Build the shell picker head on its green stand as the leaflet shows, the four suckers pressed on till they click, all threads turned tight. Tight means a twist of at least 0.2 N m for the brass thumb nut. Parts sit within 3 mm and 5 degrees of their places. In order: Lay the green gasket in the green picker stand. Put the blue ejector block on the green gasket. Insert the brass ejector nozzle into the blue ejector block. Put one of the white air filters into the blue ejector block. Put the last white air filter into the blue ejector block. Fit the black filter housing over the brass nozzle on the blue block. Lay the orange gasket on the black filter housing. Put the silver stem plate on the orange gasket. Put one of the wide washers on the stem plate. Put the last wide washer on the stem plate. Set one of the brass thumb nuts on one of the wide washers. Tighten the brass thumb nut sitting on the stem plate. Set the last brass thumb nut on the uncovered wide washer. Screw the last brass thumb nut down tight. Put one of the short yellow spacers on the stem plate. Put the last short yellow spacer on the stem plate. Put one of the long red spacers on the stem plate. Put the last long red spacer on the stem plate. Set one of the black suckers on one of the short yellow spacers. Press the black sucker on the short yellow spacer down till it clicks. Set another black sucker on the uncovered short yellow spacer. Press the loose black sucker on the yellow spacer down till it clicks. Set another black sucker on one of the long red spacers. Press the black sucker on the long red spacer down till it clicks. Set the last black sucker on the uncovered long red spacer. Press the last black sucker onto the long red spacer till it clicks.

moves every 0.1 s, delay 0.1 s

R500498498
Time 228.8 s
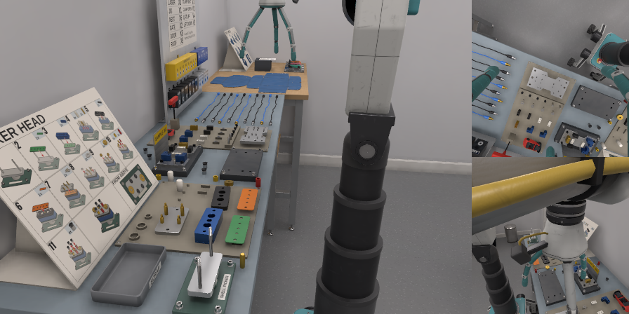C522 R528538571500600500471500404175t500404700i583548700m417548700e612481593

B498501505
B494504519
B487508537
B482512552
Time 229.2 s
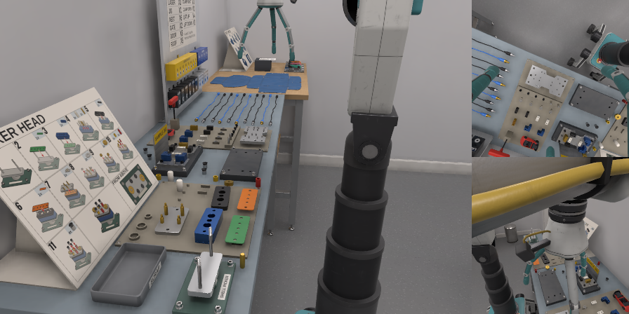C522 R525538569500600500475500403175t500404700i583548700m417548700e610480593

B479514562
B478515565
B479513561
R499499498 B482511550
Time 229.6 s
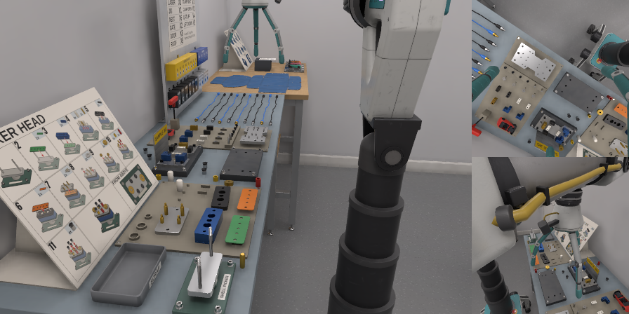C522 R512538549500600500492500400175t500404700i583548700m417548700e592481590

B488507535
B494503517
R500499502
hold
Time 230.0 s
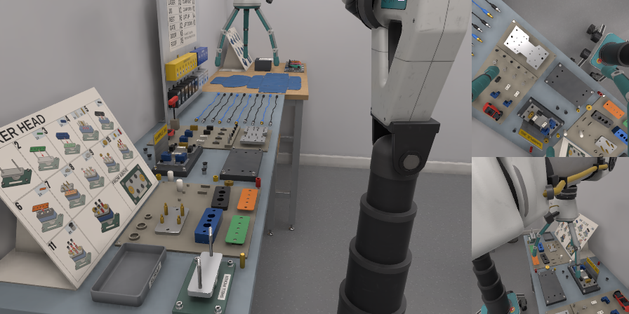C522 R507538539500600500501500400175t500404700i583548700m417548700e582481586

hold
hold
hold
hold
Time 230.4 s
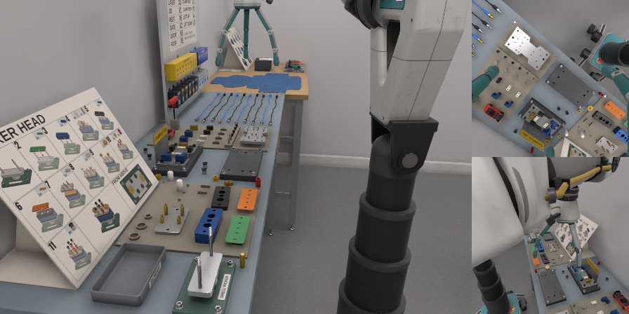C522 R508538541500600500501500400175t500404700i583548700m417548700e582480586

Re502504501
R500498498e500511502
Re497516502
Re498515502
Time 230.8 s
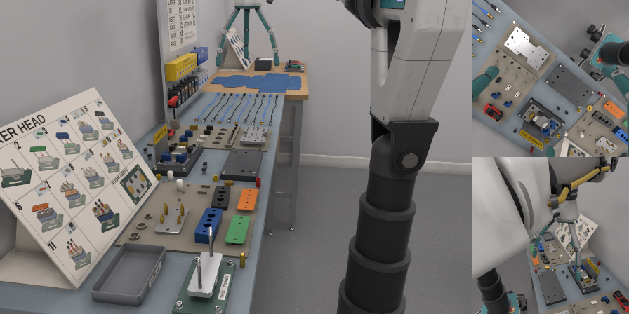C522 R508538540500600500501500400175t500404700i583548700m417548700e581483586

Re499513502
hold
Re501506501
hold
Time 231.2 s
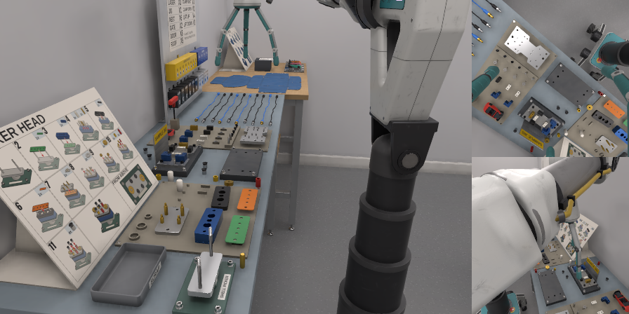C522 R508538540500600500501500400175t500404700i583548700m417548700e579489587

Re502504501
hold
Re502504501
hold
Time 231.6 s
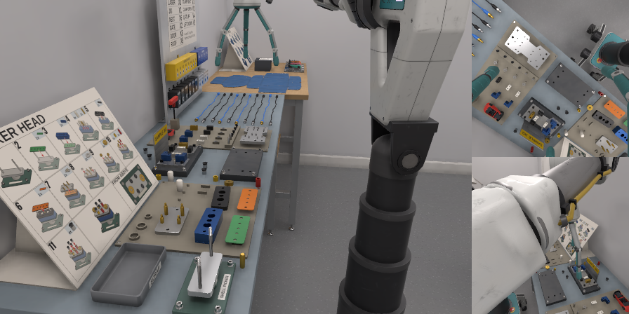C522 R507538540500600500501500400175t500404700i583548700m417548700e578491587

Re503503501
hold
hold
hold
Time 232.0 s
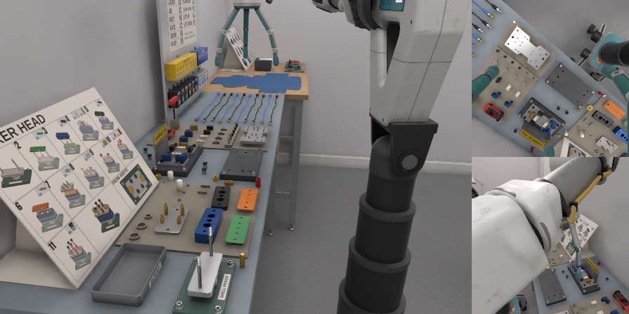C522 R508538540500600500501500400175t500404700i583548700m417548700e577492587

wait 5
R501497493500497500500t500501500i499500500m501500500e499500501
R501495486500493500500t500507500i494497500m506497500e494502500
R499495474500487500500t500512500i490494500m510494500e484503499
R498497465500482500500t500511500i490494500m510494500e475503498
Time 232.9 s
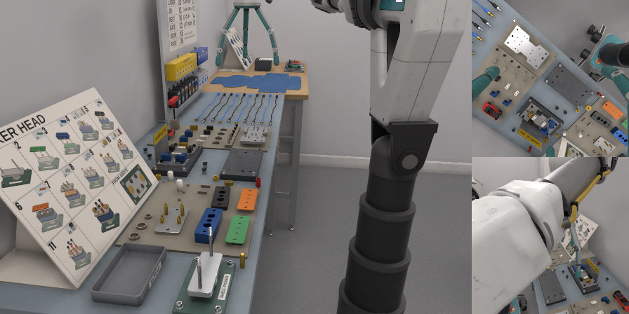C522 R508538538500600500504500400175t500406700i581547700m419547700e576493587

R498498455500477500500t500511500i491494500m509494500
R497499450500474500500t500511500i491495500m509494500
R498499446500472500500t500511500i491495500m509495500
R497499446500472500500t500511500i490495500m510495500
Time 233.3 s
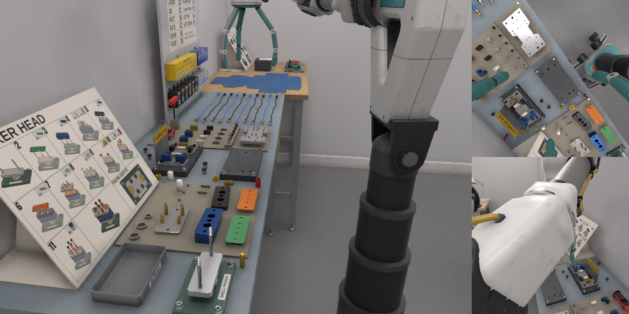C522 R507537525500600500529500404143t500422700i568539700m432539700e562496585

R498499445500472500500t500511500i490495500m510495500
R498499446500472500500t500511500i491494500m510495500e456486484
R498500445500471500500t500511500i491494500m510494500
R498500445500471500500t500511500i490494500m510494500
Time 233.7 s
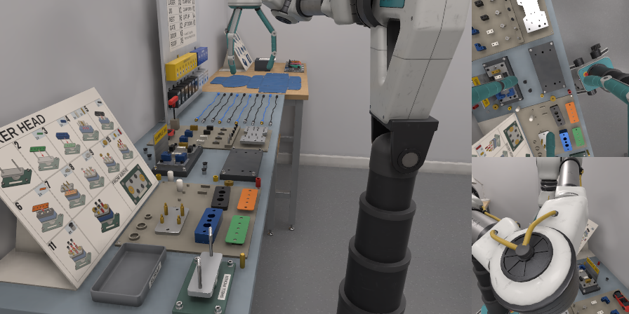C522 R505537506500600500559500419115t500437700i556533700m445532700e541499578

R498501444499470500500t500511500i490495500m510494500
R497503445499472500500t500511500i490494500m510494500
R497504447499472500500t500512500i490494500m510494500
R498505447500472500500t500512500i490494500m510494500
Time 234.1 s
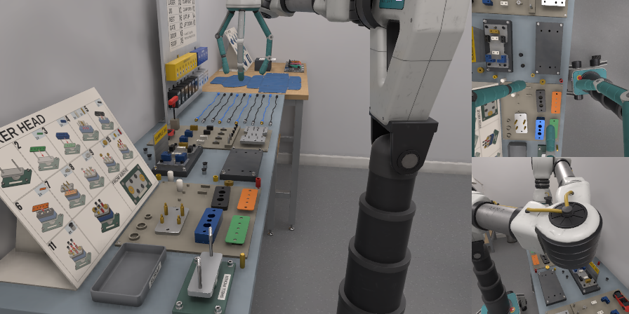C522 R504538488500600500584500445087t500451700i544525700m457525700e523496567

R498507447500472500500t500512500i490494500m510494500
R498509446500471500500t500511500i489494500m510494500
R498511447499471500500t500506500i495497500m505497500
R498513448499471500500t500503500i495497500m504497500
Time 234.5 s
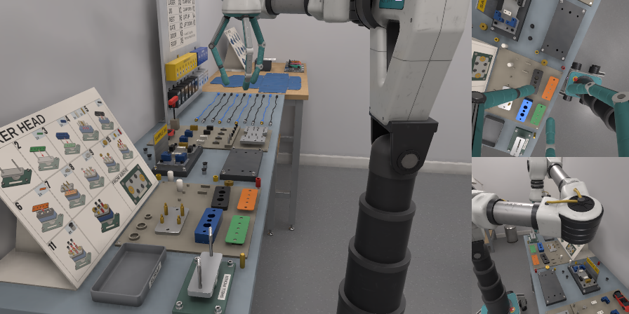C522 R503541469500600501597500477057t500466700i531518700m469518700e506497551

R498515449499472500500t500506498i493496498m507496498
R498517449499472501500t500501500i498499500m502499500
R498520450499472501500
R498522452499472501500t500497501
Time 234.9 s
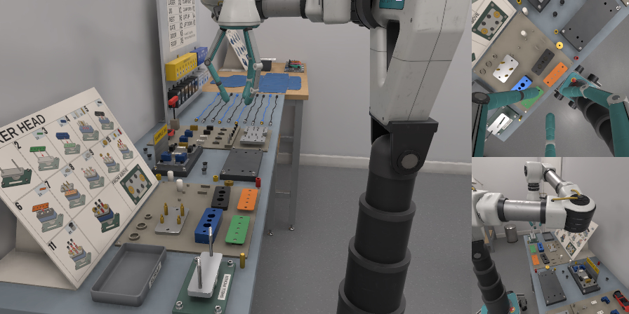C522 R502546452501600501599499511042t500472699i524514699m476514699e496500535

R498526454500472500500
R498529456500472500500
R499533459500471500500
R499535462499471501500
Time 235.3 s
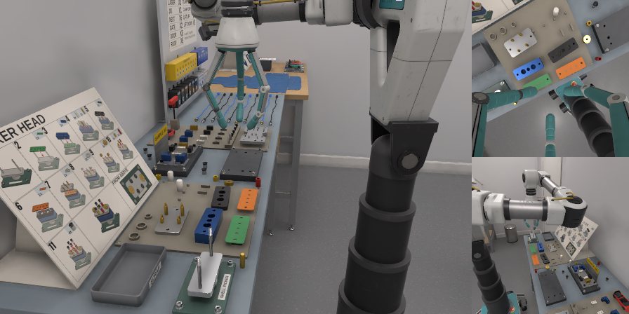C522 R501555435501600501590499544048t500470700i526515700m474515700e490505519

R499539466499472501500e493453481
R499542469499472501500
R498544475499472501500e494453482
R500548478499472499500
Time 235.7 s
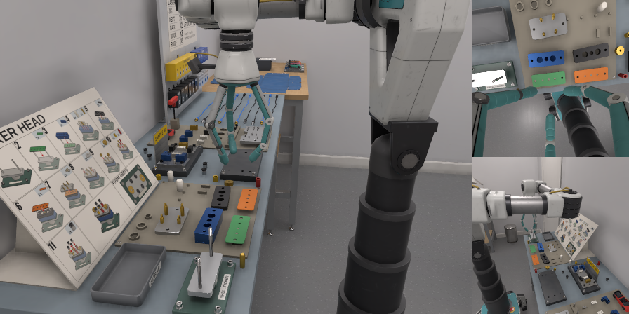C522 R500568423500600501569499572048t500470700i526515700m474515700e487498509

R498548483499472500500
R500547487499472500500
R501546491499474500500
R501541494499477500500
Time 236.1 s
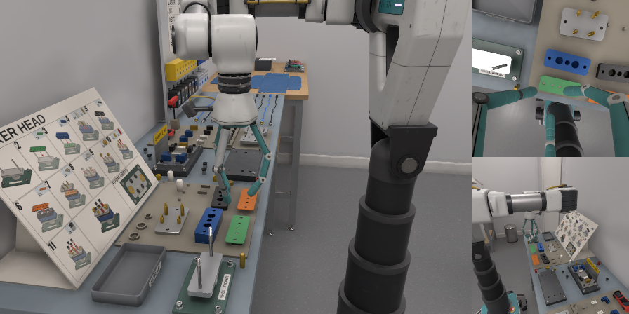C522 R500586416500600501540499591048t500470700i526515700m474515700e486499502

R501534496500483500500
R501527498500488501500
R501516499
hold
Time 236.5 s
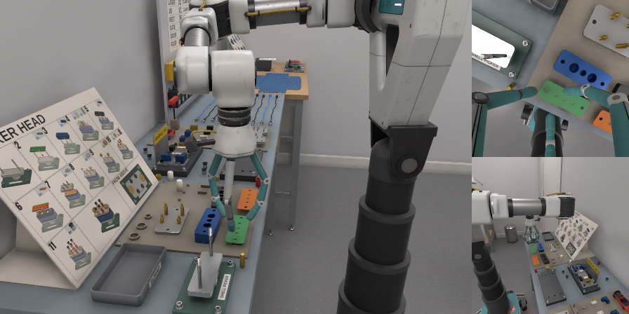C522 R500599415500600501518499598048t500470700i526515700m474515700e486506500

R501501499
R501499499500500500500
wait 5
R502499498
hold
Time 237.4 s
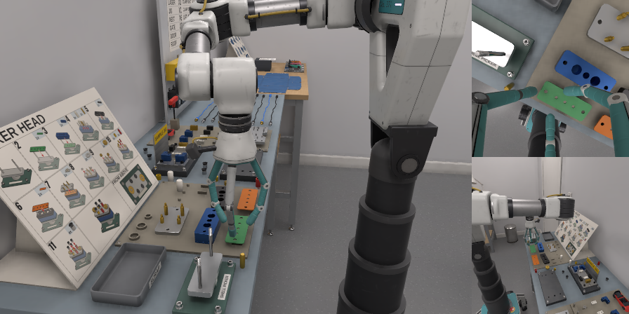C522 R500601415500600500516500599048t500470700i526515700m474515700e486508500

hold
R501499499
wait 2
R501510502
R501520505
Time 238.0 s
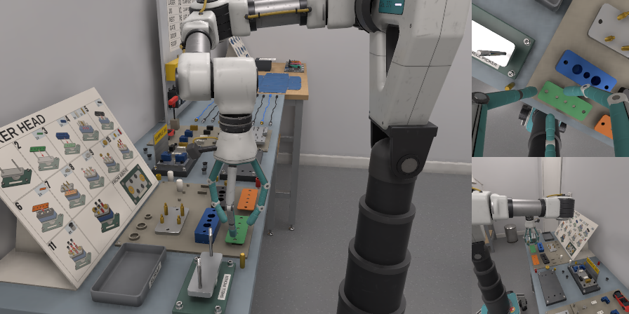C522 R500601415500600500516500599048t500470700i526515700m474515700e486508499

R501521505
R501512502t500503500i497498500m503498500
Rt500506500i495497500m505497500
hold
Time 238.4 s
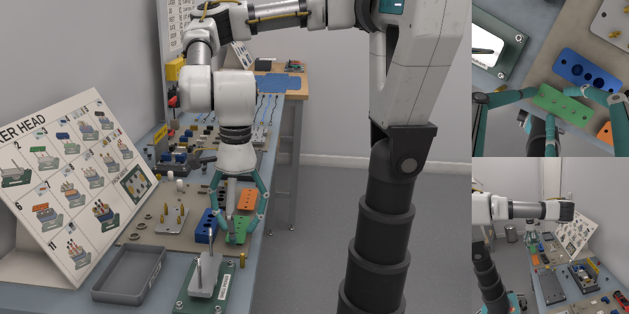C522 R500607416500600501516500599045t500471700i525514700m475514700e486511500

R501500499t500501500i499499500m501499500
Rt500505498i493496498m507496498
Rt500507498i492495497m509495497
Ri492496498
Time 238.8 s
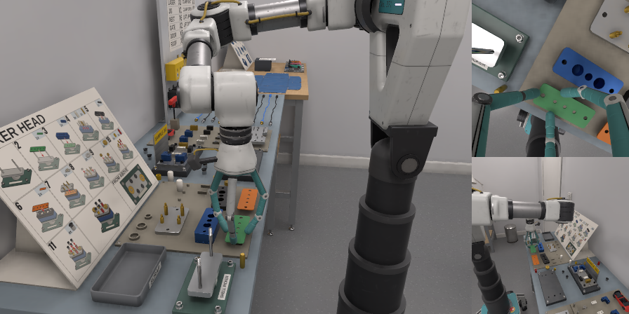C522 R500607416500600500516500599036t500476699i522512699m478512700e486511500

hold
R501498499
R501487499
R500472497m508496498
R498454491
R496443482
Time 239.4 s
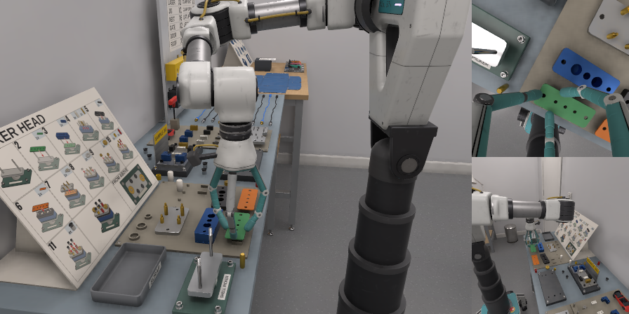C522 R500603416500600500516500599034t500479698i522511699m478511699e486509501

R490443466
R485450452500499500500
R481463439
R478474433
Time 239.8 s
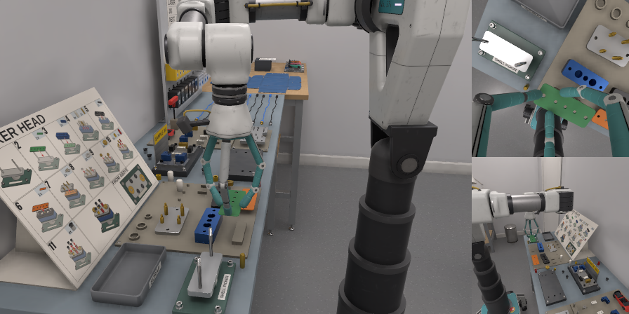C522 R497585407500600500516500599034t500479698i522511699m478511699e485500493

R478486430
R479496434
R484509449499499501500
R490518468
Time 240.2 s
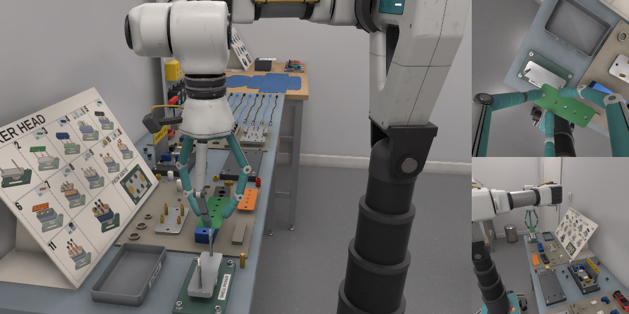C522 R489578383501600501515499599034t500479698i522511699m478511699e487498471

R496517485
hold
hold
hold
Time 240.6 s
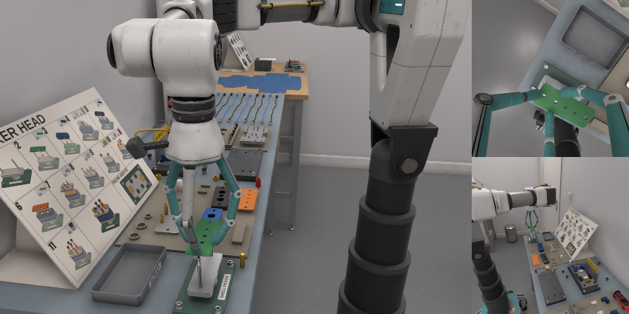C522 R487584375500600500514500599034t500479698i522511699m478511699e489501463

hold
hold
hold
R501499501
hold
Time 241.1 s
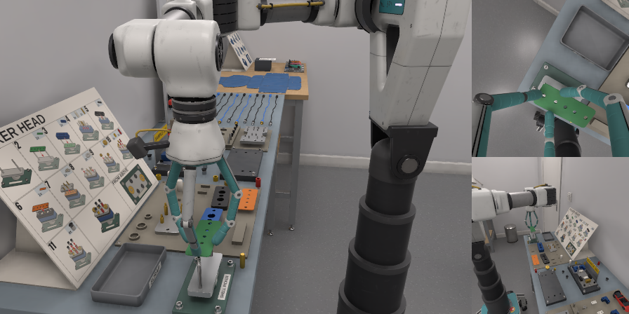C522 R487584375500600500514500599034t500479698i522511699m478511699e489501463

hold
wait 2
R501501498501501500500
R501502497
R501503497
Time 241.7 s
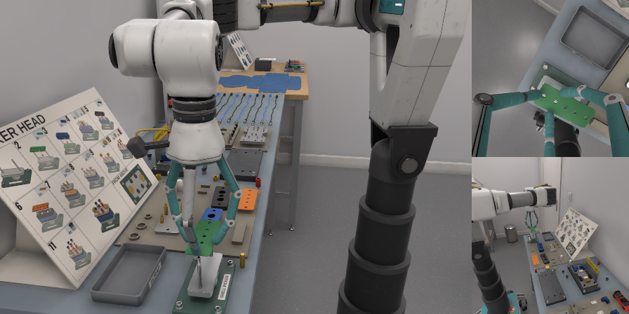C522 R486584375500600500515500599034t500479698i522511699m478511699e489501464

R501503498
R501503499
R501504499
R501504499
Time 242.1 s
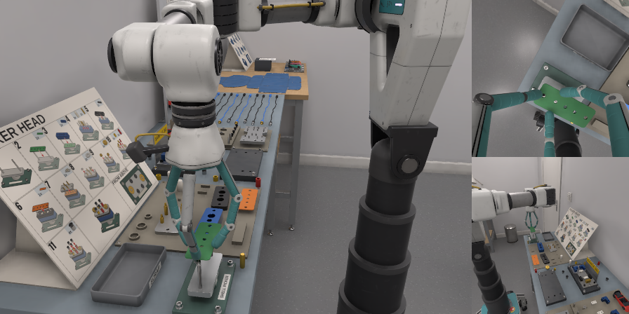C522 R486585374500600501515499599034t500479698i522511699m478511699e489502462

R501504500
R501503500
hold
hold
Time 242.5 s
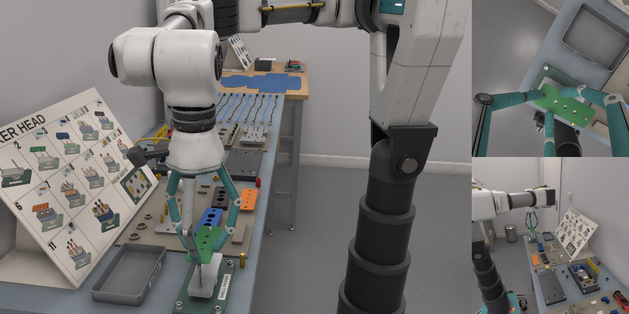C522 R486587374500600501515499599034t500479698i522511699m478511699e489503462

hold
R501507500
R501516500
R501522500
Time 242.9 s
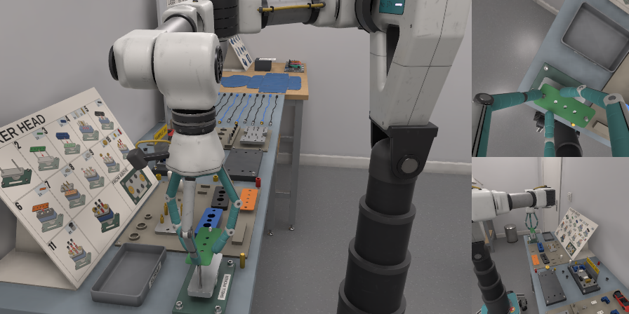C522 R486588374500600501515500599034t500479698i522511699m478511699e489503462

R501524500
R501524500
R501523500
R501517500
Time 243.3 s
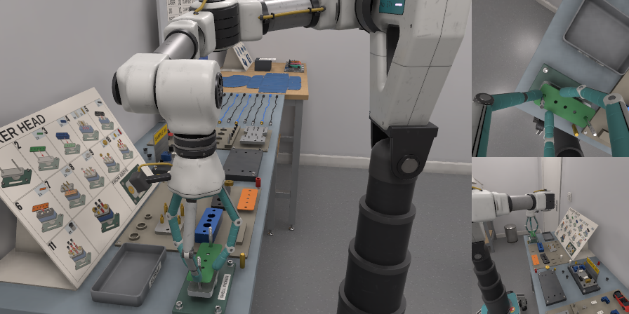C522 R486597374500600501515499599034t500479698i522511699m478510699e490508462

R501510500
Rt500499500i496499499m505500499
Rt500493501i502503500m499503500
Rt500489501i506505500m495506500
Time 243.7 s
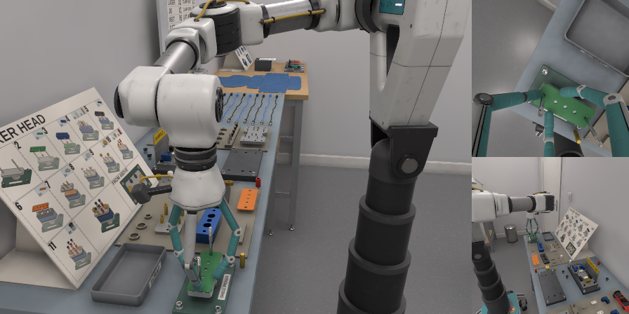C522 R486600374500600501515499599034t500478698i522511699m478510699e490510461

Ri507506500m494506500
Ri505503500
R502499499
hold
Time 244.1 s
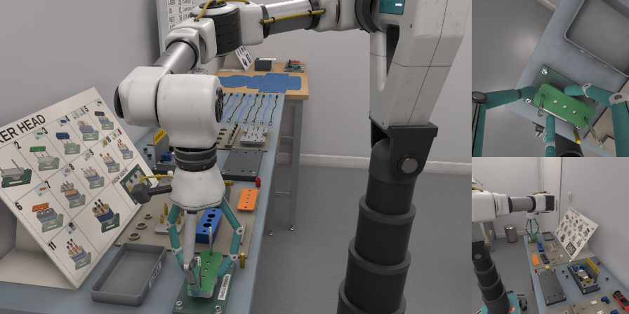C522 R486601374500600501515499599052t500468699i528516699m472516699e490510461

R501497499
R501486500
R501471501500499500500t500497500i502502500m497501500
R501454506500491500500t500493500i506504500m494503500
R500445515500480500500
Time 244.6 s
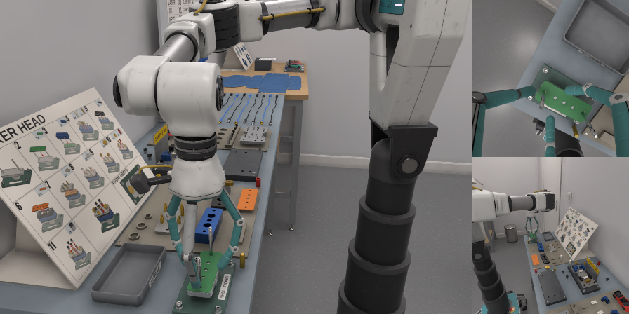C522 R486595374500600500514500599055t500466699i529517699m471517699e490508462

R499453535500466500500i504502500
R498469556501456499500
R498485571501450499500
R498495577501448499500
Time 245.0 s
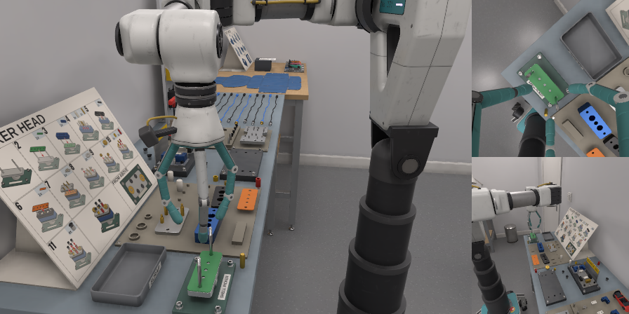C522 R486580388499600500473499596065t500461699i534520699m466519699e487499473

R498505577500448499500
R498514575500448499500
R499529565501449499500
R499541552501451499500
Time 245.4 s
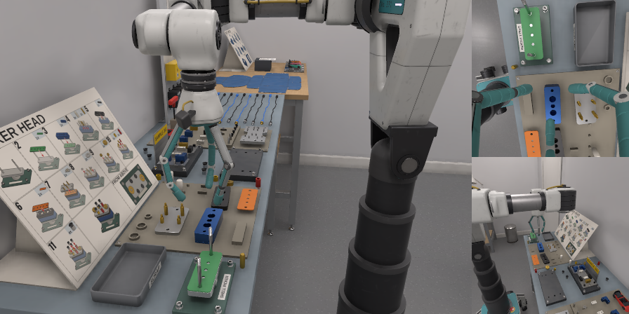C522 R484583415500600499422500562065t500461699i534520699m466519699e485498500

R501545532501460499500
R500540515501471500500
R501526504501483500500
R501512500
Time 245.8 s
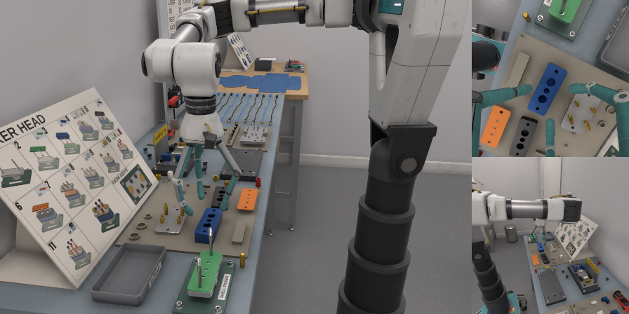C522 R484597426500600500402500521065t500461699i534520699m466519699e488505513

hold
hold
hold
R501506499
R500514498
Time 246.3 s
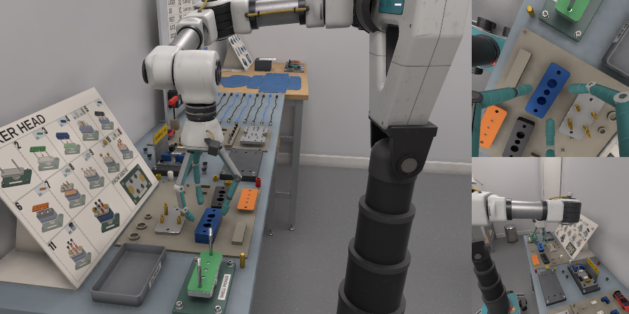C522 R484599426500600500401500517065t500461699i534520699m466519699e488507512

R501520498
R501519498e501509500
R502514499e501506501
R501508499t500503500i498499500m502499500e500501501
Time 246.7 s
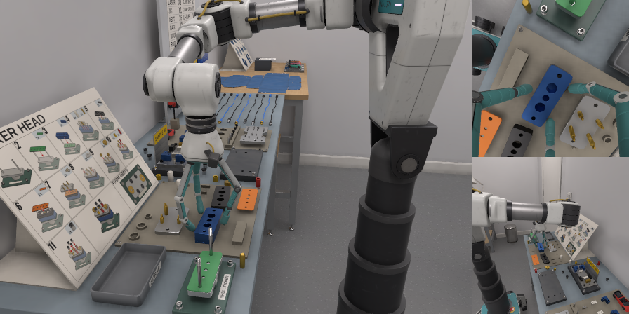C522 R484606426501600500401500517065t500461699i534520699m466519699e488510511

Rt500508500i493496500m507496500e501501502
R500501499t500501500i498499500m502499500
Rt500505499i493496499m507496499
Rt500508498i489493497m511494497
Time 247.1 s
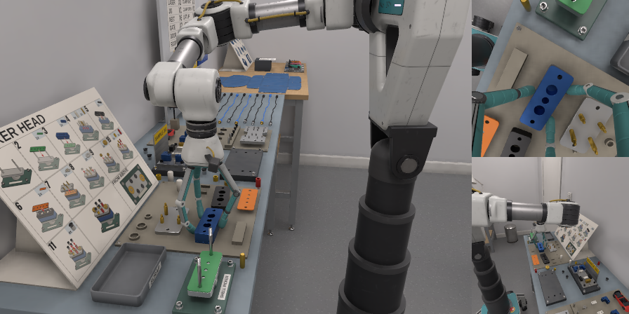C522 R484607426500600500401500517057t500465699i530518699m470517699e488510511

Rt500510499
Rt500510499m508494499
Rt500510498i496494499m503494499
R501497499t500509498
R501485499i497493499m502493499
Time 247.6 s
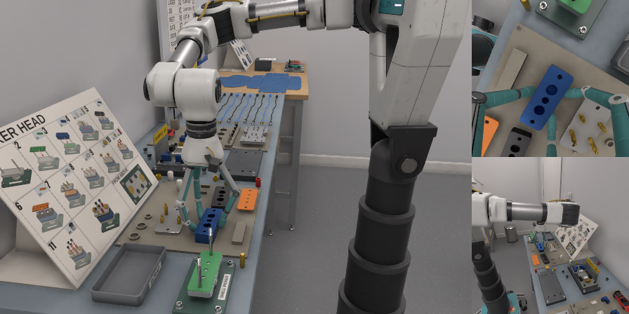C522 R484607426500600500401500517046t500467699i524516698m477516698e488510511

R501470497
R501451491
R503440481
R502438465500499500500i498492499m502493499
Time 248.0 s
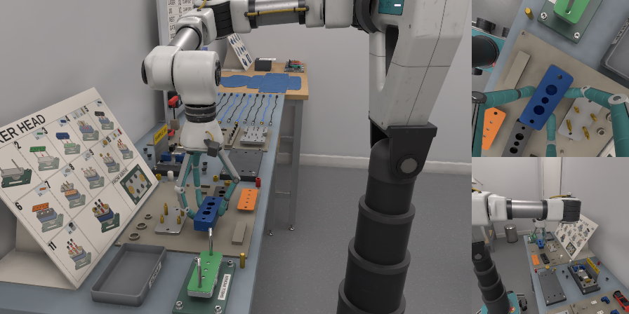C522 R484597425500600500402500517047t500467699i523516698m477515698e488506511

R502445450500499500500
R503458436500499500500
R503471427500499500500
R504484424i499493499m501492499
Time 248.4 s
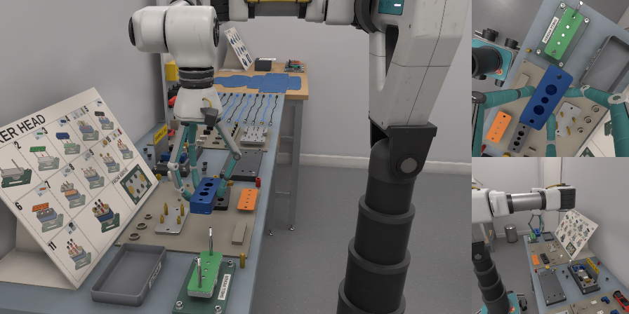C522 R484579407500600500401500516047t500467699i524515698m477515698e485497498

R504494427
R504507444
R503517464499499501500
R501516484
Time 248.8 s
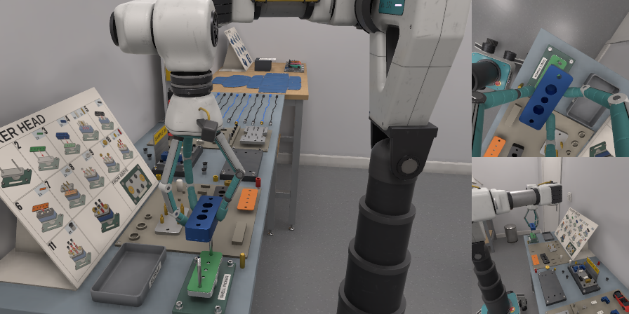C522 R485578384501600501401501516047t500466699i524515698m476514698e487497474

hold
hold
hold
R501501501500500499500
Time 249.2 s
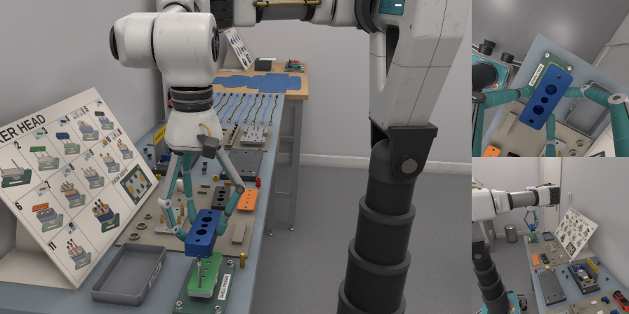C522 R485582382500600500401500515047t500466699i524515698m476514698e487499470

R501503500500499498500
R501504500
R502503500
R502502500
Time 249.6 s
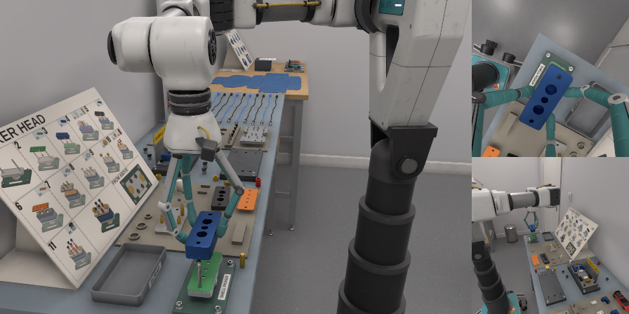C522 R485583382502600500401502514047t500466699i524515698m476514698e487501470

R501502500
R501503499
R501504499
Rt500511498m500493500
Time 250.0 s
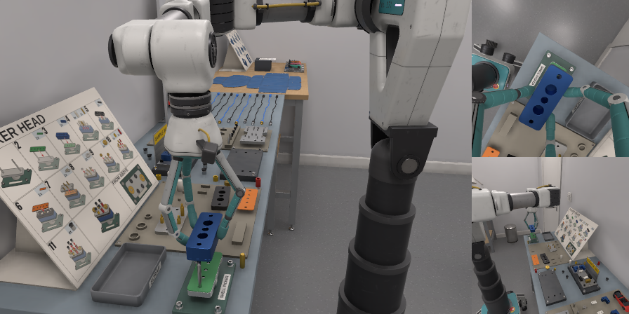C522 R486584382502600500401502514047t500466699i524515698m476514698e487501470

hold
hold
R501497499
R501493499
R501492499
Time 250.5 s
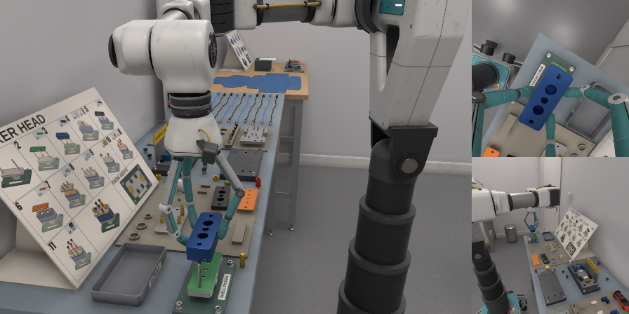C522 R486584382502600500401502514047t500466699i524515698m476514699e487501470

hold
hold
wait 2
R501499499
R501500499
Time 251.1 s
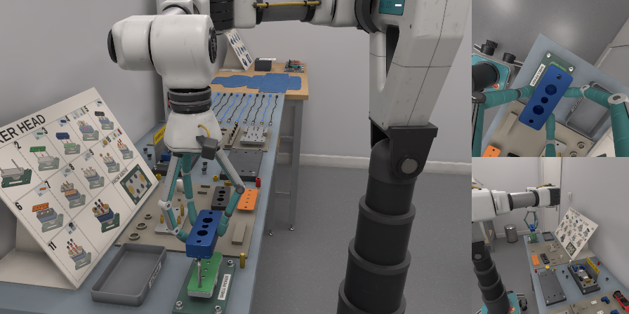C522 R486582382502600500401502514047t500466699i524515698m476514699e487500470

R501501499
R501502500
R501503500
R501503500
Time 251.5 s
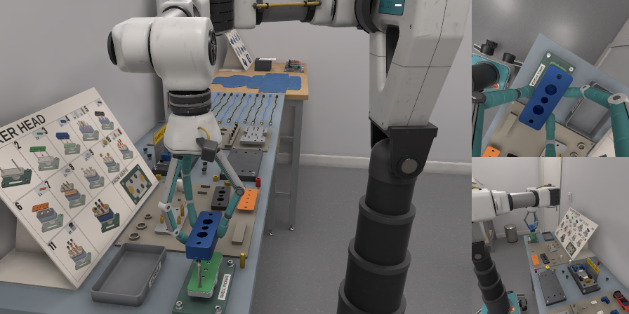C522 R485583382502600500401502514047t500466699i524515698m476514699e487501470

R501503499
R501503499
R501503499
hold
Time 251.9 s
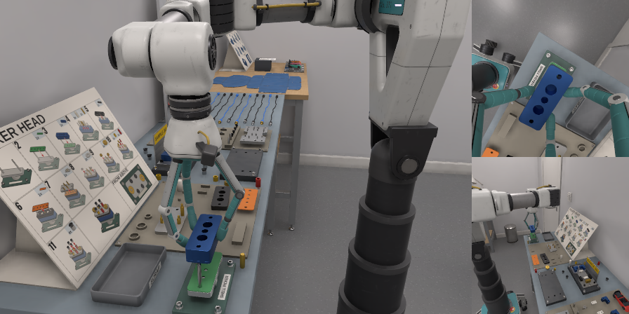C522 R485585382502600500401502514047t500466699i524515698m476514699e487502470

hold
hold
R501506499
R501515499
R501521500
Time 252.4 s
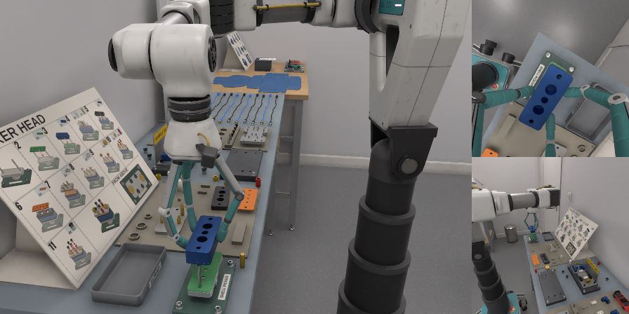C522 R485586382502600500401502514047t500466699i524515698m476514699e487502470

R501523500
R501522500
R502521499
R502516499
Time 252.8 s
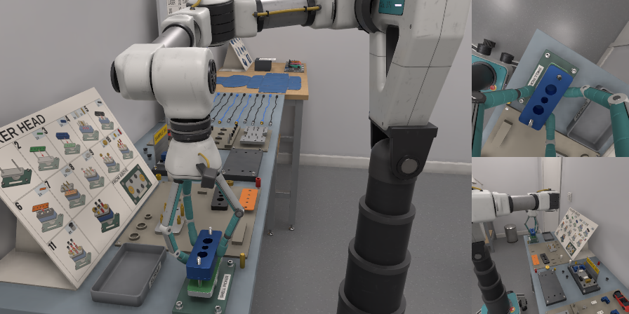C522 R485594382502600500401502514047t500466699i524515698m476514699e488507470

R501510499t500508499i500495500m501495499
Rt500503500i500498500m500498500
Rt500499500i501500500m499500500
Rt500499500i501501500m498501500
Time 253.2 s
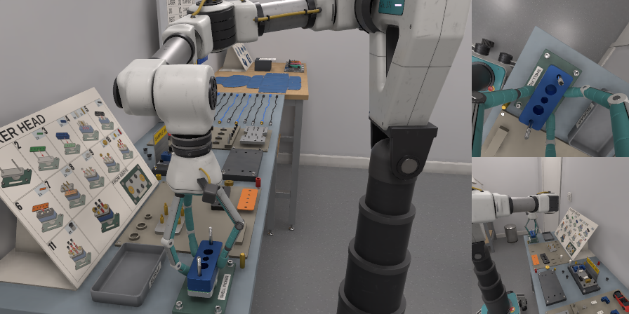C522 R485599382502600500401502514047t500466699i524515698m476514699e488509469

Rt500498500i502501500
Rt500498500i503501500m497501500
Rt500496500i505502500m496502500
Rt500498500i503501500
Rt500500499i504502500m495502500
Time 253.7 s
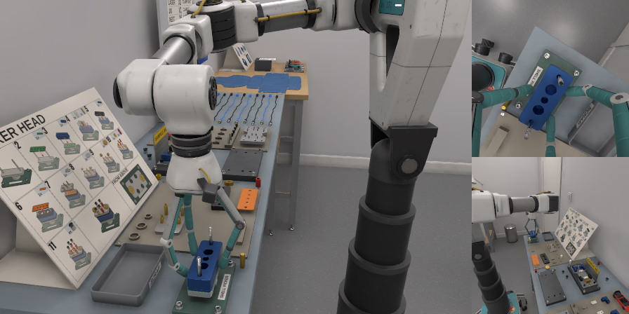C522 R485599382502600500401502514056t500461699i528517699m472517699e488509469

Rt500501500i503501500m496502500
R501497500i503501501
R501488500i502501501
R503476500t500502501i499499501m502499501
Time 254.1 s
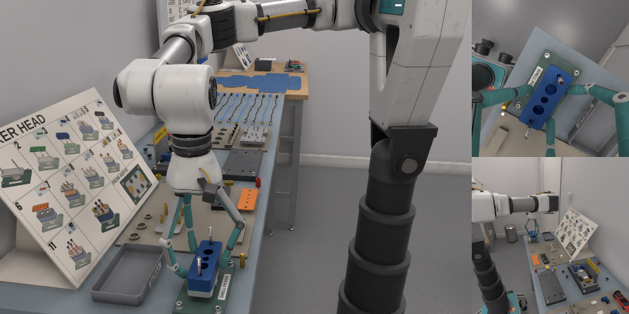C522 R485598382502600500401502514062t500462699i532519699m468519699e488509469

R508462504500497500500t500508500i493496500m507496500
R517456511500494501500t500512500i490494500m510494500e496471514
R531467523500491501500t500513500i490494500m510494500
R542487532500490501500t500512500i490494500m510494500
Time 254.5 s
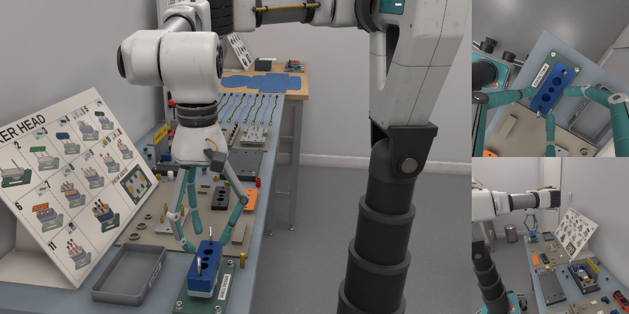C522 R488586384501600500400501510044t500472700i524515699m476514699e487503472

R544516533501490500500t500502500i498498500m502499500
R535533527501491500500t500506498i492495498m508495498
R523540516501492500500t500504500i497498500m503498500
R512536508500494500500t500504499i496498499m504498499
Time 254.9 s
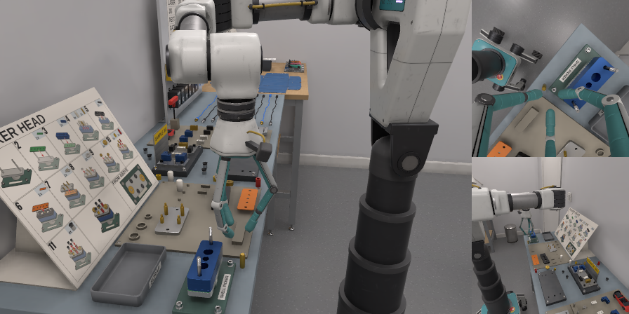C522 R502591395500600500400500498025t500480699i516509699m484509699e486501480

R505523501t500506499i493496498m507496498
Rt500501500i499500500m500500501
Rt500504499i496498499m504498499
R501500499t500497501i504502502m496502502
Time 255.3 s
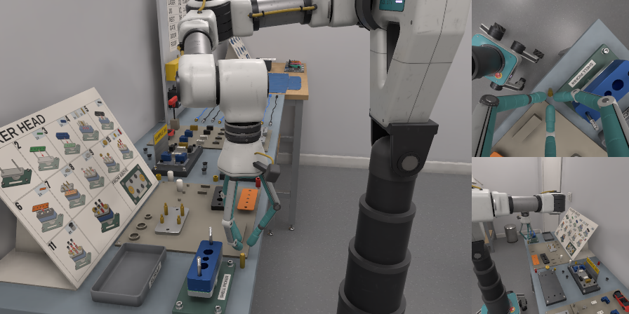C522 R503599396500600499400500494015t500485698i511507698m488507698e486507481

hold
R501501499
R501511499
R501521499
R501521499501500500500
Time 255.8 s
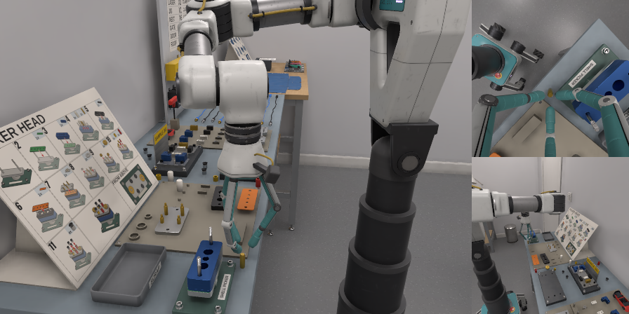C522 R503600396500600499400500494021t500483699i514508699m485508700e486507481

R501513499t500502500i498499500m502499500
Rt500504500i496498500m504498500
hold
R501500499t500504500i496498500m504497500
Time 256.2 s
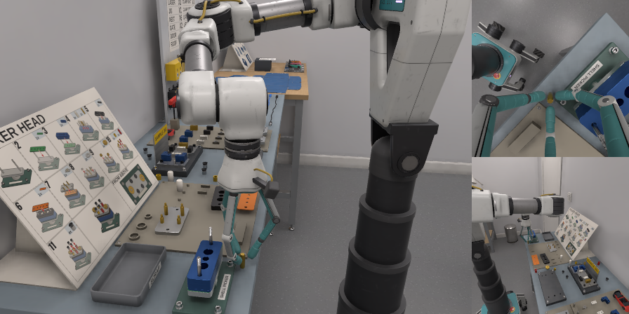C522 R503606396500600500400500494017t500485699i513507699m487508700e487510480

Rt500504500i496498500m504497500
Rt500504500i496498500m504497500
Rt500504500i496497500m505498500
Rt500502499i496498498m504498498
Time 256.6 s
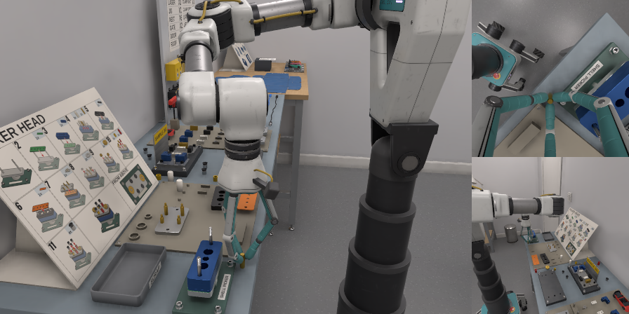C522 R503606396500600500400500494008t500489699i509505700m491505700e487511480

Rt500504498i494496497m507496497
hold
R501497500m506497498
R501485499500501500500i494497498
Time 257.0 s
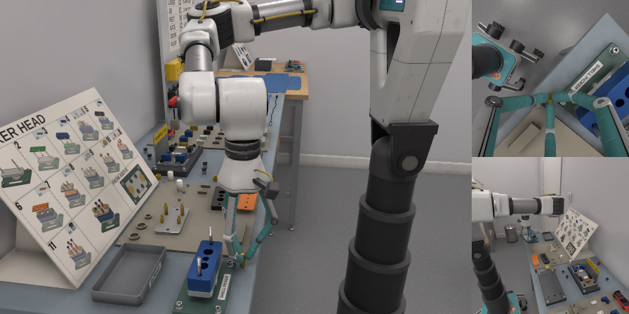C522 R503606396500600500400500494006t500490699i508505699m492504700e487511480

R499469498500503500500
R493450492500506500500
R484440484500510500500
R470447471500512500500
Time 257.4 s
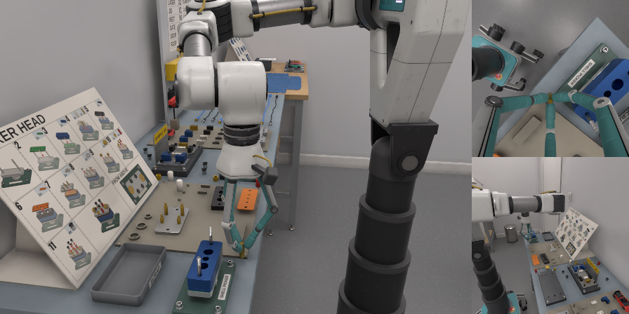C522 R503597396500600500400500497006t500490699i508505699m492505700e486506481

R460464461500513500500
R464491464501510500500m505496498
R475511475500508501500
R489516488500504501500
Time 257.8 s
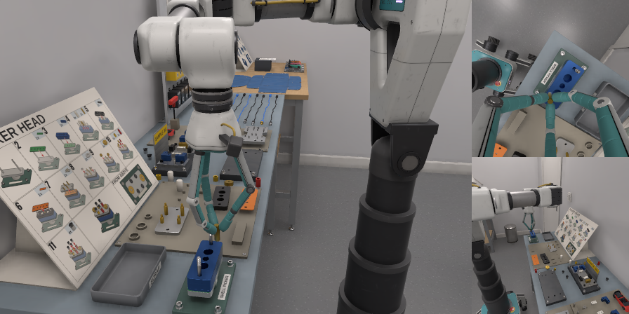C522 R491583385501600500401501511006t500490699i508505699m492505700e487499472

R496510496
hold
hold
hold
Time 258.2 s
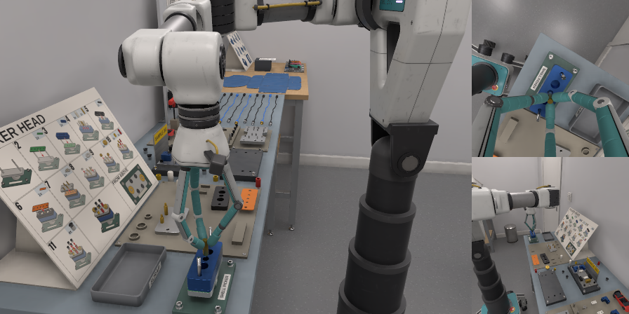C522 R488588382500600500401500515006t500490699i508505699m492504700e488502470

R501501499
R501502499501500501500
R501503499
R501503499
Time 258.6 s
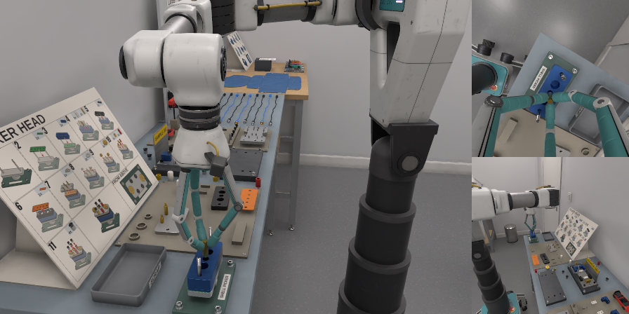C522 R488588382500600501401499515006t500490699i508505699m492504700e488502469

R501504500
R501504500
R501504500
R501505499
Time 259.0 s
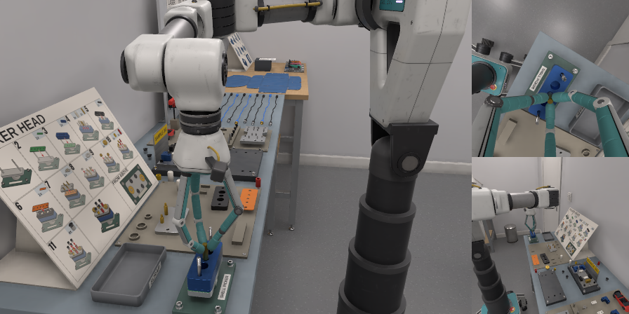C522 R487590382499600501401499515006t500490699i508505699m492504700e488503469

R501508499
R502510499
R502509500
R501507500t500502499i495499498m504496498
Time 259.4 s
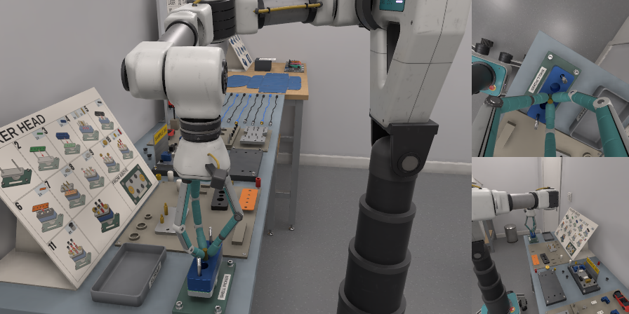C522 R488593381499600501401499515006t500490699i508505699m492504700e488504468

Rt500501500i498500500m501499500
Rt500499500i501500500m500501500
Rt500499500i502500500m499501500
Rt500498500i502501500m498502500
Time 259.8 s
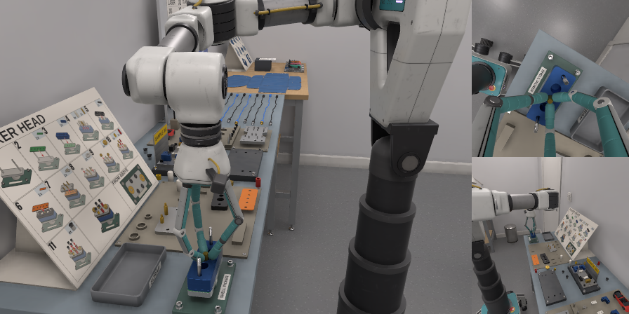C522 R488594382499600501401499515008t500489699i509505700m491505700e488505468

Rt500498500i502501500m497501500
Ri502502500m498501500
Rt500500499m498501500
R501497499t500499500i503502500m498502500
R501486500500501500500t500495500i505503500m494504500
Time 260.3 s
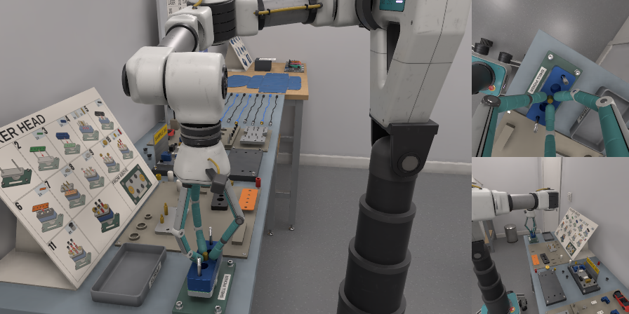C522 R487594382499600501401499515013t500487699i512507699m489506700e488505468

R500473504500502500500t500494501
R496465522500505500500i503502500
R491466543500508500500
R485476562500510500500
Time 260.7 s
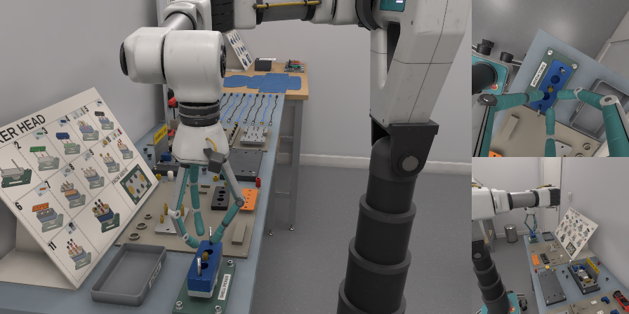C522 R486586385499600501402499519025t500481699i516509699m483510700e487501471

R482488572500510500500
R481496576500510499500
R481499577500510499500
R481499577500511499500
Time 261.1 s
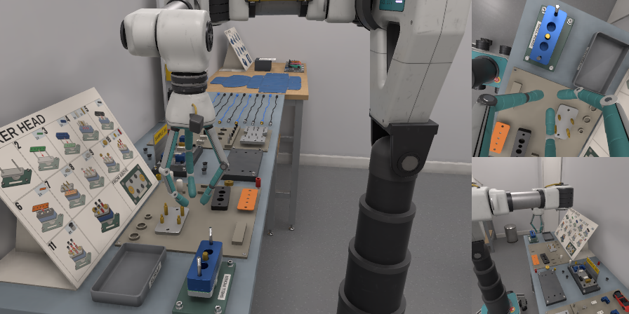C522 R480581410499600500405499530026t500481699i517510699m483510700e485497495

R482500577501511500500
R481499576501511500500
R481500576501510500500
R481501575501510499500e527497561
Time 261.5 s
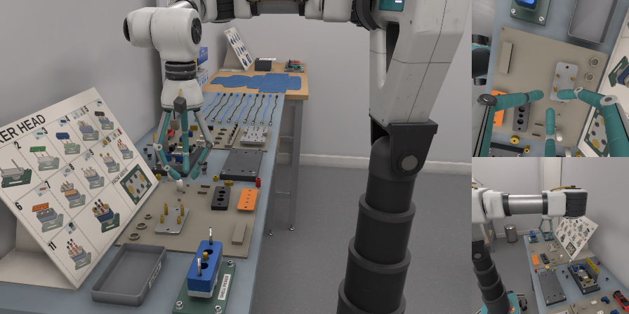C522 R472582438499600500410499543026t500481699i517510699m483510700e490497521

R482506574501510499500
R483517568500511500500
R486531559500510500500
R491539540500508500500
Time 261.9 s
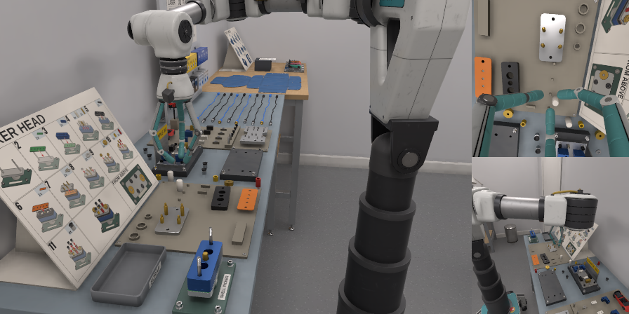C522 R465585463500600499416500554026t500481699i517510699m483510700e500497542

R495538521501506500500
R499526506
hold
hold
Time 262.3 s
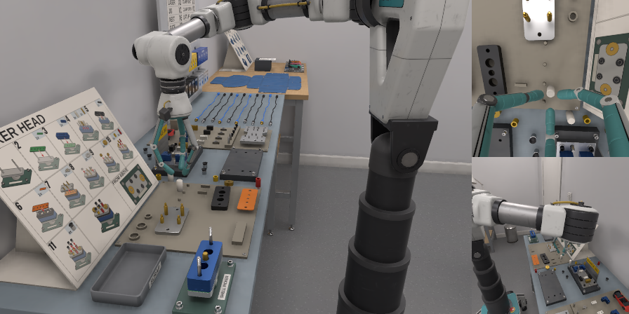C522 R463597471500600500420500559026t500481699i517510699m483510700e504503547

hold
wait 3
R500498498
hold
hold
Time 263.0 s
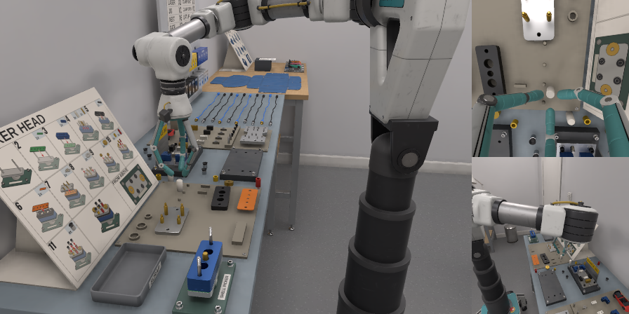C522 R463597471500600500420500559026t500481699i517510699m483510700e504503547

R501499499
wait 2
R502511499
R502521499
R502521499
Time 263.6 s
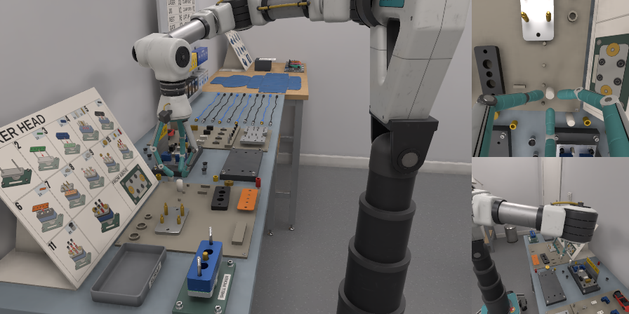C522 R463599471500600500420500559026t500481699i517510699m483510700e504503547

R501513499t500503500i498499500m503499500
Rt500508500i493496500m507496500
R501501499t500502499i497498499m503498499
Rt500504499i494496498m506496498
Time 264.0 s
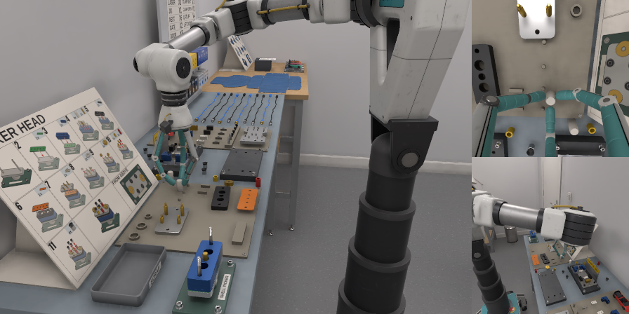C522 R463604471500600500420500559016t500486699i513507699m487508700e503506546

Rt500504500i497498500m503498500
Rt500503501
Rt500500499i498499500m502499500
Rt500501499i496497498m504497498
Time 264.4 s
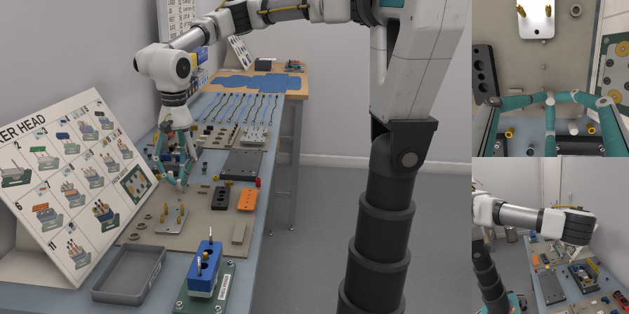C522 R463604471500600500420500559013t500487700i511507700m489507700e503506546

Ri496498498
Rt500502499i497499498m503498498
R501496499m503499499
R501484499
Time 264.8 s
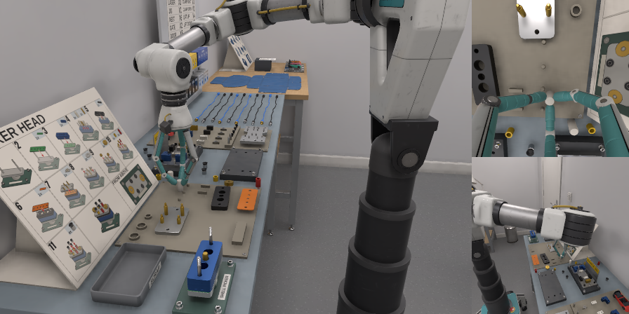C522 R463604471500600500420500559013t500486699i511506699m489506699e503506546

R502469496500498500500m503499499
R505451487500496500500
R508441475500493500500
R513443456500492500500
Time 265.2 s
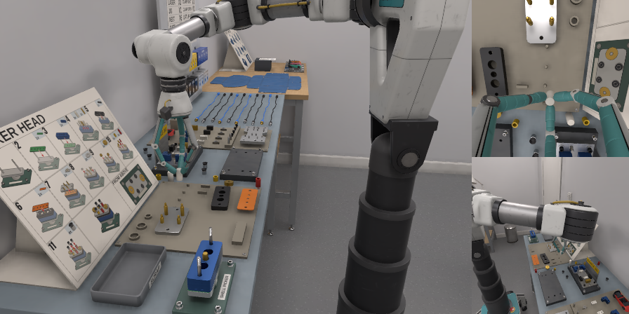C522 R464593469500600500418500557013t500487698i511506698m489506699e503503547

R517454441501491500500e477480465
R521469429501491500500e472484452
R523481424501491500500
R524491421500491499500
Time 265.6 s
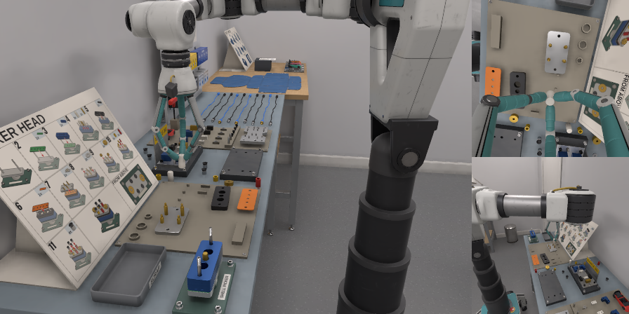C522 R470578449500600500412500548013t500487698i511506698m489506699e496495535

R524495420499491499500
R524498421499491500500
R524499421499491500500i497498499
R524499421500491501500
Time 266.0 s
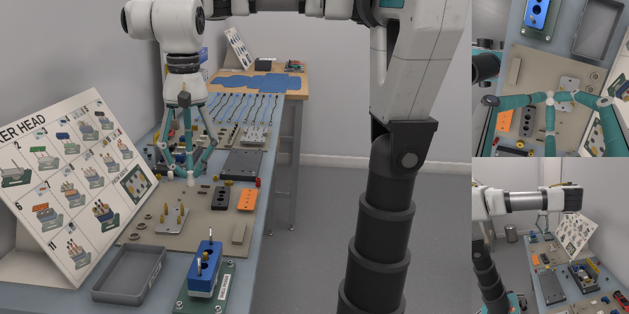C522 R478577421500600500408500538013t500487698i511506698m489506699e488495512

R524500421500491500500
R523506424499491501500
R521513432499491500500m503498498
R514525454
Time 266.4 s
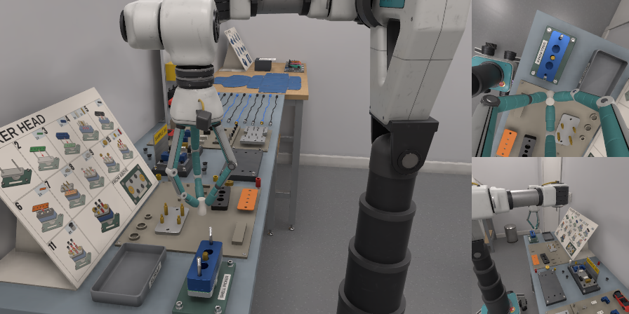C522 R486578394500600501404500528013t500487698i511506698m489506699e485496485

R507531478
R502525495499499501500
hold
hold
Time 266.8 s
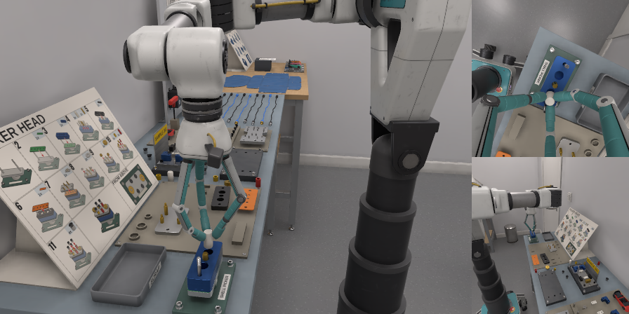C522 R488587386500600500403500524013t500486698i511506698m489506698e487502474

hold
hold
R501500499
hold
hold
R501500499
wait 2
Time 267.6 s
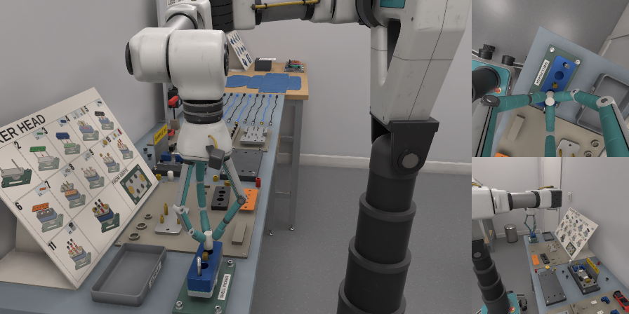C522 R489588386500600500403500523013t500486698i511506698m489506698e487502474

R501502500499500499500
R501504500498500498500
R500505500
R500504499
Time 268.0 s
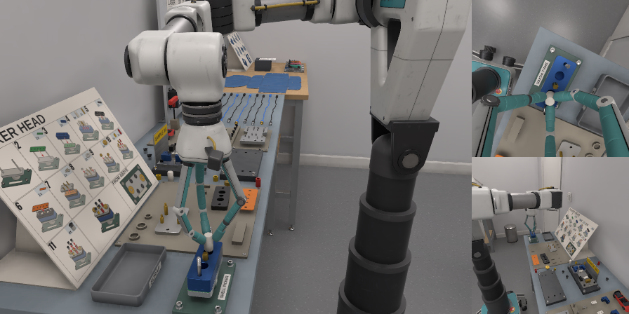C522 R489589386501600498403502524013t500486698i511506698m489506698e487503475

R501503499
R501503499
R501504499
R501505499
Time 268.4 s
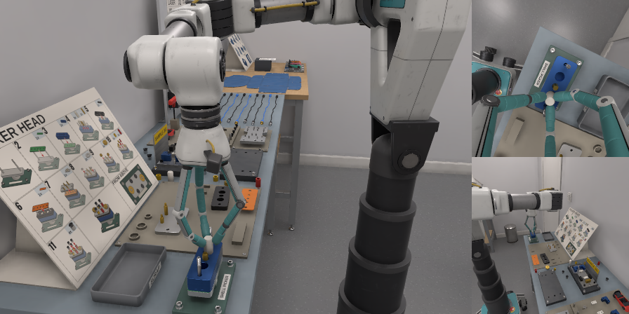C522 R488590386502600498403502523013t500486698i511506698m489506698e487504476

R501508499
R501510499
R501509499
R501506499t500501500i498499499m502499500
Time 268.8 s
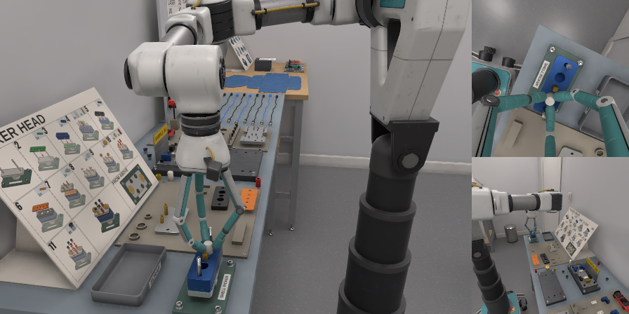C522 R488593386502600498403502523013t500486698i511506698m489506698e487506476

R502503499i499500500m501500500
Rt500499500i501500500m499500500
Rt500499500i501501500m499501500
Rt500498500i502501500m498501500
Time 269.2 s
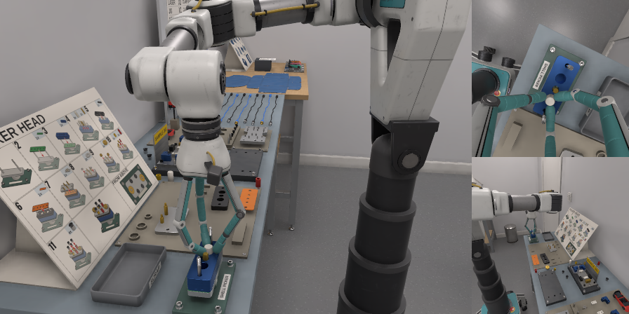C522 R489594386502600498403502523014t500486699i512506699m489507698e487507475

hold
R501497499t500498500i502501500m498501500
R500486500500501500500m498501500
R499473504500503500500
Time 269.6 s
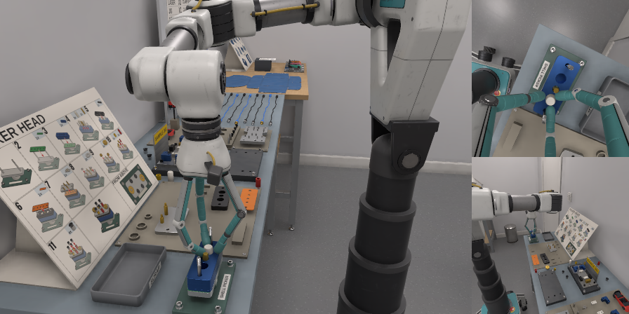C522 R489594386502600498403502523018t500484699i514508699m487508698e487507476

R494465521501508500500
R487466542501513500500t500499500i502501500m499501500
R481477561501516500500t500498501i502501501m498501501
R478488571501517500500i502501501m498501501
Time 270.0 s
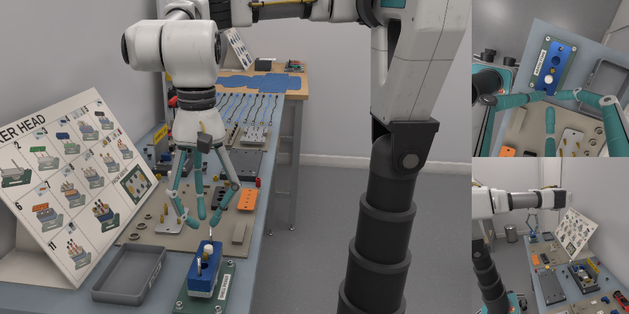C522 R485583395501600498406502534021t500483699i515508699m486508698e486501482

R477496575501518500500i501501501m498501501
R477499576501518500500e510495571
R477499576501518500500e514494568
R477499575501518500500
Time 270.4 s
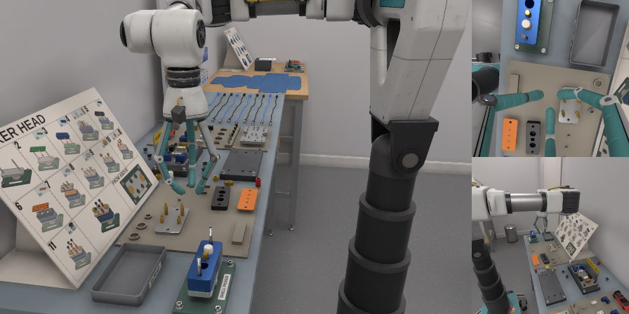C522 R477582421501600498415502553025t500481700i516509700m484509699e487498507

R477499574501518500500
R476499574501518500500
R476499574502517500500
R477500574502517500500
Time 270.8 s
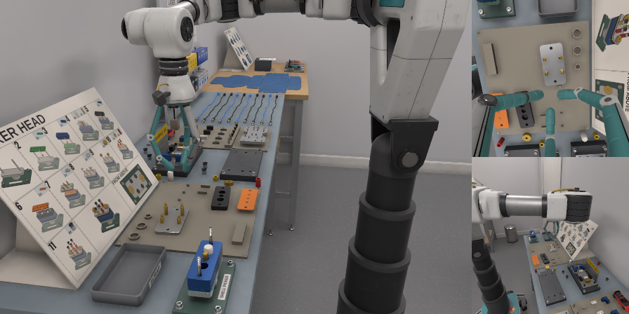C522 R468582448500600498429501570025t500481700i516509700m484509699e494497530

R477503574501517500500
R477508573501518500500e530502543
R479521567501518500500e526506534
R483534556501517500500
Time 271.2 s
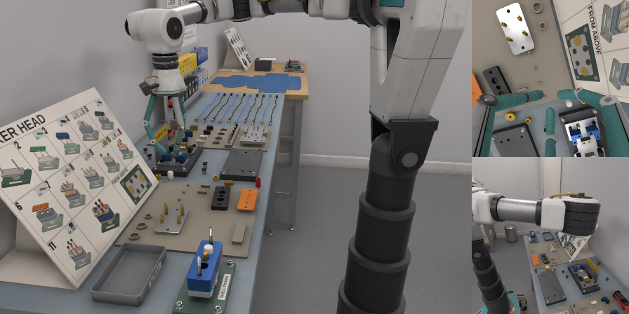C522 R459584474500600499445501584025t500481700i516510700m484509699e504497548

R489541537501513500500
R495539519501510501500
R499526506
hold
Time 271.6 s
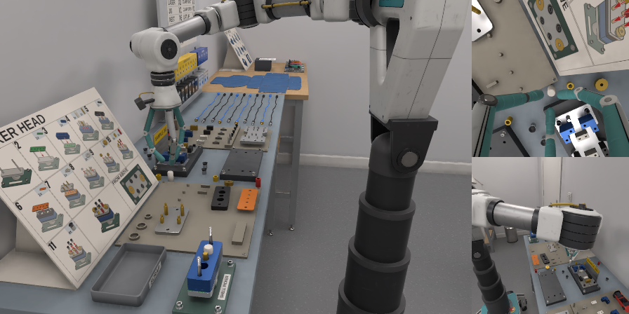C522 R455597487501600500459501591025t500481700i516510700m484510699e509502554

hold
hold
R501499499
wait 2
R500498499
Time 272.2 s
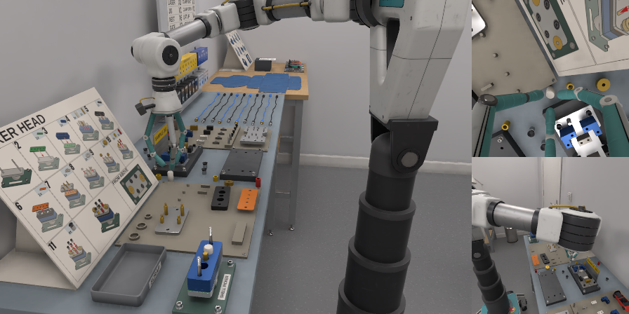C522 R455599487500600500460500592025t500481700i516510700m484510699e509503554

hold
hold
hold
R501510499
R501520499
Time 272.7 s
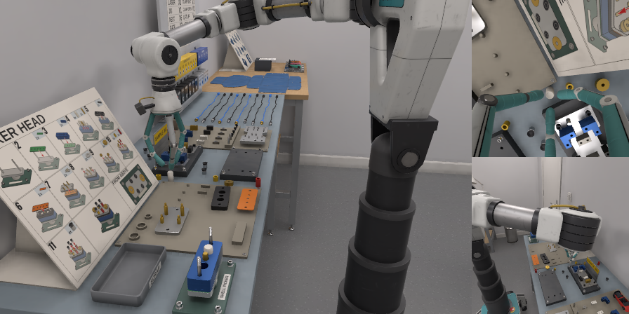C522 R454599487500600500460500592025t500481700i516510700m484510699e509503554

R502521499
R501512499t500503500i497498500m502499500
Rt500506500i495497500m507496500
Rm508495500
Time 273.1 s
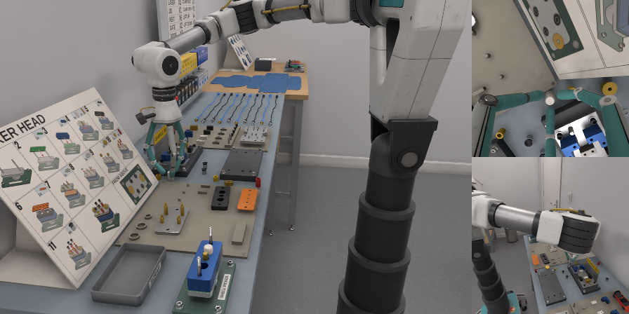C522 R454605487500600500460500592022t500483700i515509700m484509699e509506553

Rt500506500i495497500m504498500
R501499499t500501500i499499500
Rt500505498i494497498m505497498
Rt500504498
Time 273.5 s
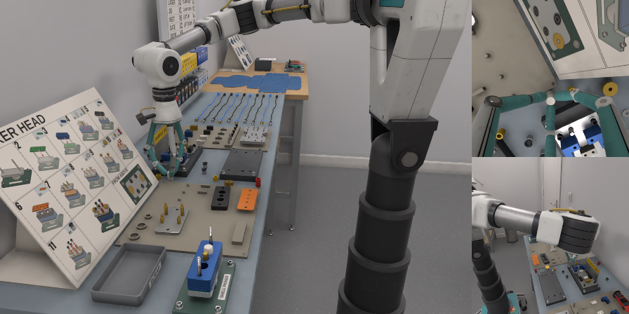C522 R454606487500600500460500592014t500487700i512507700m489507700e509506553

Rt500505498i493496497m507496497
R501497499
R501486498m506496498
R502472496500501500500i494497498
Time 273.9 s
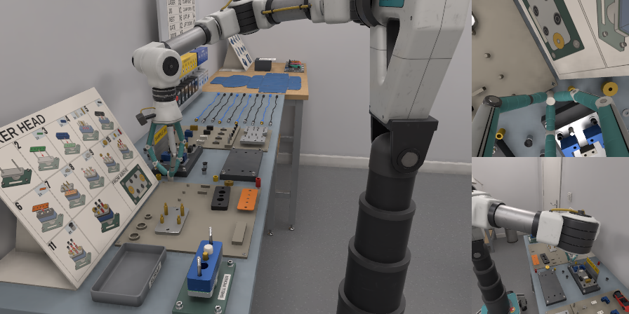C522 R454605487500600500460500592012t500488699i511506699m490506699e509506553

R504455487
R508446476500502500500
R512449458500502500500e486478485
R517459443
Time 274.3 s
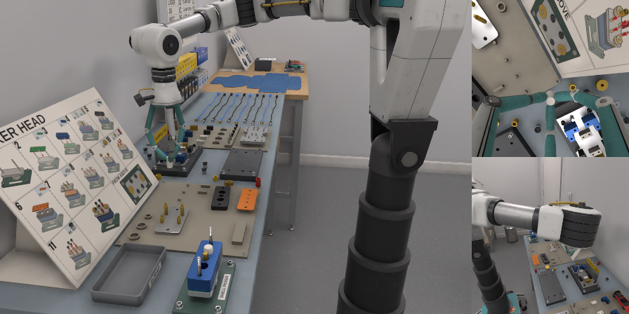C522 R456591482499600500461500592012t500488699i511507699m490506699e508501553

R520474431500502499500
R521485427
R522493425500502499500
R522497425500502500500
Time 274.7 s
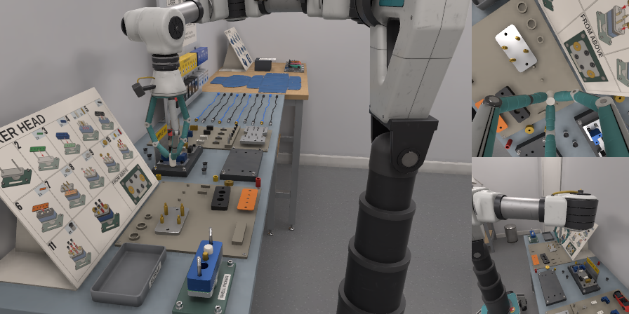C522 R462582459500600500463500593012t500488699i511507699m490506699e500497542

R523499425500503500500e475502446
R523499425e477499441
R523499425500502500500e480500438
R522499425500502500500
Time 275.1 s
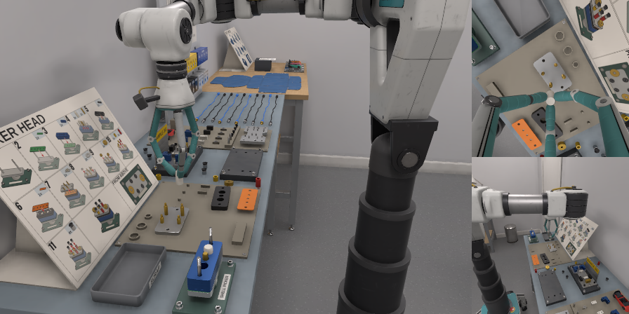C522 R470582433500600500466500594012t500488699i511507699m490506699e490497521

R522499425499502500500
R522499425499502501500
R523499425499502501500
R523499425499502501500
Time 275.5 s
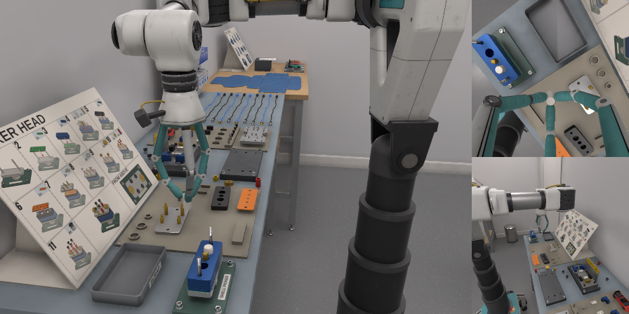C522 R478582407500600500469500595012t500488699i511507699m490506699e485498498

R522500427499502500500
R520503431499502500500
R516511448
R511518466500501501500
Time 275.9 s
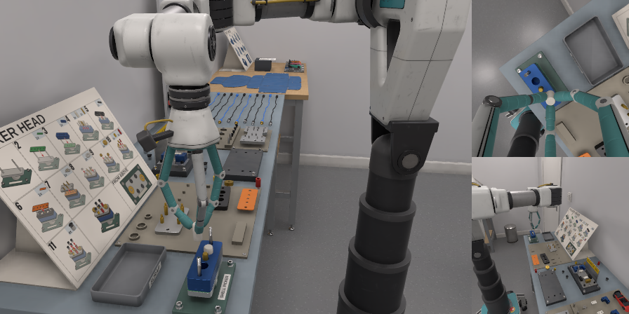C522 R485582382501600500471500596012t500488699i511507699m490506699e487499473

R506516485500501501500
hold
hold
hold
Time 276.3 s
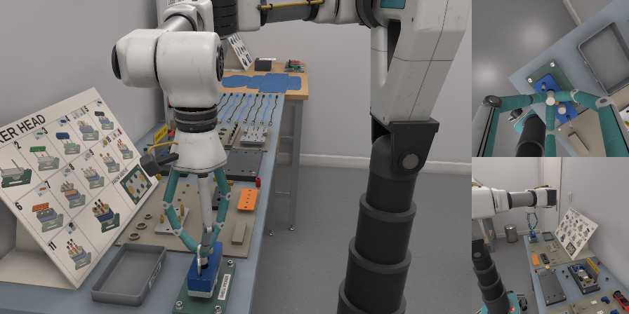C522 R487587376500600500472500596012t500488699i511507699m490506699e489502465

R501500500
hold
R501501500
R501502501
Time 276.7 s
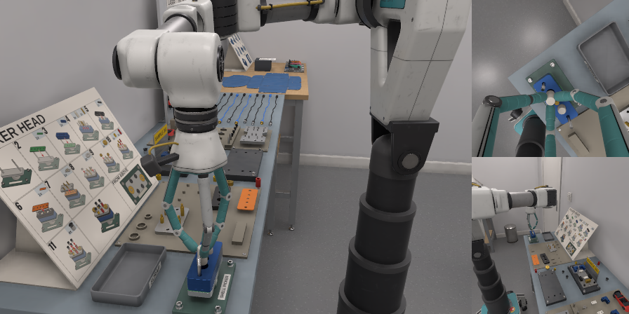C522 R487587377500600500472500596012t500488699i511507699m490506699e489503465

R501503501
R501504501
R501504500
R501504500
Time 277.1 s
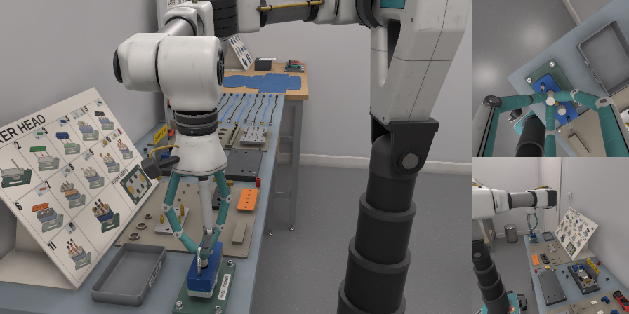C522 R487589377500600500472500596012t500488699i511507699m490506699e489503465

R501503499
R501504499
R501506499
R501509500
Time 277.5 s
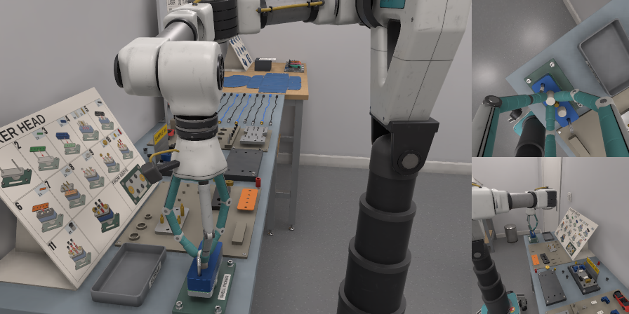C522 R487591377500600500472500596012t500488699i511507699m490506699e489504465

R501510500
R501508500
R501505499t500502500i497499499m503498499
Rt500501500i500500501m500501500
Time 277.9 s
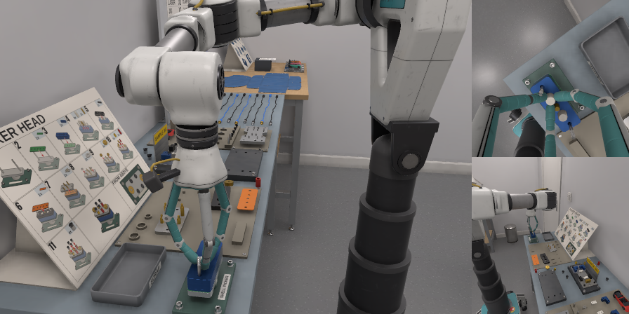C522 R487594377500600500472500596012t500488699i511507699m490506699e489506465

Rt500499500i501501500m499501500
Rt500498500i501501500m498501500
Rt500497500i502501500m498501500
Rt500497500i503501500m498501500
Rt500497500i504502500m497502500
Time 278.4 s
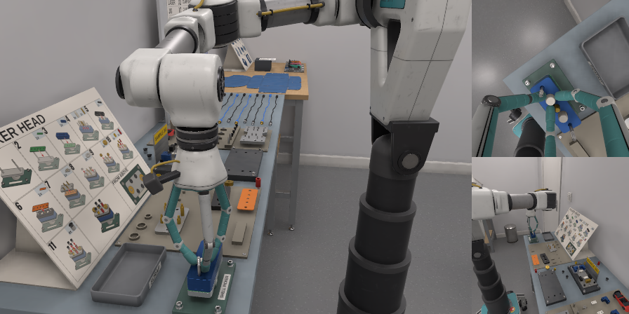C522 R487594377500600500472500596016t500485700i513508700m488507700e489506465

hold
Rm498501500
hold
R501491501500502500500t500495500i504502500m496502500
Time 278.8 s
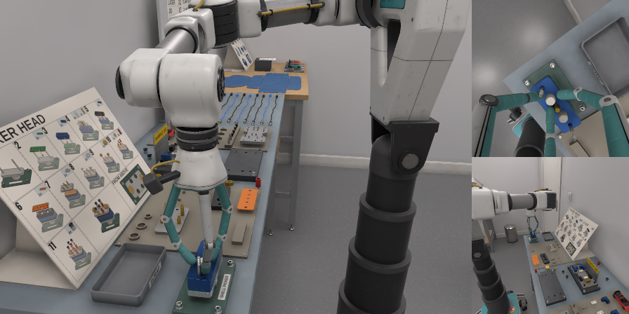C522 R487594377500600500472500596023t500483700i516509700m485509700e489506465

R501477502500506500500t500489500i508505500m491505500
R502466515500516500500t500485500i512507500m487507500
R504465537500529500500t500483500i514508500m485509500
R506473560500540500500
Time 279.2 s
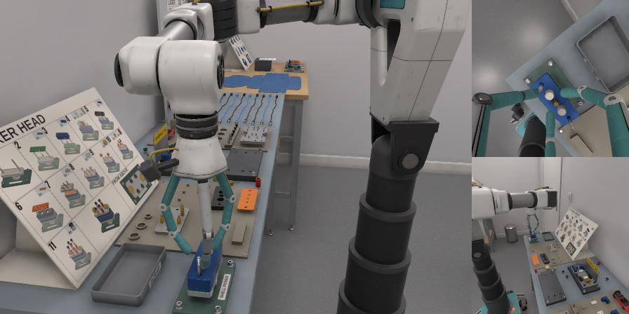C522 R487588378500600500479500598042t500472700i524514700m477514700e489503467

R507484576500545500500
R508493582501547500500m498501500
R508498584501548499500
R508499583501548499500
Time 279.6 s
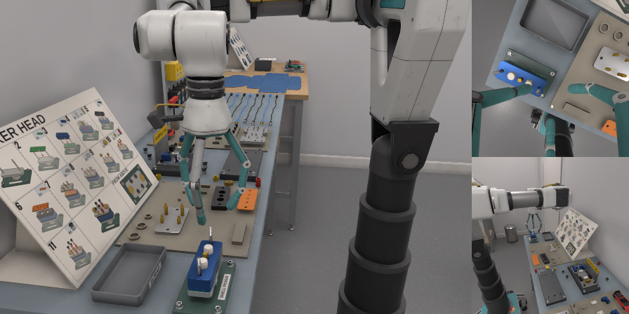C522 R489582402499600499529501596065t500461700i533519700m466520700e485498490

R508500583501548499500
R508503582501548499500
R508509581501548499500
R508521575501547499500e532508572
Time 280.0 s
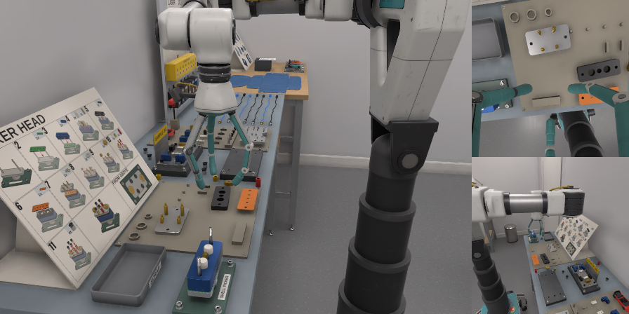C522 R491582431499600499577501564065t500461700i533519700m466520700e490498520

R507537566501546499500
R505546548501541500500
R503548528501533500500
R502537511501522500500
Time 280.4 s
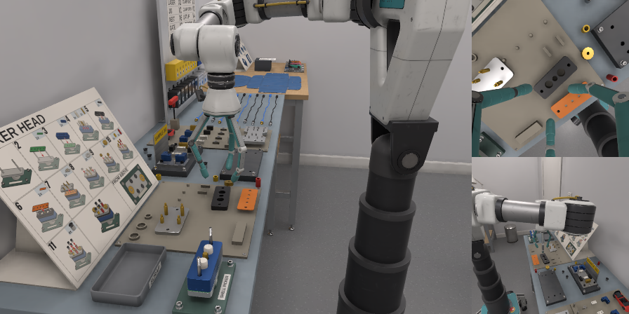C522 R493593456500600499599500514065t500461700i533519700m466520700e500503542

R501521502
hold
hold
hold
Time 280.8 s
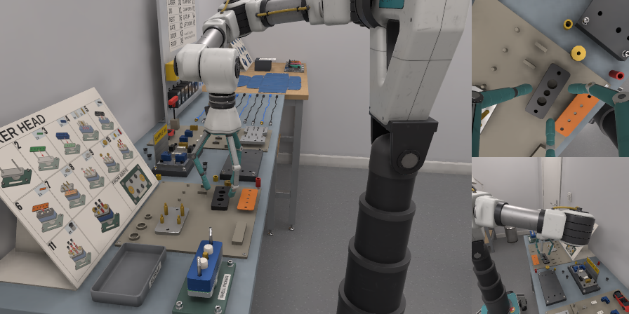C522 R493602459500600500600500494065t500461700i533519700m466520700e502508544

R502511499
R502522499
R502522500
R502513500t500503500i497498500m503498500
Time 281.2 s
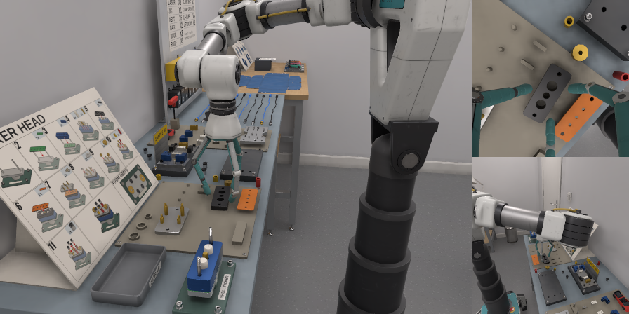C522 R493607459500600500600500494065t500461700i533519700m466520700e502510543

Rt500509500i495497500m507496500
R501501499t500511500m504497500
Rt500505500i495497500m505497500
Rt500500499i495497500m500499500
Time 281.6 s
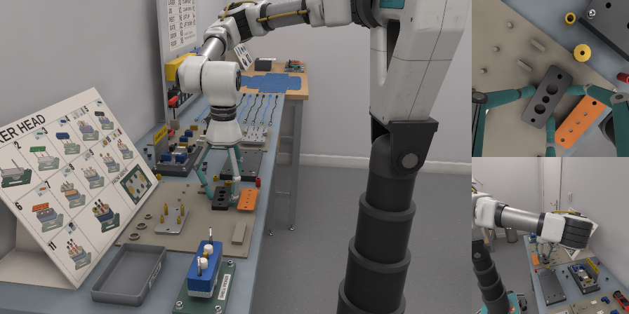C522 R493609459500600500600500494055t500468700i530518700m471518700e502512543

hold
Rt500505499i497498499m503497499
Rt500511499i494496498m509494498
Ri494495498m510494498
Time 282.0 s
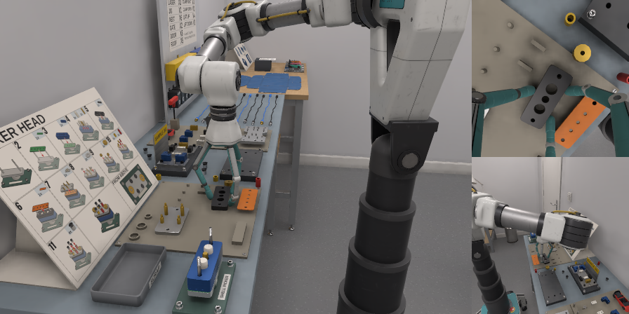C522 R493609459500600500600500494053t500467699i527517700m471517700e502512543

Rt500509498i494494498
R501497499i494493498m506493498
R501486499500501500500m504493498
R501470497i495493498e500483504
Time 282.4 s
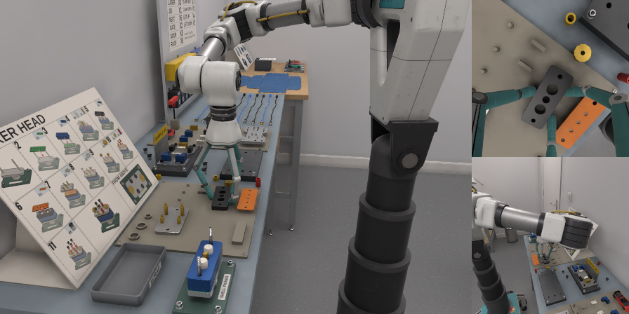C522 R493609459500600500600500494049t500468699i526517699m475517699e502512543

R501452488e495475498
R501442476500502500500e488472486
R499444458i497493499e479476469
R498453442500502500500e473482453
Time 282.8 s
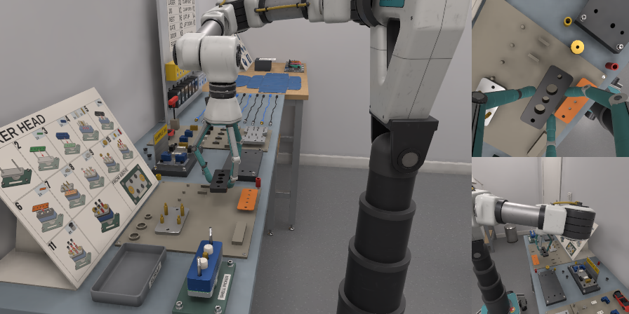C522 R493593454500600500600500492049t500468699i526516699m474516699e500505542

R497467430500502500500e470487437
R497479423500503500500m503493499e472493429
R498489421e477500426
R497494420500502500500e483504426
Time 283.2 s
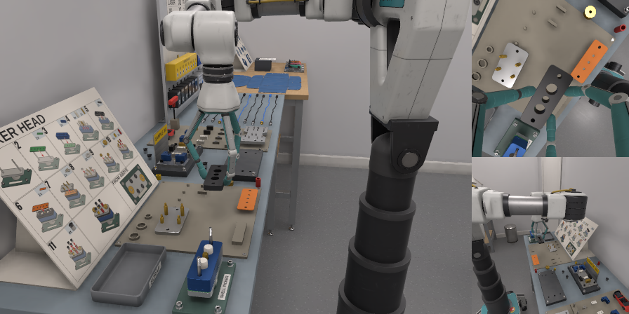C522 R492582430500600500599500490049t500468699i526516699m474516699e490499521

R498497420500502500500i493495498m506495498e489506425
R498499420499502501500e494505425
R498499421499503501500e499503427
R498500426
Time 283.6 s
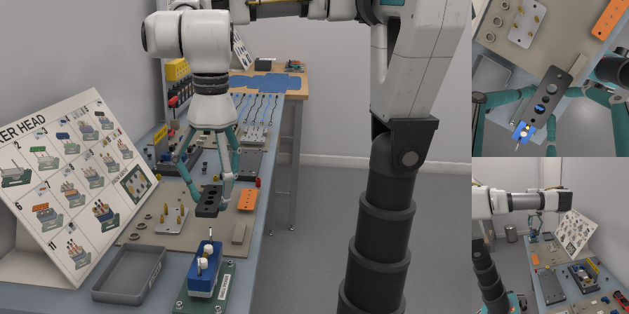C522 R491582402501600501599500487048t500468699i525516699m475516699e485501493

R498502440499502501500
R499506457i496494499m505494499
R499506477i495495499m505495499
R500503490
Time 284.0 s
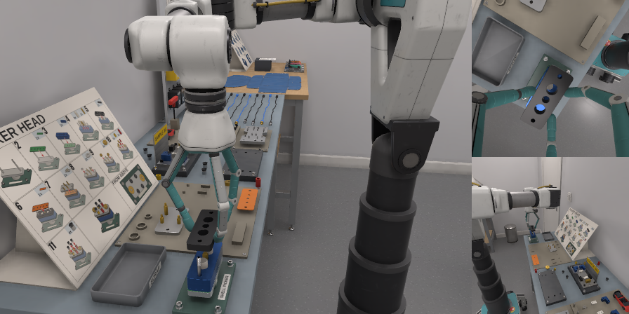C522 R490583382500600501599500485048t500468699i525517699m475516699e487502472

hold
hold
hold
hold
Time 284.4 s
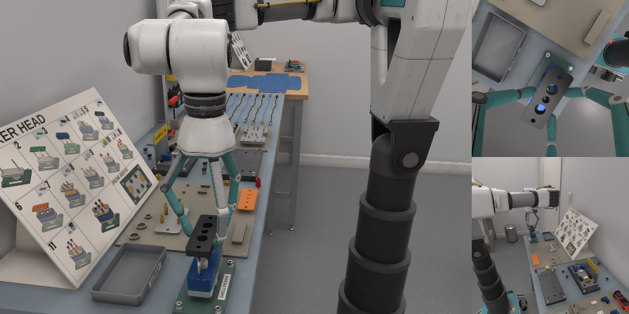C522 R490584381500600500599500485048t500468699i525517699m475517699e488502470

R501501501
R500503501
R500504501
R500504500
R501503499
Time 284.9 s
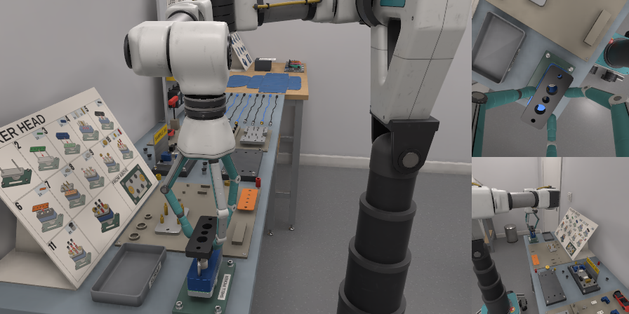C522 R490585381500600500599500485048t500468699i525517699m475517699e488503470

R501503499
R501504499
R501504500
R502503500
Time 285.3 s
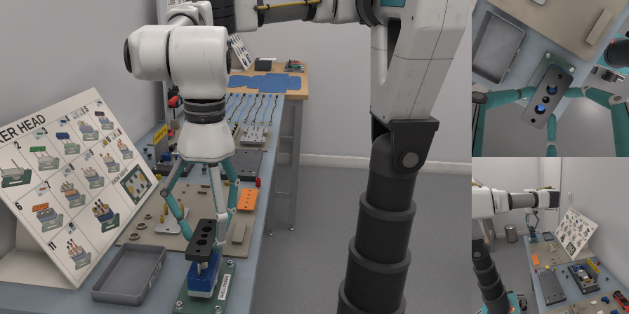C522 R489586381500600500599500485048t500468699i525517699m475517699e488504470

hold
R501500499
hold
hold
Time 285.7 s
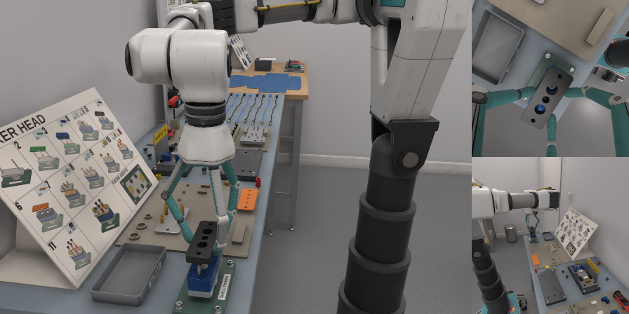C522 R490587381500600500599500485048t500468699i525517699m475517699e488504470

R501512499
R502523499
R502523499
R501513499t500506499i496496499m504496499
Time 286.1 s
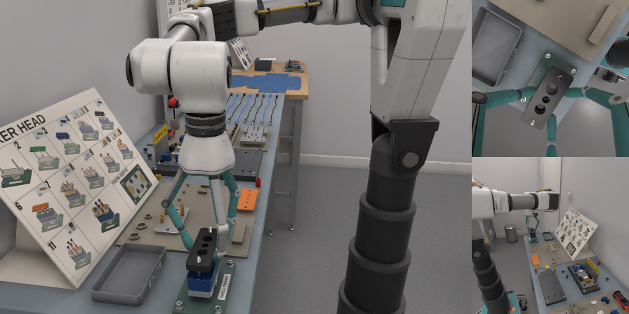C522 R490592381500600500599500485048t500468699i525517699m476517699e488506470

Rt500502500i499499500m501499500
R501501500t500499500i501500500m499500500
Rt500499500i502500500m498501500
Rt500498500i502501500m498501500
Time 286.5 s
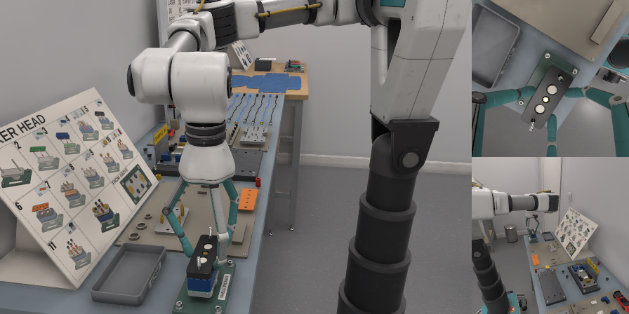C522 R490594381500600500599500485050t500467699i525518699m475518699e488508469

Rt500498500i503501500m497501500
Rt500496500i505502500m495502500
Rt500497500i505501500m495501500
hold
Ri502500500m498500500
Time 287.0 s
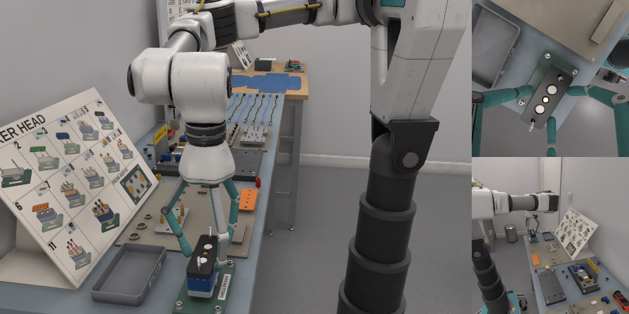C522 R490594381500600500599500485060t500463699i530519699m470519699e488508470

R501498499i502500501m498500501
R501487499
R502476502500498500500t500503500i499498500m501498500
R506469517500488500500i497498499m503498499
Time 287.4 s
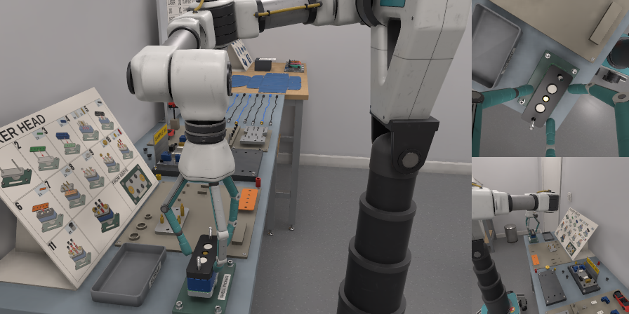C522 R489592381500600500599500485063t500463699i533519700m467519700e488508470

R511471535500476500500t500507499i491495498m509495498
R514481554500466500500t500501500i500500501m500500501
R517490565501461500500t500504500i495497500m505497500
R519497571501458500500t500499501i502501501m498501501
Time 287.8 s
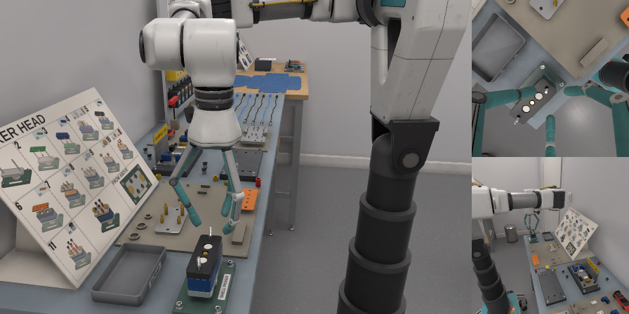C522 R493584394499600499599501514052t500467699i528516699m472516699e486502480

R520499572501458500500t500499500
R520499571501458499500
R520500570501458499500t500499500
R520505569501458499500
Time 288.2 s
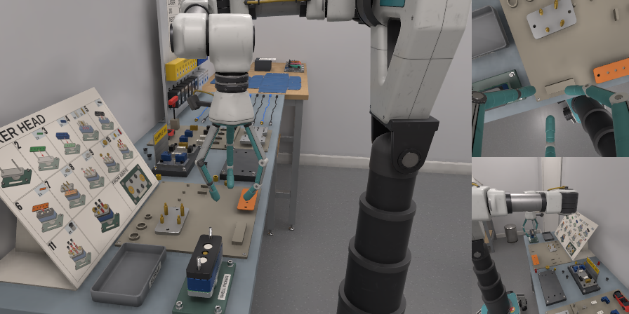C522 R499583420499600499579501561053t500467699i529517699m471517699e486500504

R520512568501458500500
R518525560501459500500
R515536548501461500500
R510541530502469499500e513515527
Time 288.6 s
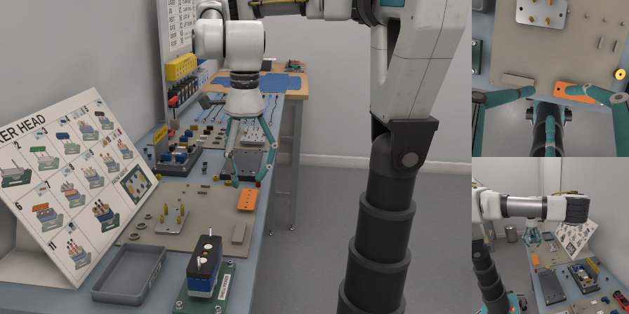C522 R505589443499600499540501592054t500466700i529517699m471517699e493500528

R505537514501477500500e507514511
R502524504501487500500e502507503
R501511500e501503501
Re501500501
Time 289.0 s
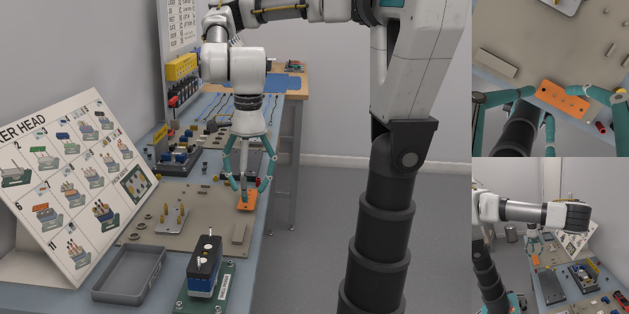C522 R507601449500600500515500599054t500467700i529517699m471517699e496505534

hold
hold
R501510499
R500519499500501500500
R501519499
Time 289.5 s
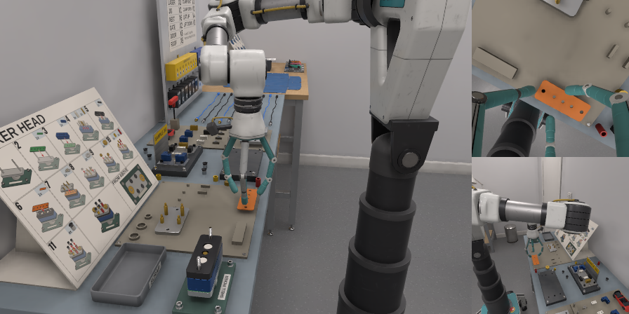C522 R506603449500600500514500599054t500467700i529517699m471517699e496505533

R500511499t500503500i498499500m502499500
R501504499t500508500i493496500m507496500
Rt500502500i498499500m502499500
Rt500506498i492496498m508496498
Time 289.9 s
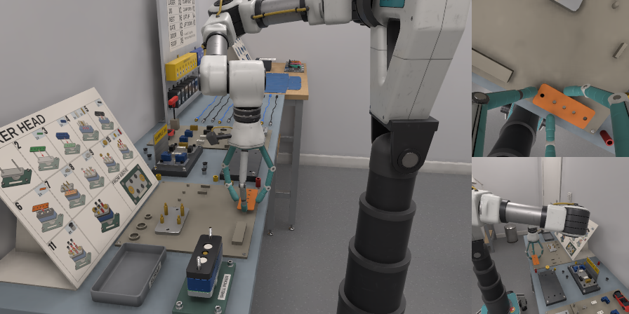C522 R506607449500600500515500599044t500472700i525514699m475514699e496508533

Rt500504500i497499500m503498500
Ri497498500m504498500
Ri502501501m498501501
Ri497498500m503498500
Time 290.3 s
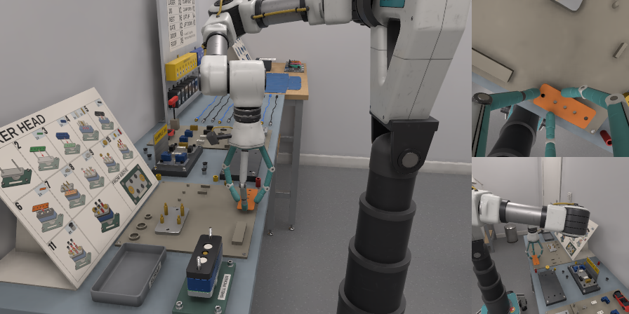C522 R506607449500600500515500599039t500475700i523513699m477513699e496508533

Rt500506498i492495498m508495498
R501500499
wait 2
R501498499
R501487499
R500472497
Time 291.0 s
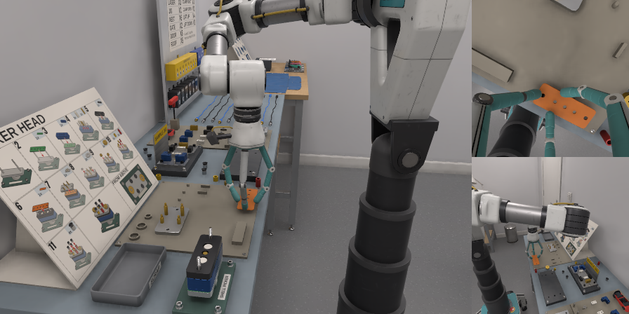C522 R506607449500600500515500599035t500477699i522512699m478512699e496508533

R498454488
R494444476
R490447458
R486457443e480480450
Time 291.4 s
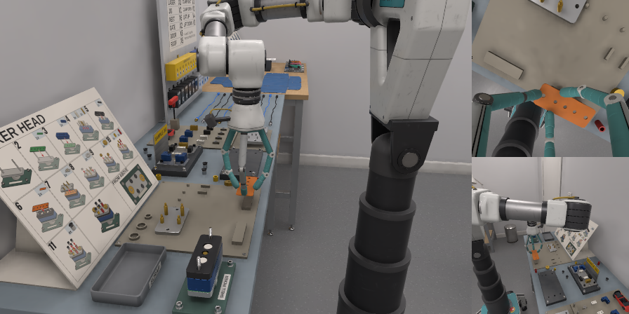C522 R505594446500600500515500599035t500478698i522511699m478511699e494502531

R483472432e479486439
R481483426
R481492424
R481496424
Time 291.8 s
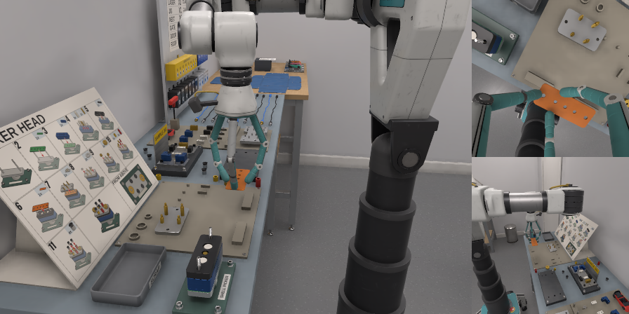C522 R500583425500600500515500599035t500478698i522511699m478511699e487496510

R481498425
R481499425
R480499426
R481500429
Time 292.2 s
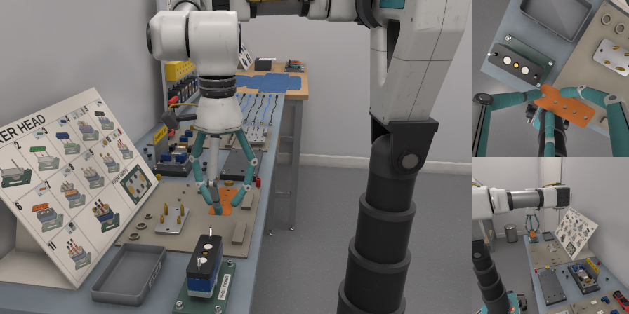C522 R493582398501600501515499599035t500478698i522511699m478511699e485498485

R485503443
R490506460
R495506479
hold
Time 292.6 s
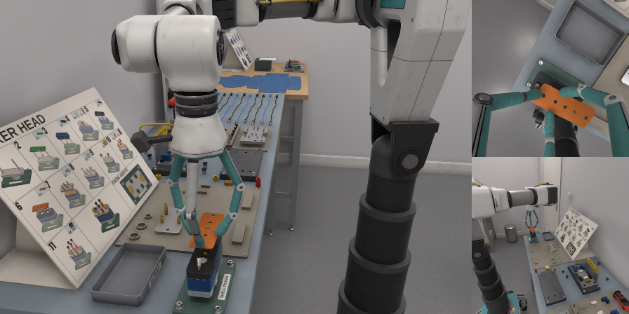C522 R487583377501600501515499599035t500478698i522511699m478511699e489500465

hold
R501499500
hold
hold
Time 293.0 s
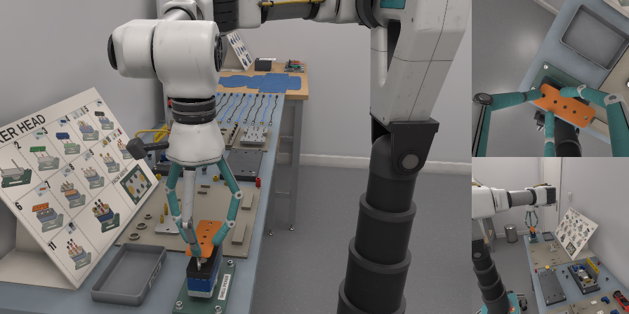C522 R487584375500600500515500599035t500478698i522511699m478511699e489500463

R500500499
R500502499501501500500
R501503499
R501504499
R501503499
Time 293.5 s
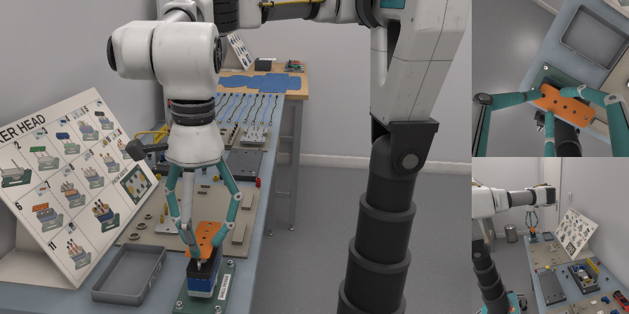C522 R486584375500600501516499599035t500478698i522511699m478511699e490501462

R501503500
R501504500
R501504500
R501503500
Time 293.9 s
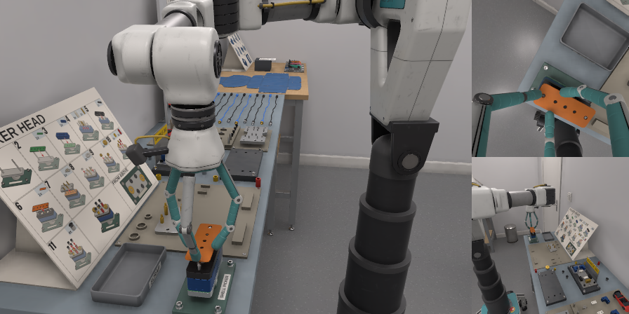C522 R486586374500600501516499599035t500478698i522511699m478511699e490502462

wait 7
R502500500
hold
hold
R501499500
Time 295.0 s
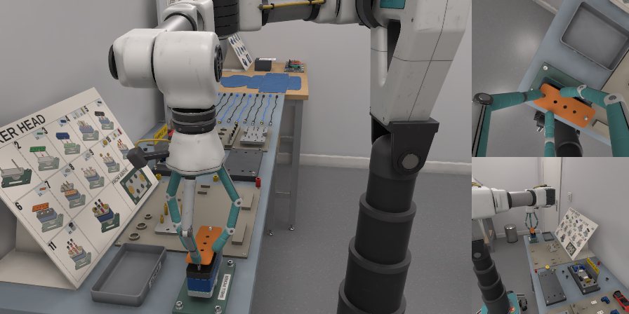C522 R487587375500600501516499599035t500478698i522511699m478511699e490502462

hold
R501502500
R501509500
R501512500
R501511500
Rt500502500i494498499m506498499
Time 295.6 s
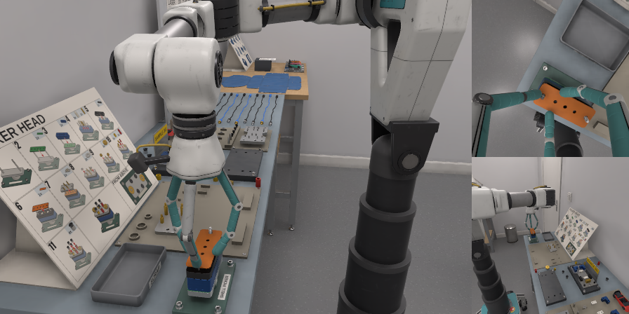C522 R487590375500600501516499599035t500478698i522511699m478511699e490503462

R501502500t500497500i499501499m501501499
Rt500492501i504504500m496504500
Rt500490501i506506500m494505500
R501499499i506505501m494505501
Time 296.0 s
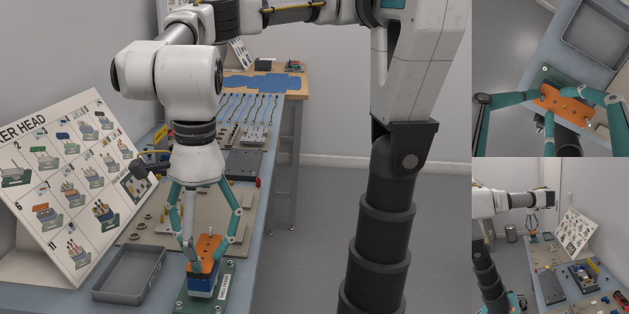C522 R487591375500600501516499599038t500475699i522512699m478512699e490504462

hold
Rm499501500
hold
R501493501500503500500t500495500i505502500m495502500
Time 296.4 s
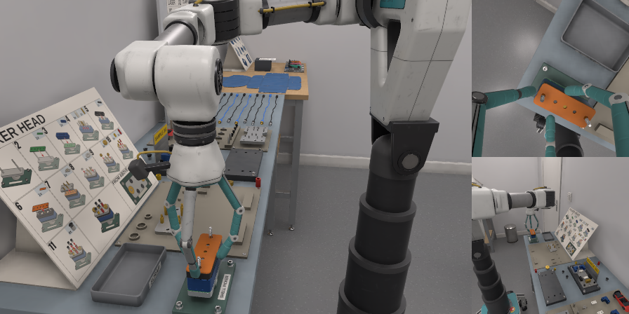C522 R487591375500600501516499599052t500468699i528516700m472516700e490504462

R500482504500509500500t500489500i510505500m490505500
R496473516500518500500t500485500i514508500m486508500
R490472535500528500500i510506500m490506500
R484480553500536500500t500494500
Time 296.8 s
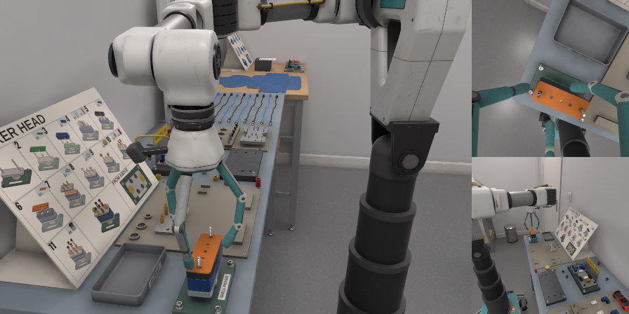C522 R486585377500600501529499596078t500455700i539522700m461522700e489502464

R481488565500541500500
R480495570500543500500
R480498571500544500500
R479500570500544500500
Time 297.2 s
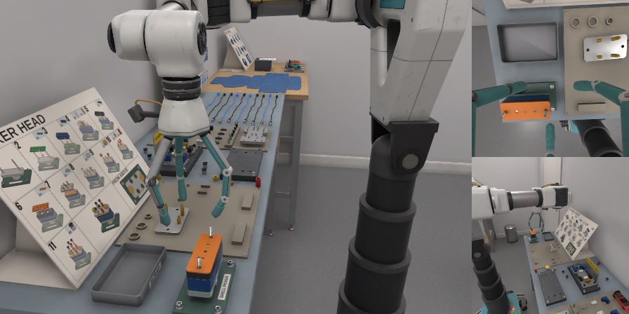C522 R478581400500600500571500571084t500451700i542524700m458524700e485498485

R479502570501544500500
R480510566501543500500
R483522559501542500500
R488532545500537499500
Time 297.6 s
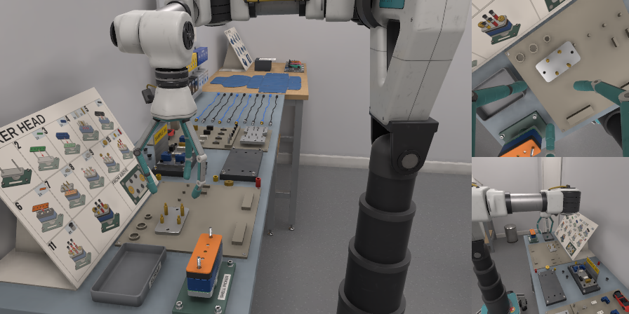C522 R470583424499600500597501525084t500451700i542524700m458524700e487498508

R493535526500529499500
R497529511501518500500
R500517501
R501506499501503501500
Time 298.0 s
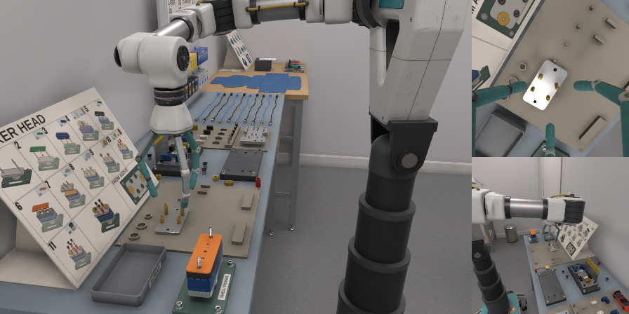C522 R468595434500600500600500492084t500451700i542524700m458524700e489504518

hold
R501499499500500500500
hold
hold
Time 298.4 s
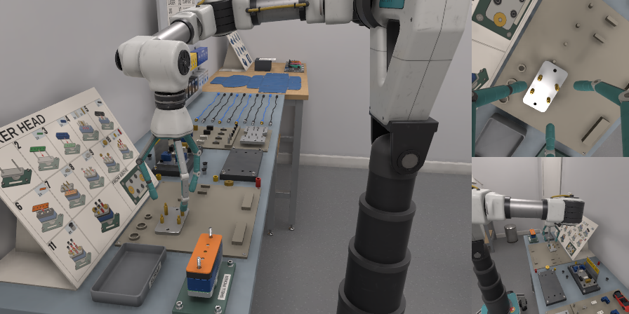C522 R468596434500600500600500491084t500451700i542524700m458524700e489505518

R501508498
R501517498e500505497
R501524498e501510498
R501525498
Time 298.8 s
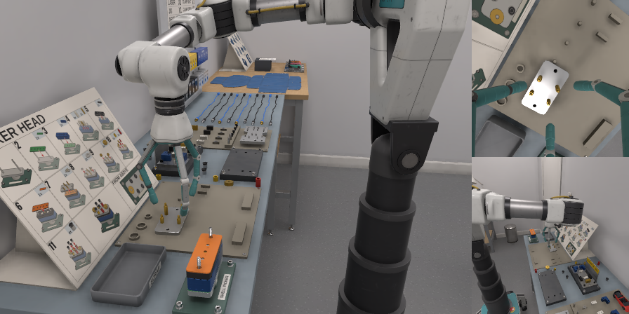C522 R468599433500600500600500491084t500451700i542524700m458524700e489506517

R501525499
R501524499
R501518499
R501510499
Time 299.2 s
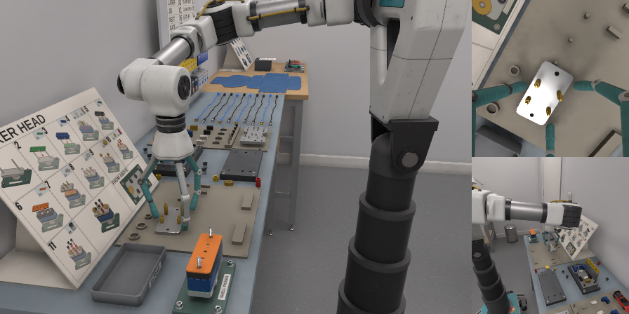C522 R468608433500600500600500491084t500451700i542524700m458524700e490510516

hold
R501502499
Rt500503500i498499500m502499500
Rt500508500i493496500m507496500
Rt500512500i490494500m510494500
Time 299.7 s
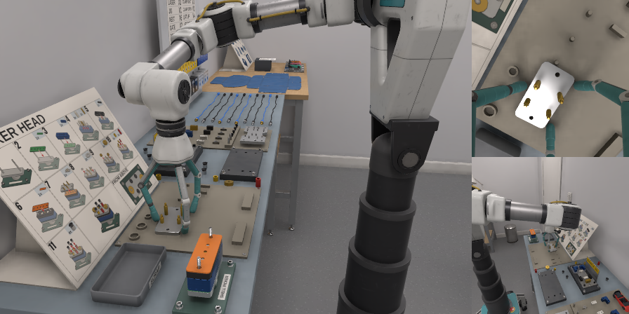C522 R467609433500600500600500491084t500451700i542524699m458524699e490511515

Rt500505500i490494500
Rt500504499i495497499m504497499
Rt500510498i489493498m510493498
Rt500516497i484490497m516489497
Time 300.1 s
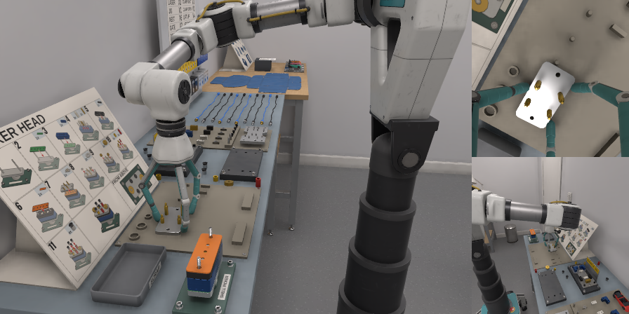C522 R467609433500600500600500491073t500456699i537522699m464522699e490511515

Ri486490498
Rt500520497i487487498m514487497
Rt500519497i491487498m512486497
Ri491486498m510486497
hold
Ri492485498m509485498
hold
Rt500518497i495486498m507485498
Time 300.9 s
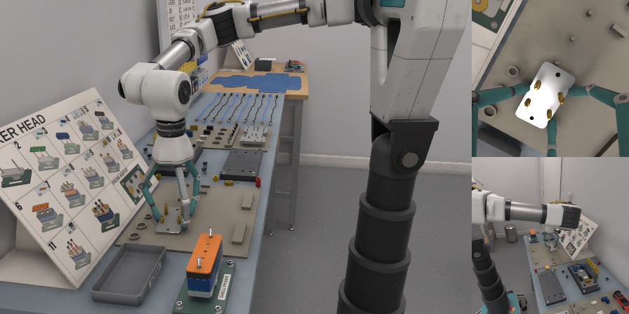C522 R467610433500600500600500491064t500457699i530520698m470520698e490512515

Rt500516498i498487499m504487499
R501500499t500515498i500488499m502488499
R501493499t500514498i501489499m500489499
R501482499i500491499
R502466496500501500500t500514498i500492499m500490499
R505454491t500514499i500492500
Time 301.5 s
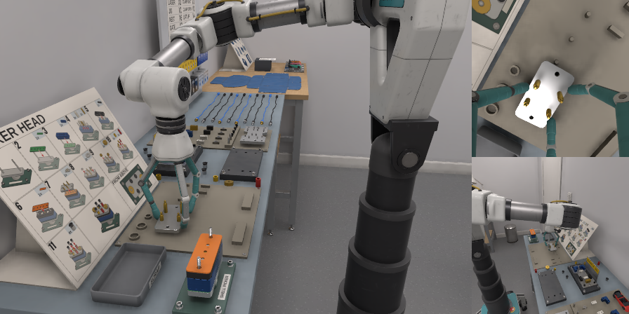C522 R467607433500600500600500491066t500456699i532519699m469520699e490511516

R510448479500502500500t500513499m500491500
R515449467
R520456454
R524466446501501500500
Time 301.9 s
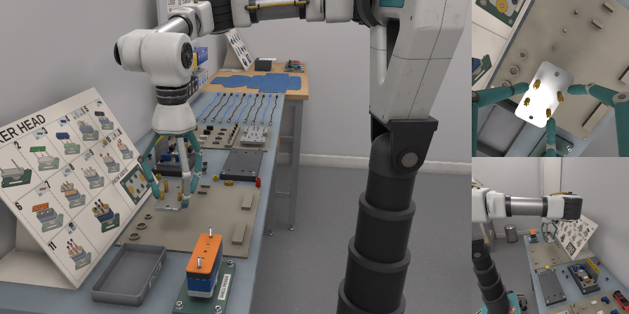C522 R471590426500600500599500489066t500455699i532519699m469519699e488503513

R527477440501502500500i500493499m500492499
R528485438500502500500
R528492436
R528496437499501500500e501500443
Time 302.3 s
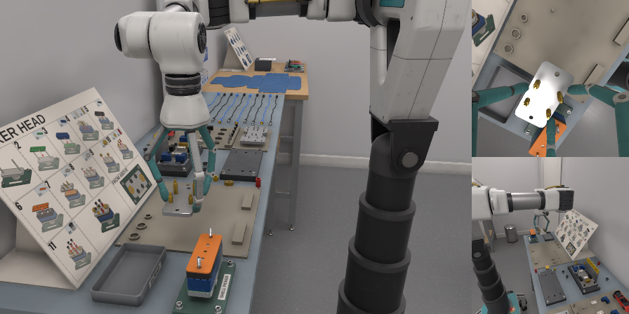C522 R480582405500600500599500487066t500455699i532519699m469519699e485499495

R527498441500502500500e504500445
R524499448e506501449
R518503461e506504463
R512506475e504504479
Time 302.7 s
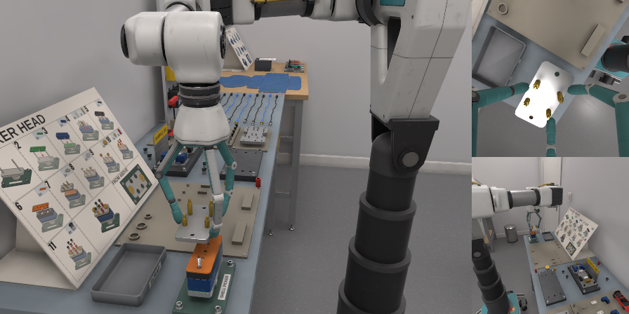C522 R489582385501600501599500485066t500455699i532519699m469519699e487499475

R506506488
hold
hold
hold
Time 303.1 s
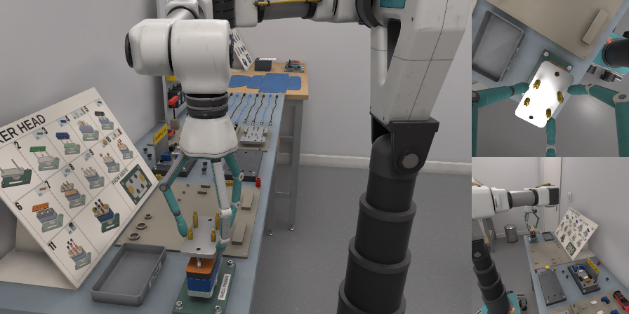C522 R491584381500600500599500485066t500455699i532519699m469519699e488500469

R501500500
R501502500
R501503500
R501503500
R501503500
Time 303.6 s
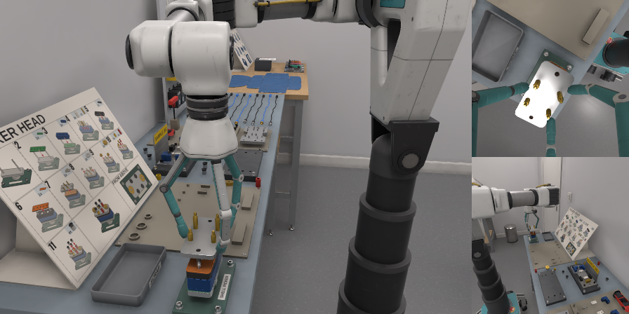C522 R491585381500600500599500485066t500455699i532519699m469519699e488501469

R501503500
R501504500
R501504500
hold
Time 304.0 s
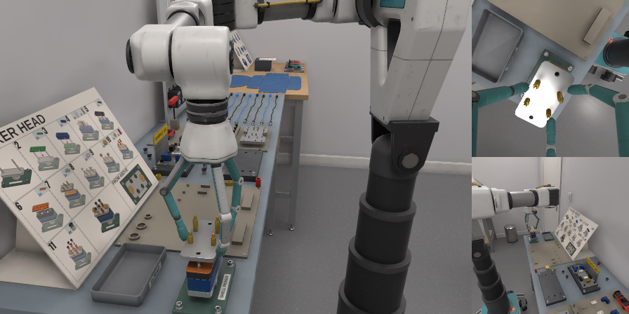C522 R491586381500600500599500485066t500455699i532519699m469519699e488501469

R502501499
hold
hold
hold
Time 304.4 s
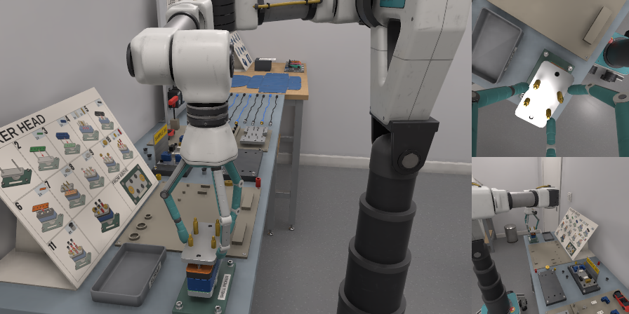C522 R491587381500600500599500485066t500455699i532519699m468520699e488502469

R501505500
R501510500
R501511500
R501507499t500510499i501495500m501494499
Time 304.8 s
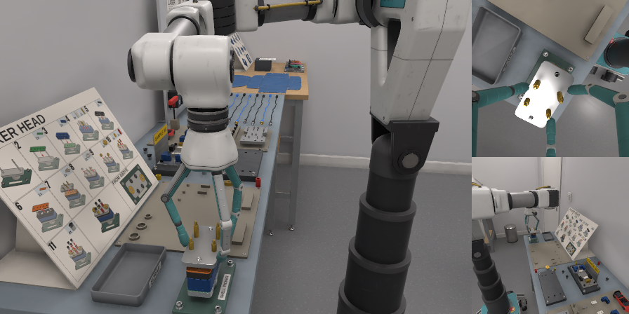C522 R491589381500600500599500485066t500455699i532519699m468520699e488503469

R501503499t500503500i500498500m500498500
Rt500499500i501500500m499500500
Rt500499500i501501500m498501500
Rt500498500i502501500m497501500
R501499499500501500500t500498500i503501500m497501500
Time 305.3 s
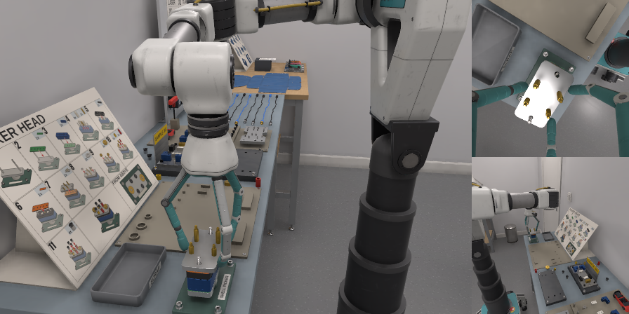C522 R491591381500600500599500485069t500453700i532521699m468521699e488504469

Rt500496500i506503500m494502500
Rt500497500i507503500m493503500
Rt500499500
Rt500503500i503501500
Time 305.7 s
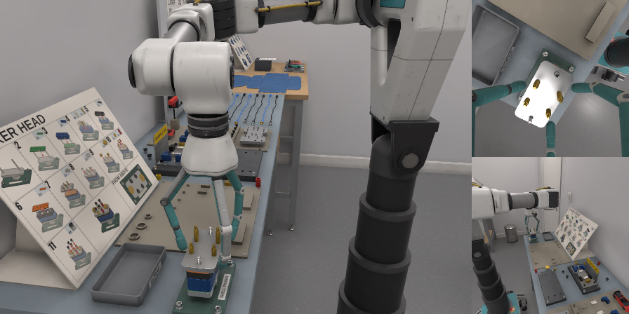C522 R491591381500600500599500484081t500450700i539523699m461523699e488504469

R501497500i498498500m502498500
R500485500500502500500t500508500i492495500m508495500
R499471503500505500500t500512500i490494500m510494500
R494457516500513500500t500512500i490494500m510494500
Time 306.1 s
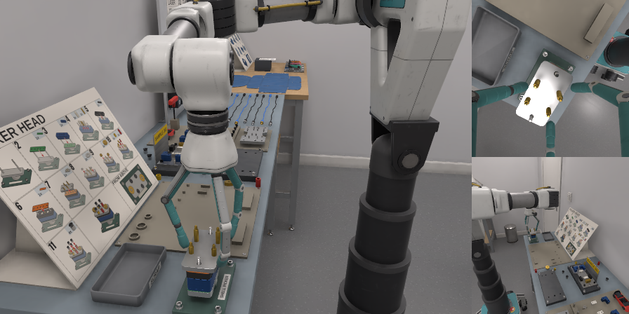C522 R491588381500600500599500483071t500456700i535521699m465521699e488503469

R488452533500520500500t500512500i490494500m510494500
R479459551500525500500t500512500i490494500m510494500
R473474565500527500500t500512500i490494500m510494500
R470488572501528500500t500512500i490494500m510494500
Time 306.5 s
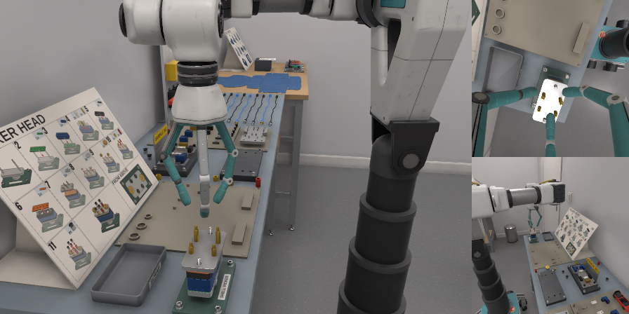C522 R485574393500600499592500461041t500472700i523513699m477514699e486495480

R469495575501528500500t500507500i495497500m505497500
R470498574501528499500t500505499i495497499m505497499
R470499574501528499500t500502500i499499500m501499500
R469499573501528500500t500501500
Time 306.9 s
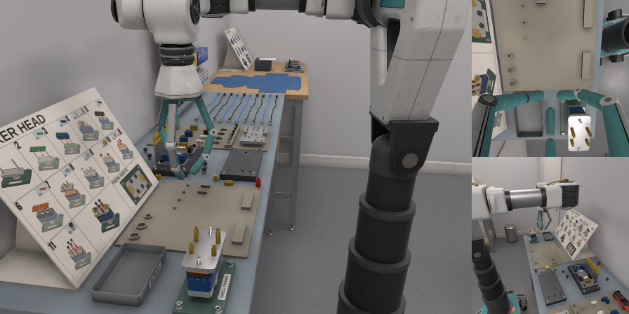C522 R474572419500600499573500432022t500482699i515509699m485509699e486493504

R469500573501528500500t500505499i495497499m505497499
R469499573501528500500t500502500i499500500m501500500
R469499574500528500500t500502500i498499500m502499500
R469499574500528500500t500505498i494497498m506497498
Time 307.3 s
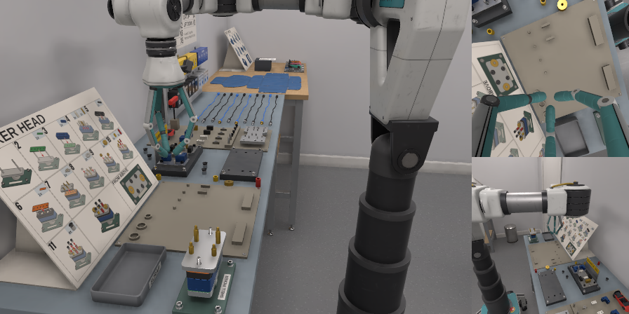C522 R462572445500600500546500411016t500486699i512507698m488507699e492493526

R469499574501528500500t500501500i500499500m501499500
R470499573501528500500t500504499i495497499m505497499
R469499573501528500500t500497502i504502502m496502502e523498534
R469499573501527500500
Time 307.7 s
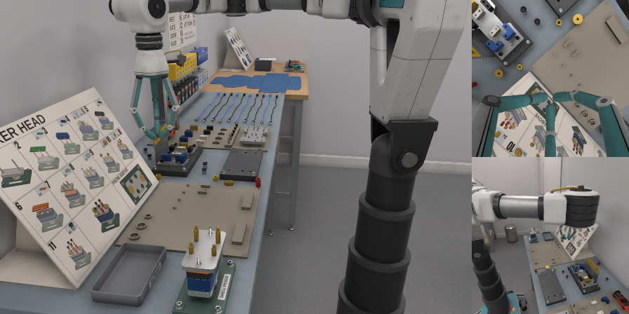C522 R451572472500600499514499401008t500489698i509505698m491505698e501494543

R469500573501527501500
R470504572501528501500
R470511571500528501500
R473525565500528500500
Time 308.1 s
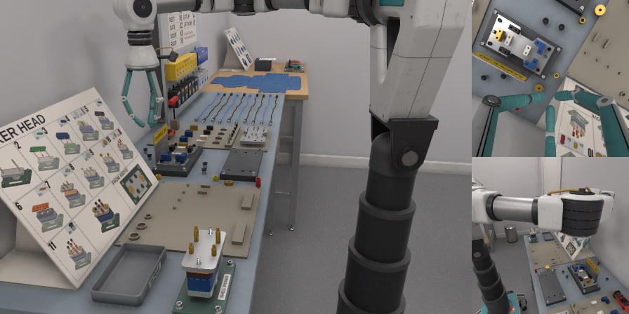C522 R439573497500600500480500402016t500486700i512507699m487507699e508494553

R477540556500527500500
R485557538501523500500
R492566521501518501500
R497562507
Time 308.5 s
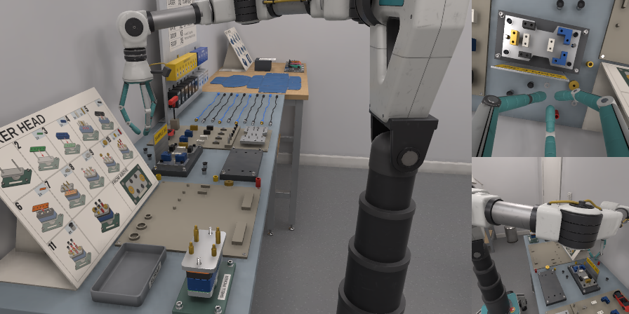C522 R431588516501600499451500413016t500486700i512507699m487507699e510500555

R500549501501505501500
R501529498
hold
hold
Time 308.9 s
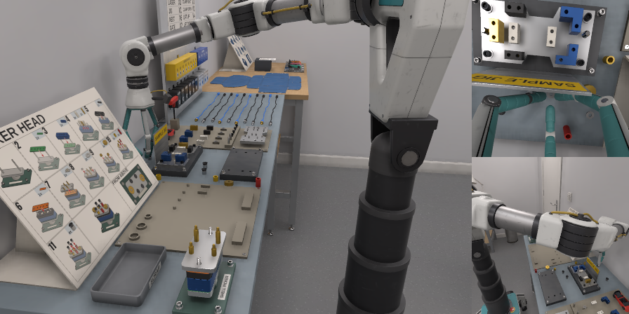C522 R431605517501600500445500416016t500486700i512507699m487507699e509508553

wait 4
R501498498
hold
hold
R500507498
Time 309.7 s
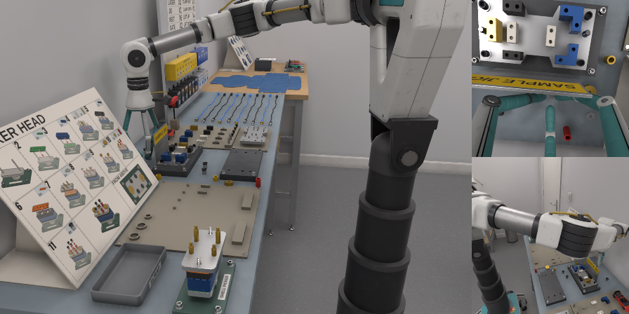C522 R431605517500600500445500416016t500486700i512507699m487507699e509509553

R499516498e496507494
R500518498
R500511498
R501503499
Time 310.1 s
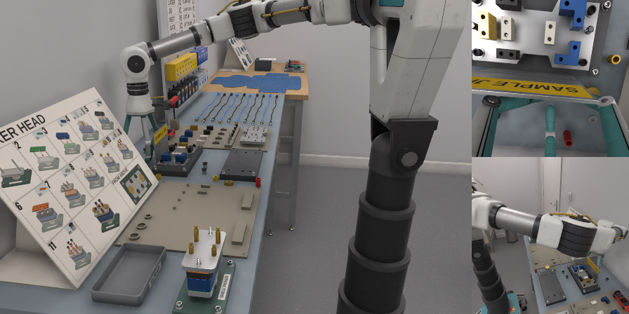C522 R430610516500600500445500416016t500486700i512507699m487507699e508510551

R501500499500500501500
hold
Rt500503500i498499500m502499500
Rt500505500i496498500m504498500
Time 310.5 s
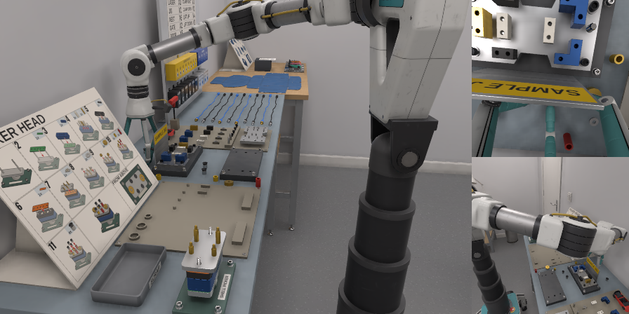C522 R430611516500600500445500416016t500486700i512507699m487507699e508510551

Rt500505500
Rt500505500i496498500m504497500
Rt500505500i496498500m504497500
Rt500506500i496497500m504497500
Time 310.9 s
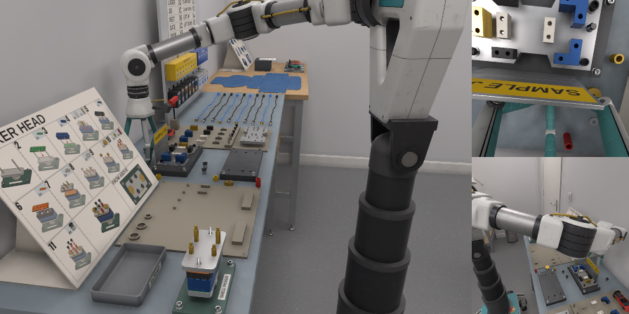C522 R430611516500600500445500416007t500491700i509505699m491505699e508510551

Ri496497500m505498500
Rt500503498i496498498m504498498
Rt500506497i492495496m508496496
hold
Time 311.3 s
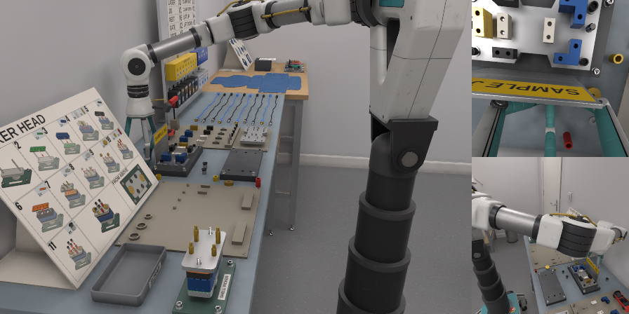C522 R430610516500600500445500416003t500494700i508505700m493504700e508510551

R502499499
R502497499
R502494499
R501488499
R501483499
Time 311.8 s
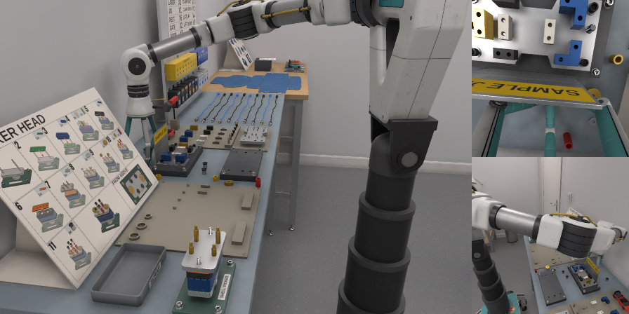C522 R430610516500600500445500416003t500494700i508505700m493504700e508510552

R501481499
R501482499
R501487499
hold
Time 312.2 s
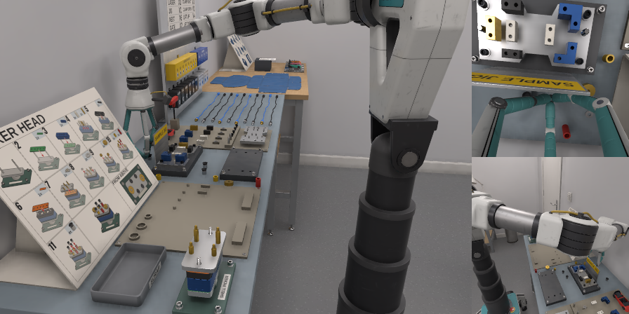C522 R430604516500600500445500416003t500494700i508505700m493504700e509508553

hold
R501498499
hold
R501496499
R501485499
R501470499
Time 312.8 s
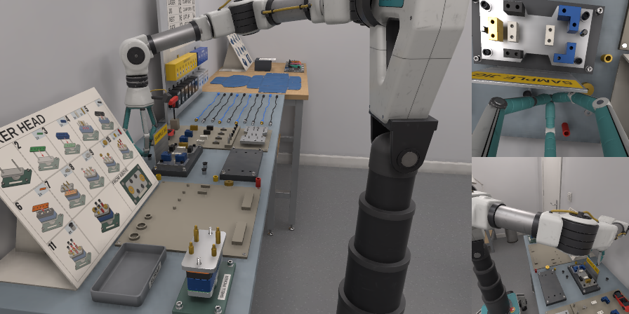C522 R430603516500600500445500416003t500494700i508505700m493504700e509507553

R502450498500498500500
R504438495500496500500
R511441477500491500500
R520454458500486500500
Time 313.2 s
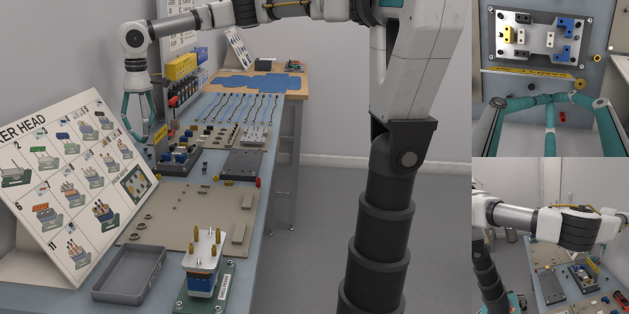C522 R430589516499600500447499415003t500494700i508505700m493504700e510501555

R528474441501481499500e492487492
R531487432501480499500
R533496429500479499500
R534498428500480500500
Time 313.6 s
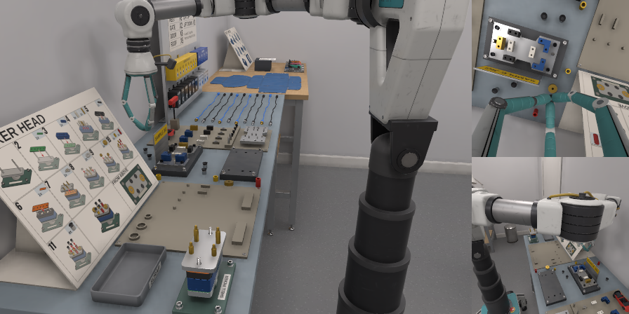C522 R438578499499600500464500407003t500494700i508505700m493504700e508495554

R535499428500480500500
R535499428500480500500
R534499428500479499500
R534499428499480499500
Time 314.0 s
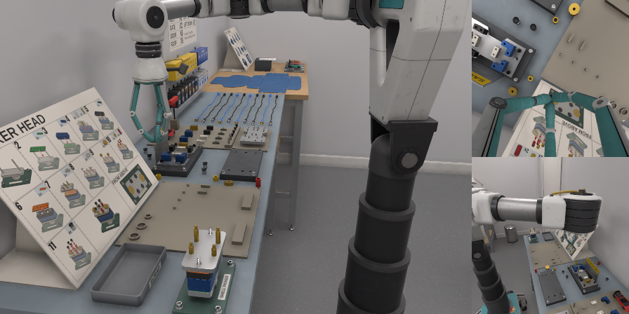C522 R450577474499600501488500401003t500494700i508505700m493504700e502495546

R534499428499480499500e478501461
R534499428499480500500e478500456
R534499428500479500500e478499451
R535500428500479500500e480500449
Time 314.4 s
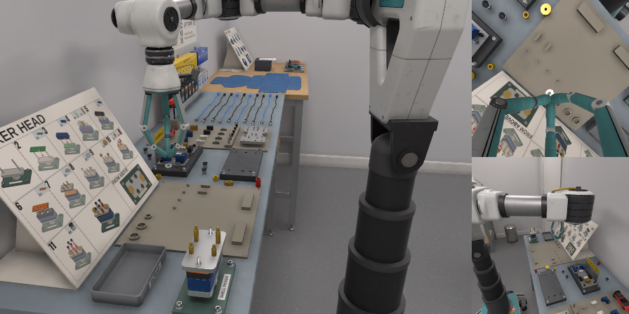C522 R462577449500600500513500401000t500495699i505503699m495504699e494495531

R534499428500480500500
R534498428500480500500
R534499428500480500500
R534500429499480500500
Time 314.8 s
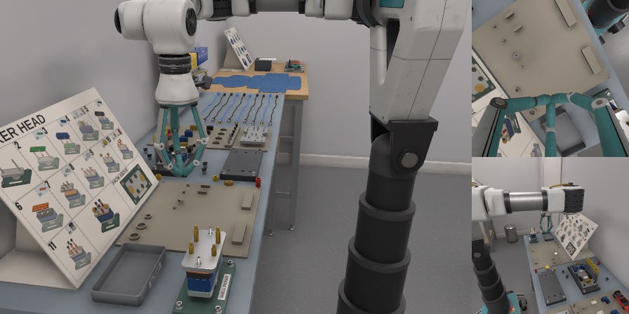C522 R474577424500600500537501407000t500495699i505503699m495504699e487495511

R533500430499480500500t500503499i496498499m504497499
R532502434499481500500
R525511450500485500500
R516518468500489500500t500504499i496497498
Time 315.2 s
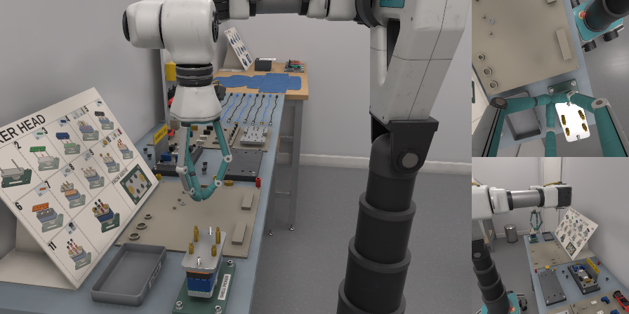C522 R485578400500600500559500419000t500495699i506504699m495504699e485497488

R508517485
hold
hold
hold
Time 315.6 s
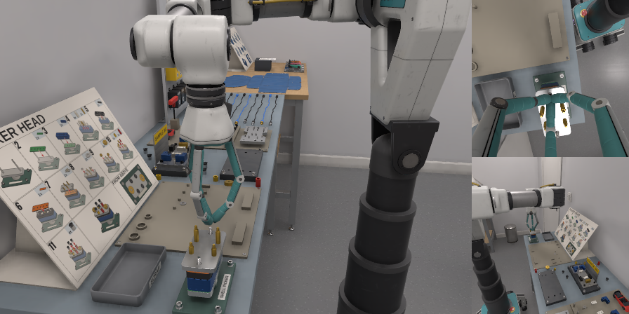C522 R489583392500600501566501425000t500495699i506504699m495504699e486500480

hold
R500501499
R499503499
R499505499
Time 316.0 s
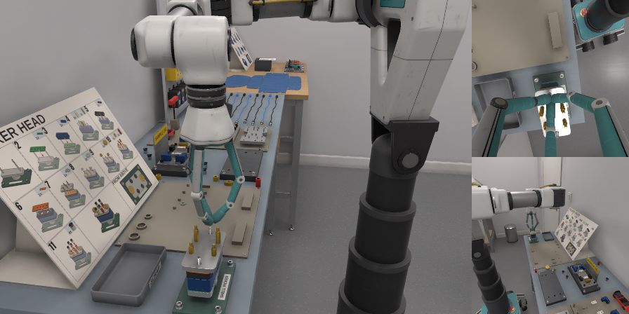C522 R489583392500600500566500425000t500495699i506504699m495504699e486500480

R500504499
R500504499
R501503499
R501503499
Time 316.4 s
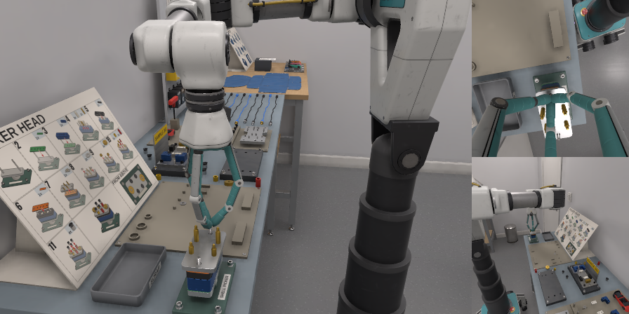C522 R489585392500600500566500425000t500495699i506504699m495504699e486501480

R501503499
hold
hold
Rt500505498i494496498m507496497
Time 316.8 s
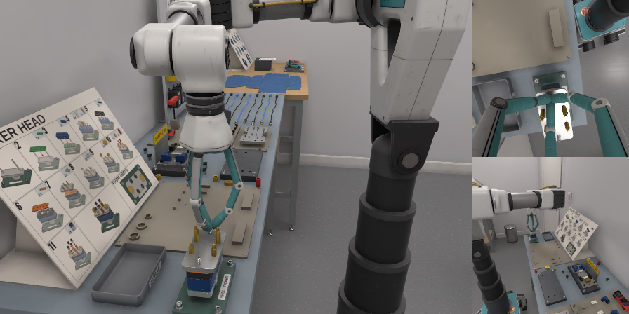C522 R489586392500600500566500425000t500496699i505503699m495504699e486502480

hold
hold
Ri495497498m505496498
Rt500504498i496497498m504497498
R501500500
Rt500504499
hold
R501500499
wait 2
Rt500502499i497498499m503498499
Rt500498500i501500500m500499500
Rt500494500i504502501m496502500
Rt500492500i505503501m494503501
Ri505503501
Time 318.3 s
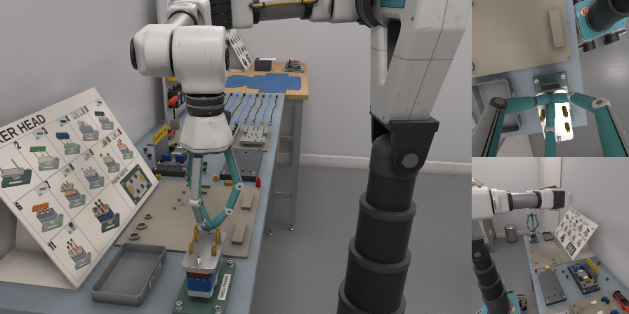C522 R489587392500600500566500425001t500494699i506503699m494503699e486502480

hold
R500494503500498500500t500497500i503502500m497502500
R498486510500495500500
R492483526500491500500
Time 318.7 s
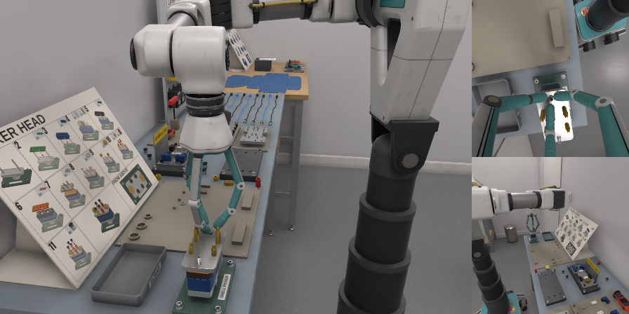C522 R489586392500600500566500425013t500487699i511506700m489506700e486502480

R486487545500486500500
R480493561500482500500
R477497570500480500500
R476499573500479500500
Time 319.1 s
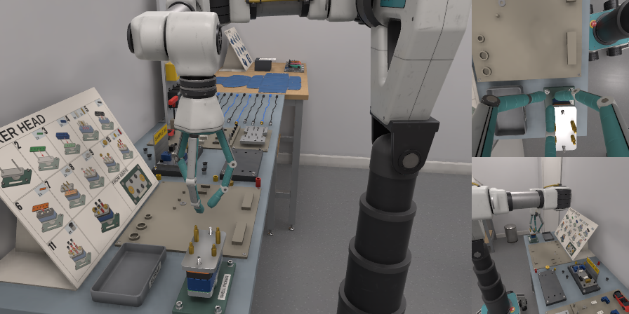C522 R484582406500600500577500436017t500485699i513507699m487507700e485499494

R477501573500479500500
R477506572501479500500
R477513571501479500500
R479525564501479500500e521509552
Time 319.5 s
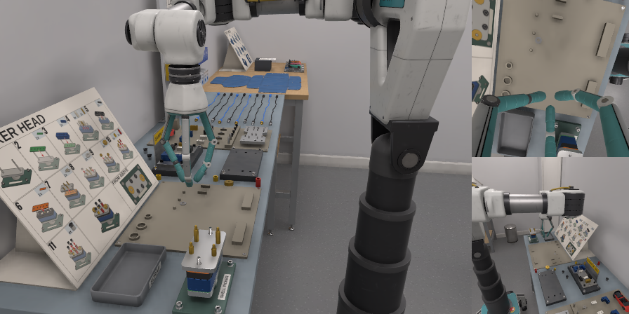C522 R475583431500600499590500457017t500485699i513507699m487507700e489498519

R483540554501479500500e519514541
R488548538501482500500
R494546521501486500500
R498534508500491500500
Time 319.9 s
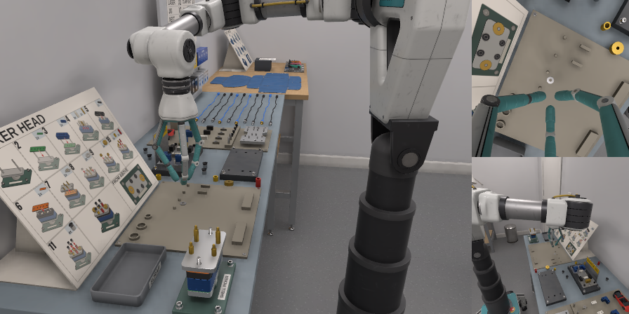C522 R468595452500600500598500481017t500485699i513507700m487507700e496502534

R500519501
R501507499500498501500
hold
hold
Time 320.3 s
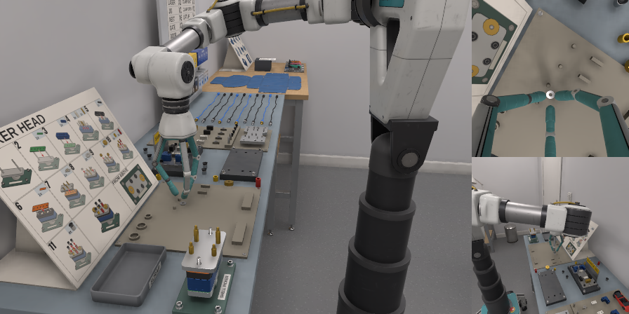C522 R467604454500600500599500489017t500485699i513507700m487507700e496507534

hold
hold
R501498499
hold
R500498498
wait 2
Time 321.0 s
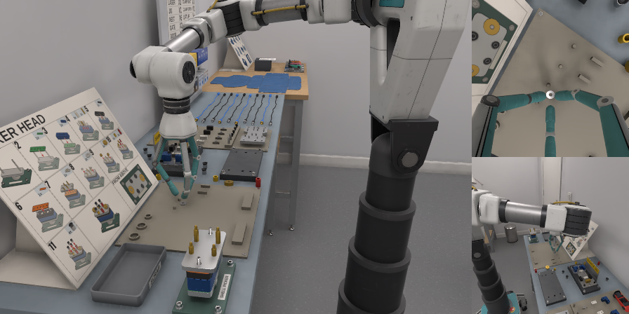C522 R467604454500600500599500489017t500485699i513507700m487507700e496507534

hold
hold
R502508500
R503516500
R503518500
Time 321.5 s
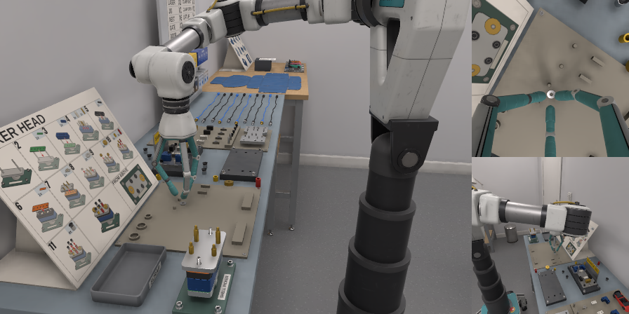C522 R467604454500600500599500489017t500485699i513507699m487507700e496507534

R501511499
R501504499
hold
hold
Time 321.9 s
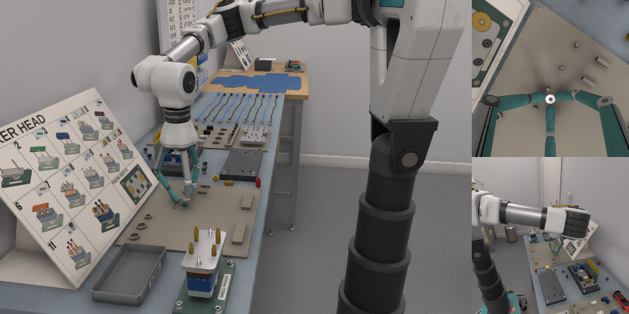C522 R467609454500600500599500489017t500485699i513507699m487507700e496510534

Rt500504500i496497500m504497500
hold
Rt500504500i496498500m504497500
Rt500504500i495498500m505498500
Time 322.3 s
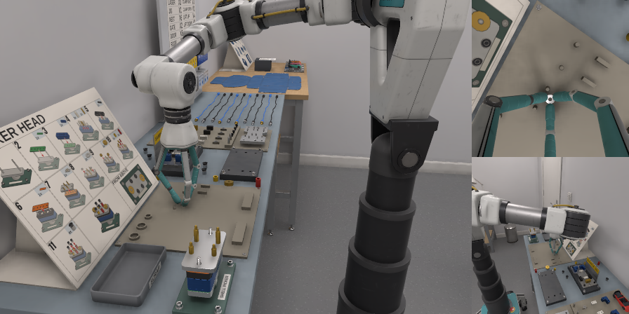C522 R468609454500600500599500489009t500489699i509505700m490505700e496510534

Rt500504500i495498500m505498500
Rt500504500m505498500
Rt500504501i499500500m505497500
Rt500502499i496498498m504498498
Rt500505497i491495496m508495496
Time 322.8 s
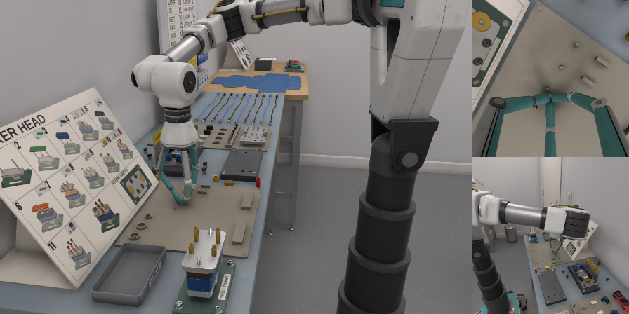C522 R468609454500600500599500489003t500493700i507504700m494504701e496510534

Rt500505497
hold
hold
R501499499
R501496499
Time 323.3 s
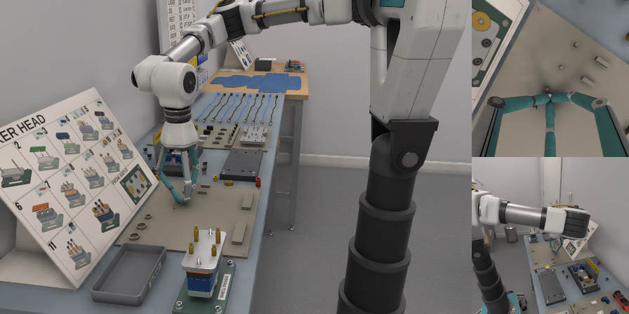C522 R468609454500600500599500489003t500492699i507504700m493504700e497510534

R501492499
R501486499
R501483499
R500481499
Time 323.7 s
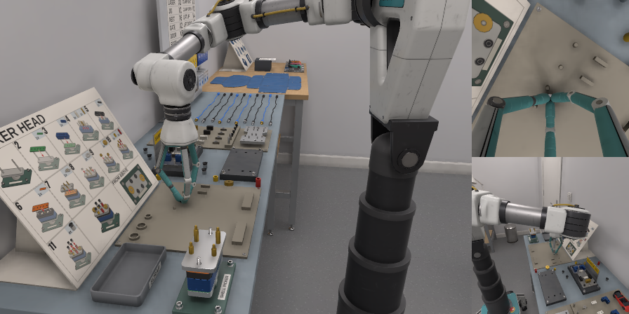C522 R468607454500600500599500489003t500492699i507504700m493503700e497509534

R500484499
hold
hold
hold
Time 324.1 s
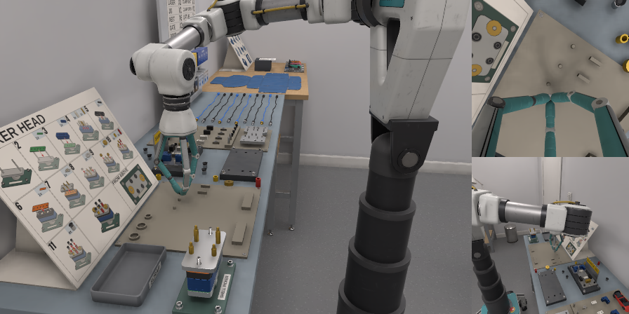C522 R467602454500600500599500489003t500492699i507504700m493504700e497506535

hold
R502486497500499500500
R503472493500496500500
R507458481500493500500
R512453467501491500500e489477482
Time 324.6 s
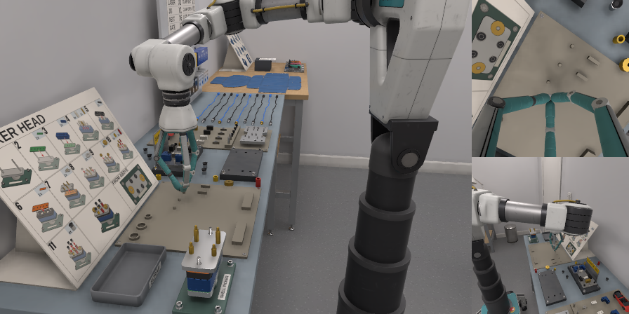C522 R468598453500600499600500491003t500492699i507504700m493504700e496504535

R517457450501490500500e483479466
R521468439501489500500e480483453
R524481431500489499500
R525490428500488500500
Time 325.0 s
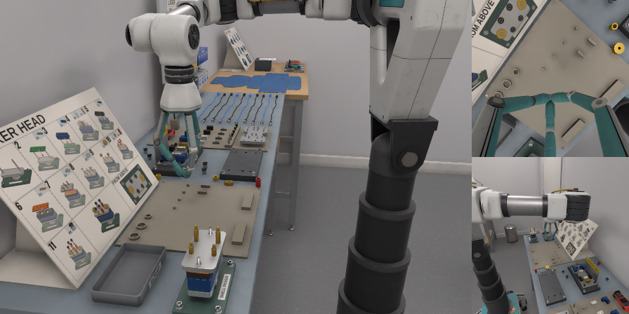C522 R473584439500600500600500502003t500492699i507504700m493504700e491497524

R526495427500488500500
R526498427500489500500
R525499428500489500500
R524500432499490500500
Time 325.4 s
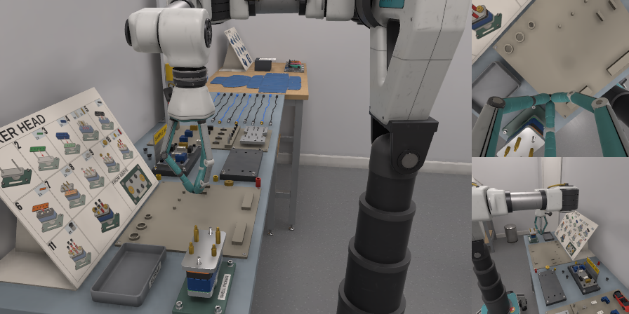C522 R481581414500600501599500516003t500492699i507504700m493504700e486497501

R520503445499491500500
R514506461499494500500
R508506480
R503503492
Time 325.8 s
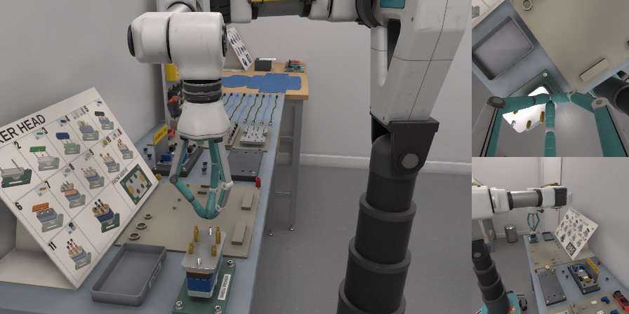C522 R489582394501600501596499527003t500492699i507504700m493504700e486499482

hold
hold
hold
hold
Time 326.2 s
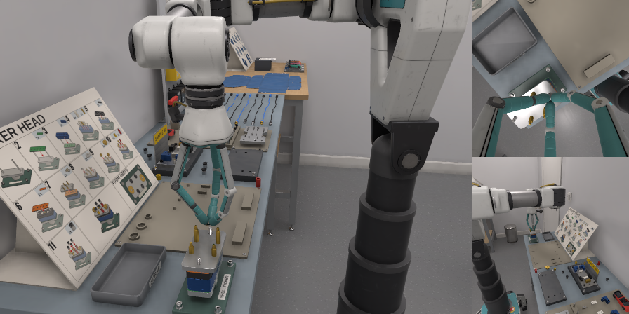C522 R489583392501600500596500528003t500492699i507504700m493504700e486499480

R501501499
R501503499
R501504499
R501504499
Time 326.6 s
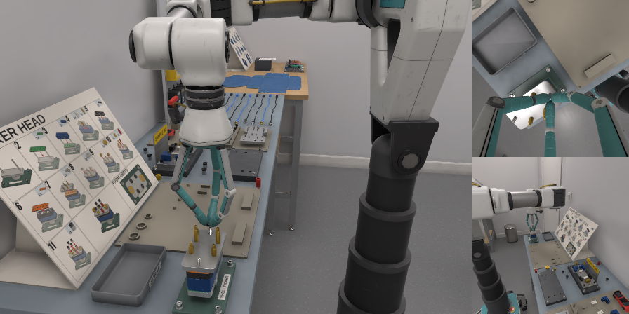C522 R489584392500600500596500528003t500492699i507504700m493504700e486500480

R501504499
R501504499
R501503499
R501503499
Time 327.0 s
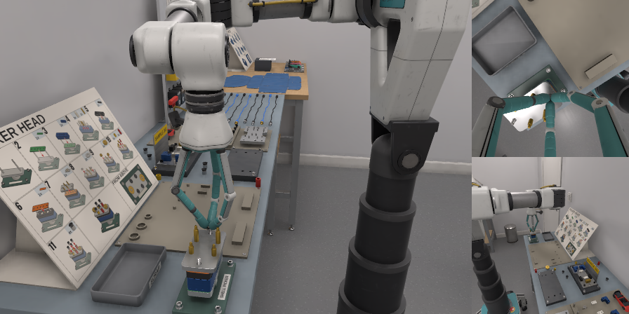C522 R489585392501600500596500528003t500492699i507504700m493503700e486501480

hold
hold
R501498499
R501494499
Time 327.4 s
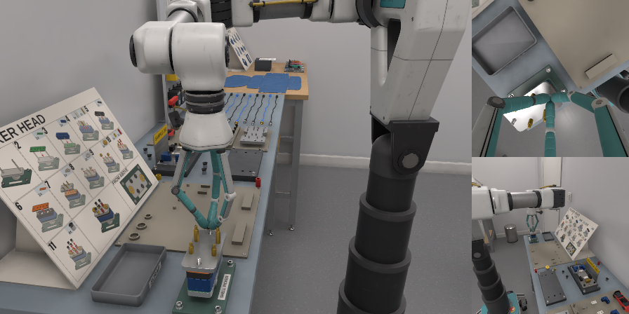C522 R489585392500600500596500528003t500492699i507504700m493503699e486501480

hold
R502495499
hold
hold
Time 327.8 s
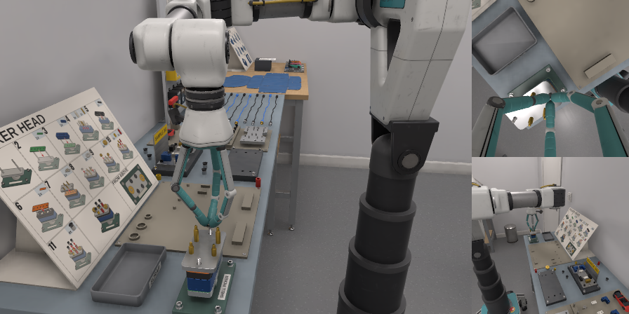C522 R489584392500600500596500528003t500492699i507504700m493503700e486500480

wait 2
R500500499
R500502499
R500503499
R501504499
R501503499
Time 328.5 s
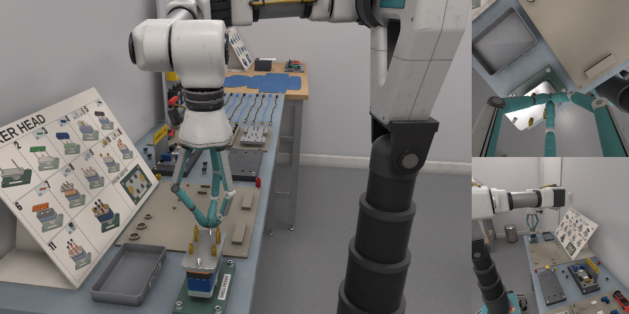C522 R489585392501600500596500528003t500492699i507504700m493503700e486500480

R502503499
R501503499
hold
hold
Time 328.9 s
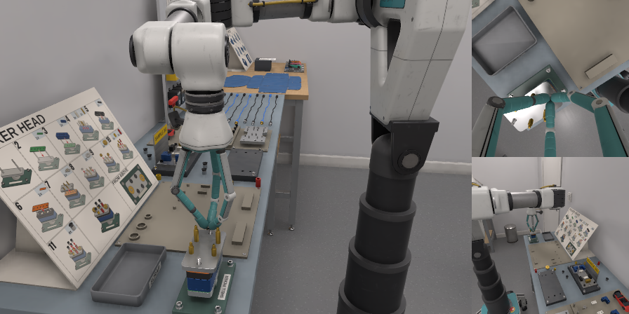C522 R489585392500600500596500528003t500492699i507504700m493503700e486501480

R501498499
R501494499
R501493499
hold
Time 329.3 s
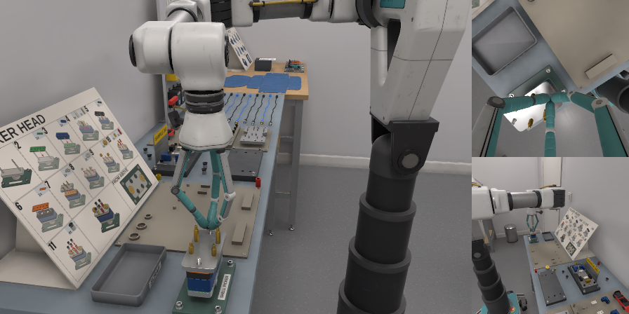C522 R489585392501600500596500528003t500492699i507504700m493503700e486500480

hold
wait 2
R501500499
R501501500
R501503500
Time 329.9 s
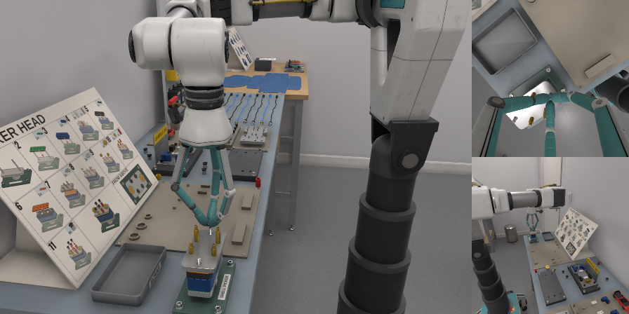C522 R489584392500600500596500528003t500492699i507504700m493503700e486500480

R501503499
R501504499
R501503499
R501503499
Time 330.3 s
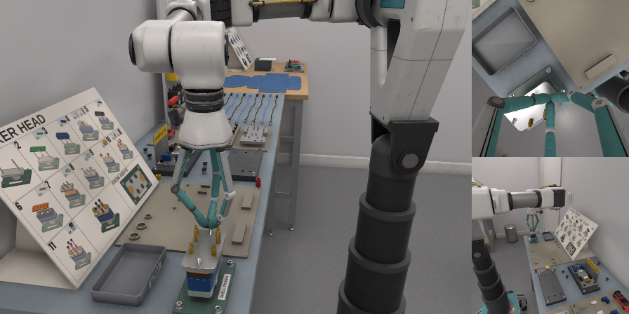C522 R489585392501600500596500528003t500492699i507504700m493503700e486500480

R501503499
hold
hold
R501498499
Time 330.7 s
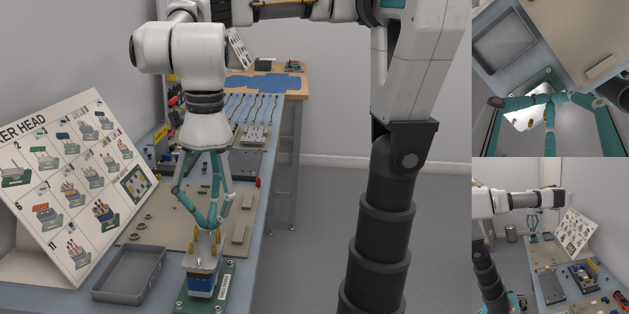C522 R489585392500600500596500528003t500492699i507504700m494503699e486501480

R501494499
R501494499
hold
hold
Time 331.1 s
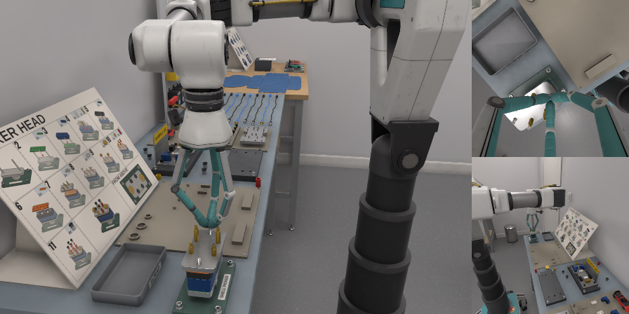C522 R489584392501600500596500528003t500492699i507504700m494503700e486500480

R501498499
hold
R501499499
hold
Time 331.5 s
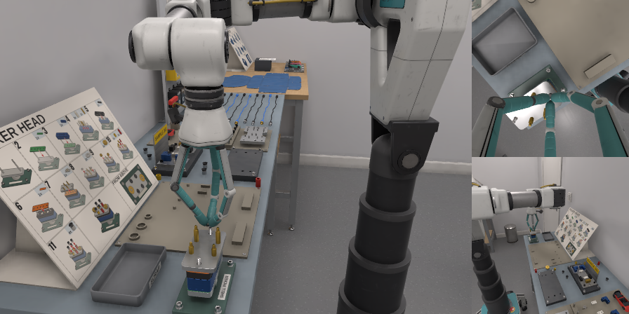C522 R489584392500600500596500528003t500492699i507504700m494503700e486500480

R502501498
R502502498
R502503498
R501504499
R501504499
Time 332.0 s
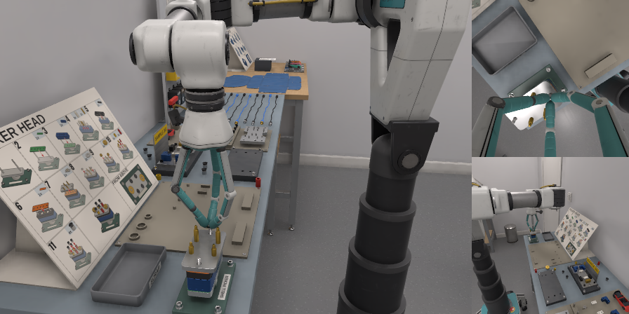C522 R489585392500600500596500528003t500492699i507504700m494503700e486500480

R501503499
R501503499
hold
hold
R501498499
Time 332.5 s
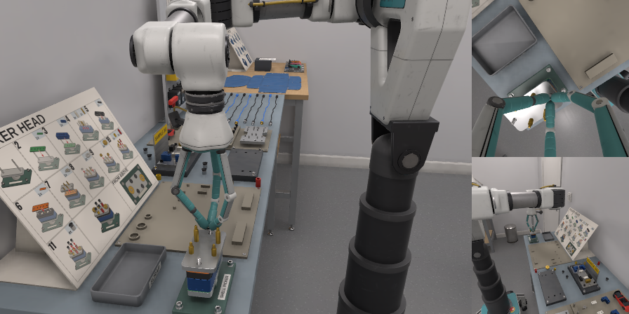C522 R489585392500600500596500528003t500492699i507504700m494503700e486501480

R501494499
R501493499
hold
hold
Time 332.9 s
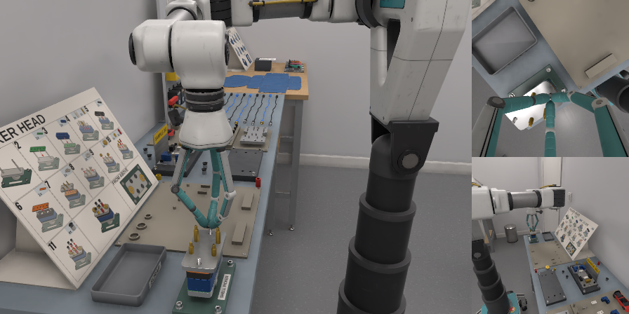C522 R489584392501600500596500528003t500492699i507504700m494503700e486500480

hold
hold
R501500500
R501501500
R502503500
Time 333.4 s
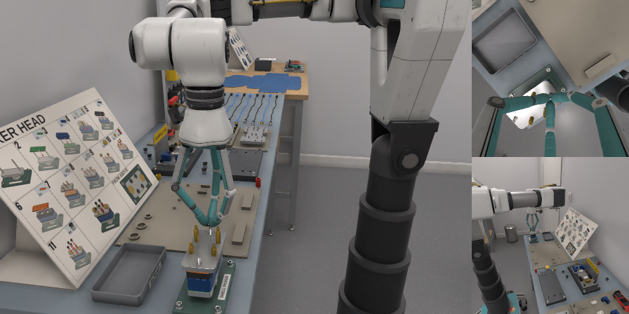C522 R489584392500600500596500528003t500492699i507504700m494503700e486500480

R502503500
R501504499
R501503499
R501503499
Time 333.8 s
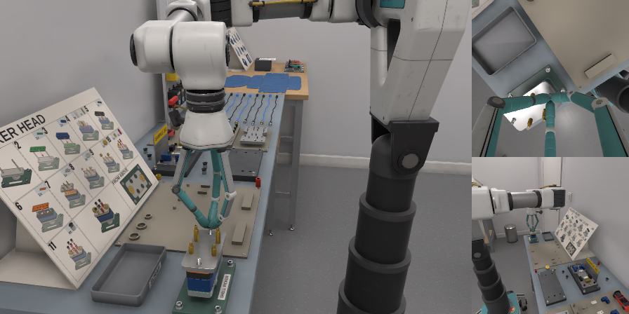C522 R489585392500600500596500528003t500492699i507504700m494503700e486500480

R501503499
hold
hold
hold
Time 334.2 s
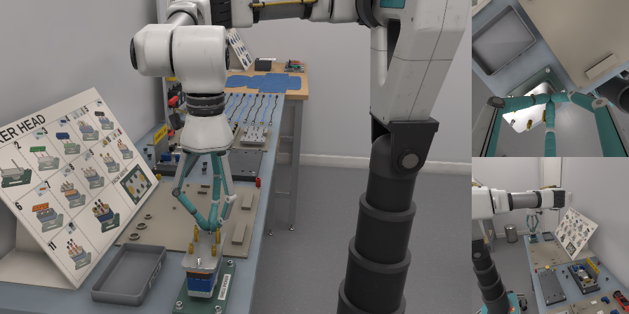C522 R489586392501600500596500528003t500492699i507504700m494504700e486501480

hold
Rt500503499i494497498m505497498
Rt500499500i499500499m500500499
Rt500496500i503502500m496502500
Rt500495500i504503500m495503500
hold
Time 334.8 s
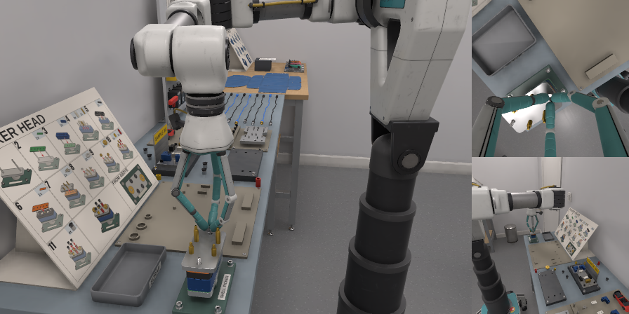C522 R489586392501600500596500528007t500490699i508505699m492505699e486501480

R501497500t500498500
R501485501500500501500t500497500i503501500m498502500
R499471505500499502500i502501500m498501500
R492459519499499503500
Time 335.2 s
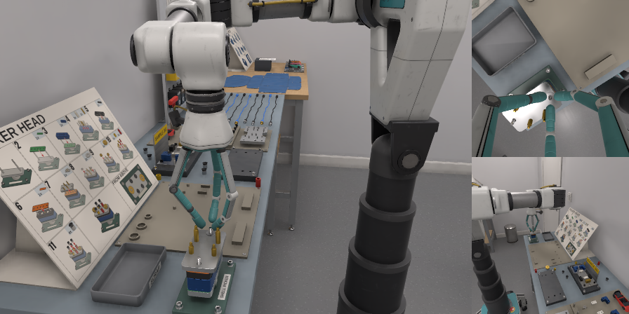C522 R489584392500600500596500528015t500486699i512507700m488507700e486500480

R483456536499498504500
R474464554498498505500
R470476565499498505500
R467488571499498505500
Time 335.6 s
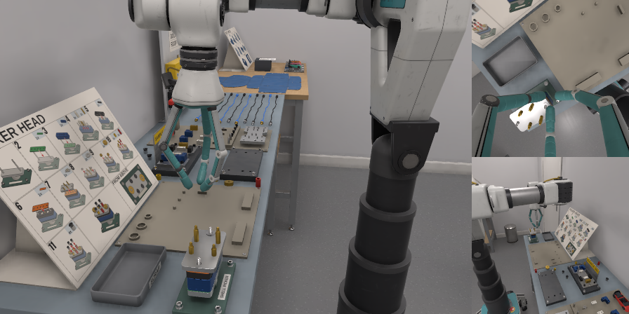C522 R482571405495600498595506530018t500485699i513507700m487508700e485492493

R466495572499498505500
R466499572499498505500e519498571
R466499571499498505500e523497567
R466499571499498506500
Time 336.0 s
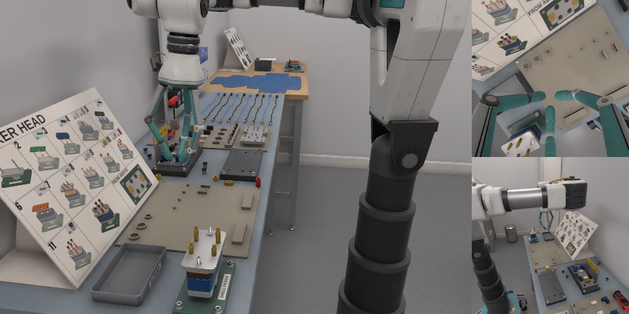C522 R469569431489599495594512532018t500485699i513507700m487508700e489490519

R466499571499498506500
R466499571499498506500
R465499571500498505500
R466499571500498505500
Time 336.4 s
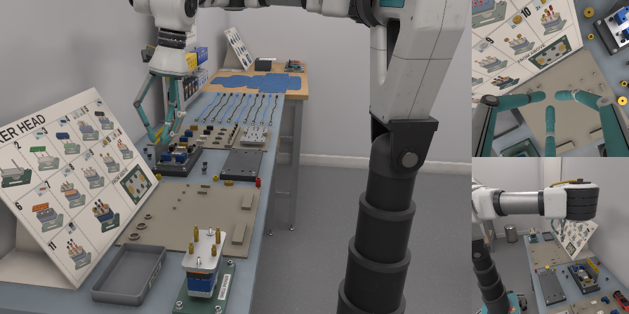C522 R456569456482598493592519534018t500485699i513507700m487508700e499490541

R466499571499498505500
R466499571499498506500e536505541
R466499572499498506500e535503536
R466499572500498506500
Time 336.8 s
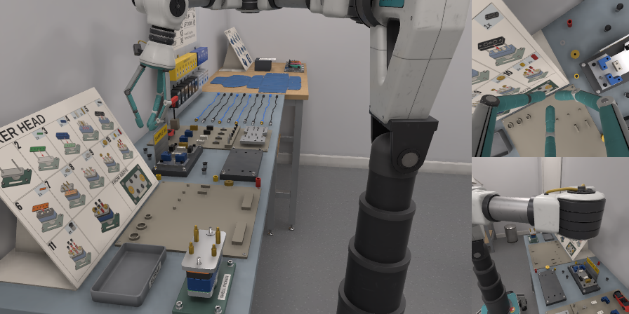C522 R443569481477597491590525536018t500485699i513507700m487508700e511492557

R466502567499498506500
R469523546
R472546522500499503500
R476565501
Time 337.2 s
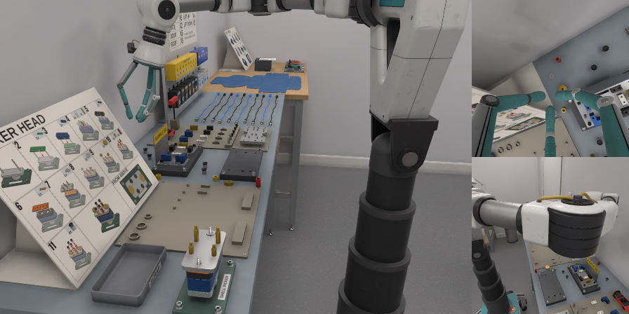C522 R430573502472595489587531538018t500485699i513507700m487508700e520494565

R477569493
R482560491e483525482
R487547494
R493527496
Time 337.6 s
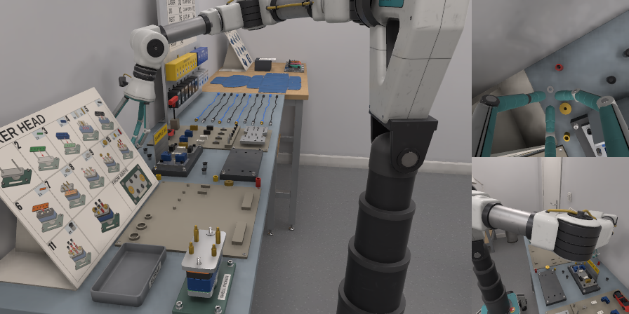C522 R422596501471595489587530538018t500485699i513507700m487508700e514504559

R498512498
hold
hold
hold
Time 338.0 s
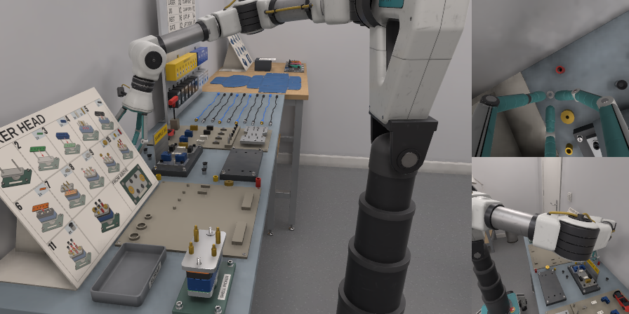C522 R421601500471595490587531538018t500485699i513507700m487508700e512507557

R500503498t500504500i495497500m505497500
R499508497
R498511496t500504500i495497500
R498512496t500504501i495497500m505497500
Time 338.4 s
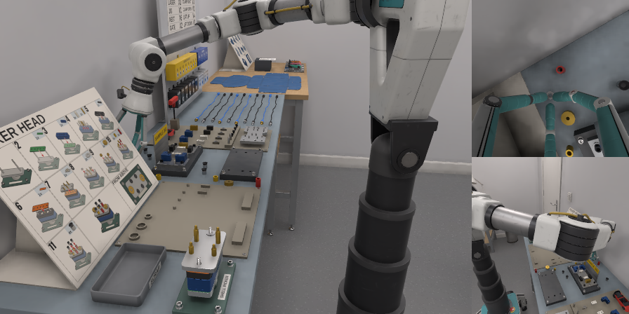C522 R420603500471595489587531538009t500488699i509505700m491505700e512507557

R498511497t500504500i495497500m505498500
R498511498t500505500i495497500m505497500
R497511498t500506500m504498500
R497511498
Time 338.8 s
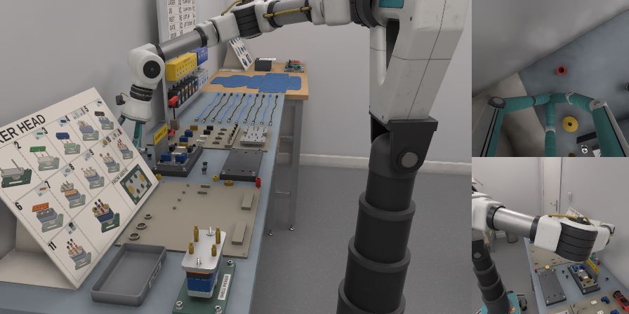C522 R419607499471595489587531538000t500493700i505503701m495503700e511510555

R498508497t500504498i493496497m507496497
R499505498t500505498i492496497m508495497
Ri492495497m508495497
R501501500501501500500t500506498i490495496m509496497
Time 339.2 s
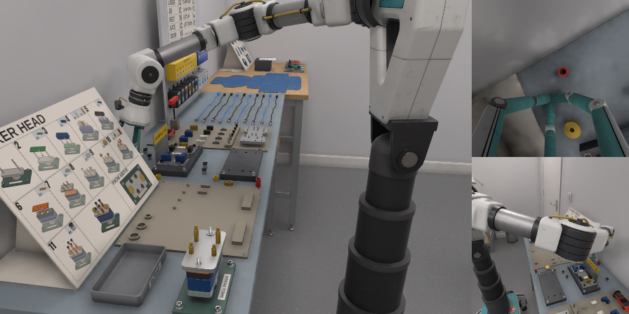C522 R418610499470595489587531538000t500494700i505502701m495502700e510511553

R502501504504503499500
R503500508507504498500
R504500511508506496500
R506500512509506495500
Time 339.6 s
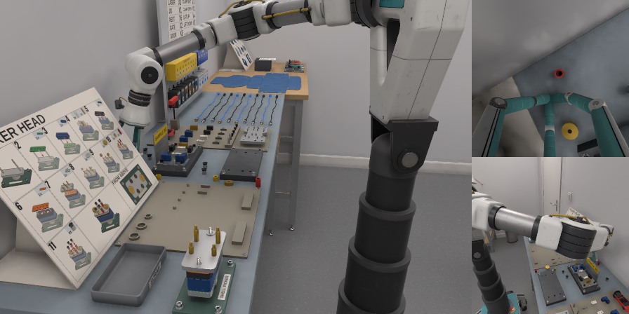C522 R418610501471596495589529537000t500493700i505502700m495501700e509511552

R507500511508506494500i491495497m508497497
R508500511507506493500t500506498
R508500510506506493500
R509500509505506493500
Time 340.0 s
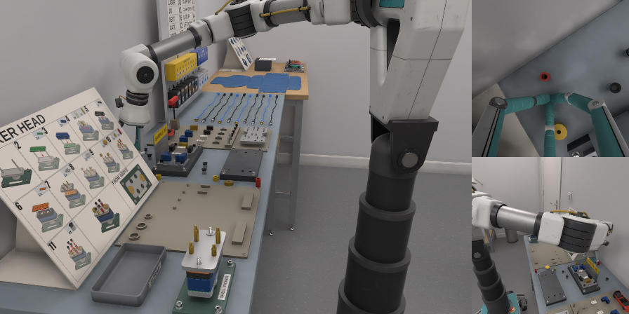C522 R421610505478597505593519532000t500493700i505502701m495501700e506509550

R511500508504506492500
R512500507502506492500
R513500506501506492500t500505497m508498497
R514500505500505493500i492496496
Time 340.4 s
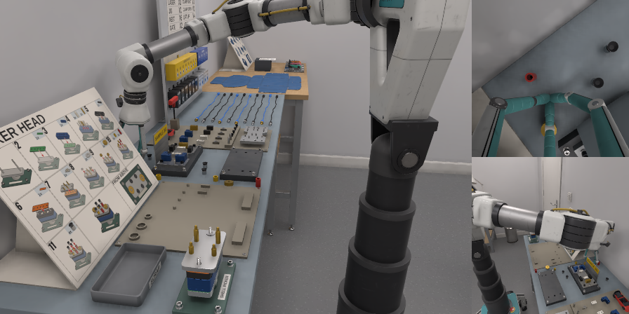C522 R424610509487599510596510526000t500493700i505502701m496501700e505508547

R516500504499505493500t500505498m507498498
R516500504498505494500
R512500502m507498498
R507499501499502498500i492496497
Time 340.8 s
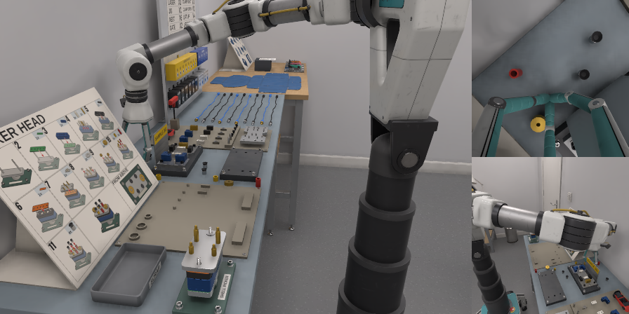C522 R429610510495600509598503520000t500493700i505501700m496501700e505508548

R504497499
R502494499i493496497m506498498
R501487499498499499500t500502499i497498498m503500498
R501481499495497498500t500495500i504502499m496504499
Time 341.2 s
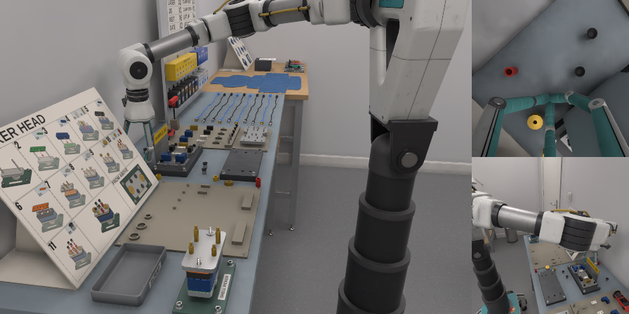C522 R431610510496600508598502519000t500493699i505502700m495502700e506508549

R501483498494497497500t500491500i509505499m491506500
R502490496494497497500i509505500
R502496496496498498500i506504500
R501498496
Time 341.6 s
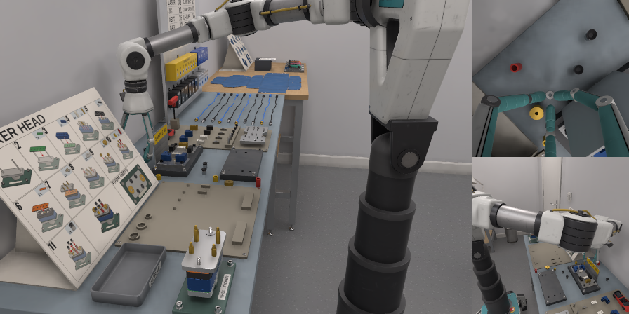C522 R431605509500600501597500522017t500485699i513506700m487508700e506507550

hold
Rt500501500i499500500
Rm501500500
R501501499
R502509500i499500500m501499499
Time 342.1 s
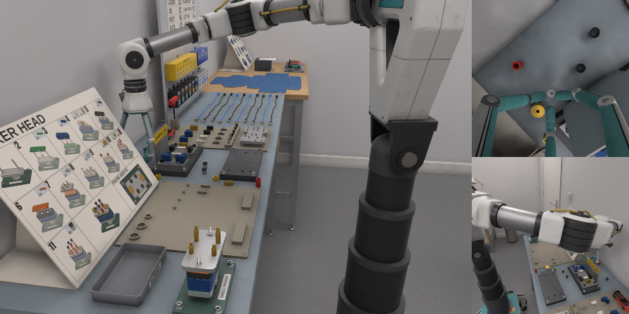C522 R431605509500600500597500523017t500485699i513507699m487508700e507508550

R502518501
R502518501m500499500
R501511500
hold
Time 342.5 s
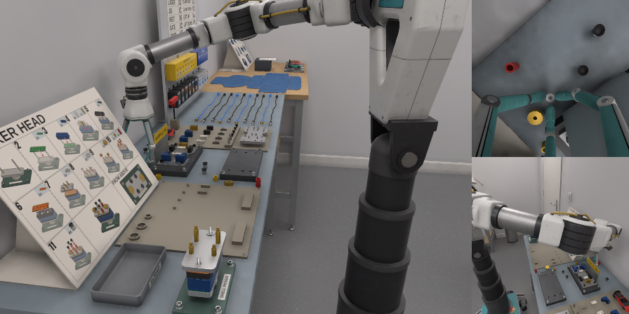C522 R431610510500600500597500523016t500485699i513507699m487507699e506510549

hold
Rt500503500i498499500m503499500
Rt500505500i496498500m504497500
Rt500505500
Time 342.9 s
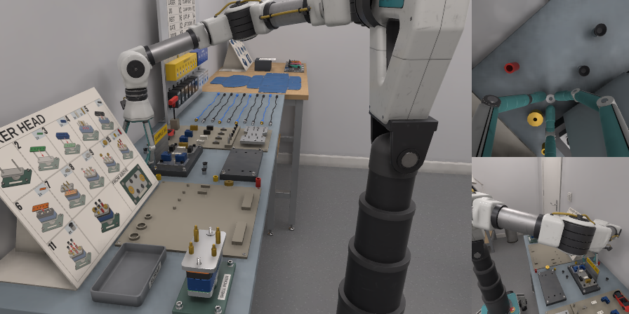C522 R431611509500600500597500523014t500487699i512507699m488507700e506511549

Rt500505500i496498500m504497500
Rt500505500i496498500m504498500
Rt500505500m505498500
Rt500505500i496497500m505498500
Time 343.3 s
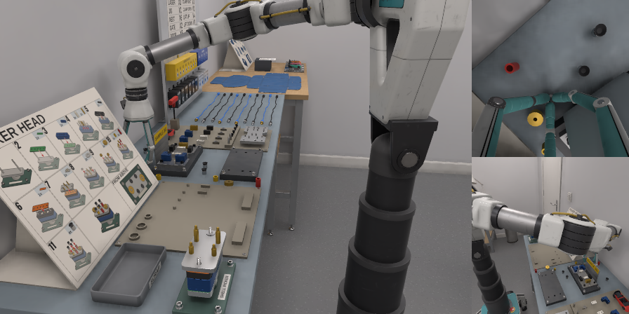C522 R431611509500600500597500523003t500493700i508505700m493504700e506511549

Rt500502499i498499499m502499499
Rt500506498i493495497m507496497
Rt500506497i492495496m508496496
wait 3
R502498499
R502495499
R501489499
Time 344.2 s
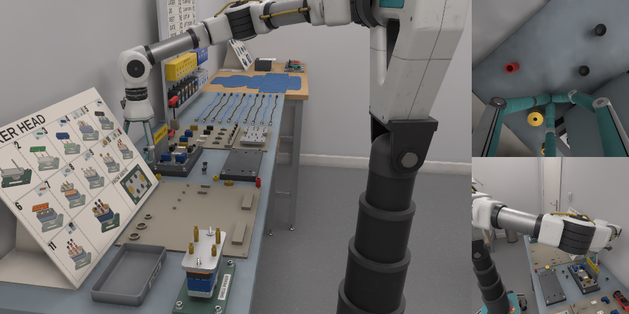C522 R431611509500600500597500523003t500494699i508505700m493504700e506511549

R501484499
R501481499
R501481499
R501486499
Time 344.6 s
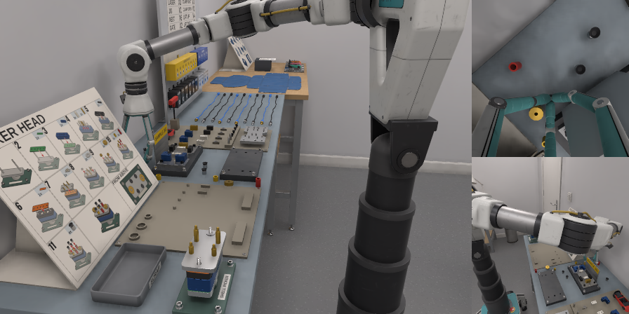C522 R431606510500600500597500523003t500494699i508505700m493504700e507509550

hold
hold
hold
R501485499
R501468499e500484503
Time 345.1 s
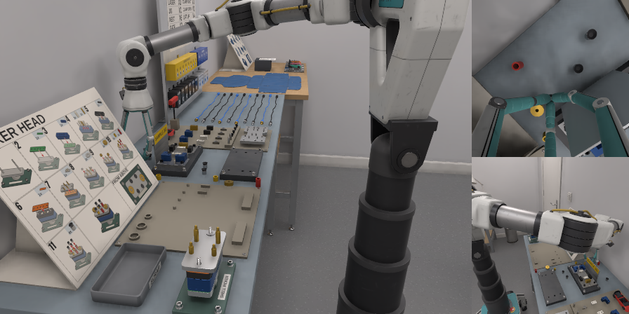C522 R431604510500600500597500523003t500494699i508505700m493504700e507507551

R501446499
R502433499
R502423498
R503424493500499500500
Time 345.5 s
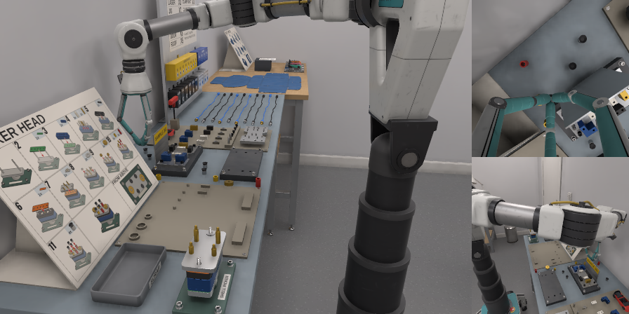C522 R431589510500600500597500523003t500494699i508505700m493504700e508500553

R511446472500494499500
R521472448500489499500
R528492430501485499500
R530498423501484500500e484498480
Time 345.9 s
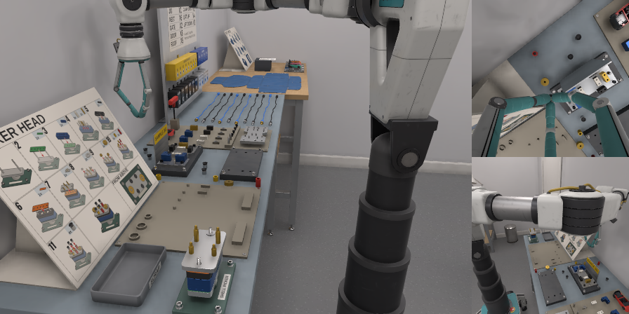C522 R434569502500600500596500529003t500494699i508505700m493504700e507492553

R531499423500484500500e482497474
R531499423500484500500
R531500423499485499500
R531499423499484499500
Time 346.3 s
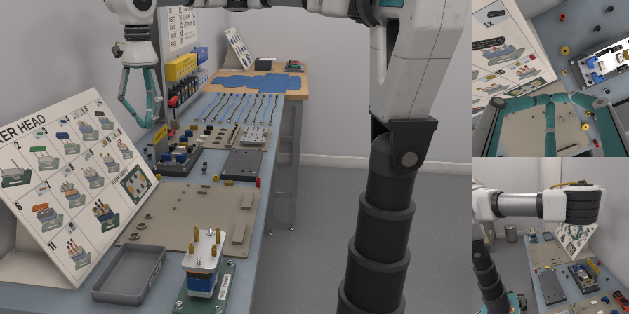C522 R444568476499600501589500547003t500494699i508505700m493504700e501490544

R531499423499484499500
R531499424500484500500
R530499424500485500500
R530499424500485500500
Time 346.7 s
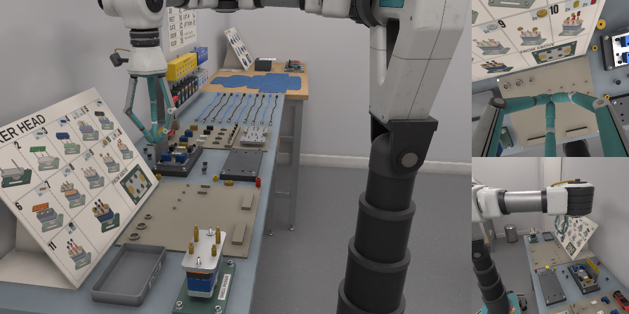C522 R455569449500600500578500563003t500494699i508505700m493504700e493491529

R531499423499484500500e483499444
R531499423499484500500
R531499424499484500500
R531500424499484500500
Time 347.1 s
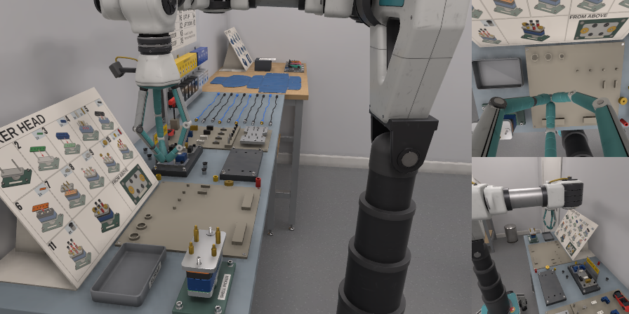C522 R466569423500600500565500576003t500494699i508505700m493504700e487490508

R530499424499484500500
R530499424500484501500
R531499424500484501500
R530502426499485501500
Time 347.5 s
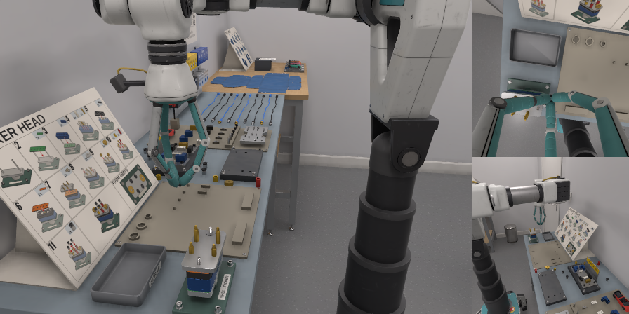C522 R476569396501600500549499587003t500494699i508505700m493505700e485491484

R525514438499487500500
R519528454499491500500
R511539474
R505539489499498501500
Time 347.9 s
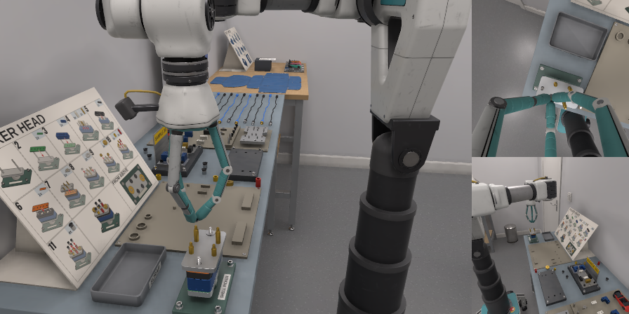C522 R485573374501600501534499594003t500494699i508505700m493505700e489494462

R502527497
hold
hold
hold
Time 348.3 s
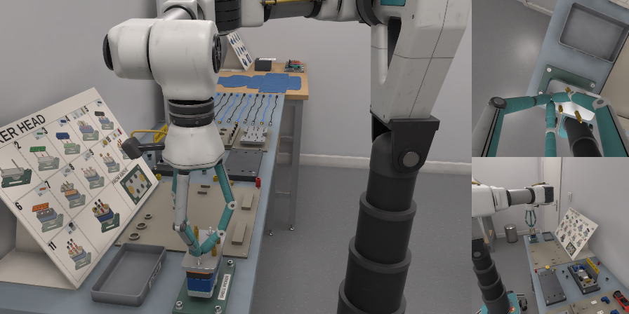C522 R486584371500600500532500595003t500494699i508505700m493505700e491500459

R501499501
hold
hold
R501501500
R501502500
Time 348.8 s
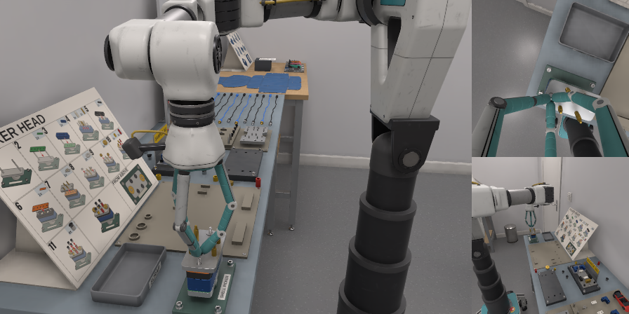C522 R486584371500600500532500595003t500494699i508505700m493505700e491500460

R501503500
R501503500
R501504500
R501504500
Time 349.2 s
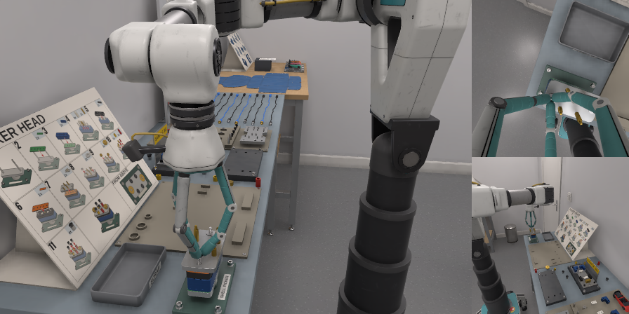C522 R486585371500600500532500595003t500494699i508505700m493505700e491500460

R501503500
R501502500
hold
hold
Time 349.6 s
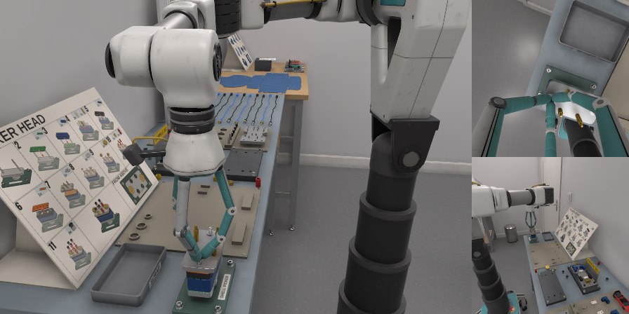C522 R486586371500600500532500595003t500494699i508505700m493504700e491501460

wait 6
Rt500505498i493496497m506496497
Rt500500499i497498498m502498498
Rt500496500i501501500m498501500
Rt500494500i503502500m496502500
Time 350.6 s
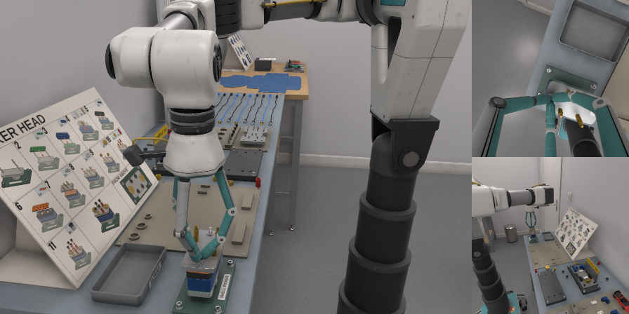C522 R486586371500600500532500595003t500493699i508504699m493504699e491501460

Rm496503501
hold
R501493502t500496500i504502500m496502500
R502481506500499500500t500491500i508505500m492504500
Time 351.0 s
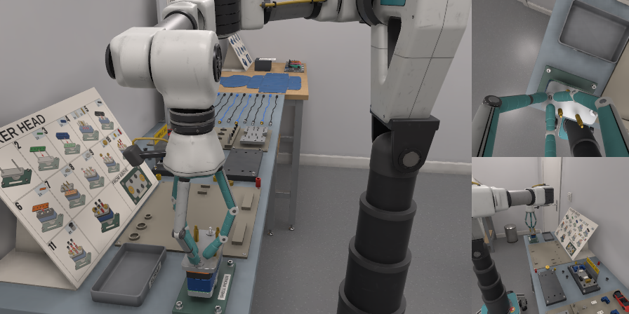C522 R486586371500600500532500595012t500488699i511506700m489506700e491501460

R503473519499498500500i507504500
R505473539499497501500
R506480558498497501500
R507488570498497500500
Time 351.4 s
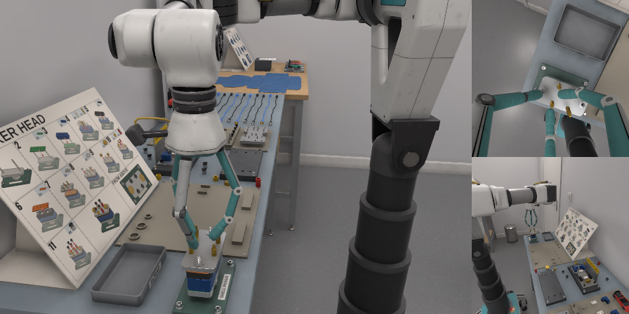C522 R487579377499600499530501595029t500479699i518510700m482510700e488497467

R508495575498497499500
R509498577498496499500
R509499577498496500500
R509499576499496500500
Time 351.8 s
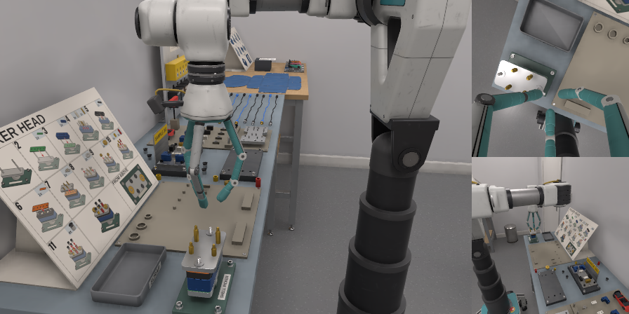C522 R488577402499600495526505596029t500479699i518511700m482510700e485495494

R509499576499497500500
R509500575499497500500
R508500575499496500500e532499581
R509500574499496500500e538498577
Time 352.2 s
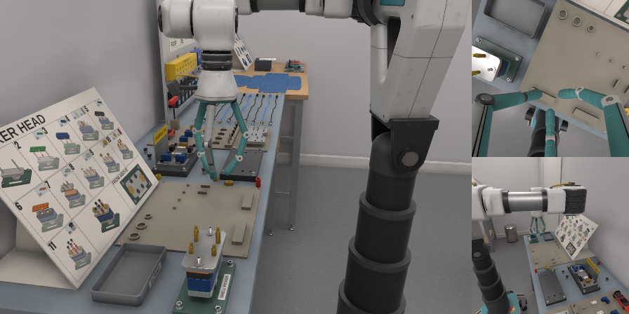C522 R491577429498600492522508597029t500479699i518511700m482510700e491495523

R509501574499496500500e546499577
R509505574499497500500e554504576
R508511573498497500500e561507571
R508522570499497500500e563512563
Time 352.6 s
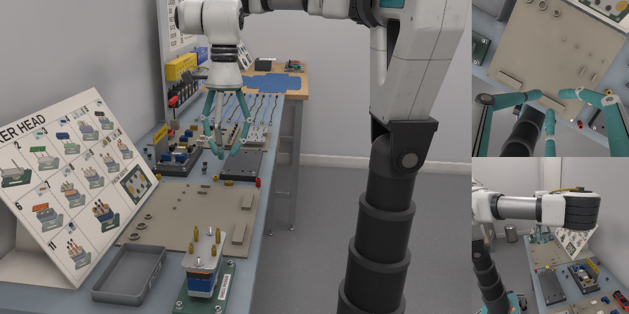C522 R493577456498599490518510598029t500479699i518511700m482510700e505494550

R507535561499496500500e559515552
R506547549499496501500e549518537
R504552533499497501500e533518522
R502547517499498501500
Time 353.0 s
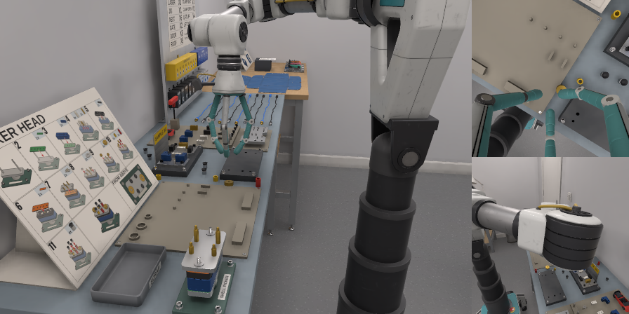C522 R495588478498599487513513598029t500479699i518511700m482511700e525499569

R501534506
R501518500500499500500
hold
hold
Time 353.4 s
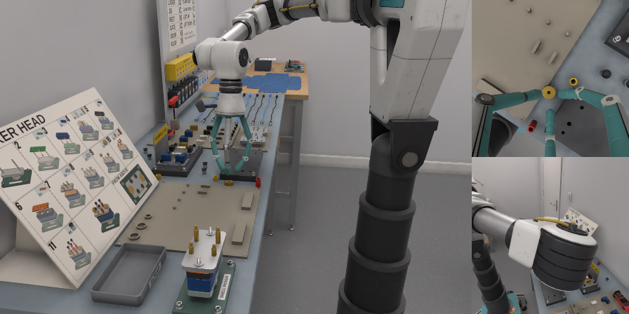C522 R495602483498599486511514598029t500479699i518511700m482511700e529504571

hold
hold
R501499499
hold
R501499498
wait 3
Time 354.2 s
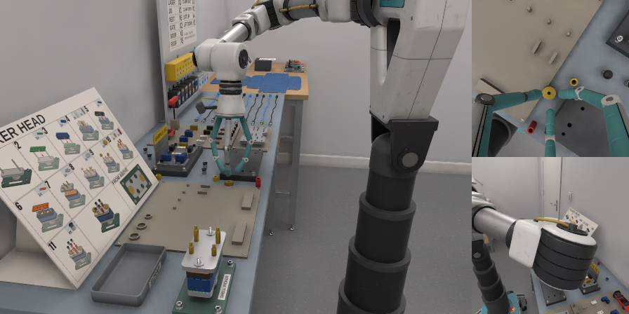C522 R495602483498599486511514598029t500479699i518511700m482511700e529504571

R500512496
R500523494500500501500
R500523494
R500514496t500502500i497498500m503498500
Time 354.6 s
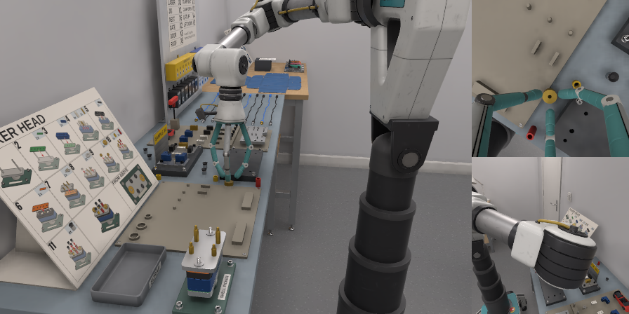C522 R495607481498599486511514598029t500479699i518511700m482511700e527506570

Rt500504500i496497500m505497500
Rt500504500i496497500
Rt500504500i496498500m504498500
Rt500501500i497499499m503498499
Rt500505498i492496497m508495497
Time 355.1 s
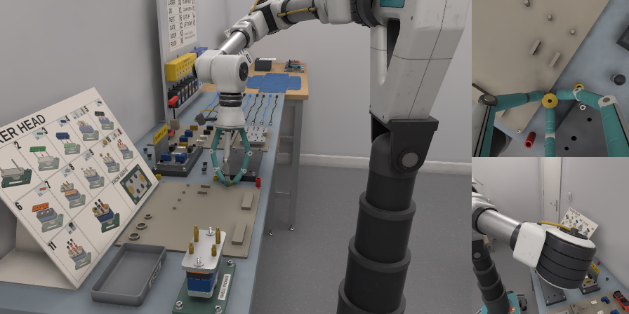C522 R495609481497599486511514598022t500482700i515509700m485509700e526508569

hold
hold
R501497498
R501486498500497500500i494496498
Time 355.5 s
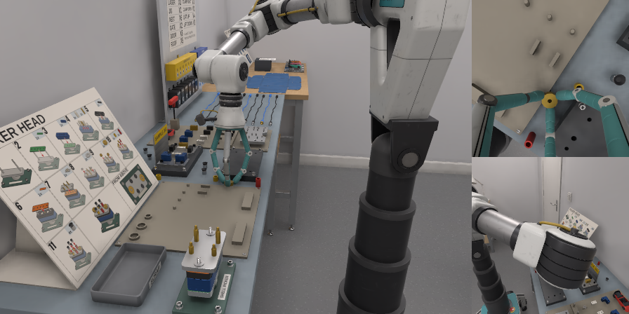C522 R495610481497599486511514598021t500483699i514508699m486508700e526508569

R501471496500492501500
R500453489502482502500e496480500
R499442478503471504500e484473491
R498442460504463504500
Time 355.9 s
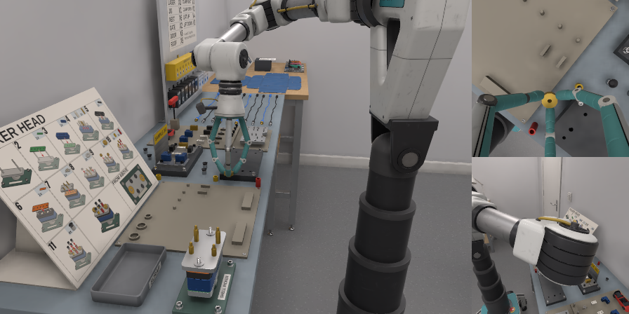C522 R495599479497599486498513599021t500482699i514508699m486508700e526505569

R496451444504459504500
R496465431505458503500
R495476425504458503500
R496487422504458503500e446491426
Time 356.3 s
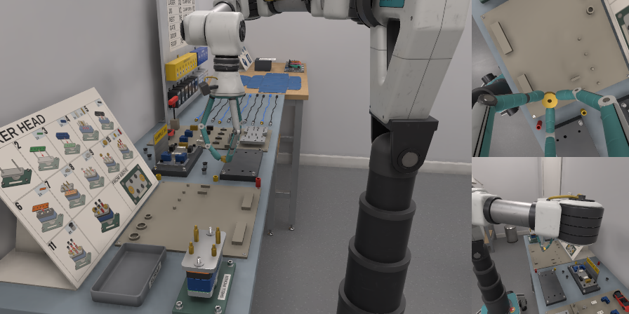C522 R493583460498600491451507587021t500482699i514508699m486508700e511496556

R495493421503458503500
R496497421503458503500
R495498420503458502500
R495498420503458502500
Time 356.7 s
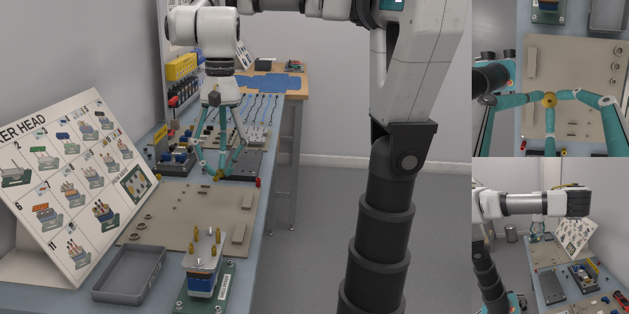C522 R492581433499600495414502551021t500482699i514508699m486508700e493494528

R495499420503458501500
R495499422503459501500
R496500426502461501500
R498503441501468501500
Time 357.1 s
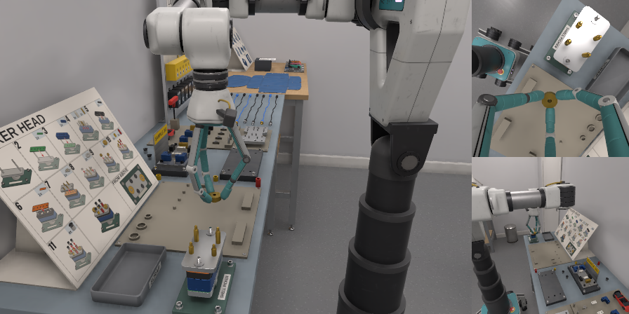C522 R490581406500600499400500503021t500482699i514508699m486508700e485495498

R499506458501477501500
R499505477500488501500
hold
R500500498499499500500
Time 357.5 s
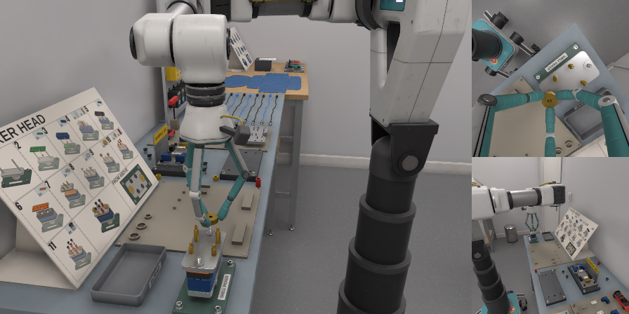C522 R489583392500600501403500477021t500482699i514508699m486508700e486497480

hold
hold
R501501499
R501502499
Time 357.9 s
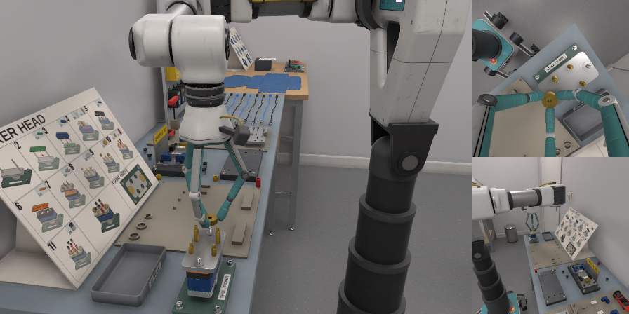C522 R489583392500600500403500477021t500482699i514508699m486508700e486497480

R501503499
R501503499
R501504499
R501504499
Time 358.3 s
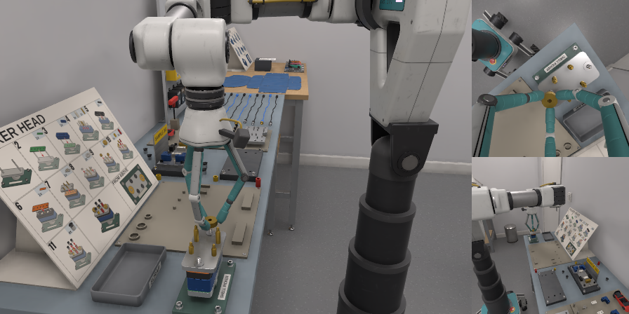C522 R489584392500600500403500477021t500482699i514508699m486508700e486498480

R501505499
R501506499
hold
hold
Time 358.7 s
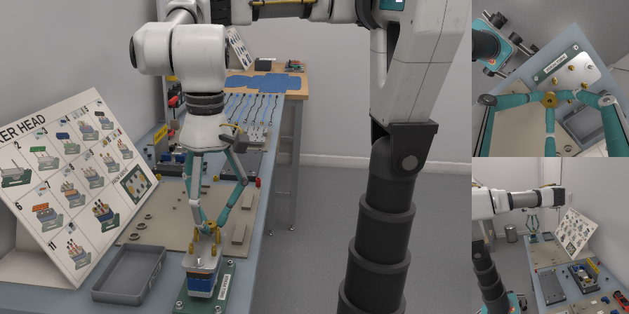C522 R489586392500600500403500477021t500482699i515508699m486508700e486499480

hold
Rt500503499i495497498m505497498
Rt500501500i498499500m502499500
Rt500499500i501500500m499500500
Rt500499500i501501500m499501500
Rt500498500i502501500m498501500
Rt500498500i502501500m498501500
hold
Ri502501500m498501500
Ri501501500m498501500
R502495500
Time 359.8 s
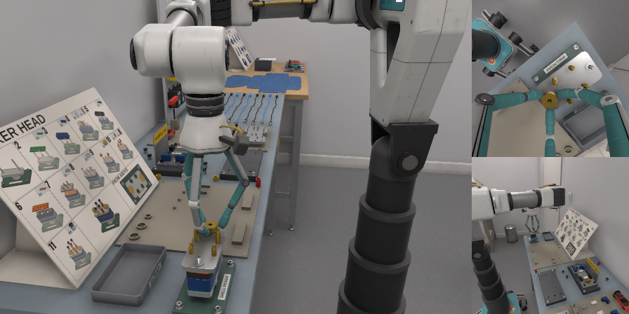C522 R489587392500600500403500477028t500479699i518510700m482510700e486500480

R502490500t500502501i497499500m503498500
R502490500t500504501i495498500m505498500
Rt500504500i496498500
Rt500504499i496498499m505498499
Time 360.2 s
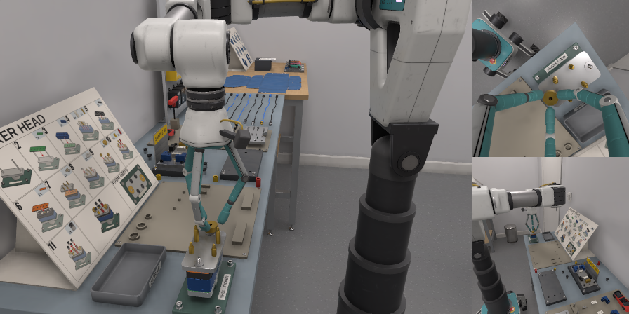C522 R489584392500600500403500477022t500482700i515509700m485509700e486498480

R501499498500497500500t500502500i499500500m500499500
R501499498500480500500
R501499499500462501500
R501500499500448501500
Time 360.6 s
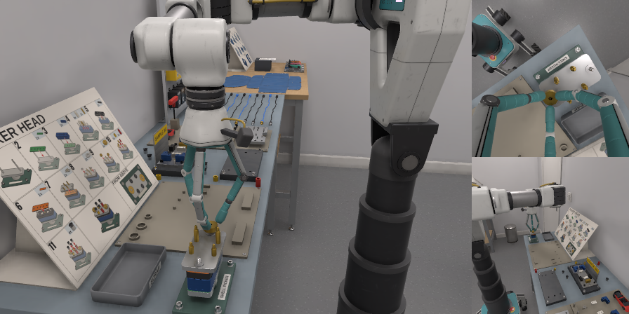C522 R489584392500600500406500465018t500484700i513508700m486507700e486498480

R501500499500444500500m500501500
R501501499501442500500
R501503499501445500500t500504500i498498500m503499500
R501503499500461500500t500503499i497498499m504498499
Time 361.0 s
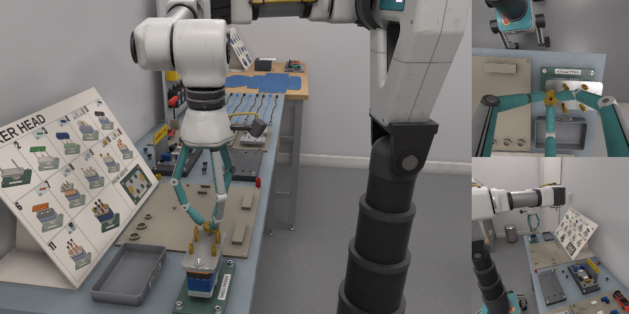C522 R489584392500600500449500414019t500484700i513508700m486508700e486498480

Rt500507497i492494497m509495497
Rt500508497i491493497m509495497
R501501500501503500500
R501501500501525500500
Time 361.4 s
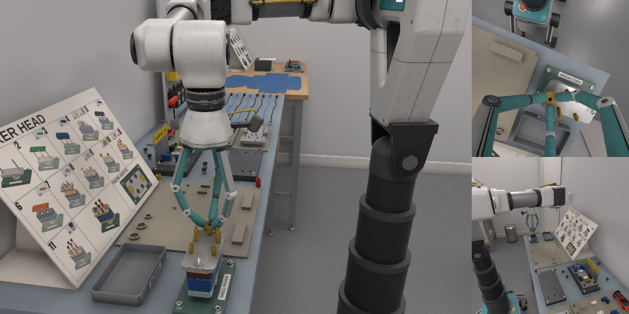C522 R489585392500600499472499404012t500488699i511508699m489506699e486499480

R501501499501549500500
R501501499500567500500
R502502499500573500500
R502502500500575500500
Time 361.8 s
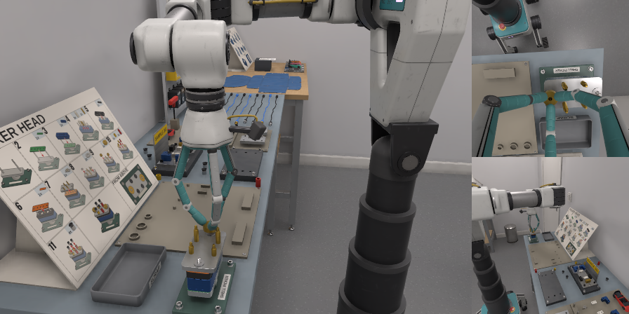C522 R489585392500600500425500433012t500488699i512507699m490506699e486499480

R502502499500576500500
R501502499501576500500
R501502499501576500500
R501502499500575500500
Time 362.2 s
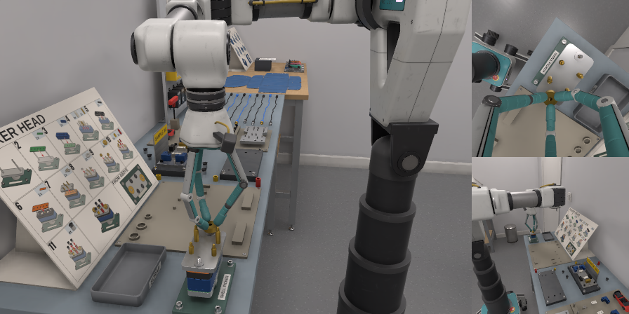C522 R489585392500600500401500517012t500488699i512507699m490507699e486499480

R501502499500575500500
R501502499500575500500e500499500
R501502499500576500500
R501502499500576500500
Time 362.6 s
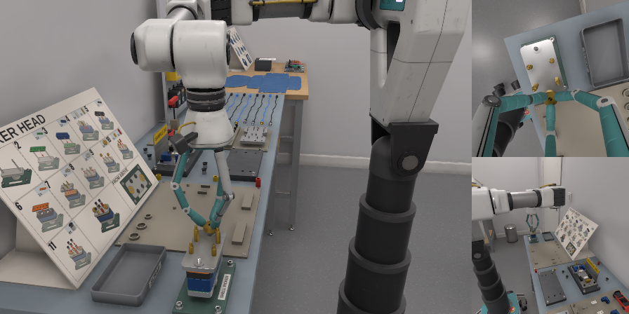C522 R489585392500600500451500587012t500488699i512507699m490507699e486499480

R501502499500576500500
R501502499500575500500
R501502499501575500500
R501502499500575500500
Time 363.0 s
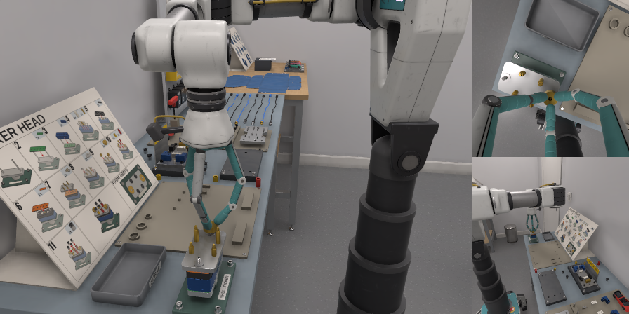C522 R489585392500600500537500593012t500488699i512507699m490507699e486499480

R500502499500576500500
R500502500500576500500
R500502500500576500500
R501502500500576500500
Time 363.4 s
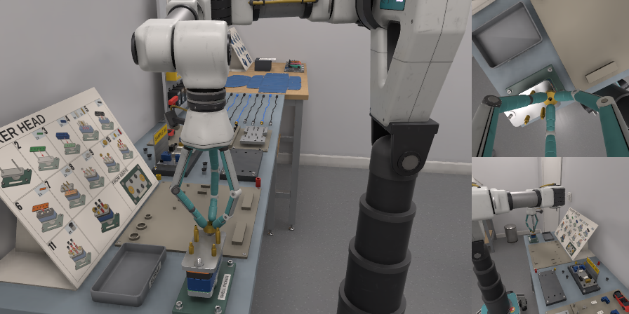C522 R489585392500600500596500529012t500488699i512507699m490507699e486499480

R501502500500576500500
R501502500500575500500
R501502500500575500500e500499499
R501502500501575500500
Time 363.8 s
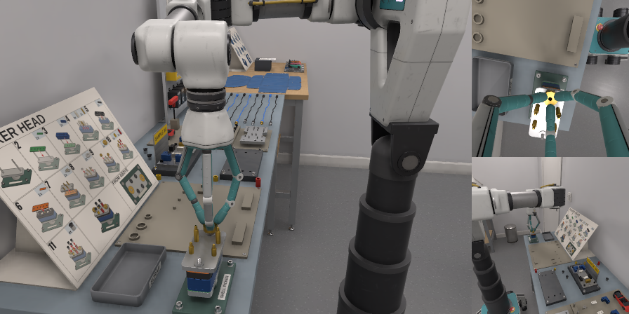C522 R489585392500600499582500443012t500488699i511507699m490506699e486500480

R501502500501572500500
R501502500500551500500
R501502500500527500500
hold
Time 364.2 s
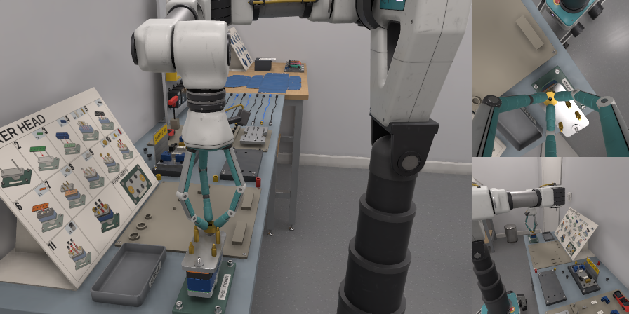C522 R489585392500600500522500403012t500488699i512507699m490507699e486499480

hold
hold
R501500500m507495497
R501498500500497500500t500504499i494496498m505497498
R501498500500478500500t500499500i499499499m500499499
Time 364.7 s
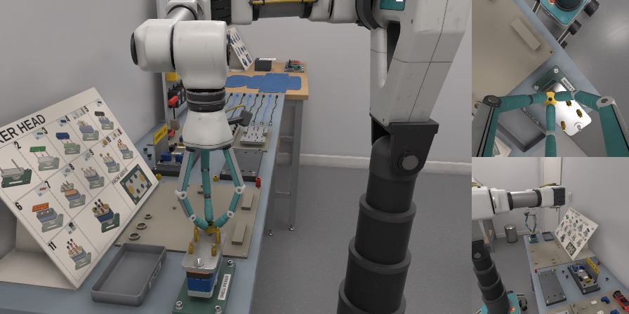C522 R489585392500600500519500402012t500488699i512507699m490507699e486499480

R501498500500456500500t500496500i502501500m497501500
R501498499501439501500t500496501
R501498499501433501500i503501501m498502501
R501499498500431500500
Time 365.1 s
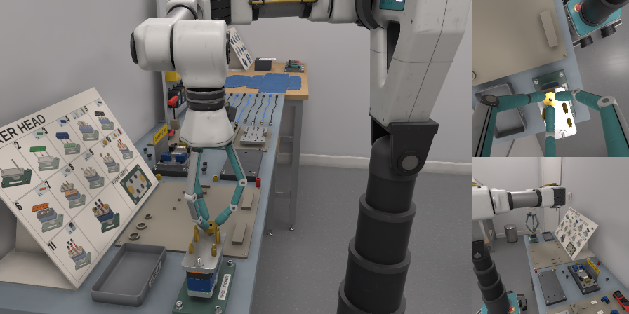C522 R489584392500600500565500424018t500484699i513508699m487507699e486499480

R501500499500431500500
R501500499500431500500
R501499499500431500500
R502499499500431500500
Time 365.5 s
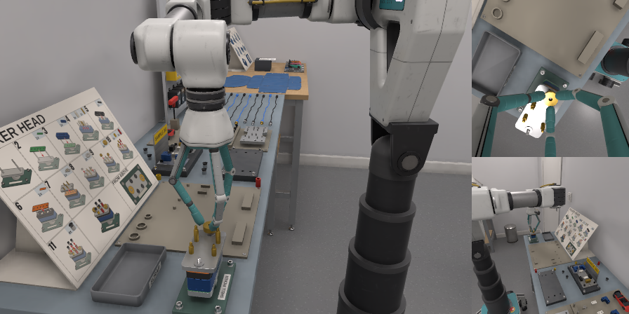C522 R489584392500600500600500497019t500484700i514508700m486508700e486499480

R502499499500432500500
R501499499500432501500
R501499499500431501500
R501499499500431500500
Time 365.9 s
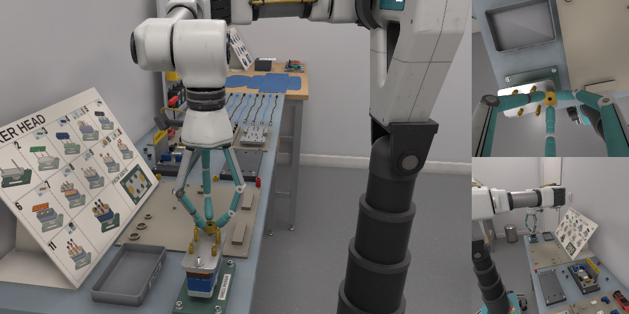C522 R489584392500600500570500572019t500484700i514508700m486508700e486499480

R501500499500431500500
R501500499500431500500
R501499499500431500500
R501499499500431500500
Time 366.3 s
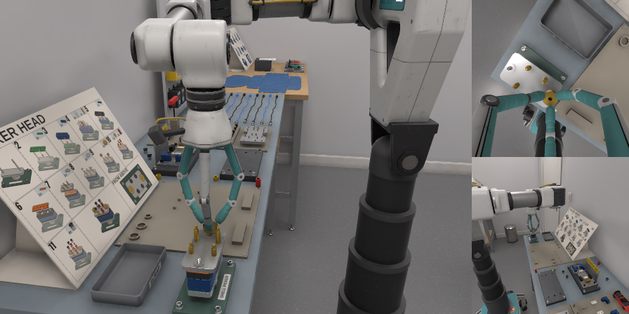C522 R489584392500600500493500600019t500484700i514508700m486508700e486499480

R501499499500431500500
R501499499500431500500
R501499499500431500500
R501499499500432500500
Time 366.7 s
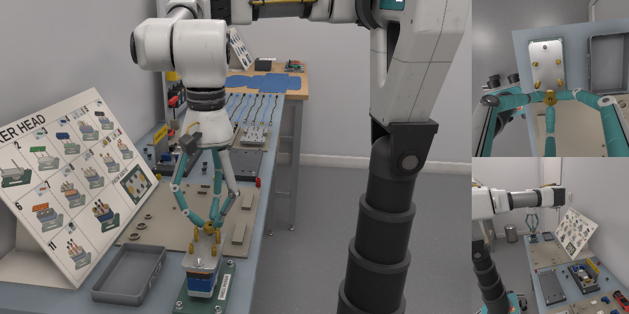C522 R489584392500600500422500562019t500484700i514508700m486508700e486499480

R501500499500432500500
R501500499500431500500
R501500499500431500500
R501499499500431500500
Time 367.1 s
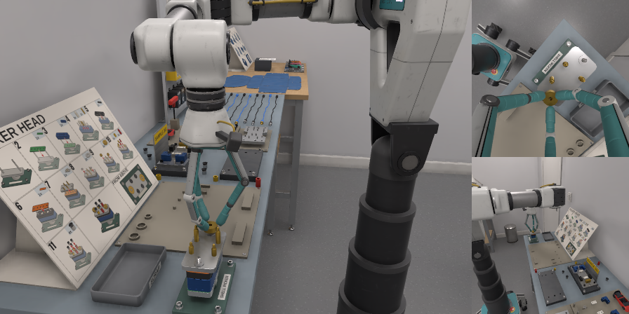C522 R489584392500600500401500484019t500484700i514508700m486508700e486499480

R501499499500431500500
R501501499500431500500
R501503500500435501500t500503500i497499500m503498500
R501503500500454501500t500503499i497498499m504498499
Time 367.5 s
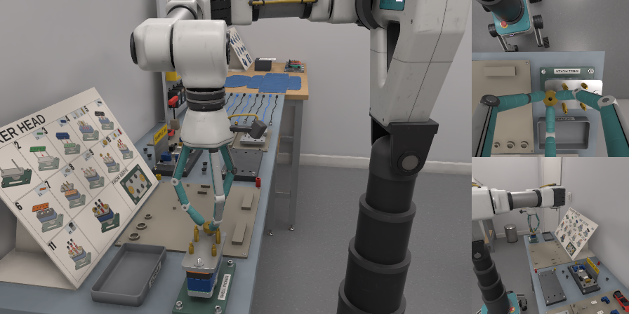C522 R489585392500600500445500416019t500484700i514508699m486508700e486499480

Rt500507497i492495497m509495496
R501501499t500507497i492494497m510495496
R501501499501503500500i492494497
R501501499501525500500t500505499
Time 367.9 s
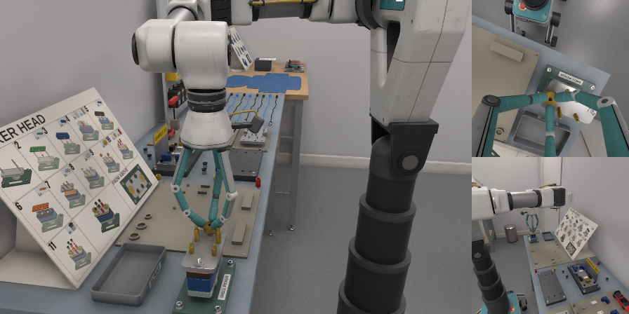C522 R489585392500600499473499404012t500488698i511507698m488506699e486499480

R501501499500549500500
R501501499500567500500
R501501499500573500500
R501501499500575500500e500499500
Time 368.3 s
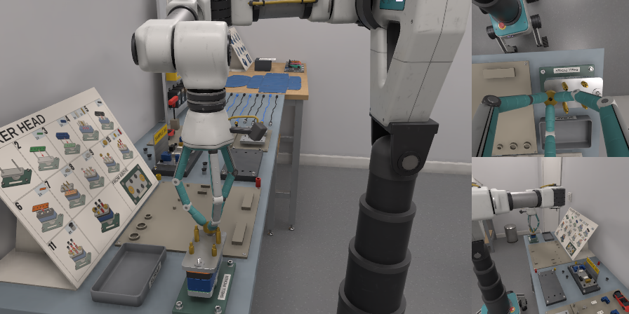C522 R489585392500600500426500433012t500488698i511507699m489506699e486500480

R501502499500575500500
R501502499500576500500
R501502499500576500500
R501502499500576500500
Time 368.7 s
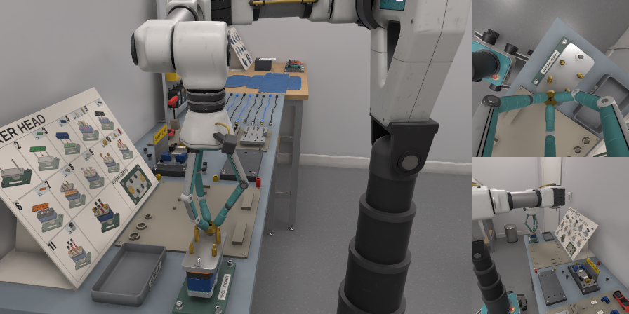C522 R489585392500600500401500516012t500488698i511507698m489506699e486499480

R501502499500575500500
R501502499500575500500
R501502499500576500500
R501502499500576500500
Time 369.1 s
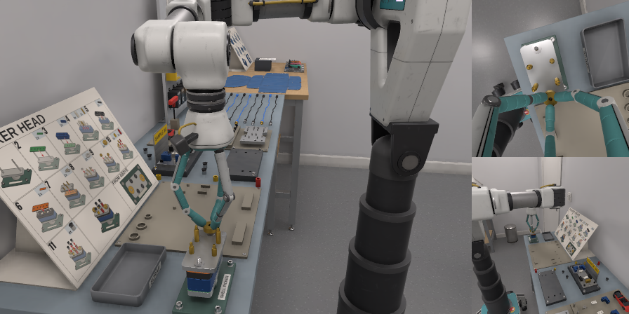C522 R489585392500600500451500587012t500488698i511507698m489506699e486500480

R501502499501576500500
R501502499501575500500
R501502499501575500500
R501502500500575500500e500500499
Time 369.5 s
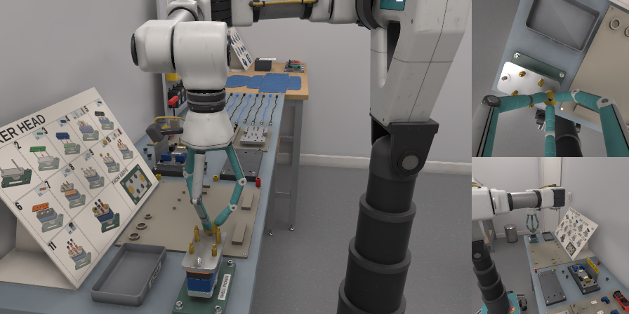C522 R489585392500600500537500593012t500488698i511507699m489506699e486500480

R501502500500576500500
R501502500500576500500
R501502500500576500500
R501502500500576500500
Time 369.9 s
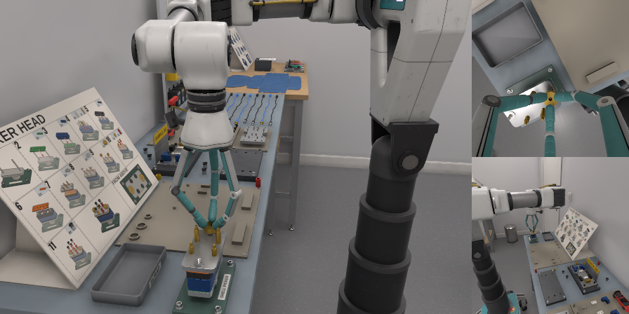C522 R489585392500600500596500529012t500488698i511507698m489506699e486500480

R501502500500576500500
R501502500500575500500
R501502500500575499500
R501502500500575499500
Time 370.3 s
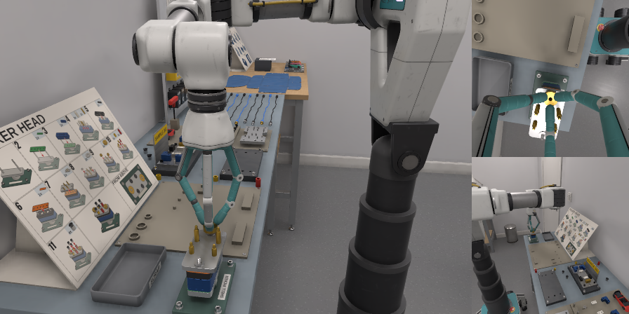C522 R489585392499600500583500444012t500488698i511507698m488506699e486500480

R501502500500572499500
R501502500501551500500
R501502499501527500500
hold
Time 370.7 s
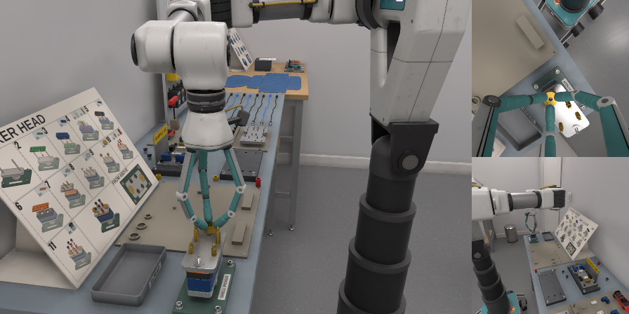C522 R489585392500600500523500403012t500488698i511507699m489506699e486501480

R501502500500503500500
hold
hold
R501500499i493495498
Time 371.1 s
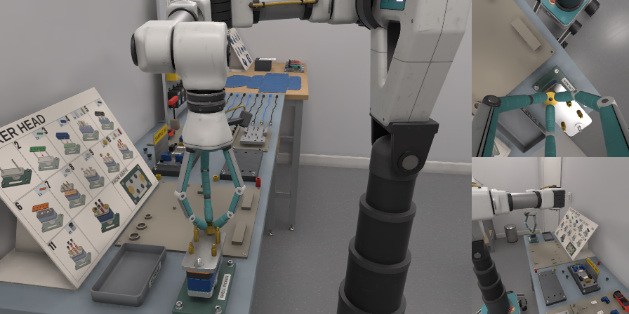C522 R489585392500600500519500402012t500488698i511507699m489506699e486501480

R501498499500497500500t500503499i495496498m506497498
R501498499500476500500t500499501i499499500m501500500
R501498500500452500500t500496501i502501501m498502501
R502498500500434500500i503501501
R502499500501428500500i503500501
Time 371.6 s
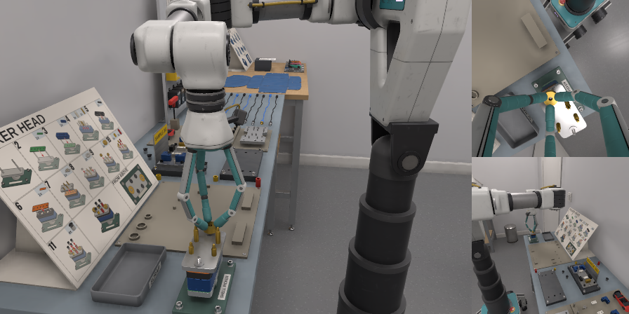C522 R489585392500600500542500409014t500487699i511508699m488507699e486501480

R501499499500426500500
R501499498500426500500
R501499499500426500500
R501499499500426501500
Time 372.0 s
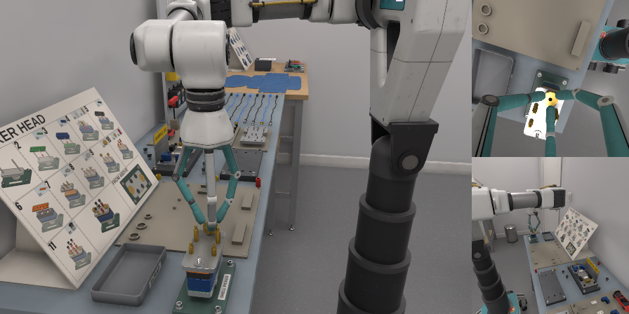C522 R489585392500600500597500475019t500484699i514508700m487508700e486501480

R501500499500426501500
R501500499500426500500
R501500499500426500500
R501499499500426500500
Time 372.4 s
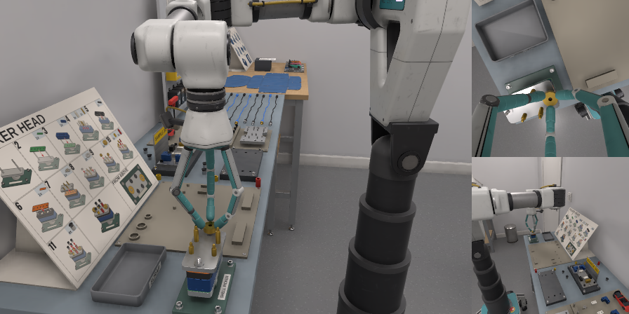C522 R489585392500600500580500560019t500484699i514508700m487508700e486500480

R501499499500426500500
R501499499500426500500
R501499499500426500500
R501499499500426500500
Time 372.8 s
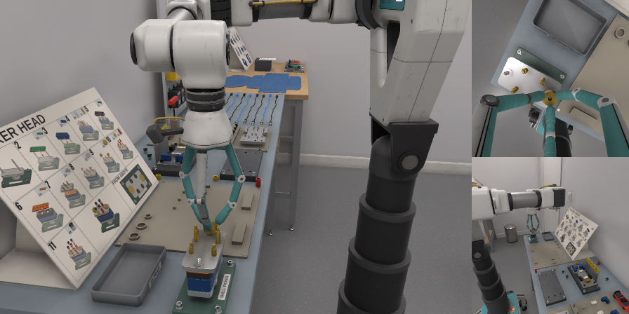C522 R489585392500600500504500600019t500484699i514508700m487508700e486500480

R501499499500426500500
R502500499500426500500
R501500499500426500500
R501500499500426500500
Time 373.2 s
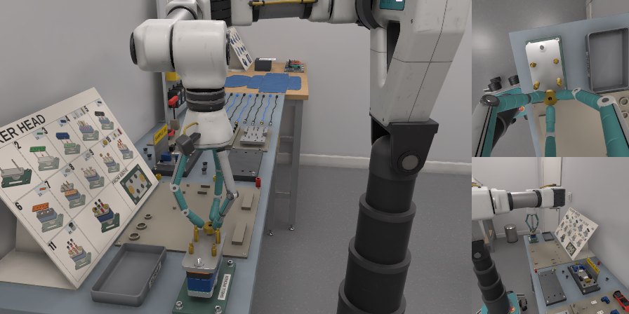C522 R489585392500600500425500566019t500484699i514508700m487508700e486500480

R501499499500426500500
R501499499500426500500i501500500
R501499499500425500500
R501500499500425500500
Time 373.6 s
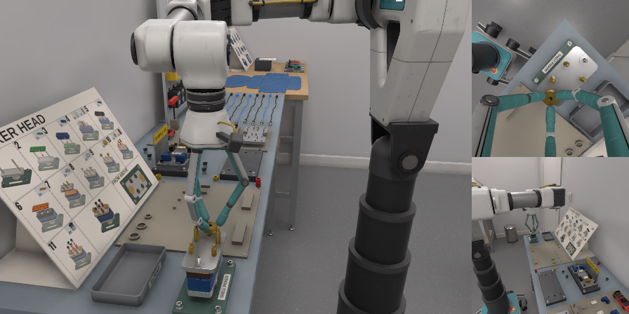C522 R489585392500600500402500482019t500484699i514508700m487508700e486500480

R501501499500426500500
R501503499500430500500t500503500i497499500m503498500
R501502499500451500500i496498499m504497499
R501502499500474500500t500506498i492495497m509495497
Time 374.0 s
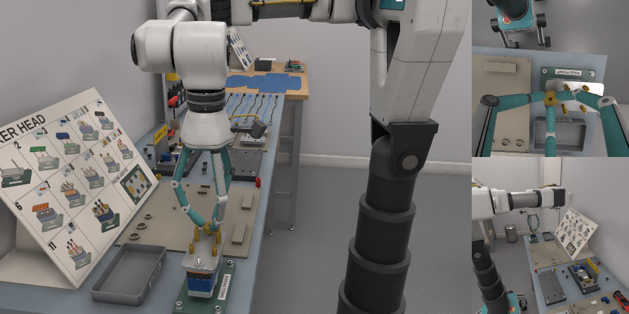C522 R489585392500600500452500412017t500485699i512508699m487508700e486500480

Rt500507497i491493496m511495496
R501502499501503500500
R502502500501525500500i492494497
R502502500501549500500t500505499
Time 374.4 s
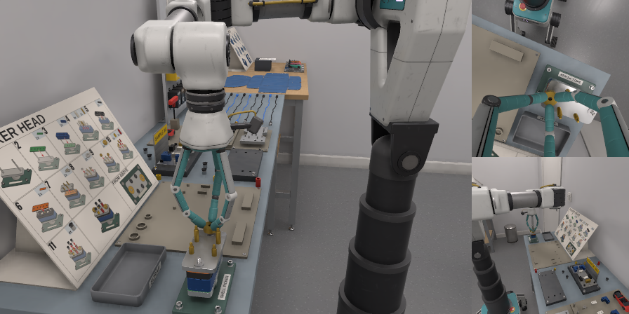C522 R489585392500600500472500404012t500488698i511508699m488505699e486500480

R502502500500567500500
R502502500500573500500
R502502499500575500500e500501499
R502502499500575500500
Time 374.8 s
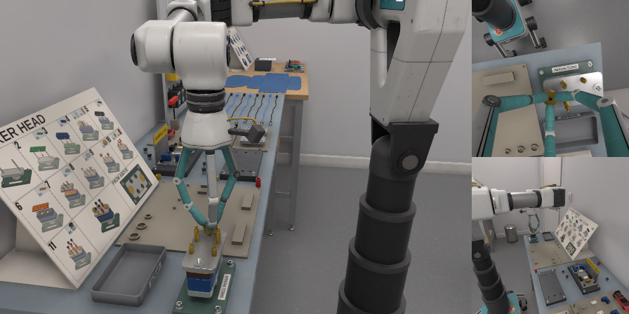C522 R489585392500600500419500442012t500488699i511507699m489506699e486500480

R502502499500576500500
R502502499500576500500
R501502499500576500500
R501502498500575500500
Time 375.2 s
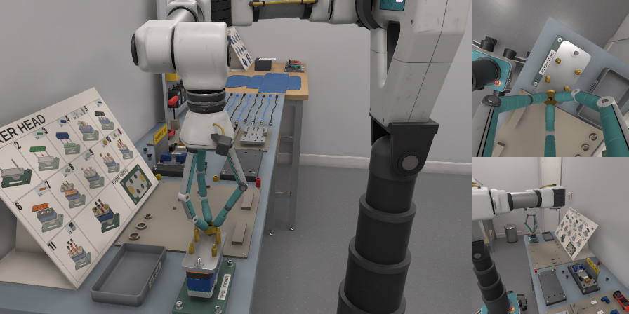C522 R489585392500600500404500527012t500488699i511507699m489506699e486500480

R501502498500575500500
R501502498500576500500
R500502499500576500500
R500502499500576500500
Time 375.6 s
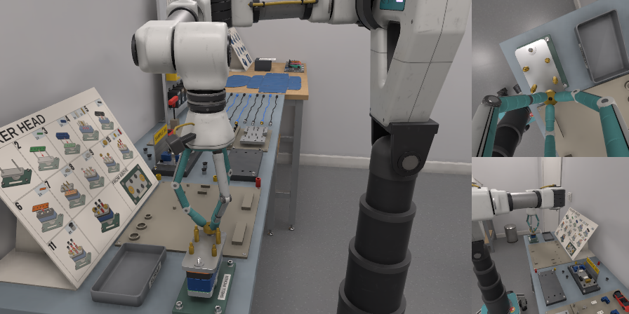C522 R489585392500600500461500592012t500488699i511507699m489506699e486500480

R500502499500575500500e500500500
R500502499500575500500
R500502499501576500500
R500502499501576500500
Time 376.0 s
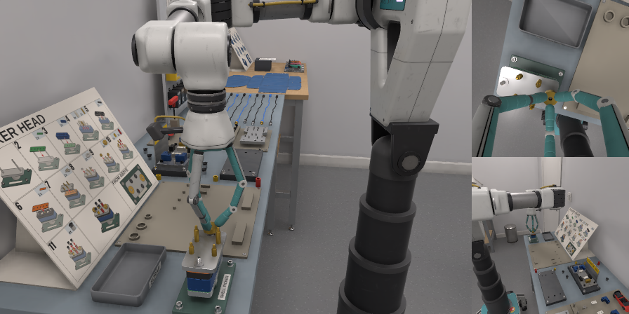C522 R489585392500600499547500588012t500488699i511507699m489506699e486500480

R500502500500576500500
R500502500500576500500
R500502500500576500500
R500502500501575500500
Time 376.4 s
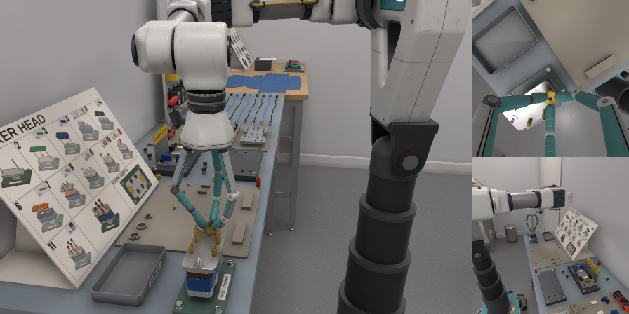C522 R489585392500600499598500518012t500488699i511507699m489506699e486501480

R501502500501575500500
R501502500500575500500
R501502500500576500500
R501502500500572500500
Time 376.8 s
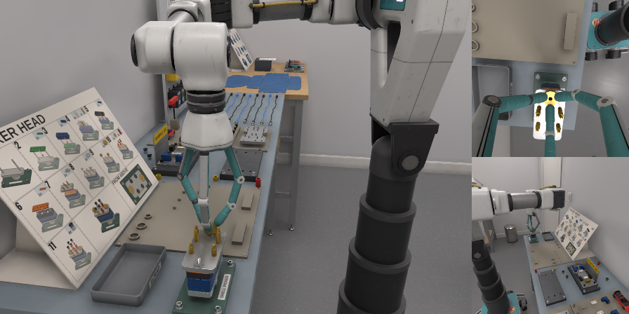C522 R489585392500600500576500435012t500488699i511507699m489506699e486502480

R501502500500551500500
R502502500500527500500
hold
hold
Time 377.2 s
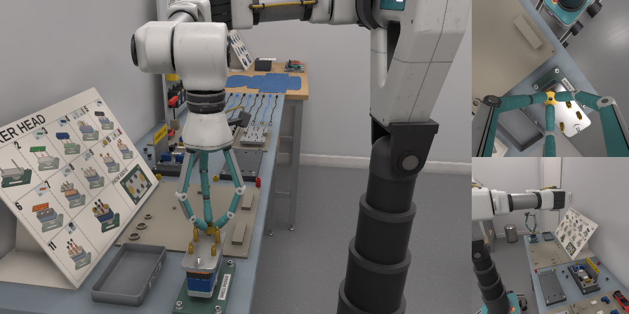C522 R489585392500600500521500402012t500488699i511507699m489506699e486502480

hold
R502500500
R502499500501497500500t500503499i494496498m506497498
R502498500501476500500t500499500i499498499m501500499
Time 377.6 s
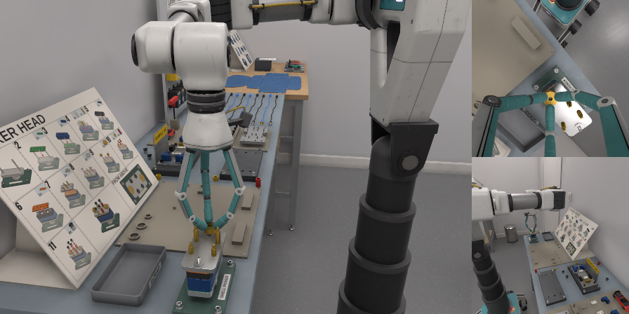C522 R489585392500600500519500402012t500488699i511508699m489506699e486502480

R502498500501452500500t500496501i502500501m498502500
R501498500500434500500t500495501i503499501m498503500
R501499499500428500500i503500501
R501499499500426500500t500499500
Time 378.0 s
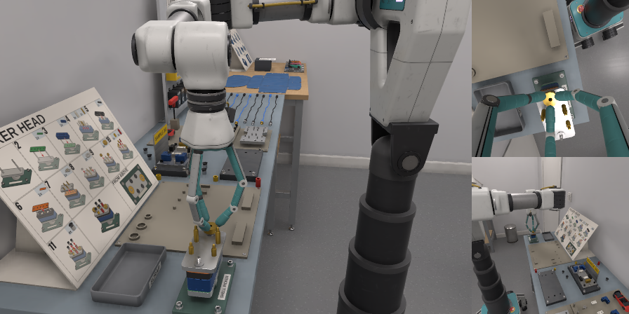C522 R489585392500600500569500427018t500484699i513507700m487508699e486502480

R501499499500426500500
R501499499500426500500
R501500499500426500500
R501500499500426500500
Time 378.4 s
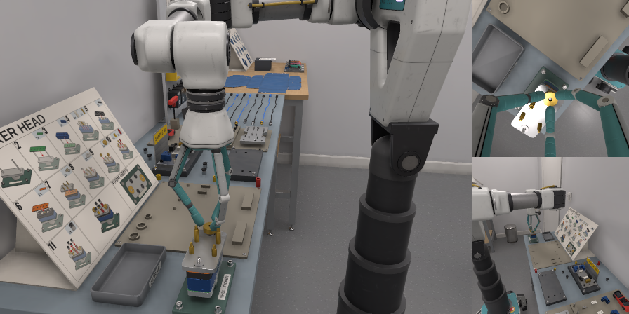C522 R489585392500600500600500508019t500484699i514508700m486508699e486501481

R501499498500426501500
R501499499500426501500
R502499499500426500500
R501500499501426500500
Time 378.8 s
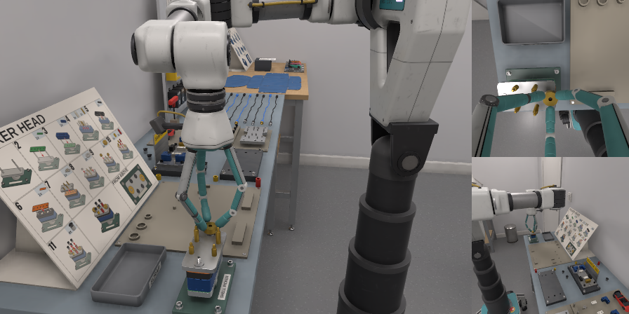C522 R489585392500600500556500583019t500484699i514508700m486508699e486501480

R501500499501426500500
R501500499500426500500
R501499499500426500500
R501499500500425500500
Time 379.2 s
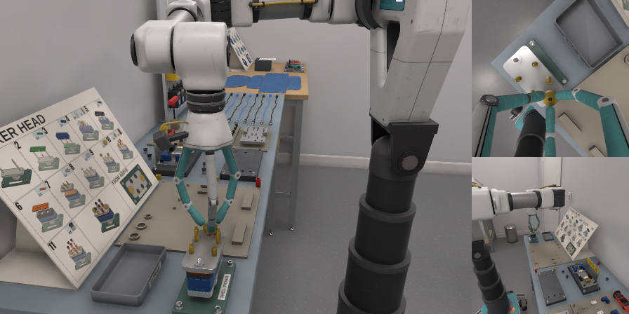C522 R489585392500600500471500596019t500484699i514508700m486508699e486500480

R501499499500425500500
R501499499500426500500
R501499499500426500500
R501499499500426500500
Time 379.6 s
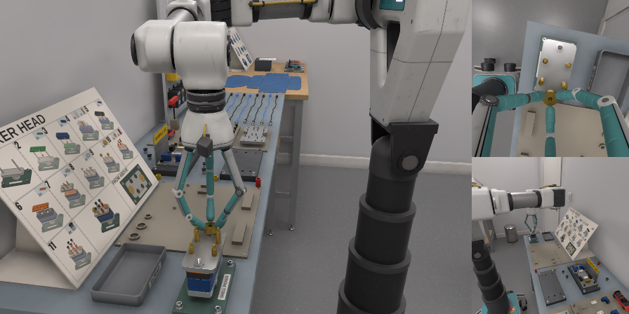C522 R489585392500600500407500537019t500484699i513508700m486508699e486500480

R501500499500426500500
R501500499500426500500
R501500499500426500500
R501501499500426500500
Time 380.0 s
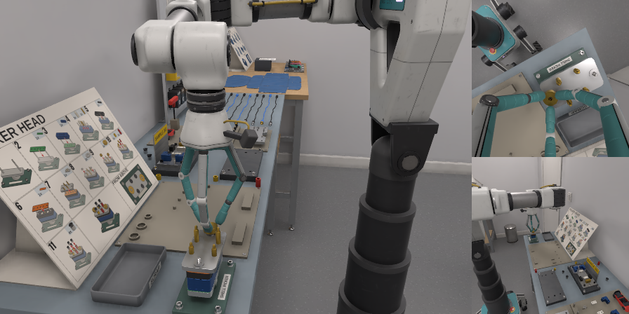C522 R489585392500600500413500450019t500484699i514507700m486508699e486500480

R501503499501430500500t500502500i497499500m502499500
R501503499501450500500t500505500i496498500m504498500
hold
Rt500504499i497495499m504498499
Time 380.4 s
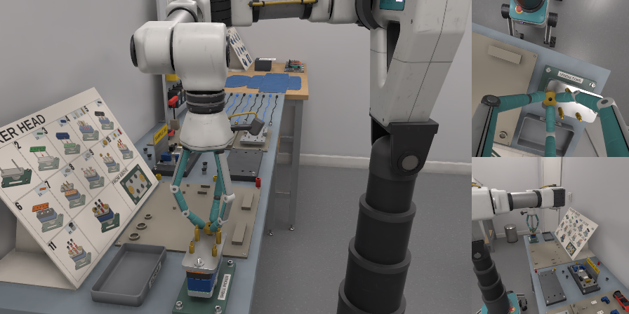C522 R489585392500600500470500405015t500486700i510509699m488507699e486500480

Rt500508497i491492496m510494496
hold
R501502500500504500500
R501502500500525500500
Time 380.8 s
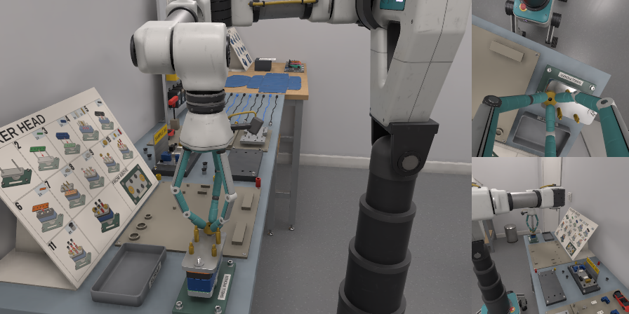C522 R489585392500600500473500404013t500488699i510509699m489506699e486500480

R501502500500549500500m508495497
R502502500500567500500
R502502500501573500500
R502502499501575500500
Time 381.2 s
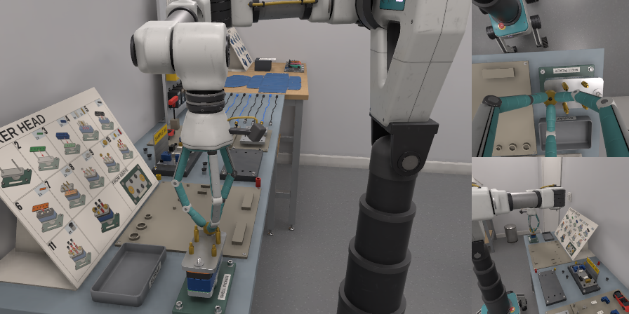C522 R489585392500600499426500433012t500488699i511508699m490507699e486500480

R502502499501575500500
R502502499500576500500e500500499
R502502499500576500500
R502502499500576500500
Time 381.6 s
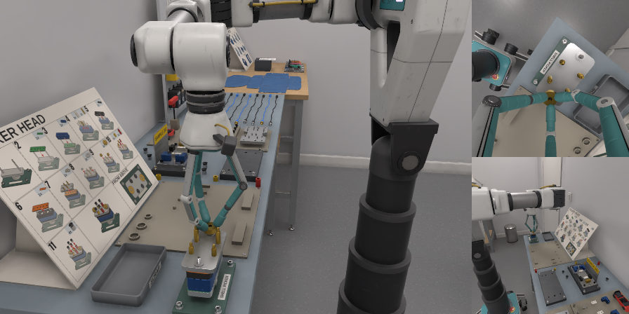C522 R489585392500600500401500516012t500488699i511508699m489507699e486501480

R502502499500575500500
R501502499500575500500
R501502499500575500500
R501502499500576500500
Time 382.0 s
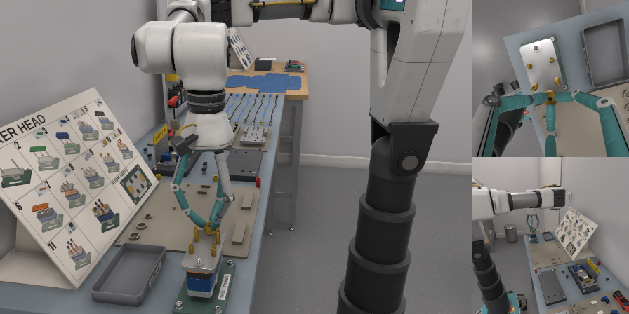C522 R489585392500600500450500587012t500488699i511508699m489507699e486500480

R501502499500576500500
R501502499500576500500
R501502499500575500500
R500502499501575500500
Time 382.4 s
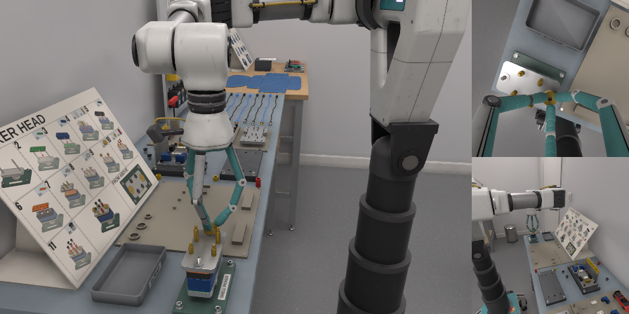C522 R489586392500600499537501593012t500488699i511508699m489507699e486501480

R500502499501576500500
R500502499500576500500
R500502499500576500500
R500502500500575500500
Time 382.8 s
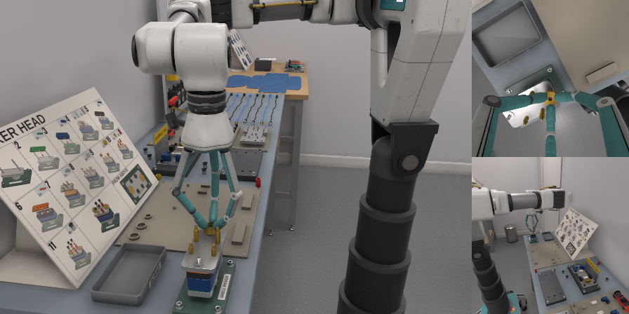C522 R489586392500600500596500529012t500488699i511508699m489507699e486502480

R500502500500576500500
R500503500500576500500
R500503500501576500500
R501503500501576500500
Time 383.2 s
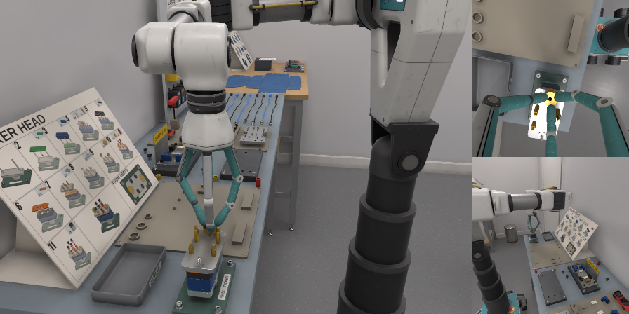C522 R489586392500600499583500444012t500488699i511508699m489508699e486503481

R501503500501571500500e500501499
R501503500500551500500
hold
hold
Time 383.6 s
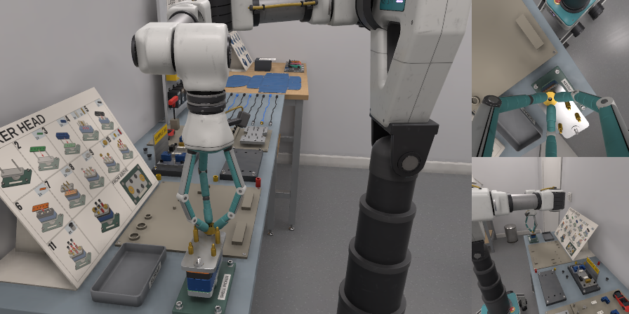C522 R489586392500600500523500403012t500488699i511508699m490508699e486503480

hold
hold
R501501500i491493497
R501499500501498500500t500503499i494495498m505495498
R501499500501477500500t500499500i499498499m500498499
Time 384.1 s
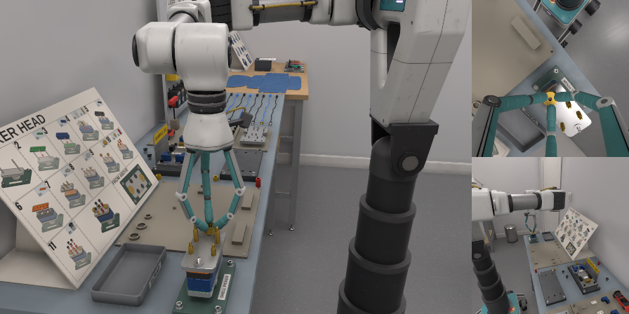C522 R489586392499600499520499402012t500488699i511508699m490508699e486503481

R501499500501453500500t500496501i503500500m497500500
R501499500501436500500t500495501
R500499500501430500500i504500501m497502501
R501499499500428500500m499501501
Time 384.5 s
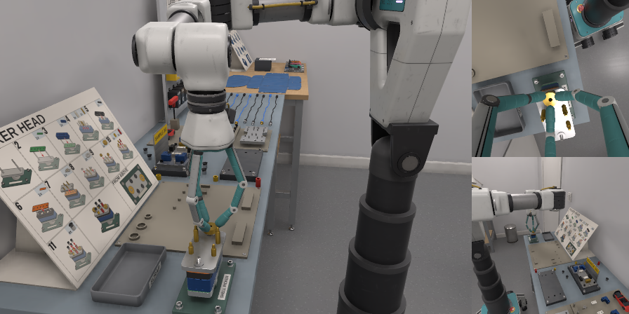C522 R489586392500600500568500427017t500484699i513507699m487507699e486502480

R501499498500427500500i501500500
R501499499500427500500t500501500
R501499499500427500500
R502499499500427500500
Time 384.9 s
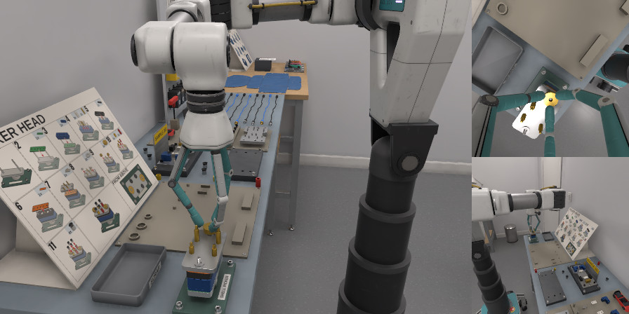C522 R489585392500600500600500505018t500484699i514508699m487507699e486502480

R502500499500427500500
R501499499500427500500
R501499499500427500500
R501499499500427501500
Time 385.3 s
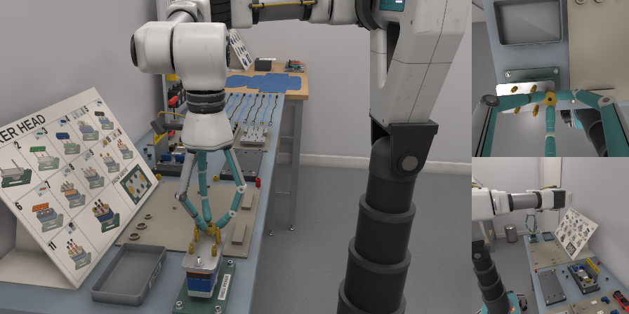C522 R489585392500600500559500580019t500484699i514508699m487508700e486501480

R501500499500427501500
R501500499500427500500
R501500499501428500500
R501499499500428500500
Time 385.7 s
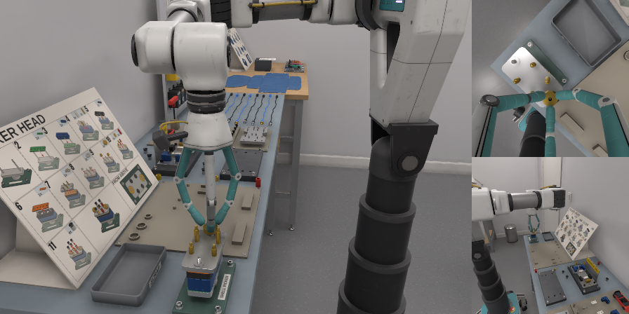C522 R489585392500600500476500597019t500484699i514508699m487508700e486501480

R501499499500427500500
R501499499500427500500
R501500499500427500500
R501501499500427500500
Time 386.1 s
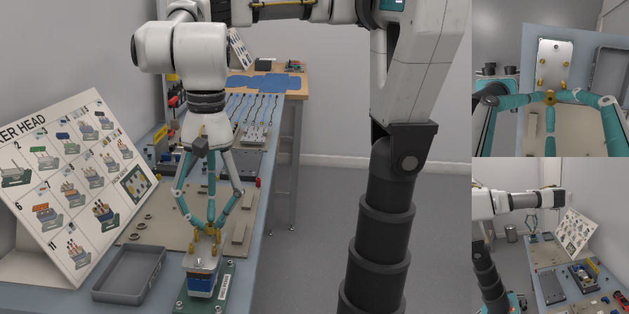C522 R489585392500600500410500543018t500484699i514508699m487508700e486501480

R502503499500431500500t500502500i500498501m503498500
R502503498500451500500i501497500m503498499
Rt500506498i493496498m508495497
R501502499t500506497i493494497m510495496
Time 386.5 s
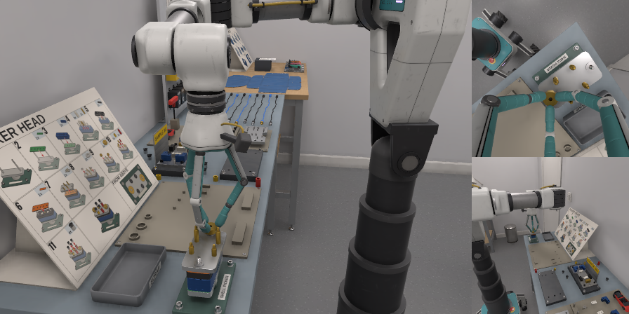C522 R489586392500600500404500472016t500485699i512508699m487507700e486501480

R501502499501502500500t500507498i492494498
R501502499501524500500i493495498
R502502499500546500500
R501502499500563500500
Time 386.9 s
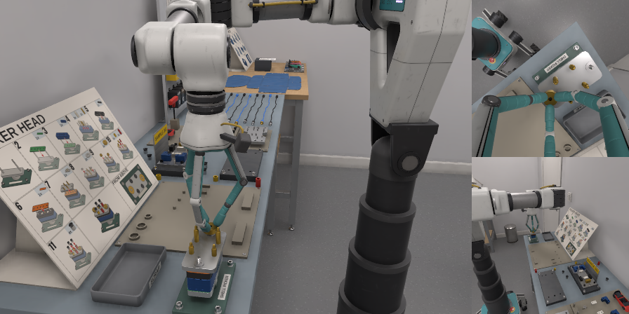C522 R489586392500600500401500483013t500488698i511507699m488506699e486501480

R501502499500569500500
R501502499500572500500
R501502499500572500500
R501502499500572500500
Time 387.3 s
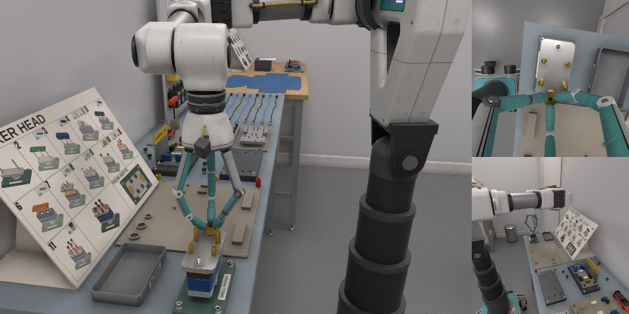C522 R489586392500600500420500560012t500488699i512507699m489506699e486501480

R501502499500572500500
R501502499500572500500e500500500
R500502499500571500500
R500502499500571500500
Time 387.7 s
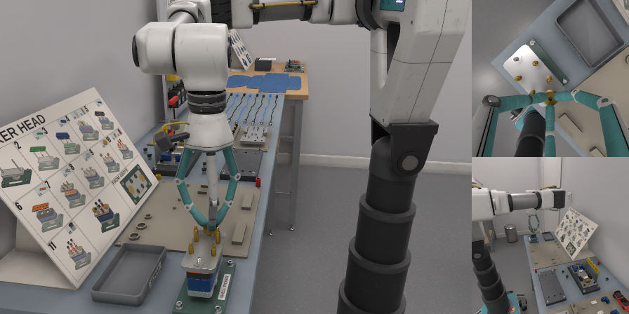C522 R489586392500600500492500600012t500488699i512507699m489506699e486502480

R500502499500572500500
R500502499500572500500
R500502499501572500500
R500502500501572500500
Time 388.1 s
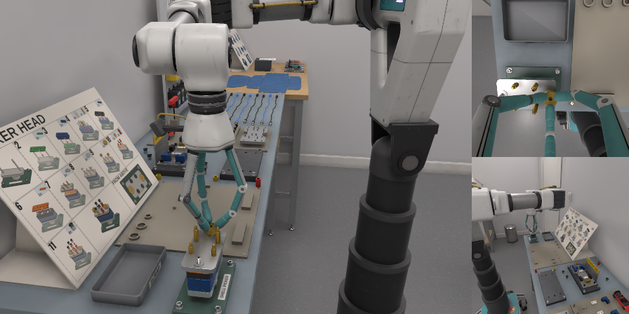C522 R489586392500600499569501572012t500488699i512507699m489506699e486502480

R500502500500572500500
R500502500500571500500
R500502500500571500500
R500502501500572500500
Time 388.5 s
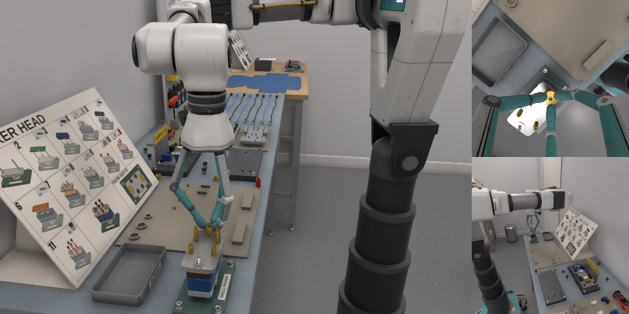C522 R489586392500600500600500497013t500487699i512505699m491509699e486502480

R500502500500570500500
R500503499501560500500
R500502498501548500500
R500502499501539500500
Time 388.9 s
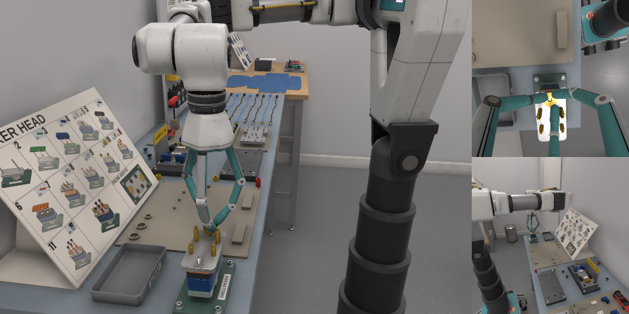C522 R489586392500600500569500428013t500489698i513501699m493512699e486503481

R500502499500536500500
R500502499500535500500
R501502499500533500500
R501502499500524500500
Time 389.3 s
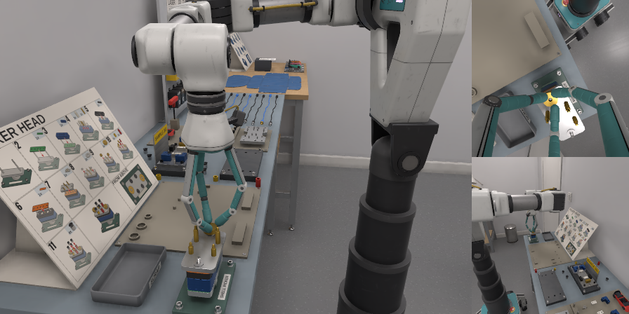C522 R489586392500600500534500406014t500489698i514500699m493513698e486504480

hold
hold
hold
hold
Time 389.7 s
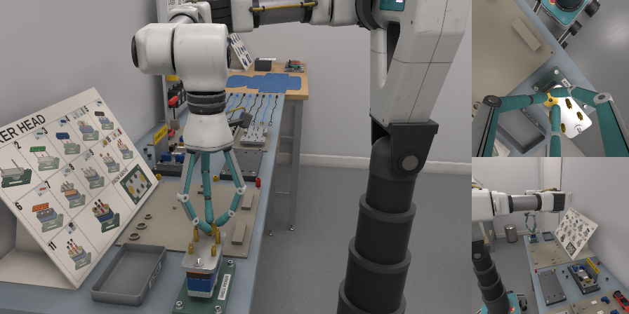C522 R489586392500600500520500402014t500489698i514498698m494514698e486504480

R500500499t500503499i492502498m504492498
R500496499t500499500i496504500m500494500
R499484500500498500500t500491501i505509501m491499501
R497470503500493500500t500487501i509511501m487501501
R491456515500486500500t500489501i509510501m486501501
R484451529500480501500i504506500m492500500
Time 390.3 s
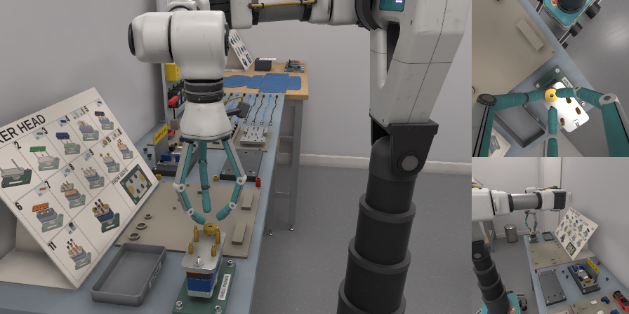C522 R488580393500600500524500403030t500478699i520508699m484513699e486502481

R476457546500476500500i500503500
R472469559501474500500
R472482568501474500500
R474491572501474500500
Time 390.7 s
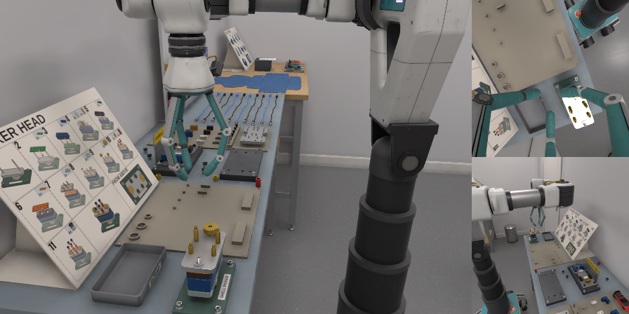C522 R480566409500600500551500414036t500476700i521512699m479512699e485494496

R477496574501474500500
R479498575501473500500
R481499575501473500500
R481499575501473500500
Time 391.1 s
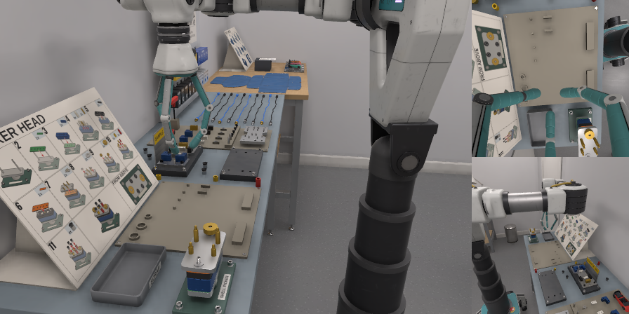C522 R471565436500600500575500434036t500476700i521512699m479512699e489493520

R480499574501473500500e529498559
R478499573501473500500
R474499572501474500500
R470500571500474500500
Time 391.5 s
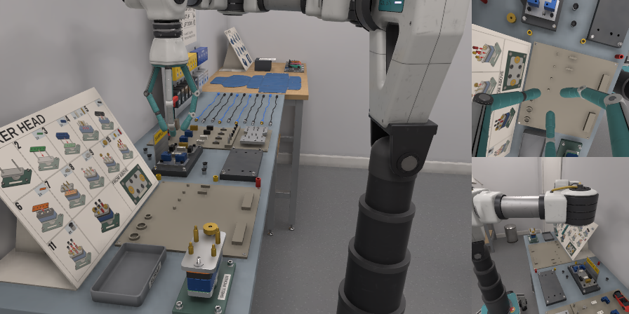C522 R463565462500600500593500462036t500476700i521512699m479512699e499493541

R465504568500473500500
R461510565501473500500
R457518559501473500500
R454527552501473501500
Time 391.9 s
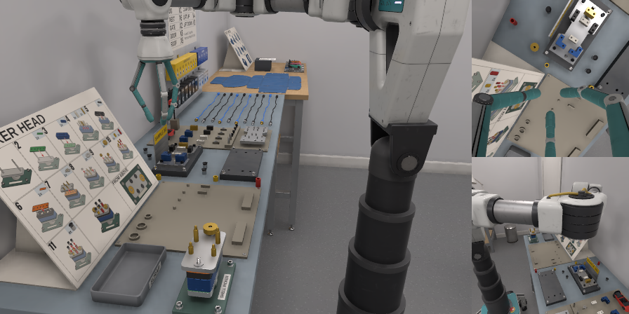C522 R450567486500600499600500493036t500476700i521512699m479512699e508495553

R455540543501473501500
R461552532501475501500
R473563517501482501500e492525488
R485567504
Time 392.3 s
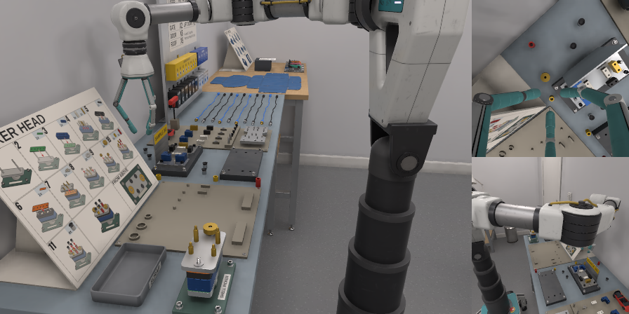C522 R434582501501600500597499524036t500476700i521512699m479512699e507501552

R494559495
R499547491
R501527493
hold
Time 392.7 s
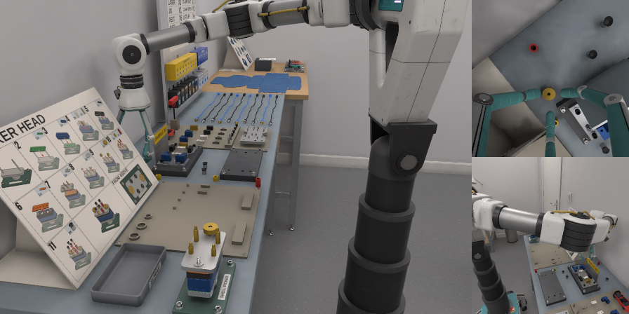C522 R431602500501600500596499529036t500476700i521512699m479512699e505509548

hold
R501499499
hold
R501501499500499500500
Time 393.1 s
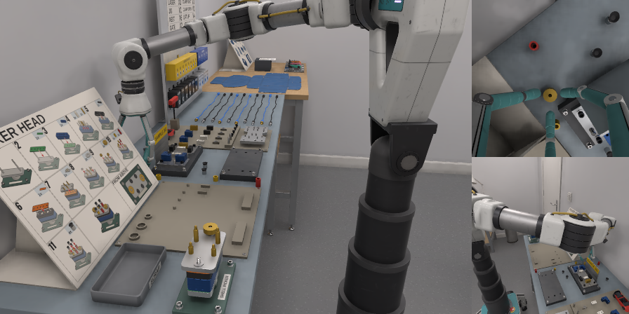C522 R432604500500600500596500529036t500476700i521512699m479512699e505511547

R501509498
R501518498
R501519498
R501512499t500503500i498499500m502499500
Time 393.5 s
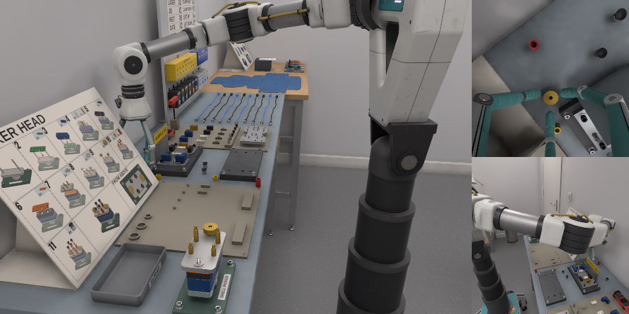C522 R432608500500600500596500530036t500476700i521512699m479512699e504512547

Rt500508500i493496500m507496500
R501500499t500502500i498499500m502499500
Rt500505498i492496498m507496498
Rt500504500i497499500m502499500
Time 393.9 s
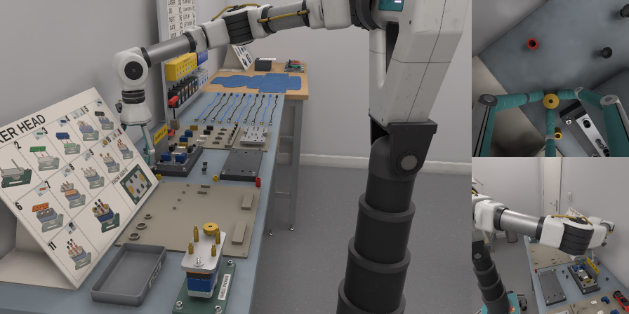C522 R431610500500600500596500530027t500480699i517510699m483510699e504514546

Rt500504500i496498500m503498500
Rt500499500i499500500m501500500
Rt500502499i494496498m506496498
hold
Rt500505499i493496498m507496498
R502496499i494497498m506497498
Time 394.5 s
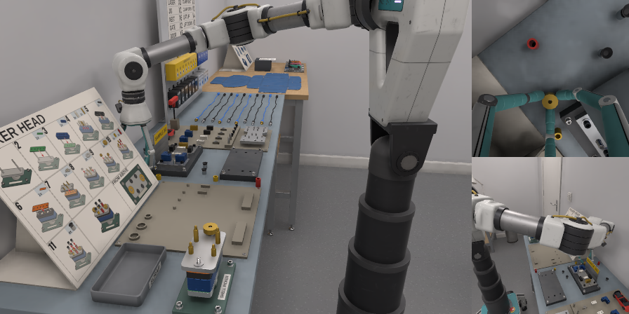C522 R431610500500600500596500530021t500483699i515508699m485508699e504514546

R503485500
R504469500
R506448500
R508433499
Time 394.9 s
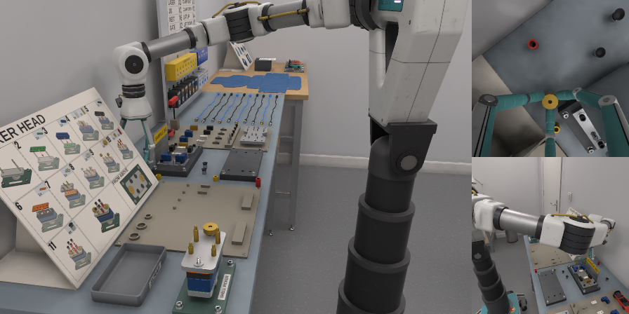C522 R432604500500600500596500530021t500483699i514508699m485508699e505512547

R510424499
R513424496500499500500
R521441481500493499500e504475506
R529462461500485499500e498484498
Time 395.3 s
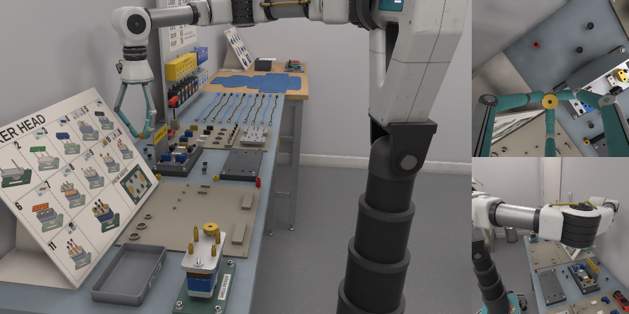C522 R435579499499600500595501530021t500483699i514508699m485508699e507502552

R535483442500474499500e490492488
R536494432501466499500e486498483
R535498427500461500500e481501475
R533499426500460500500e478501469
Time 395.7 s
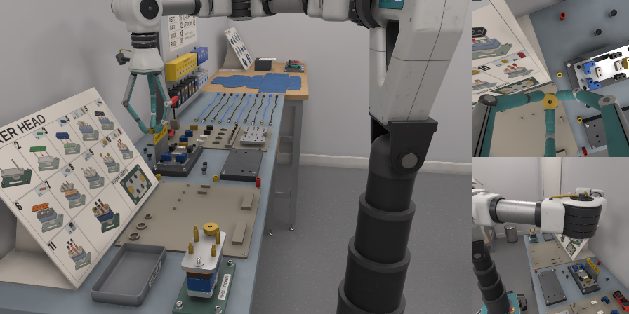C522 R447573480500600500581500558021t500483699i514508699m485508699e505497549

R531498424500460500500
R529499423500460499500i493498498
R527499423500460499500
R526499422500460499500
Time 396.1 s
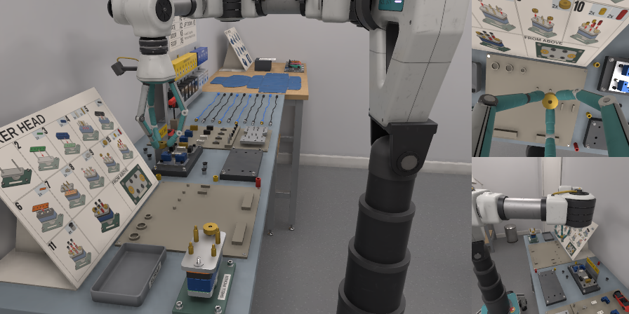C522 R458573454500600501544500590021t500483699i514508699m485508699e496497536

R525499422499460500500
R524499422499460500500
R523499422499460500500
R524499422499460500500
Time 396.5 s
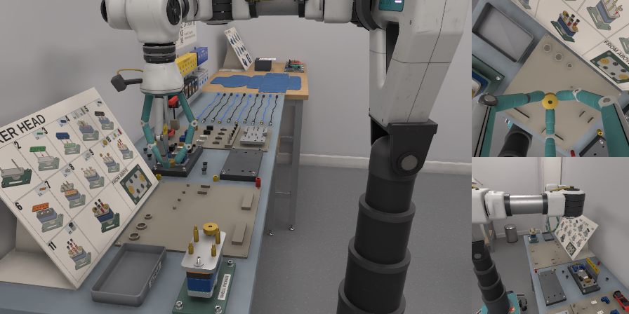C522 R466573427500600500496500600021t500483699i514509699m485509699e488498516

R524499422499460500500
R525499423499460501500
R526499423500460501500
R528500424500460501500
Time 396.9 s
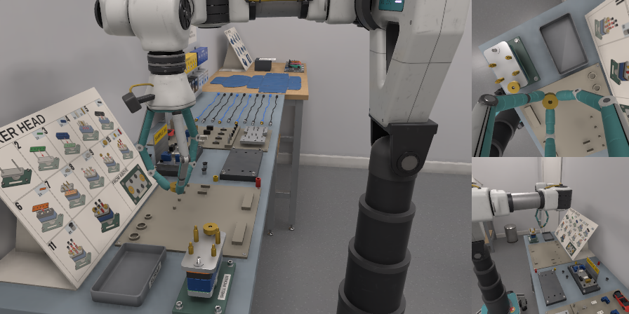C522 R475573400500600500450500587021t500483699i514509699m485509699e485498491

R529505427500460500500
R528513434499463500500
R521524453499473500500
R513529473
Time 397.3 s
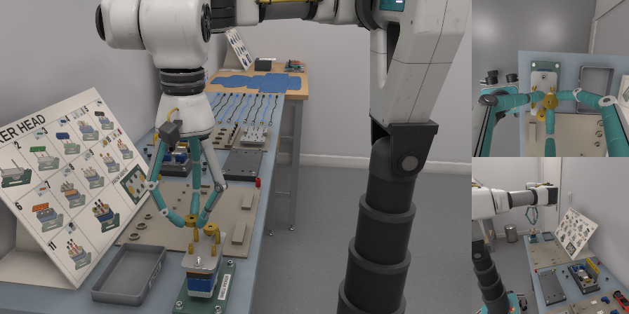C522 R484576376501600501416500555021t500483699i514509699m485509699e488499466

R506523490499495501500
R502511497
hold
hold
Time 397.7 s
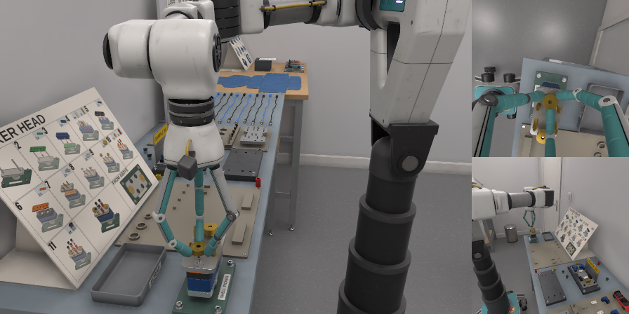C522 R486583371500600500412500548021t500483699i514509699m485509699e491504460

Ri494496498m507498498
hold
hold
R502499501
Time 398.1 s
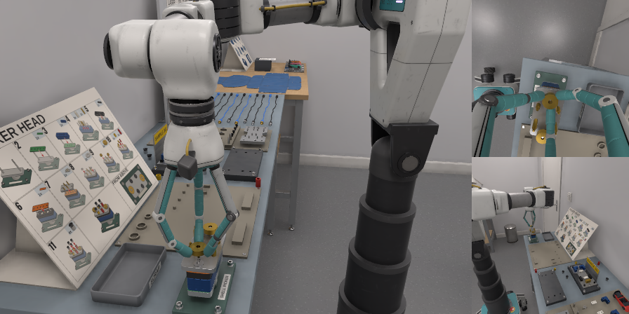C522 R486583371500600500412500548021t500483699i514508699m485509699e490504460

hold
hold
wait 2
R501501499
R500502499
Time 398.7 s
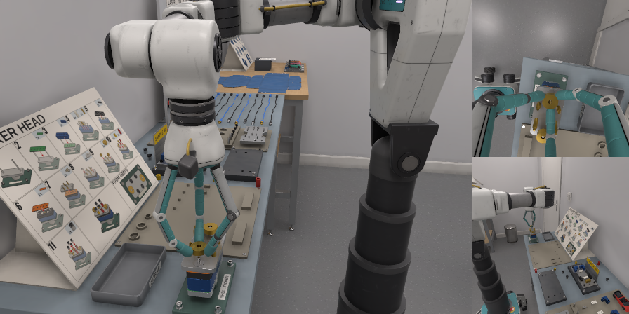C522 R486583371500600500412500548021t500483699i514508699m485509699e490504460

R500503499i493498498m506496498
R501503499
R501503499
R501504500
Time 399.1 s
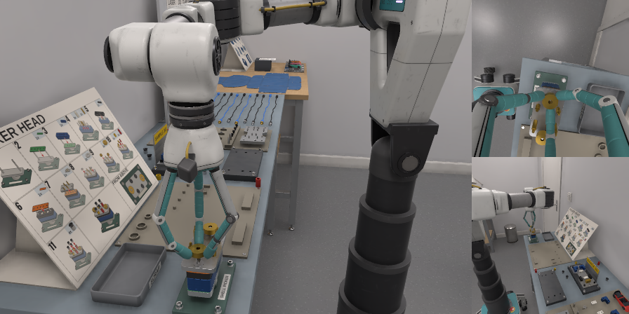C522 R486584371500600500412500548021t500483699i514508699m485509699e491504460

R501505500
R501506500
hold
R501502499
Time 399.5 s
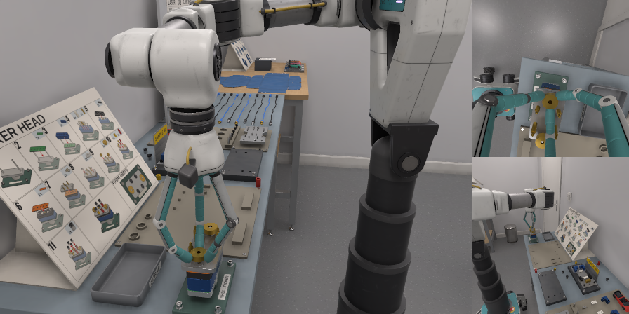C522 R486586371500600500412500548021t500483699i514509699m485509699e491505460

hold
R501500500
hold
Rt500503499i495498499m505498499
Rt500501500i498499500m502499500
Rt500499500i501500500m499500500
Rt500498500i501501500m499501500
Rt500498500i502501500m498501500
Rt500498500
hold
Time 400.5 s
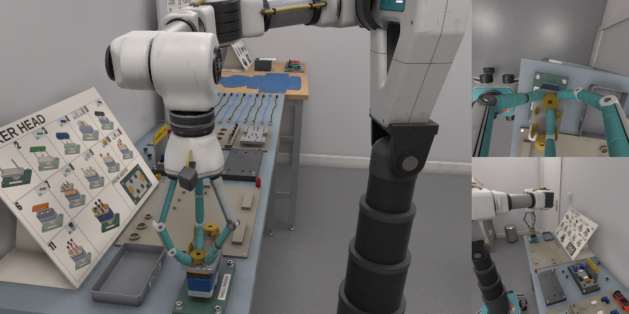C522 R486587371500600500412500548025t500481699i516510699m483510699e491506460

R501493500i502501500
R501489500t500502500i498498500m502499500
R501489500t500501500i497498499
Rt500505499i491495498m507496498
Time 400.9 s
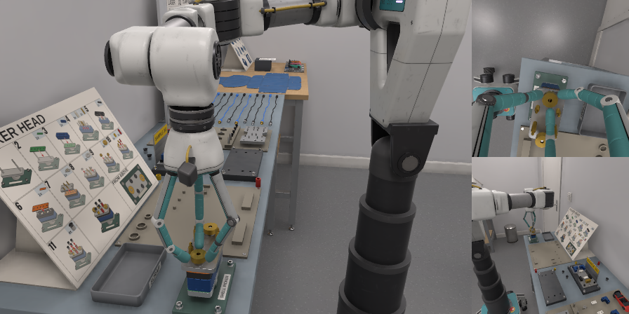C522 R486585371500600500412500548025t500481699i516509699m483510699e491505460

R501497500t500503500i498499500m502499500
Rt500503499i497498499m504498499
Rt500499501i503502501m499501501
R501499500500496500500t500501500i498499500m502499500
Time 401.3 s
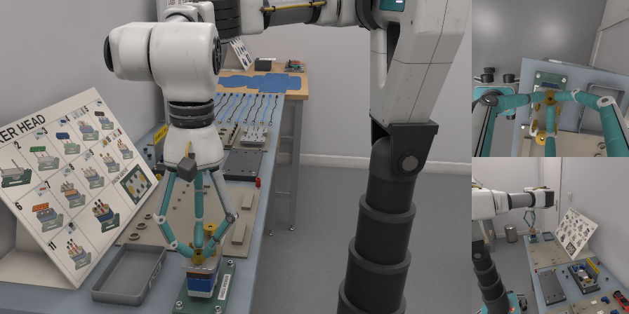C522 R486584371500600500412500548016t500485698i511506698m487507698e490504460

R501499500500476500500t500505499i493496498m507496498
R501499500500454500500t500501500i499500500m501500500
R501499500500437500500t500498501i504502501m497502501
R501500500500431500500
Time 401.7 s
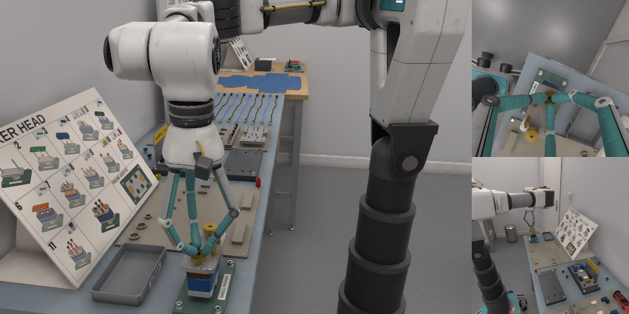C522 R486584371500600500401500516010t500487698i509505698m491506698e490504460

R501500499500430500500
R501500499501430500500
R501501499500430500500
R502502500500433500500t500503500i498499500m502499500
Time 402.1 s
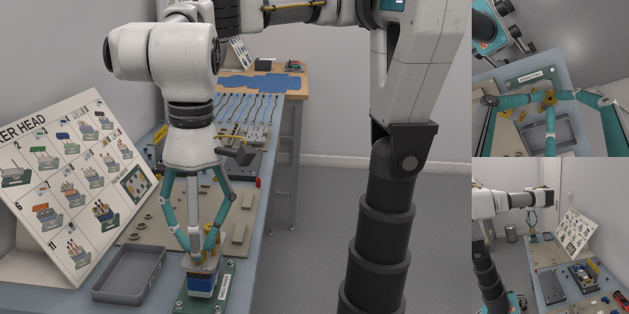C522 R486584371500600500422500437019t500484699i513508699m487508699e490503460

R501502500500453500500t500502499i498499499
Rt500506498i492496498m507495498
Rt500507498i491494497m509495497
R501501500500503500500
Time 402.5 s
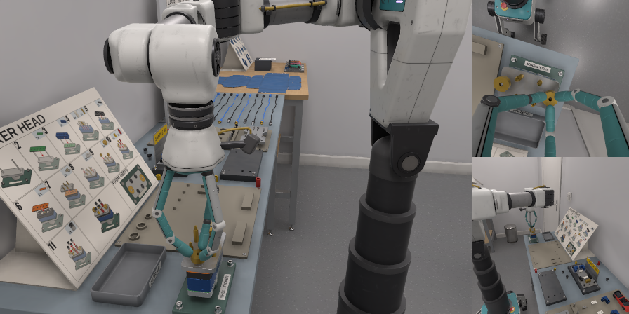C522 R486585371500600500464500407013t500488698i511507699m489506699e490503460

R501501500500525500500
R501501500500549500500
R501501500500566500500
R501501500501573500500
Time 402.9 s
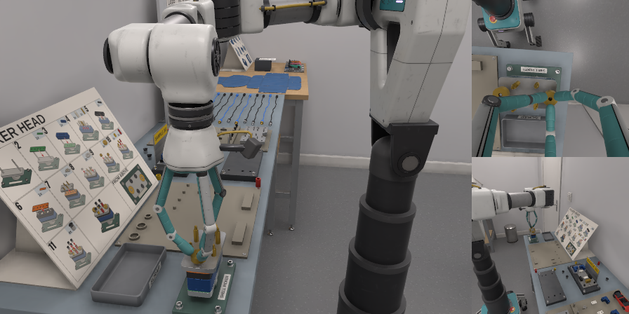C522 R486585371500600500435500424012t500488699i512507699m489506699e490503460

R501501500500575500500
R501501500500576500500
R501501500500576500500
R501501499500576500500
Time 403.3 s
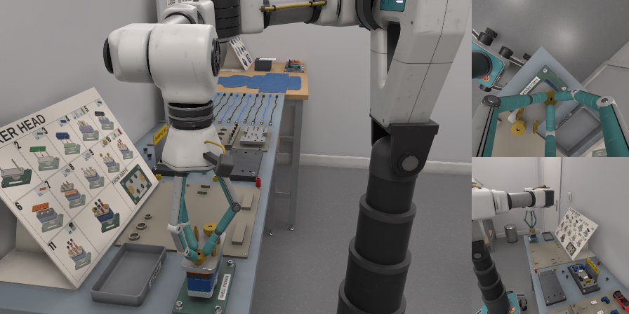C522 R486585371500600500400500502012t500488699i512506699m489506699e490504460

R501501499501575500500
R501501499501575500500
R501501499500575500500
R501501499500576501500e501508501
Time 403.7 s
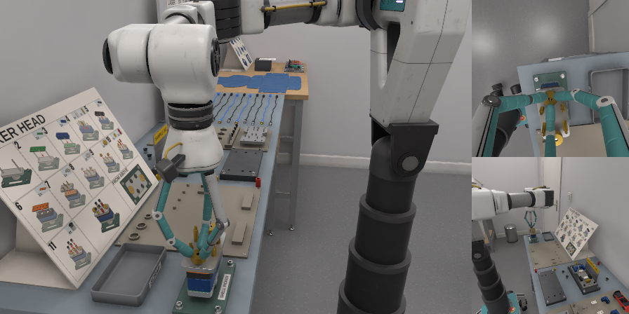C522 R486585371500600500439500579012t500488699i512506699m489506699e491504460

R501501500500576501500
R501502499500576500500
R501502499500576500500
R500502500500576500500
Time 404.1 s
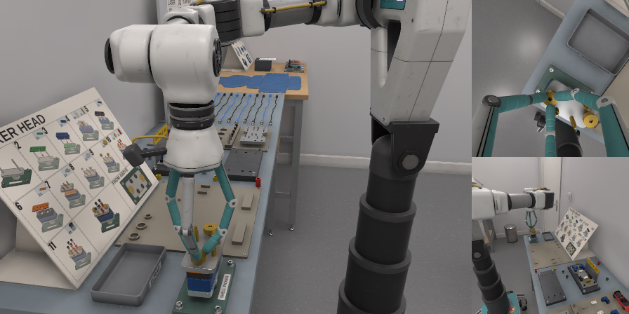C522 R486585371500600500524500597012t500488699i512506699m489507699e491506460

R500502500501575500500
R500502500501575500500
R500502500500576500500
R500502500500576500500
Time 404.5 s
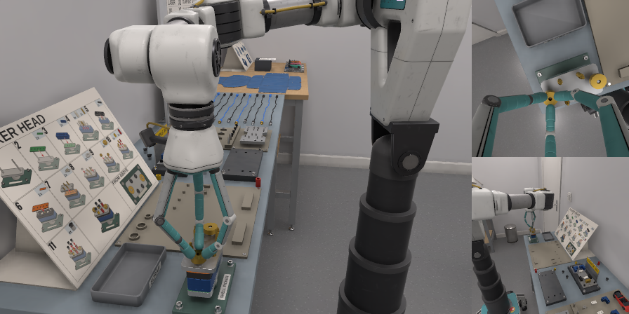C522 R486585371500600500591500542012t500488699i512506699m489507699e491507460

R500502500500576500500
R501502500501575500500
R501502500501576500500
R501502500500576500500
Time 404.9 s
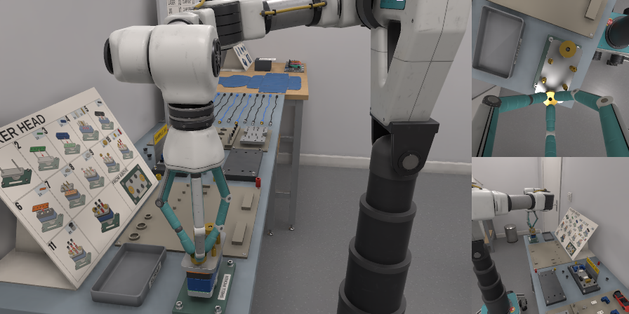C522 R486585371500600500590500456012t500488699i512506699m489507699e491508460

R501502500500576500500
R501502500500571500500
R501502500500550500500
R501502500500527500500
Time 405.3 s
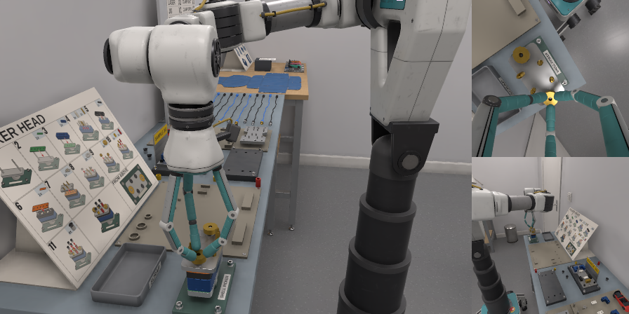C522 R486585371500600500524500403012t500488699i512506699m489507699e491509460

hold
hold
hold
R501500500
R501498500500497500500t500503499i494497498m504497498
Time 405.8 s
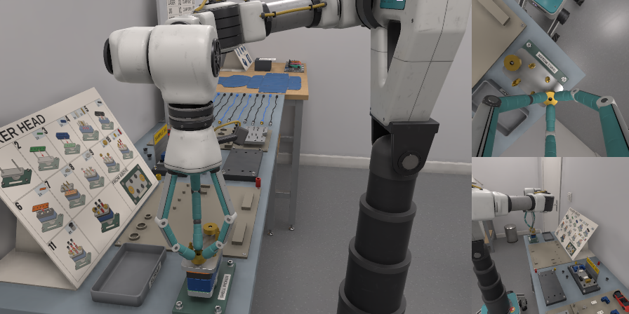C522 R486585371500600500510500401012t500488699i512506699m489507699e491510460

R501498500500476500500t500499500i499500500m500499500
R501498500500452500500t500496501i502501501m497501501
R501498500500435501500i503501501
R501498500500428501500m498502501
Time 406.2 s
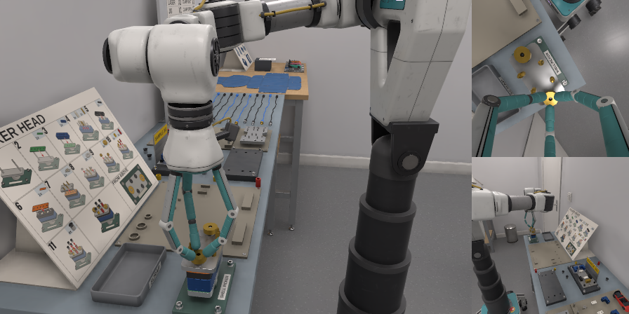C522 R486585371500600500544500410015t500486699i512507699m488507699e491509460

R502499499500426500500m499501500
R502499500501426500500
R501499500500426500500
R501499500500426500500
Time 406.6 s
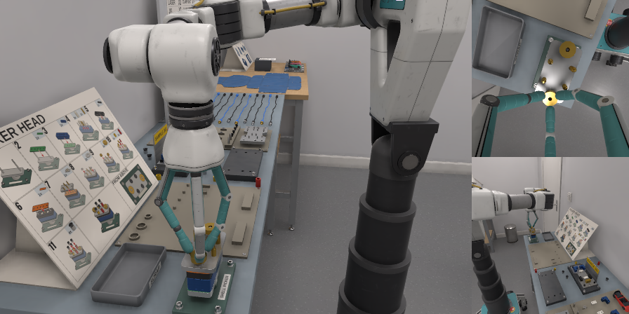C522 R486584371500600500597500477019t500484700i514508700m486508700e491507460

R501499500500426500500
R501499499500426500500
R501499499500426500500
R501500499500426500500
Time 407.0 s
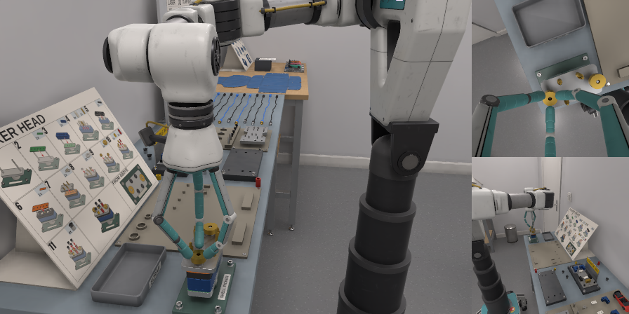C522 R486584371500600500579500561019t500484700i514508700m486508700e491506460

R501500500500426500500
R501499500500426500500
R501499500500426500500
R501499500500426500500
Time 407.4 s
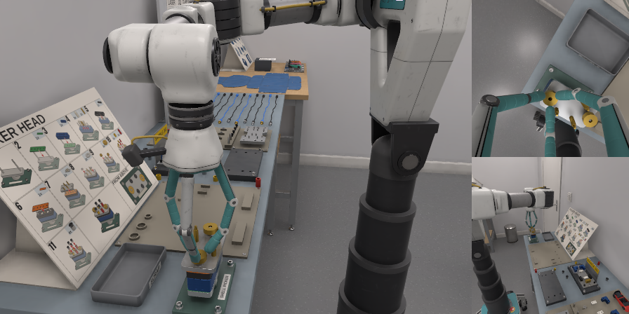C522 R486584371500600501502499600019t500484700i514508700m486508700e491505460

R501499500500426500500
R501499500500426500500
R501499500500426500500
R501499500500426499500
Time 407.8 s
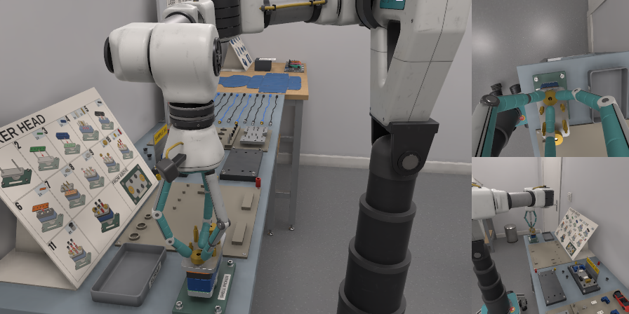C522 R486584371500600500423499564019t500484700i514508700m486508700e491503460

R501499499500426499500
R501499499500426500500
R501499499500426500500
R501500500500426500500
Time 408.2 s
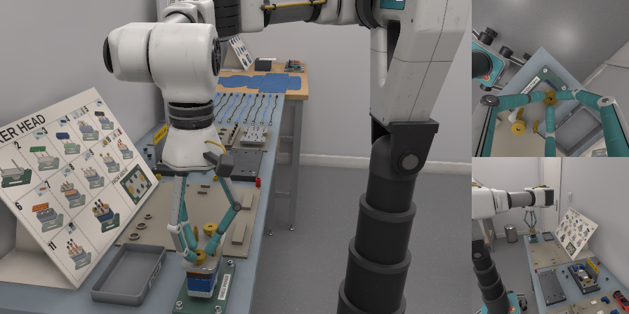C522 R486584371500600500402500480019t500484700i514508700m486508700e491503460

R501501500500426500500
R501503500500430500500t500503500i497498500m503499500
R501502500500451500500t500503499i496498499m504498499
R501501500500475500500t500507498i491495497m509495497
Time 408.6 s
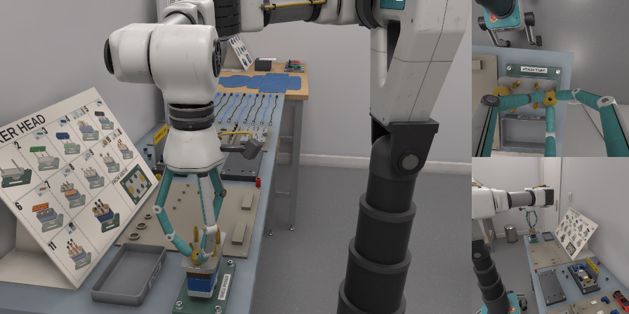C522 R486585371500600500452500413017t500485700i513508700m487507700e490503460

R501501500t500507497i491494496
R501501500501503500500t500506498m509496497
R501502500501525500500e501507499
R501501500500549500500
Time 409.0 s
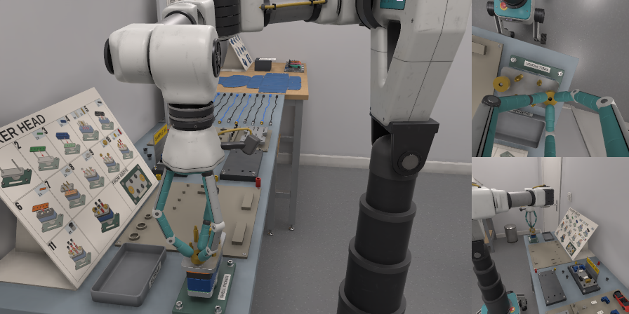C522 R486585371500600500461500408012t500488698i511507699m489506699e490503460

R502501500500567500500
R502501500500573500500
R502501499500575500500
R501502499500575500500
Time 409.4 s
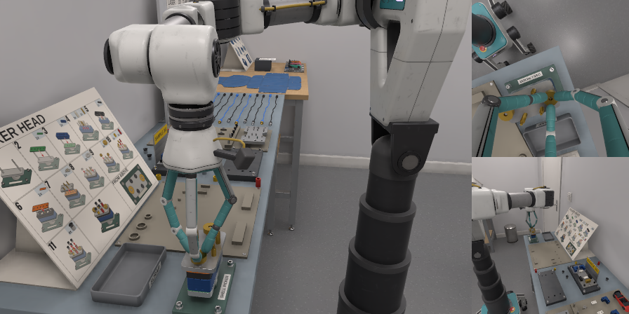C522 R486585371500600500408500460012t500488698i512507699m489507699e491504460

R501502499500576500500
R501502499500576500500
R501502499500576500500
R501502499500575500500
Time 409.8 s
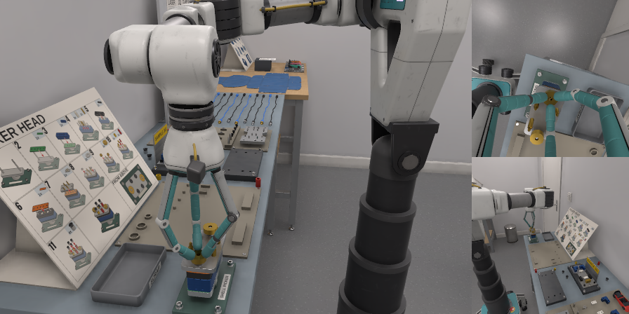C522 R486585371500600500411500547012t500488698i512506699m489507699e491505460

R501502499500575500500
R501502499500575500500
R500502499500576500500
R500502499500576500500
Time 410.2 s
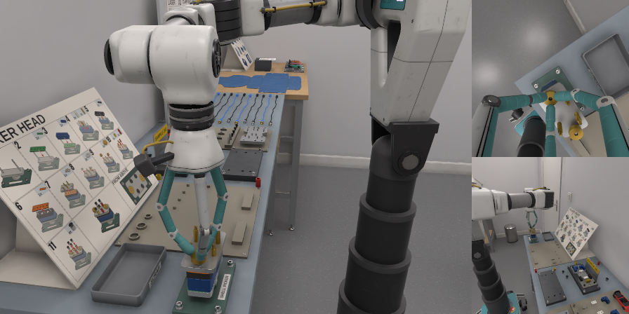C522 R486585371500600500480500598012t500488698i512506699m489507699e491505460

R500502499501576500500
R500502499501576500500
R500502500501576500500
R500502500500576501500
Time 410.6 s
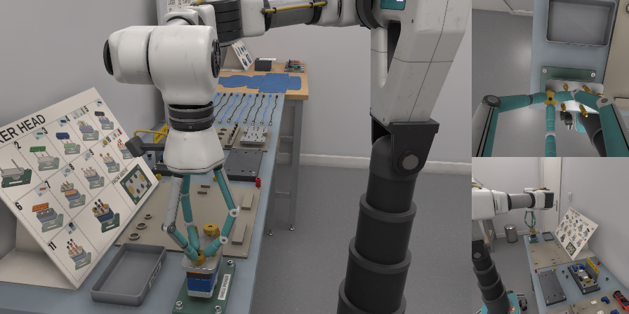C522 R486585371501600500565500576012t500488698i512506699m489507699e491506460

R500502500500575501500
R500502500500575500500
R500502500500575500500
R500502500501576500500e501508501
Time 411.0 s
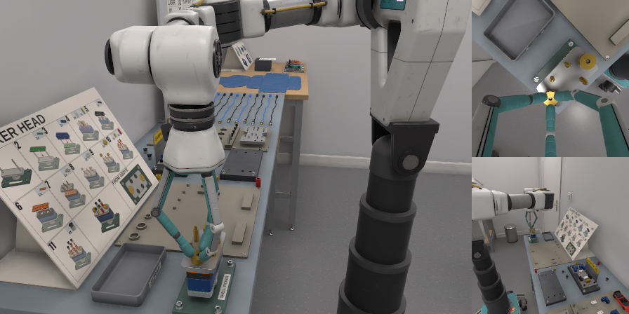C522 R486585371500600499600500498012t500488698i512506699m489507699e491507460

R501502500501576500500
R501502500501576500500
R501502501500576500500
R501502501500571500500
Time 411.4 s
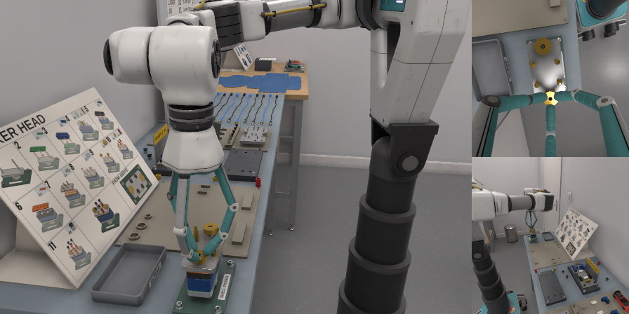C522 R486585371500600500560500420012t500488698i512506699m489507699e491508460

R501502501500551500500
hold
hold
hold
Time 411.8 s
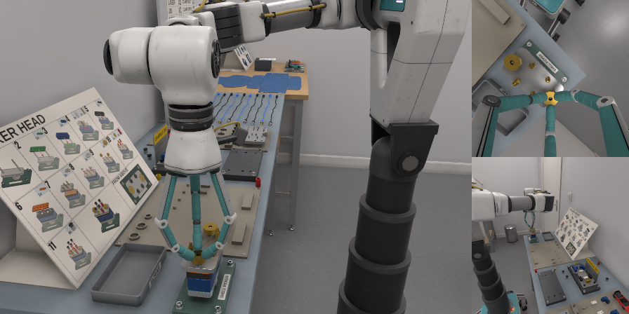C522 R486585371500600500510500401012t500488698i512507699m489507699e491509460

hold
R502500500t500505499
R502498500500497500500t500503499i494497498m505496498
R502498500500478500500t500499501i499499500m500499500
R502498500500456500500t500496501i502501501m497501501
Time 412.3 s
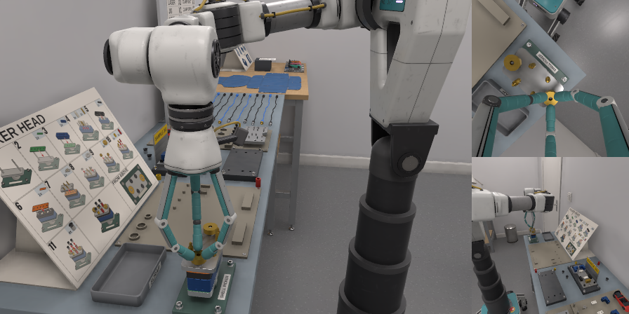C522 R486585371500600500512500401012t500488698i511507699m489507699e491509460

R501498500500440500500i503501501
R501499500500433500500m498502500
R501499500500431500500m499501500
R501499500500431500500
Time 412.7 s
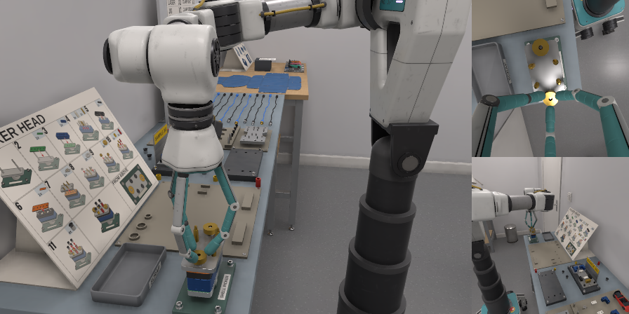C522 R486585371500600500573500432018t500484699i513508700m486508699e491508460

R501499500500431501500
R501499499500431501500
R501499499500431500500
R501499499500431500500
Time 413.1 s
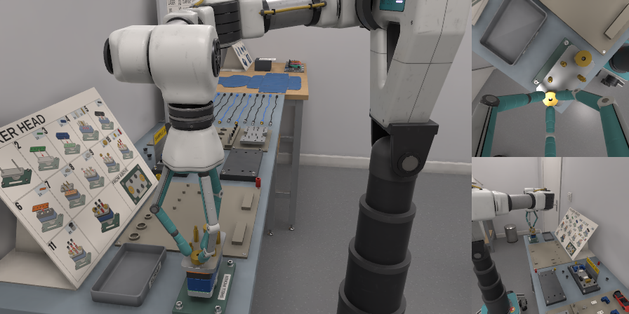C522 R486585371500600500600500509019t500484699i514508700m486508700e491507460

R501499500500431500500
R501499500500431500500
R501499500500432500500
R501499500500432500500
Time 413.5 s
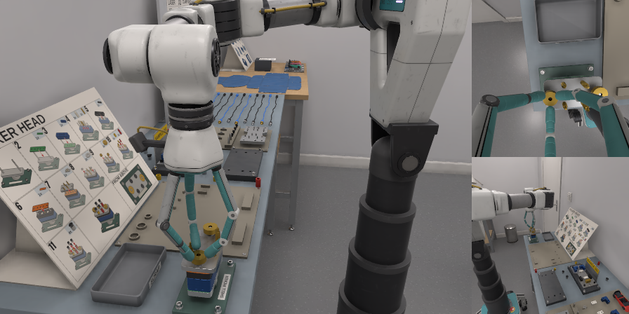C522 R486585371500600500560500580019t500484699i514508700m486508700e491506460

R501499500500431500500
R501499500500431500500
R501499500500431500500
R501500500500431500500
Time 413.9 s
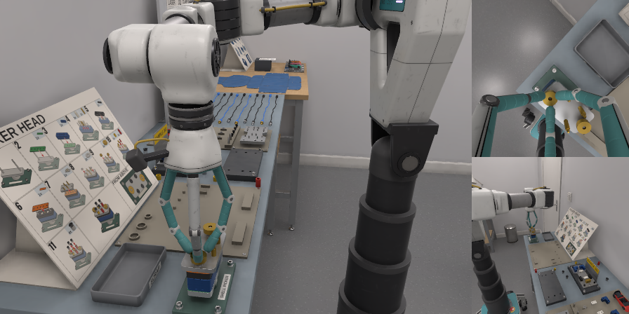C522 R486585371500600500482500598019t500484699i514508700m486508700e491505460

R501500500500431500500
R501499500500431500500
R501499499500431500500
R501499499500431500500
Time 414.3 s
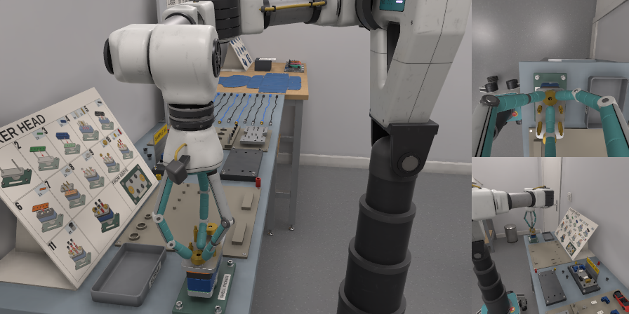C522 R486585371500600500415500553019t500484699i514508700m486508700e491504460

R501499499500431500500
R501499500500432500500
R501499500500432499500
R501500500500431499500
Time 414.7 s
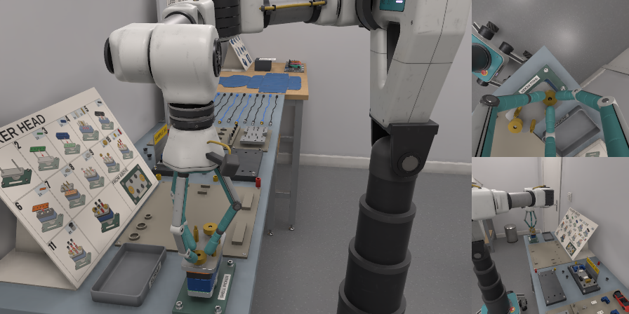C522 R486585371500600500404500473019t500484699i514508700m486508700e490503460

R501501500500431500500
R502503500500435500500t500503500i497498500m502499500
R501502500500454500500t500502499i496498499m503498499
Rt500506498i491495497m509495497
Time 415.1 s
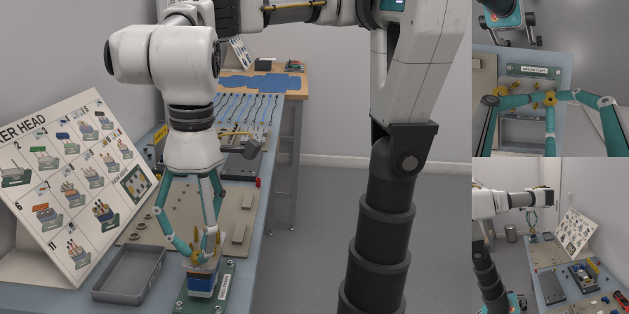C522 R486585371500600500452500412017t500485699i513508700m486507700e490503460

R501501500t500506498
R501501500500503500500t500506499i492494497m509496498
R501502500501525500500t500504499m508497498
R501502500501549500500
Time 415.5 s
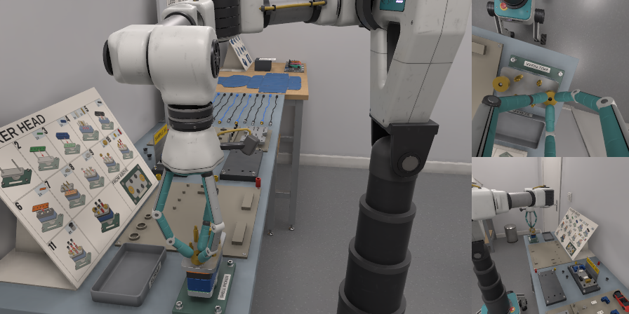C522 R486585371500600500461500408012t500488698i511508699m489506699e490503460

R502502500501566500500e501506500
R502502500500573500500
R502502500500575500500
R502502500500576500500
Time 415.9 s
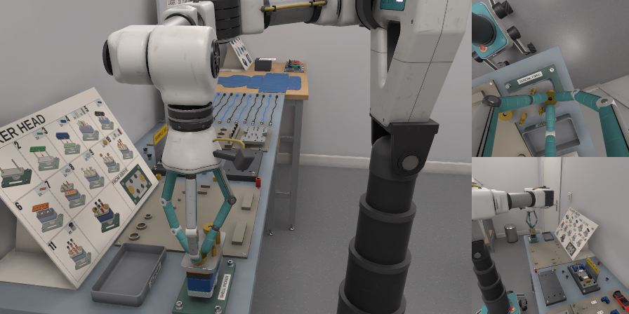C522 R486585371500600500409500459012t500488698i512507699m489506699e491504460

R502502499500576500500
R502502499500576500500
R501502499500575500500
R501502499500575500500
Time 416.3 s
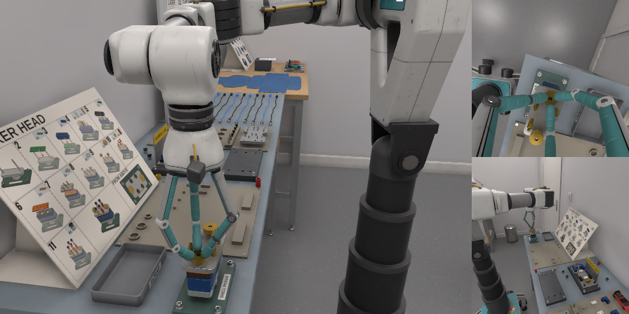C522 R486585371500600500411500546012t500488698i512507699m489506699e491505460

R501502499500575500500
R501502499500576500500
R501502499500576500500
R501502499500576500500
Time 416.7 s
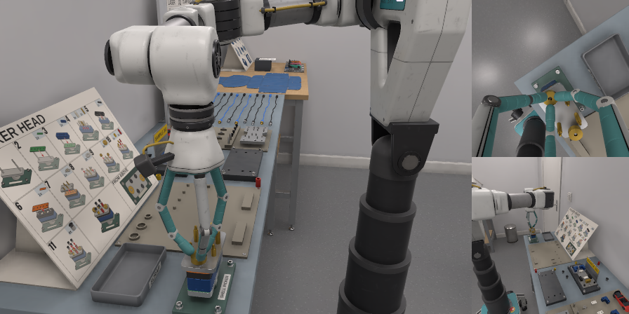C522 R486585371500600500480500598012t500488698i511507699m489506699e491505460

R500502499501576500500
R500502499501576500500e501507500
R500502499501575500500
R500502500500575500500
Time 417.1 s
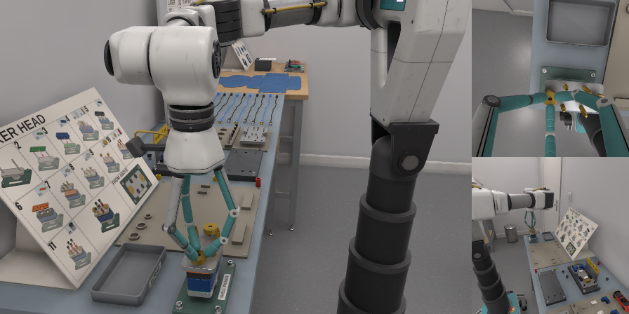C522 R486585371500600500564500577012t500488698i512507699m489506699e491506460

R500502500500575501500
R500502500500576501500
R500502500501576500500
R500502500500576500500
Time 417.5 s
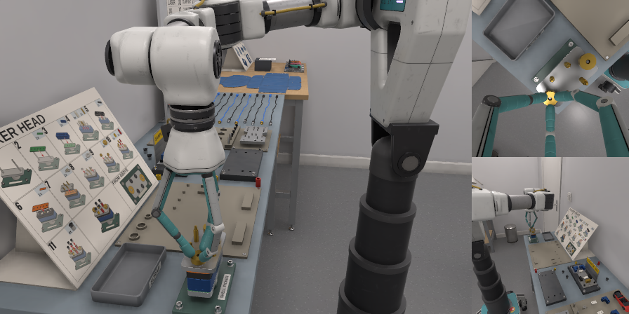C522 R486585371500600500600500498012t500488698i511507699m489506699e491507460

R500502500500576500500
R500502501500576500500
R501502501501576500500
R501502501501571500500e502510499
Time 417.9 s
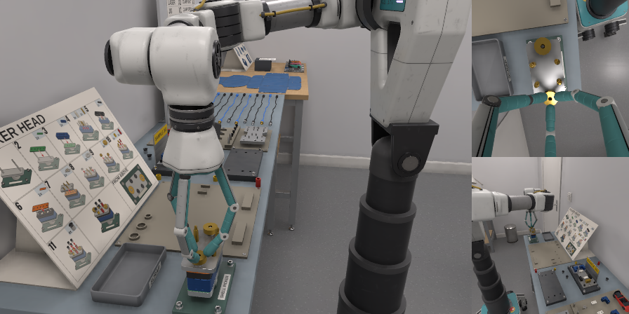C522 R486585371500600499561500421012t500488698i511507699m489506699e491508460

R501502500501550500500
R501502501500527500500
hold
hold
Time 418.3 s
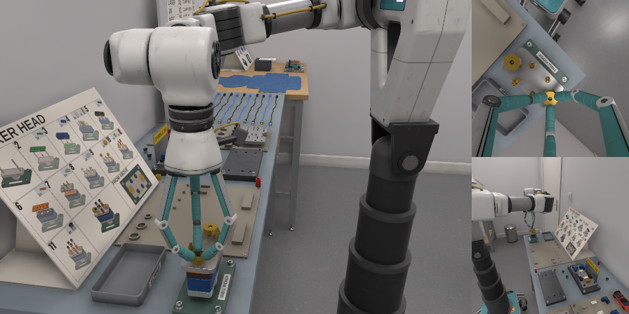C522 R486585371500600500511500401012t500488698i511507699m489507699e491511460

hold
R501500500
R501499500501497500500t500502499i494496498m504497498
R501498500501476500500t500499501i499499500m500499500
R501498501500452500500t500496501i502501500m497501501
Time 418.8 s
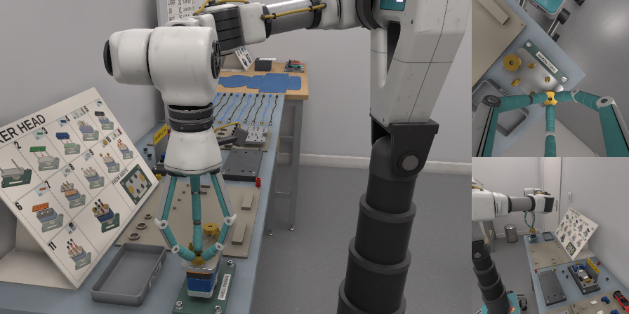C522 R486585371500600500513500401012t500488698i511507699m489506699e491511460

R501498501500434500500i503500500m497502501
R501499501500428500500
R501499499500426500500m499501500
R501499499500426500500
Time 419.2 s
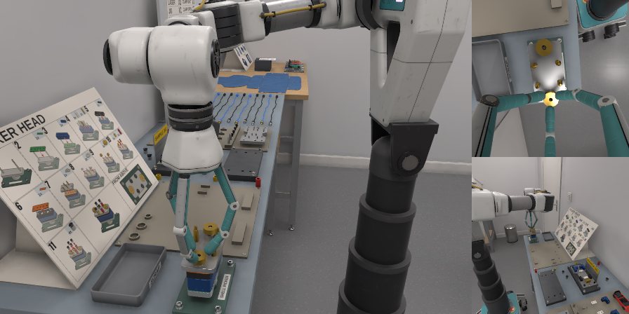C522 R486585371500600500577500437019t500484699i514508699m486507700e491509460

R502499499500426500500
R502499500500426500500
R501499500500426500500
R501499500500426500500
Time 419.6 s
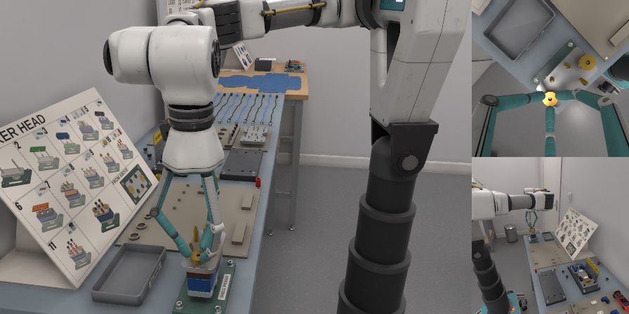C522 R486585371500600500598500521019t500484699i514508699m486508699e491507460

R501499500500426500500
R501499500500426500500
R501499499500426500500
R501499499500426500500
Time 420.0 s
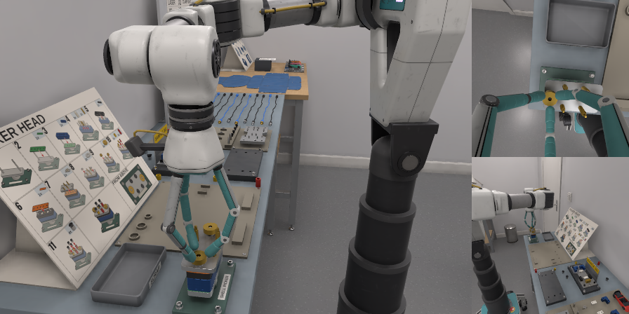C522 R486585371500600501545500589019t500484699i514508699m486508699e491506460

R501500499500426500500
R501500500500426500500
R501499500500426500500
R501499500500426499500
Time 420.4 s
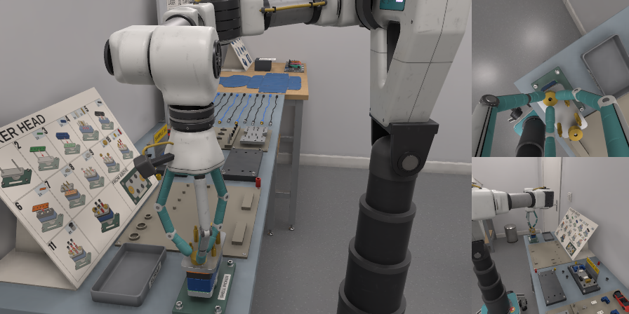C522 R486585371500600500459499591019t500484699i514508699m486508699e491505460

R501499500500426499500
R501499500500426500500
R501499500500426500500
R501499500500426500500
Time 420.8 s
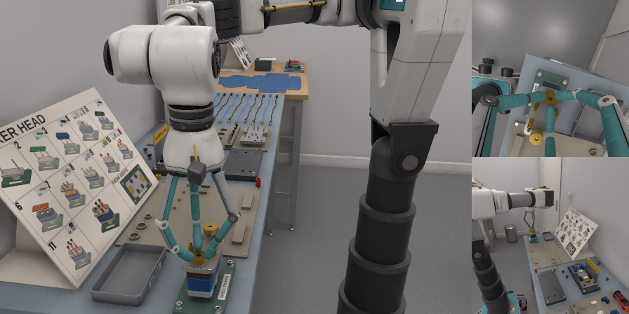C522 R486585371500600500403500525019t500484699i514508699m486508699e491504460

R501499499500426500500
R501500499500426500500
R501501500500426500500
R501503500500430500500t500502500i498499500m503499500
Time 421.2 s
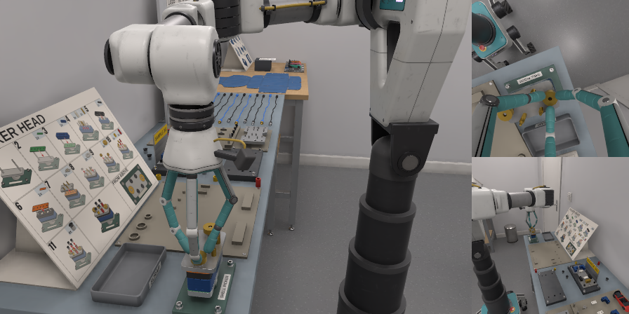C522 R486585371500600500420500440019t500484699i514508699m486508699e490503460

R501502500500450500500i497499499m503499499
Rt500506498i492496497m508496497
R501501500t500506498i493494497m508496497
R501501500501502500500t500507498i492494498m508495498
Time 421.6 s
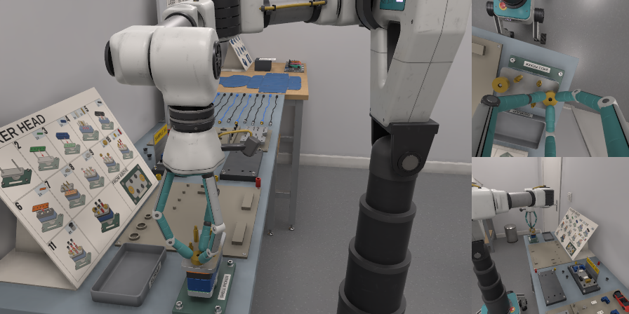C522 R486585371500600500463499407014t500487699i511508698m489506698e490503460

R501502500501525500500t500504499i493495498m507496498
R501502500500549500500
R501502500500567500500e500506502
R502502500500573500500
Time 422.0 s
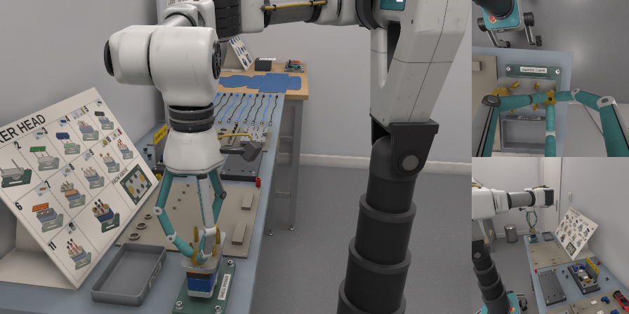C522 R486585371500600500434500425013t500488698i512507699m489506699e491503460

R502502500500575500500
R502502500500576500500
R502502500500576500500
R501502499500576500500
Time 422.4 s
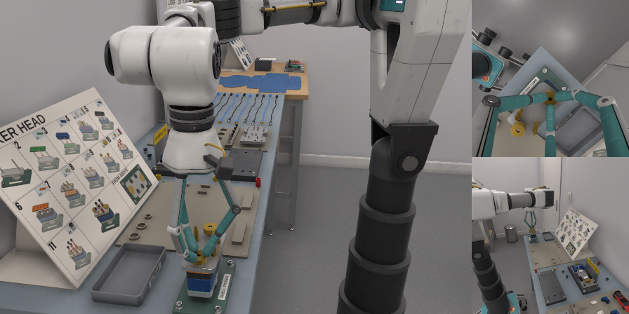C522 R486585371500600500400500503013t500488698i512507699m489507699e490504460

R501502499500575500500
R501502499500575500500
R501502499500575500500
R501502499500576500500e501508500
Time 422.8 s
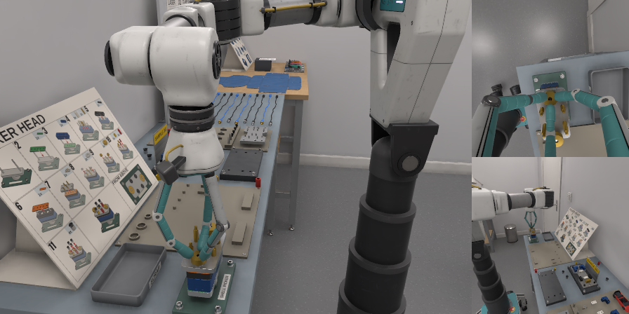C522 R486585371500600500440500580013t500488698i512507699m489506699e491505460

R501502499500576500500
R501502499500576500500
R500502499500575500500
R500502499500575500500
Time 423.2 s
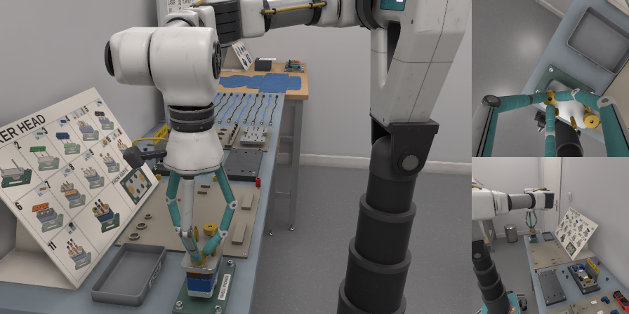C522 R486586371500600500525500597013t500488698i512507699m489506699e491506460

R500502499500576500500
R500502499500576500500
R500502500501576500500
R500502500501576500500
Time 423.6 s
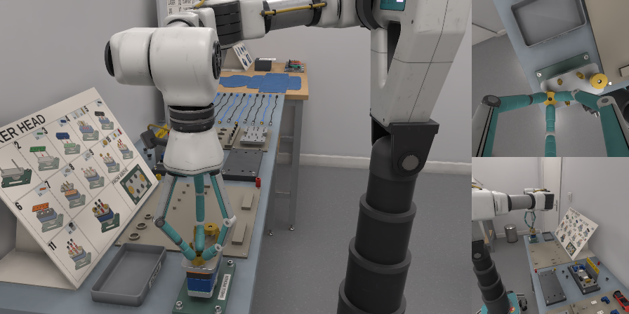C522 R486586371500600500591500541013t500488698i512507699m489506699e491507460

R500502500501576500500
R500502500500576500500
R500502500500575500500
R500502500500575500500
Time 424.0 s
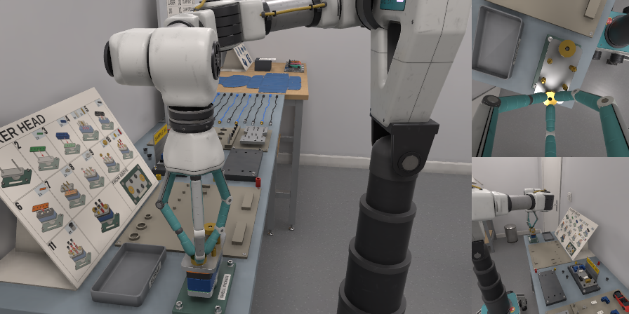C522 R486586371500600500589500454013t500488698i512507699m489507699e491508460

R501502500501575500500
R501502501501572500500e501508501
R501502501501551500500
R501502501500527500500
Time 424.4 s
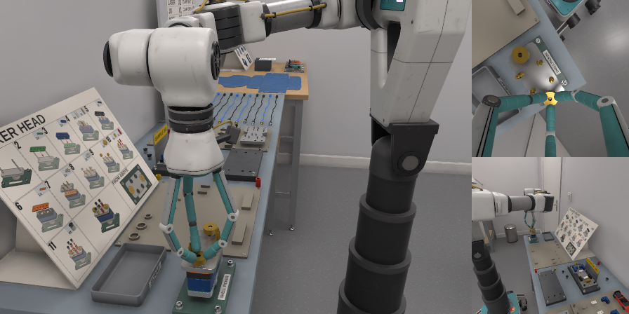C522 R486586371500600500523500403013t500488698i512507699m489507699e491510460

hold
hold
hold
R501500500
R501499500501497500500t500502499i495497498m504497498
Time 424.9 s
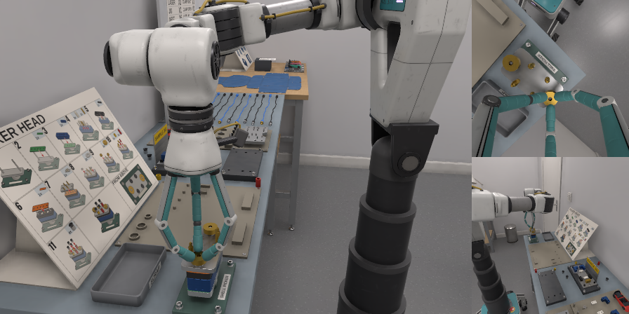C522 R486586371500600499510499400013t500488698i512507699m489507699e491511460

R501498500501477500500t500499501i499499500m500499500
R501498500500453501500t500496501i502501501m497501501
R501498501500436500500m497502501
R501499501500429500500t500496501i503501501
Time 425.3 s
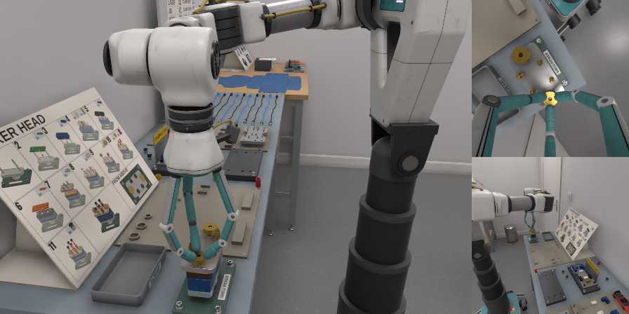C522 R486585371500600500542500409015t500486699i512507699m488506699e491510460

R501499500500428500500t500499500i501500500
R502500499500427500500
R502499499500427500500
R501499500500427500500
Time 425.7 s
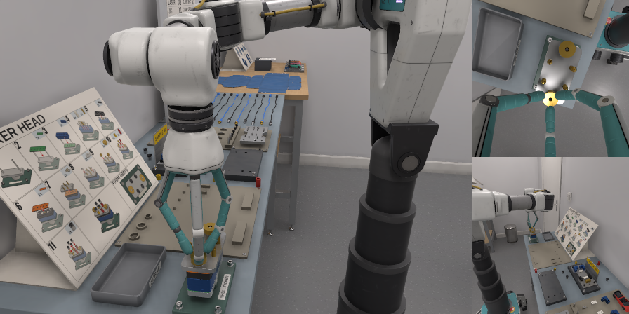C522 R486585371500600500597500474019t500484699i514508700m486508699e491508460

R501499500500427500500
R501499500500427500500
R501499500500427500500
R501499499500428500500
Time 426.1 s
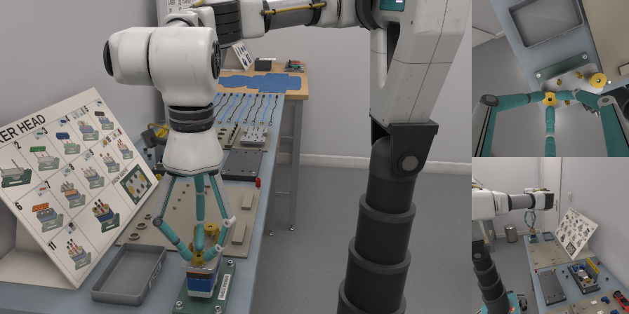C522 R486585371500600500581500558019t500484699i514508700m486508699e491507460

R501499499500428500500
R501499500500427500500
R501499500500427500500
R501500500500427500500
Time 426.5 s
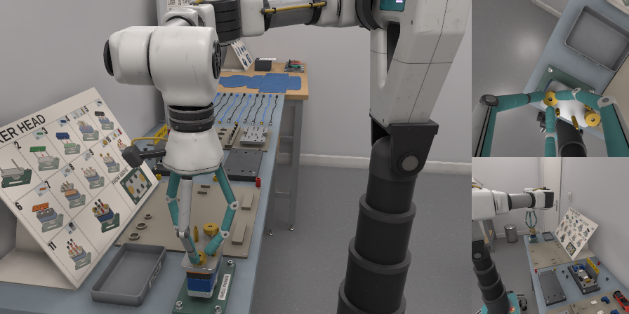C522 R486585371500600501507499600019t500484699i514508699m486508699e491505460

R501500500500427500500
R501499500500427499500
R501499500500427499500
R501499500500428500500
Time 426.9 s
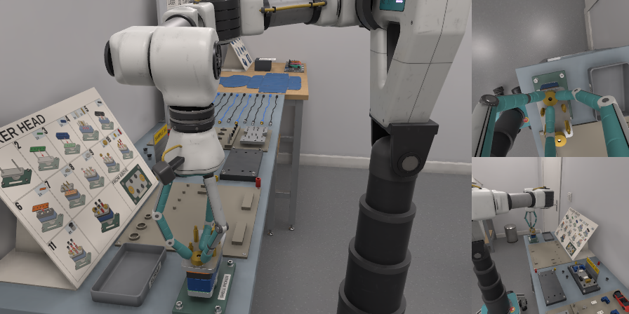C522 R486585371500600500428500569019t500484699i514508700m486508699e491505460

R501501499500428500500
R501502499500431500500t500502500i498499500m503499500
R501503499500451500500t500504500i496498500m504498500
Rt500504500i500499500m501500500
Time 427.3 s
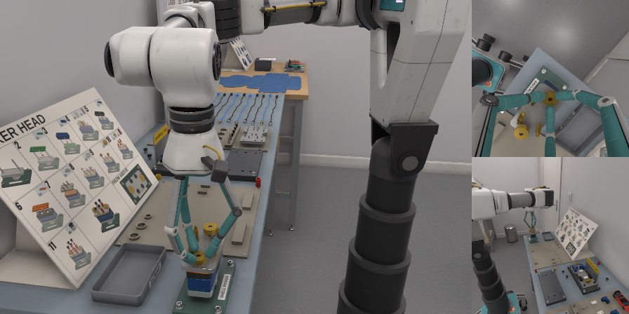C522 R486586371500600500400500492018t500485699i513508699m486507700e491504460

R501501500500492500500t500503499i496496498m506498498
R501502500500502500500t500506497i493493496m510495496
R501502500500524500500i492494497
R501502500500547500500t500506498m509495497
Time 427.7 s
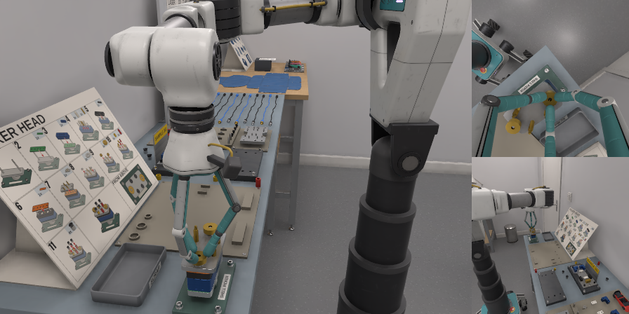C522 R486586371500600500402500481013t500488698i511507698m489506699e491504460

R502502500500563500500i492496498e501508499
R502502500500569500500
R501502499500571500500
R501502499500572500500
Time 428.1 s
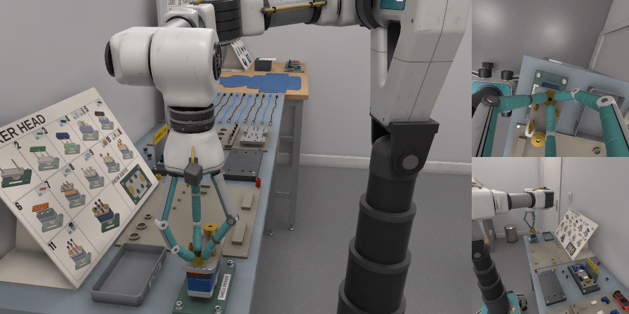C522 R486586371500600500413500550012t500488698i512506699m489507699e491505460

R501502499500572500500
R501502499500572500500
R501502499500571500500
R501502499500571500500
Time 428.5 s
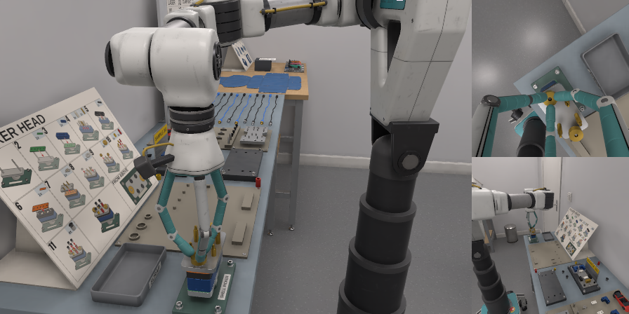C522 R486586371500600500480500598012t500488698i512506699m489507699e491506460

R501502499500572500500
R501502499500572500500
R500502499500572500500
R500502499500572500500
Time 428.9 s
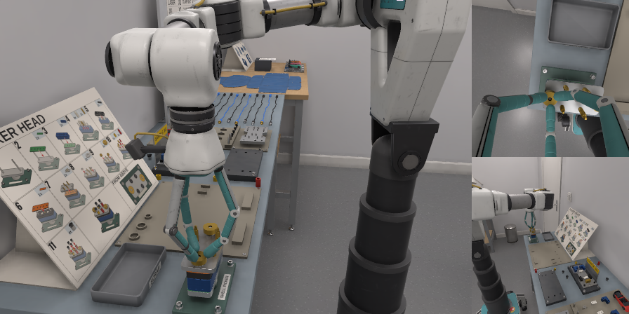C522 R486586371500600500560500580012t500488698i512506699m489507699e491507460

R500502499500572500500
R500502500500572500500
R500502500500571500500
R500502500500571500500
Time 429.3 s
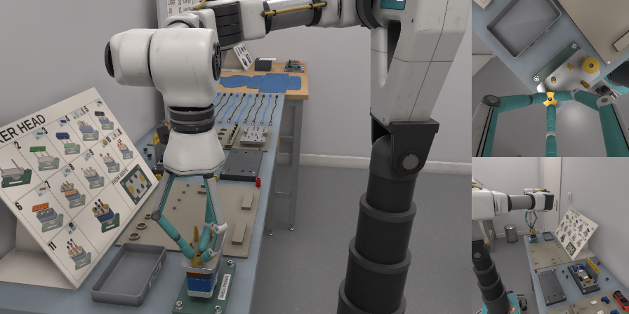C522 R486586371500600500600500507013t500488698i512506699m490508699e491508460

R500502500501572500500
R501502500501570500500
R501502500500560500500
R501502500500548500500
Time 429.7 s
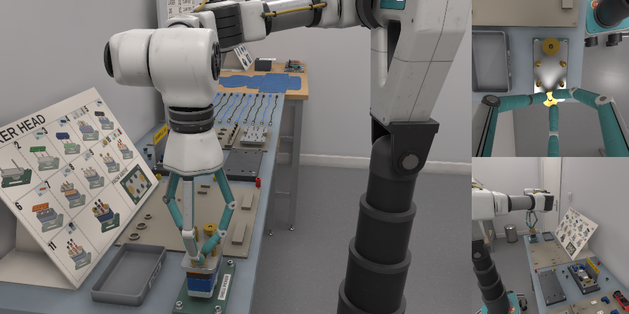C522 R486586371500600500573500431013t500488698i513501698m492512698e491509460

R500502500500539500500
R500501500501535500500
R500501500501534500500
R500501499500533500500
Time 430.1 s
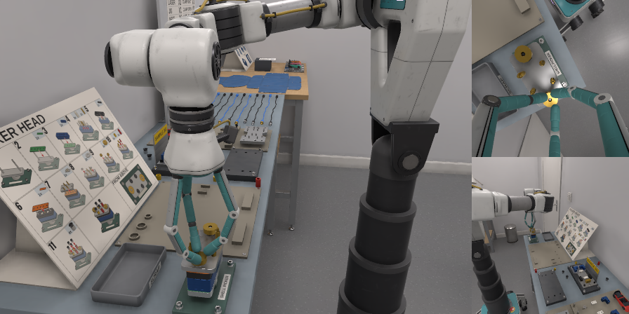C522 R486586371500600500534500406014t500489698i513499698m494513698e491510460

R500501499500524501500
hold
hold
R500501499500502500500
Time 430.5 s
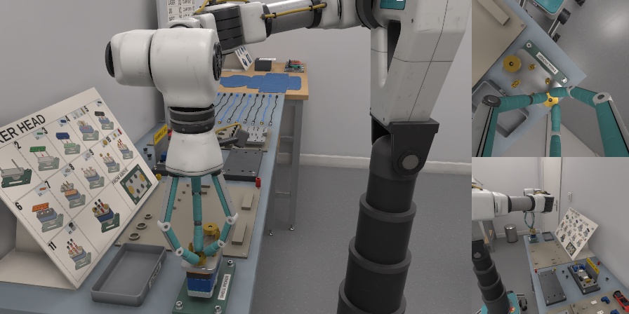C522 R486586371500600500510500401014t500488698i514497698m494514698e491510460

hold
Ri490505498m504492498
R500499499t500502500i492506499m502493499
R500496500t500497501i497509500m497496500
R500485503t500494501i503508501m493498501
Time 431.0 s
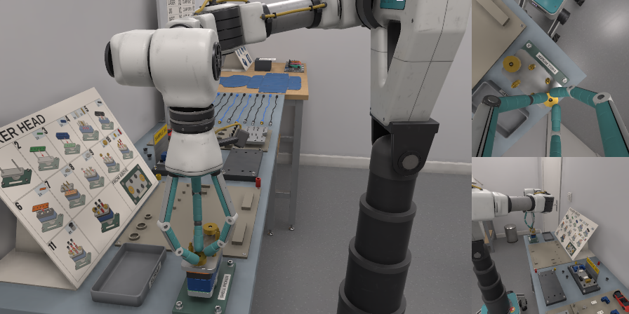C522 R486586371500600500510500401014t500489698i514497698m494514698e491510460

R500473511t500493501i504508501m492498501e495492511
R501470531500500500500t500496501i503506501m492497501e490492531
R502476552500498500500i500504501m496497501e487494551
R501486570m498498500
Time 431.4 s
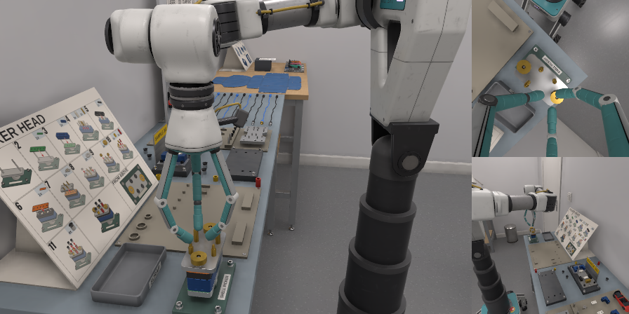C522 R486578377500600500510500400023t500482699i516508699m485510699e490508464

R501493578500497500500
R501497581
R502498580501497499500
R502499580
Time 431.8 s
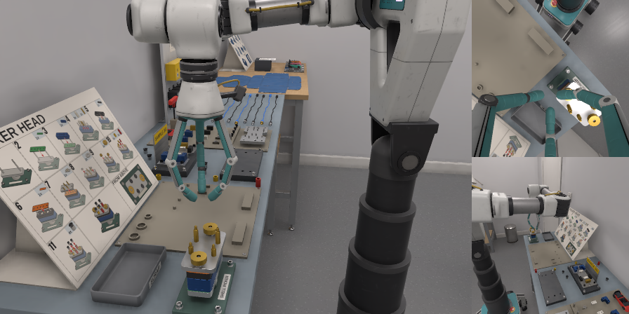C522 R485576404499600499513499401023t500482700i515509700m484509699e486507490

R502500579501497499500
R501500579
R501499578501497499500
R501499578
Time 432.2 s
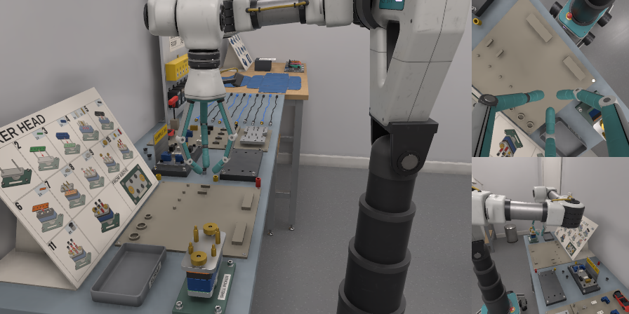C522 R485576433499600499516499401023t500482700i515509700m484509699e490507518

R501501578501497500500
R501505578501498500500
R501510577501497500500
R501519574e551501559
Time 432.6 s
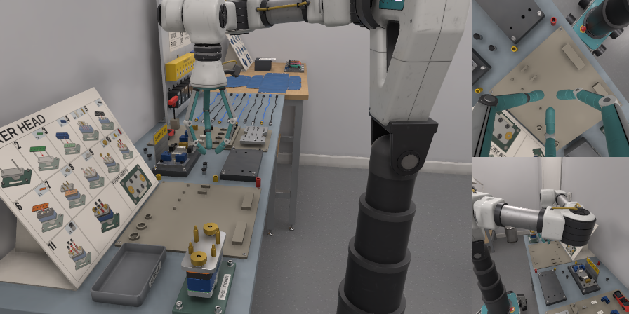C522 R485577461500600499519499402023t500482700i515509700m484509699e502507544

R501530569501497500500e551503551
R502544557e544508538
R502554543501498500500
R501554526501498500500
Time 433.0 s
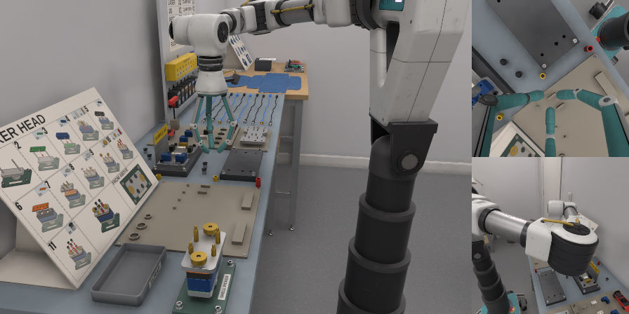C522 R485589484500600499522500402023t500482700i515509700m484509699e519508563

R501545512
R501528503
hold
hold
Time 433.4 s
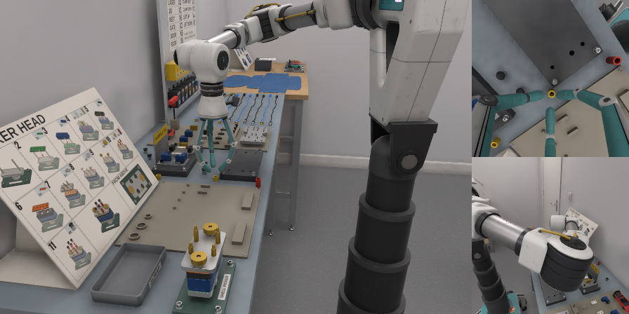C522 R485603489500600500524500403023t500482700i515509700m484509699e524514566

R501499499
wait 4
R500499498
hold
hold
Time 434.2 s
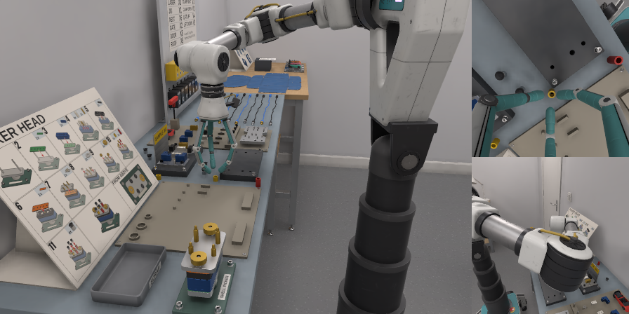C522 R485604489500600500524500403023t500482700i515509700m484509699e524514566

hold
R502510499
R503520498
R503521498
R502512498t500503500i497498500m502499500
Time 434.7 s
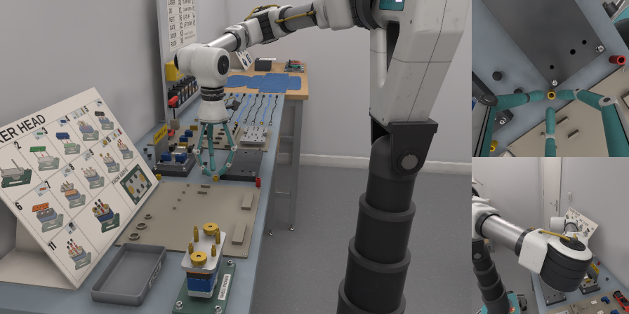C522 R485607489500600500524500403023t500482700i515509700m484509699e524516566

R501504499t500505500i495497500m504498500
Rt500505500i495497500
Rt500505500i495497500m504498500
Rt500505500i495497500m504498500
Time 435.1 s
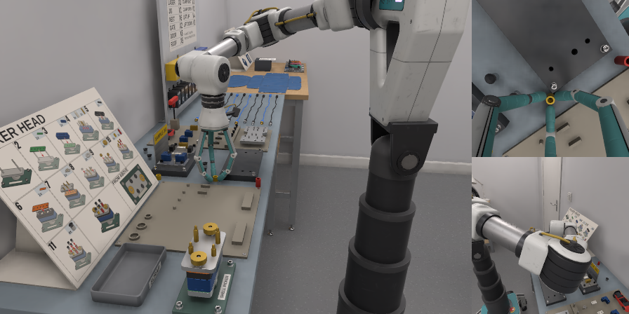C522 R485610489500600500523500403014t500486700i511507700m488507699e524517565

Rt500501499i499499499m504498500
Rt500500499m504497500
Rt500506498i493496497m504497498
Ri492495498
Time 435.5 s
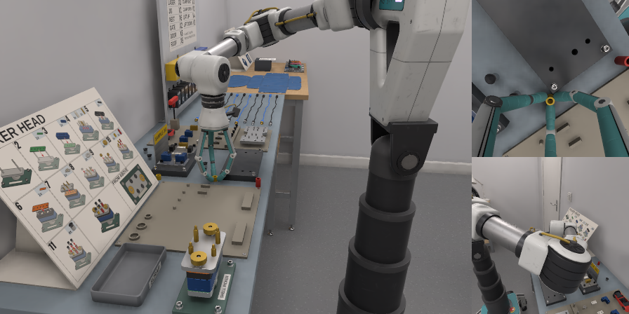C522 R485610489500600500523500403011t500487699i511506700m490506700e524517565

hold
R501497499m505497498
R501486498500499500500
R501471497
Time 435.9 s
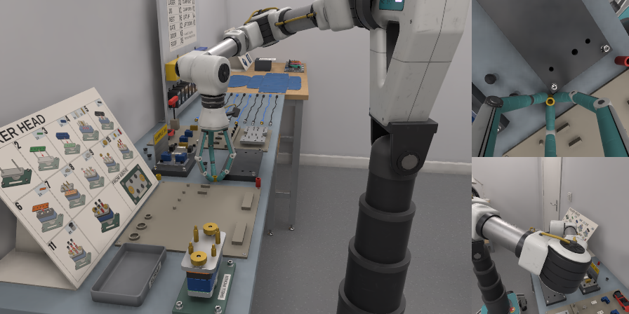C522 R485610489500600500524500403009t500489700i509506700m490506699e524517565

R501452491500497500500e497481502
R500440483500495500500e490477497
R499438468500494500500e477478485
R499443454500493499500
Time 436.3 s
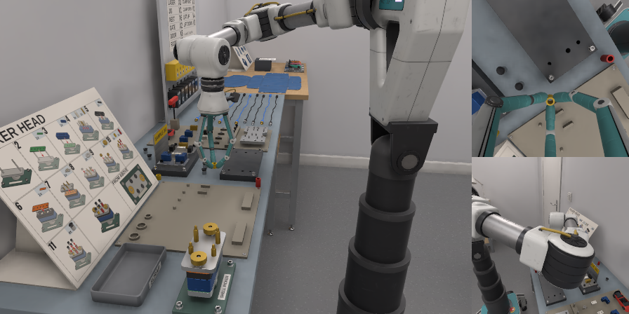C522 R485597486500600500527500404009t500489700i509506700m490506699e523512566

R499454440500493499500i494494497
R499464431500493500500
R499476425501493500500
R499484423500493500500
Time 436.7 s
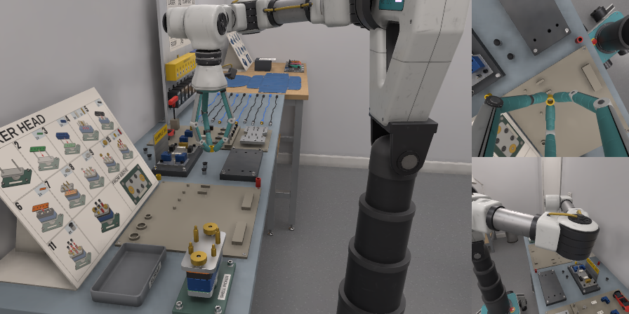C522 R485580468500600500535500406009t500489700i509506700m490506699e508507553

R499491422500493500500e460497433
R499495422500493500500
R499498422500493500500
R499499421499493500500
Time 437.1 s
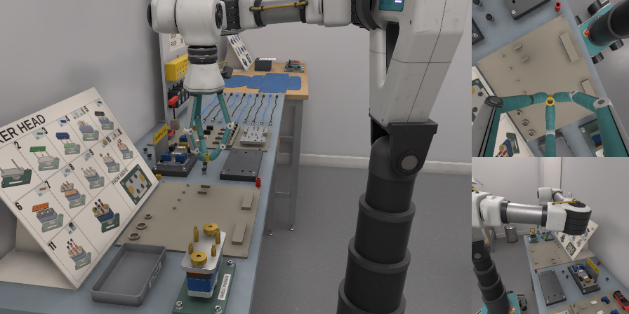C522 R484576441500600501542500409009t500489700i509506700m490506699e493506528

R499499422499493501500
R499499422499493501500
R499499422499493501500
R499499422499493501500
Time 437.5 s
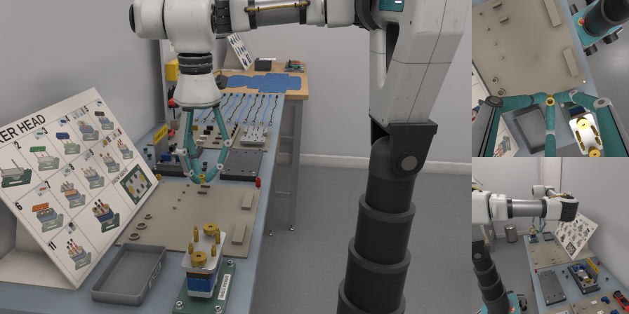C522 R483575414501600501550500413009t500489700i509506700m490506699e486506502

R499500423499493501500i495493497m505498498
R499502428499494501500
R499511445499495501500
R500519465499496501500
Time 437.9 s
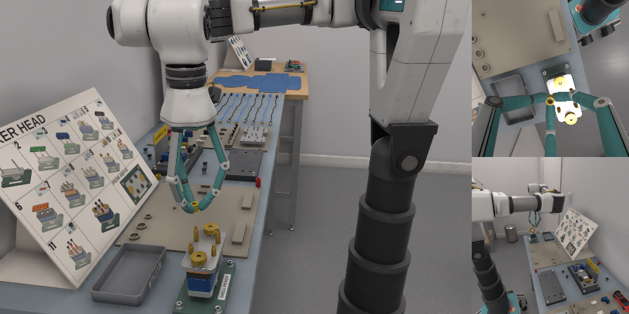C522 R483576387501600501557500418009t500489700i510505700m491506699e487506475

R500517484
Ri493495498m504497499
hold
hold
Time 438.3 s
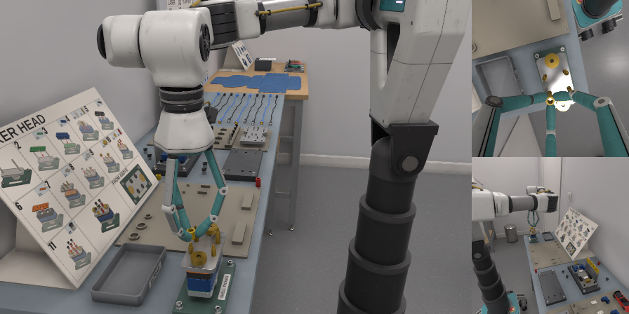C522 R482581378500600500560500420009t500489700i510505700m491506699e489508467

hold
hold
hold
R500501498501500499500
R500503498502500499500
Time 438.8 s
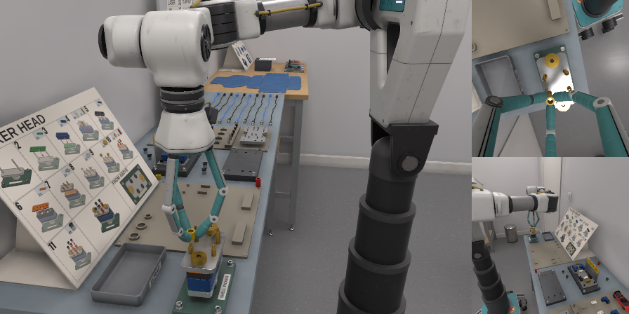C522 R482581378500600500560500420009t500489700i510505700m491506699e489508467

R500504498502500499500
R501504499
R501504500
R501504500
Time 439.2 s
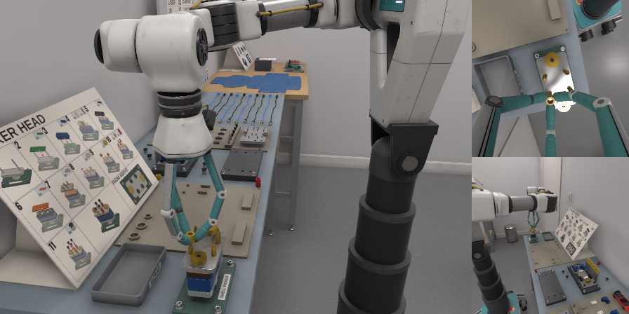C522 R482582378501600502560500420009t500489700i510505700m491506699e489509465

R500504499
R500505499i493495497m504496498
R501509499
R501512500
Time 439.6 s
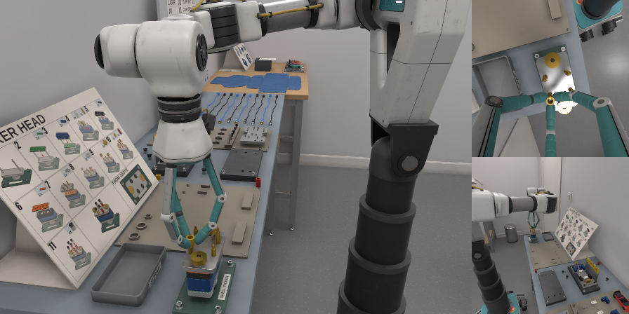C522 R482584378501600502560500420009t500489700i510506700m491506699e489510465

R501511500
R501507500t500504499i495496498m503498499
R501503499t500501500i498499500m501499500
Rt500499500i501500500m499500500
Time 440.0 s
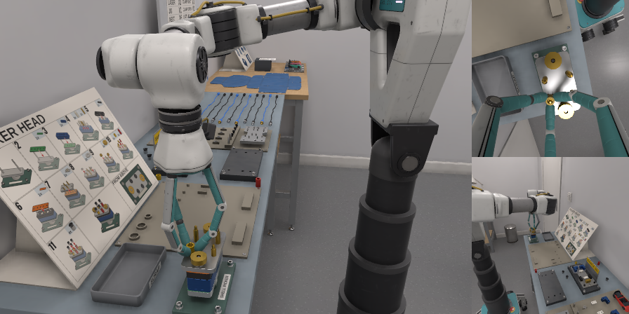C522 R482588378501600502560501420009t500488700i509506700m490505699e490512465

Rt500499500i501501500m499501500
Rt500498500i502501500m498501500
Rt500498500i502501500m498501500
Rt500496500i503502500m497502500
Ri503502500
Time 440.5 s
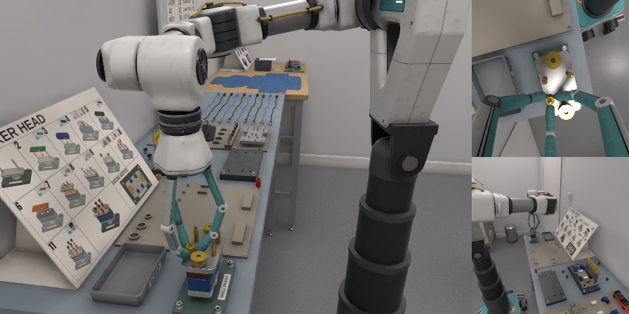C522 R482588378501600502560501420015t500485700i512507701m488507700e490512465

Rt500499499i502501499
hold
R501497500t500504500i497498499m503499500
R501485501501499500500t500503499i494496498m504498498
R500472505500497500500t500504499i493496498m505497498
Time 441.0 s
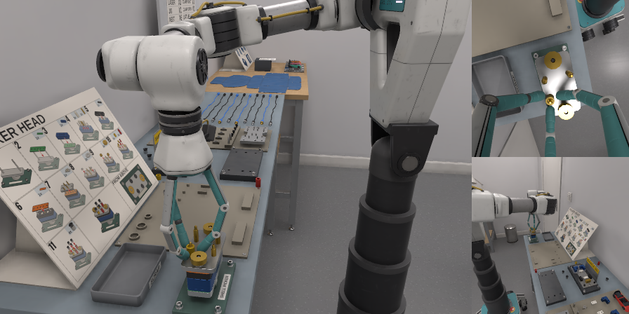C522 R482588378501600502560500420019t500484699i514508700m487508700e490512465

R494465523500493500500t500501500i500499500m500499500
R486467544500489500500t500503500i498499500m503498500
R481478564500486499500t500500501i502501502m499501502
R477488574500485499500t500502499i497498499m503499499
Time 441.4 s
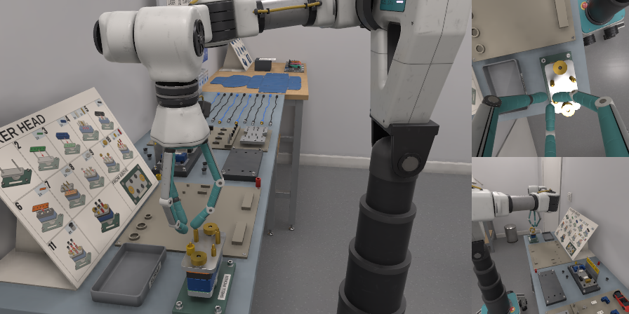C522 R480579384501600502565501424010t500488699i510505699m490506699e487506472

R477496578500485499500t500499501i502501501m498501501
R477498578500485500500
R477499578500485500500
R477499577500485500500
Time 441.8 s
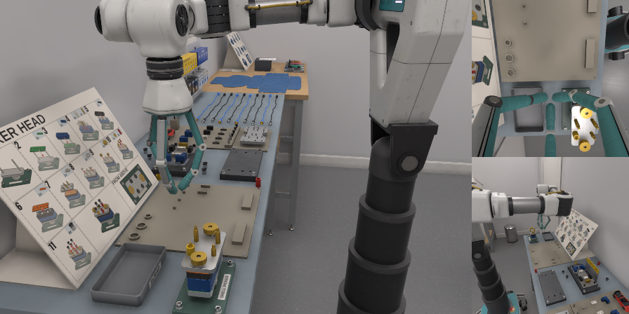C522 R471576411501600501578500437010t500488700i510505699m490506699e486505498

R477499577500485500500
R477499576500485500500
R477499576500485500500
R477500576501485500500
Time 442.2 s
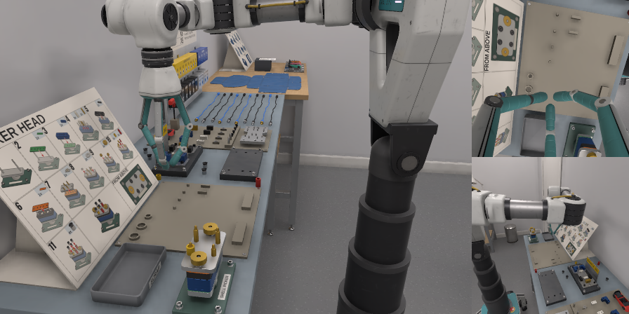C522 R462576438501600500588499453011t500488700i510506700m489506700e491504522

R476502577501485500500
R477506576501485500500
R477515574500485500500
R479526570500485501500
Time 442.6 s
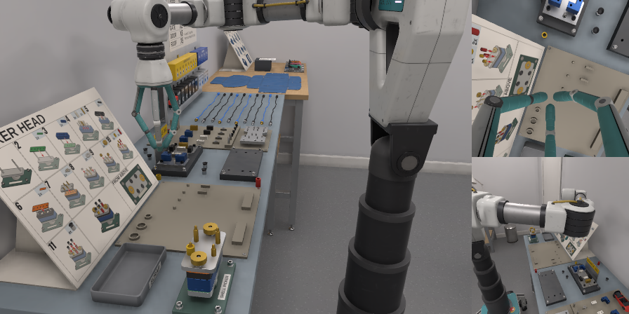C522 R453577465501600500595499470011t500488700i510506700m489506700e499504541

R482541559500485501500
R486552546500486501500
R492554528500488500500
R496546514501492501500
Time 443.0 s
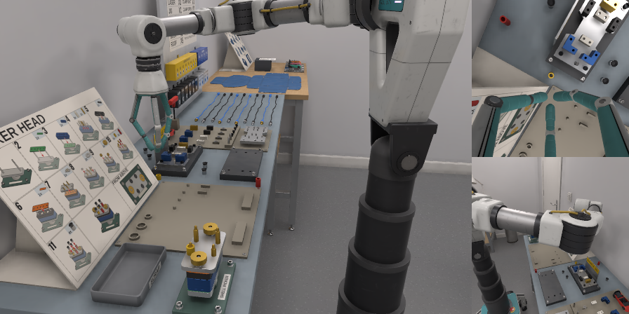C522 R446589487501600500599499487011t500488700i511506700m489506700e507509551

R500528504501495501500e502508500
R501512499
hold
hold
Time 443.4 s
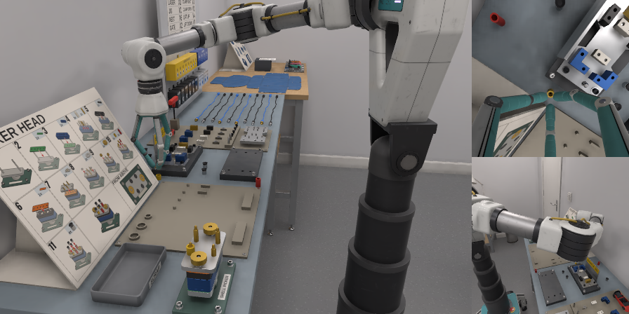C522 R445602491500600500600500495011t500488700i511506700m489506700e508513551

hold
R502509499
R502517499
R502518499
R501511499t500504500i497498500m503499500
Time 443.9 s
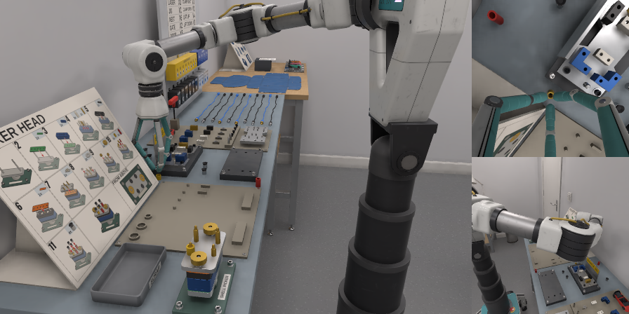C522 R445605491500600500600500495011t500488700i511506700m489506700e508514551

Rt500506500i495497500m504497500
Rt500506500m505497500
Rt500506500i495497500m505497500
Ri495497500m505497500
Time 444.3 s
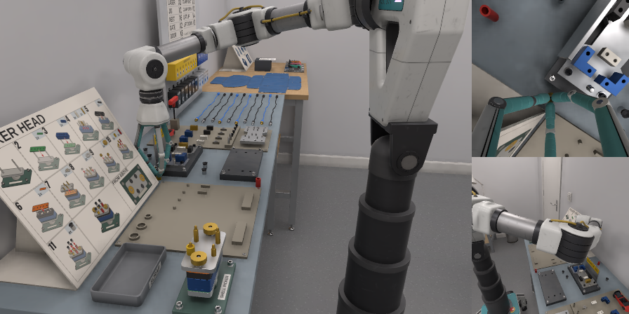C522 R445608491500600500600500495003t500493700i507504700m492504700e508515551

Rt500503498i496498498m504498498
Rt500506497i492495496m508496496
hold
hold
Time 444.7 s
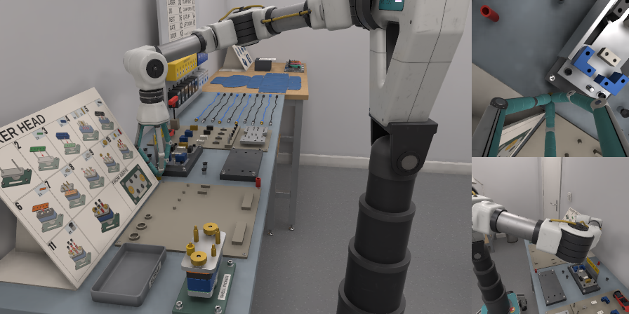C522 R445608491500600500600500495001t500495700i507504700m493504700e508515551

hold
R501498499
R501486499
R501471499
R502450496500497500500
R504437490500493500500
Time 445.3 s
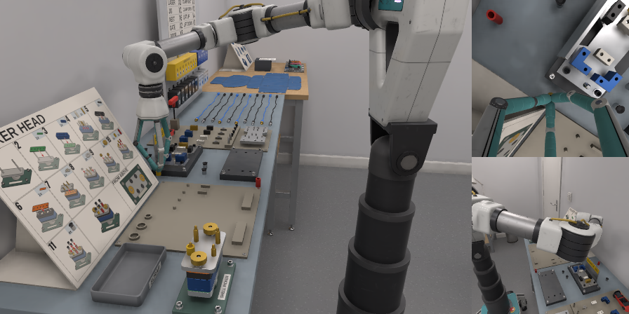C522 R445602491500600500600500495001t500495700i507504700m493504700e508514551

R510433477500489500500
R516438462500487500500
R522451446500486500500
R525464436500486499500
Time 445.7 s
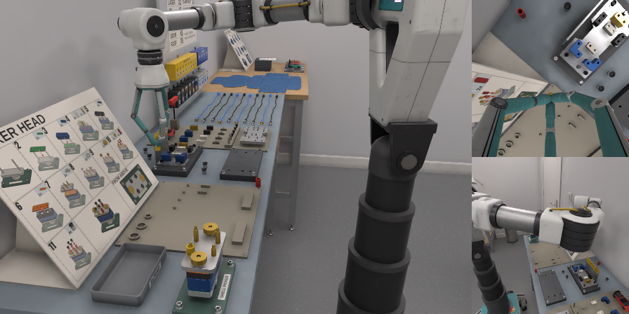C522 R449580483499600500600501508001t500495700i507504700m493504700e507505551

R528478429500486499500
R529487427500486499500e475494462
R530493426500486500500e475497457
R530496426500486500500e476500453
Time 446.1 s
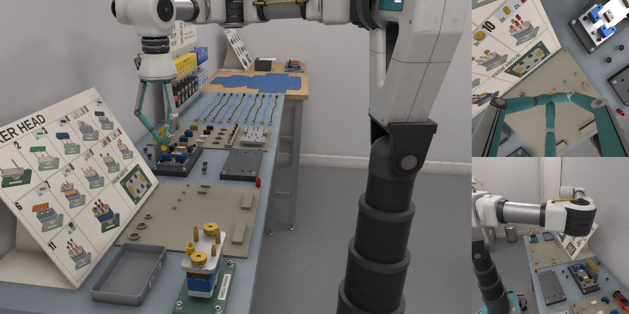C522 R458573459500600500597500525001t500495700i507504700m493504700e499502540

R531499426500486500500e477502448
R530500426499486500500
R530500426499486500500
R530499426499486500500
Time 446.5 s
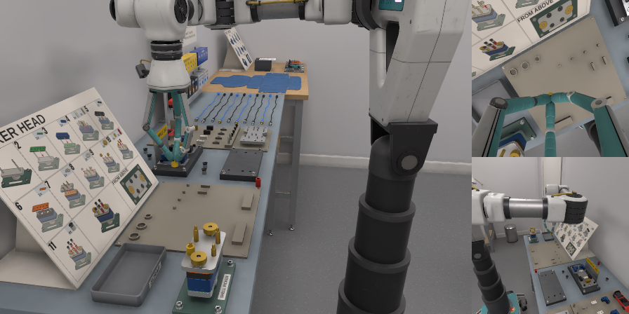C522 R469573433500600500591500541001t500495700i507504700m493504700e490502521

R531499426500486500500
R531499425500486500500
R530499425500486500500
R530499426499486500500
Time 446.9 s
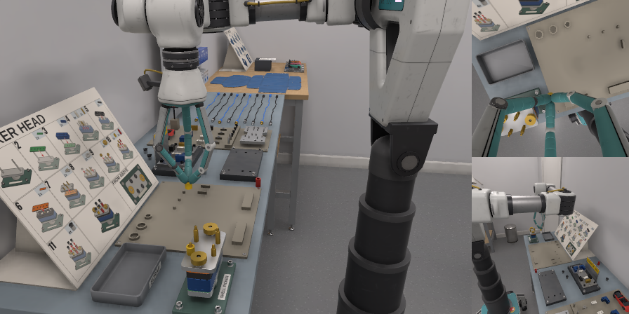C522 R479573407500600500583500556001t500495700i507504700m493504700e486502498

R529500428499486500500
R528502432499487500500
R522511448499490501500
R515518466499493501500
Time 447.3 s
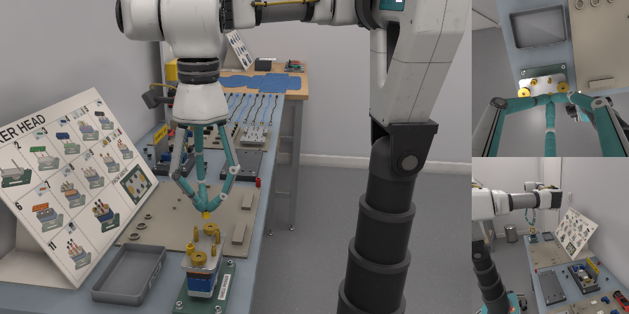C522 R489573383501600500572499569001t500495700i507504700m493504700e487502474

R507517484499496501500
hold
hold
hold
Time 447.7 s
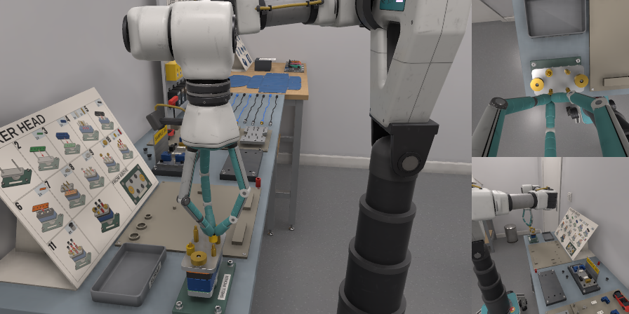C522 R491578376500600500569500572001t500495700i507504700m493504700e489505466

hold
hold
R501499501
hold
hold
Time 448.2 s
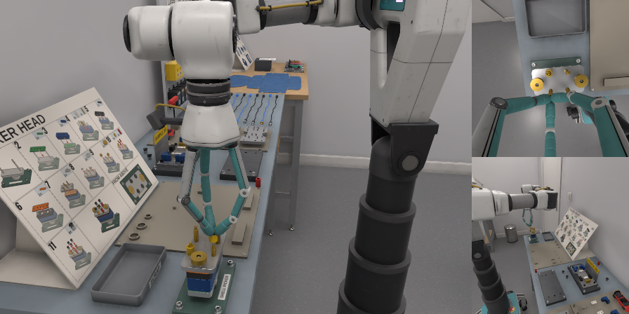C522 R491578376500600499569500572001t500495700i507504700m493504700e489505466

hold
hold
R501502498503500499500
R501504497505500498500
R501505496
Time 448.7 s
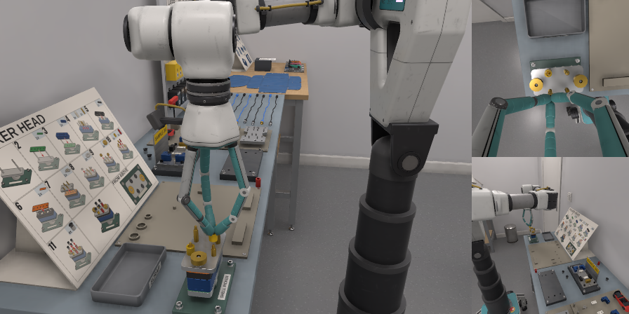C522 R491578377500600500569500572001t500495700i507504700m493504700e489505466

R501504497
R501503499501500500500
R500503500
R501504500
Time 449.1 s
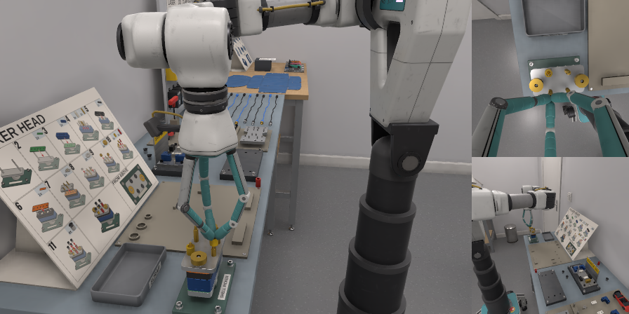C522 R492580376502600504569496572001t500495700i507504700m493504700e490505462

R501505500
R501506500
R501507500
R501507500
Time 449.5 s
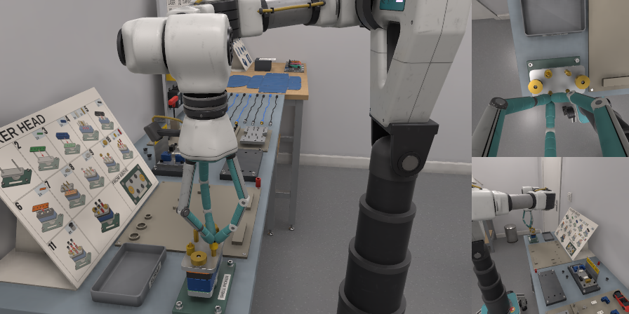C522 R491582376502600504569496572001t500495700i507504700m493504700e490506462

R501505499
Rt500503498i495497497m505497497
Rt500497499i500500499m499500499
Rt500493500i504502500m496502500
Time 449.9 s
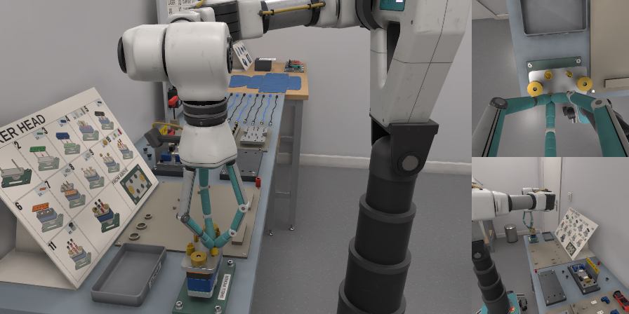C522 R491584376502600504569496572001t500495699i507504700m494504700e490507462

Ri504503500m495502500
Rm496502501
R502497501t500498500i502502500m498502500
R502486503500501500500t500494500i505503500m495503500
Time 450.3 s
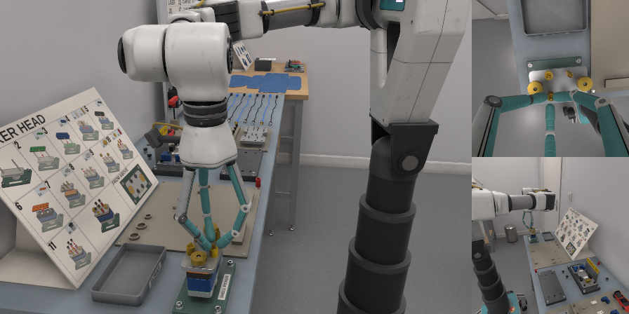C522 R491584376502600504569496572011t500488699i510506699m489506699e490507462

R503476509500503500500
R508475530500506501500
R513484552500510501500
R517492571500513501500
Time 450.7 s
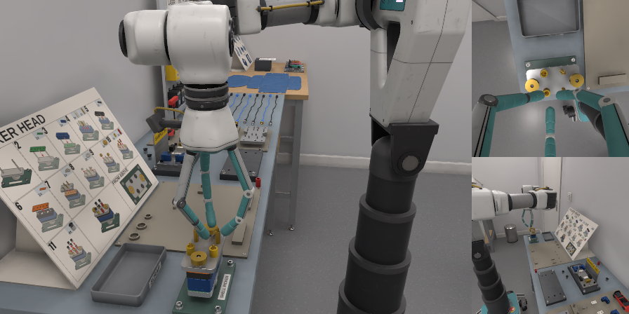C522 R492578380502600504571496570022t500482699i515509699m485509699e489504466

R519496577500514500500
R520498579500514500500
R521499579500514500500
R520500579500515500500
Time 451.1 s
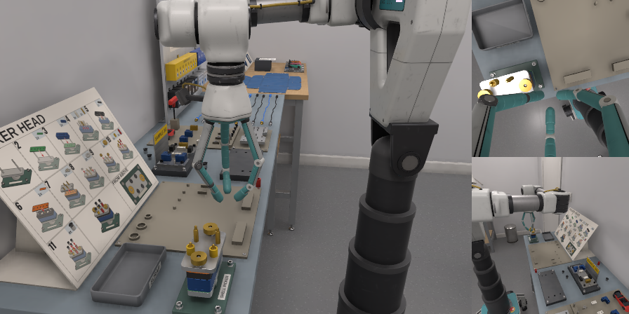C522 R498576405501600503581498558023t500482699i515509699m484509699e485504491

R520499578500515500500
R520499578500515500500
R520500577501514500500
R520502577501514499500
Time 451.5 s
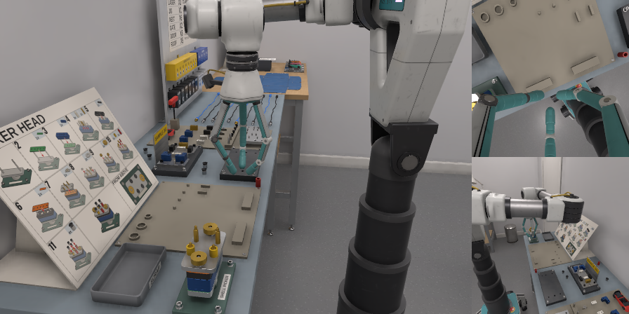C522 R504576433500600501591500543023t500482699i515509699m484509699e490504519

R520505576501514499500
R520513575500515499500
R519522571500515500500
R516537561500514500500
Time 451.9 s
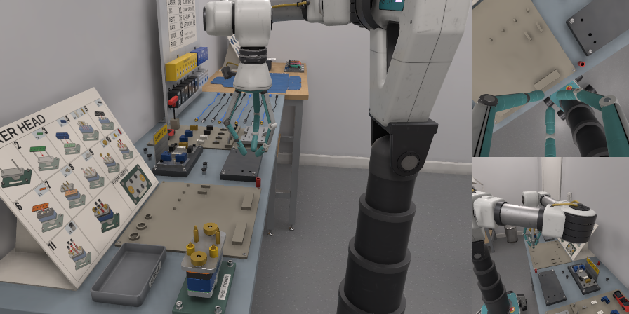C522 R510578460500600500596500526023t500482699i515509699m484509699e504505548

R513549547501513500500e553514548
R509551529501511500500
R505544514501508500500
R502528503
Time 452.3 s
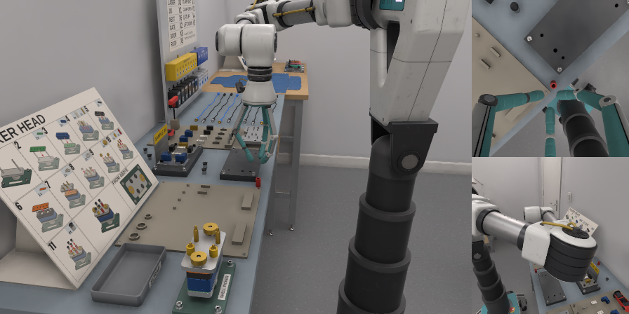C522 R515594479500600500599500510023t500482699i515509699m484509699e522510566

R501513500500502501500
hold
hold
hold
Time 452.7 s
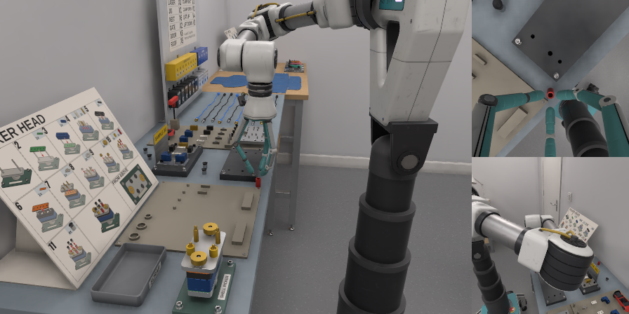C522 R515601480500600500600500506023t500482699i515509699m484509699e524513567

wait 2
R501499498
hold
R501499498
hold
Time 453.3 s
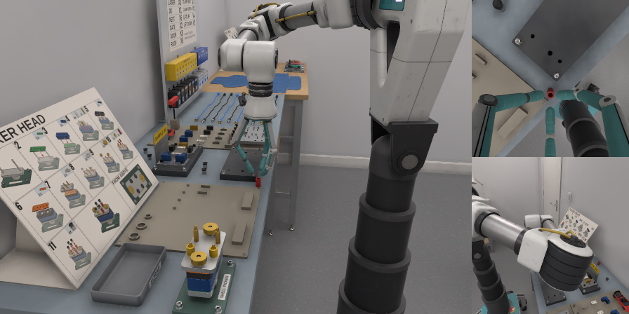C522 R515601480500600500600500506023t500482699i515509699m484509699e524514567

hold
R501511499
R501522499
R501523499
R501513499500500500500t500503500i498499500m502499500
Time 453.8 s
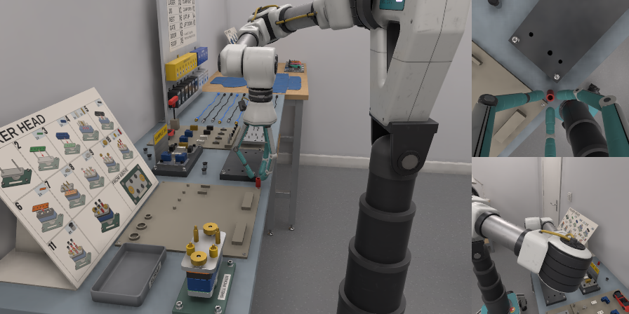C522 R515606480500600500600500506023t500482699i515509699m484509699e524515566

R501504499t500505500i496497500m504498500
hold
Rt500505500i496497500m504498500
Rt500505500i496498500m504498500
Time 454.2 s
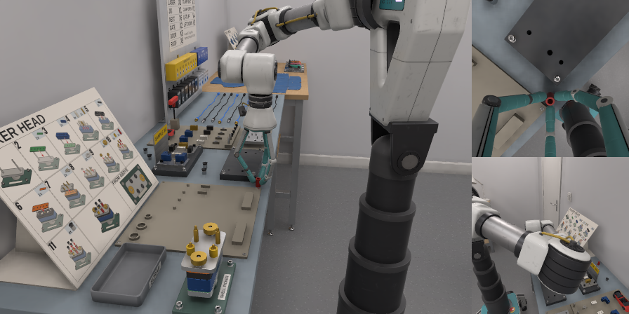C522 R515608480500600500600500506014t500487699i512506699m488507699e525517566

Rt500505500i496498500m504498500
Rt500501500i498499500m501499500
Rt500504498i494496497m505497497
hold
Rm505497498
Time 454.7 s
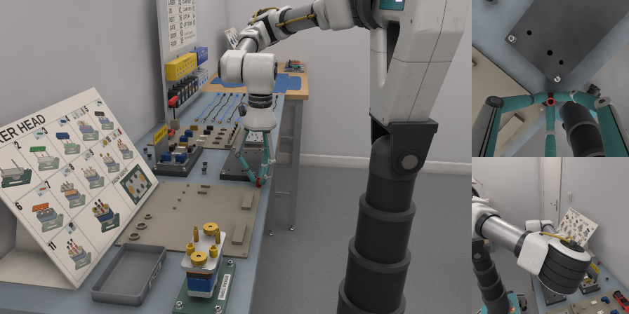C522 R515608480500600500600500506011t500489700i510506700m490506700e525517566

R501497498
R501486498
R500471497500499500500
R498454492500498500500e494478500
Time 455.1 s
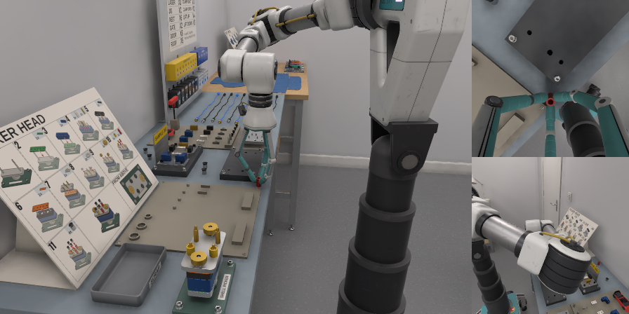C522 R515607480500600500600500506010t500489699i510506699m490506699e524516566

R496442483500497500500
R490439468500496500500
R486444455501496499500
R481456442501495499500
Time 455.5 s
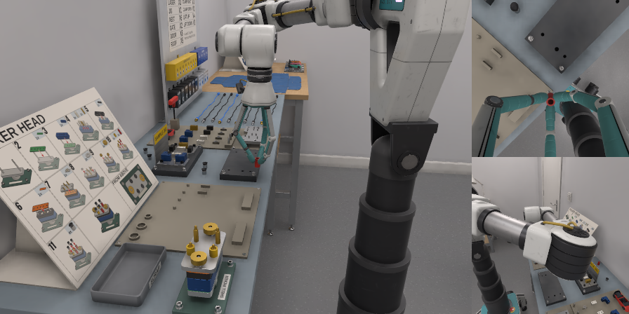C522 R513589475500600499600501509010t500489699i510506699m490506699e519509563

R479467434501495500500e447488438
R477478429500495500500e453492436
R477486427500496500500e459493433
R477492426499496500500
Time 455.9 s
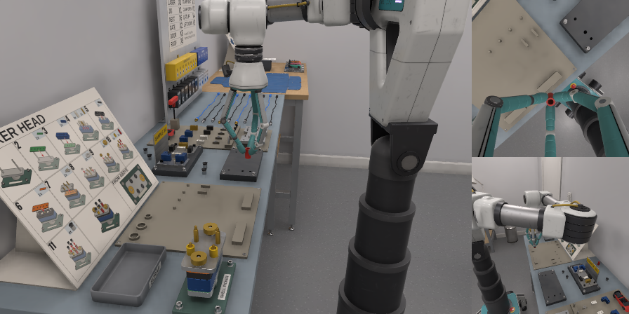C522 R506576454500600501599500515010t500489699i510506699m490506699e500505541

R477497426499496501500
R476498426499496501500
R476499426499496501500
R476499426499496501500
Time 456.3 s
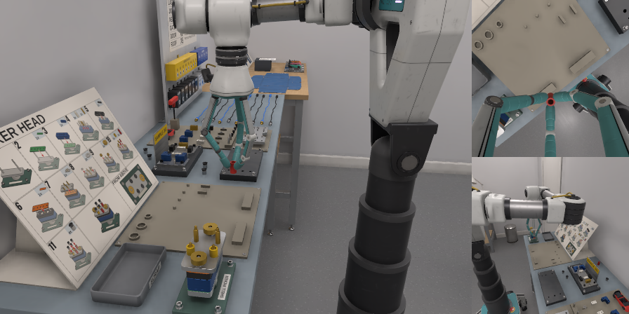C522 R498574428501600501598499520010t500489699i510506699m490506699e489504515

R476499427499495501500
R476499428499495501500
R477500431499496501500
R482503444499497501500
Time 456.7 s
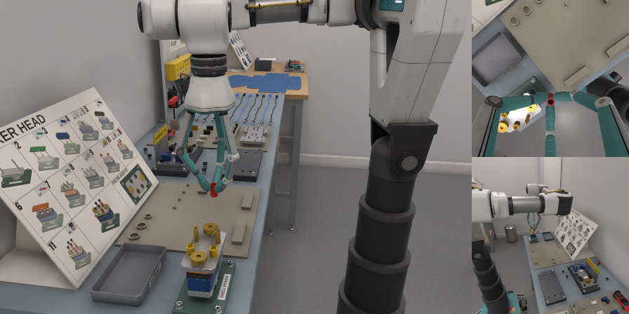C522 R489574403501600501597499525010t500489699i510506699m490506699e485504490

R488506461
R494506480i496496498m505498498
R497503492
hold
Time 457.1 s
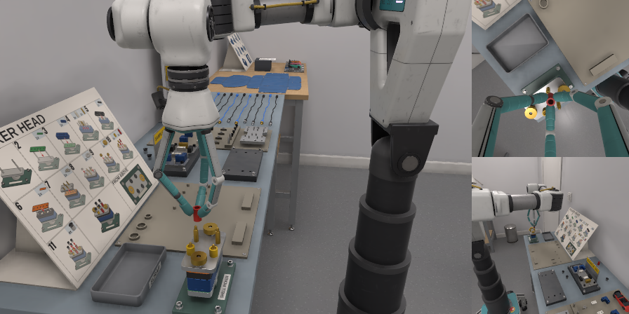C522 R484576386501600501596499528010t500489699i510506699m490506699e487504475

hold
hold
R501501500501500501500
R501503500502500502500
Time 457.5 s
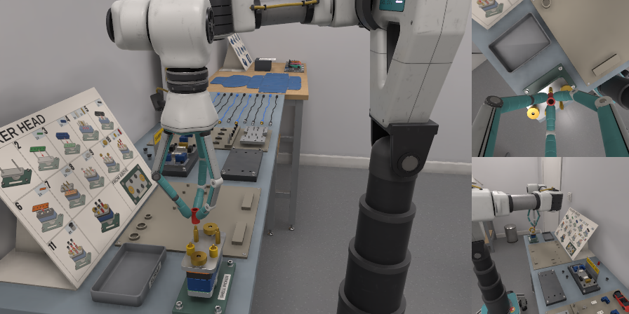C522 R484576386500600500596500528010t500489699i511505699m491506699e487504475

R501504499
R501504499
R501503499
R501504500
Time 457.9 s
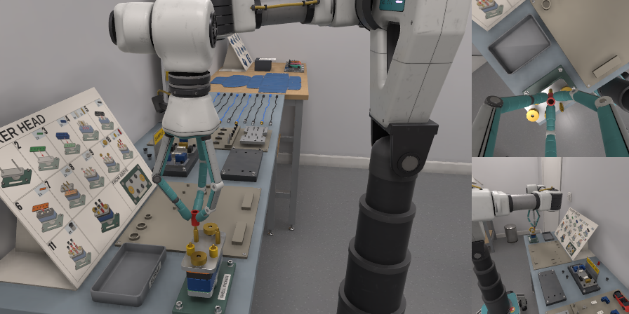C522 R483578386499600502596501528010t500489699i511505699m491506699e487504474

R501504499i494497498
R501506499
R501513499
R501521499
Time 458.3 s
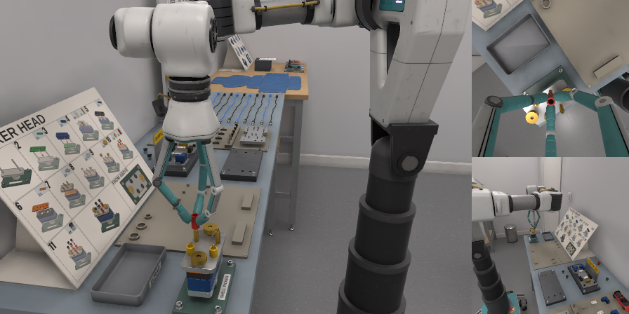C522 R483579386499600502596501528010t500489699i511506699m491506699e487505474

R501520499
R501513499t500503499i496498498m503498499
Rt500501500i499499500m501499500
Rt500499500i501500500m499500500
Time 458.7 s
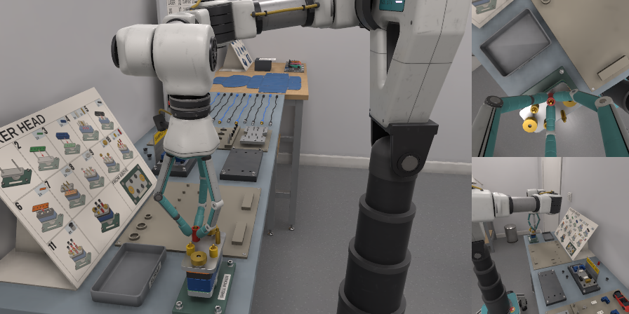C522 R483586386499600502596501528010t500489699i511506699m490506699e487509474

Rt500498500i501501500m499501500
Rt500498500i502501500m498501500
Rt500497500i502501500m498501500
Rt500497500i502501500m498501500
Rt500497500
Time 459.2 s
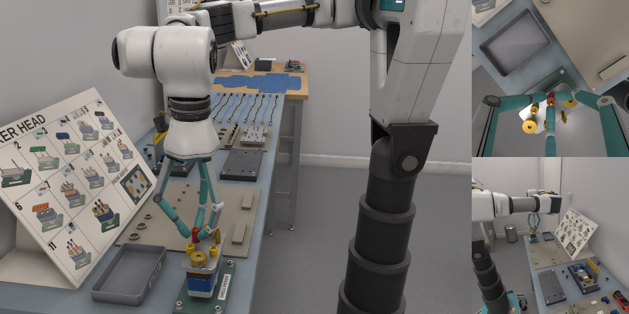C522 R483586386499600502596501528016t500486699i513507700m488508699e487509474

R501497500m499500500
R502488505m499500500
R504478513
R506477532
R507482552t500498500i502501500m498501500
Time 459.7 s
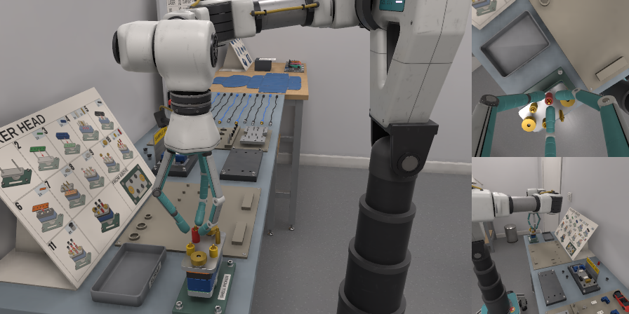C522 R484583388499600501596501528019t500484699i514508699m487508699e487507476

R504491569501503500500
R500495575500508501500i501501500
R494498576500516502500
R488499575499522504500
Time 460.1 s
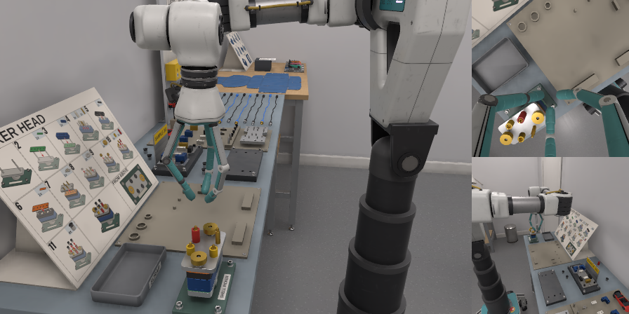C522 R484579409498600501597502525023t500482699i516509700m485509699e486505497

R482499573499526504500
R476499571499528505500
R471499569499529505500
R467499567498529505500
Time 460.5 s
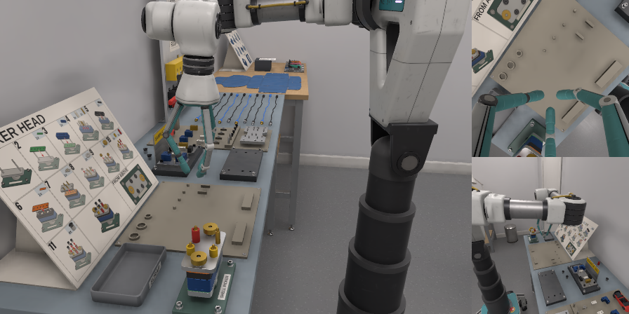C522 R478579435493600500600507496023t500482699i515509700m485509699e491504523

R463499565497528505500
R460499564497528505500
R458499563497528505500e529496543
R457499562496528505500
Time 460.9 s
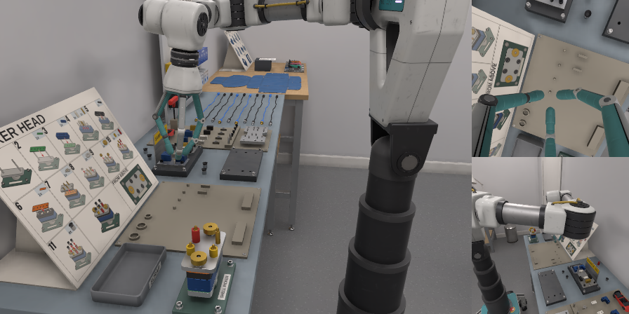C522 R464578459487599500592512462023t500482699i515509700m485509699e501504543

R456499562495528505500
R457499562495528505500
R457499562495528505500
R458499562494528506500
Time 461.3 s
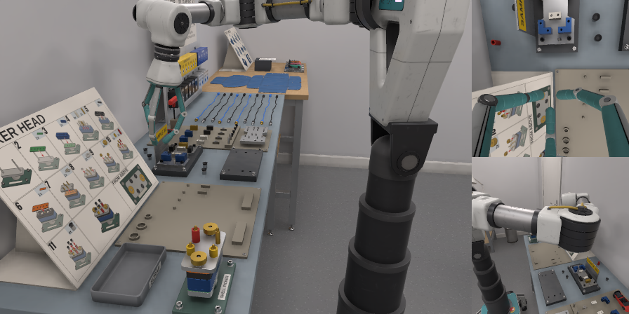C522 R448579481482598500573513432023t500482699i515509700m485509699e510503555

R460499564494527506500
R462501563494525505500
R464510553496517504500
R464522538
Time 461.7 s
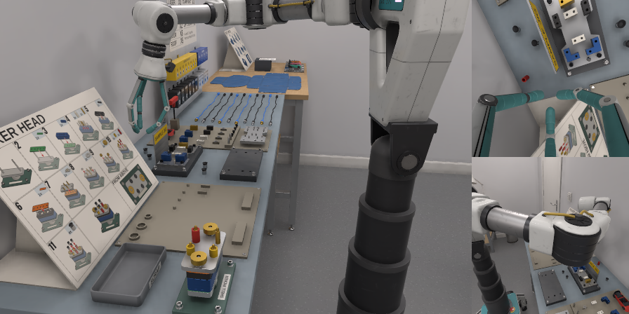C522 R433579503476597499546510412023t500482699i515509700m485509699e517505562

R464539516e486515485
R464549498
R470548490
R478539489
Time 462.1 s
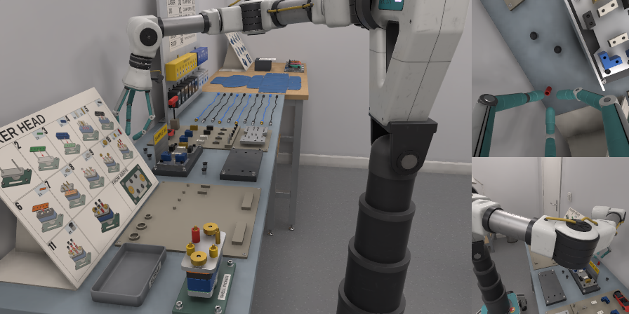C522 R420590512475597499539509408023t500482699i515509700m485509699e514509558

R488523494
hold
hold
R502499498
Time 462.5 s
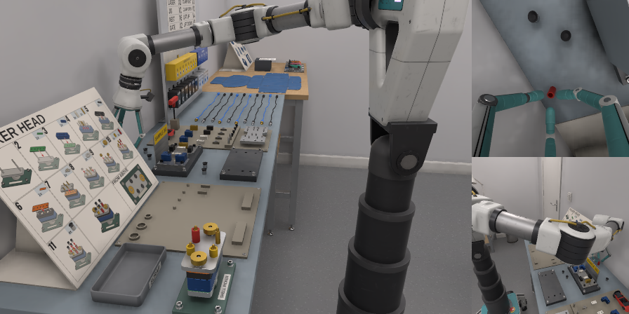C522 R413601510474597499539510408023t500482699i515509700m485509699e510514552

hold
hold
hold
R498510499500501500500
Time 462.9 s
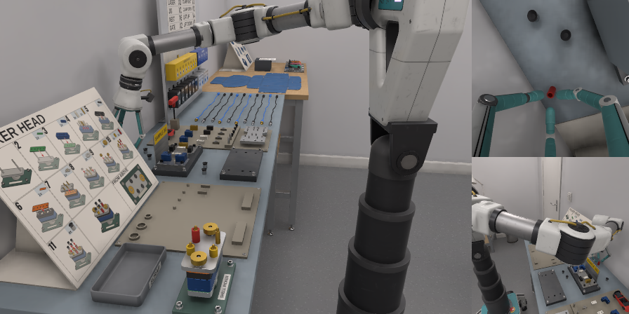C522 R413601510474597499539510409023t500482699i515509700m485509699e510514553

R496521498
R496522498
R497512499t500503500i497499500m502499500
Rt500505500i496498500m504498500
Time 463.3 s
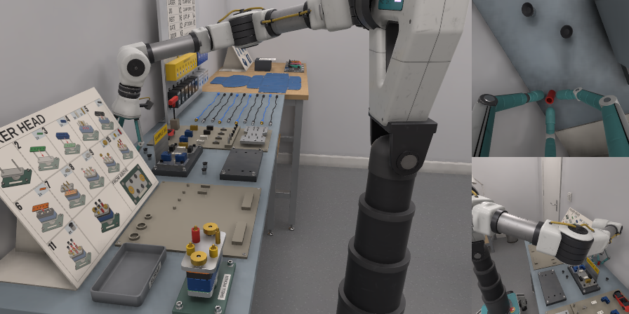C522 R412607510474597499538510408023t500482699i515509700m485509699e508517550

R501500499i496498500
Rt500505500i496497500m504498500
Rt500505500i496497500m504498500
Rt500505500i496497500m504498500
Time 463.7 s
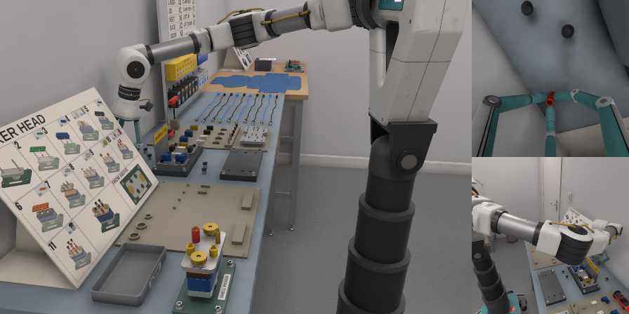C522 R412608510474597499538510408012t500488700i511506700m489507699e508517550

Rt500502499i497498499m502499499
Rt500504498i494496497m505497498
hold
hold
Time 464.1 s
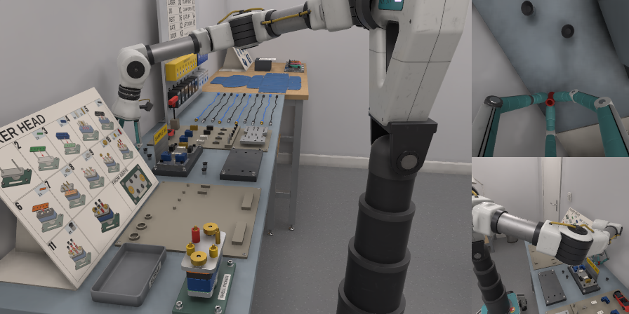C522 R412608510474597499538510408010t500489699i510506700m490506699e508517550

R502496499i495497498
R507486499
R513472501
R520454502
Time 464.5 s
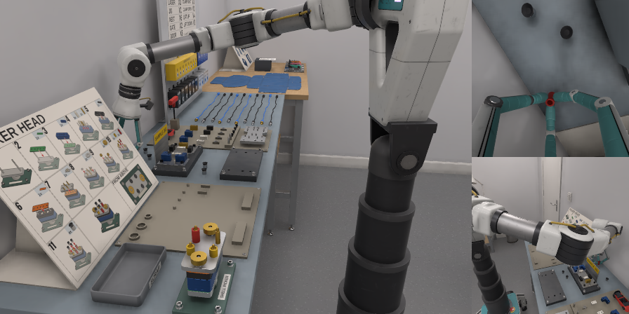C522 R413606510474597499538510408010t500489699i510506699m490506699e509517551

R526440503
R528432497
R530433488500499499500
R537448472501495498500e507478510
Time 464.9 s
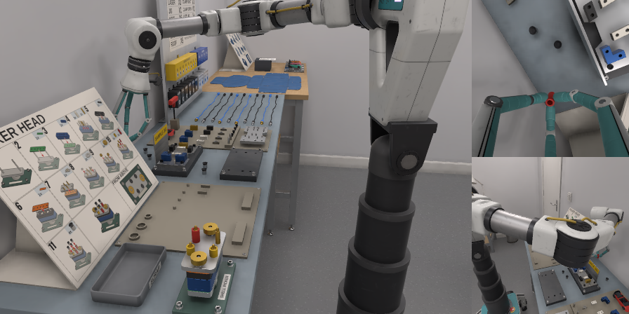C522 R421586510473596499538510408010t500489699i510506699m490506699e514509559

R544466457501491497500e503483505
R549483444502486497500e497491498
R548492438502483496500
R545497434503480496500
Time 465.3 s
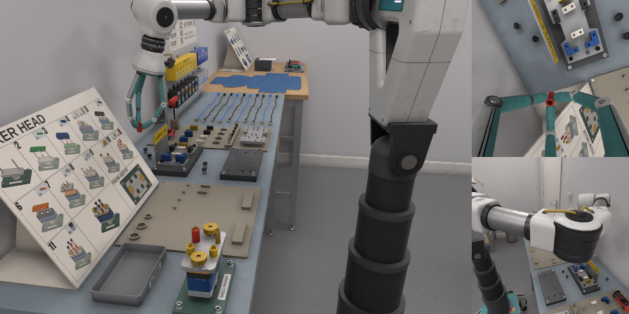C522 R436575496475597498549511413010t500489699i510506699m490506699e516502561

R541499432503480496500
R537499429502480496500
R534499428502480497500
R531499427502479497500e470501461
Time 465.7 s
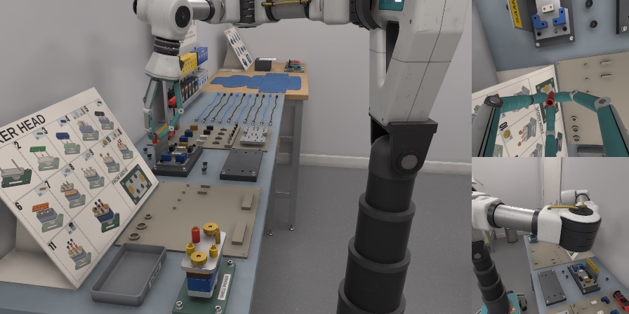C522 R450574472480598496568511428010t500489699i510506699m490506699e509503554

R530499426501479497500e470500457
R529499426501480497500
R528499426500480497500
R528498426500480497500
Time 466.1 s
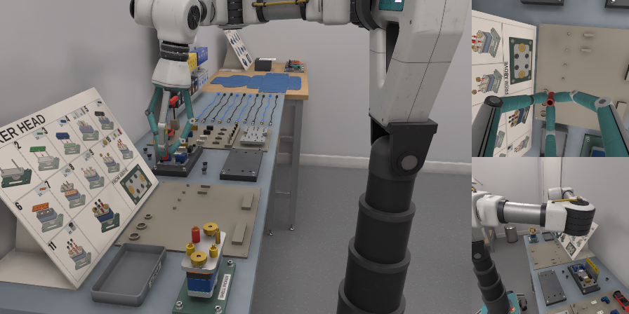C522 R461575446485599494585510447010t500489699i510506699m490506699e498503538

R528498426500479498500
R530499426500479498500
R531499427500480499500
R534499428500480499500
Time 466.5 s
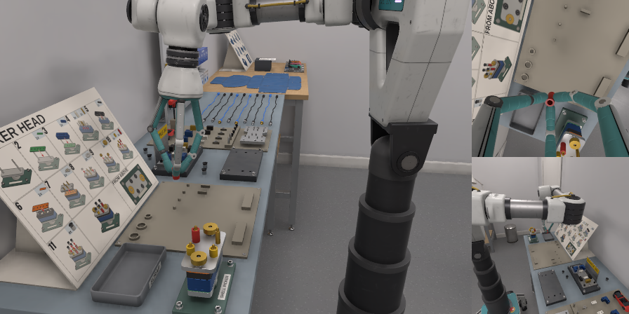C522 R471575421490599491595507470010t500489699i510506699m490506699e489504518

R536499430499480499500
R539499433499480498500
R540500438499481498500
R534503451499485499500i496496498m505497498
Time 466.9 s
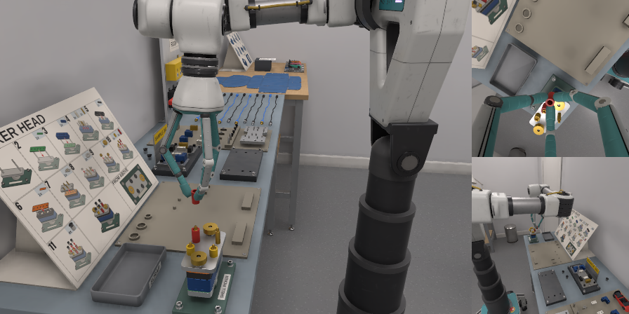C522 R484574396494599489600505494010t500489699i510506699m490506699e486505495

R526507466499490500500
R515506483
R507503493
R502500498499500500500
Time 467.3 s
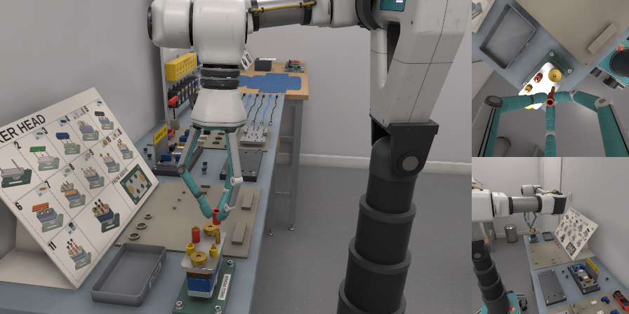C522 R493577385496599488600505506010t500489699i510506699m490506699e486507482

hold
hold
R501500501497500501500
R501502501495500501500
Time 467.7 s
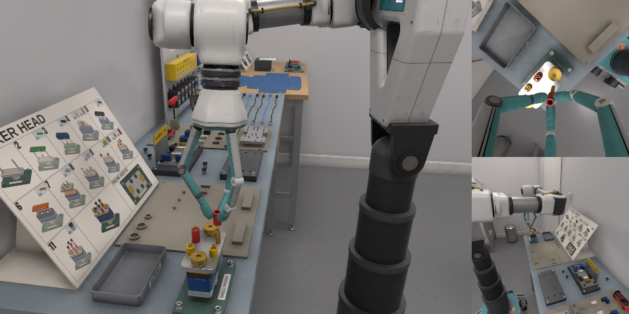C522 R493577385496599487600505506010t500489699i510506699m490506699e486507482

R501503502495500501500
R501504501
R502504499
R502504498
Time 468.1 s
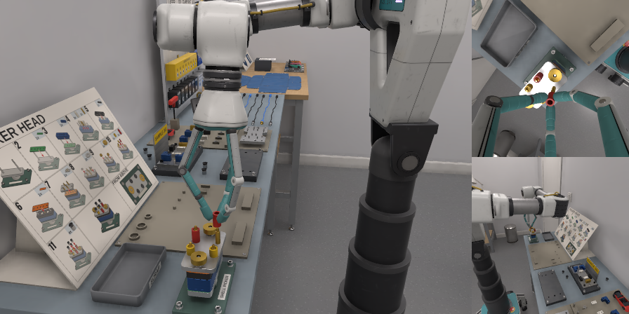C522 R493578385495598482600506505010t500489699i510506699m490506699e486509486

R502504498
R501506499
R501514499
R501521499
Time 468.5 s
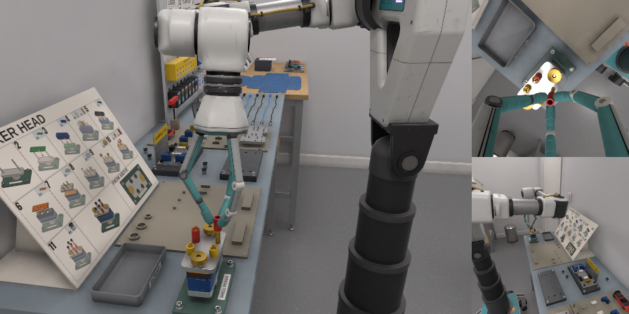C522 R493580385495598482600506506010t500489699i510506699m490506699e486510486

R501519499
R501512499t500503500i496498499m503498499
Rt500501500i499499500m501499500
Rt500499500i501500500m499500500
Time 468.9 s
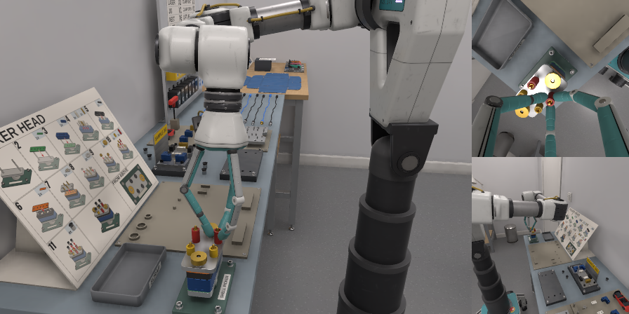C522 R493586385495598482600506506010t500489700i510506700m490506699e487513486

Ri501501500m499501500
Rt500498500i502501500m498501500
Rt500498500i502501500m498501500
Rt500497500i502501500m498501500
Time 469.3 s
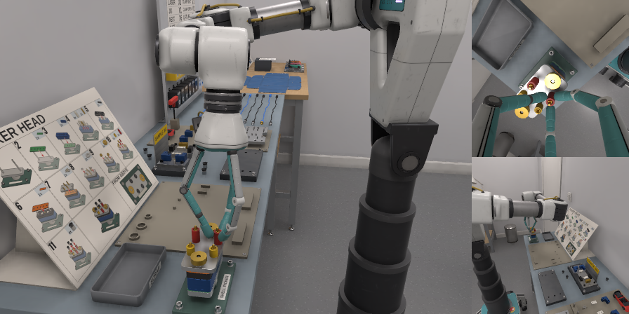C522 R493586385495598482600506506014t500487700i512507700m488507699e487513486

hold
Rt500498500
Rm499500500
R501497500t500498500i502501500m498501500
R501487502500501500500t500498500
R500477507500502499500m498501500
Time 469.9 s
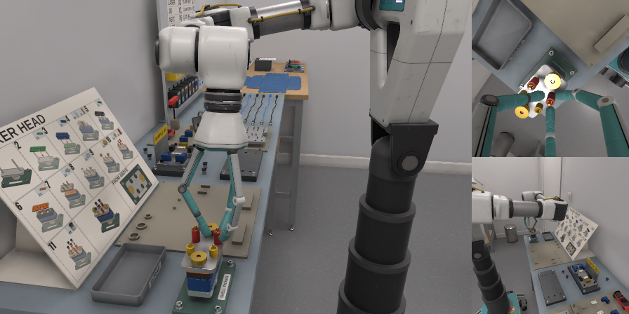C522 R493586385495598482600506505021t500483700i514508700m486508699e487513486

R497476527501505499500
R494483549502508498500
R492491567503511498500e504492562
R491496574503512497500e508493568
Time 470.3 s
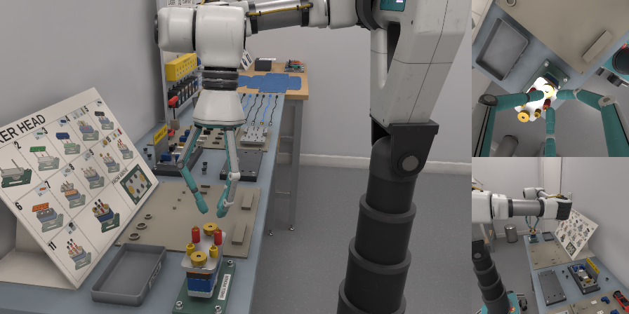C522 R491579396495599484600505499023t500482700i515509700m484509699e486510494

R491499576503512497500
R491500576503512497500
R491499575503512497500
R491499575504512497500
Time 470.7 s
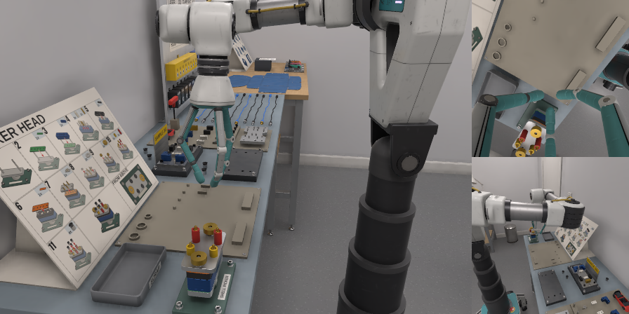C522 R487578424496599487599502484023t500482700i515509700m484509699e490508519

R492499575504511497500
R492499575504511498500
R491499575504512498500
R491500575504512498500e542493555
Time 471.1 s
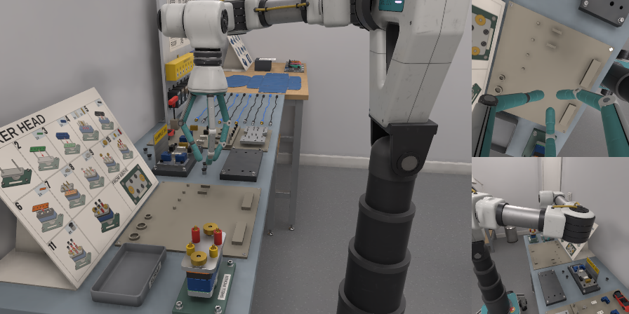C522 R484578451497600491596500470023t500482700i515509700m484509699e500507542

R491501575504512498500e545493552
R491505575504512498500e546494547
R491513573504512498500e546499542
R492523569503512499500e544502535
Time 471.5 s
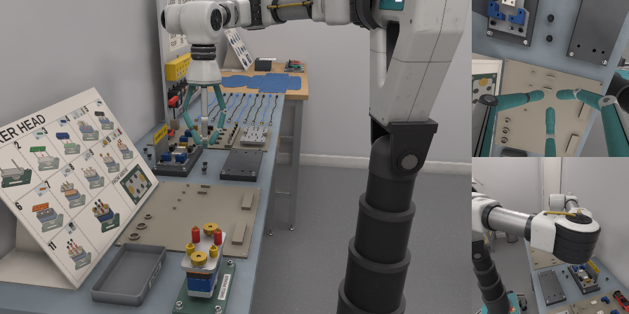C522 R480580478499600495590499457023t500482700i515509700m484509699e515505560

R493538558503512499500e535507525
R495548545503511499500
R497550527503509499500
R499543513503507500500
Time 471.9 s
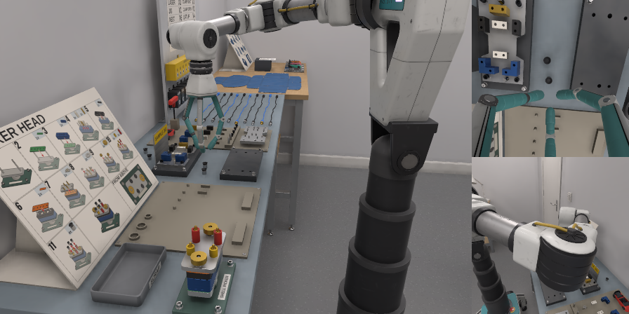C522 R477593498500600498583499444023t500482700i515509700m484509699e527507570

R500526503
R501512499
hold
hold
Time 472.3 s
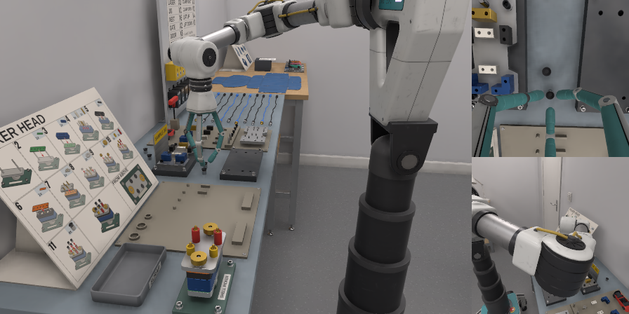C522 R477603500500600500580500441023t500482700i515509700m484509699e528511570

hold
R500509499
R500519498
R500520498
R500512498t500503500i497498500m502499500
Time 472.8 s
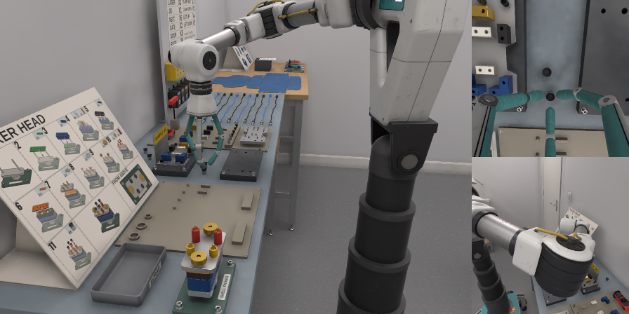C522 R477606500500600500580500440023t500482700i515509700m484509699e528512569

R501504499t500506500i495497500m504498500
Ri495497500
Rt500506500i495497500m504498500
Rt500506500i495497500m504497500
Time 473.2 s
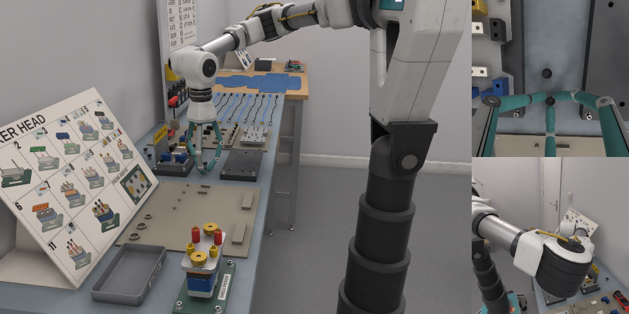C522 R477609500500600500580500441014t500487700i511506700m487508699e527513569

Rt500502499i497499499m501499499
Rt500504498i493496497m506496498
Rm506496497
hold
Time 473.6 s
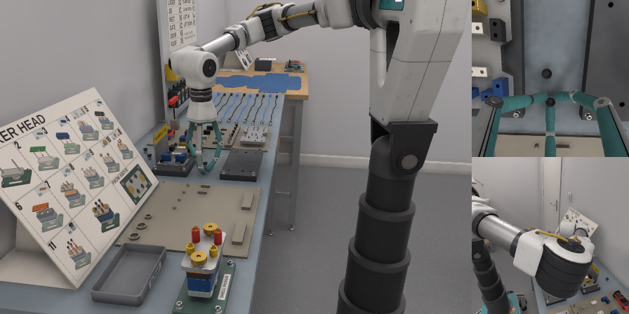C522 R477609500500600500580500441012t500489700i510506700m487507700e527513569

Ri495497498m506497498
R501497499
R501486499
R501471497500499500500
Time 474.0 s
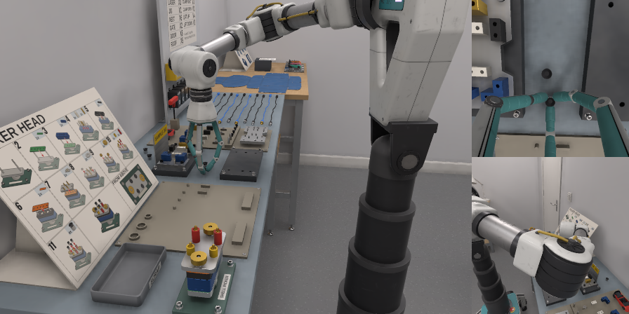C522 R477609500500600500580500441011t500489699i510505700m488507699e527513569

R501453492500496500500
R502442483500493500500e494480499
R502439469500492500500e483479491
R503443454500491500500
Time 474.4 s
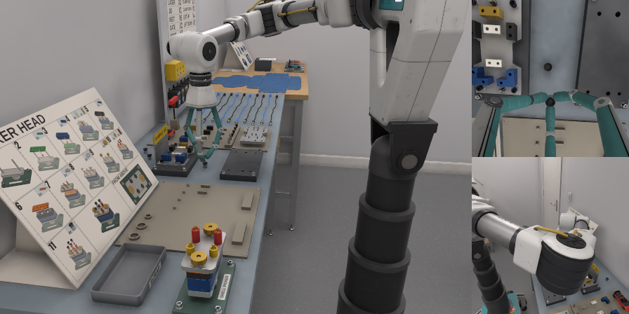C522 R477596498500600500583500444011t500489699i510505700m488507699e527509569

R503453441500491499500
R503464433501491499500
R503476427501491500500
R504484424500491500500
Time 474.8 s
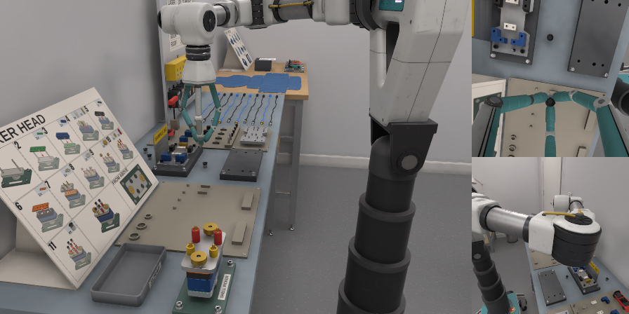C522 R477579480500600500588500453011t500489699i510505700m488507699e515504560

R504491423500491500500e457499443
R504495423499491500500e461499440
R504498423499491500500
R504499422499491500500
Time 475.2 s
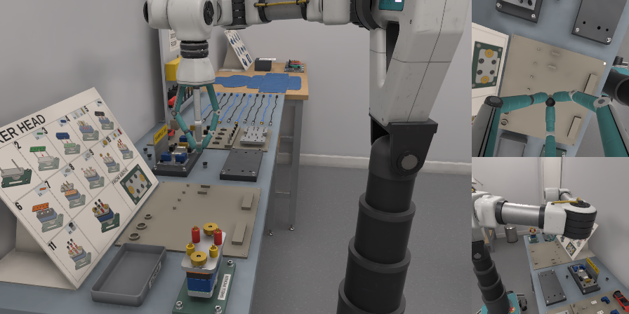C522 R478575454500600501593500463011t500489699i510505700m488507699e498503539

R504498422500491500500
R504498422500491501500
R504499423499491501500
R505499423499491501500i494498497
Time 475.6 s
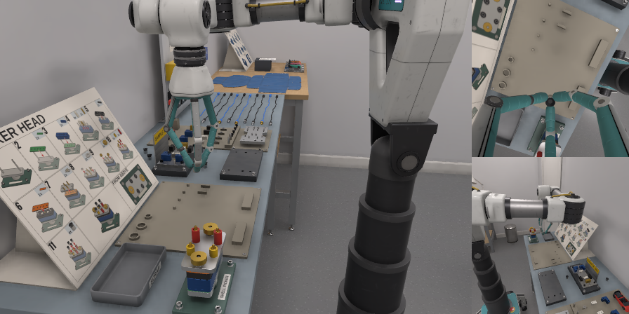C522 R480574427501600501596500473011t500489699i510505700m488507699e488503514

R504499423499491501500
R504499423499491501500
R504500424499491501500
R504503429499492501500
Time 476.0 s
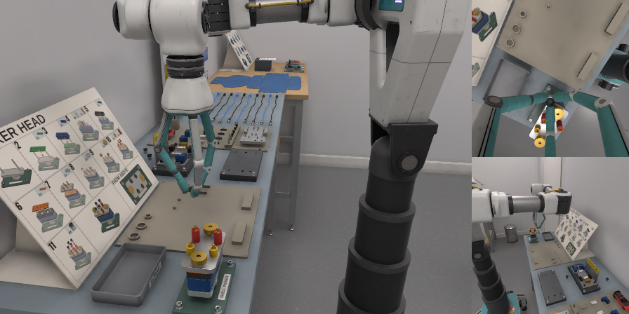C522 R481574400500600501599500484011t500489699i509506699m488507699e485504488

R503511446499493501500
R503519466499495501500
R502516485
R501509495
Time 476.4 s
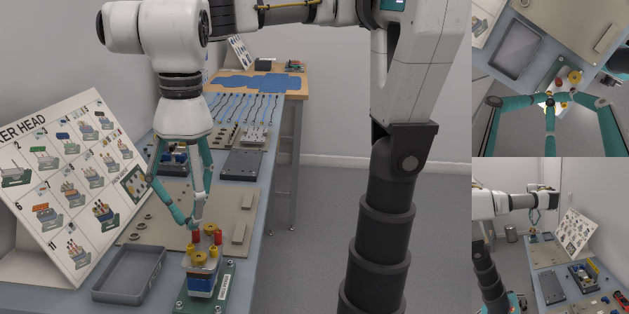C522 R482578379500600500600500493011t500489699i509506699m488507699e488505468

hold
R501500500500500500500
hold
hold
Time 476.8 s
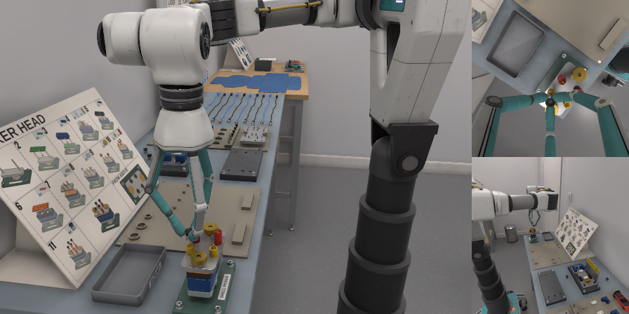C522 R482580378500600500600500494011t500489699i509506699m488507699e489506467

R502500500500500503500i495497499m506498498
R503502501500500505500
R503503501
R503503500
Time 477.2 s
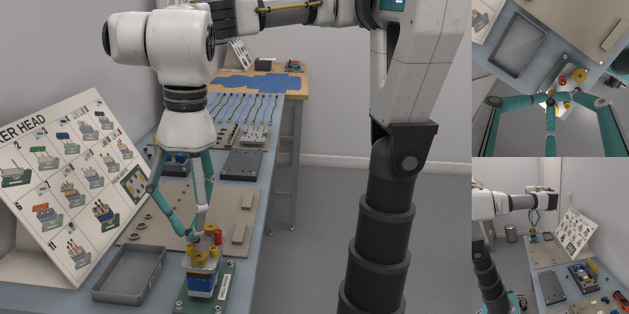C522 R482581378496600500600504494011t500489699i510506700m489508699e488506467

R501504500500500501500
R501504500
R501504500
R501504499
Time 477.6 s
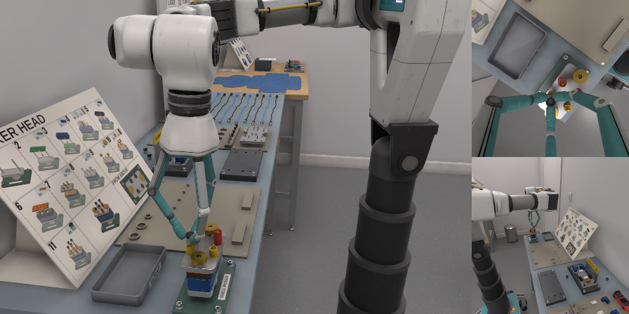C522 R482582378495600500600505494011t500489699i510505700m489508699e488506467

R501503499
hold
Ri494498498m505496498
hold
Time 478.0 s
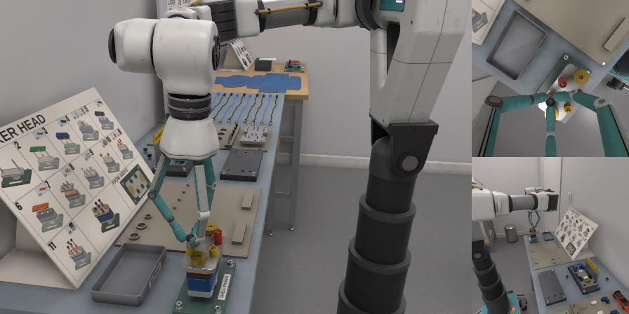C522 R482584378495600500600505494011t500489699i510505700m489508699e489507467

hold
Rt500502499i497499499m503498499
Rt500501500i500499500m500501500
Rt500499500i501500500
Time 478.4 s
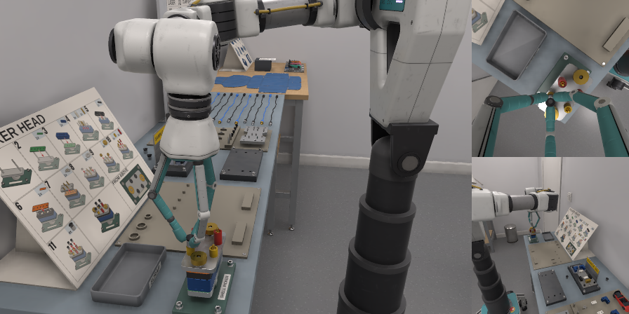C522 R482584378495600500600505494011t500489699i510506700m488507699e489507467

Rt500498500i502501500m499501500
Rt500497500i502501500m498501500
Rt500497500i502501500
Ri503502500
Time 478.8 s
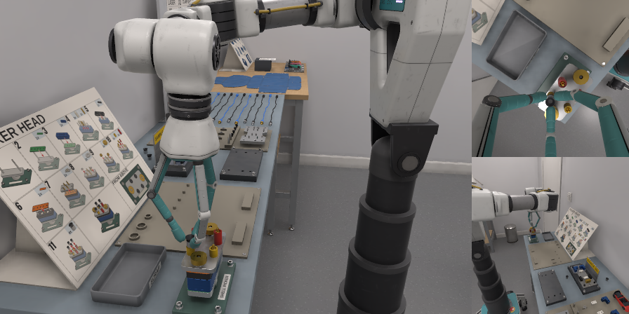C522 R482584378495600500600505494016t500486699i512507700m486509699e489507467

Ri502501500m500499500
R501497499500500499500t500499500
R500492499500500496500
R500491498500500495500
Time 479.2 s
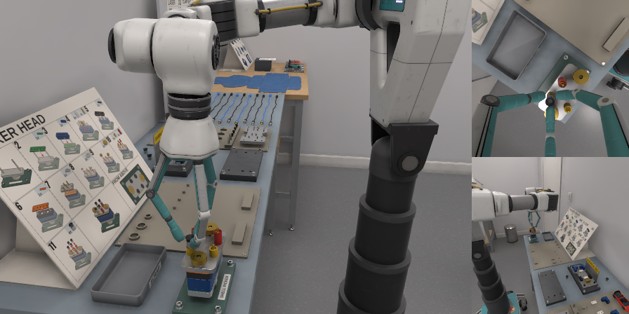C522 R482583378496600500600504494019t500484700i514508700m486508699e489507467

R500493499
hold
hold
R501499499t500503500i496498499m502499500
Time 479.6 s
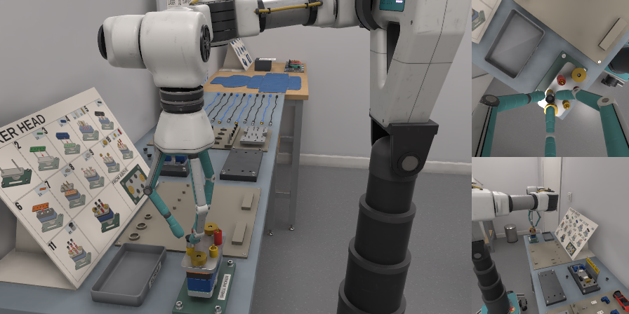C522 R482581378500600500600500494019t500484700i514508700m486508699e489507467

Rt500505500i494497499m504498500
Rt500505500m504498500
Rt500505500i496498500m504498500
Rt500505500i497498500m504498500
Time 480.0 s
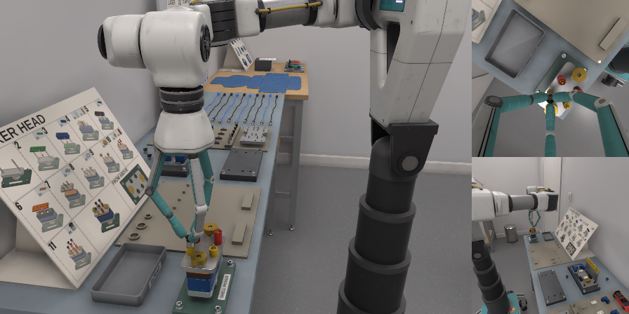C522 R482581378500600500600500494009t500489700i509505699m490506699e489507467

Rt500505500i497498500m504498500
Rt500505500i496498500m504497500
Rt500501500i501500500m504497500
Rt500504498i495497498m505497498
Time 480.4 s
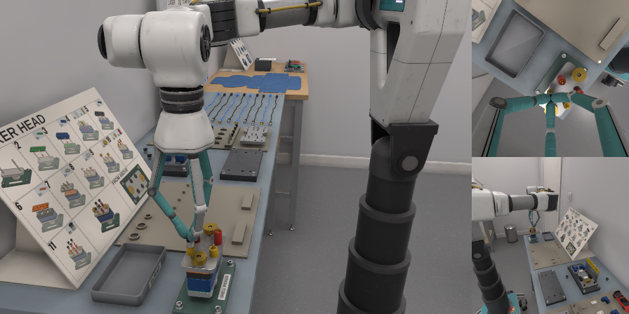C522 R482581378500600500600500494003t500493700i507504700m493505700e489507467

Rt500506497i493496496m507495496
Rt500505498i494497498m505497497
R501502500
R501506500
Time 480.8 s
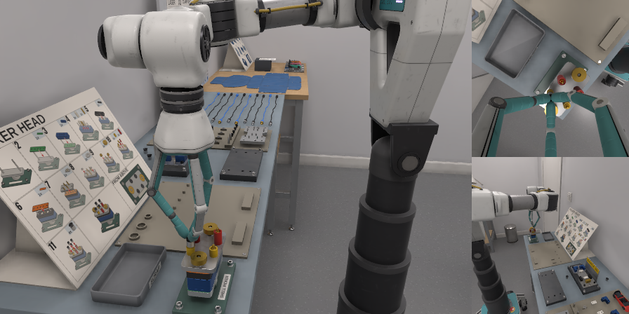C522 R482581378500600500600500494003t500493699i508504700m493505700e489507467

R501508500
R501511500
R501514499t500505498i493497497m506495497
R501517499t500506498i492496497
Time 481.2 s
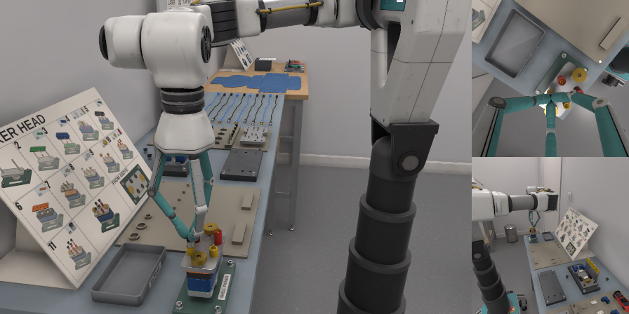C522 R482582378500600499600500494003t500493699i508504699m493505699e489507467

hold
R501516499
hold
hold
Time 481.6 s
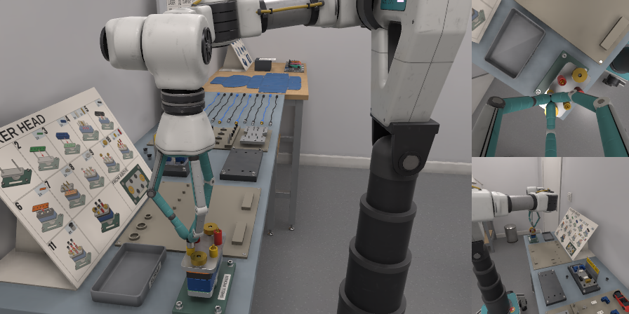C522 R482582378499600499600501494003t500493698i508504698m493505698e489507467

R501511499
R501506499
R501501499
R501497500
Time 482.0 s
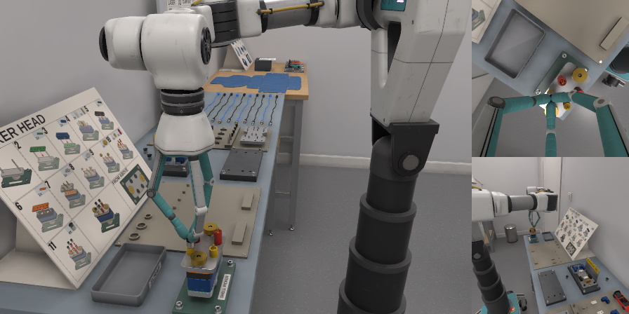C522 R482582378500600500600500494003t500494699i508504698m493505698e489507466

R502496499
Rm507495498
hold
hold
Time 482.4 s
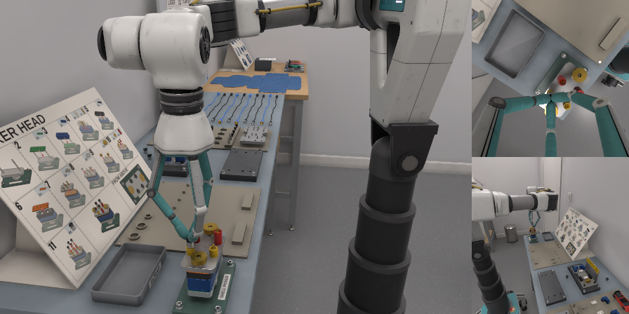C522 R482582378500600500600500494003t500493699i508504699m493505699e489507467

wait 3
R502496500
hold
hold
Rt500506498
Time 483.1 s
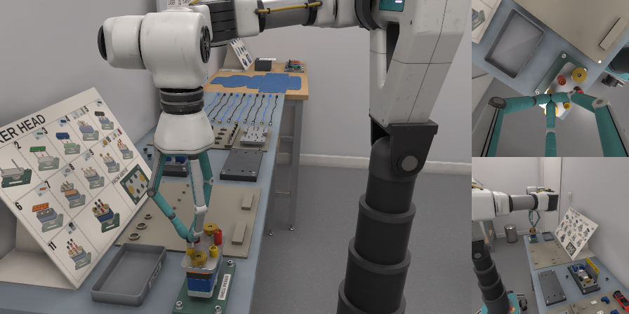C522 R482582378500600500600500494003t500493699i508504700m493505700e489507467

Rt500503499i495498498m504497498
Rt500498499i500500499m500500499
Rt500494500i504503500m496502500
Rt500494501i505503501
Rt500496501
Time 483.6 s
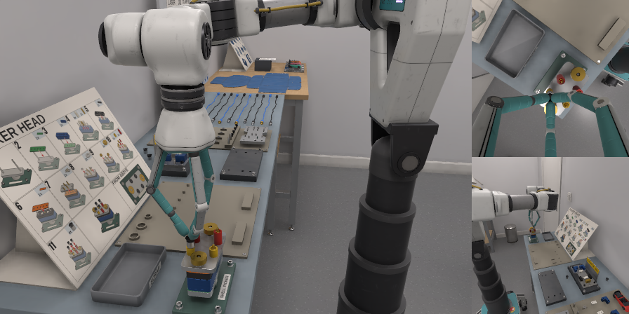C522 R482581378500600500600500494007t500490699i509505699m492505699e488506467

R501498501t500497500i503502500m497501500
R501491508500502500500t500494500i505503500m494503500
R500483518500504500500i505503500
R500484539500507500500t500496500
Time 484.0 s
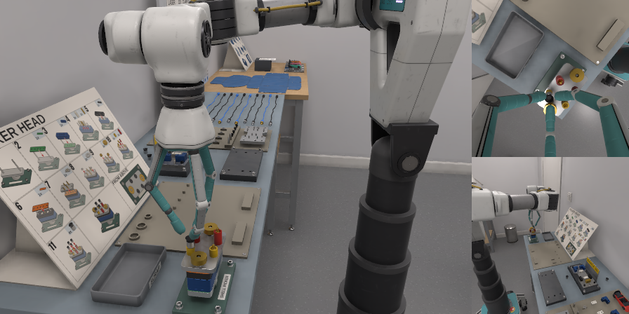C522 R482579379500600500600500493019t500484699i514508699m486508699e488506468

R499490558501509500500
R499496572501510500500
R498498577500511500500
R499499578500511499500
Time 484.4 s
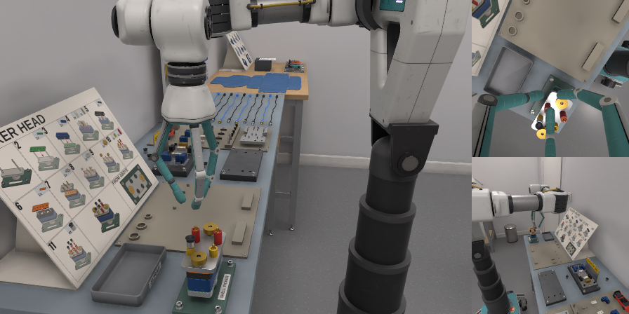C522 R481576399499600500598501482024t500482699i516509700m484509700e486504485

R499499578501512499500
R499499578501511499500
R499499577501512499500
R499500577501511499500
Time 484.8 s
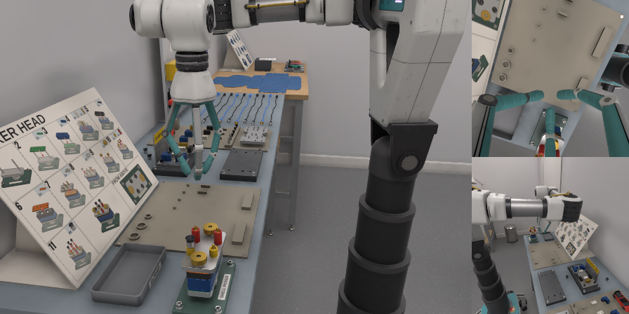C522 R480576427499600499595500469024t500482699i516509700m484509700e488504513

R499499577501512500500
R499499577501511500500
R499499577501511500500
R499500578501511499500e546496563
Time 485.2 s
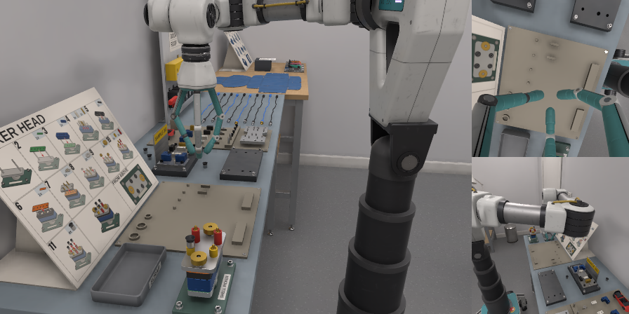C522 R479576455499600499590500456024t500482699i516509700m484509700e498504539

R499500578501512499500e551494561
R499503577501512500500
R499507576501512500500
R499517573501511500500
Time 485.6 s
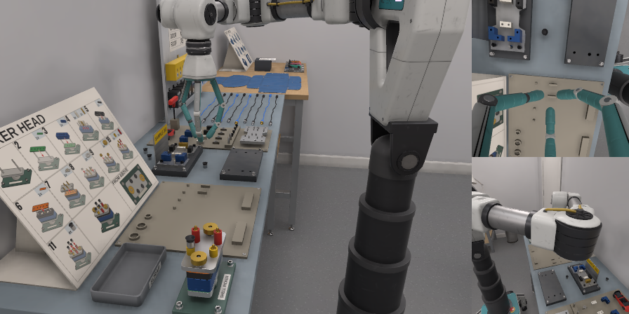C522 R478577483500600499582500443024t500482699i516509700m484509700e515503560

R498527569501511500500
R499541558501511500500
R500551545501511500500
R500552527500509500500
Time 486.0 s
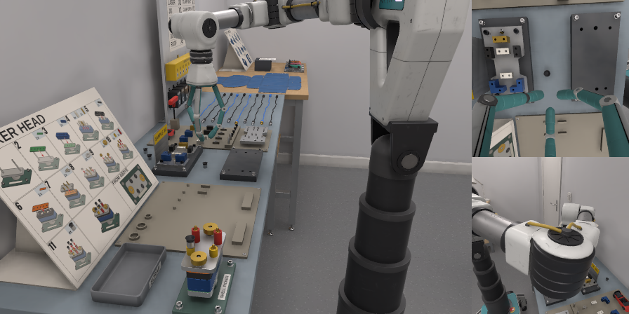C522 R477588506500600500574500433024t500482699i516509700m484509700e532504573

R500544512500506500500e507510503
R501527503
R501512500501502501500
hold
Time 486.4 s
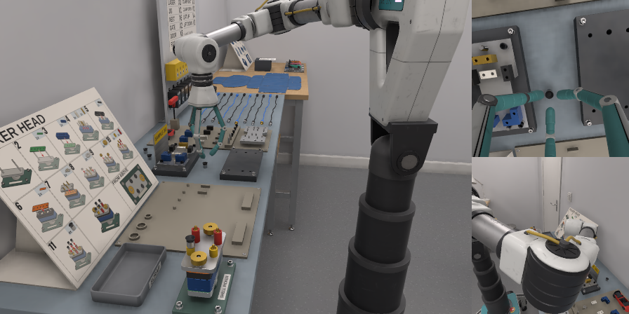C522 R477602511501600500569499428024t500482699i516509700m484509700e535508575

hold
R501499498500500500500
R501501498
R500511498
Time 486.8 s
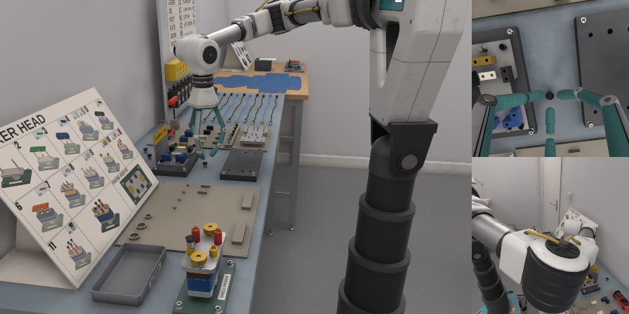C522 R477602511500600500568500427024t500482699i516509700m484509700e535508575

R500520497
R500520498
R500512498t500503500i497499500m502499500
R500505499t500505500i496497500m504498500
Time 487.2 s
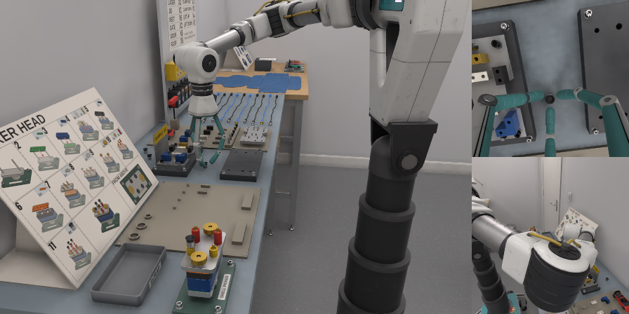C522 R476608511500600500569500427024t500482699i516509700m484509700e534511574

Ri496497500m504498500
R501499499t500505500i496497500m504498500
Rt500505500i495498500m504497500
Rt500505500i495498500m504497500
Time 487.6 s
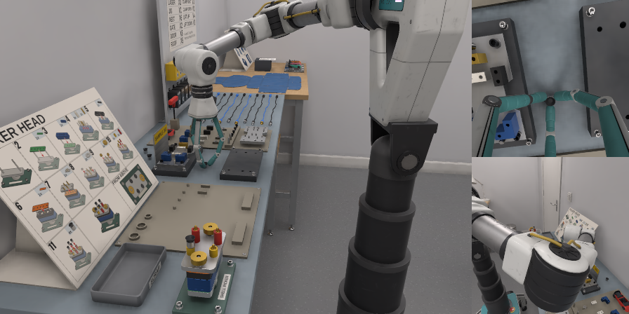C522 R476609511500600500569500427013t500488700i511506700m488507700e534511573

Rt500502499i497498499m503498499
Rt500504498i494496497m506497497
hold
hold
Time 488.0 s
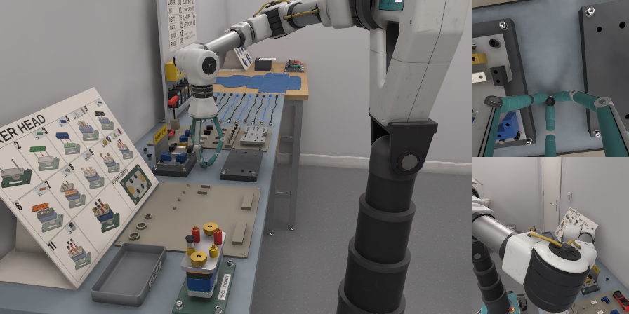C522 R476609511500600500569500427011t500489699i510506700m489506700e534511573

R501496499i495497498
R501484498500499500500
R501468497500497500500
R502449489500494500500
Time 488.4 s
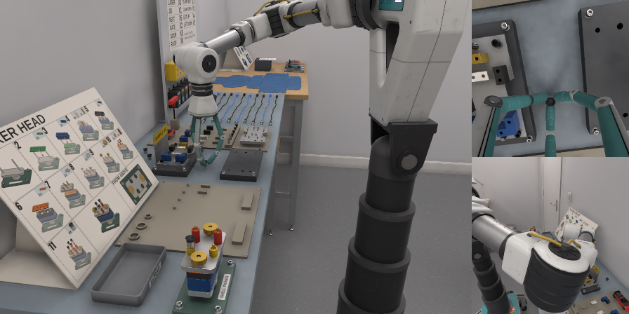C522 R476606511500600500569500428010t500489699i510506700m489506699e534511574

R503437479500491500500
R505435462500489500500
R506442446500489500500e470485483
R507456432500489499500e457489472
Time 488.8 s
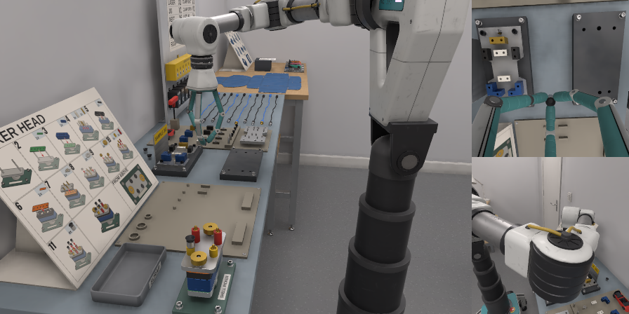C522 R477586503499600500576500435010t500489699i510506700m490506699e532506573

R508468425501489499500e449491462
R510480420501488499500
R510487418500488500500
R510493417499488500500
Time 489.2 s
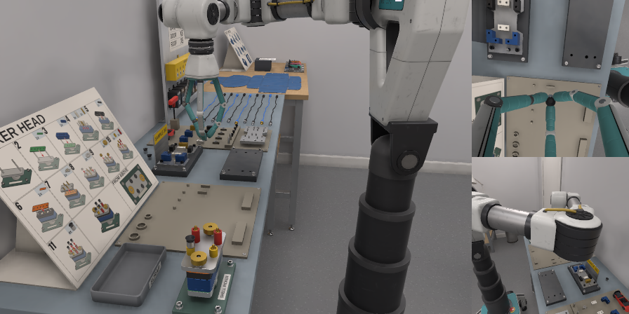C522 R480576477500600501584500447010t500489699i510506700m490506699e515502560

R510496417499489500500
R510499417500489500500e457501433
R510499416500488500500
R510499416499488500500
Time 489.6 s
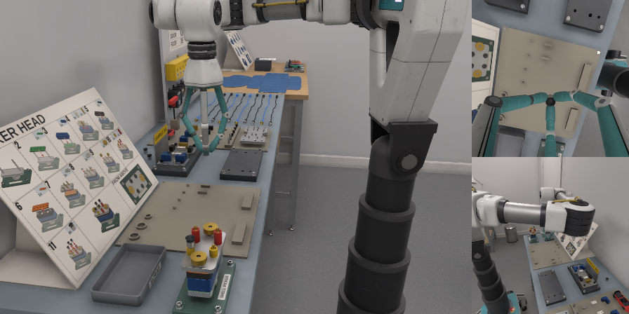C522 R483575448500600501591500459010t500489699i510506700m490506699e498503538

R510498416499488500500
R510499417499489501500
R510499417499489501500
R510499417499488501500
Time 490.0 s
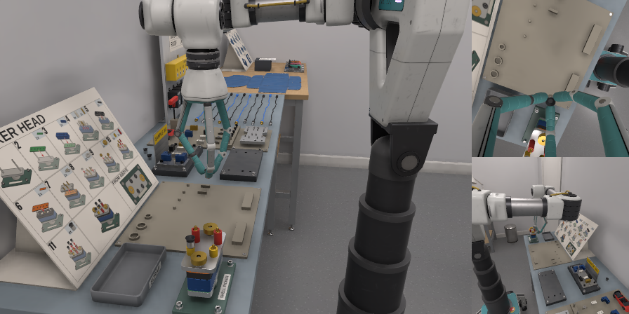C522 R487575419501600501596500472010t500489699i510506700m490506699e487504510

R510499417499488500500
R509500418499488501500
R509502422499489501500
R507511440499491501500
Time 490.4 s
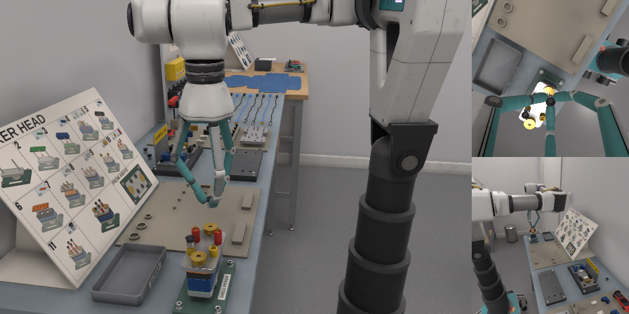C522 R490575390501600501599499486010t500489699i510506700m490506699e486504482

R505518461499494501500
R503517482
R502509493i495496498
hold
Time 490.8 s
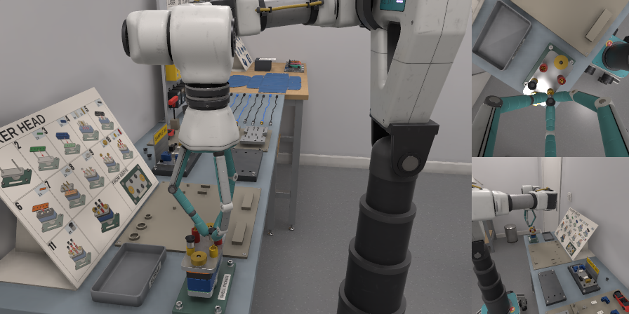C522 R491580376500600500600500493010t500489699i510506700m490506699e489506466

hold
hold
hold
hold
R500500500
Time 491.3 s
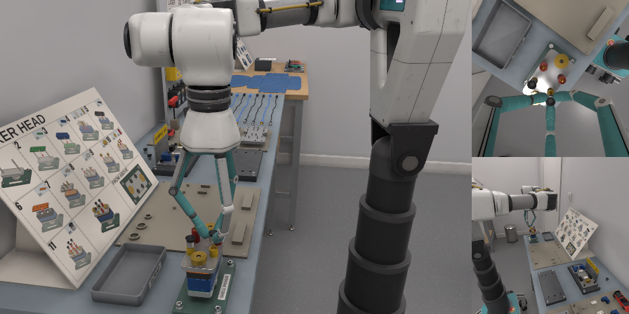C522 R492580376500600500600500493010t500489699i510505700m490506699e489506466

R500501501
hold
R501500500
hold
hold
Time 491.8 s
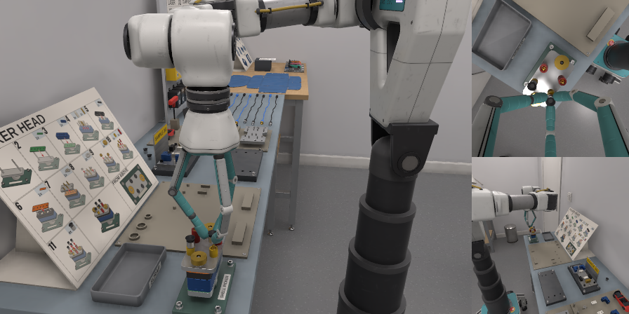C522 R491581377500600500600500493010t500489699i510505700m490506699e489506466

R501500500
R502501500
R502503500
R502503499
R501504499m504497499
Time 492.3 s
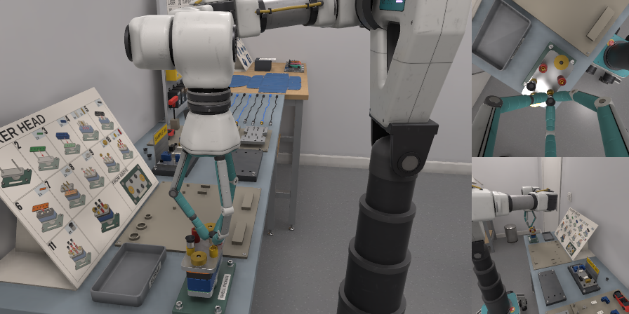C522 R492581377500600500600500493010t500489699i510505700m490506699e489507466

R501504499
R501504500
R501504500
hold
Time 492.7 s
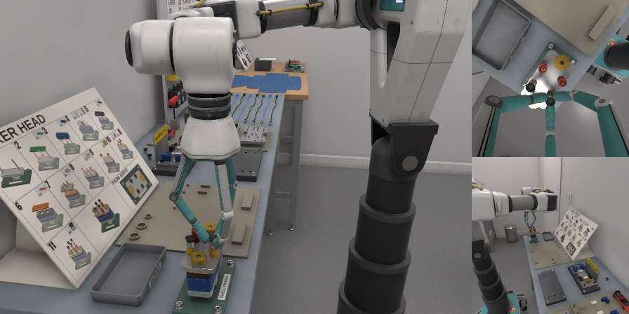C522 R492583377500600500600500493011t500489699i510505700m489506700e489508466

R501501499
hold
hold
hold
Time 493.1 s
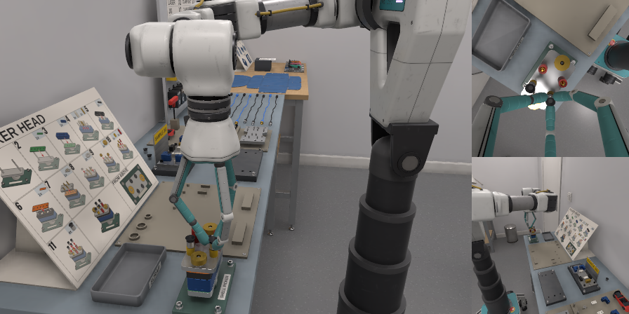C522 R491584377500600500600500493011t500489699i510505700m489506700e489508466

Rt500503499i496498498m503498498
Rt500501500i499499500m501499500
Rt500499500i501500500m499500500
Ri501500500m499501500
Rt500498500i502501500m498501500
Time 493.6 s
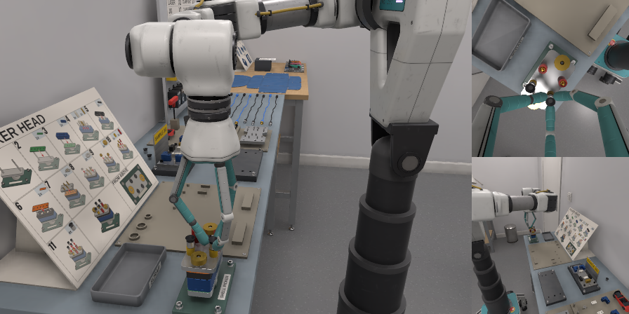C522 R491584377500600500600500493013t500488700i511506700m488507700e489508466

Rt500497500i502501500m498501500
Ri502501500
hold
Ri501501500
R501495499
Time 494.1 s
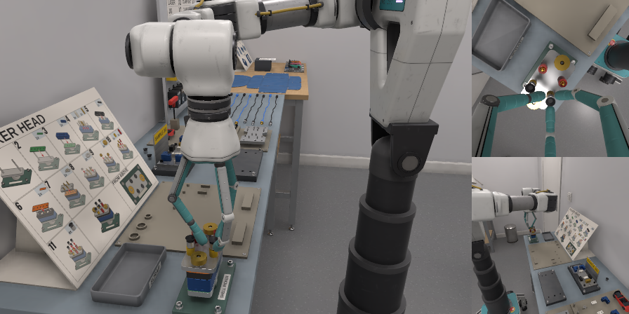C522 R492584377500600500600500493018t500485699i514507700m486508700e489508466

R501491499
R501490499
hold
hold
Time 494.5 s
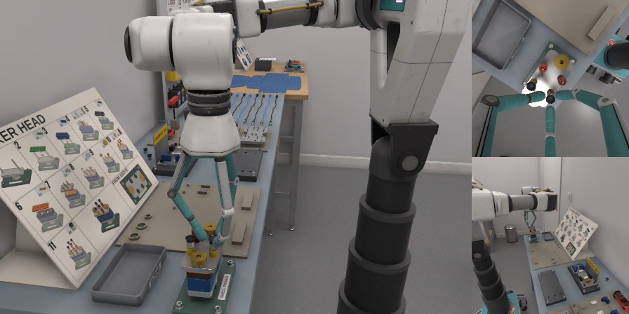C522 R492581376500600500600500493019t500484699i514508700m486508700e489507466

hold
Rt500505500i495497500m505497500
hold
Rt500505500i495497500m505497500
Rt500505500i495497500m505497500
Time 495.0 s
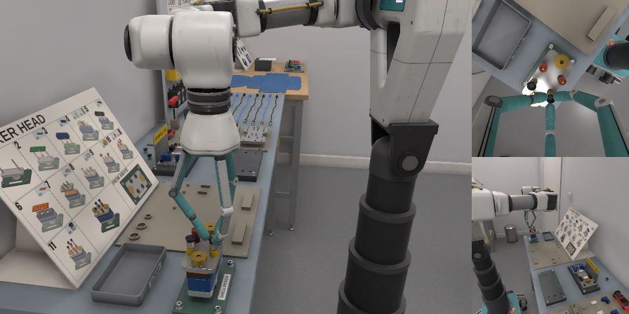C522 R491581376500600500600500493009t500489699i510505700m491505700e489507466

Rt500505500i495497500m505497500
Rt500505500i495497500m505497500
Rt500501500i498499499m502499499
Rt500504498i492496497m507496497
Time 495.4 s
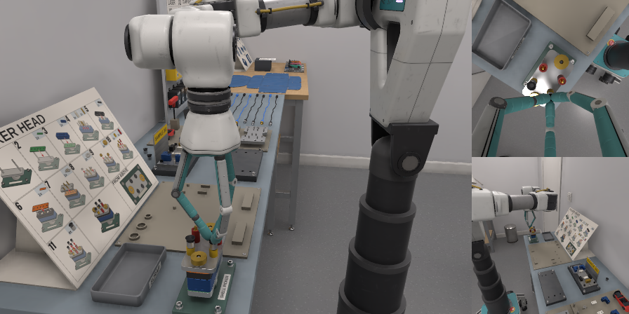C522 R492581376500600500600500493002t500493700i507504701m493504701e489507466

Rt500505498i491495496m509495496
Rt500505498
R501502499i491496496
R501505499
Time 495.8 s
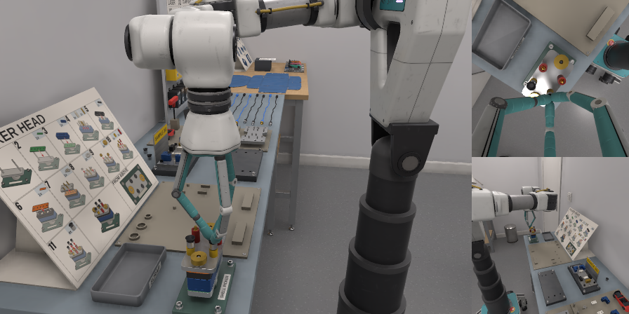C522 R492581377500600500600500493001t500495699i507503700m493503700e489507466

R501508500
R500511500
R500514500501500500500
R500517500
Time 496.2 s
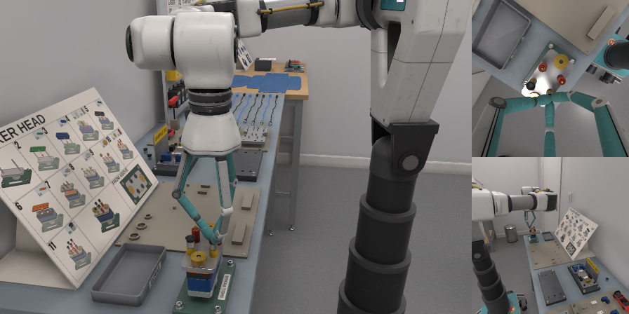C522 R492582376500600499600500493000t500495698i507503699m493503700e489507466

R500517499
hold
hold
R500512500
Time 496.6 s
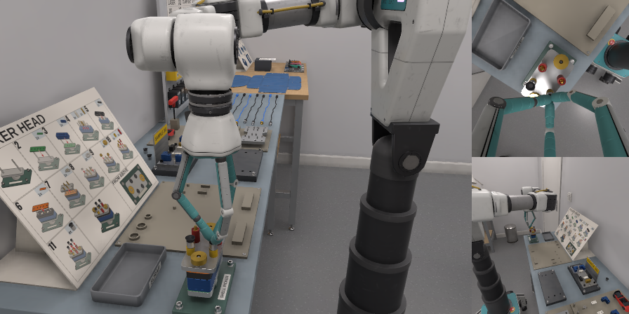C522 R492582376500600499600500493001t500495698i508503699m493503699e489507465

R500507500
R500502500
R500498500
R501497500
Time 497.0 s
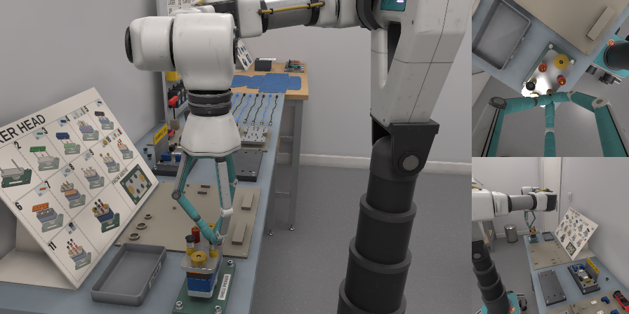C522 R492582376500600500600500493000t500496698i507503699m493503699e489507465

hold
hold
hold
Rt500500499i494497497m506498497
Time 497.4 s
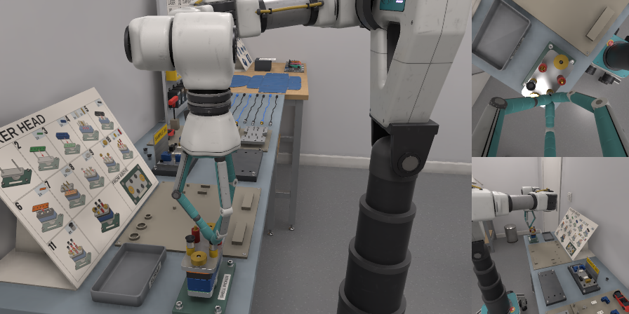C522 R492581377500600500600500493001t500496699i507503700m493503700e489507465

Rt500496501i500500499m500501499
Rt500493501i503502500m497503499
Rt500493501i504503500m496503500
R501499499
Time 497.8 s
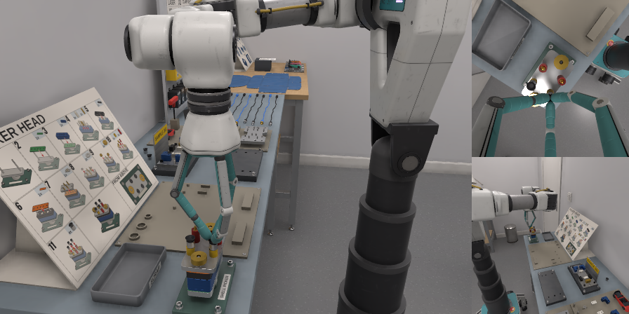C522 R492581377500600500600500493006t500490699i508504699m492505699e489506466

hold
hold
R501497501t500497500i502501500m497501500
R500486504t500494500i505503500m495503500
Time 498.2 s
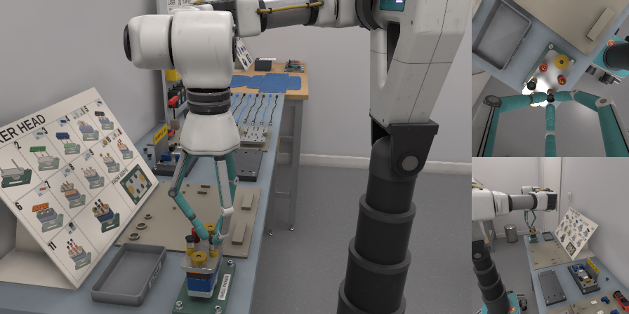C522 R492581376500600500600500493013t500487699i511507700m489506700e489506465

R497475511
R489472530
R481476550500501500500
R474486567
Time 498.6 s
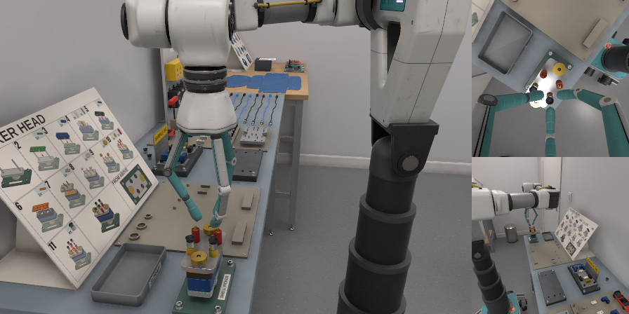C522 R489574382500600500600500493024t500481699i516509700m484509700e488503469

R472493574
R472497576500501499500
R472498575
R472499575501502500500
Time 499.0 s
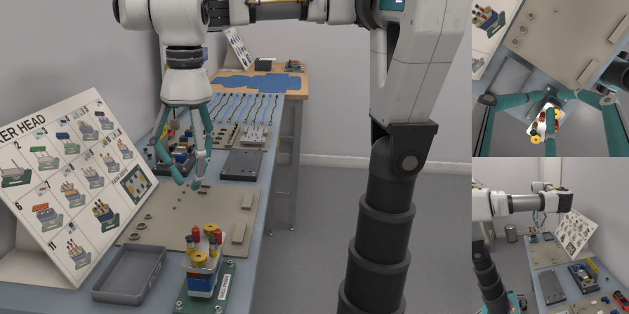C522 R479571408500600499600500492024t500481699i516509700m484509700e485501494

R472500575
R471500574
R471499574501501500500
R471499574
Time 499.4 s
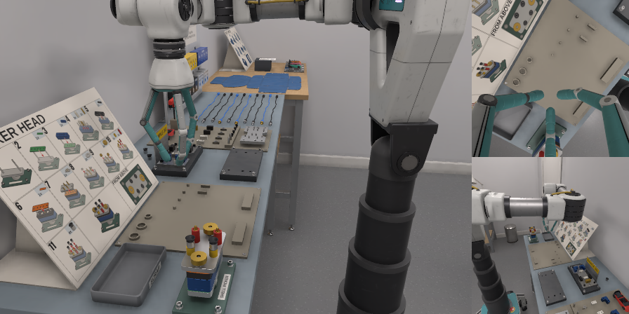C522 R468571435500600500600500490024t500481699i516509700m484509700e489501518

R472499575
R472499575501501500500
R471499575
R471499574500502500500
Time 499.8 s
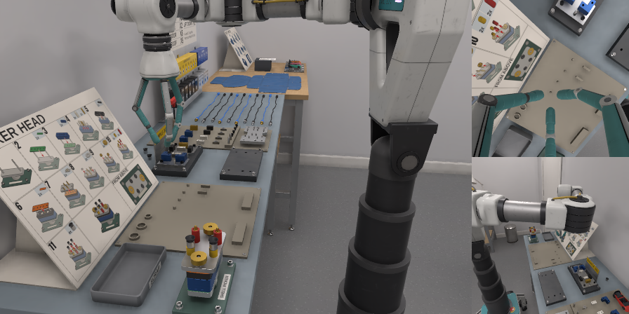C522 R457571461500600500599500489024t500481699i516509700m484509700e497501538

R471499574
R472500574
R472502574501501500500
R472508574
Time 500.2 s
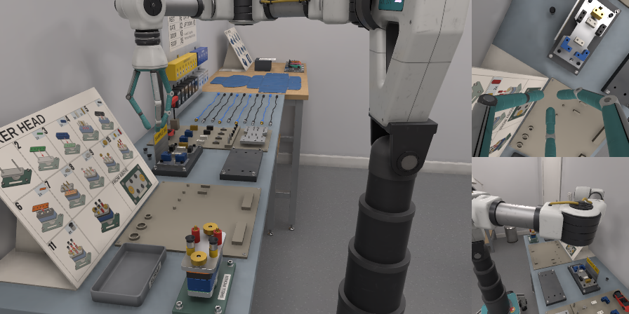C522 R447572488500600499599500488024t500481699i516509700m484509700e507501551

R472514573e516502517
R473525569501501501500e513505513
R476535563
R481549551501501501500
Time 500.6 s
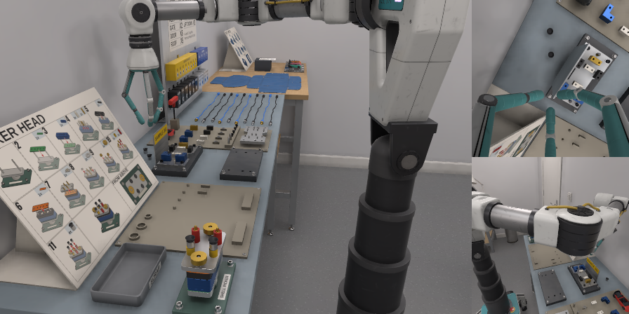C522 R436578513501600499599499487024t500481699i516509700m484509700e512502558

R486558539501501501500
R492557523
R496547511
R500528503
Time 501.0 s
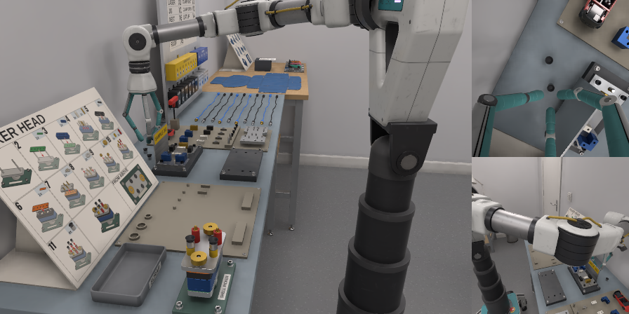C522 R431597526501600500599499486024t500481699i516509700m484509700e513509558

R501512499500501501500
hold
hold
hold
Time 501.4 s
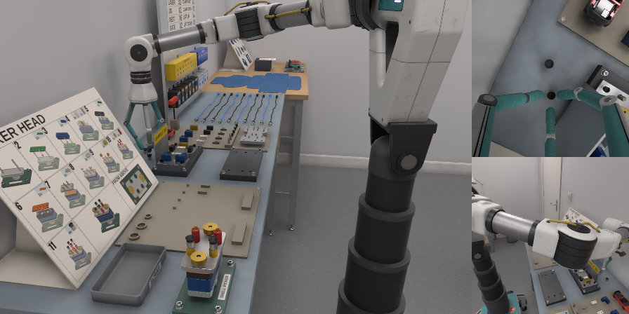C522 R431603527500600500599500485024t500481699i516509700m484509700e513512557

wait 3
R501498498
hold
hold
R501509499
R501519499
R502520499
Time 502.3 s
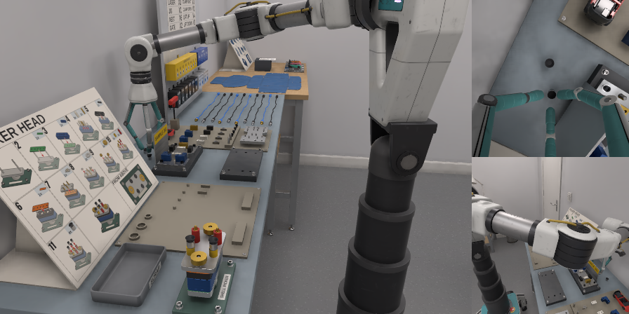C522 R431603526500600500599500485024t500481699i516509700m484509700e513512557

R501512499t500503500i497498500m503498500
Rt500505500i495497500m505497500
hold
Rt500505500i495497500m505497500
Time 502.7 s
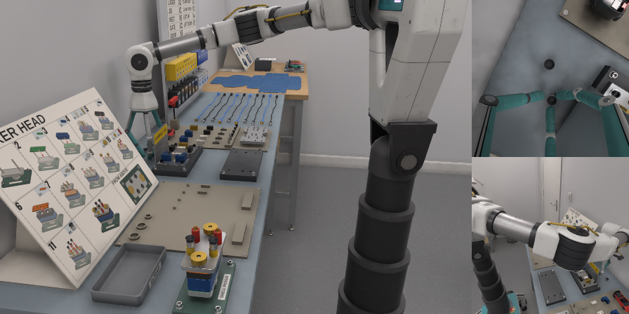C522 R431609526500600500599500485019t500484699i514508700m487508700e513515556

Rt500505500i495497500m505497500
Rt500505500i499500500m501499500
Rt500503499i495497498m505497498
Rt500503498i493496497m507496497
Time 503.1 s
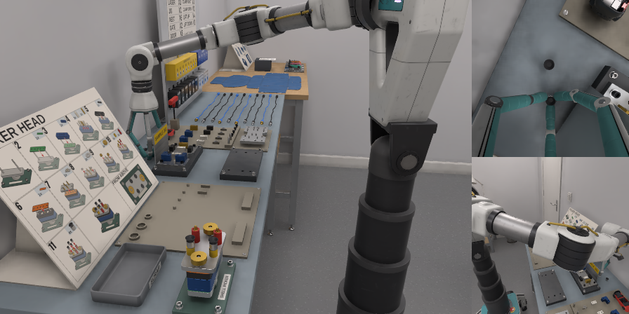C522 R431609526500600500599500485012t500488700i511507701m489506701e513515556

hold
hold
R501496499i494497498
R501485499
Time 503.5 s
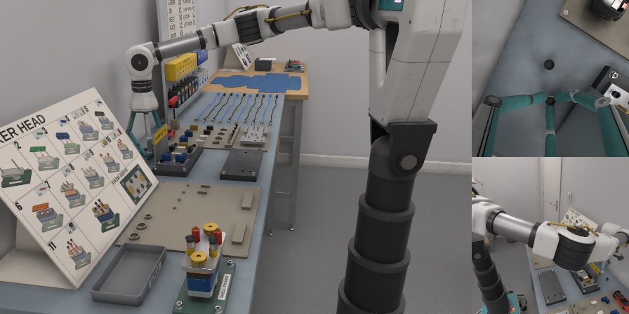C522 R431609526500600500599500485011t500488699i510506700m490506700e513515556

R501470499501499500500
R502451496501496500500
R504437490500492500500
R509432477500488500500
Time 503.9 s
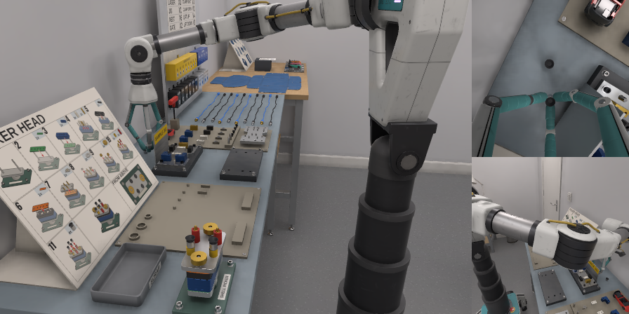C522 R431601526500600500599500486009t500488699i510506700m491505700e513511557

R514436464500485500500i495496498m504498498
R520448449500483499500
R523460438500483499500
R526474430500483499500e487491487
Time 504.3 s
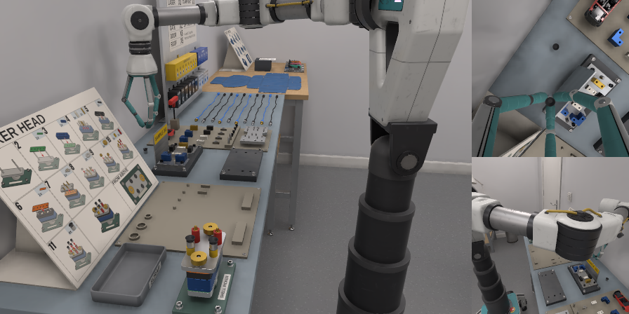C522 R435579516499600500600501503009t500488699i510506700m491505699e513503559

R527484427500483499500e484494483
R528491425500483499500e482496480
R528496425500484499500
R528498425500484500500
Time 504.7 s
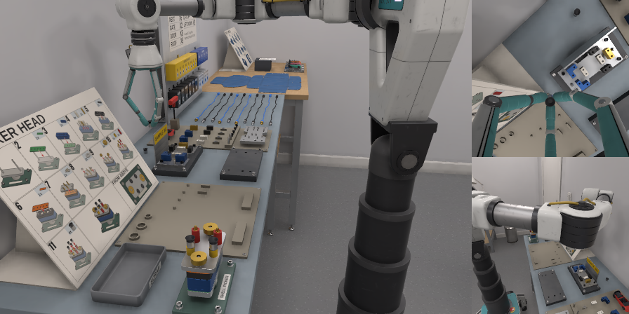C522 R444572491500600500597500524009t500488699i510506700m491505699e508500553

R528498425500484500500
R529499425499483500500
R529499425499483499500
R528499425500483499500
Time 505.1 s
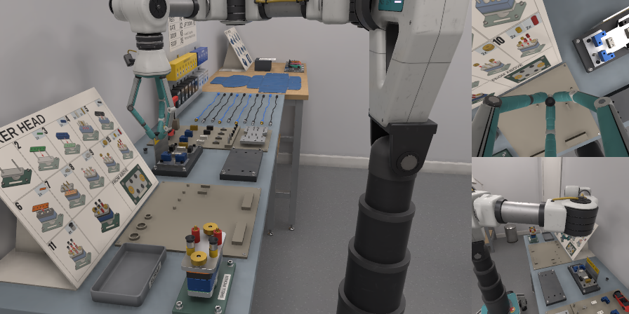C522 R454572465500600501591500542009t500488699i510506700m491505699e499500541

R528499426500484500500
R528499425500484500500
R528499425499483500500
R528499425499483500500i495496498m503497499
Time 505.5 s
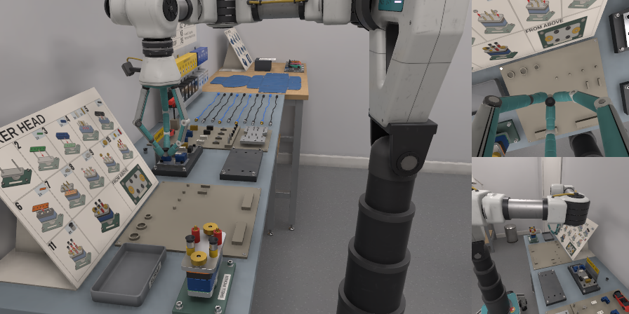C522 R463572440500600501580500560009t500488699i510506700m491505699e491501523

R528500425499483500500
R529499426499484500500
R529499426499484500500
R528500427499484500500
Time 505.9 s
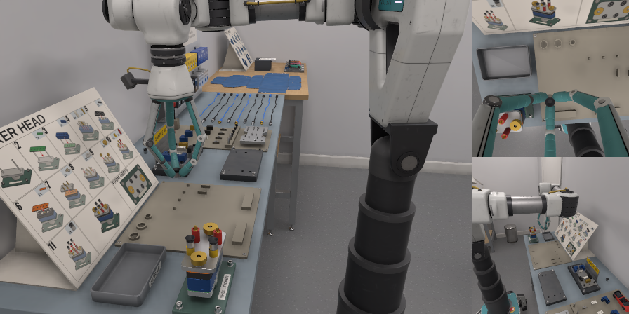C522 R473572414500600500566499575009t500488699i510505700m491505699e486502501

R526503431500484501500
R520511447500487501500
R514518466499491501500
R507516484499495500500
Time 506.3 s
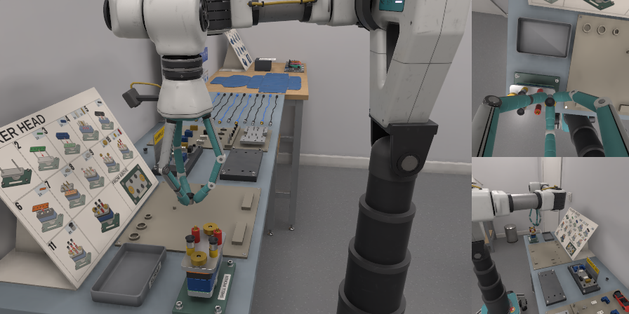C522 R482573390500600501551499586009t500488699i510505700m491505699e486502478

R503509495
hold
hold
hold
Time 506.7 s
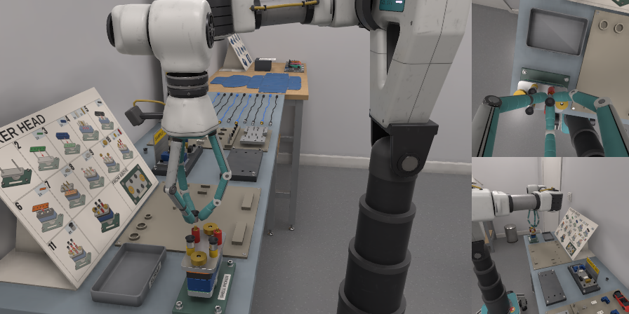C522 R484578386500600500547500588009t500488699i510505700m491505699e487505475

hold
hold
R501500500
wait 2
R500501500
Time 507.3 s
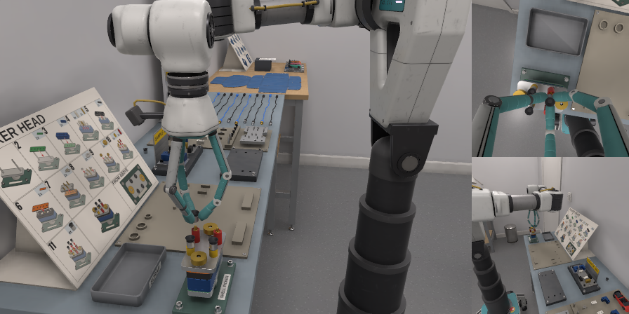C522 R483578386500600500547500588009t500488699i510505700m491505699e487505475

R500503501
R500504501
R501504500
R501503499
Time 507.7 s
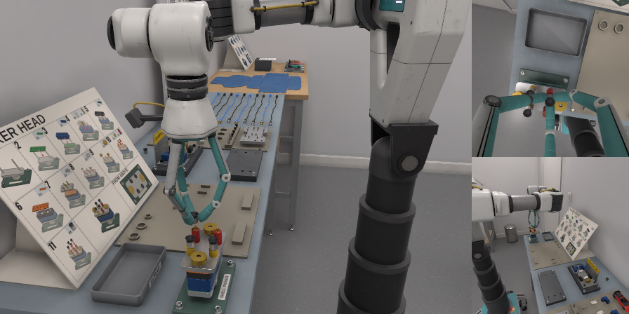C522 R483579387500600500547500588009t500488699i510505700m491505699e487505476

R501504499
R501504499
R501504499
R501503499
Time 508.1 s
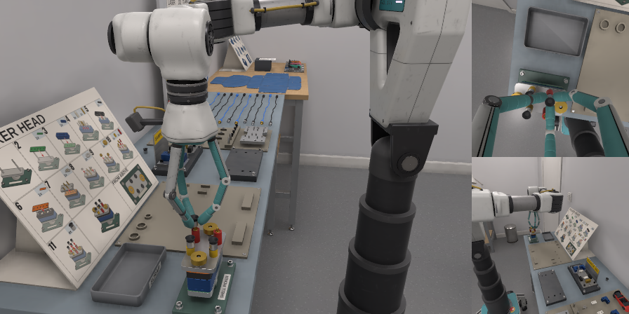C522 R483581387500600500547500588009t500488699i510505700m491505699e487506476

hold
hold
hold
R502495499
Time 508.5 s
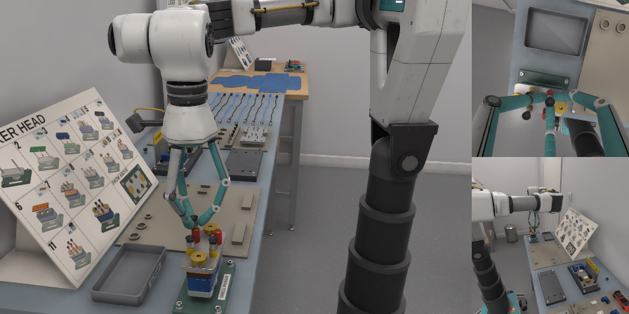C522 R483581387500600500547500588009t500488699i510505699m491505699e487506476

R502490499
hold
R501494499
hold
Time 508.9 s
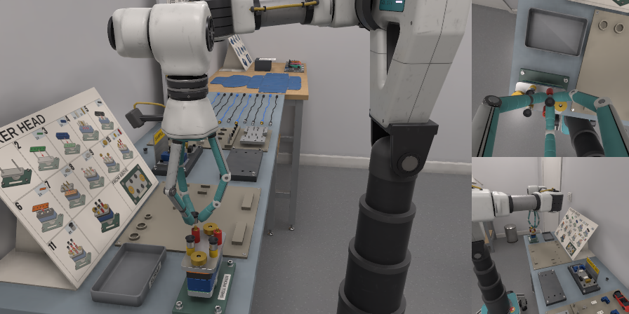C522 R483579387500600500547500588009t500488699i510505699m491505699e487505476

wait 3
R501500498
R501502498
R501503499
R501504499
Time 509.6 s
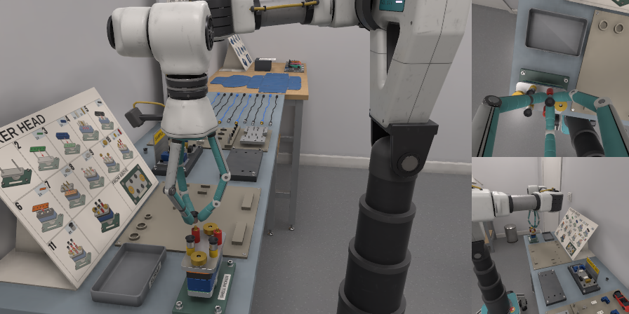C522 R483579387500600500547500588009t500488699i510505699m491505699e487505476

R501503499
R502504499
R502504499
hold
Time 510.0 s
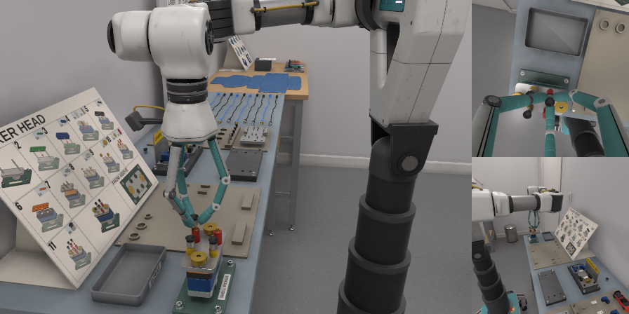C522 R483580387500600500547500588009t500488699i510505699m491505699e487506476

hold
R501501499
hold
hold
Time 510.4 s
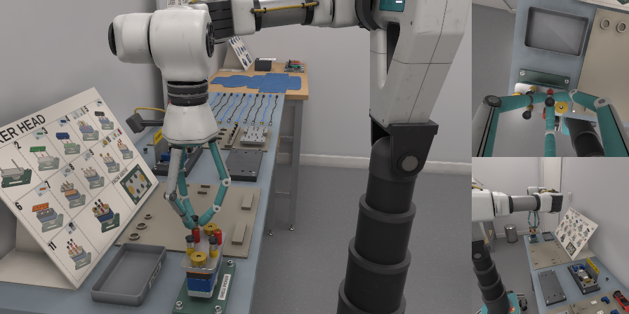C522 R483581387500600500547500588009t500488699i509505699m491505699e487506476

hold
hold
Rt500502499i498498499m501499499
Rt500499500i500500501m501500500
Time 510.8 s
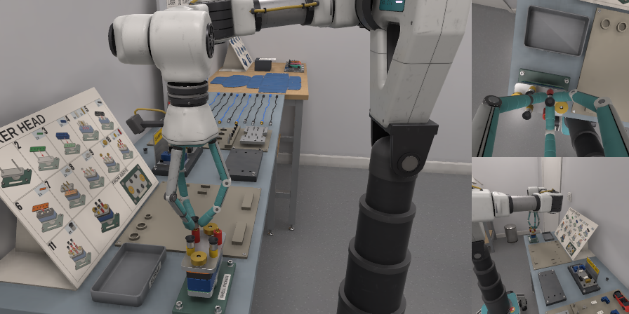C522 R483581387500600500547500588009t500488699i509505699m491505699e487506476

Ri501500500m499500500
Rt500498500i501501500m499501500
Rt500498500i502501499m498501500
Rt500498500m498501500
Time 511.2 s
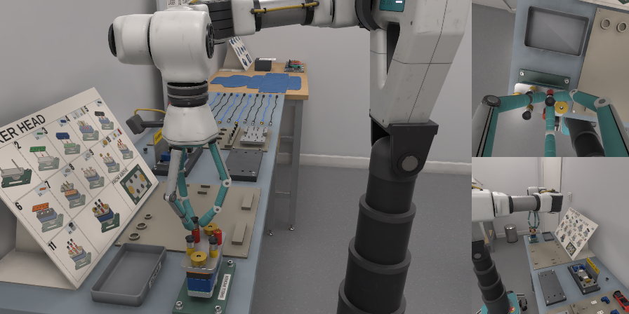C522 R483581387500600500547500588012t500486699i511506700m489506699e487506476

Rt500499500i503502500m497501500
Rm498501500
R501497499
R501492499
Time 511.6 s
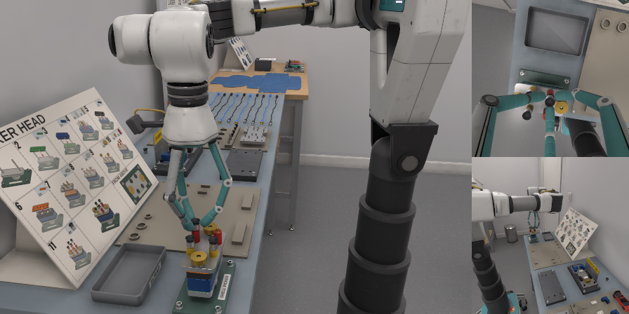C522 R483581387500600500547500588018t500485699i513508700m487507699e487506476

R501490499m500501500
hold
hold
hold
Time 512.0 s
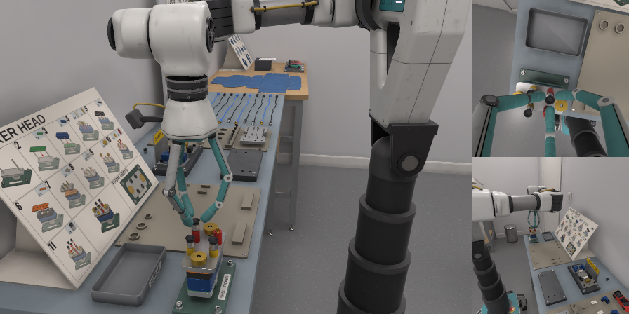C522 R483579387500600500547500588018t500485699i514508700m486508700e487505476

Rt500504501i495497500m504497500
hold
Rt500504500m504497500
Rt500506500i495497500m505498500
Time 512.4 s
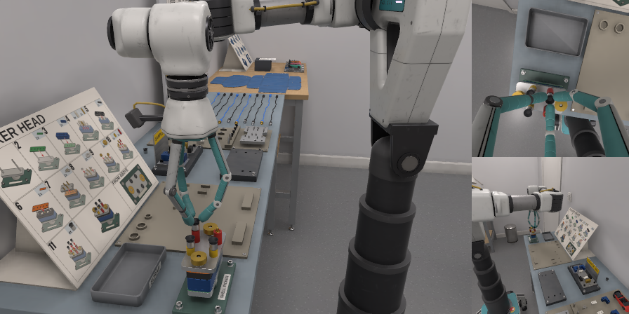C522 R483579387500600500547500588010t500488700i510505700m490506700e487505476

Rt500506500i495497500m505498500
Rt500505500m505497500
Rt500505500i495497500m505497500
R501500499t500504498i495497498m505497498
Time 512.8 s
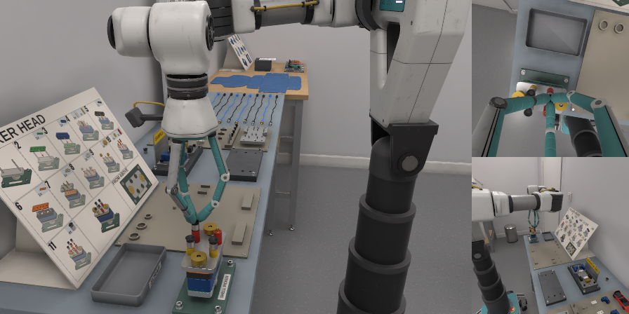C522 R483579387500600500547500588002t500493700i507504700m493504700e487505476

Rt500507497i492495496m508495496
hold
R501502498
R501505499
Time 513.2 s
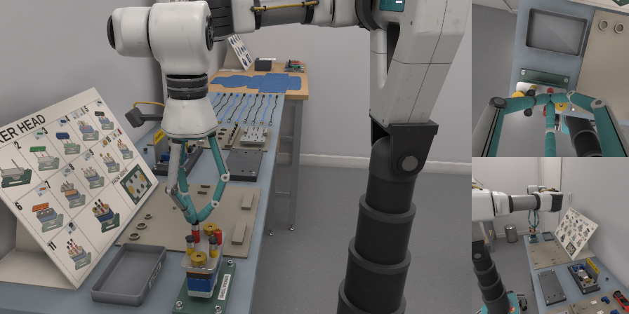C522 R483579387500600500547500588002t500493700i506504700m493504700e487505476

R501508499
R501511499
R501514499
R501517499
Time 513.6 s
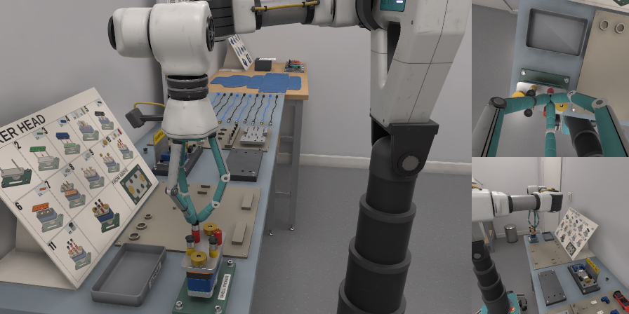C522 R483579386500600499547501588002t500494699i507504699m493505699e487505475

R501517499501500500500
hold
R501517499
hold
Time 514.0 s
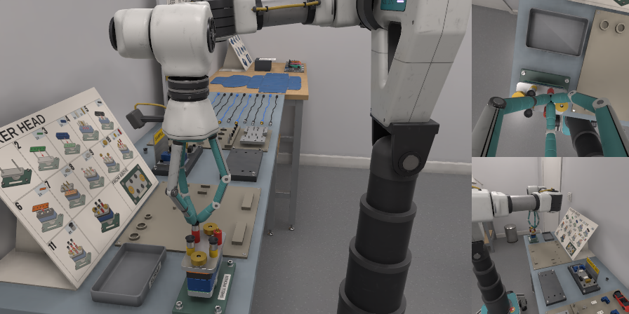C522 R483579386500600499548501588002t500494699i507504699m493505699e487506475

hold
R501512500
R501507500
R501502500
R501498499
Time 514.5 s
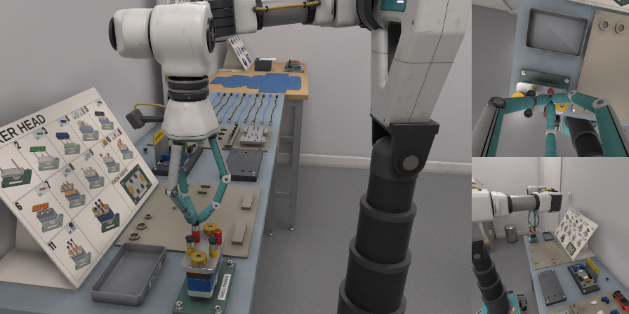C522 R483579386500600500547500588002t500494699i507504699m493505699e487505475

R502497499
hold
hold
hold
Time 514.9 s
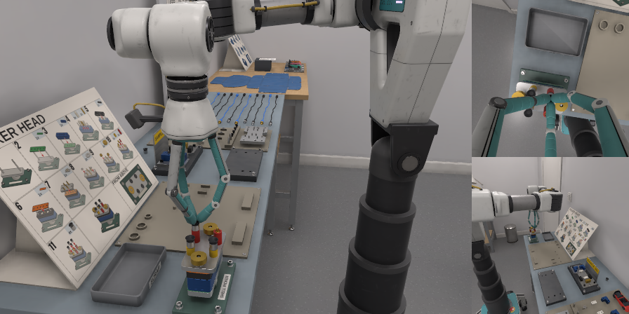C522 R483579386500600500547500588002t500494700i507504700m493505700e487505475

hold
R502497499
R502496499
hold
hold
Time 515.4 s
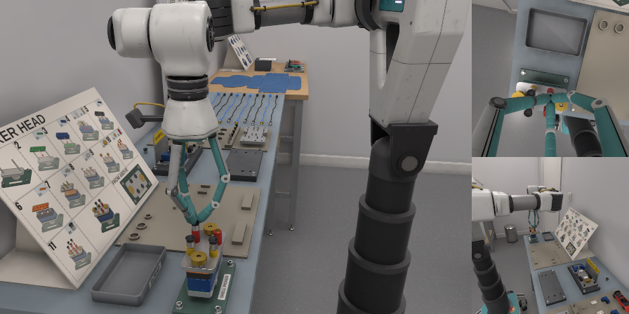C522 R483579386500600500547500588002t500493700i507504700m493505700e487505475

Rt500506498i493496497m507495497
Rt500501499i497498498m503498498
Rt500496499i502501499m498501499
Rt500494500i504502500m496502500
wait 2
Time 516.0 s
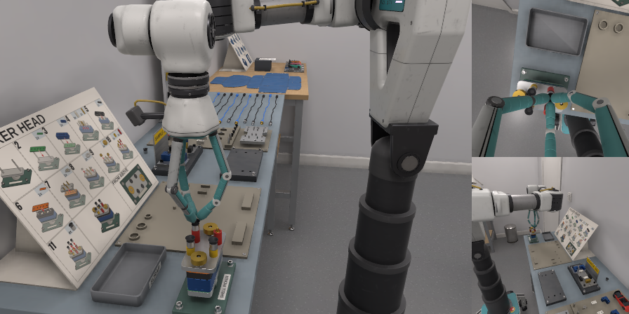C522 R484578386500600500547500588006t500490699i508504699m492505699e487504475

R499496504500502500500t500495500i504503500m496502500
R497487511500505500500t500494500i505503500m495503500
R491483527500510501500
R484487547500515501500
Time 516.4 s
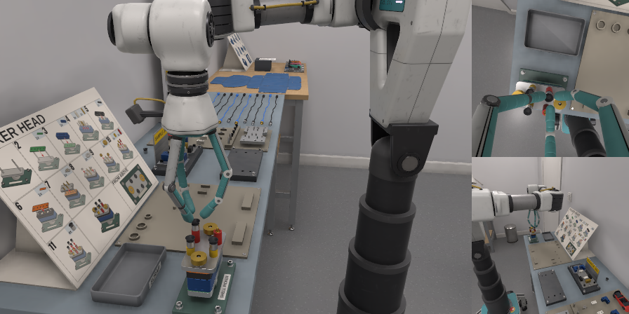C522 R483577388500600500549500587018t500484700i513508700m487508700e486504477

R478494564500519501500
R475498573500522500500
R474498575500523500500
R474499575500523501500
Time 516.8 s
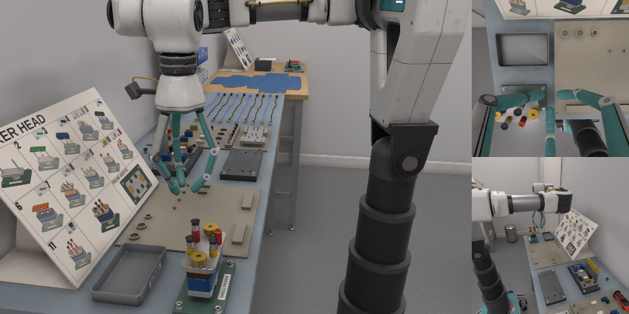C522 R476574407499600500566501575023t500482700i515509700m484509700e485502496

R474499575500522501500
R474499574500522501500
R474499574500522500500
R474499574500522500500
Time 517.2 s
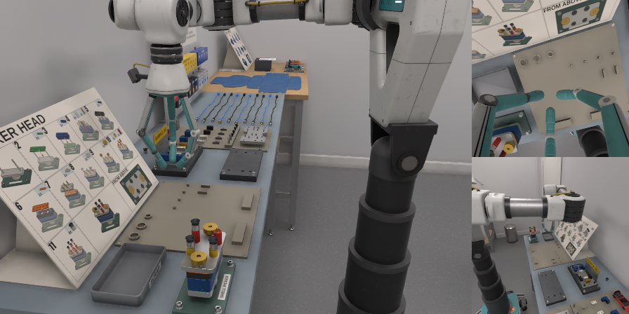C522 R466573434498600499584503554023t500482700i515509700m484509700e490502520

R474499574500522501500
R474499574500522501500e528497550
R474499574500523501500e528494545
R474499575500523501500e529496542
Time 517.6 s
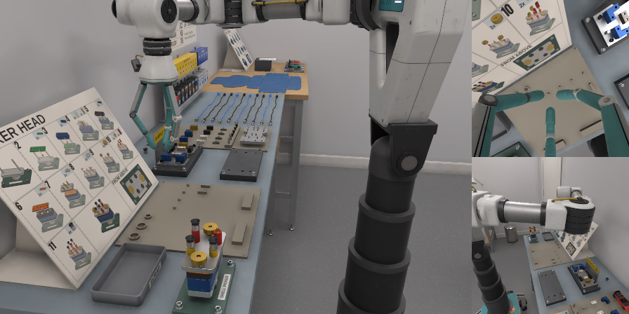C522 R456574460497600499595503530023t500482700i515509700m484509700e499502540

R474499575500523501500
R474498575500522501500
R474498574500522501500
R474499574500522501500
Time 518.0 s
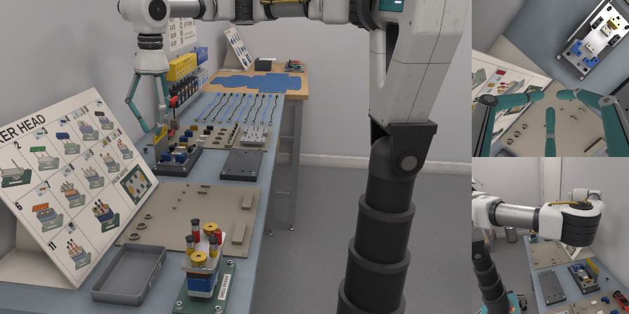C522 R446573487496600499600504502023t500482700i515509700m484509700e508501554

R474503574499522501500
R474507574499523501500
R475515572499523501500
R476525569500523501500
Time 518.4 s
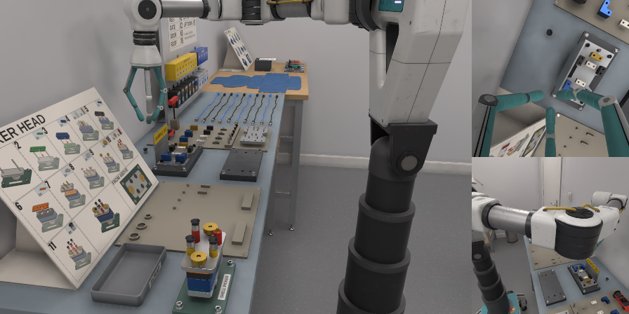C522 R436575513495600499597504475023t500482700i515509700m484509700e515502561

R480538559500522502500
R484551548500521502500
R490555533500519502500e499520496
R494551518500515501500
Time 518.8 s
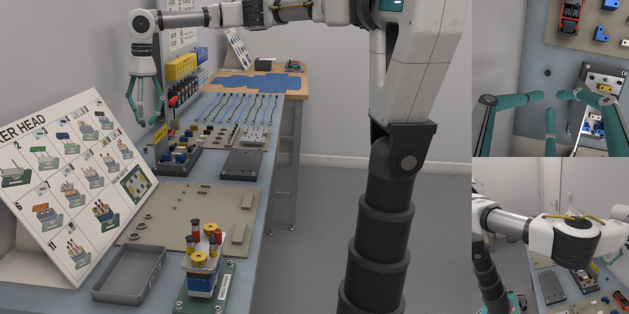C522 R428587535494600499586504450023t500482700i515509700m484509700e517506562

R498537506500510501500
R500520500
hold
hold
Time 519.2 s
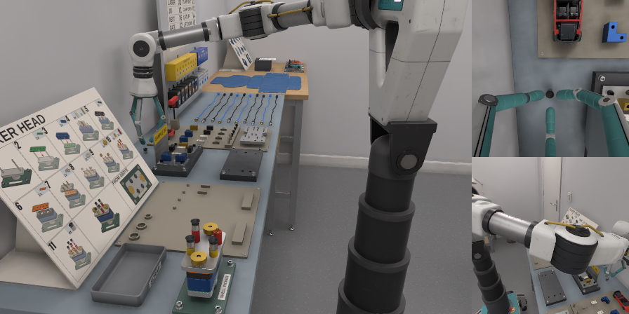C522 R426602540494600499578504438023t500482700i515509700m484509700e516512560

hold
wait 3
R501498498
hold
hold
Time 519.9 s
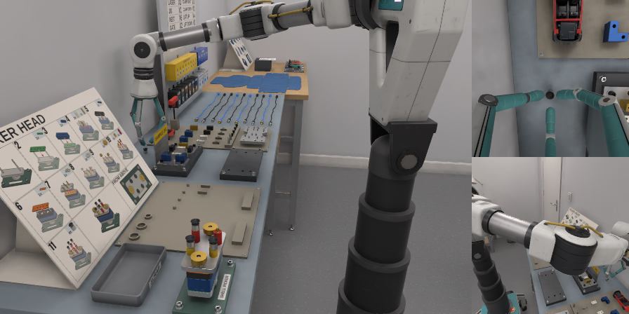C522 R426602540493600499578505438023t500482700i515509700m484509700e517512560

R499511498
R498521498
R499522498
R500513498t500503500i497498500m503498500
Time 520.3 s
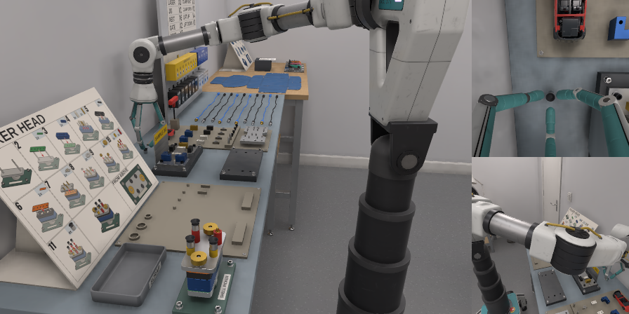C522 R425607540493600499578505438023t500482700i515509700m484509700e516513559

Rt500505500i495497500m505497500
R502500499t500505500i495497500
Rt500505500i495497500m505497500
Rt500505500i495497500m505497500
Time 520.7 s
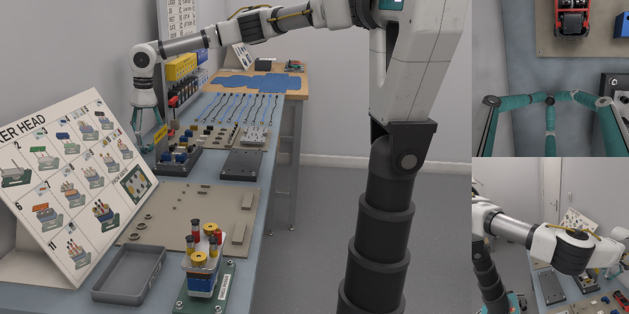C522 R425609539493600499578505438014t500487700i511506700m488507700e515515558

Rt500502499i497499499m502499499
Rt500505498i493496497m506496497
hold
Ri494496497
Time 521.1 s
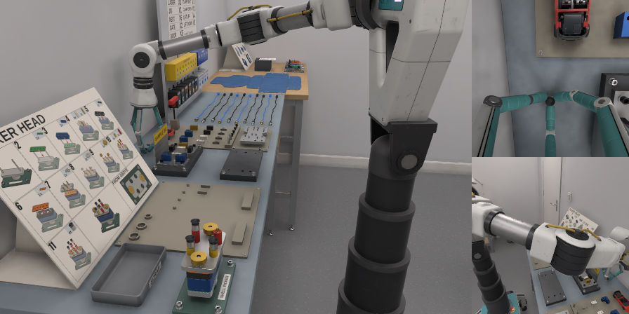C522 R425609539493600499578505438011t500488699i510506700m490506700e515515558

hold
R501496499
R502485499500499500500
R503470497500497500500
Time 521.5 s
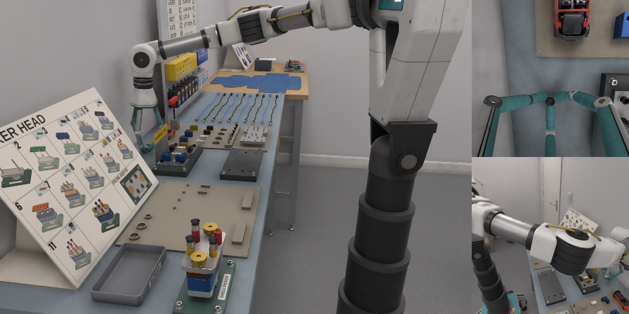C522 R425609539493600499578505438011t500488700i510505700m490506700e515515558

R506452491500492500500
R509440482501487500500
R515438469501484499500
R520443455501483499500
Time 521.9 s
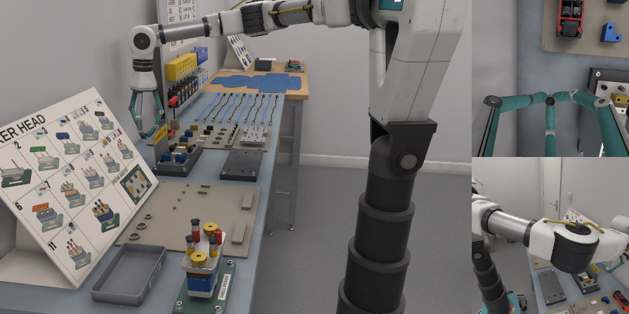C522 R427593536493600499584506446011t500488700i510505700m490506700e517509561

R524456443501482499500
R527467436501482499500
R529478431500482498500
R531486428500482498500e489495490
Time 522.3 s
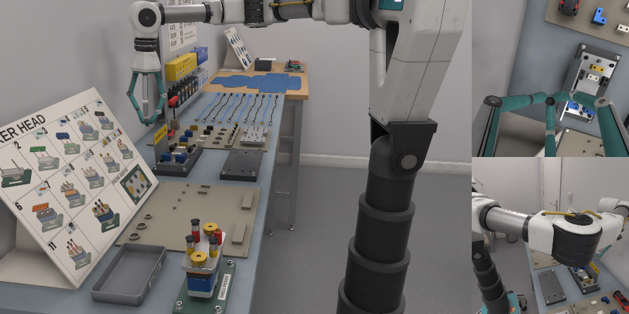C522 R435578517493600499594506466011t500488699i510505700m490506700e517503562

R532492427500482498500
R532496426500482499500
R531499427500482499500
R531500427500482499500
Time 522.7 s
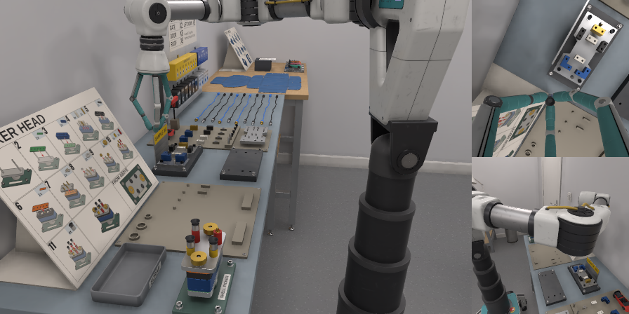C522 R446576492495600499599505487011t500488699i510505700m490506700e512502558

R531499427500482499500
R532499427500482499500e475501468
R531499427500482499500
R531499428500482499500
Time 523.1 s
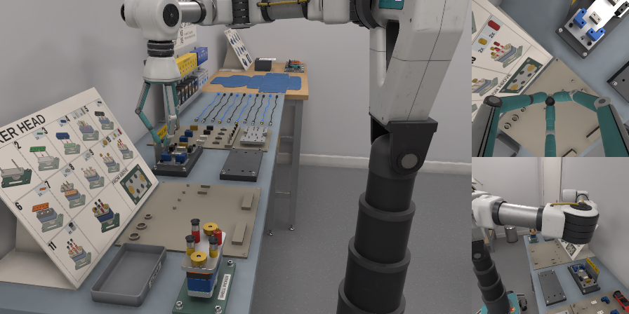C522 R457576467496600498600504509011t500488699i510505700m490506700e504503547

R531499428500482499500
R531499428500482499500
R532499427500482500500
R532499427499482500500
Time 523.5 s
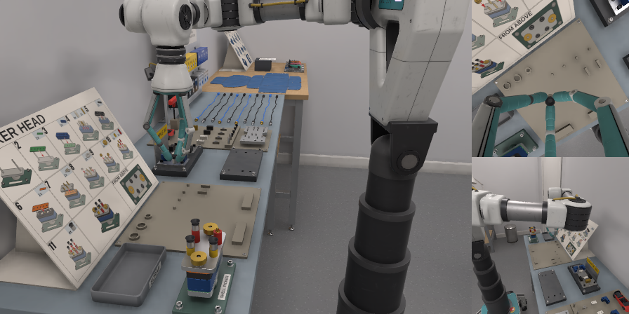C522 R468576442498600498595503530011t500488699i510505700m490506700e494503531

R532499427499482500500
R531499427499482499500
R531499427500482499500
R531499428499482500500
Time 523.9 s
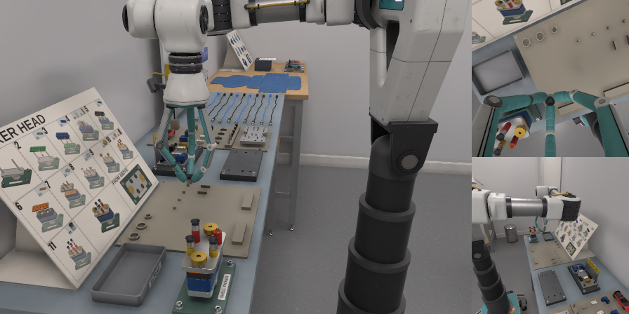C522 R479576416499600497586502551011t500488699i510505700m490506700e487504509

R531499429499482500500
R529500433499483500500
R524503446499486500500
R517506461499490500500
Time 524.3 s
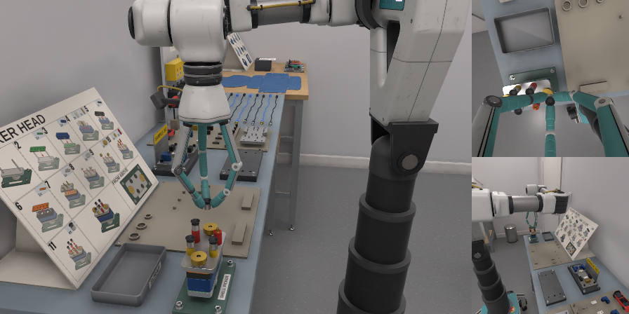C522 R489576392500600497573502568011t500488700i510505700m490506700e486505485

R510506480
hold
hold
R501499499
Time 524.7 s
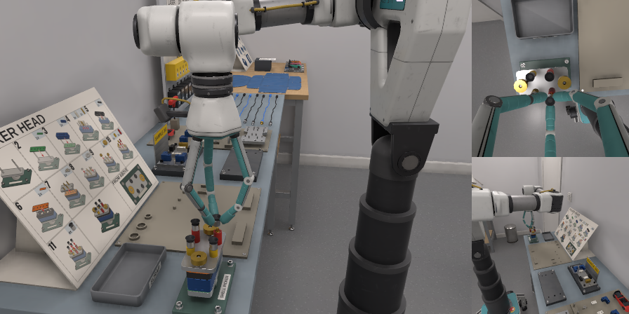C522 R492578385501600496569502572011t500488700i510505700m490506700e487506476

R501499499500500501500
hold
Ri494498498
R502500500
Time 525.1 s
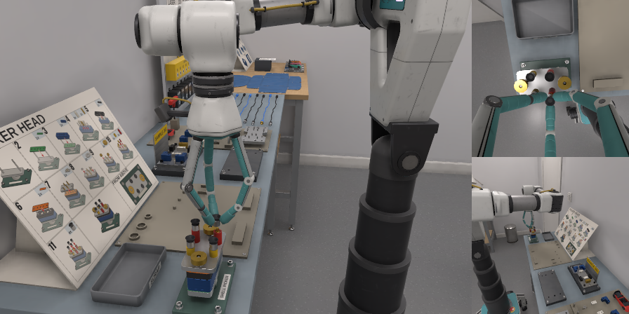C522 R492578385500600496569503572011t500488700i510505700m490506700e487506476

R502501501
R502503501
R501503500
R501504499
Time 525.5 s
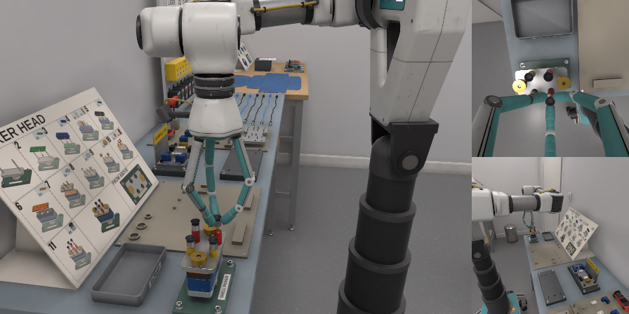C522 R493579385500600496569503572011t500488699i510506700m490506700e487506476

R501503499
R501504499
R501504499
hold
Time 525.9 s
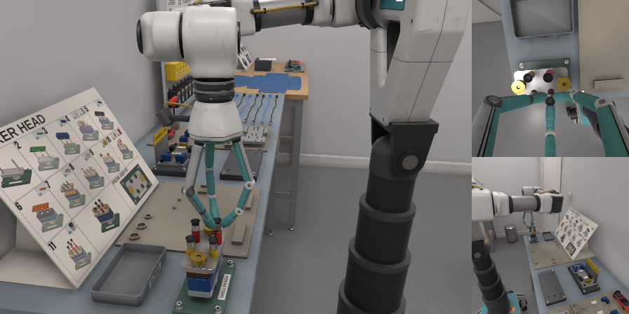C522 R493580385500600496569503572011t500488699i510506700m490506700e487507476

Ri495496498
R501500499
hold
hold
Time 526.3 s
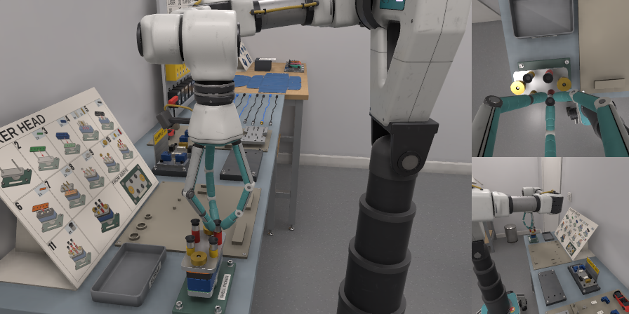C522 R493581385500600496569503572011t500488699i510506700m490506700e487507476

hold
hold
R501500500
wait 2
R501500499t500502499i497499499m503499499
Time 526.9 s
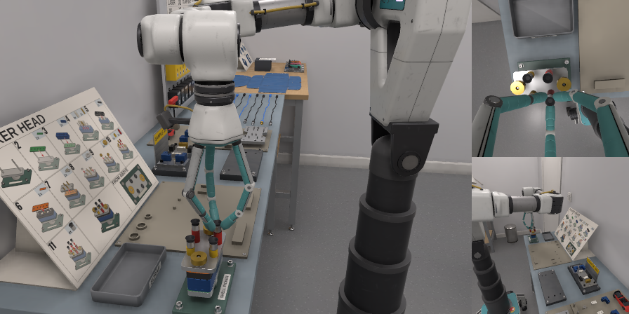C522 R493581385500600496569503572011t500488699i510505700m490506700e487508477

Rt500501500i500501500m501500500
Rt500499500i501501500m499500500
Rt500498500i502501500m498501500
Rt500497500i502501500m498501500
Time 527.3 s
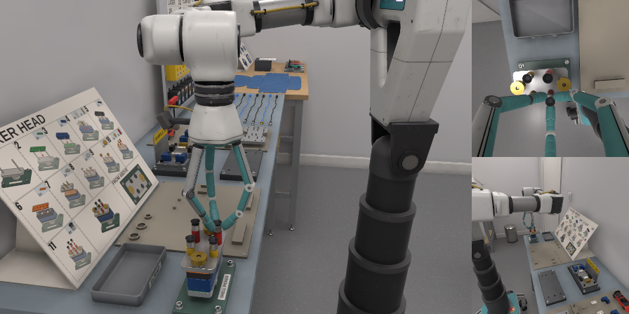C522 R493581385500600496569503572012t500487700i511506700m489507700e487508477

Rt500497500i502501500m498501500
Ri502501500
hold
R501497499501500500500
R501493498503500500500
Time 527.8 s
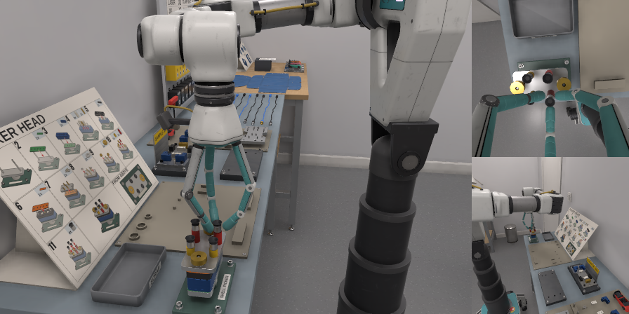C522 R493581385500600496569503572019t500484700i513508700m487508700e487508477

R501491497504500500500
R502493497
hold
hold
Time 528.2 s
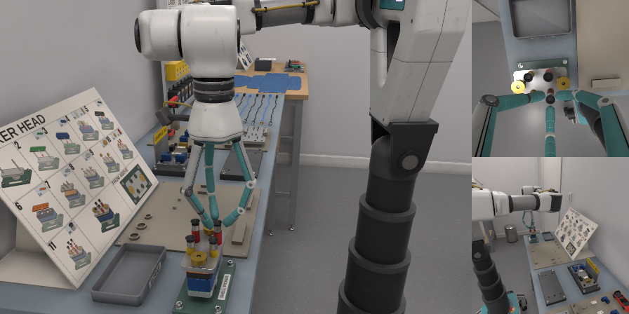C522 R493579385500600500569500572019t500484700i514508700m487508700e487506474

hold
Rt500505500i495497500m505497500
R501499499
Rt500505500i495497500m505497500
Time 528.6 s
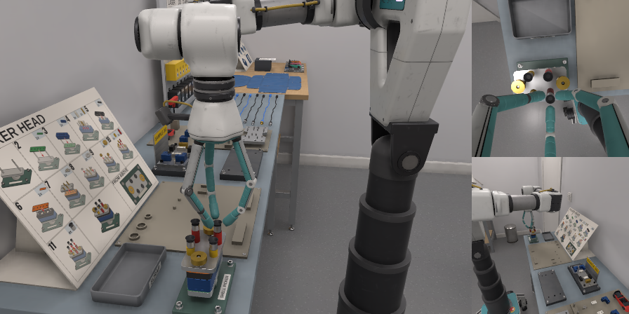C522 R493579385500600500569500572017t500485700i513508700m487507700e487506474

Rt500505500i495497500m505497500
Rt500505500i499499500m501499500
Rt500506500
Rt500506500i500500499m500500499
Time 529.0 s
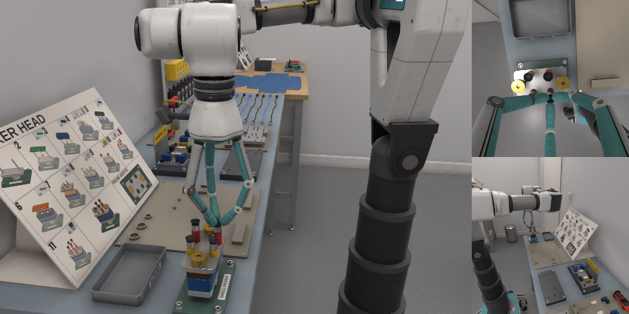C522 R493579385500600500569500572006t500491700i509505700m491505701e487506474

Rt500502499i495497498m506497498
Rt500505497i491495496m510495496
Ri491495497m509495497
R501502500
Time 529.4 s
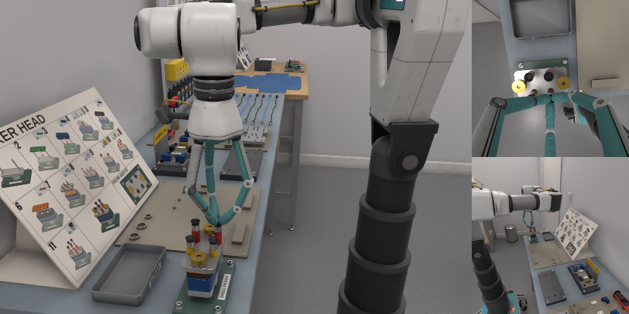C522 R493579385500600500569500572003t500494699i508504699m493504699e487506474

R500505500
R500508500
R500511499
R500514499
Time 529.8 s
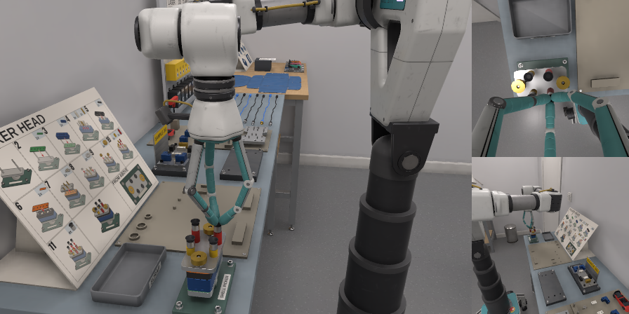C522 R493579385500600500569500572003t500494699i508503699m493504699e487506474

R500517499
R500518500
hold
hold
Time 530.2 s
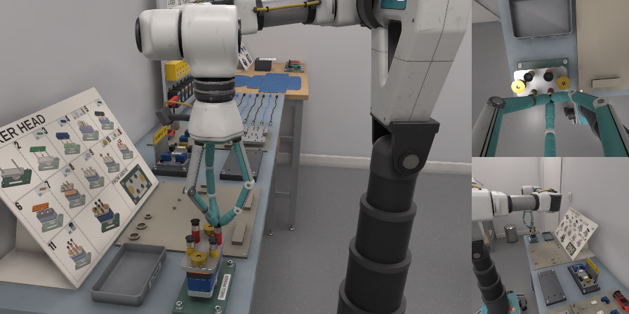C522 R493579385500600499569501572003t500493698i508503698m493504698e487506474

R500513500
R500508500
R500503500
R500499500
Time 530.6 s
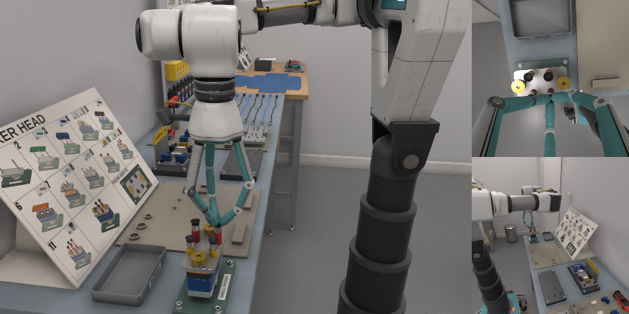C522 R493579385500600499569501572003t500493698i508503698m493503698e487506474

R501498500
hold
R501499500
hold
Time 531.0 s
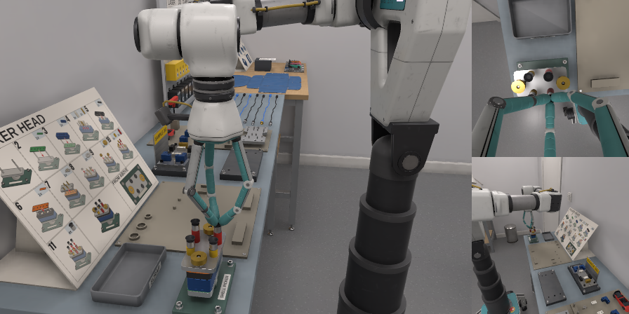C522 R493579385500600500569500572003t500493699i508503699m493504699e487506474

hold
Rt500504498i493497497m508496497
Rt500500499i497499499m503499499
Rt500496501i502502500m499502500
Rt500494501i503503500m497503500
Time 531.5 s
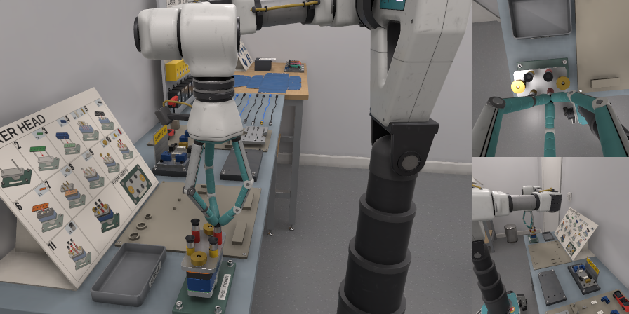C522 R493579385500600500569500572002t500494698i507503699m492503700e487506474

Ri504503500m497503500
hold
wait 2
R501496499
R501489499
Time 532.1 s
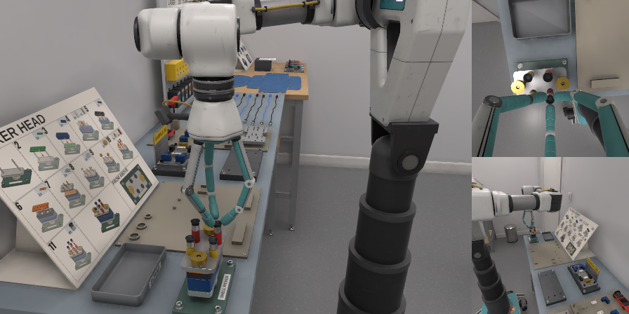C522 R493579385500600500569500572012t500487700i511506699m489506700e487506474

R501480499t500494500i505503500m495503500
R502471499t500489500i509505500m490506500
R504460500t500487500i511506500m489506500
R507449502t500492500
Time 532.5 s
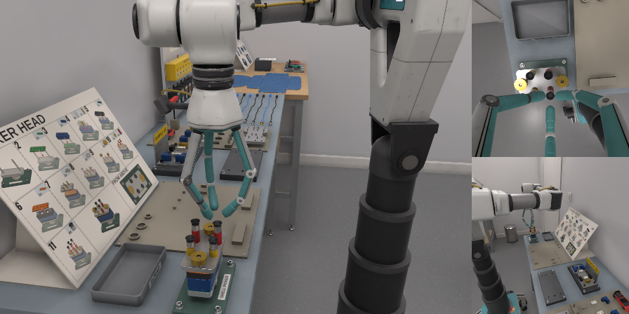C522 R493574385500600500569500572023t500482700i515509699m485509700e487503474

R515445507
R524450513i501501500
R531463517
R532478517
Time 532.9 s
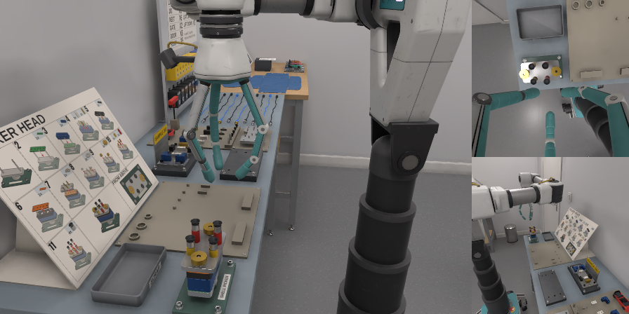C522 R497556387500600500569501572039t500474700i523513699m477513700e486493475

R525491513
R514497507
hold
hold
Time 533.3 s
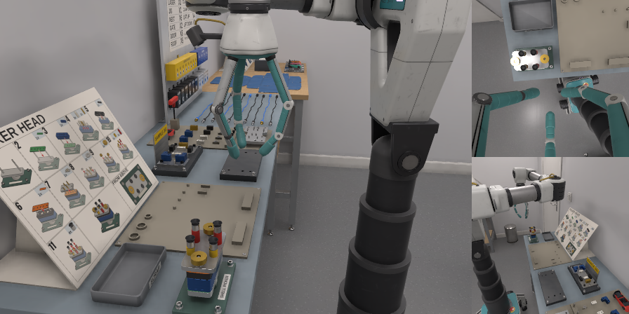C522 R505551393499600500569501572039t500474700i523513699m477513700e486491478

hold
hold
hold
hold
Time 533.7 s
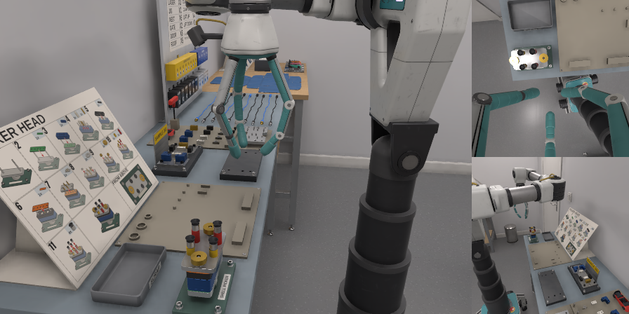C522 R506551393500600500569500572039t500474700i523513699m477513700e486491478

hold
hold
hold
hold
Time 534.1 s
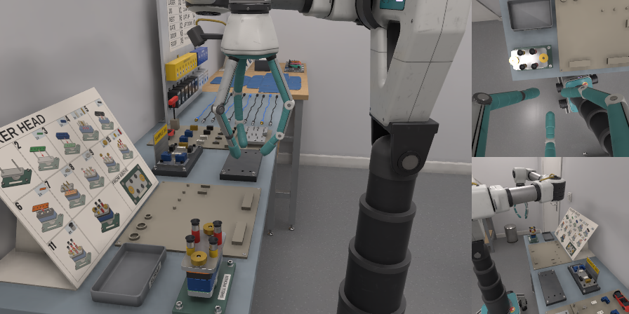C522 R506551393500600500569500572039t500474700i523513699m477513700e486491478

hold
hold
hold
hold
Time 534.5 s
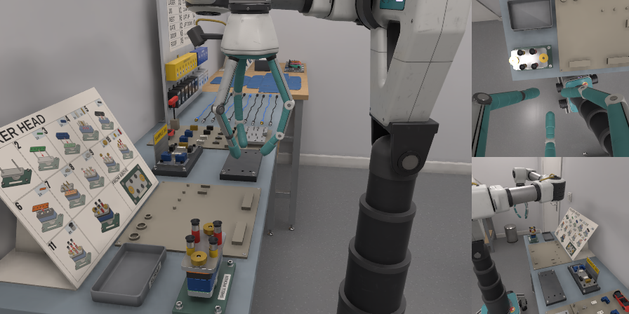C522 R506551393500600500569500572039t500474700i523513699m477513700e486491478

done
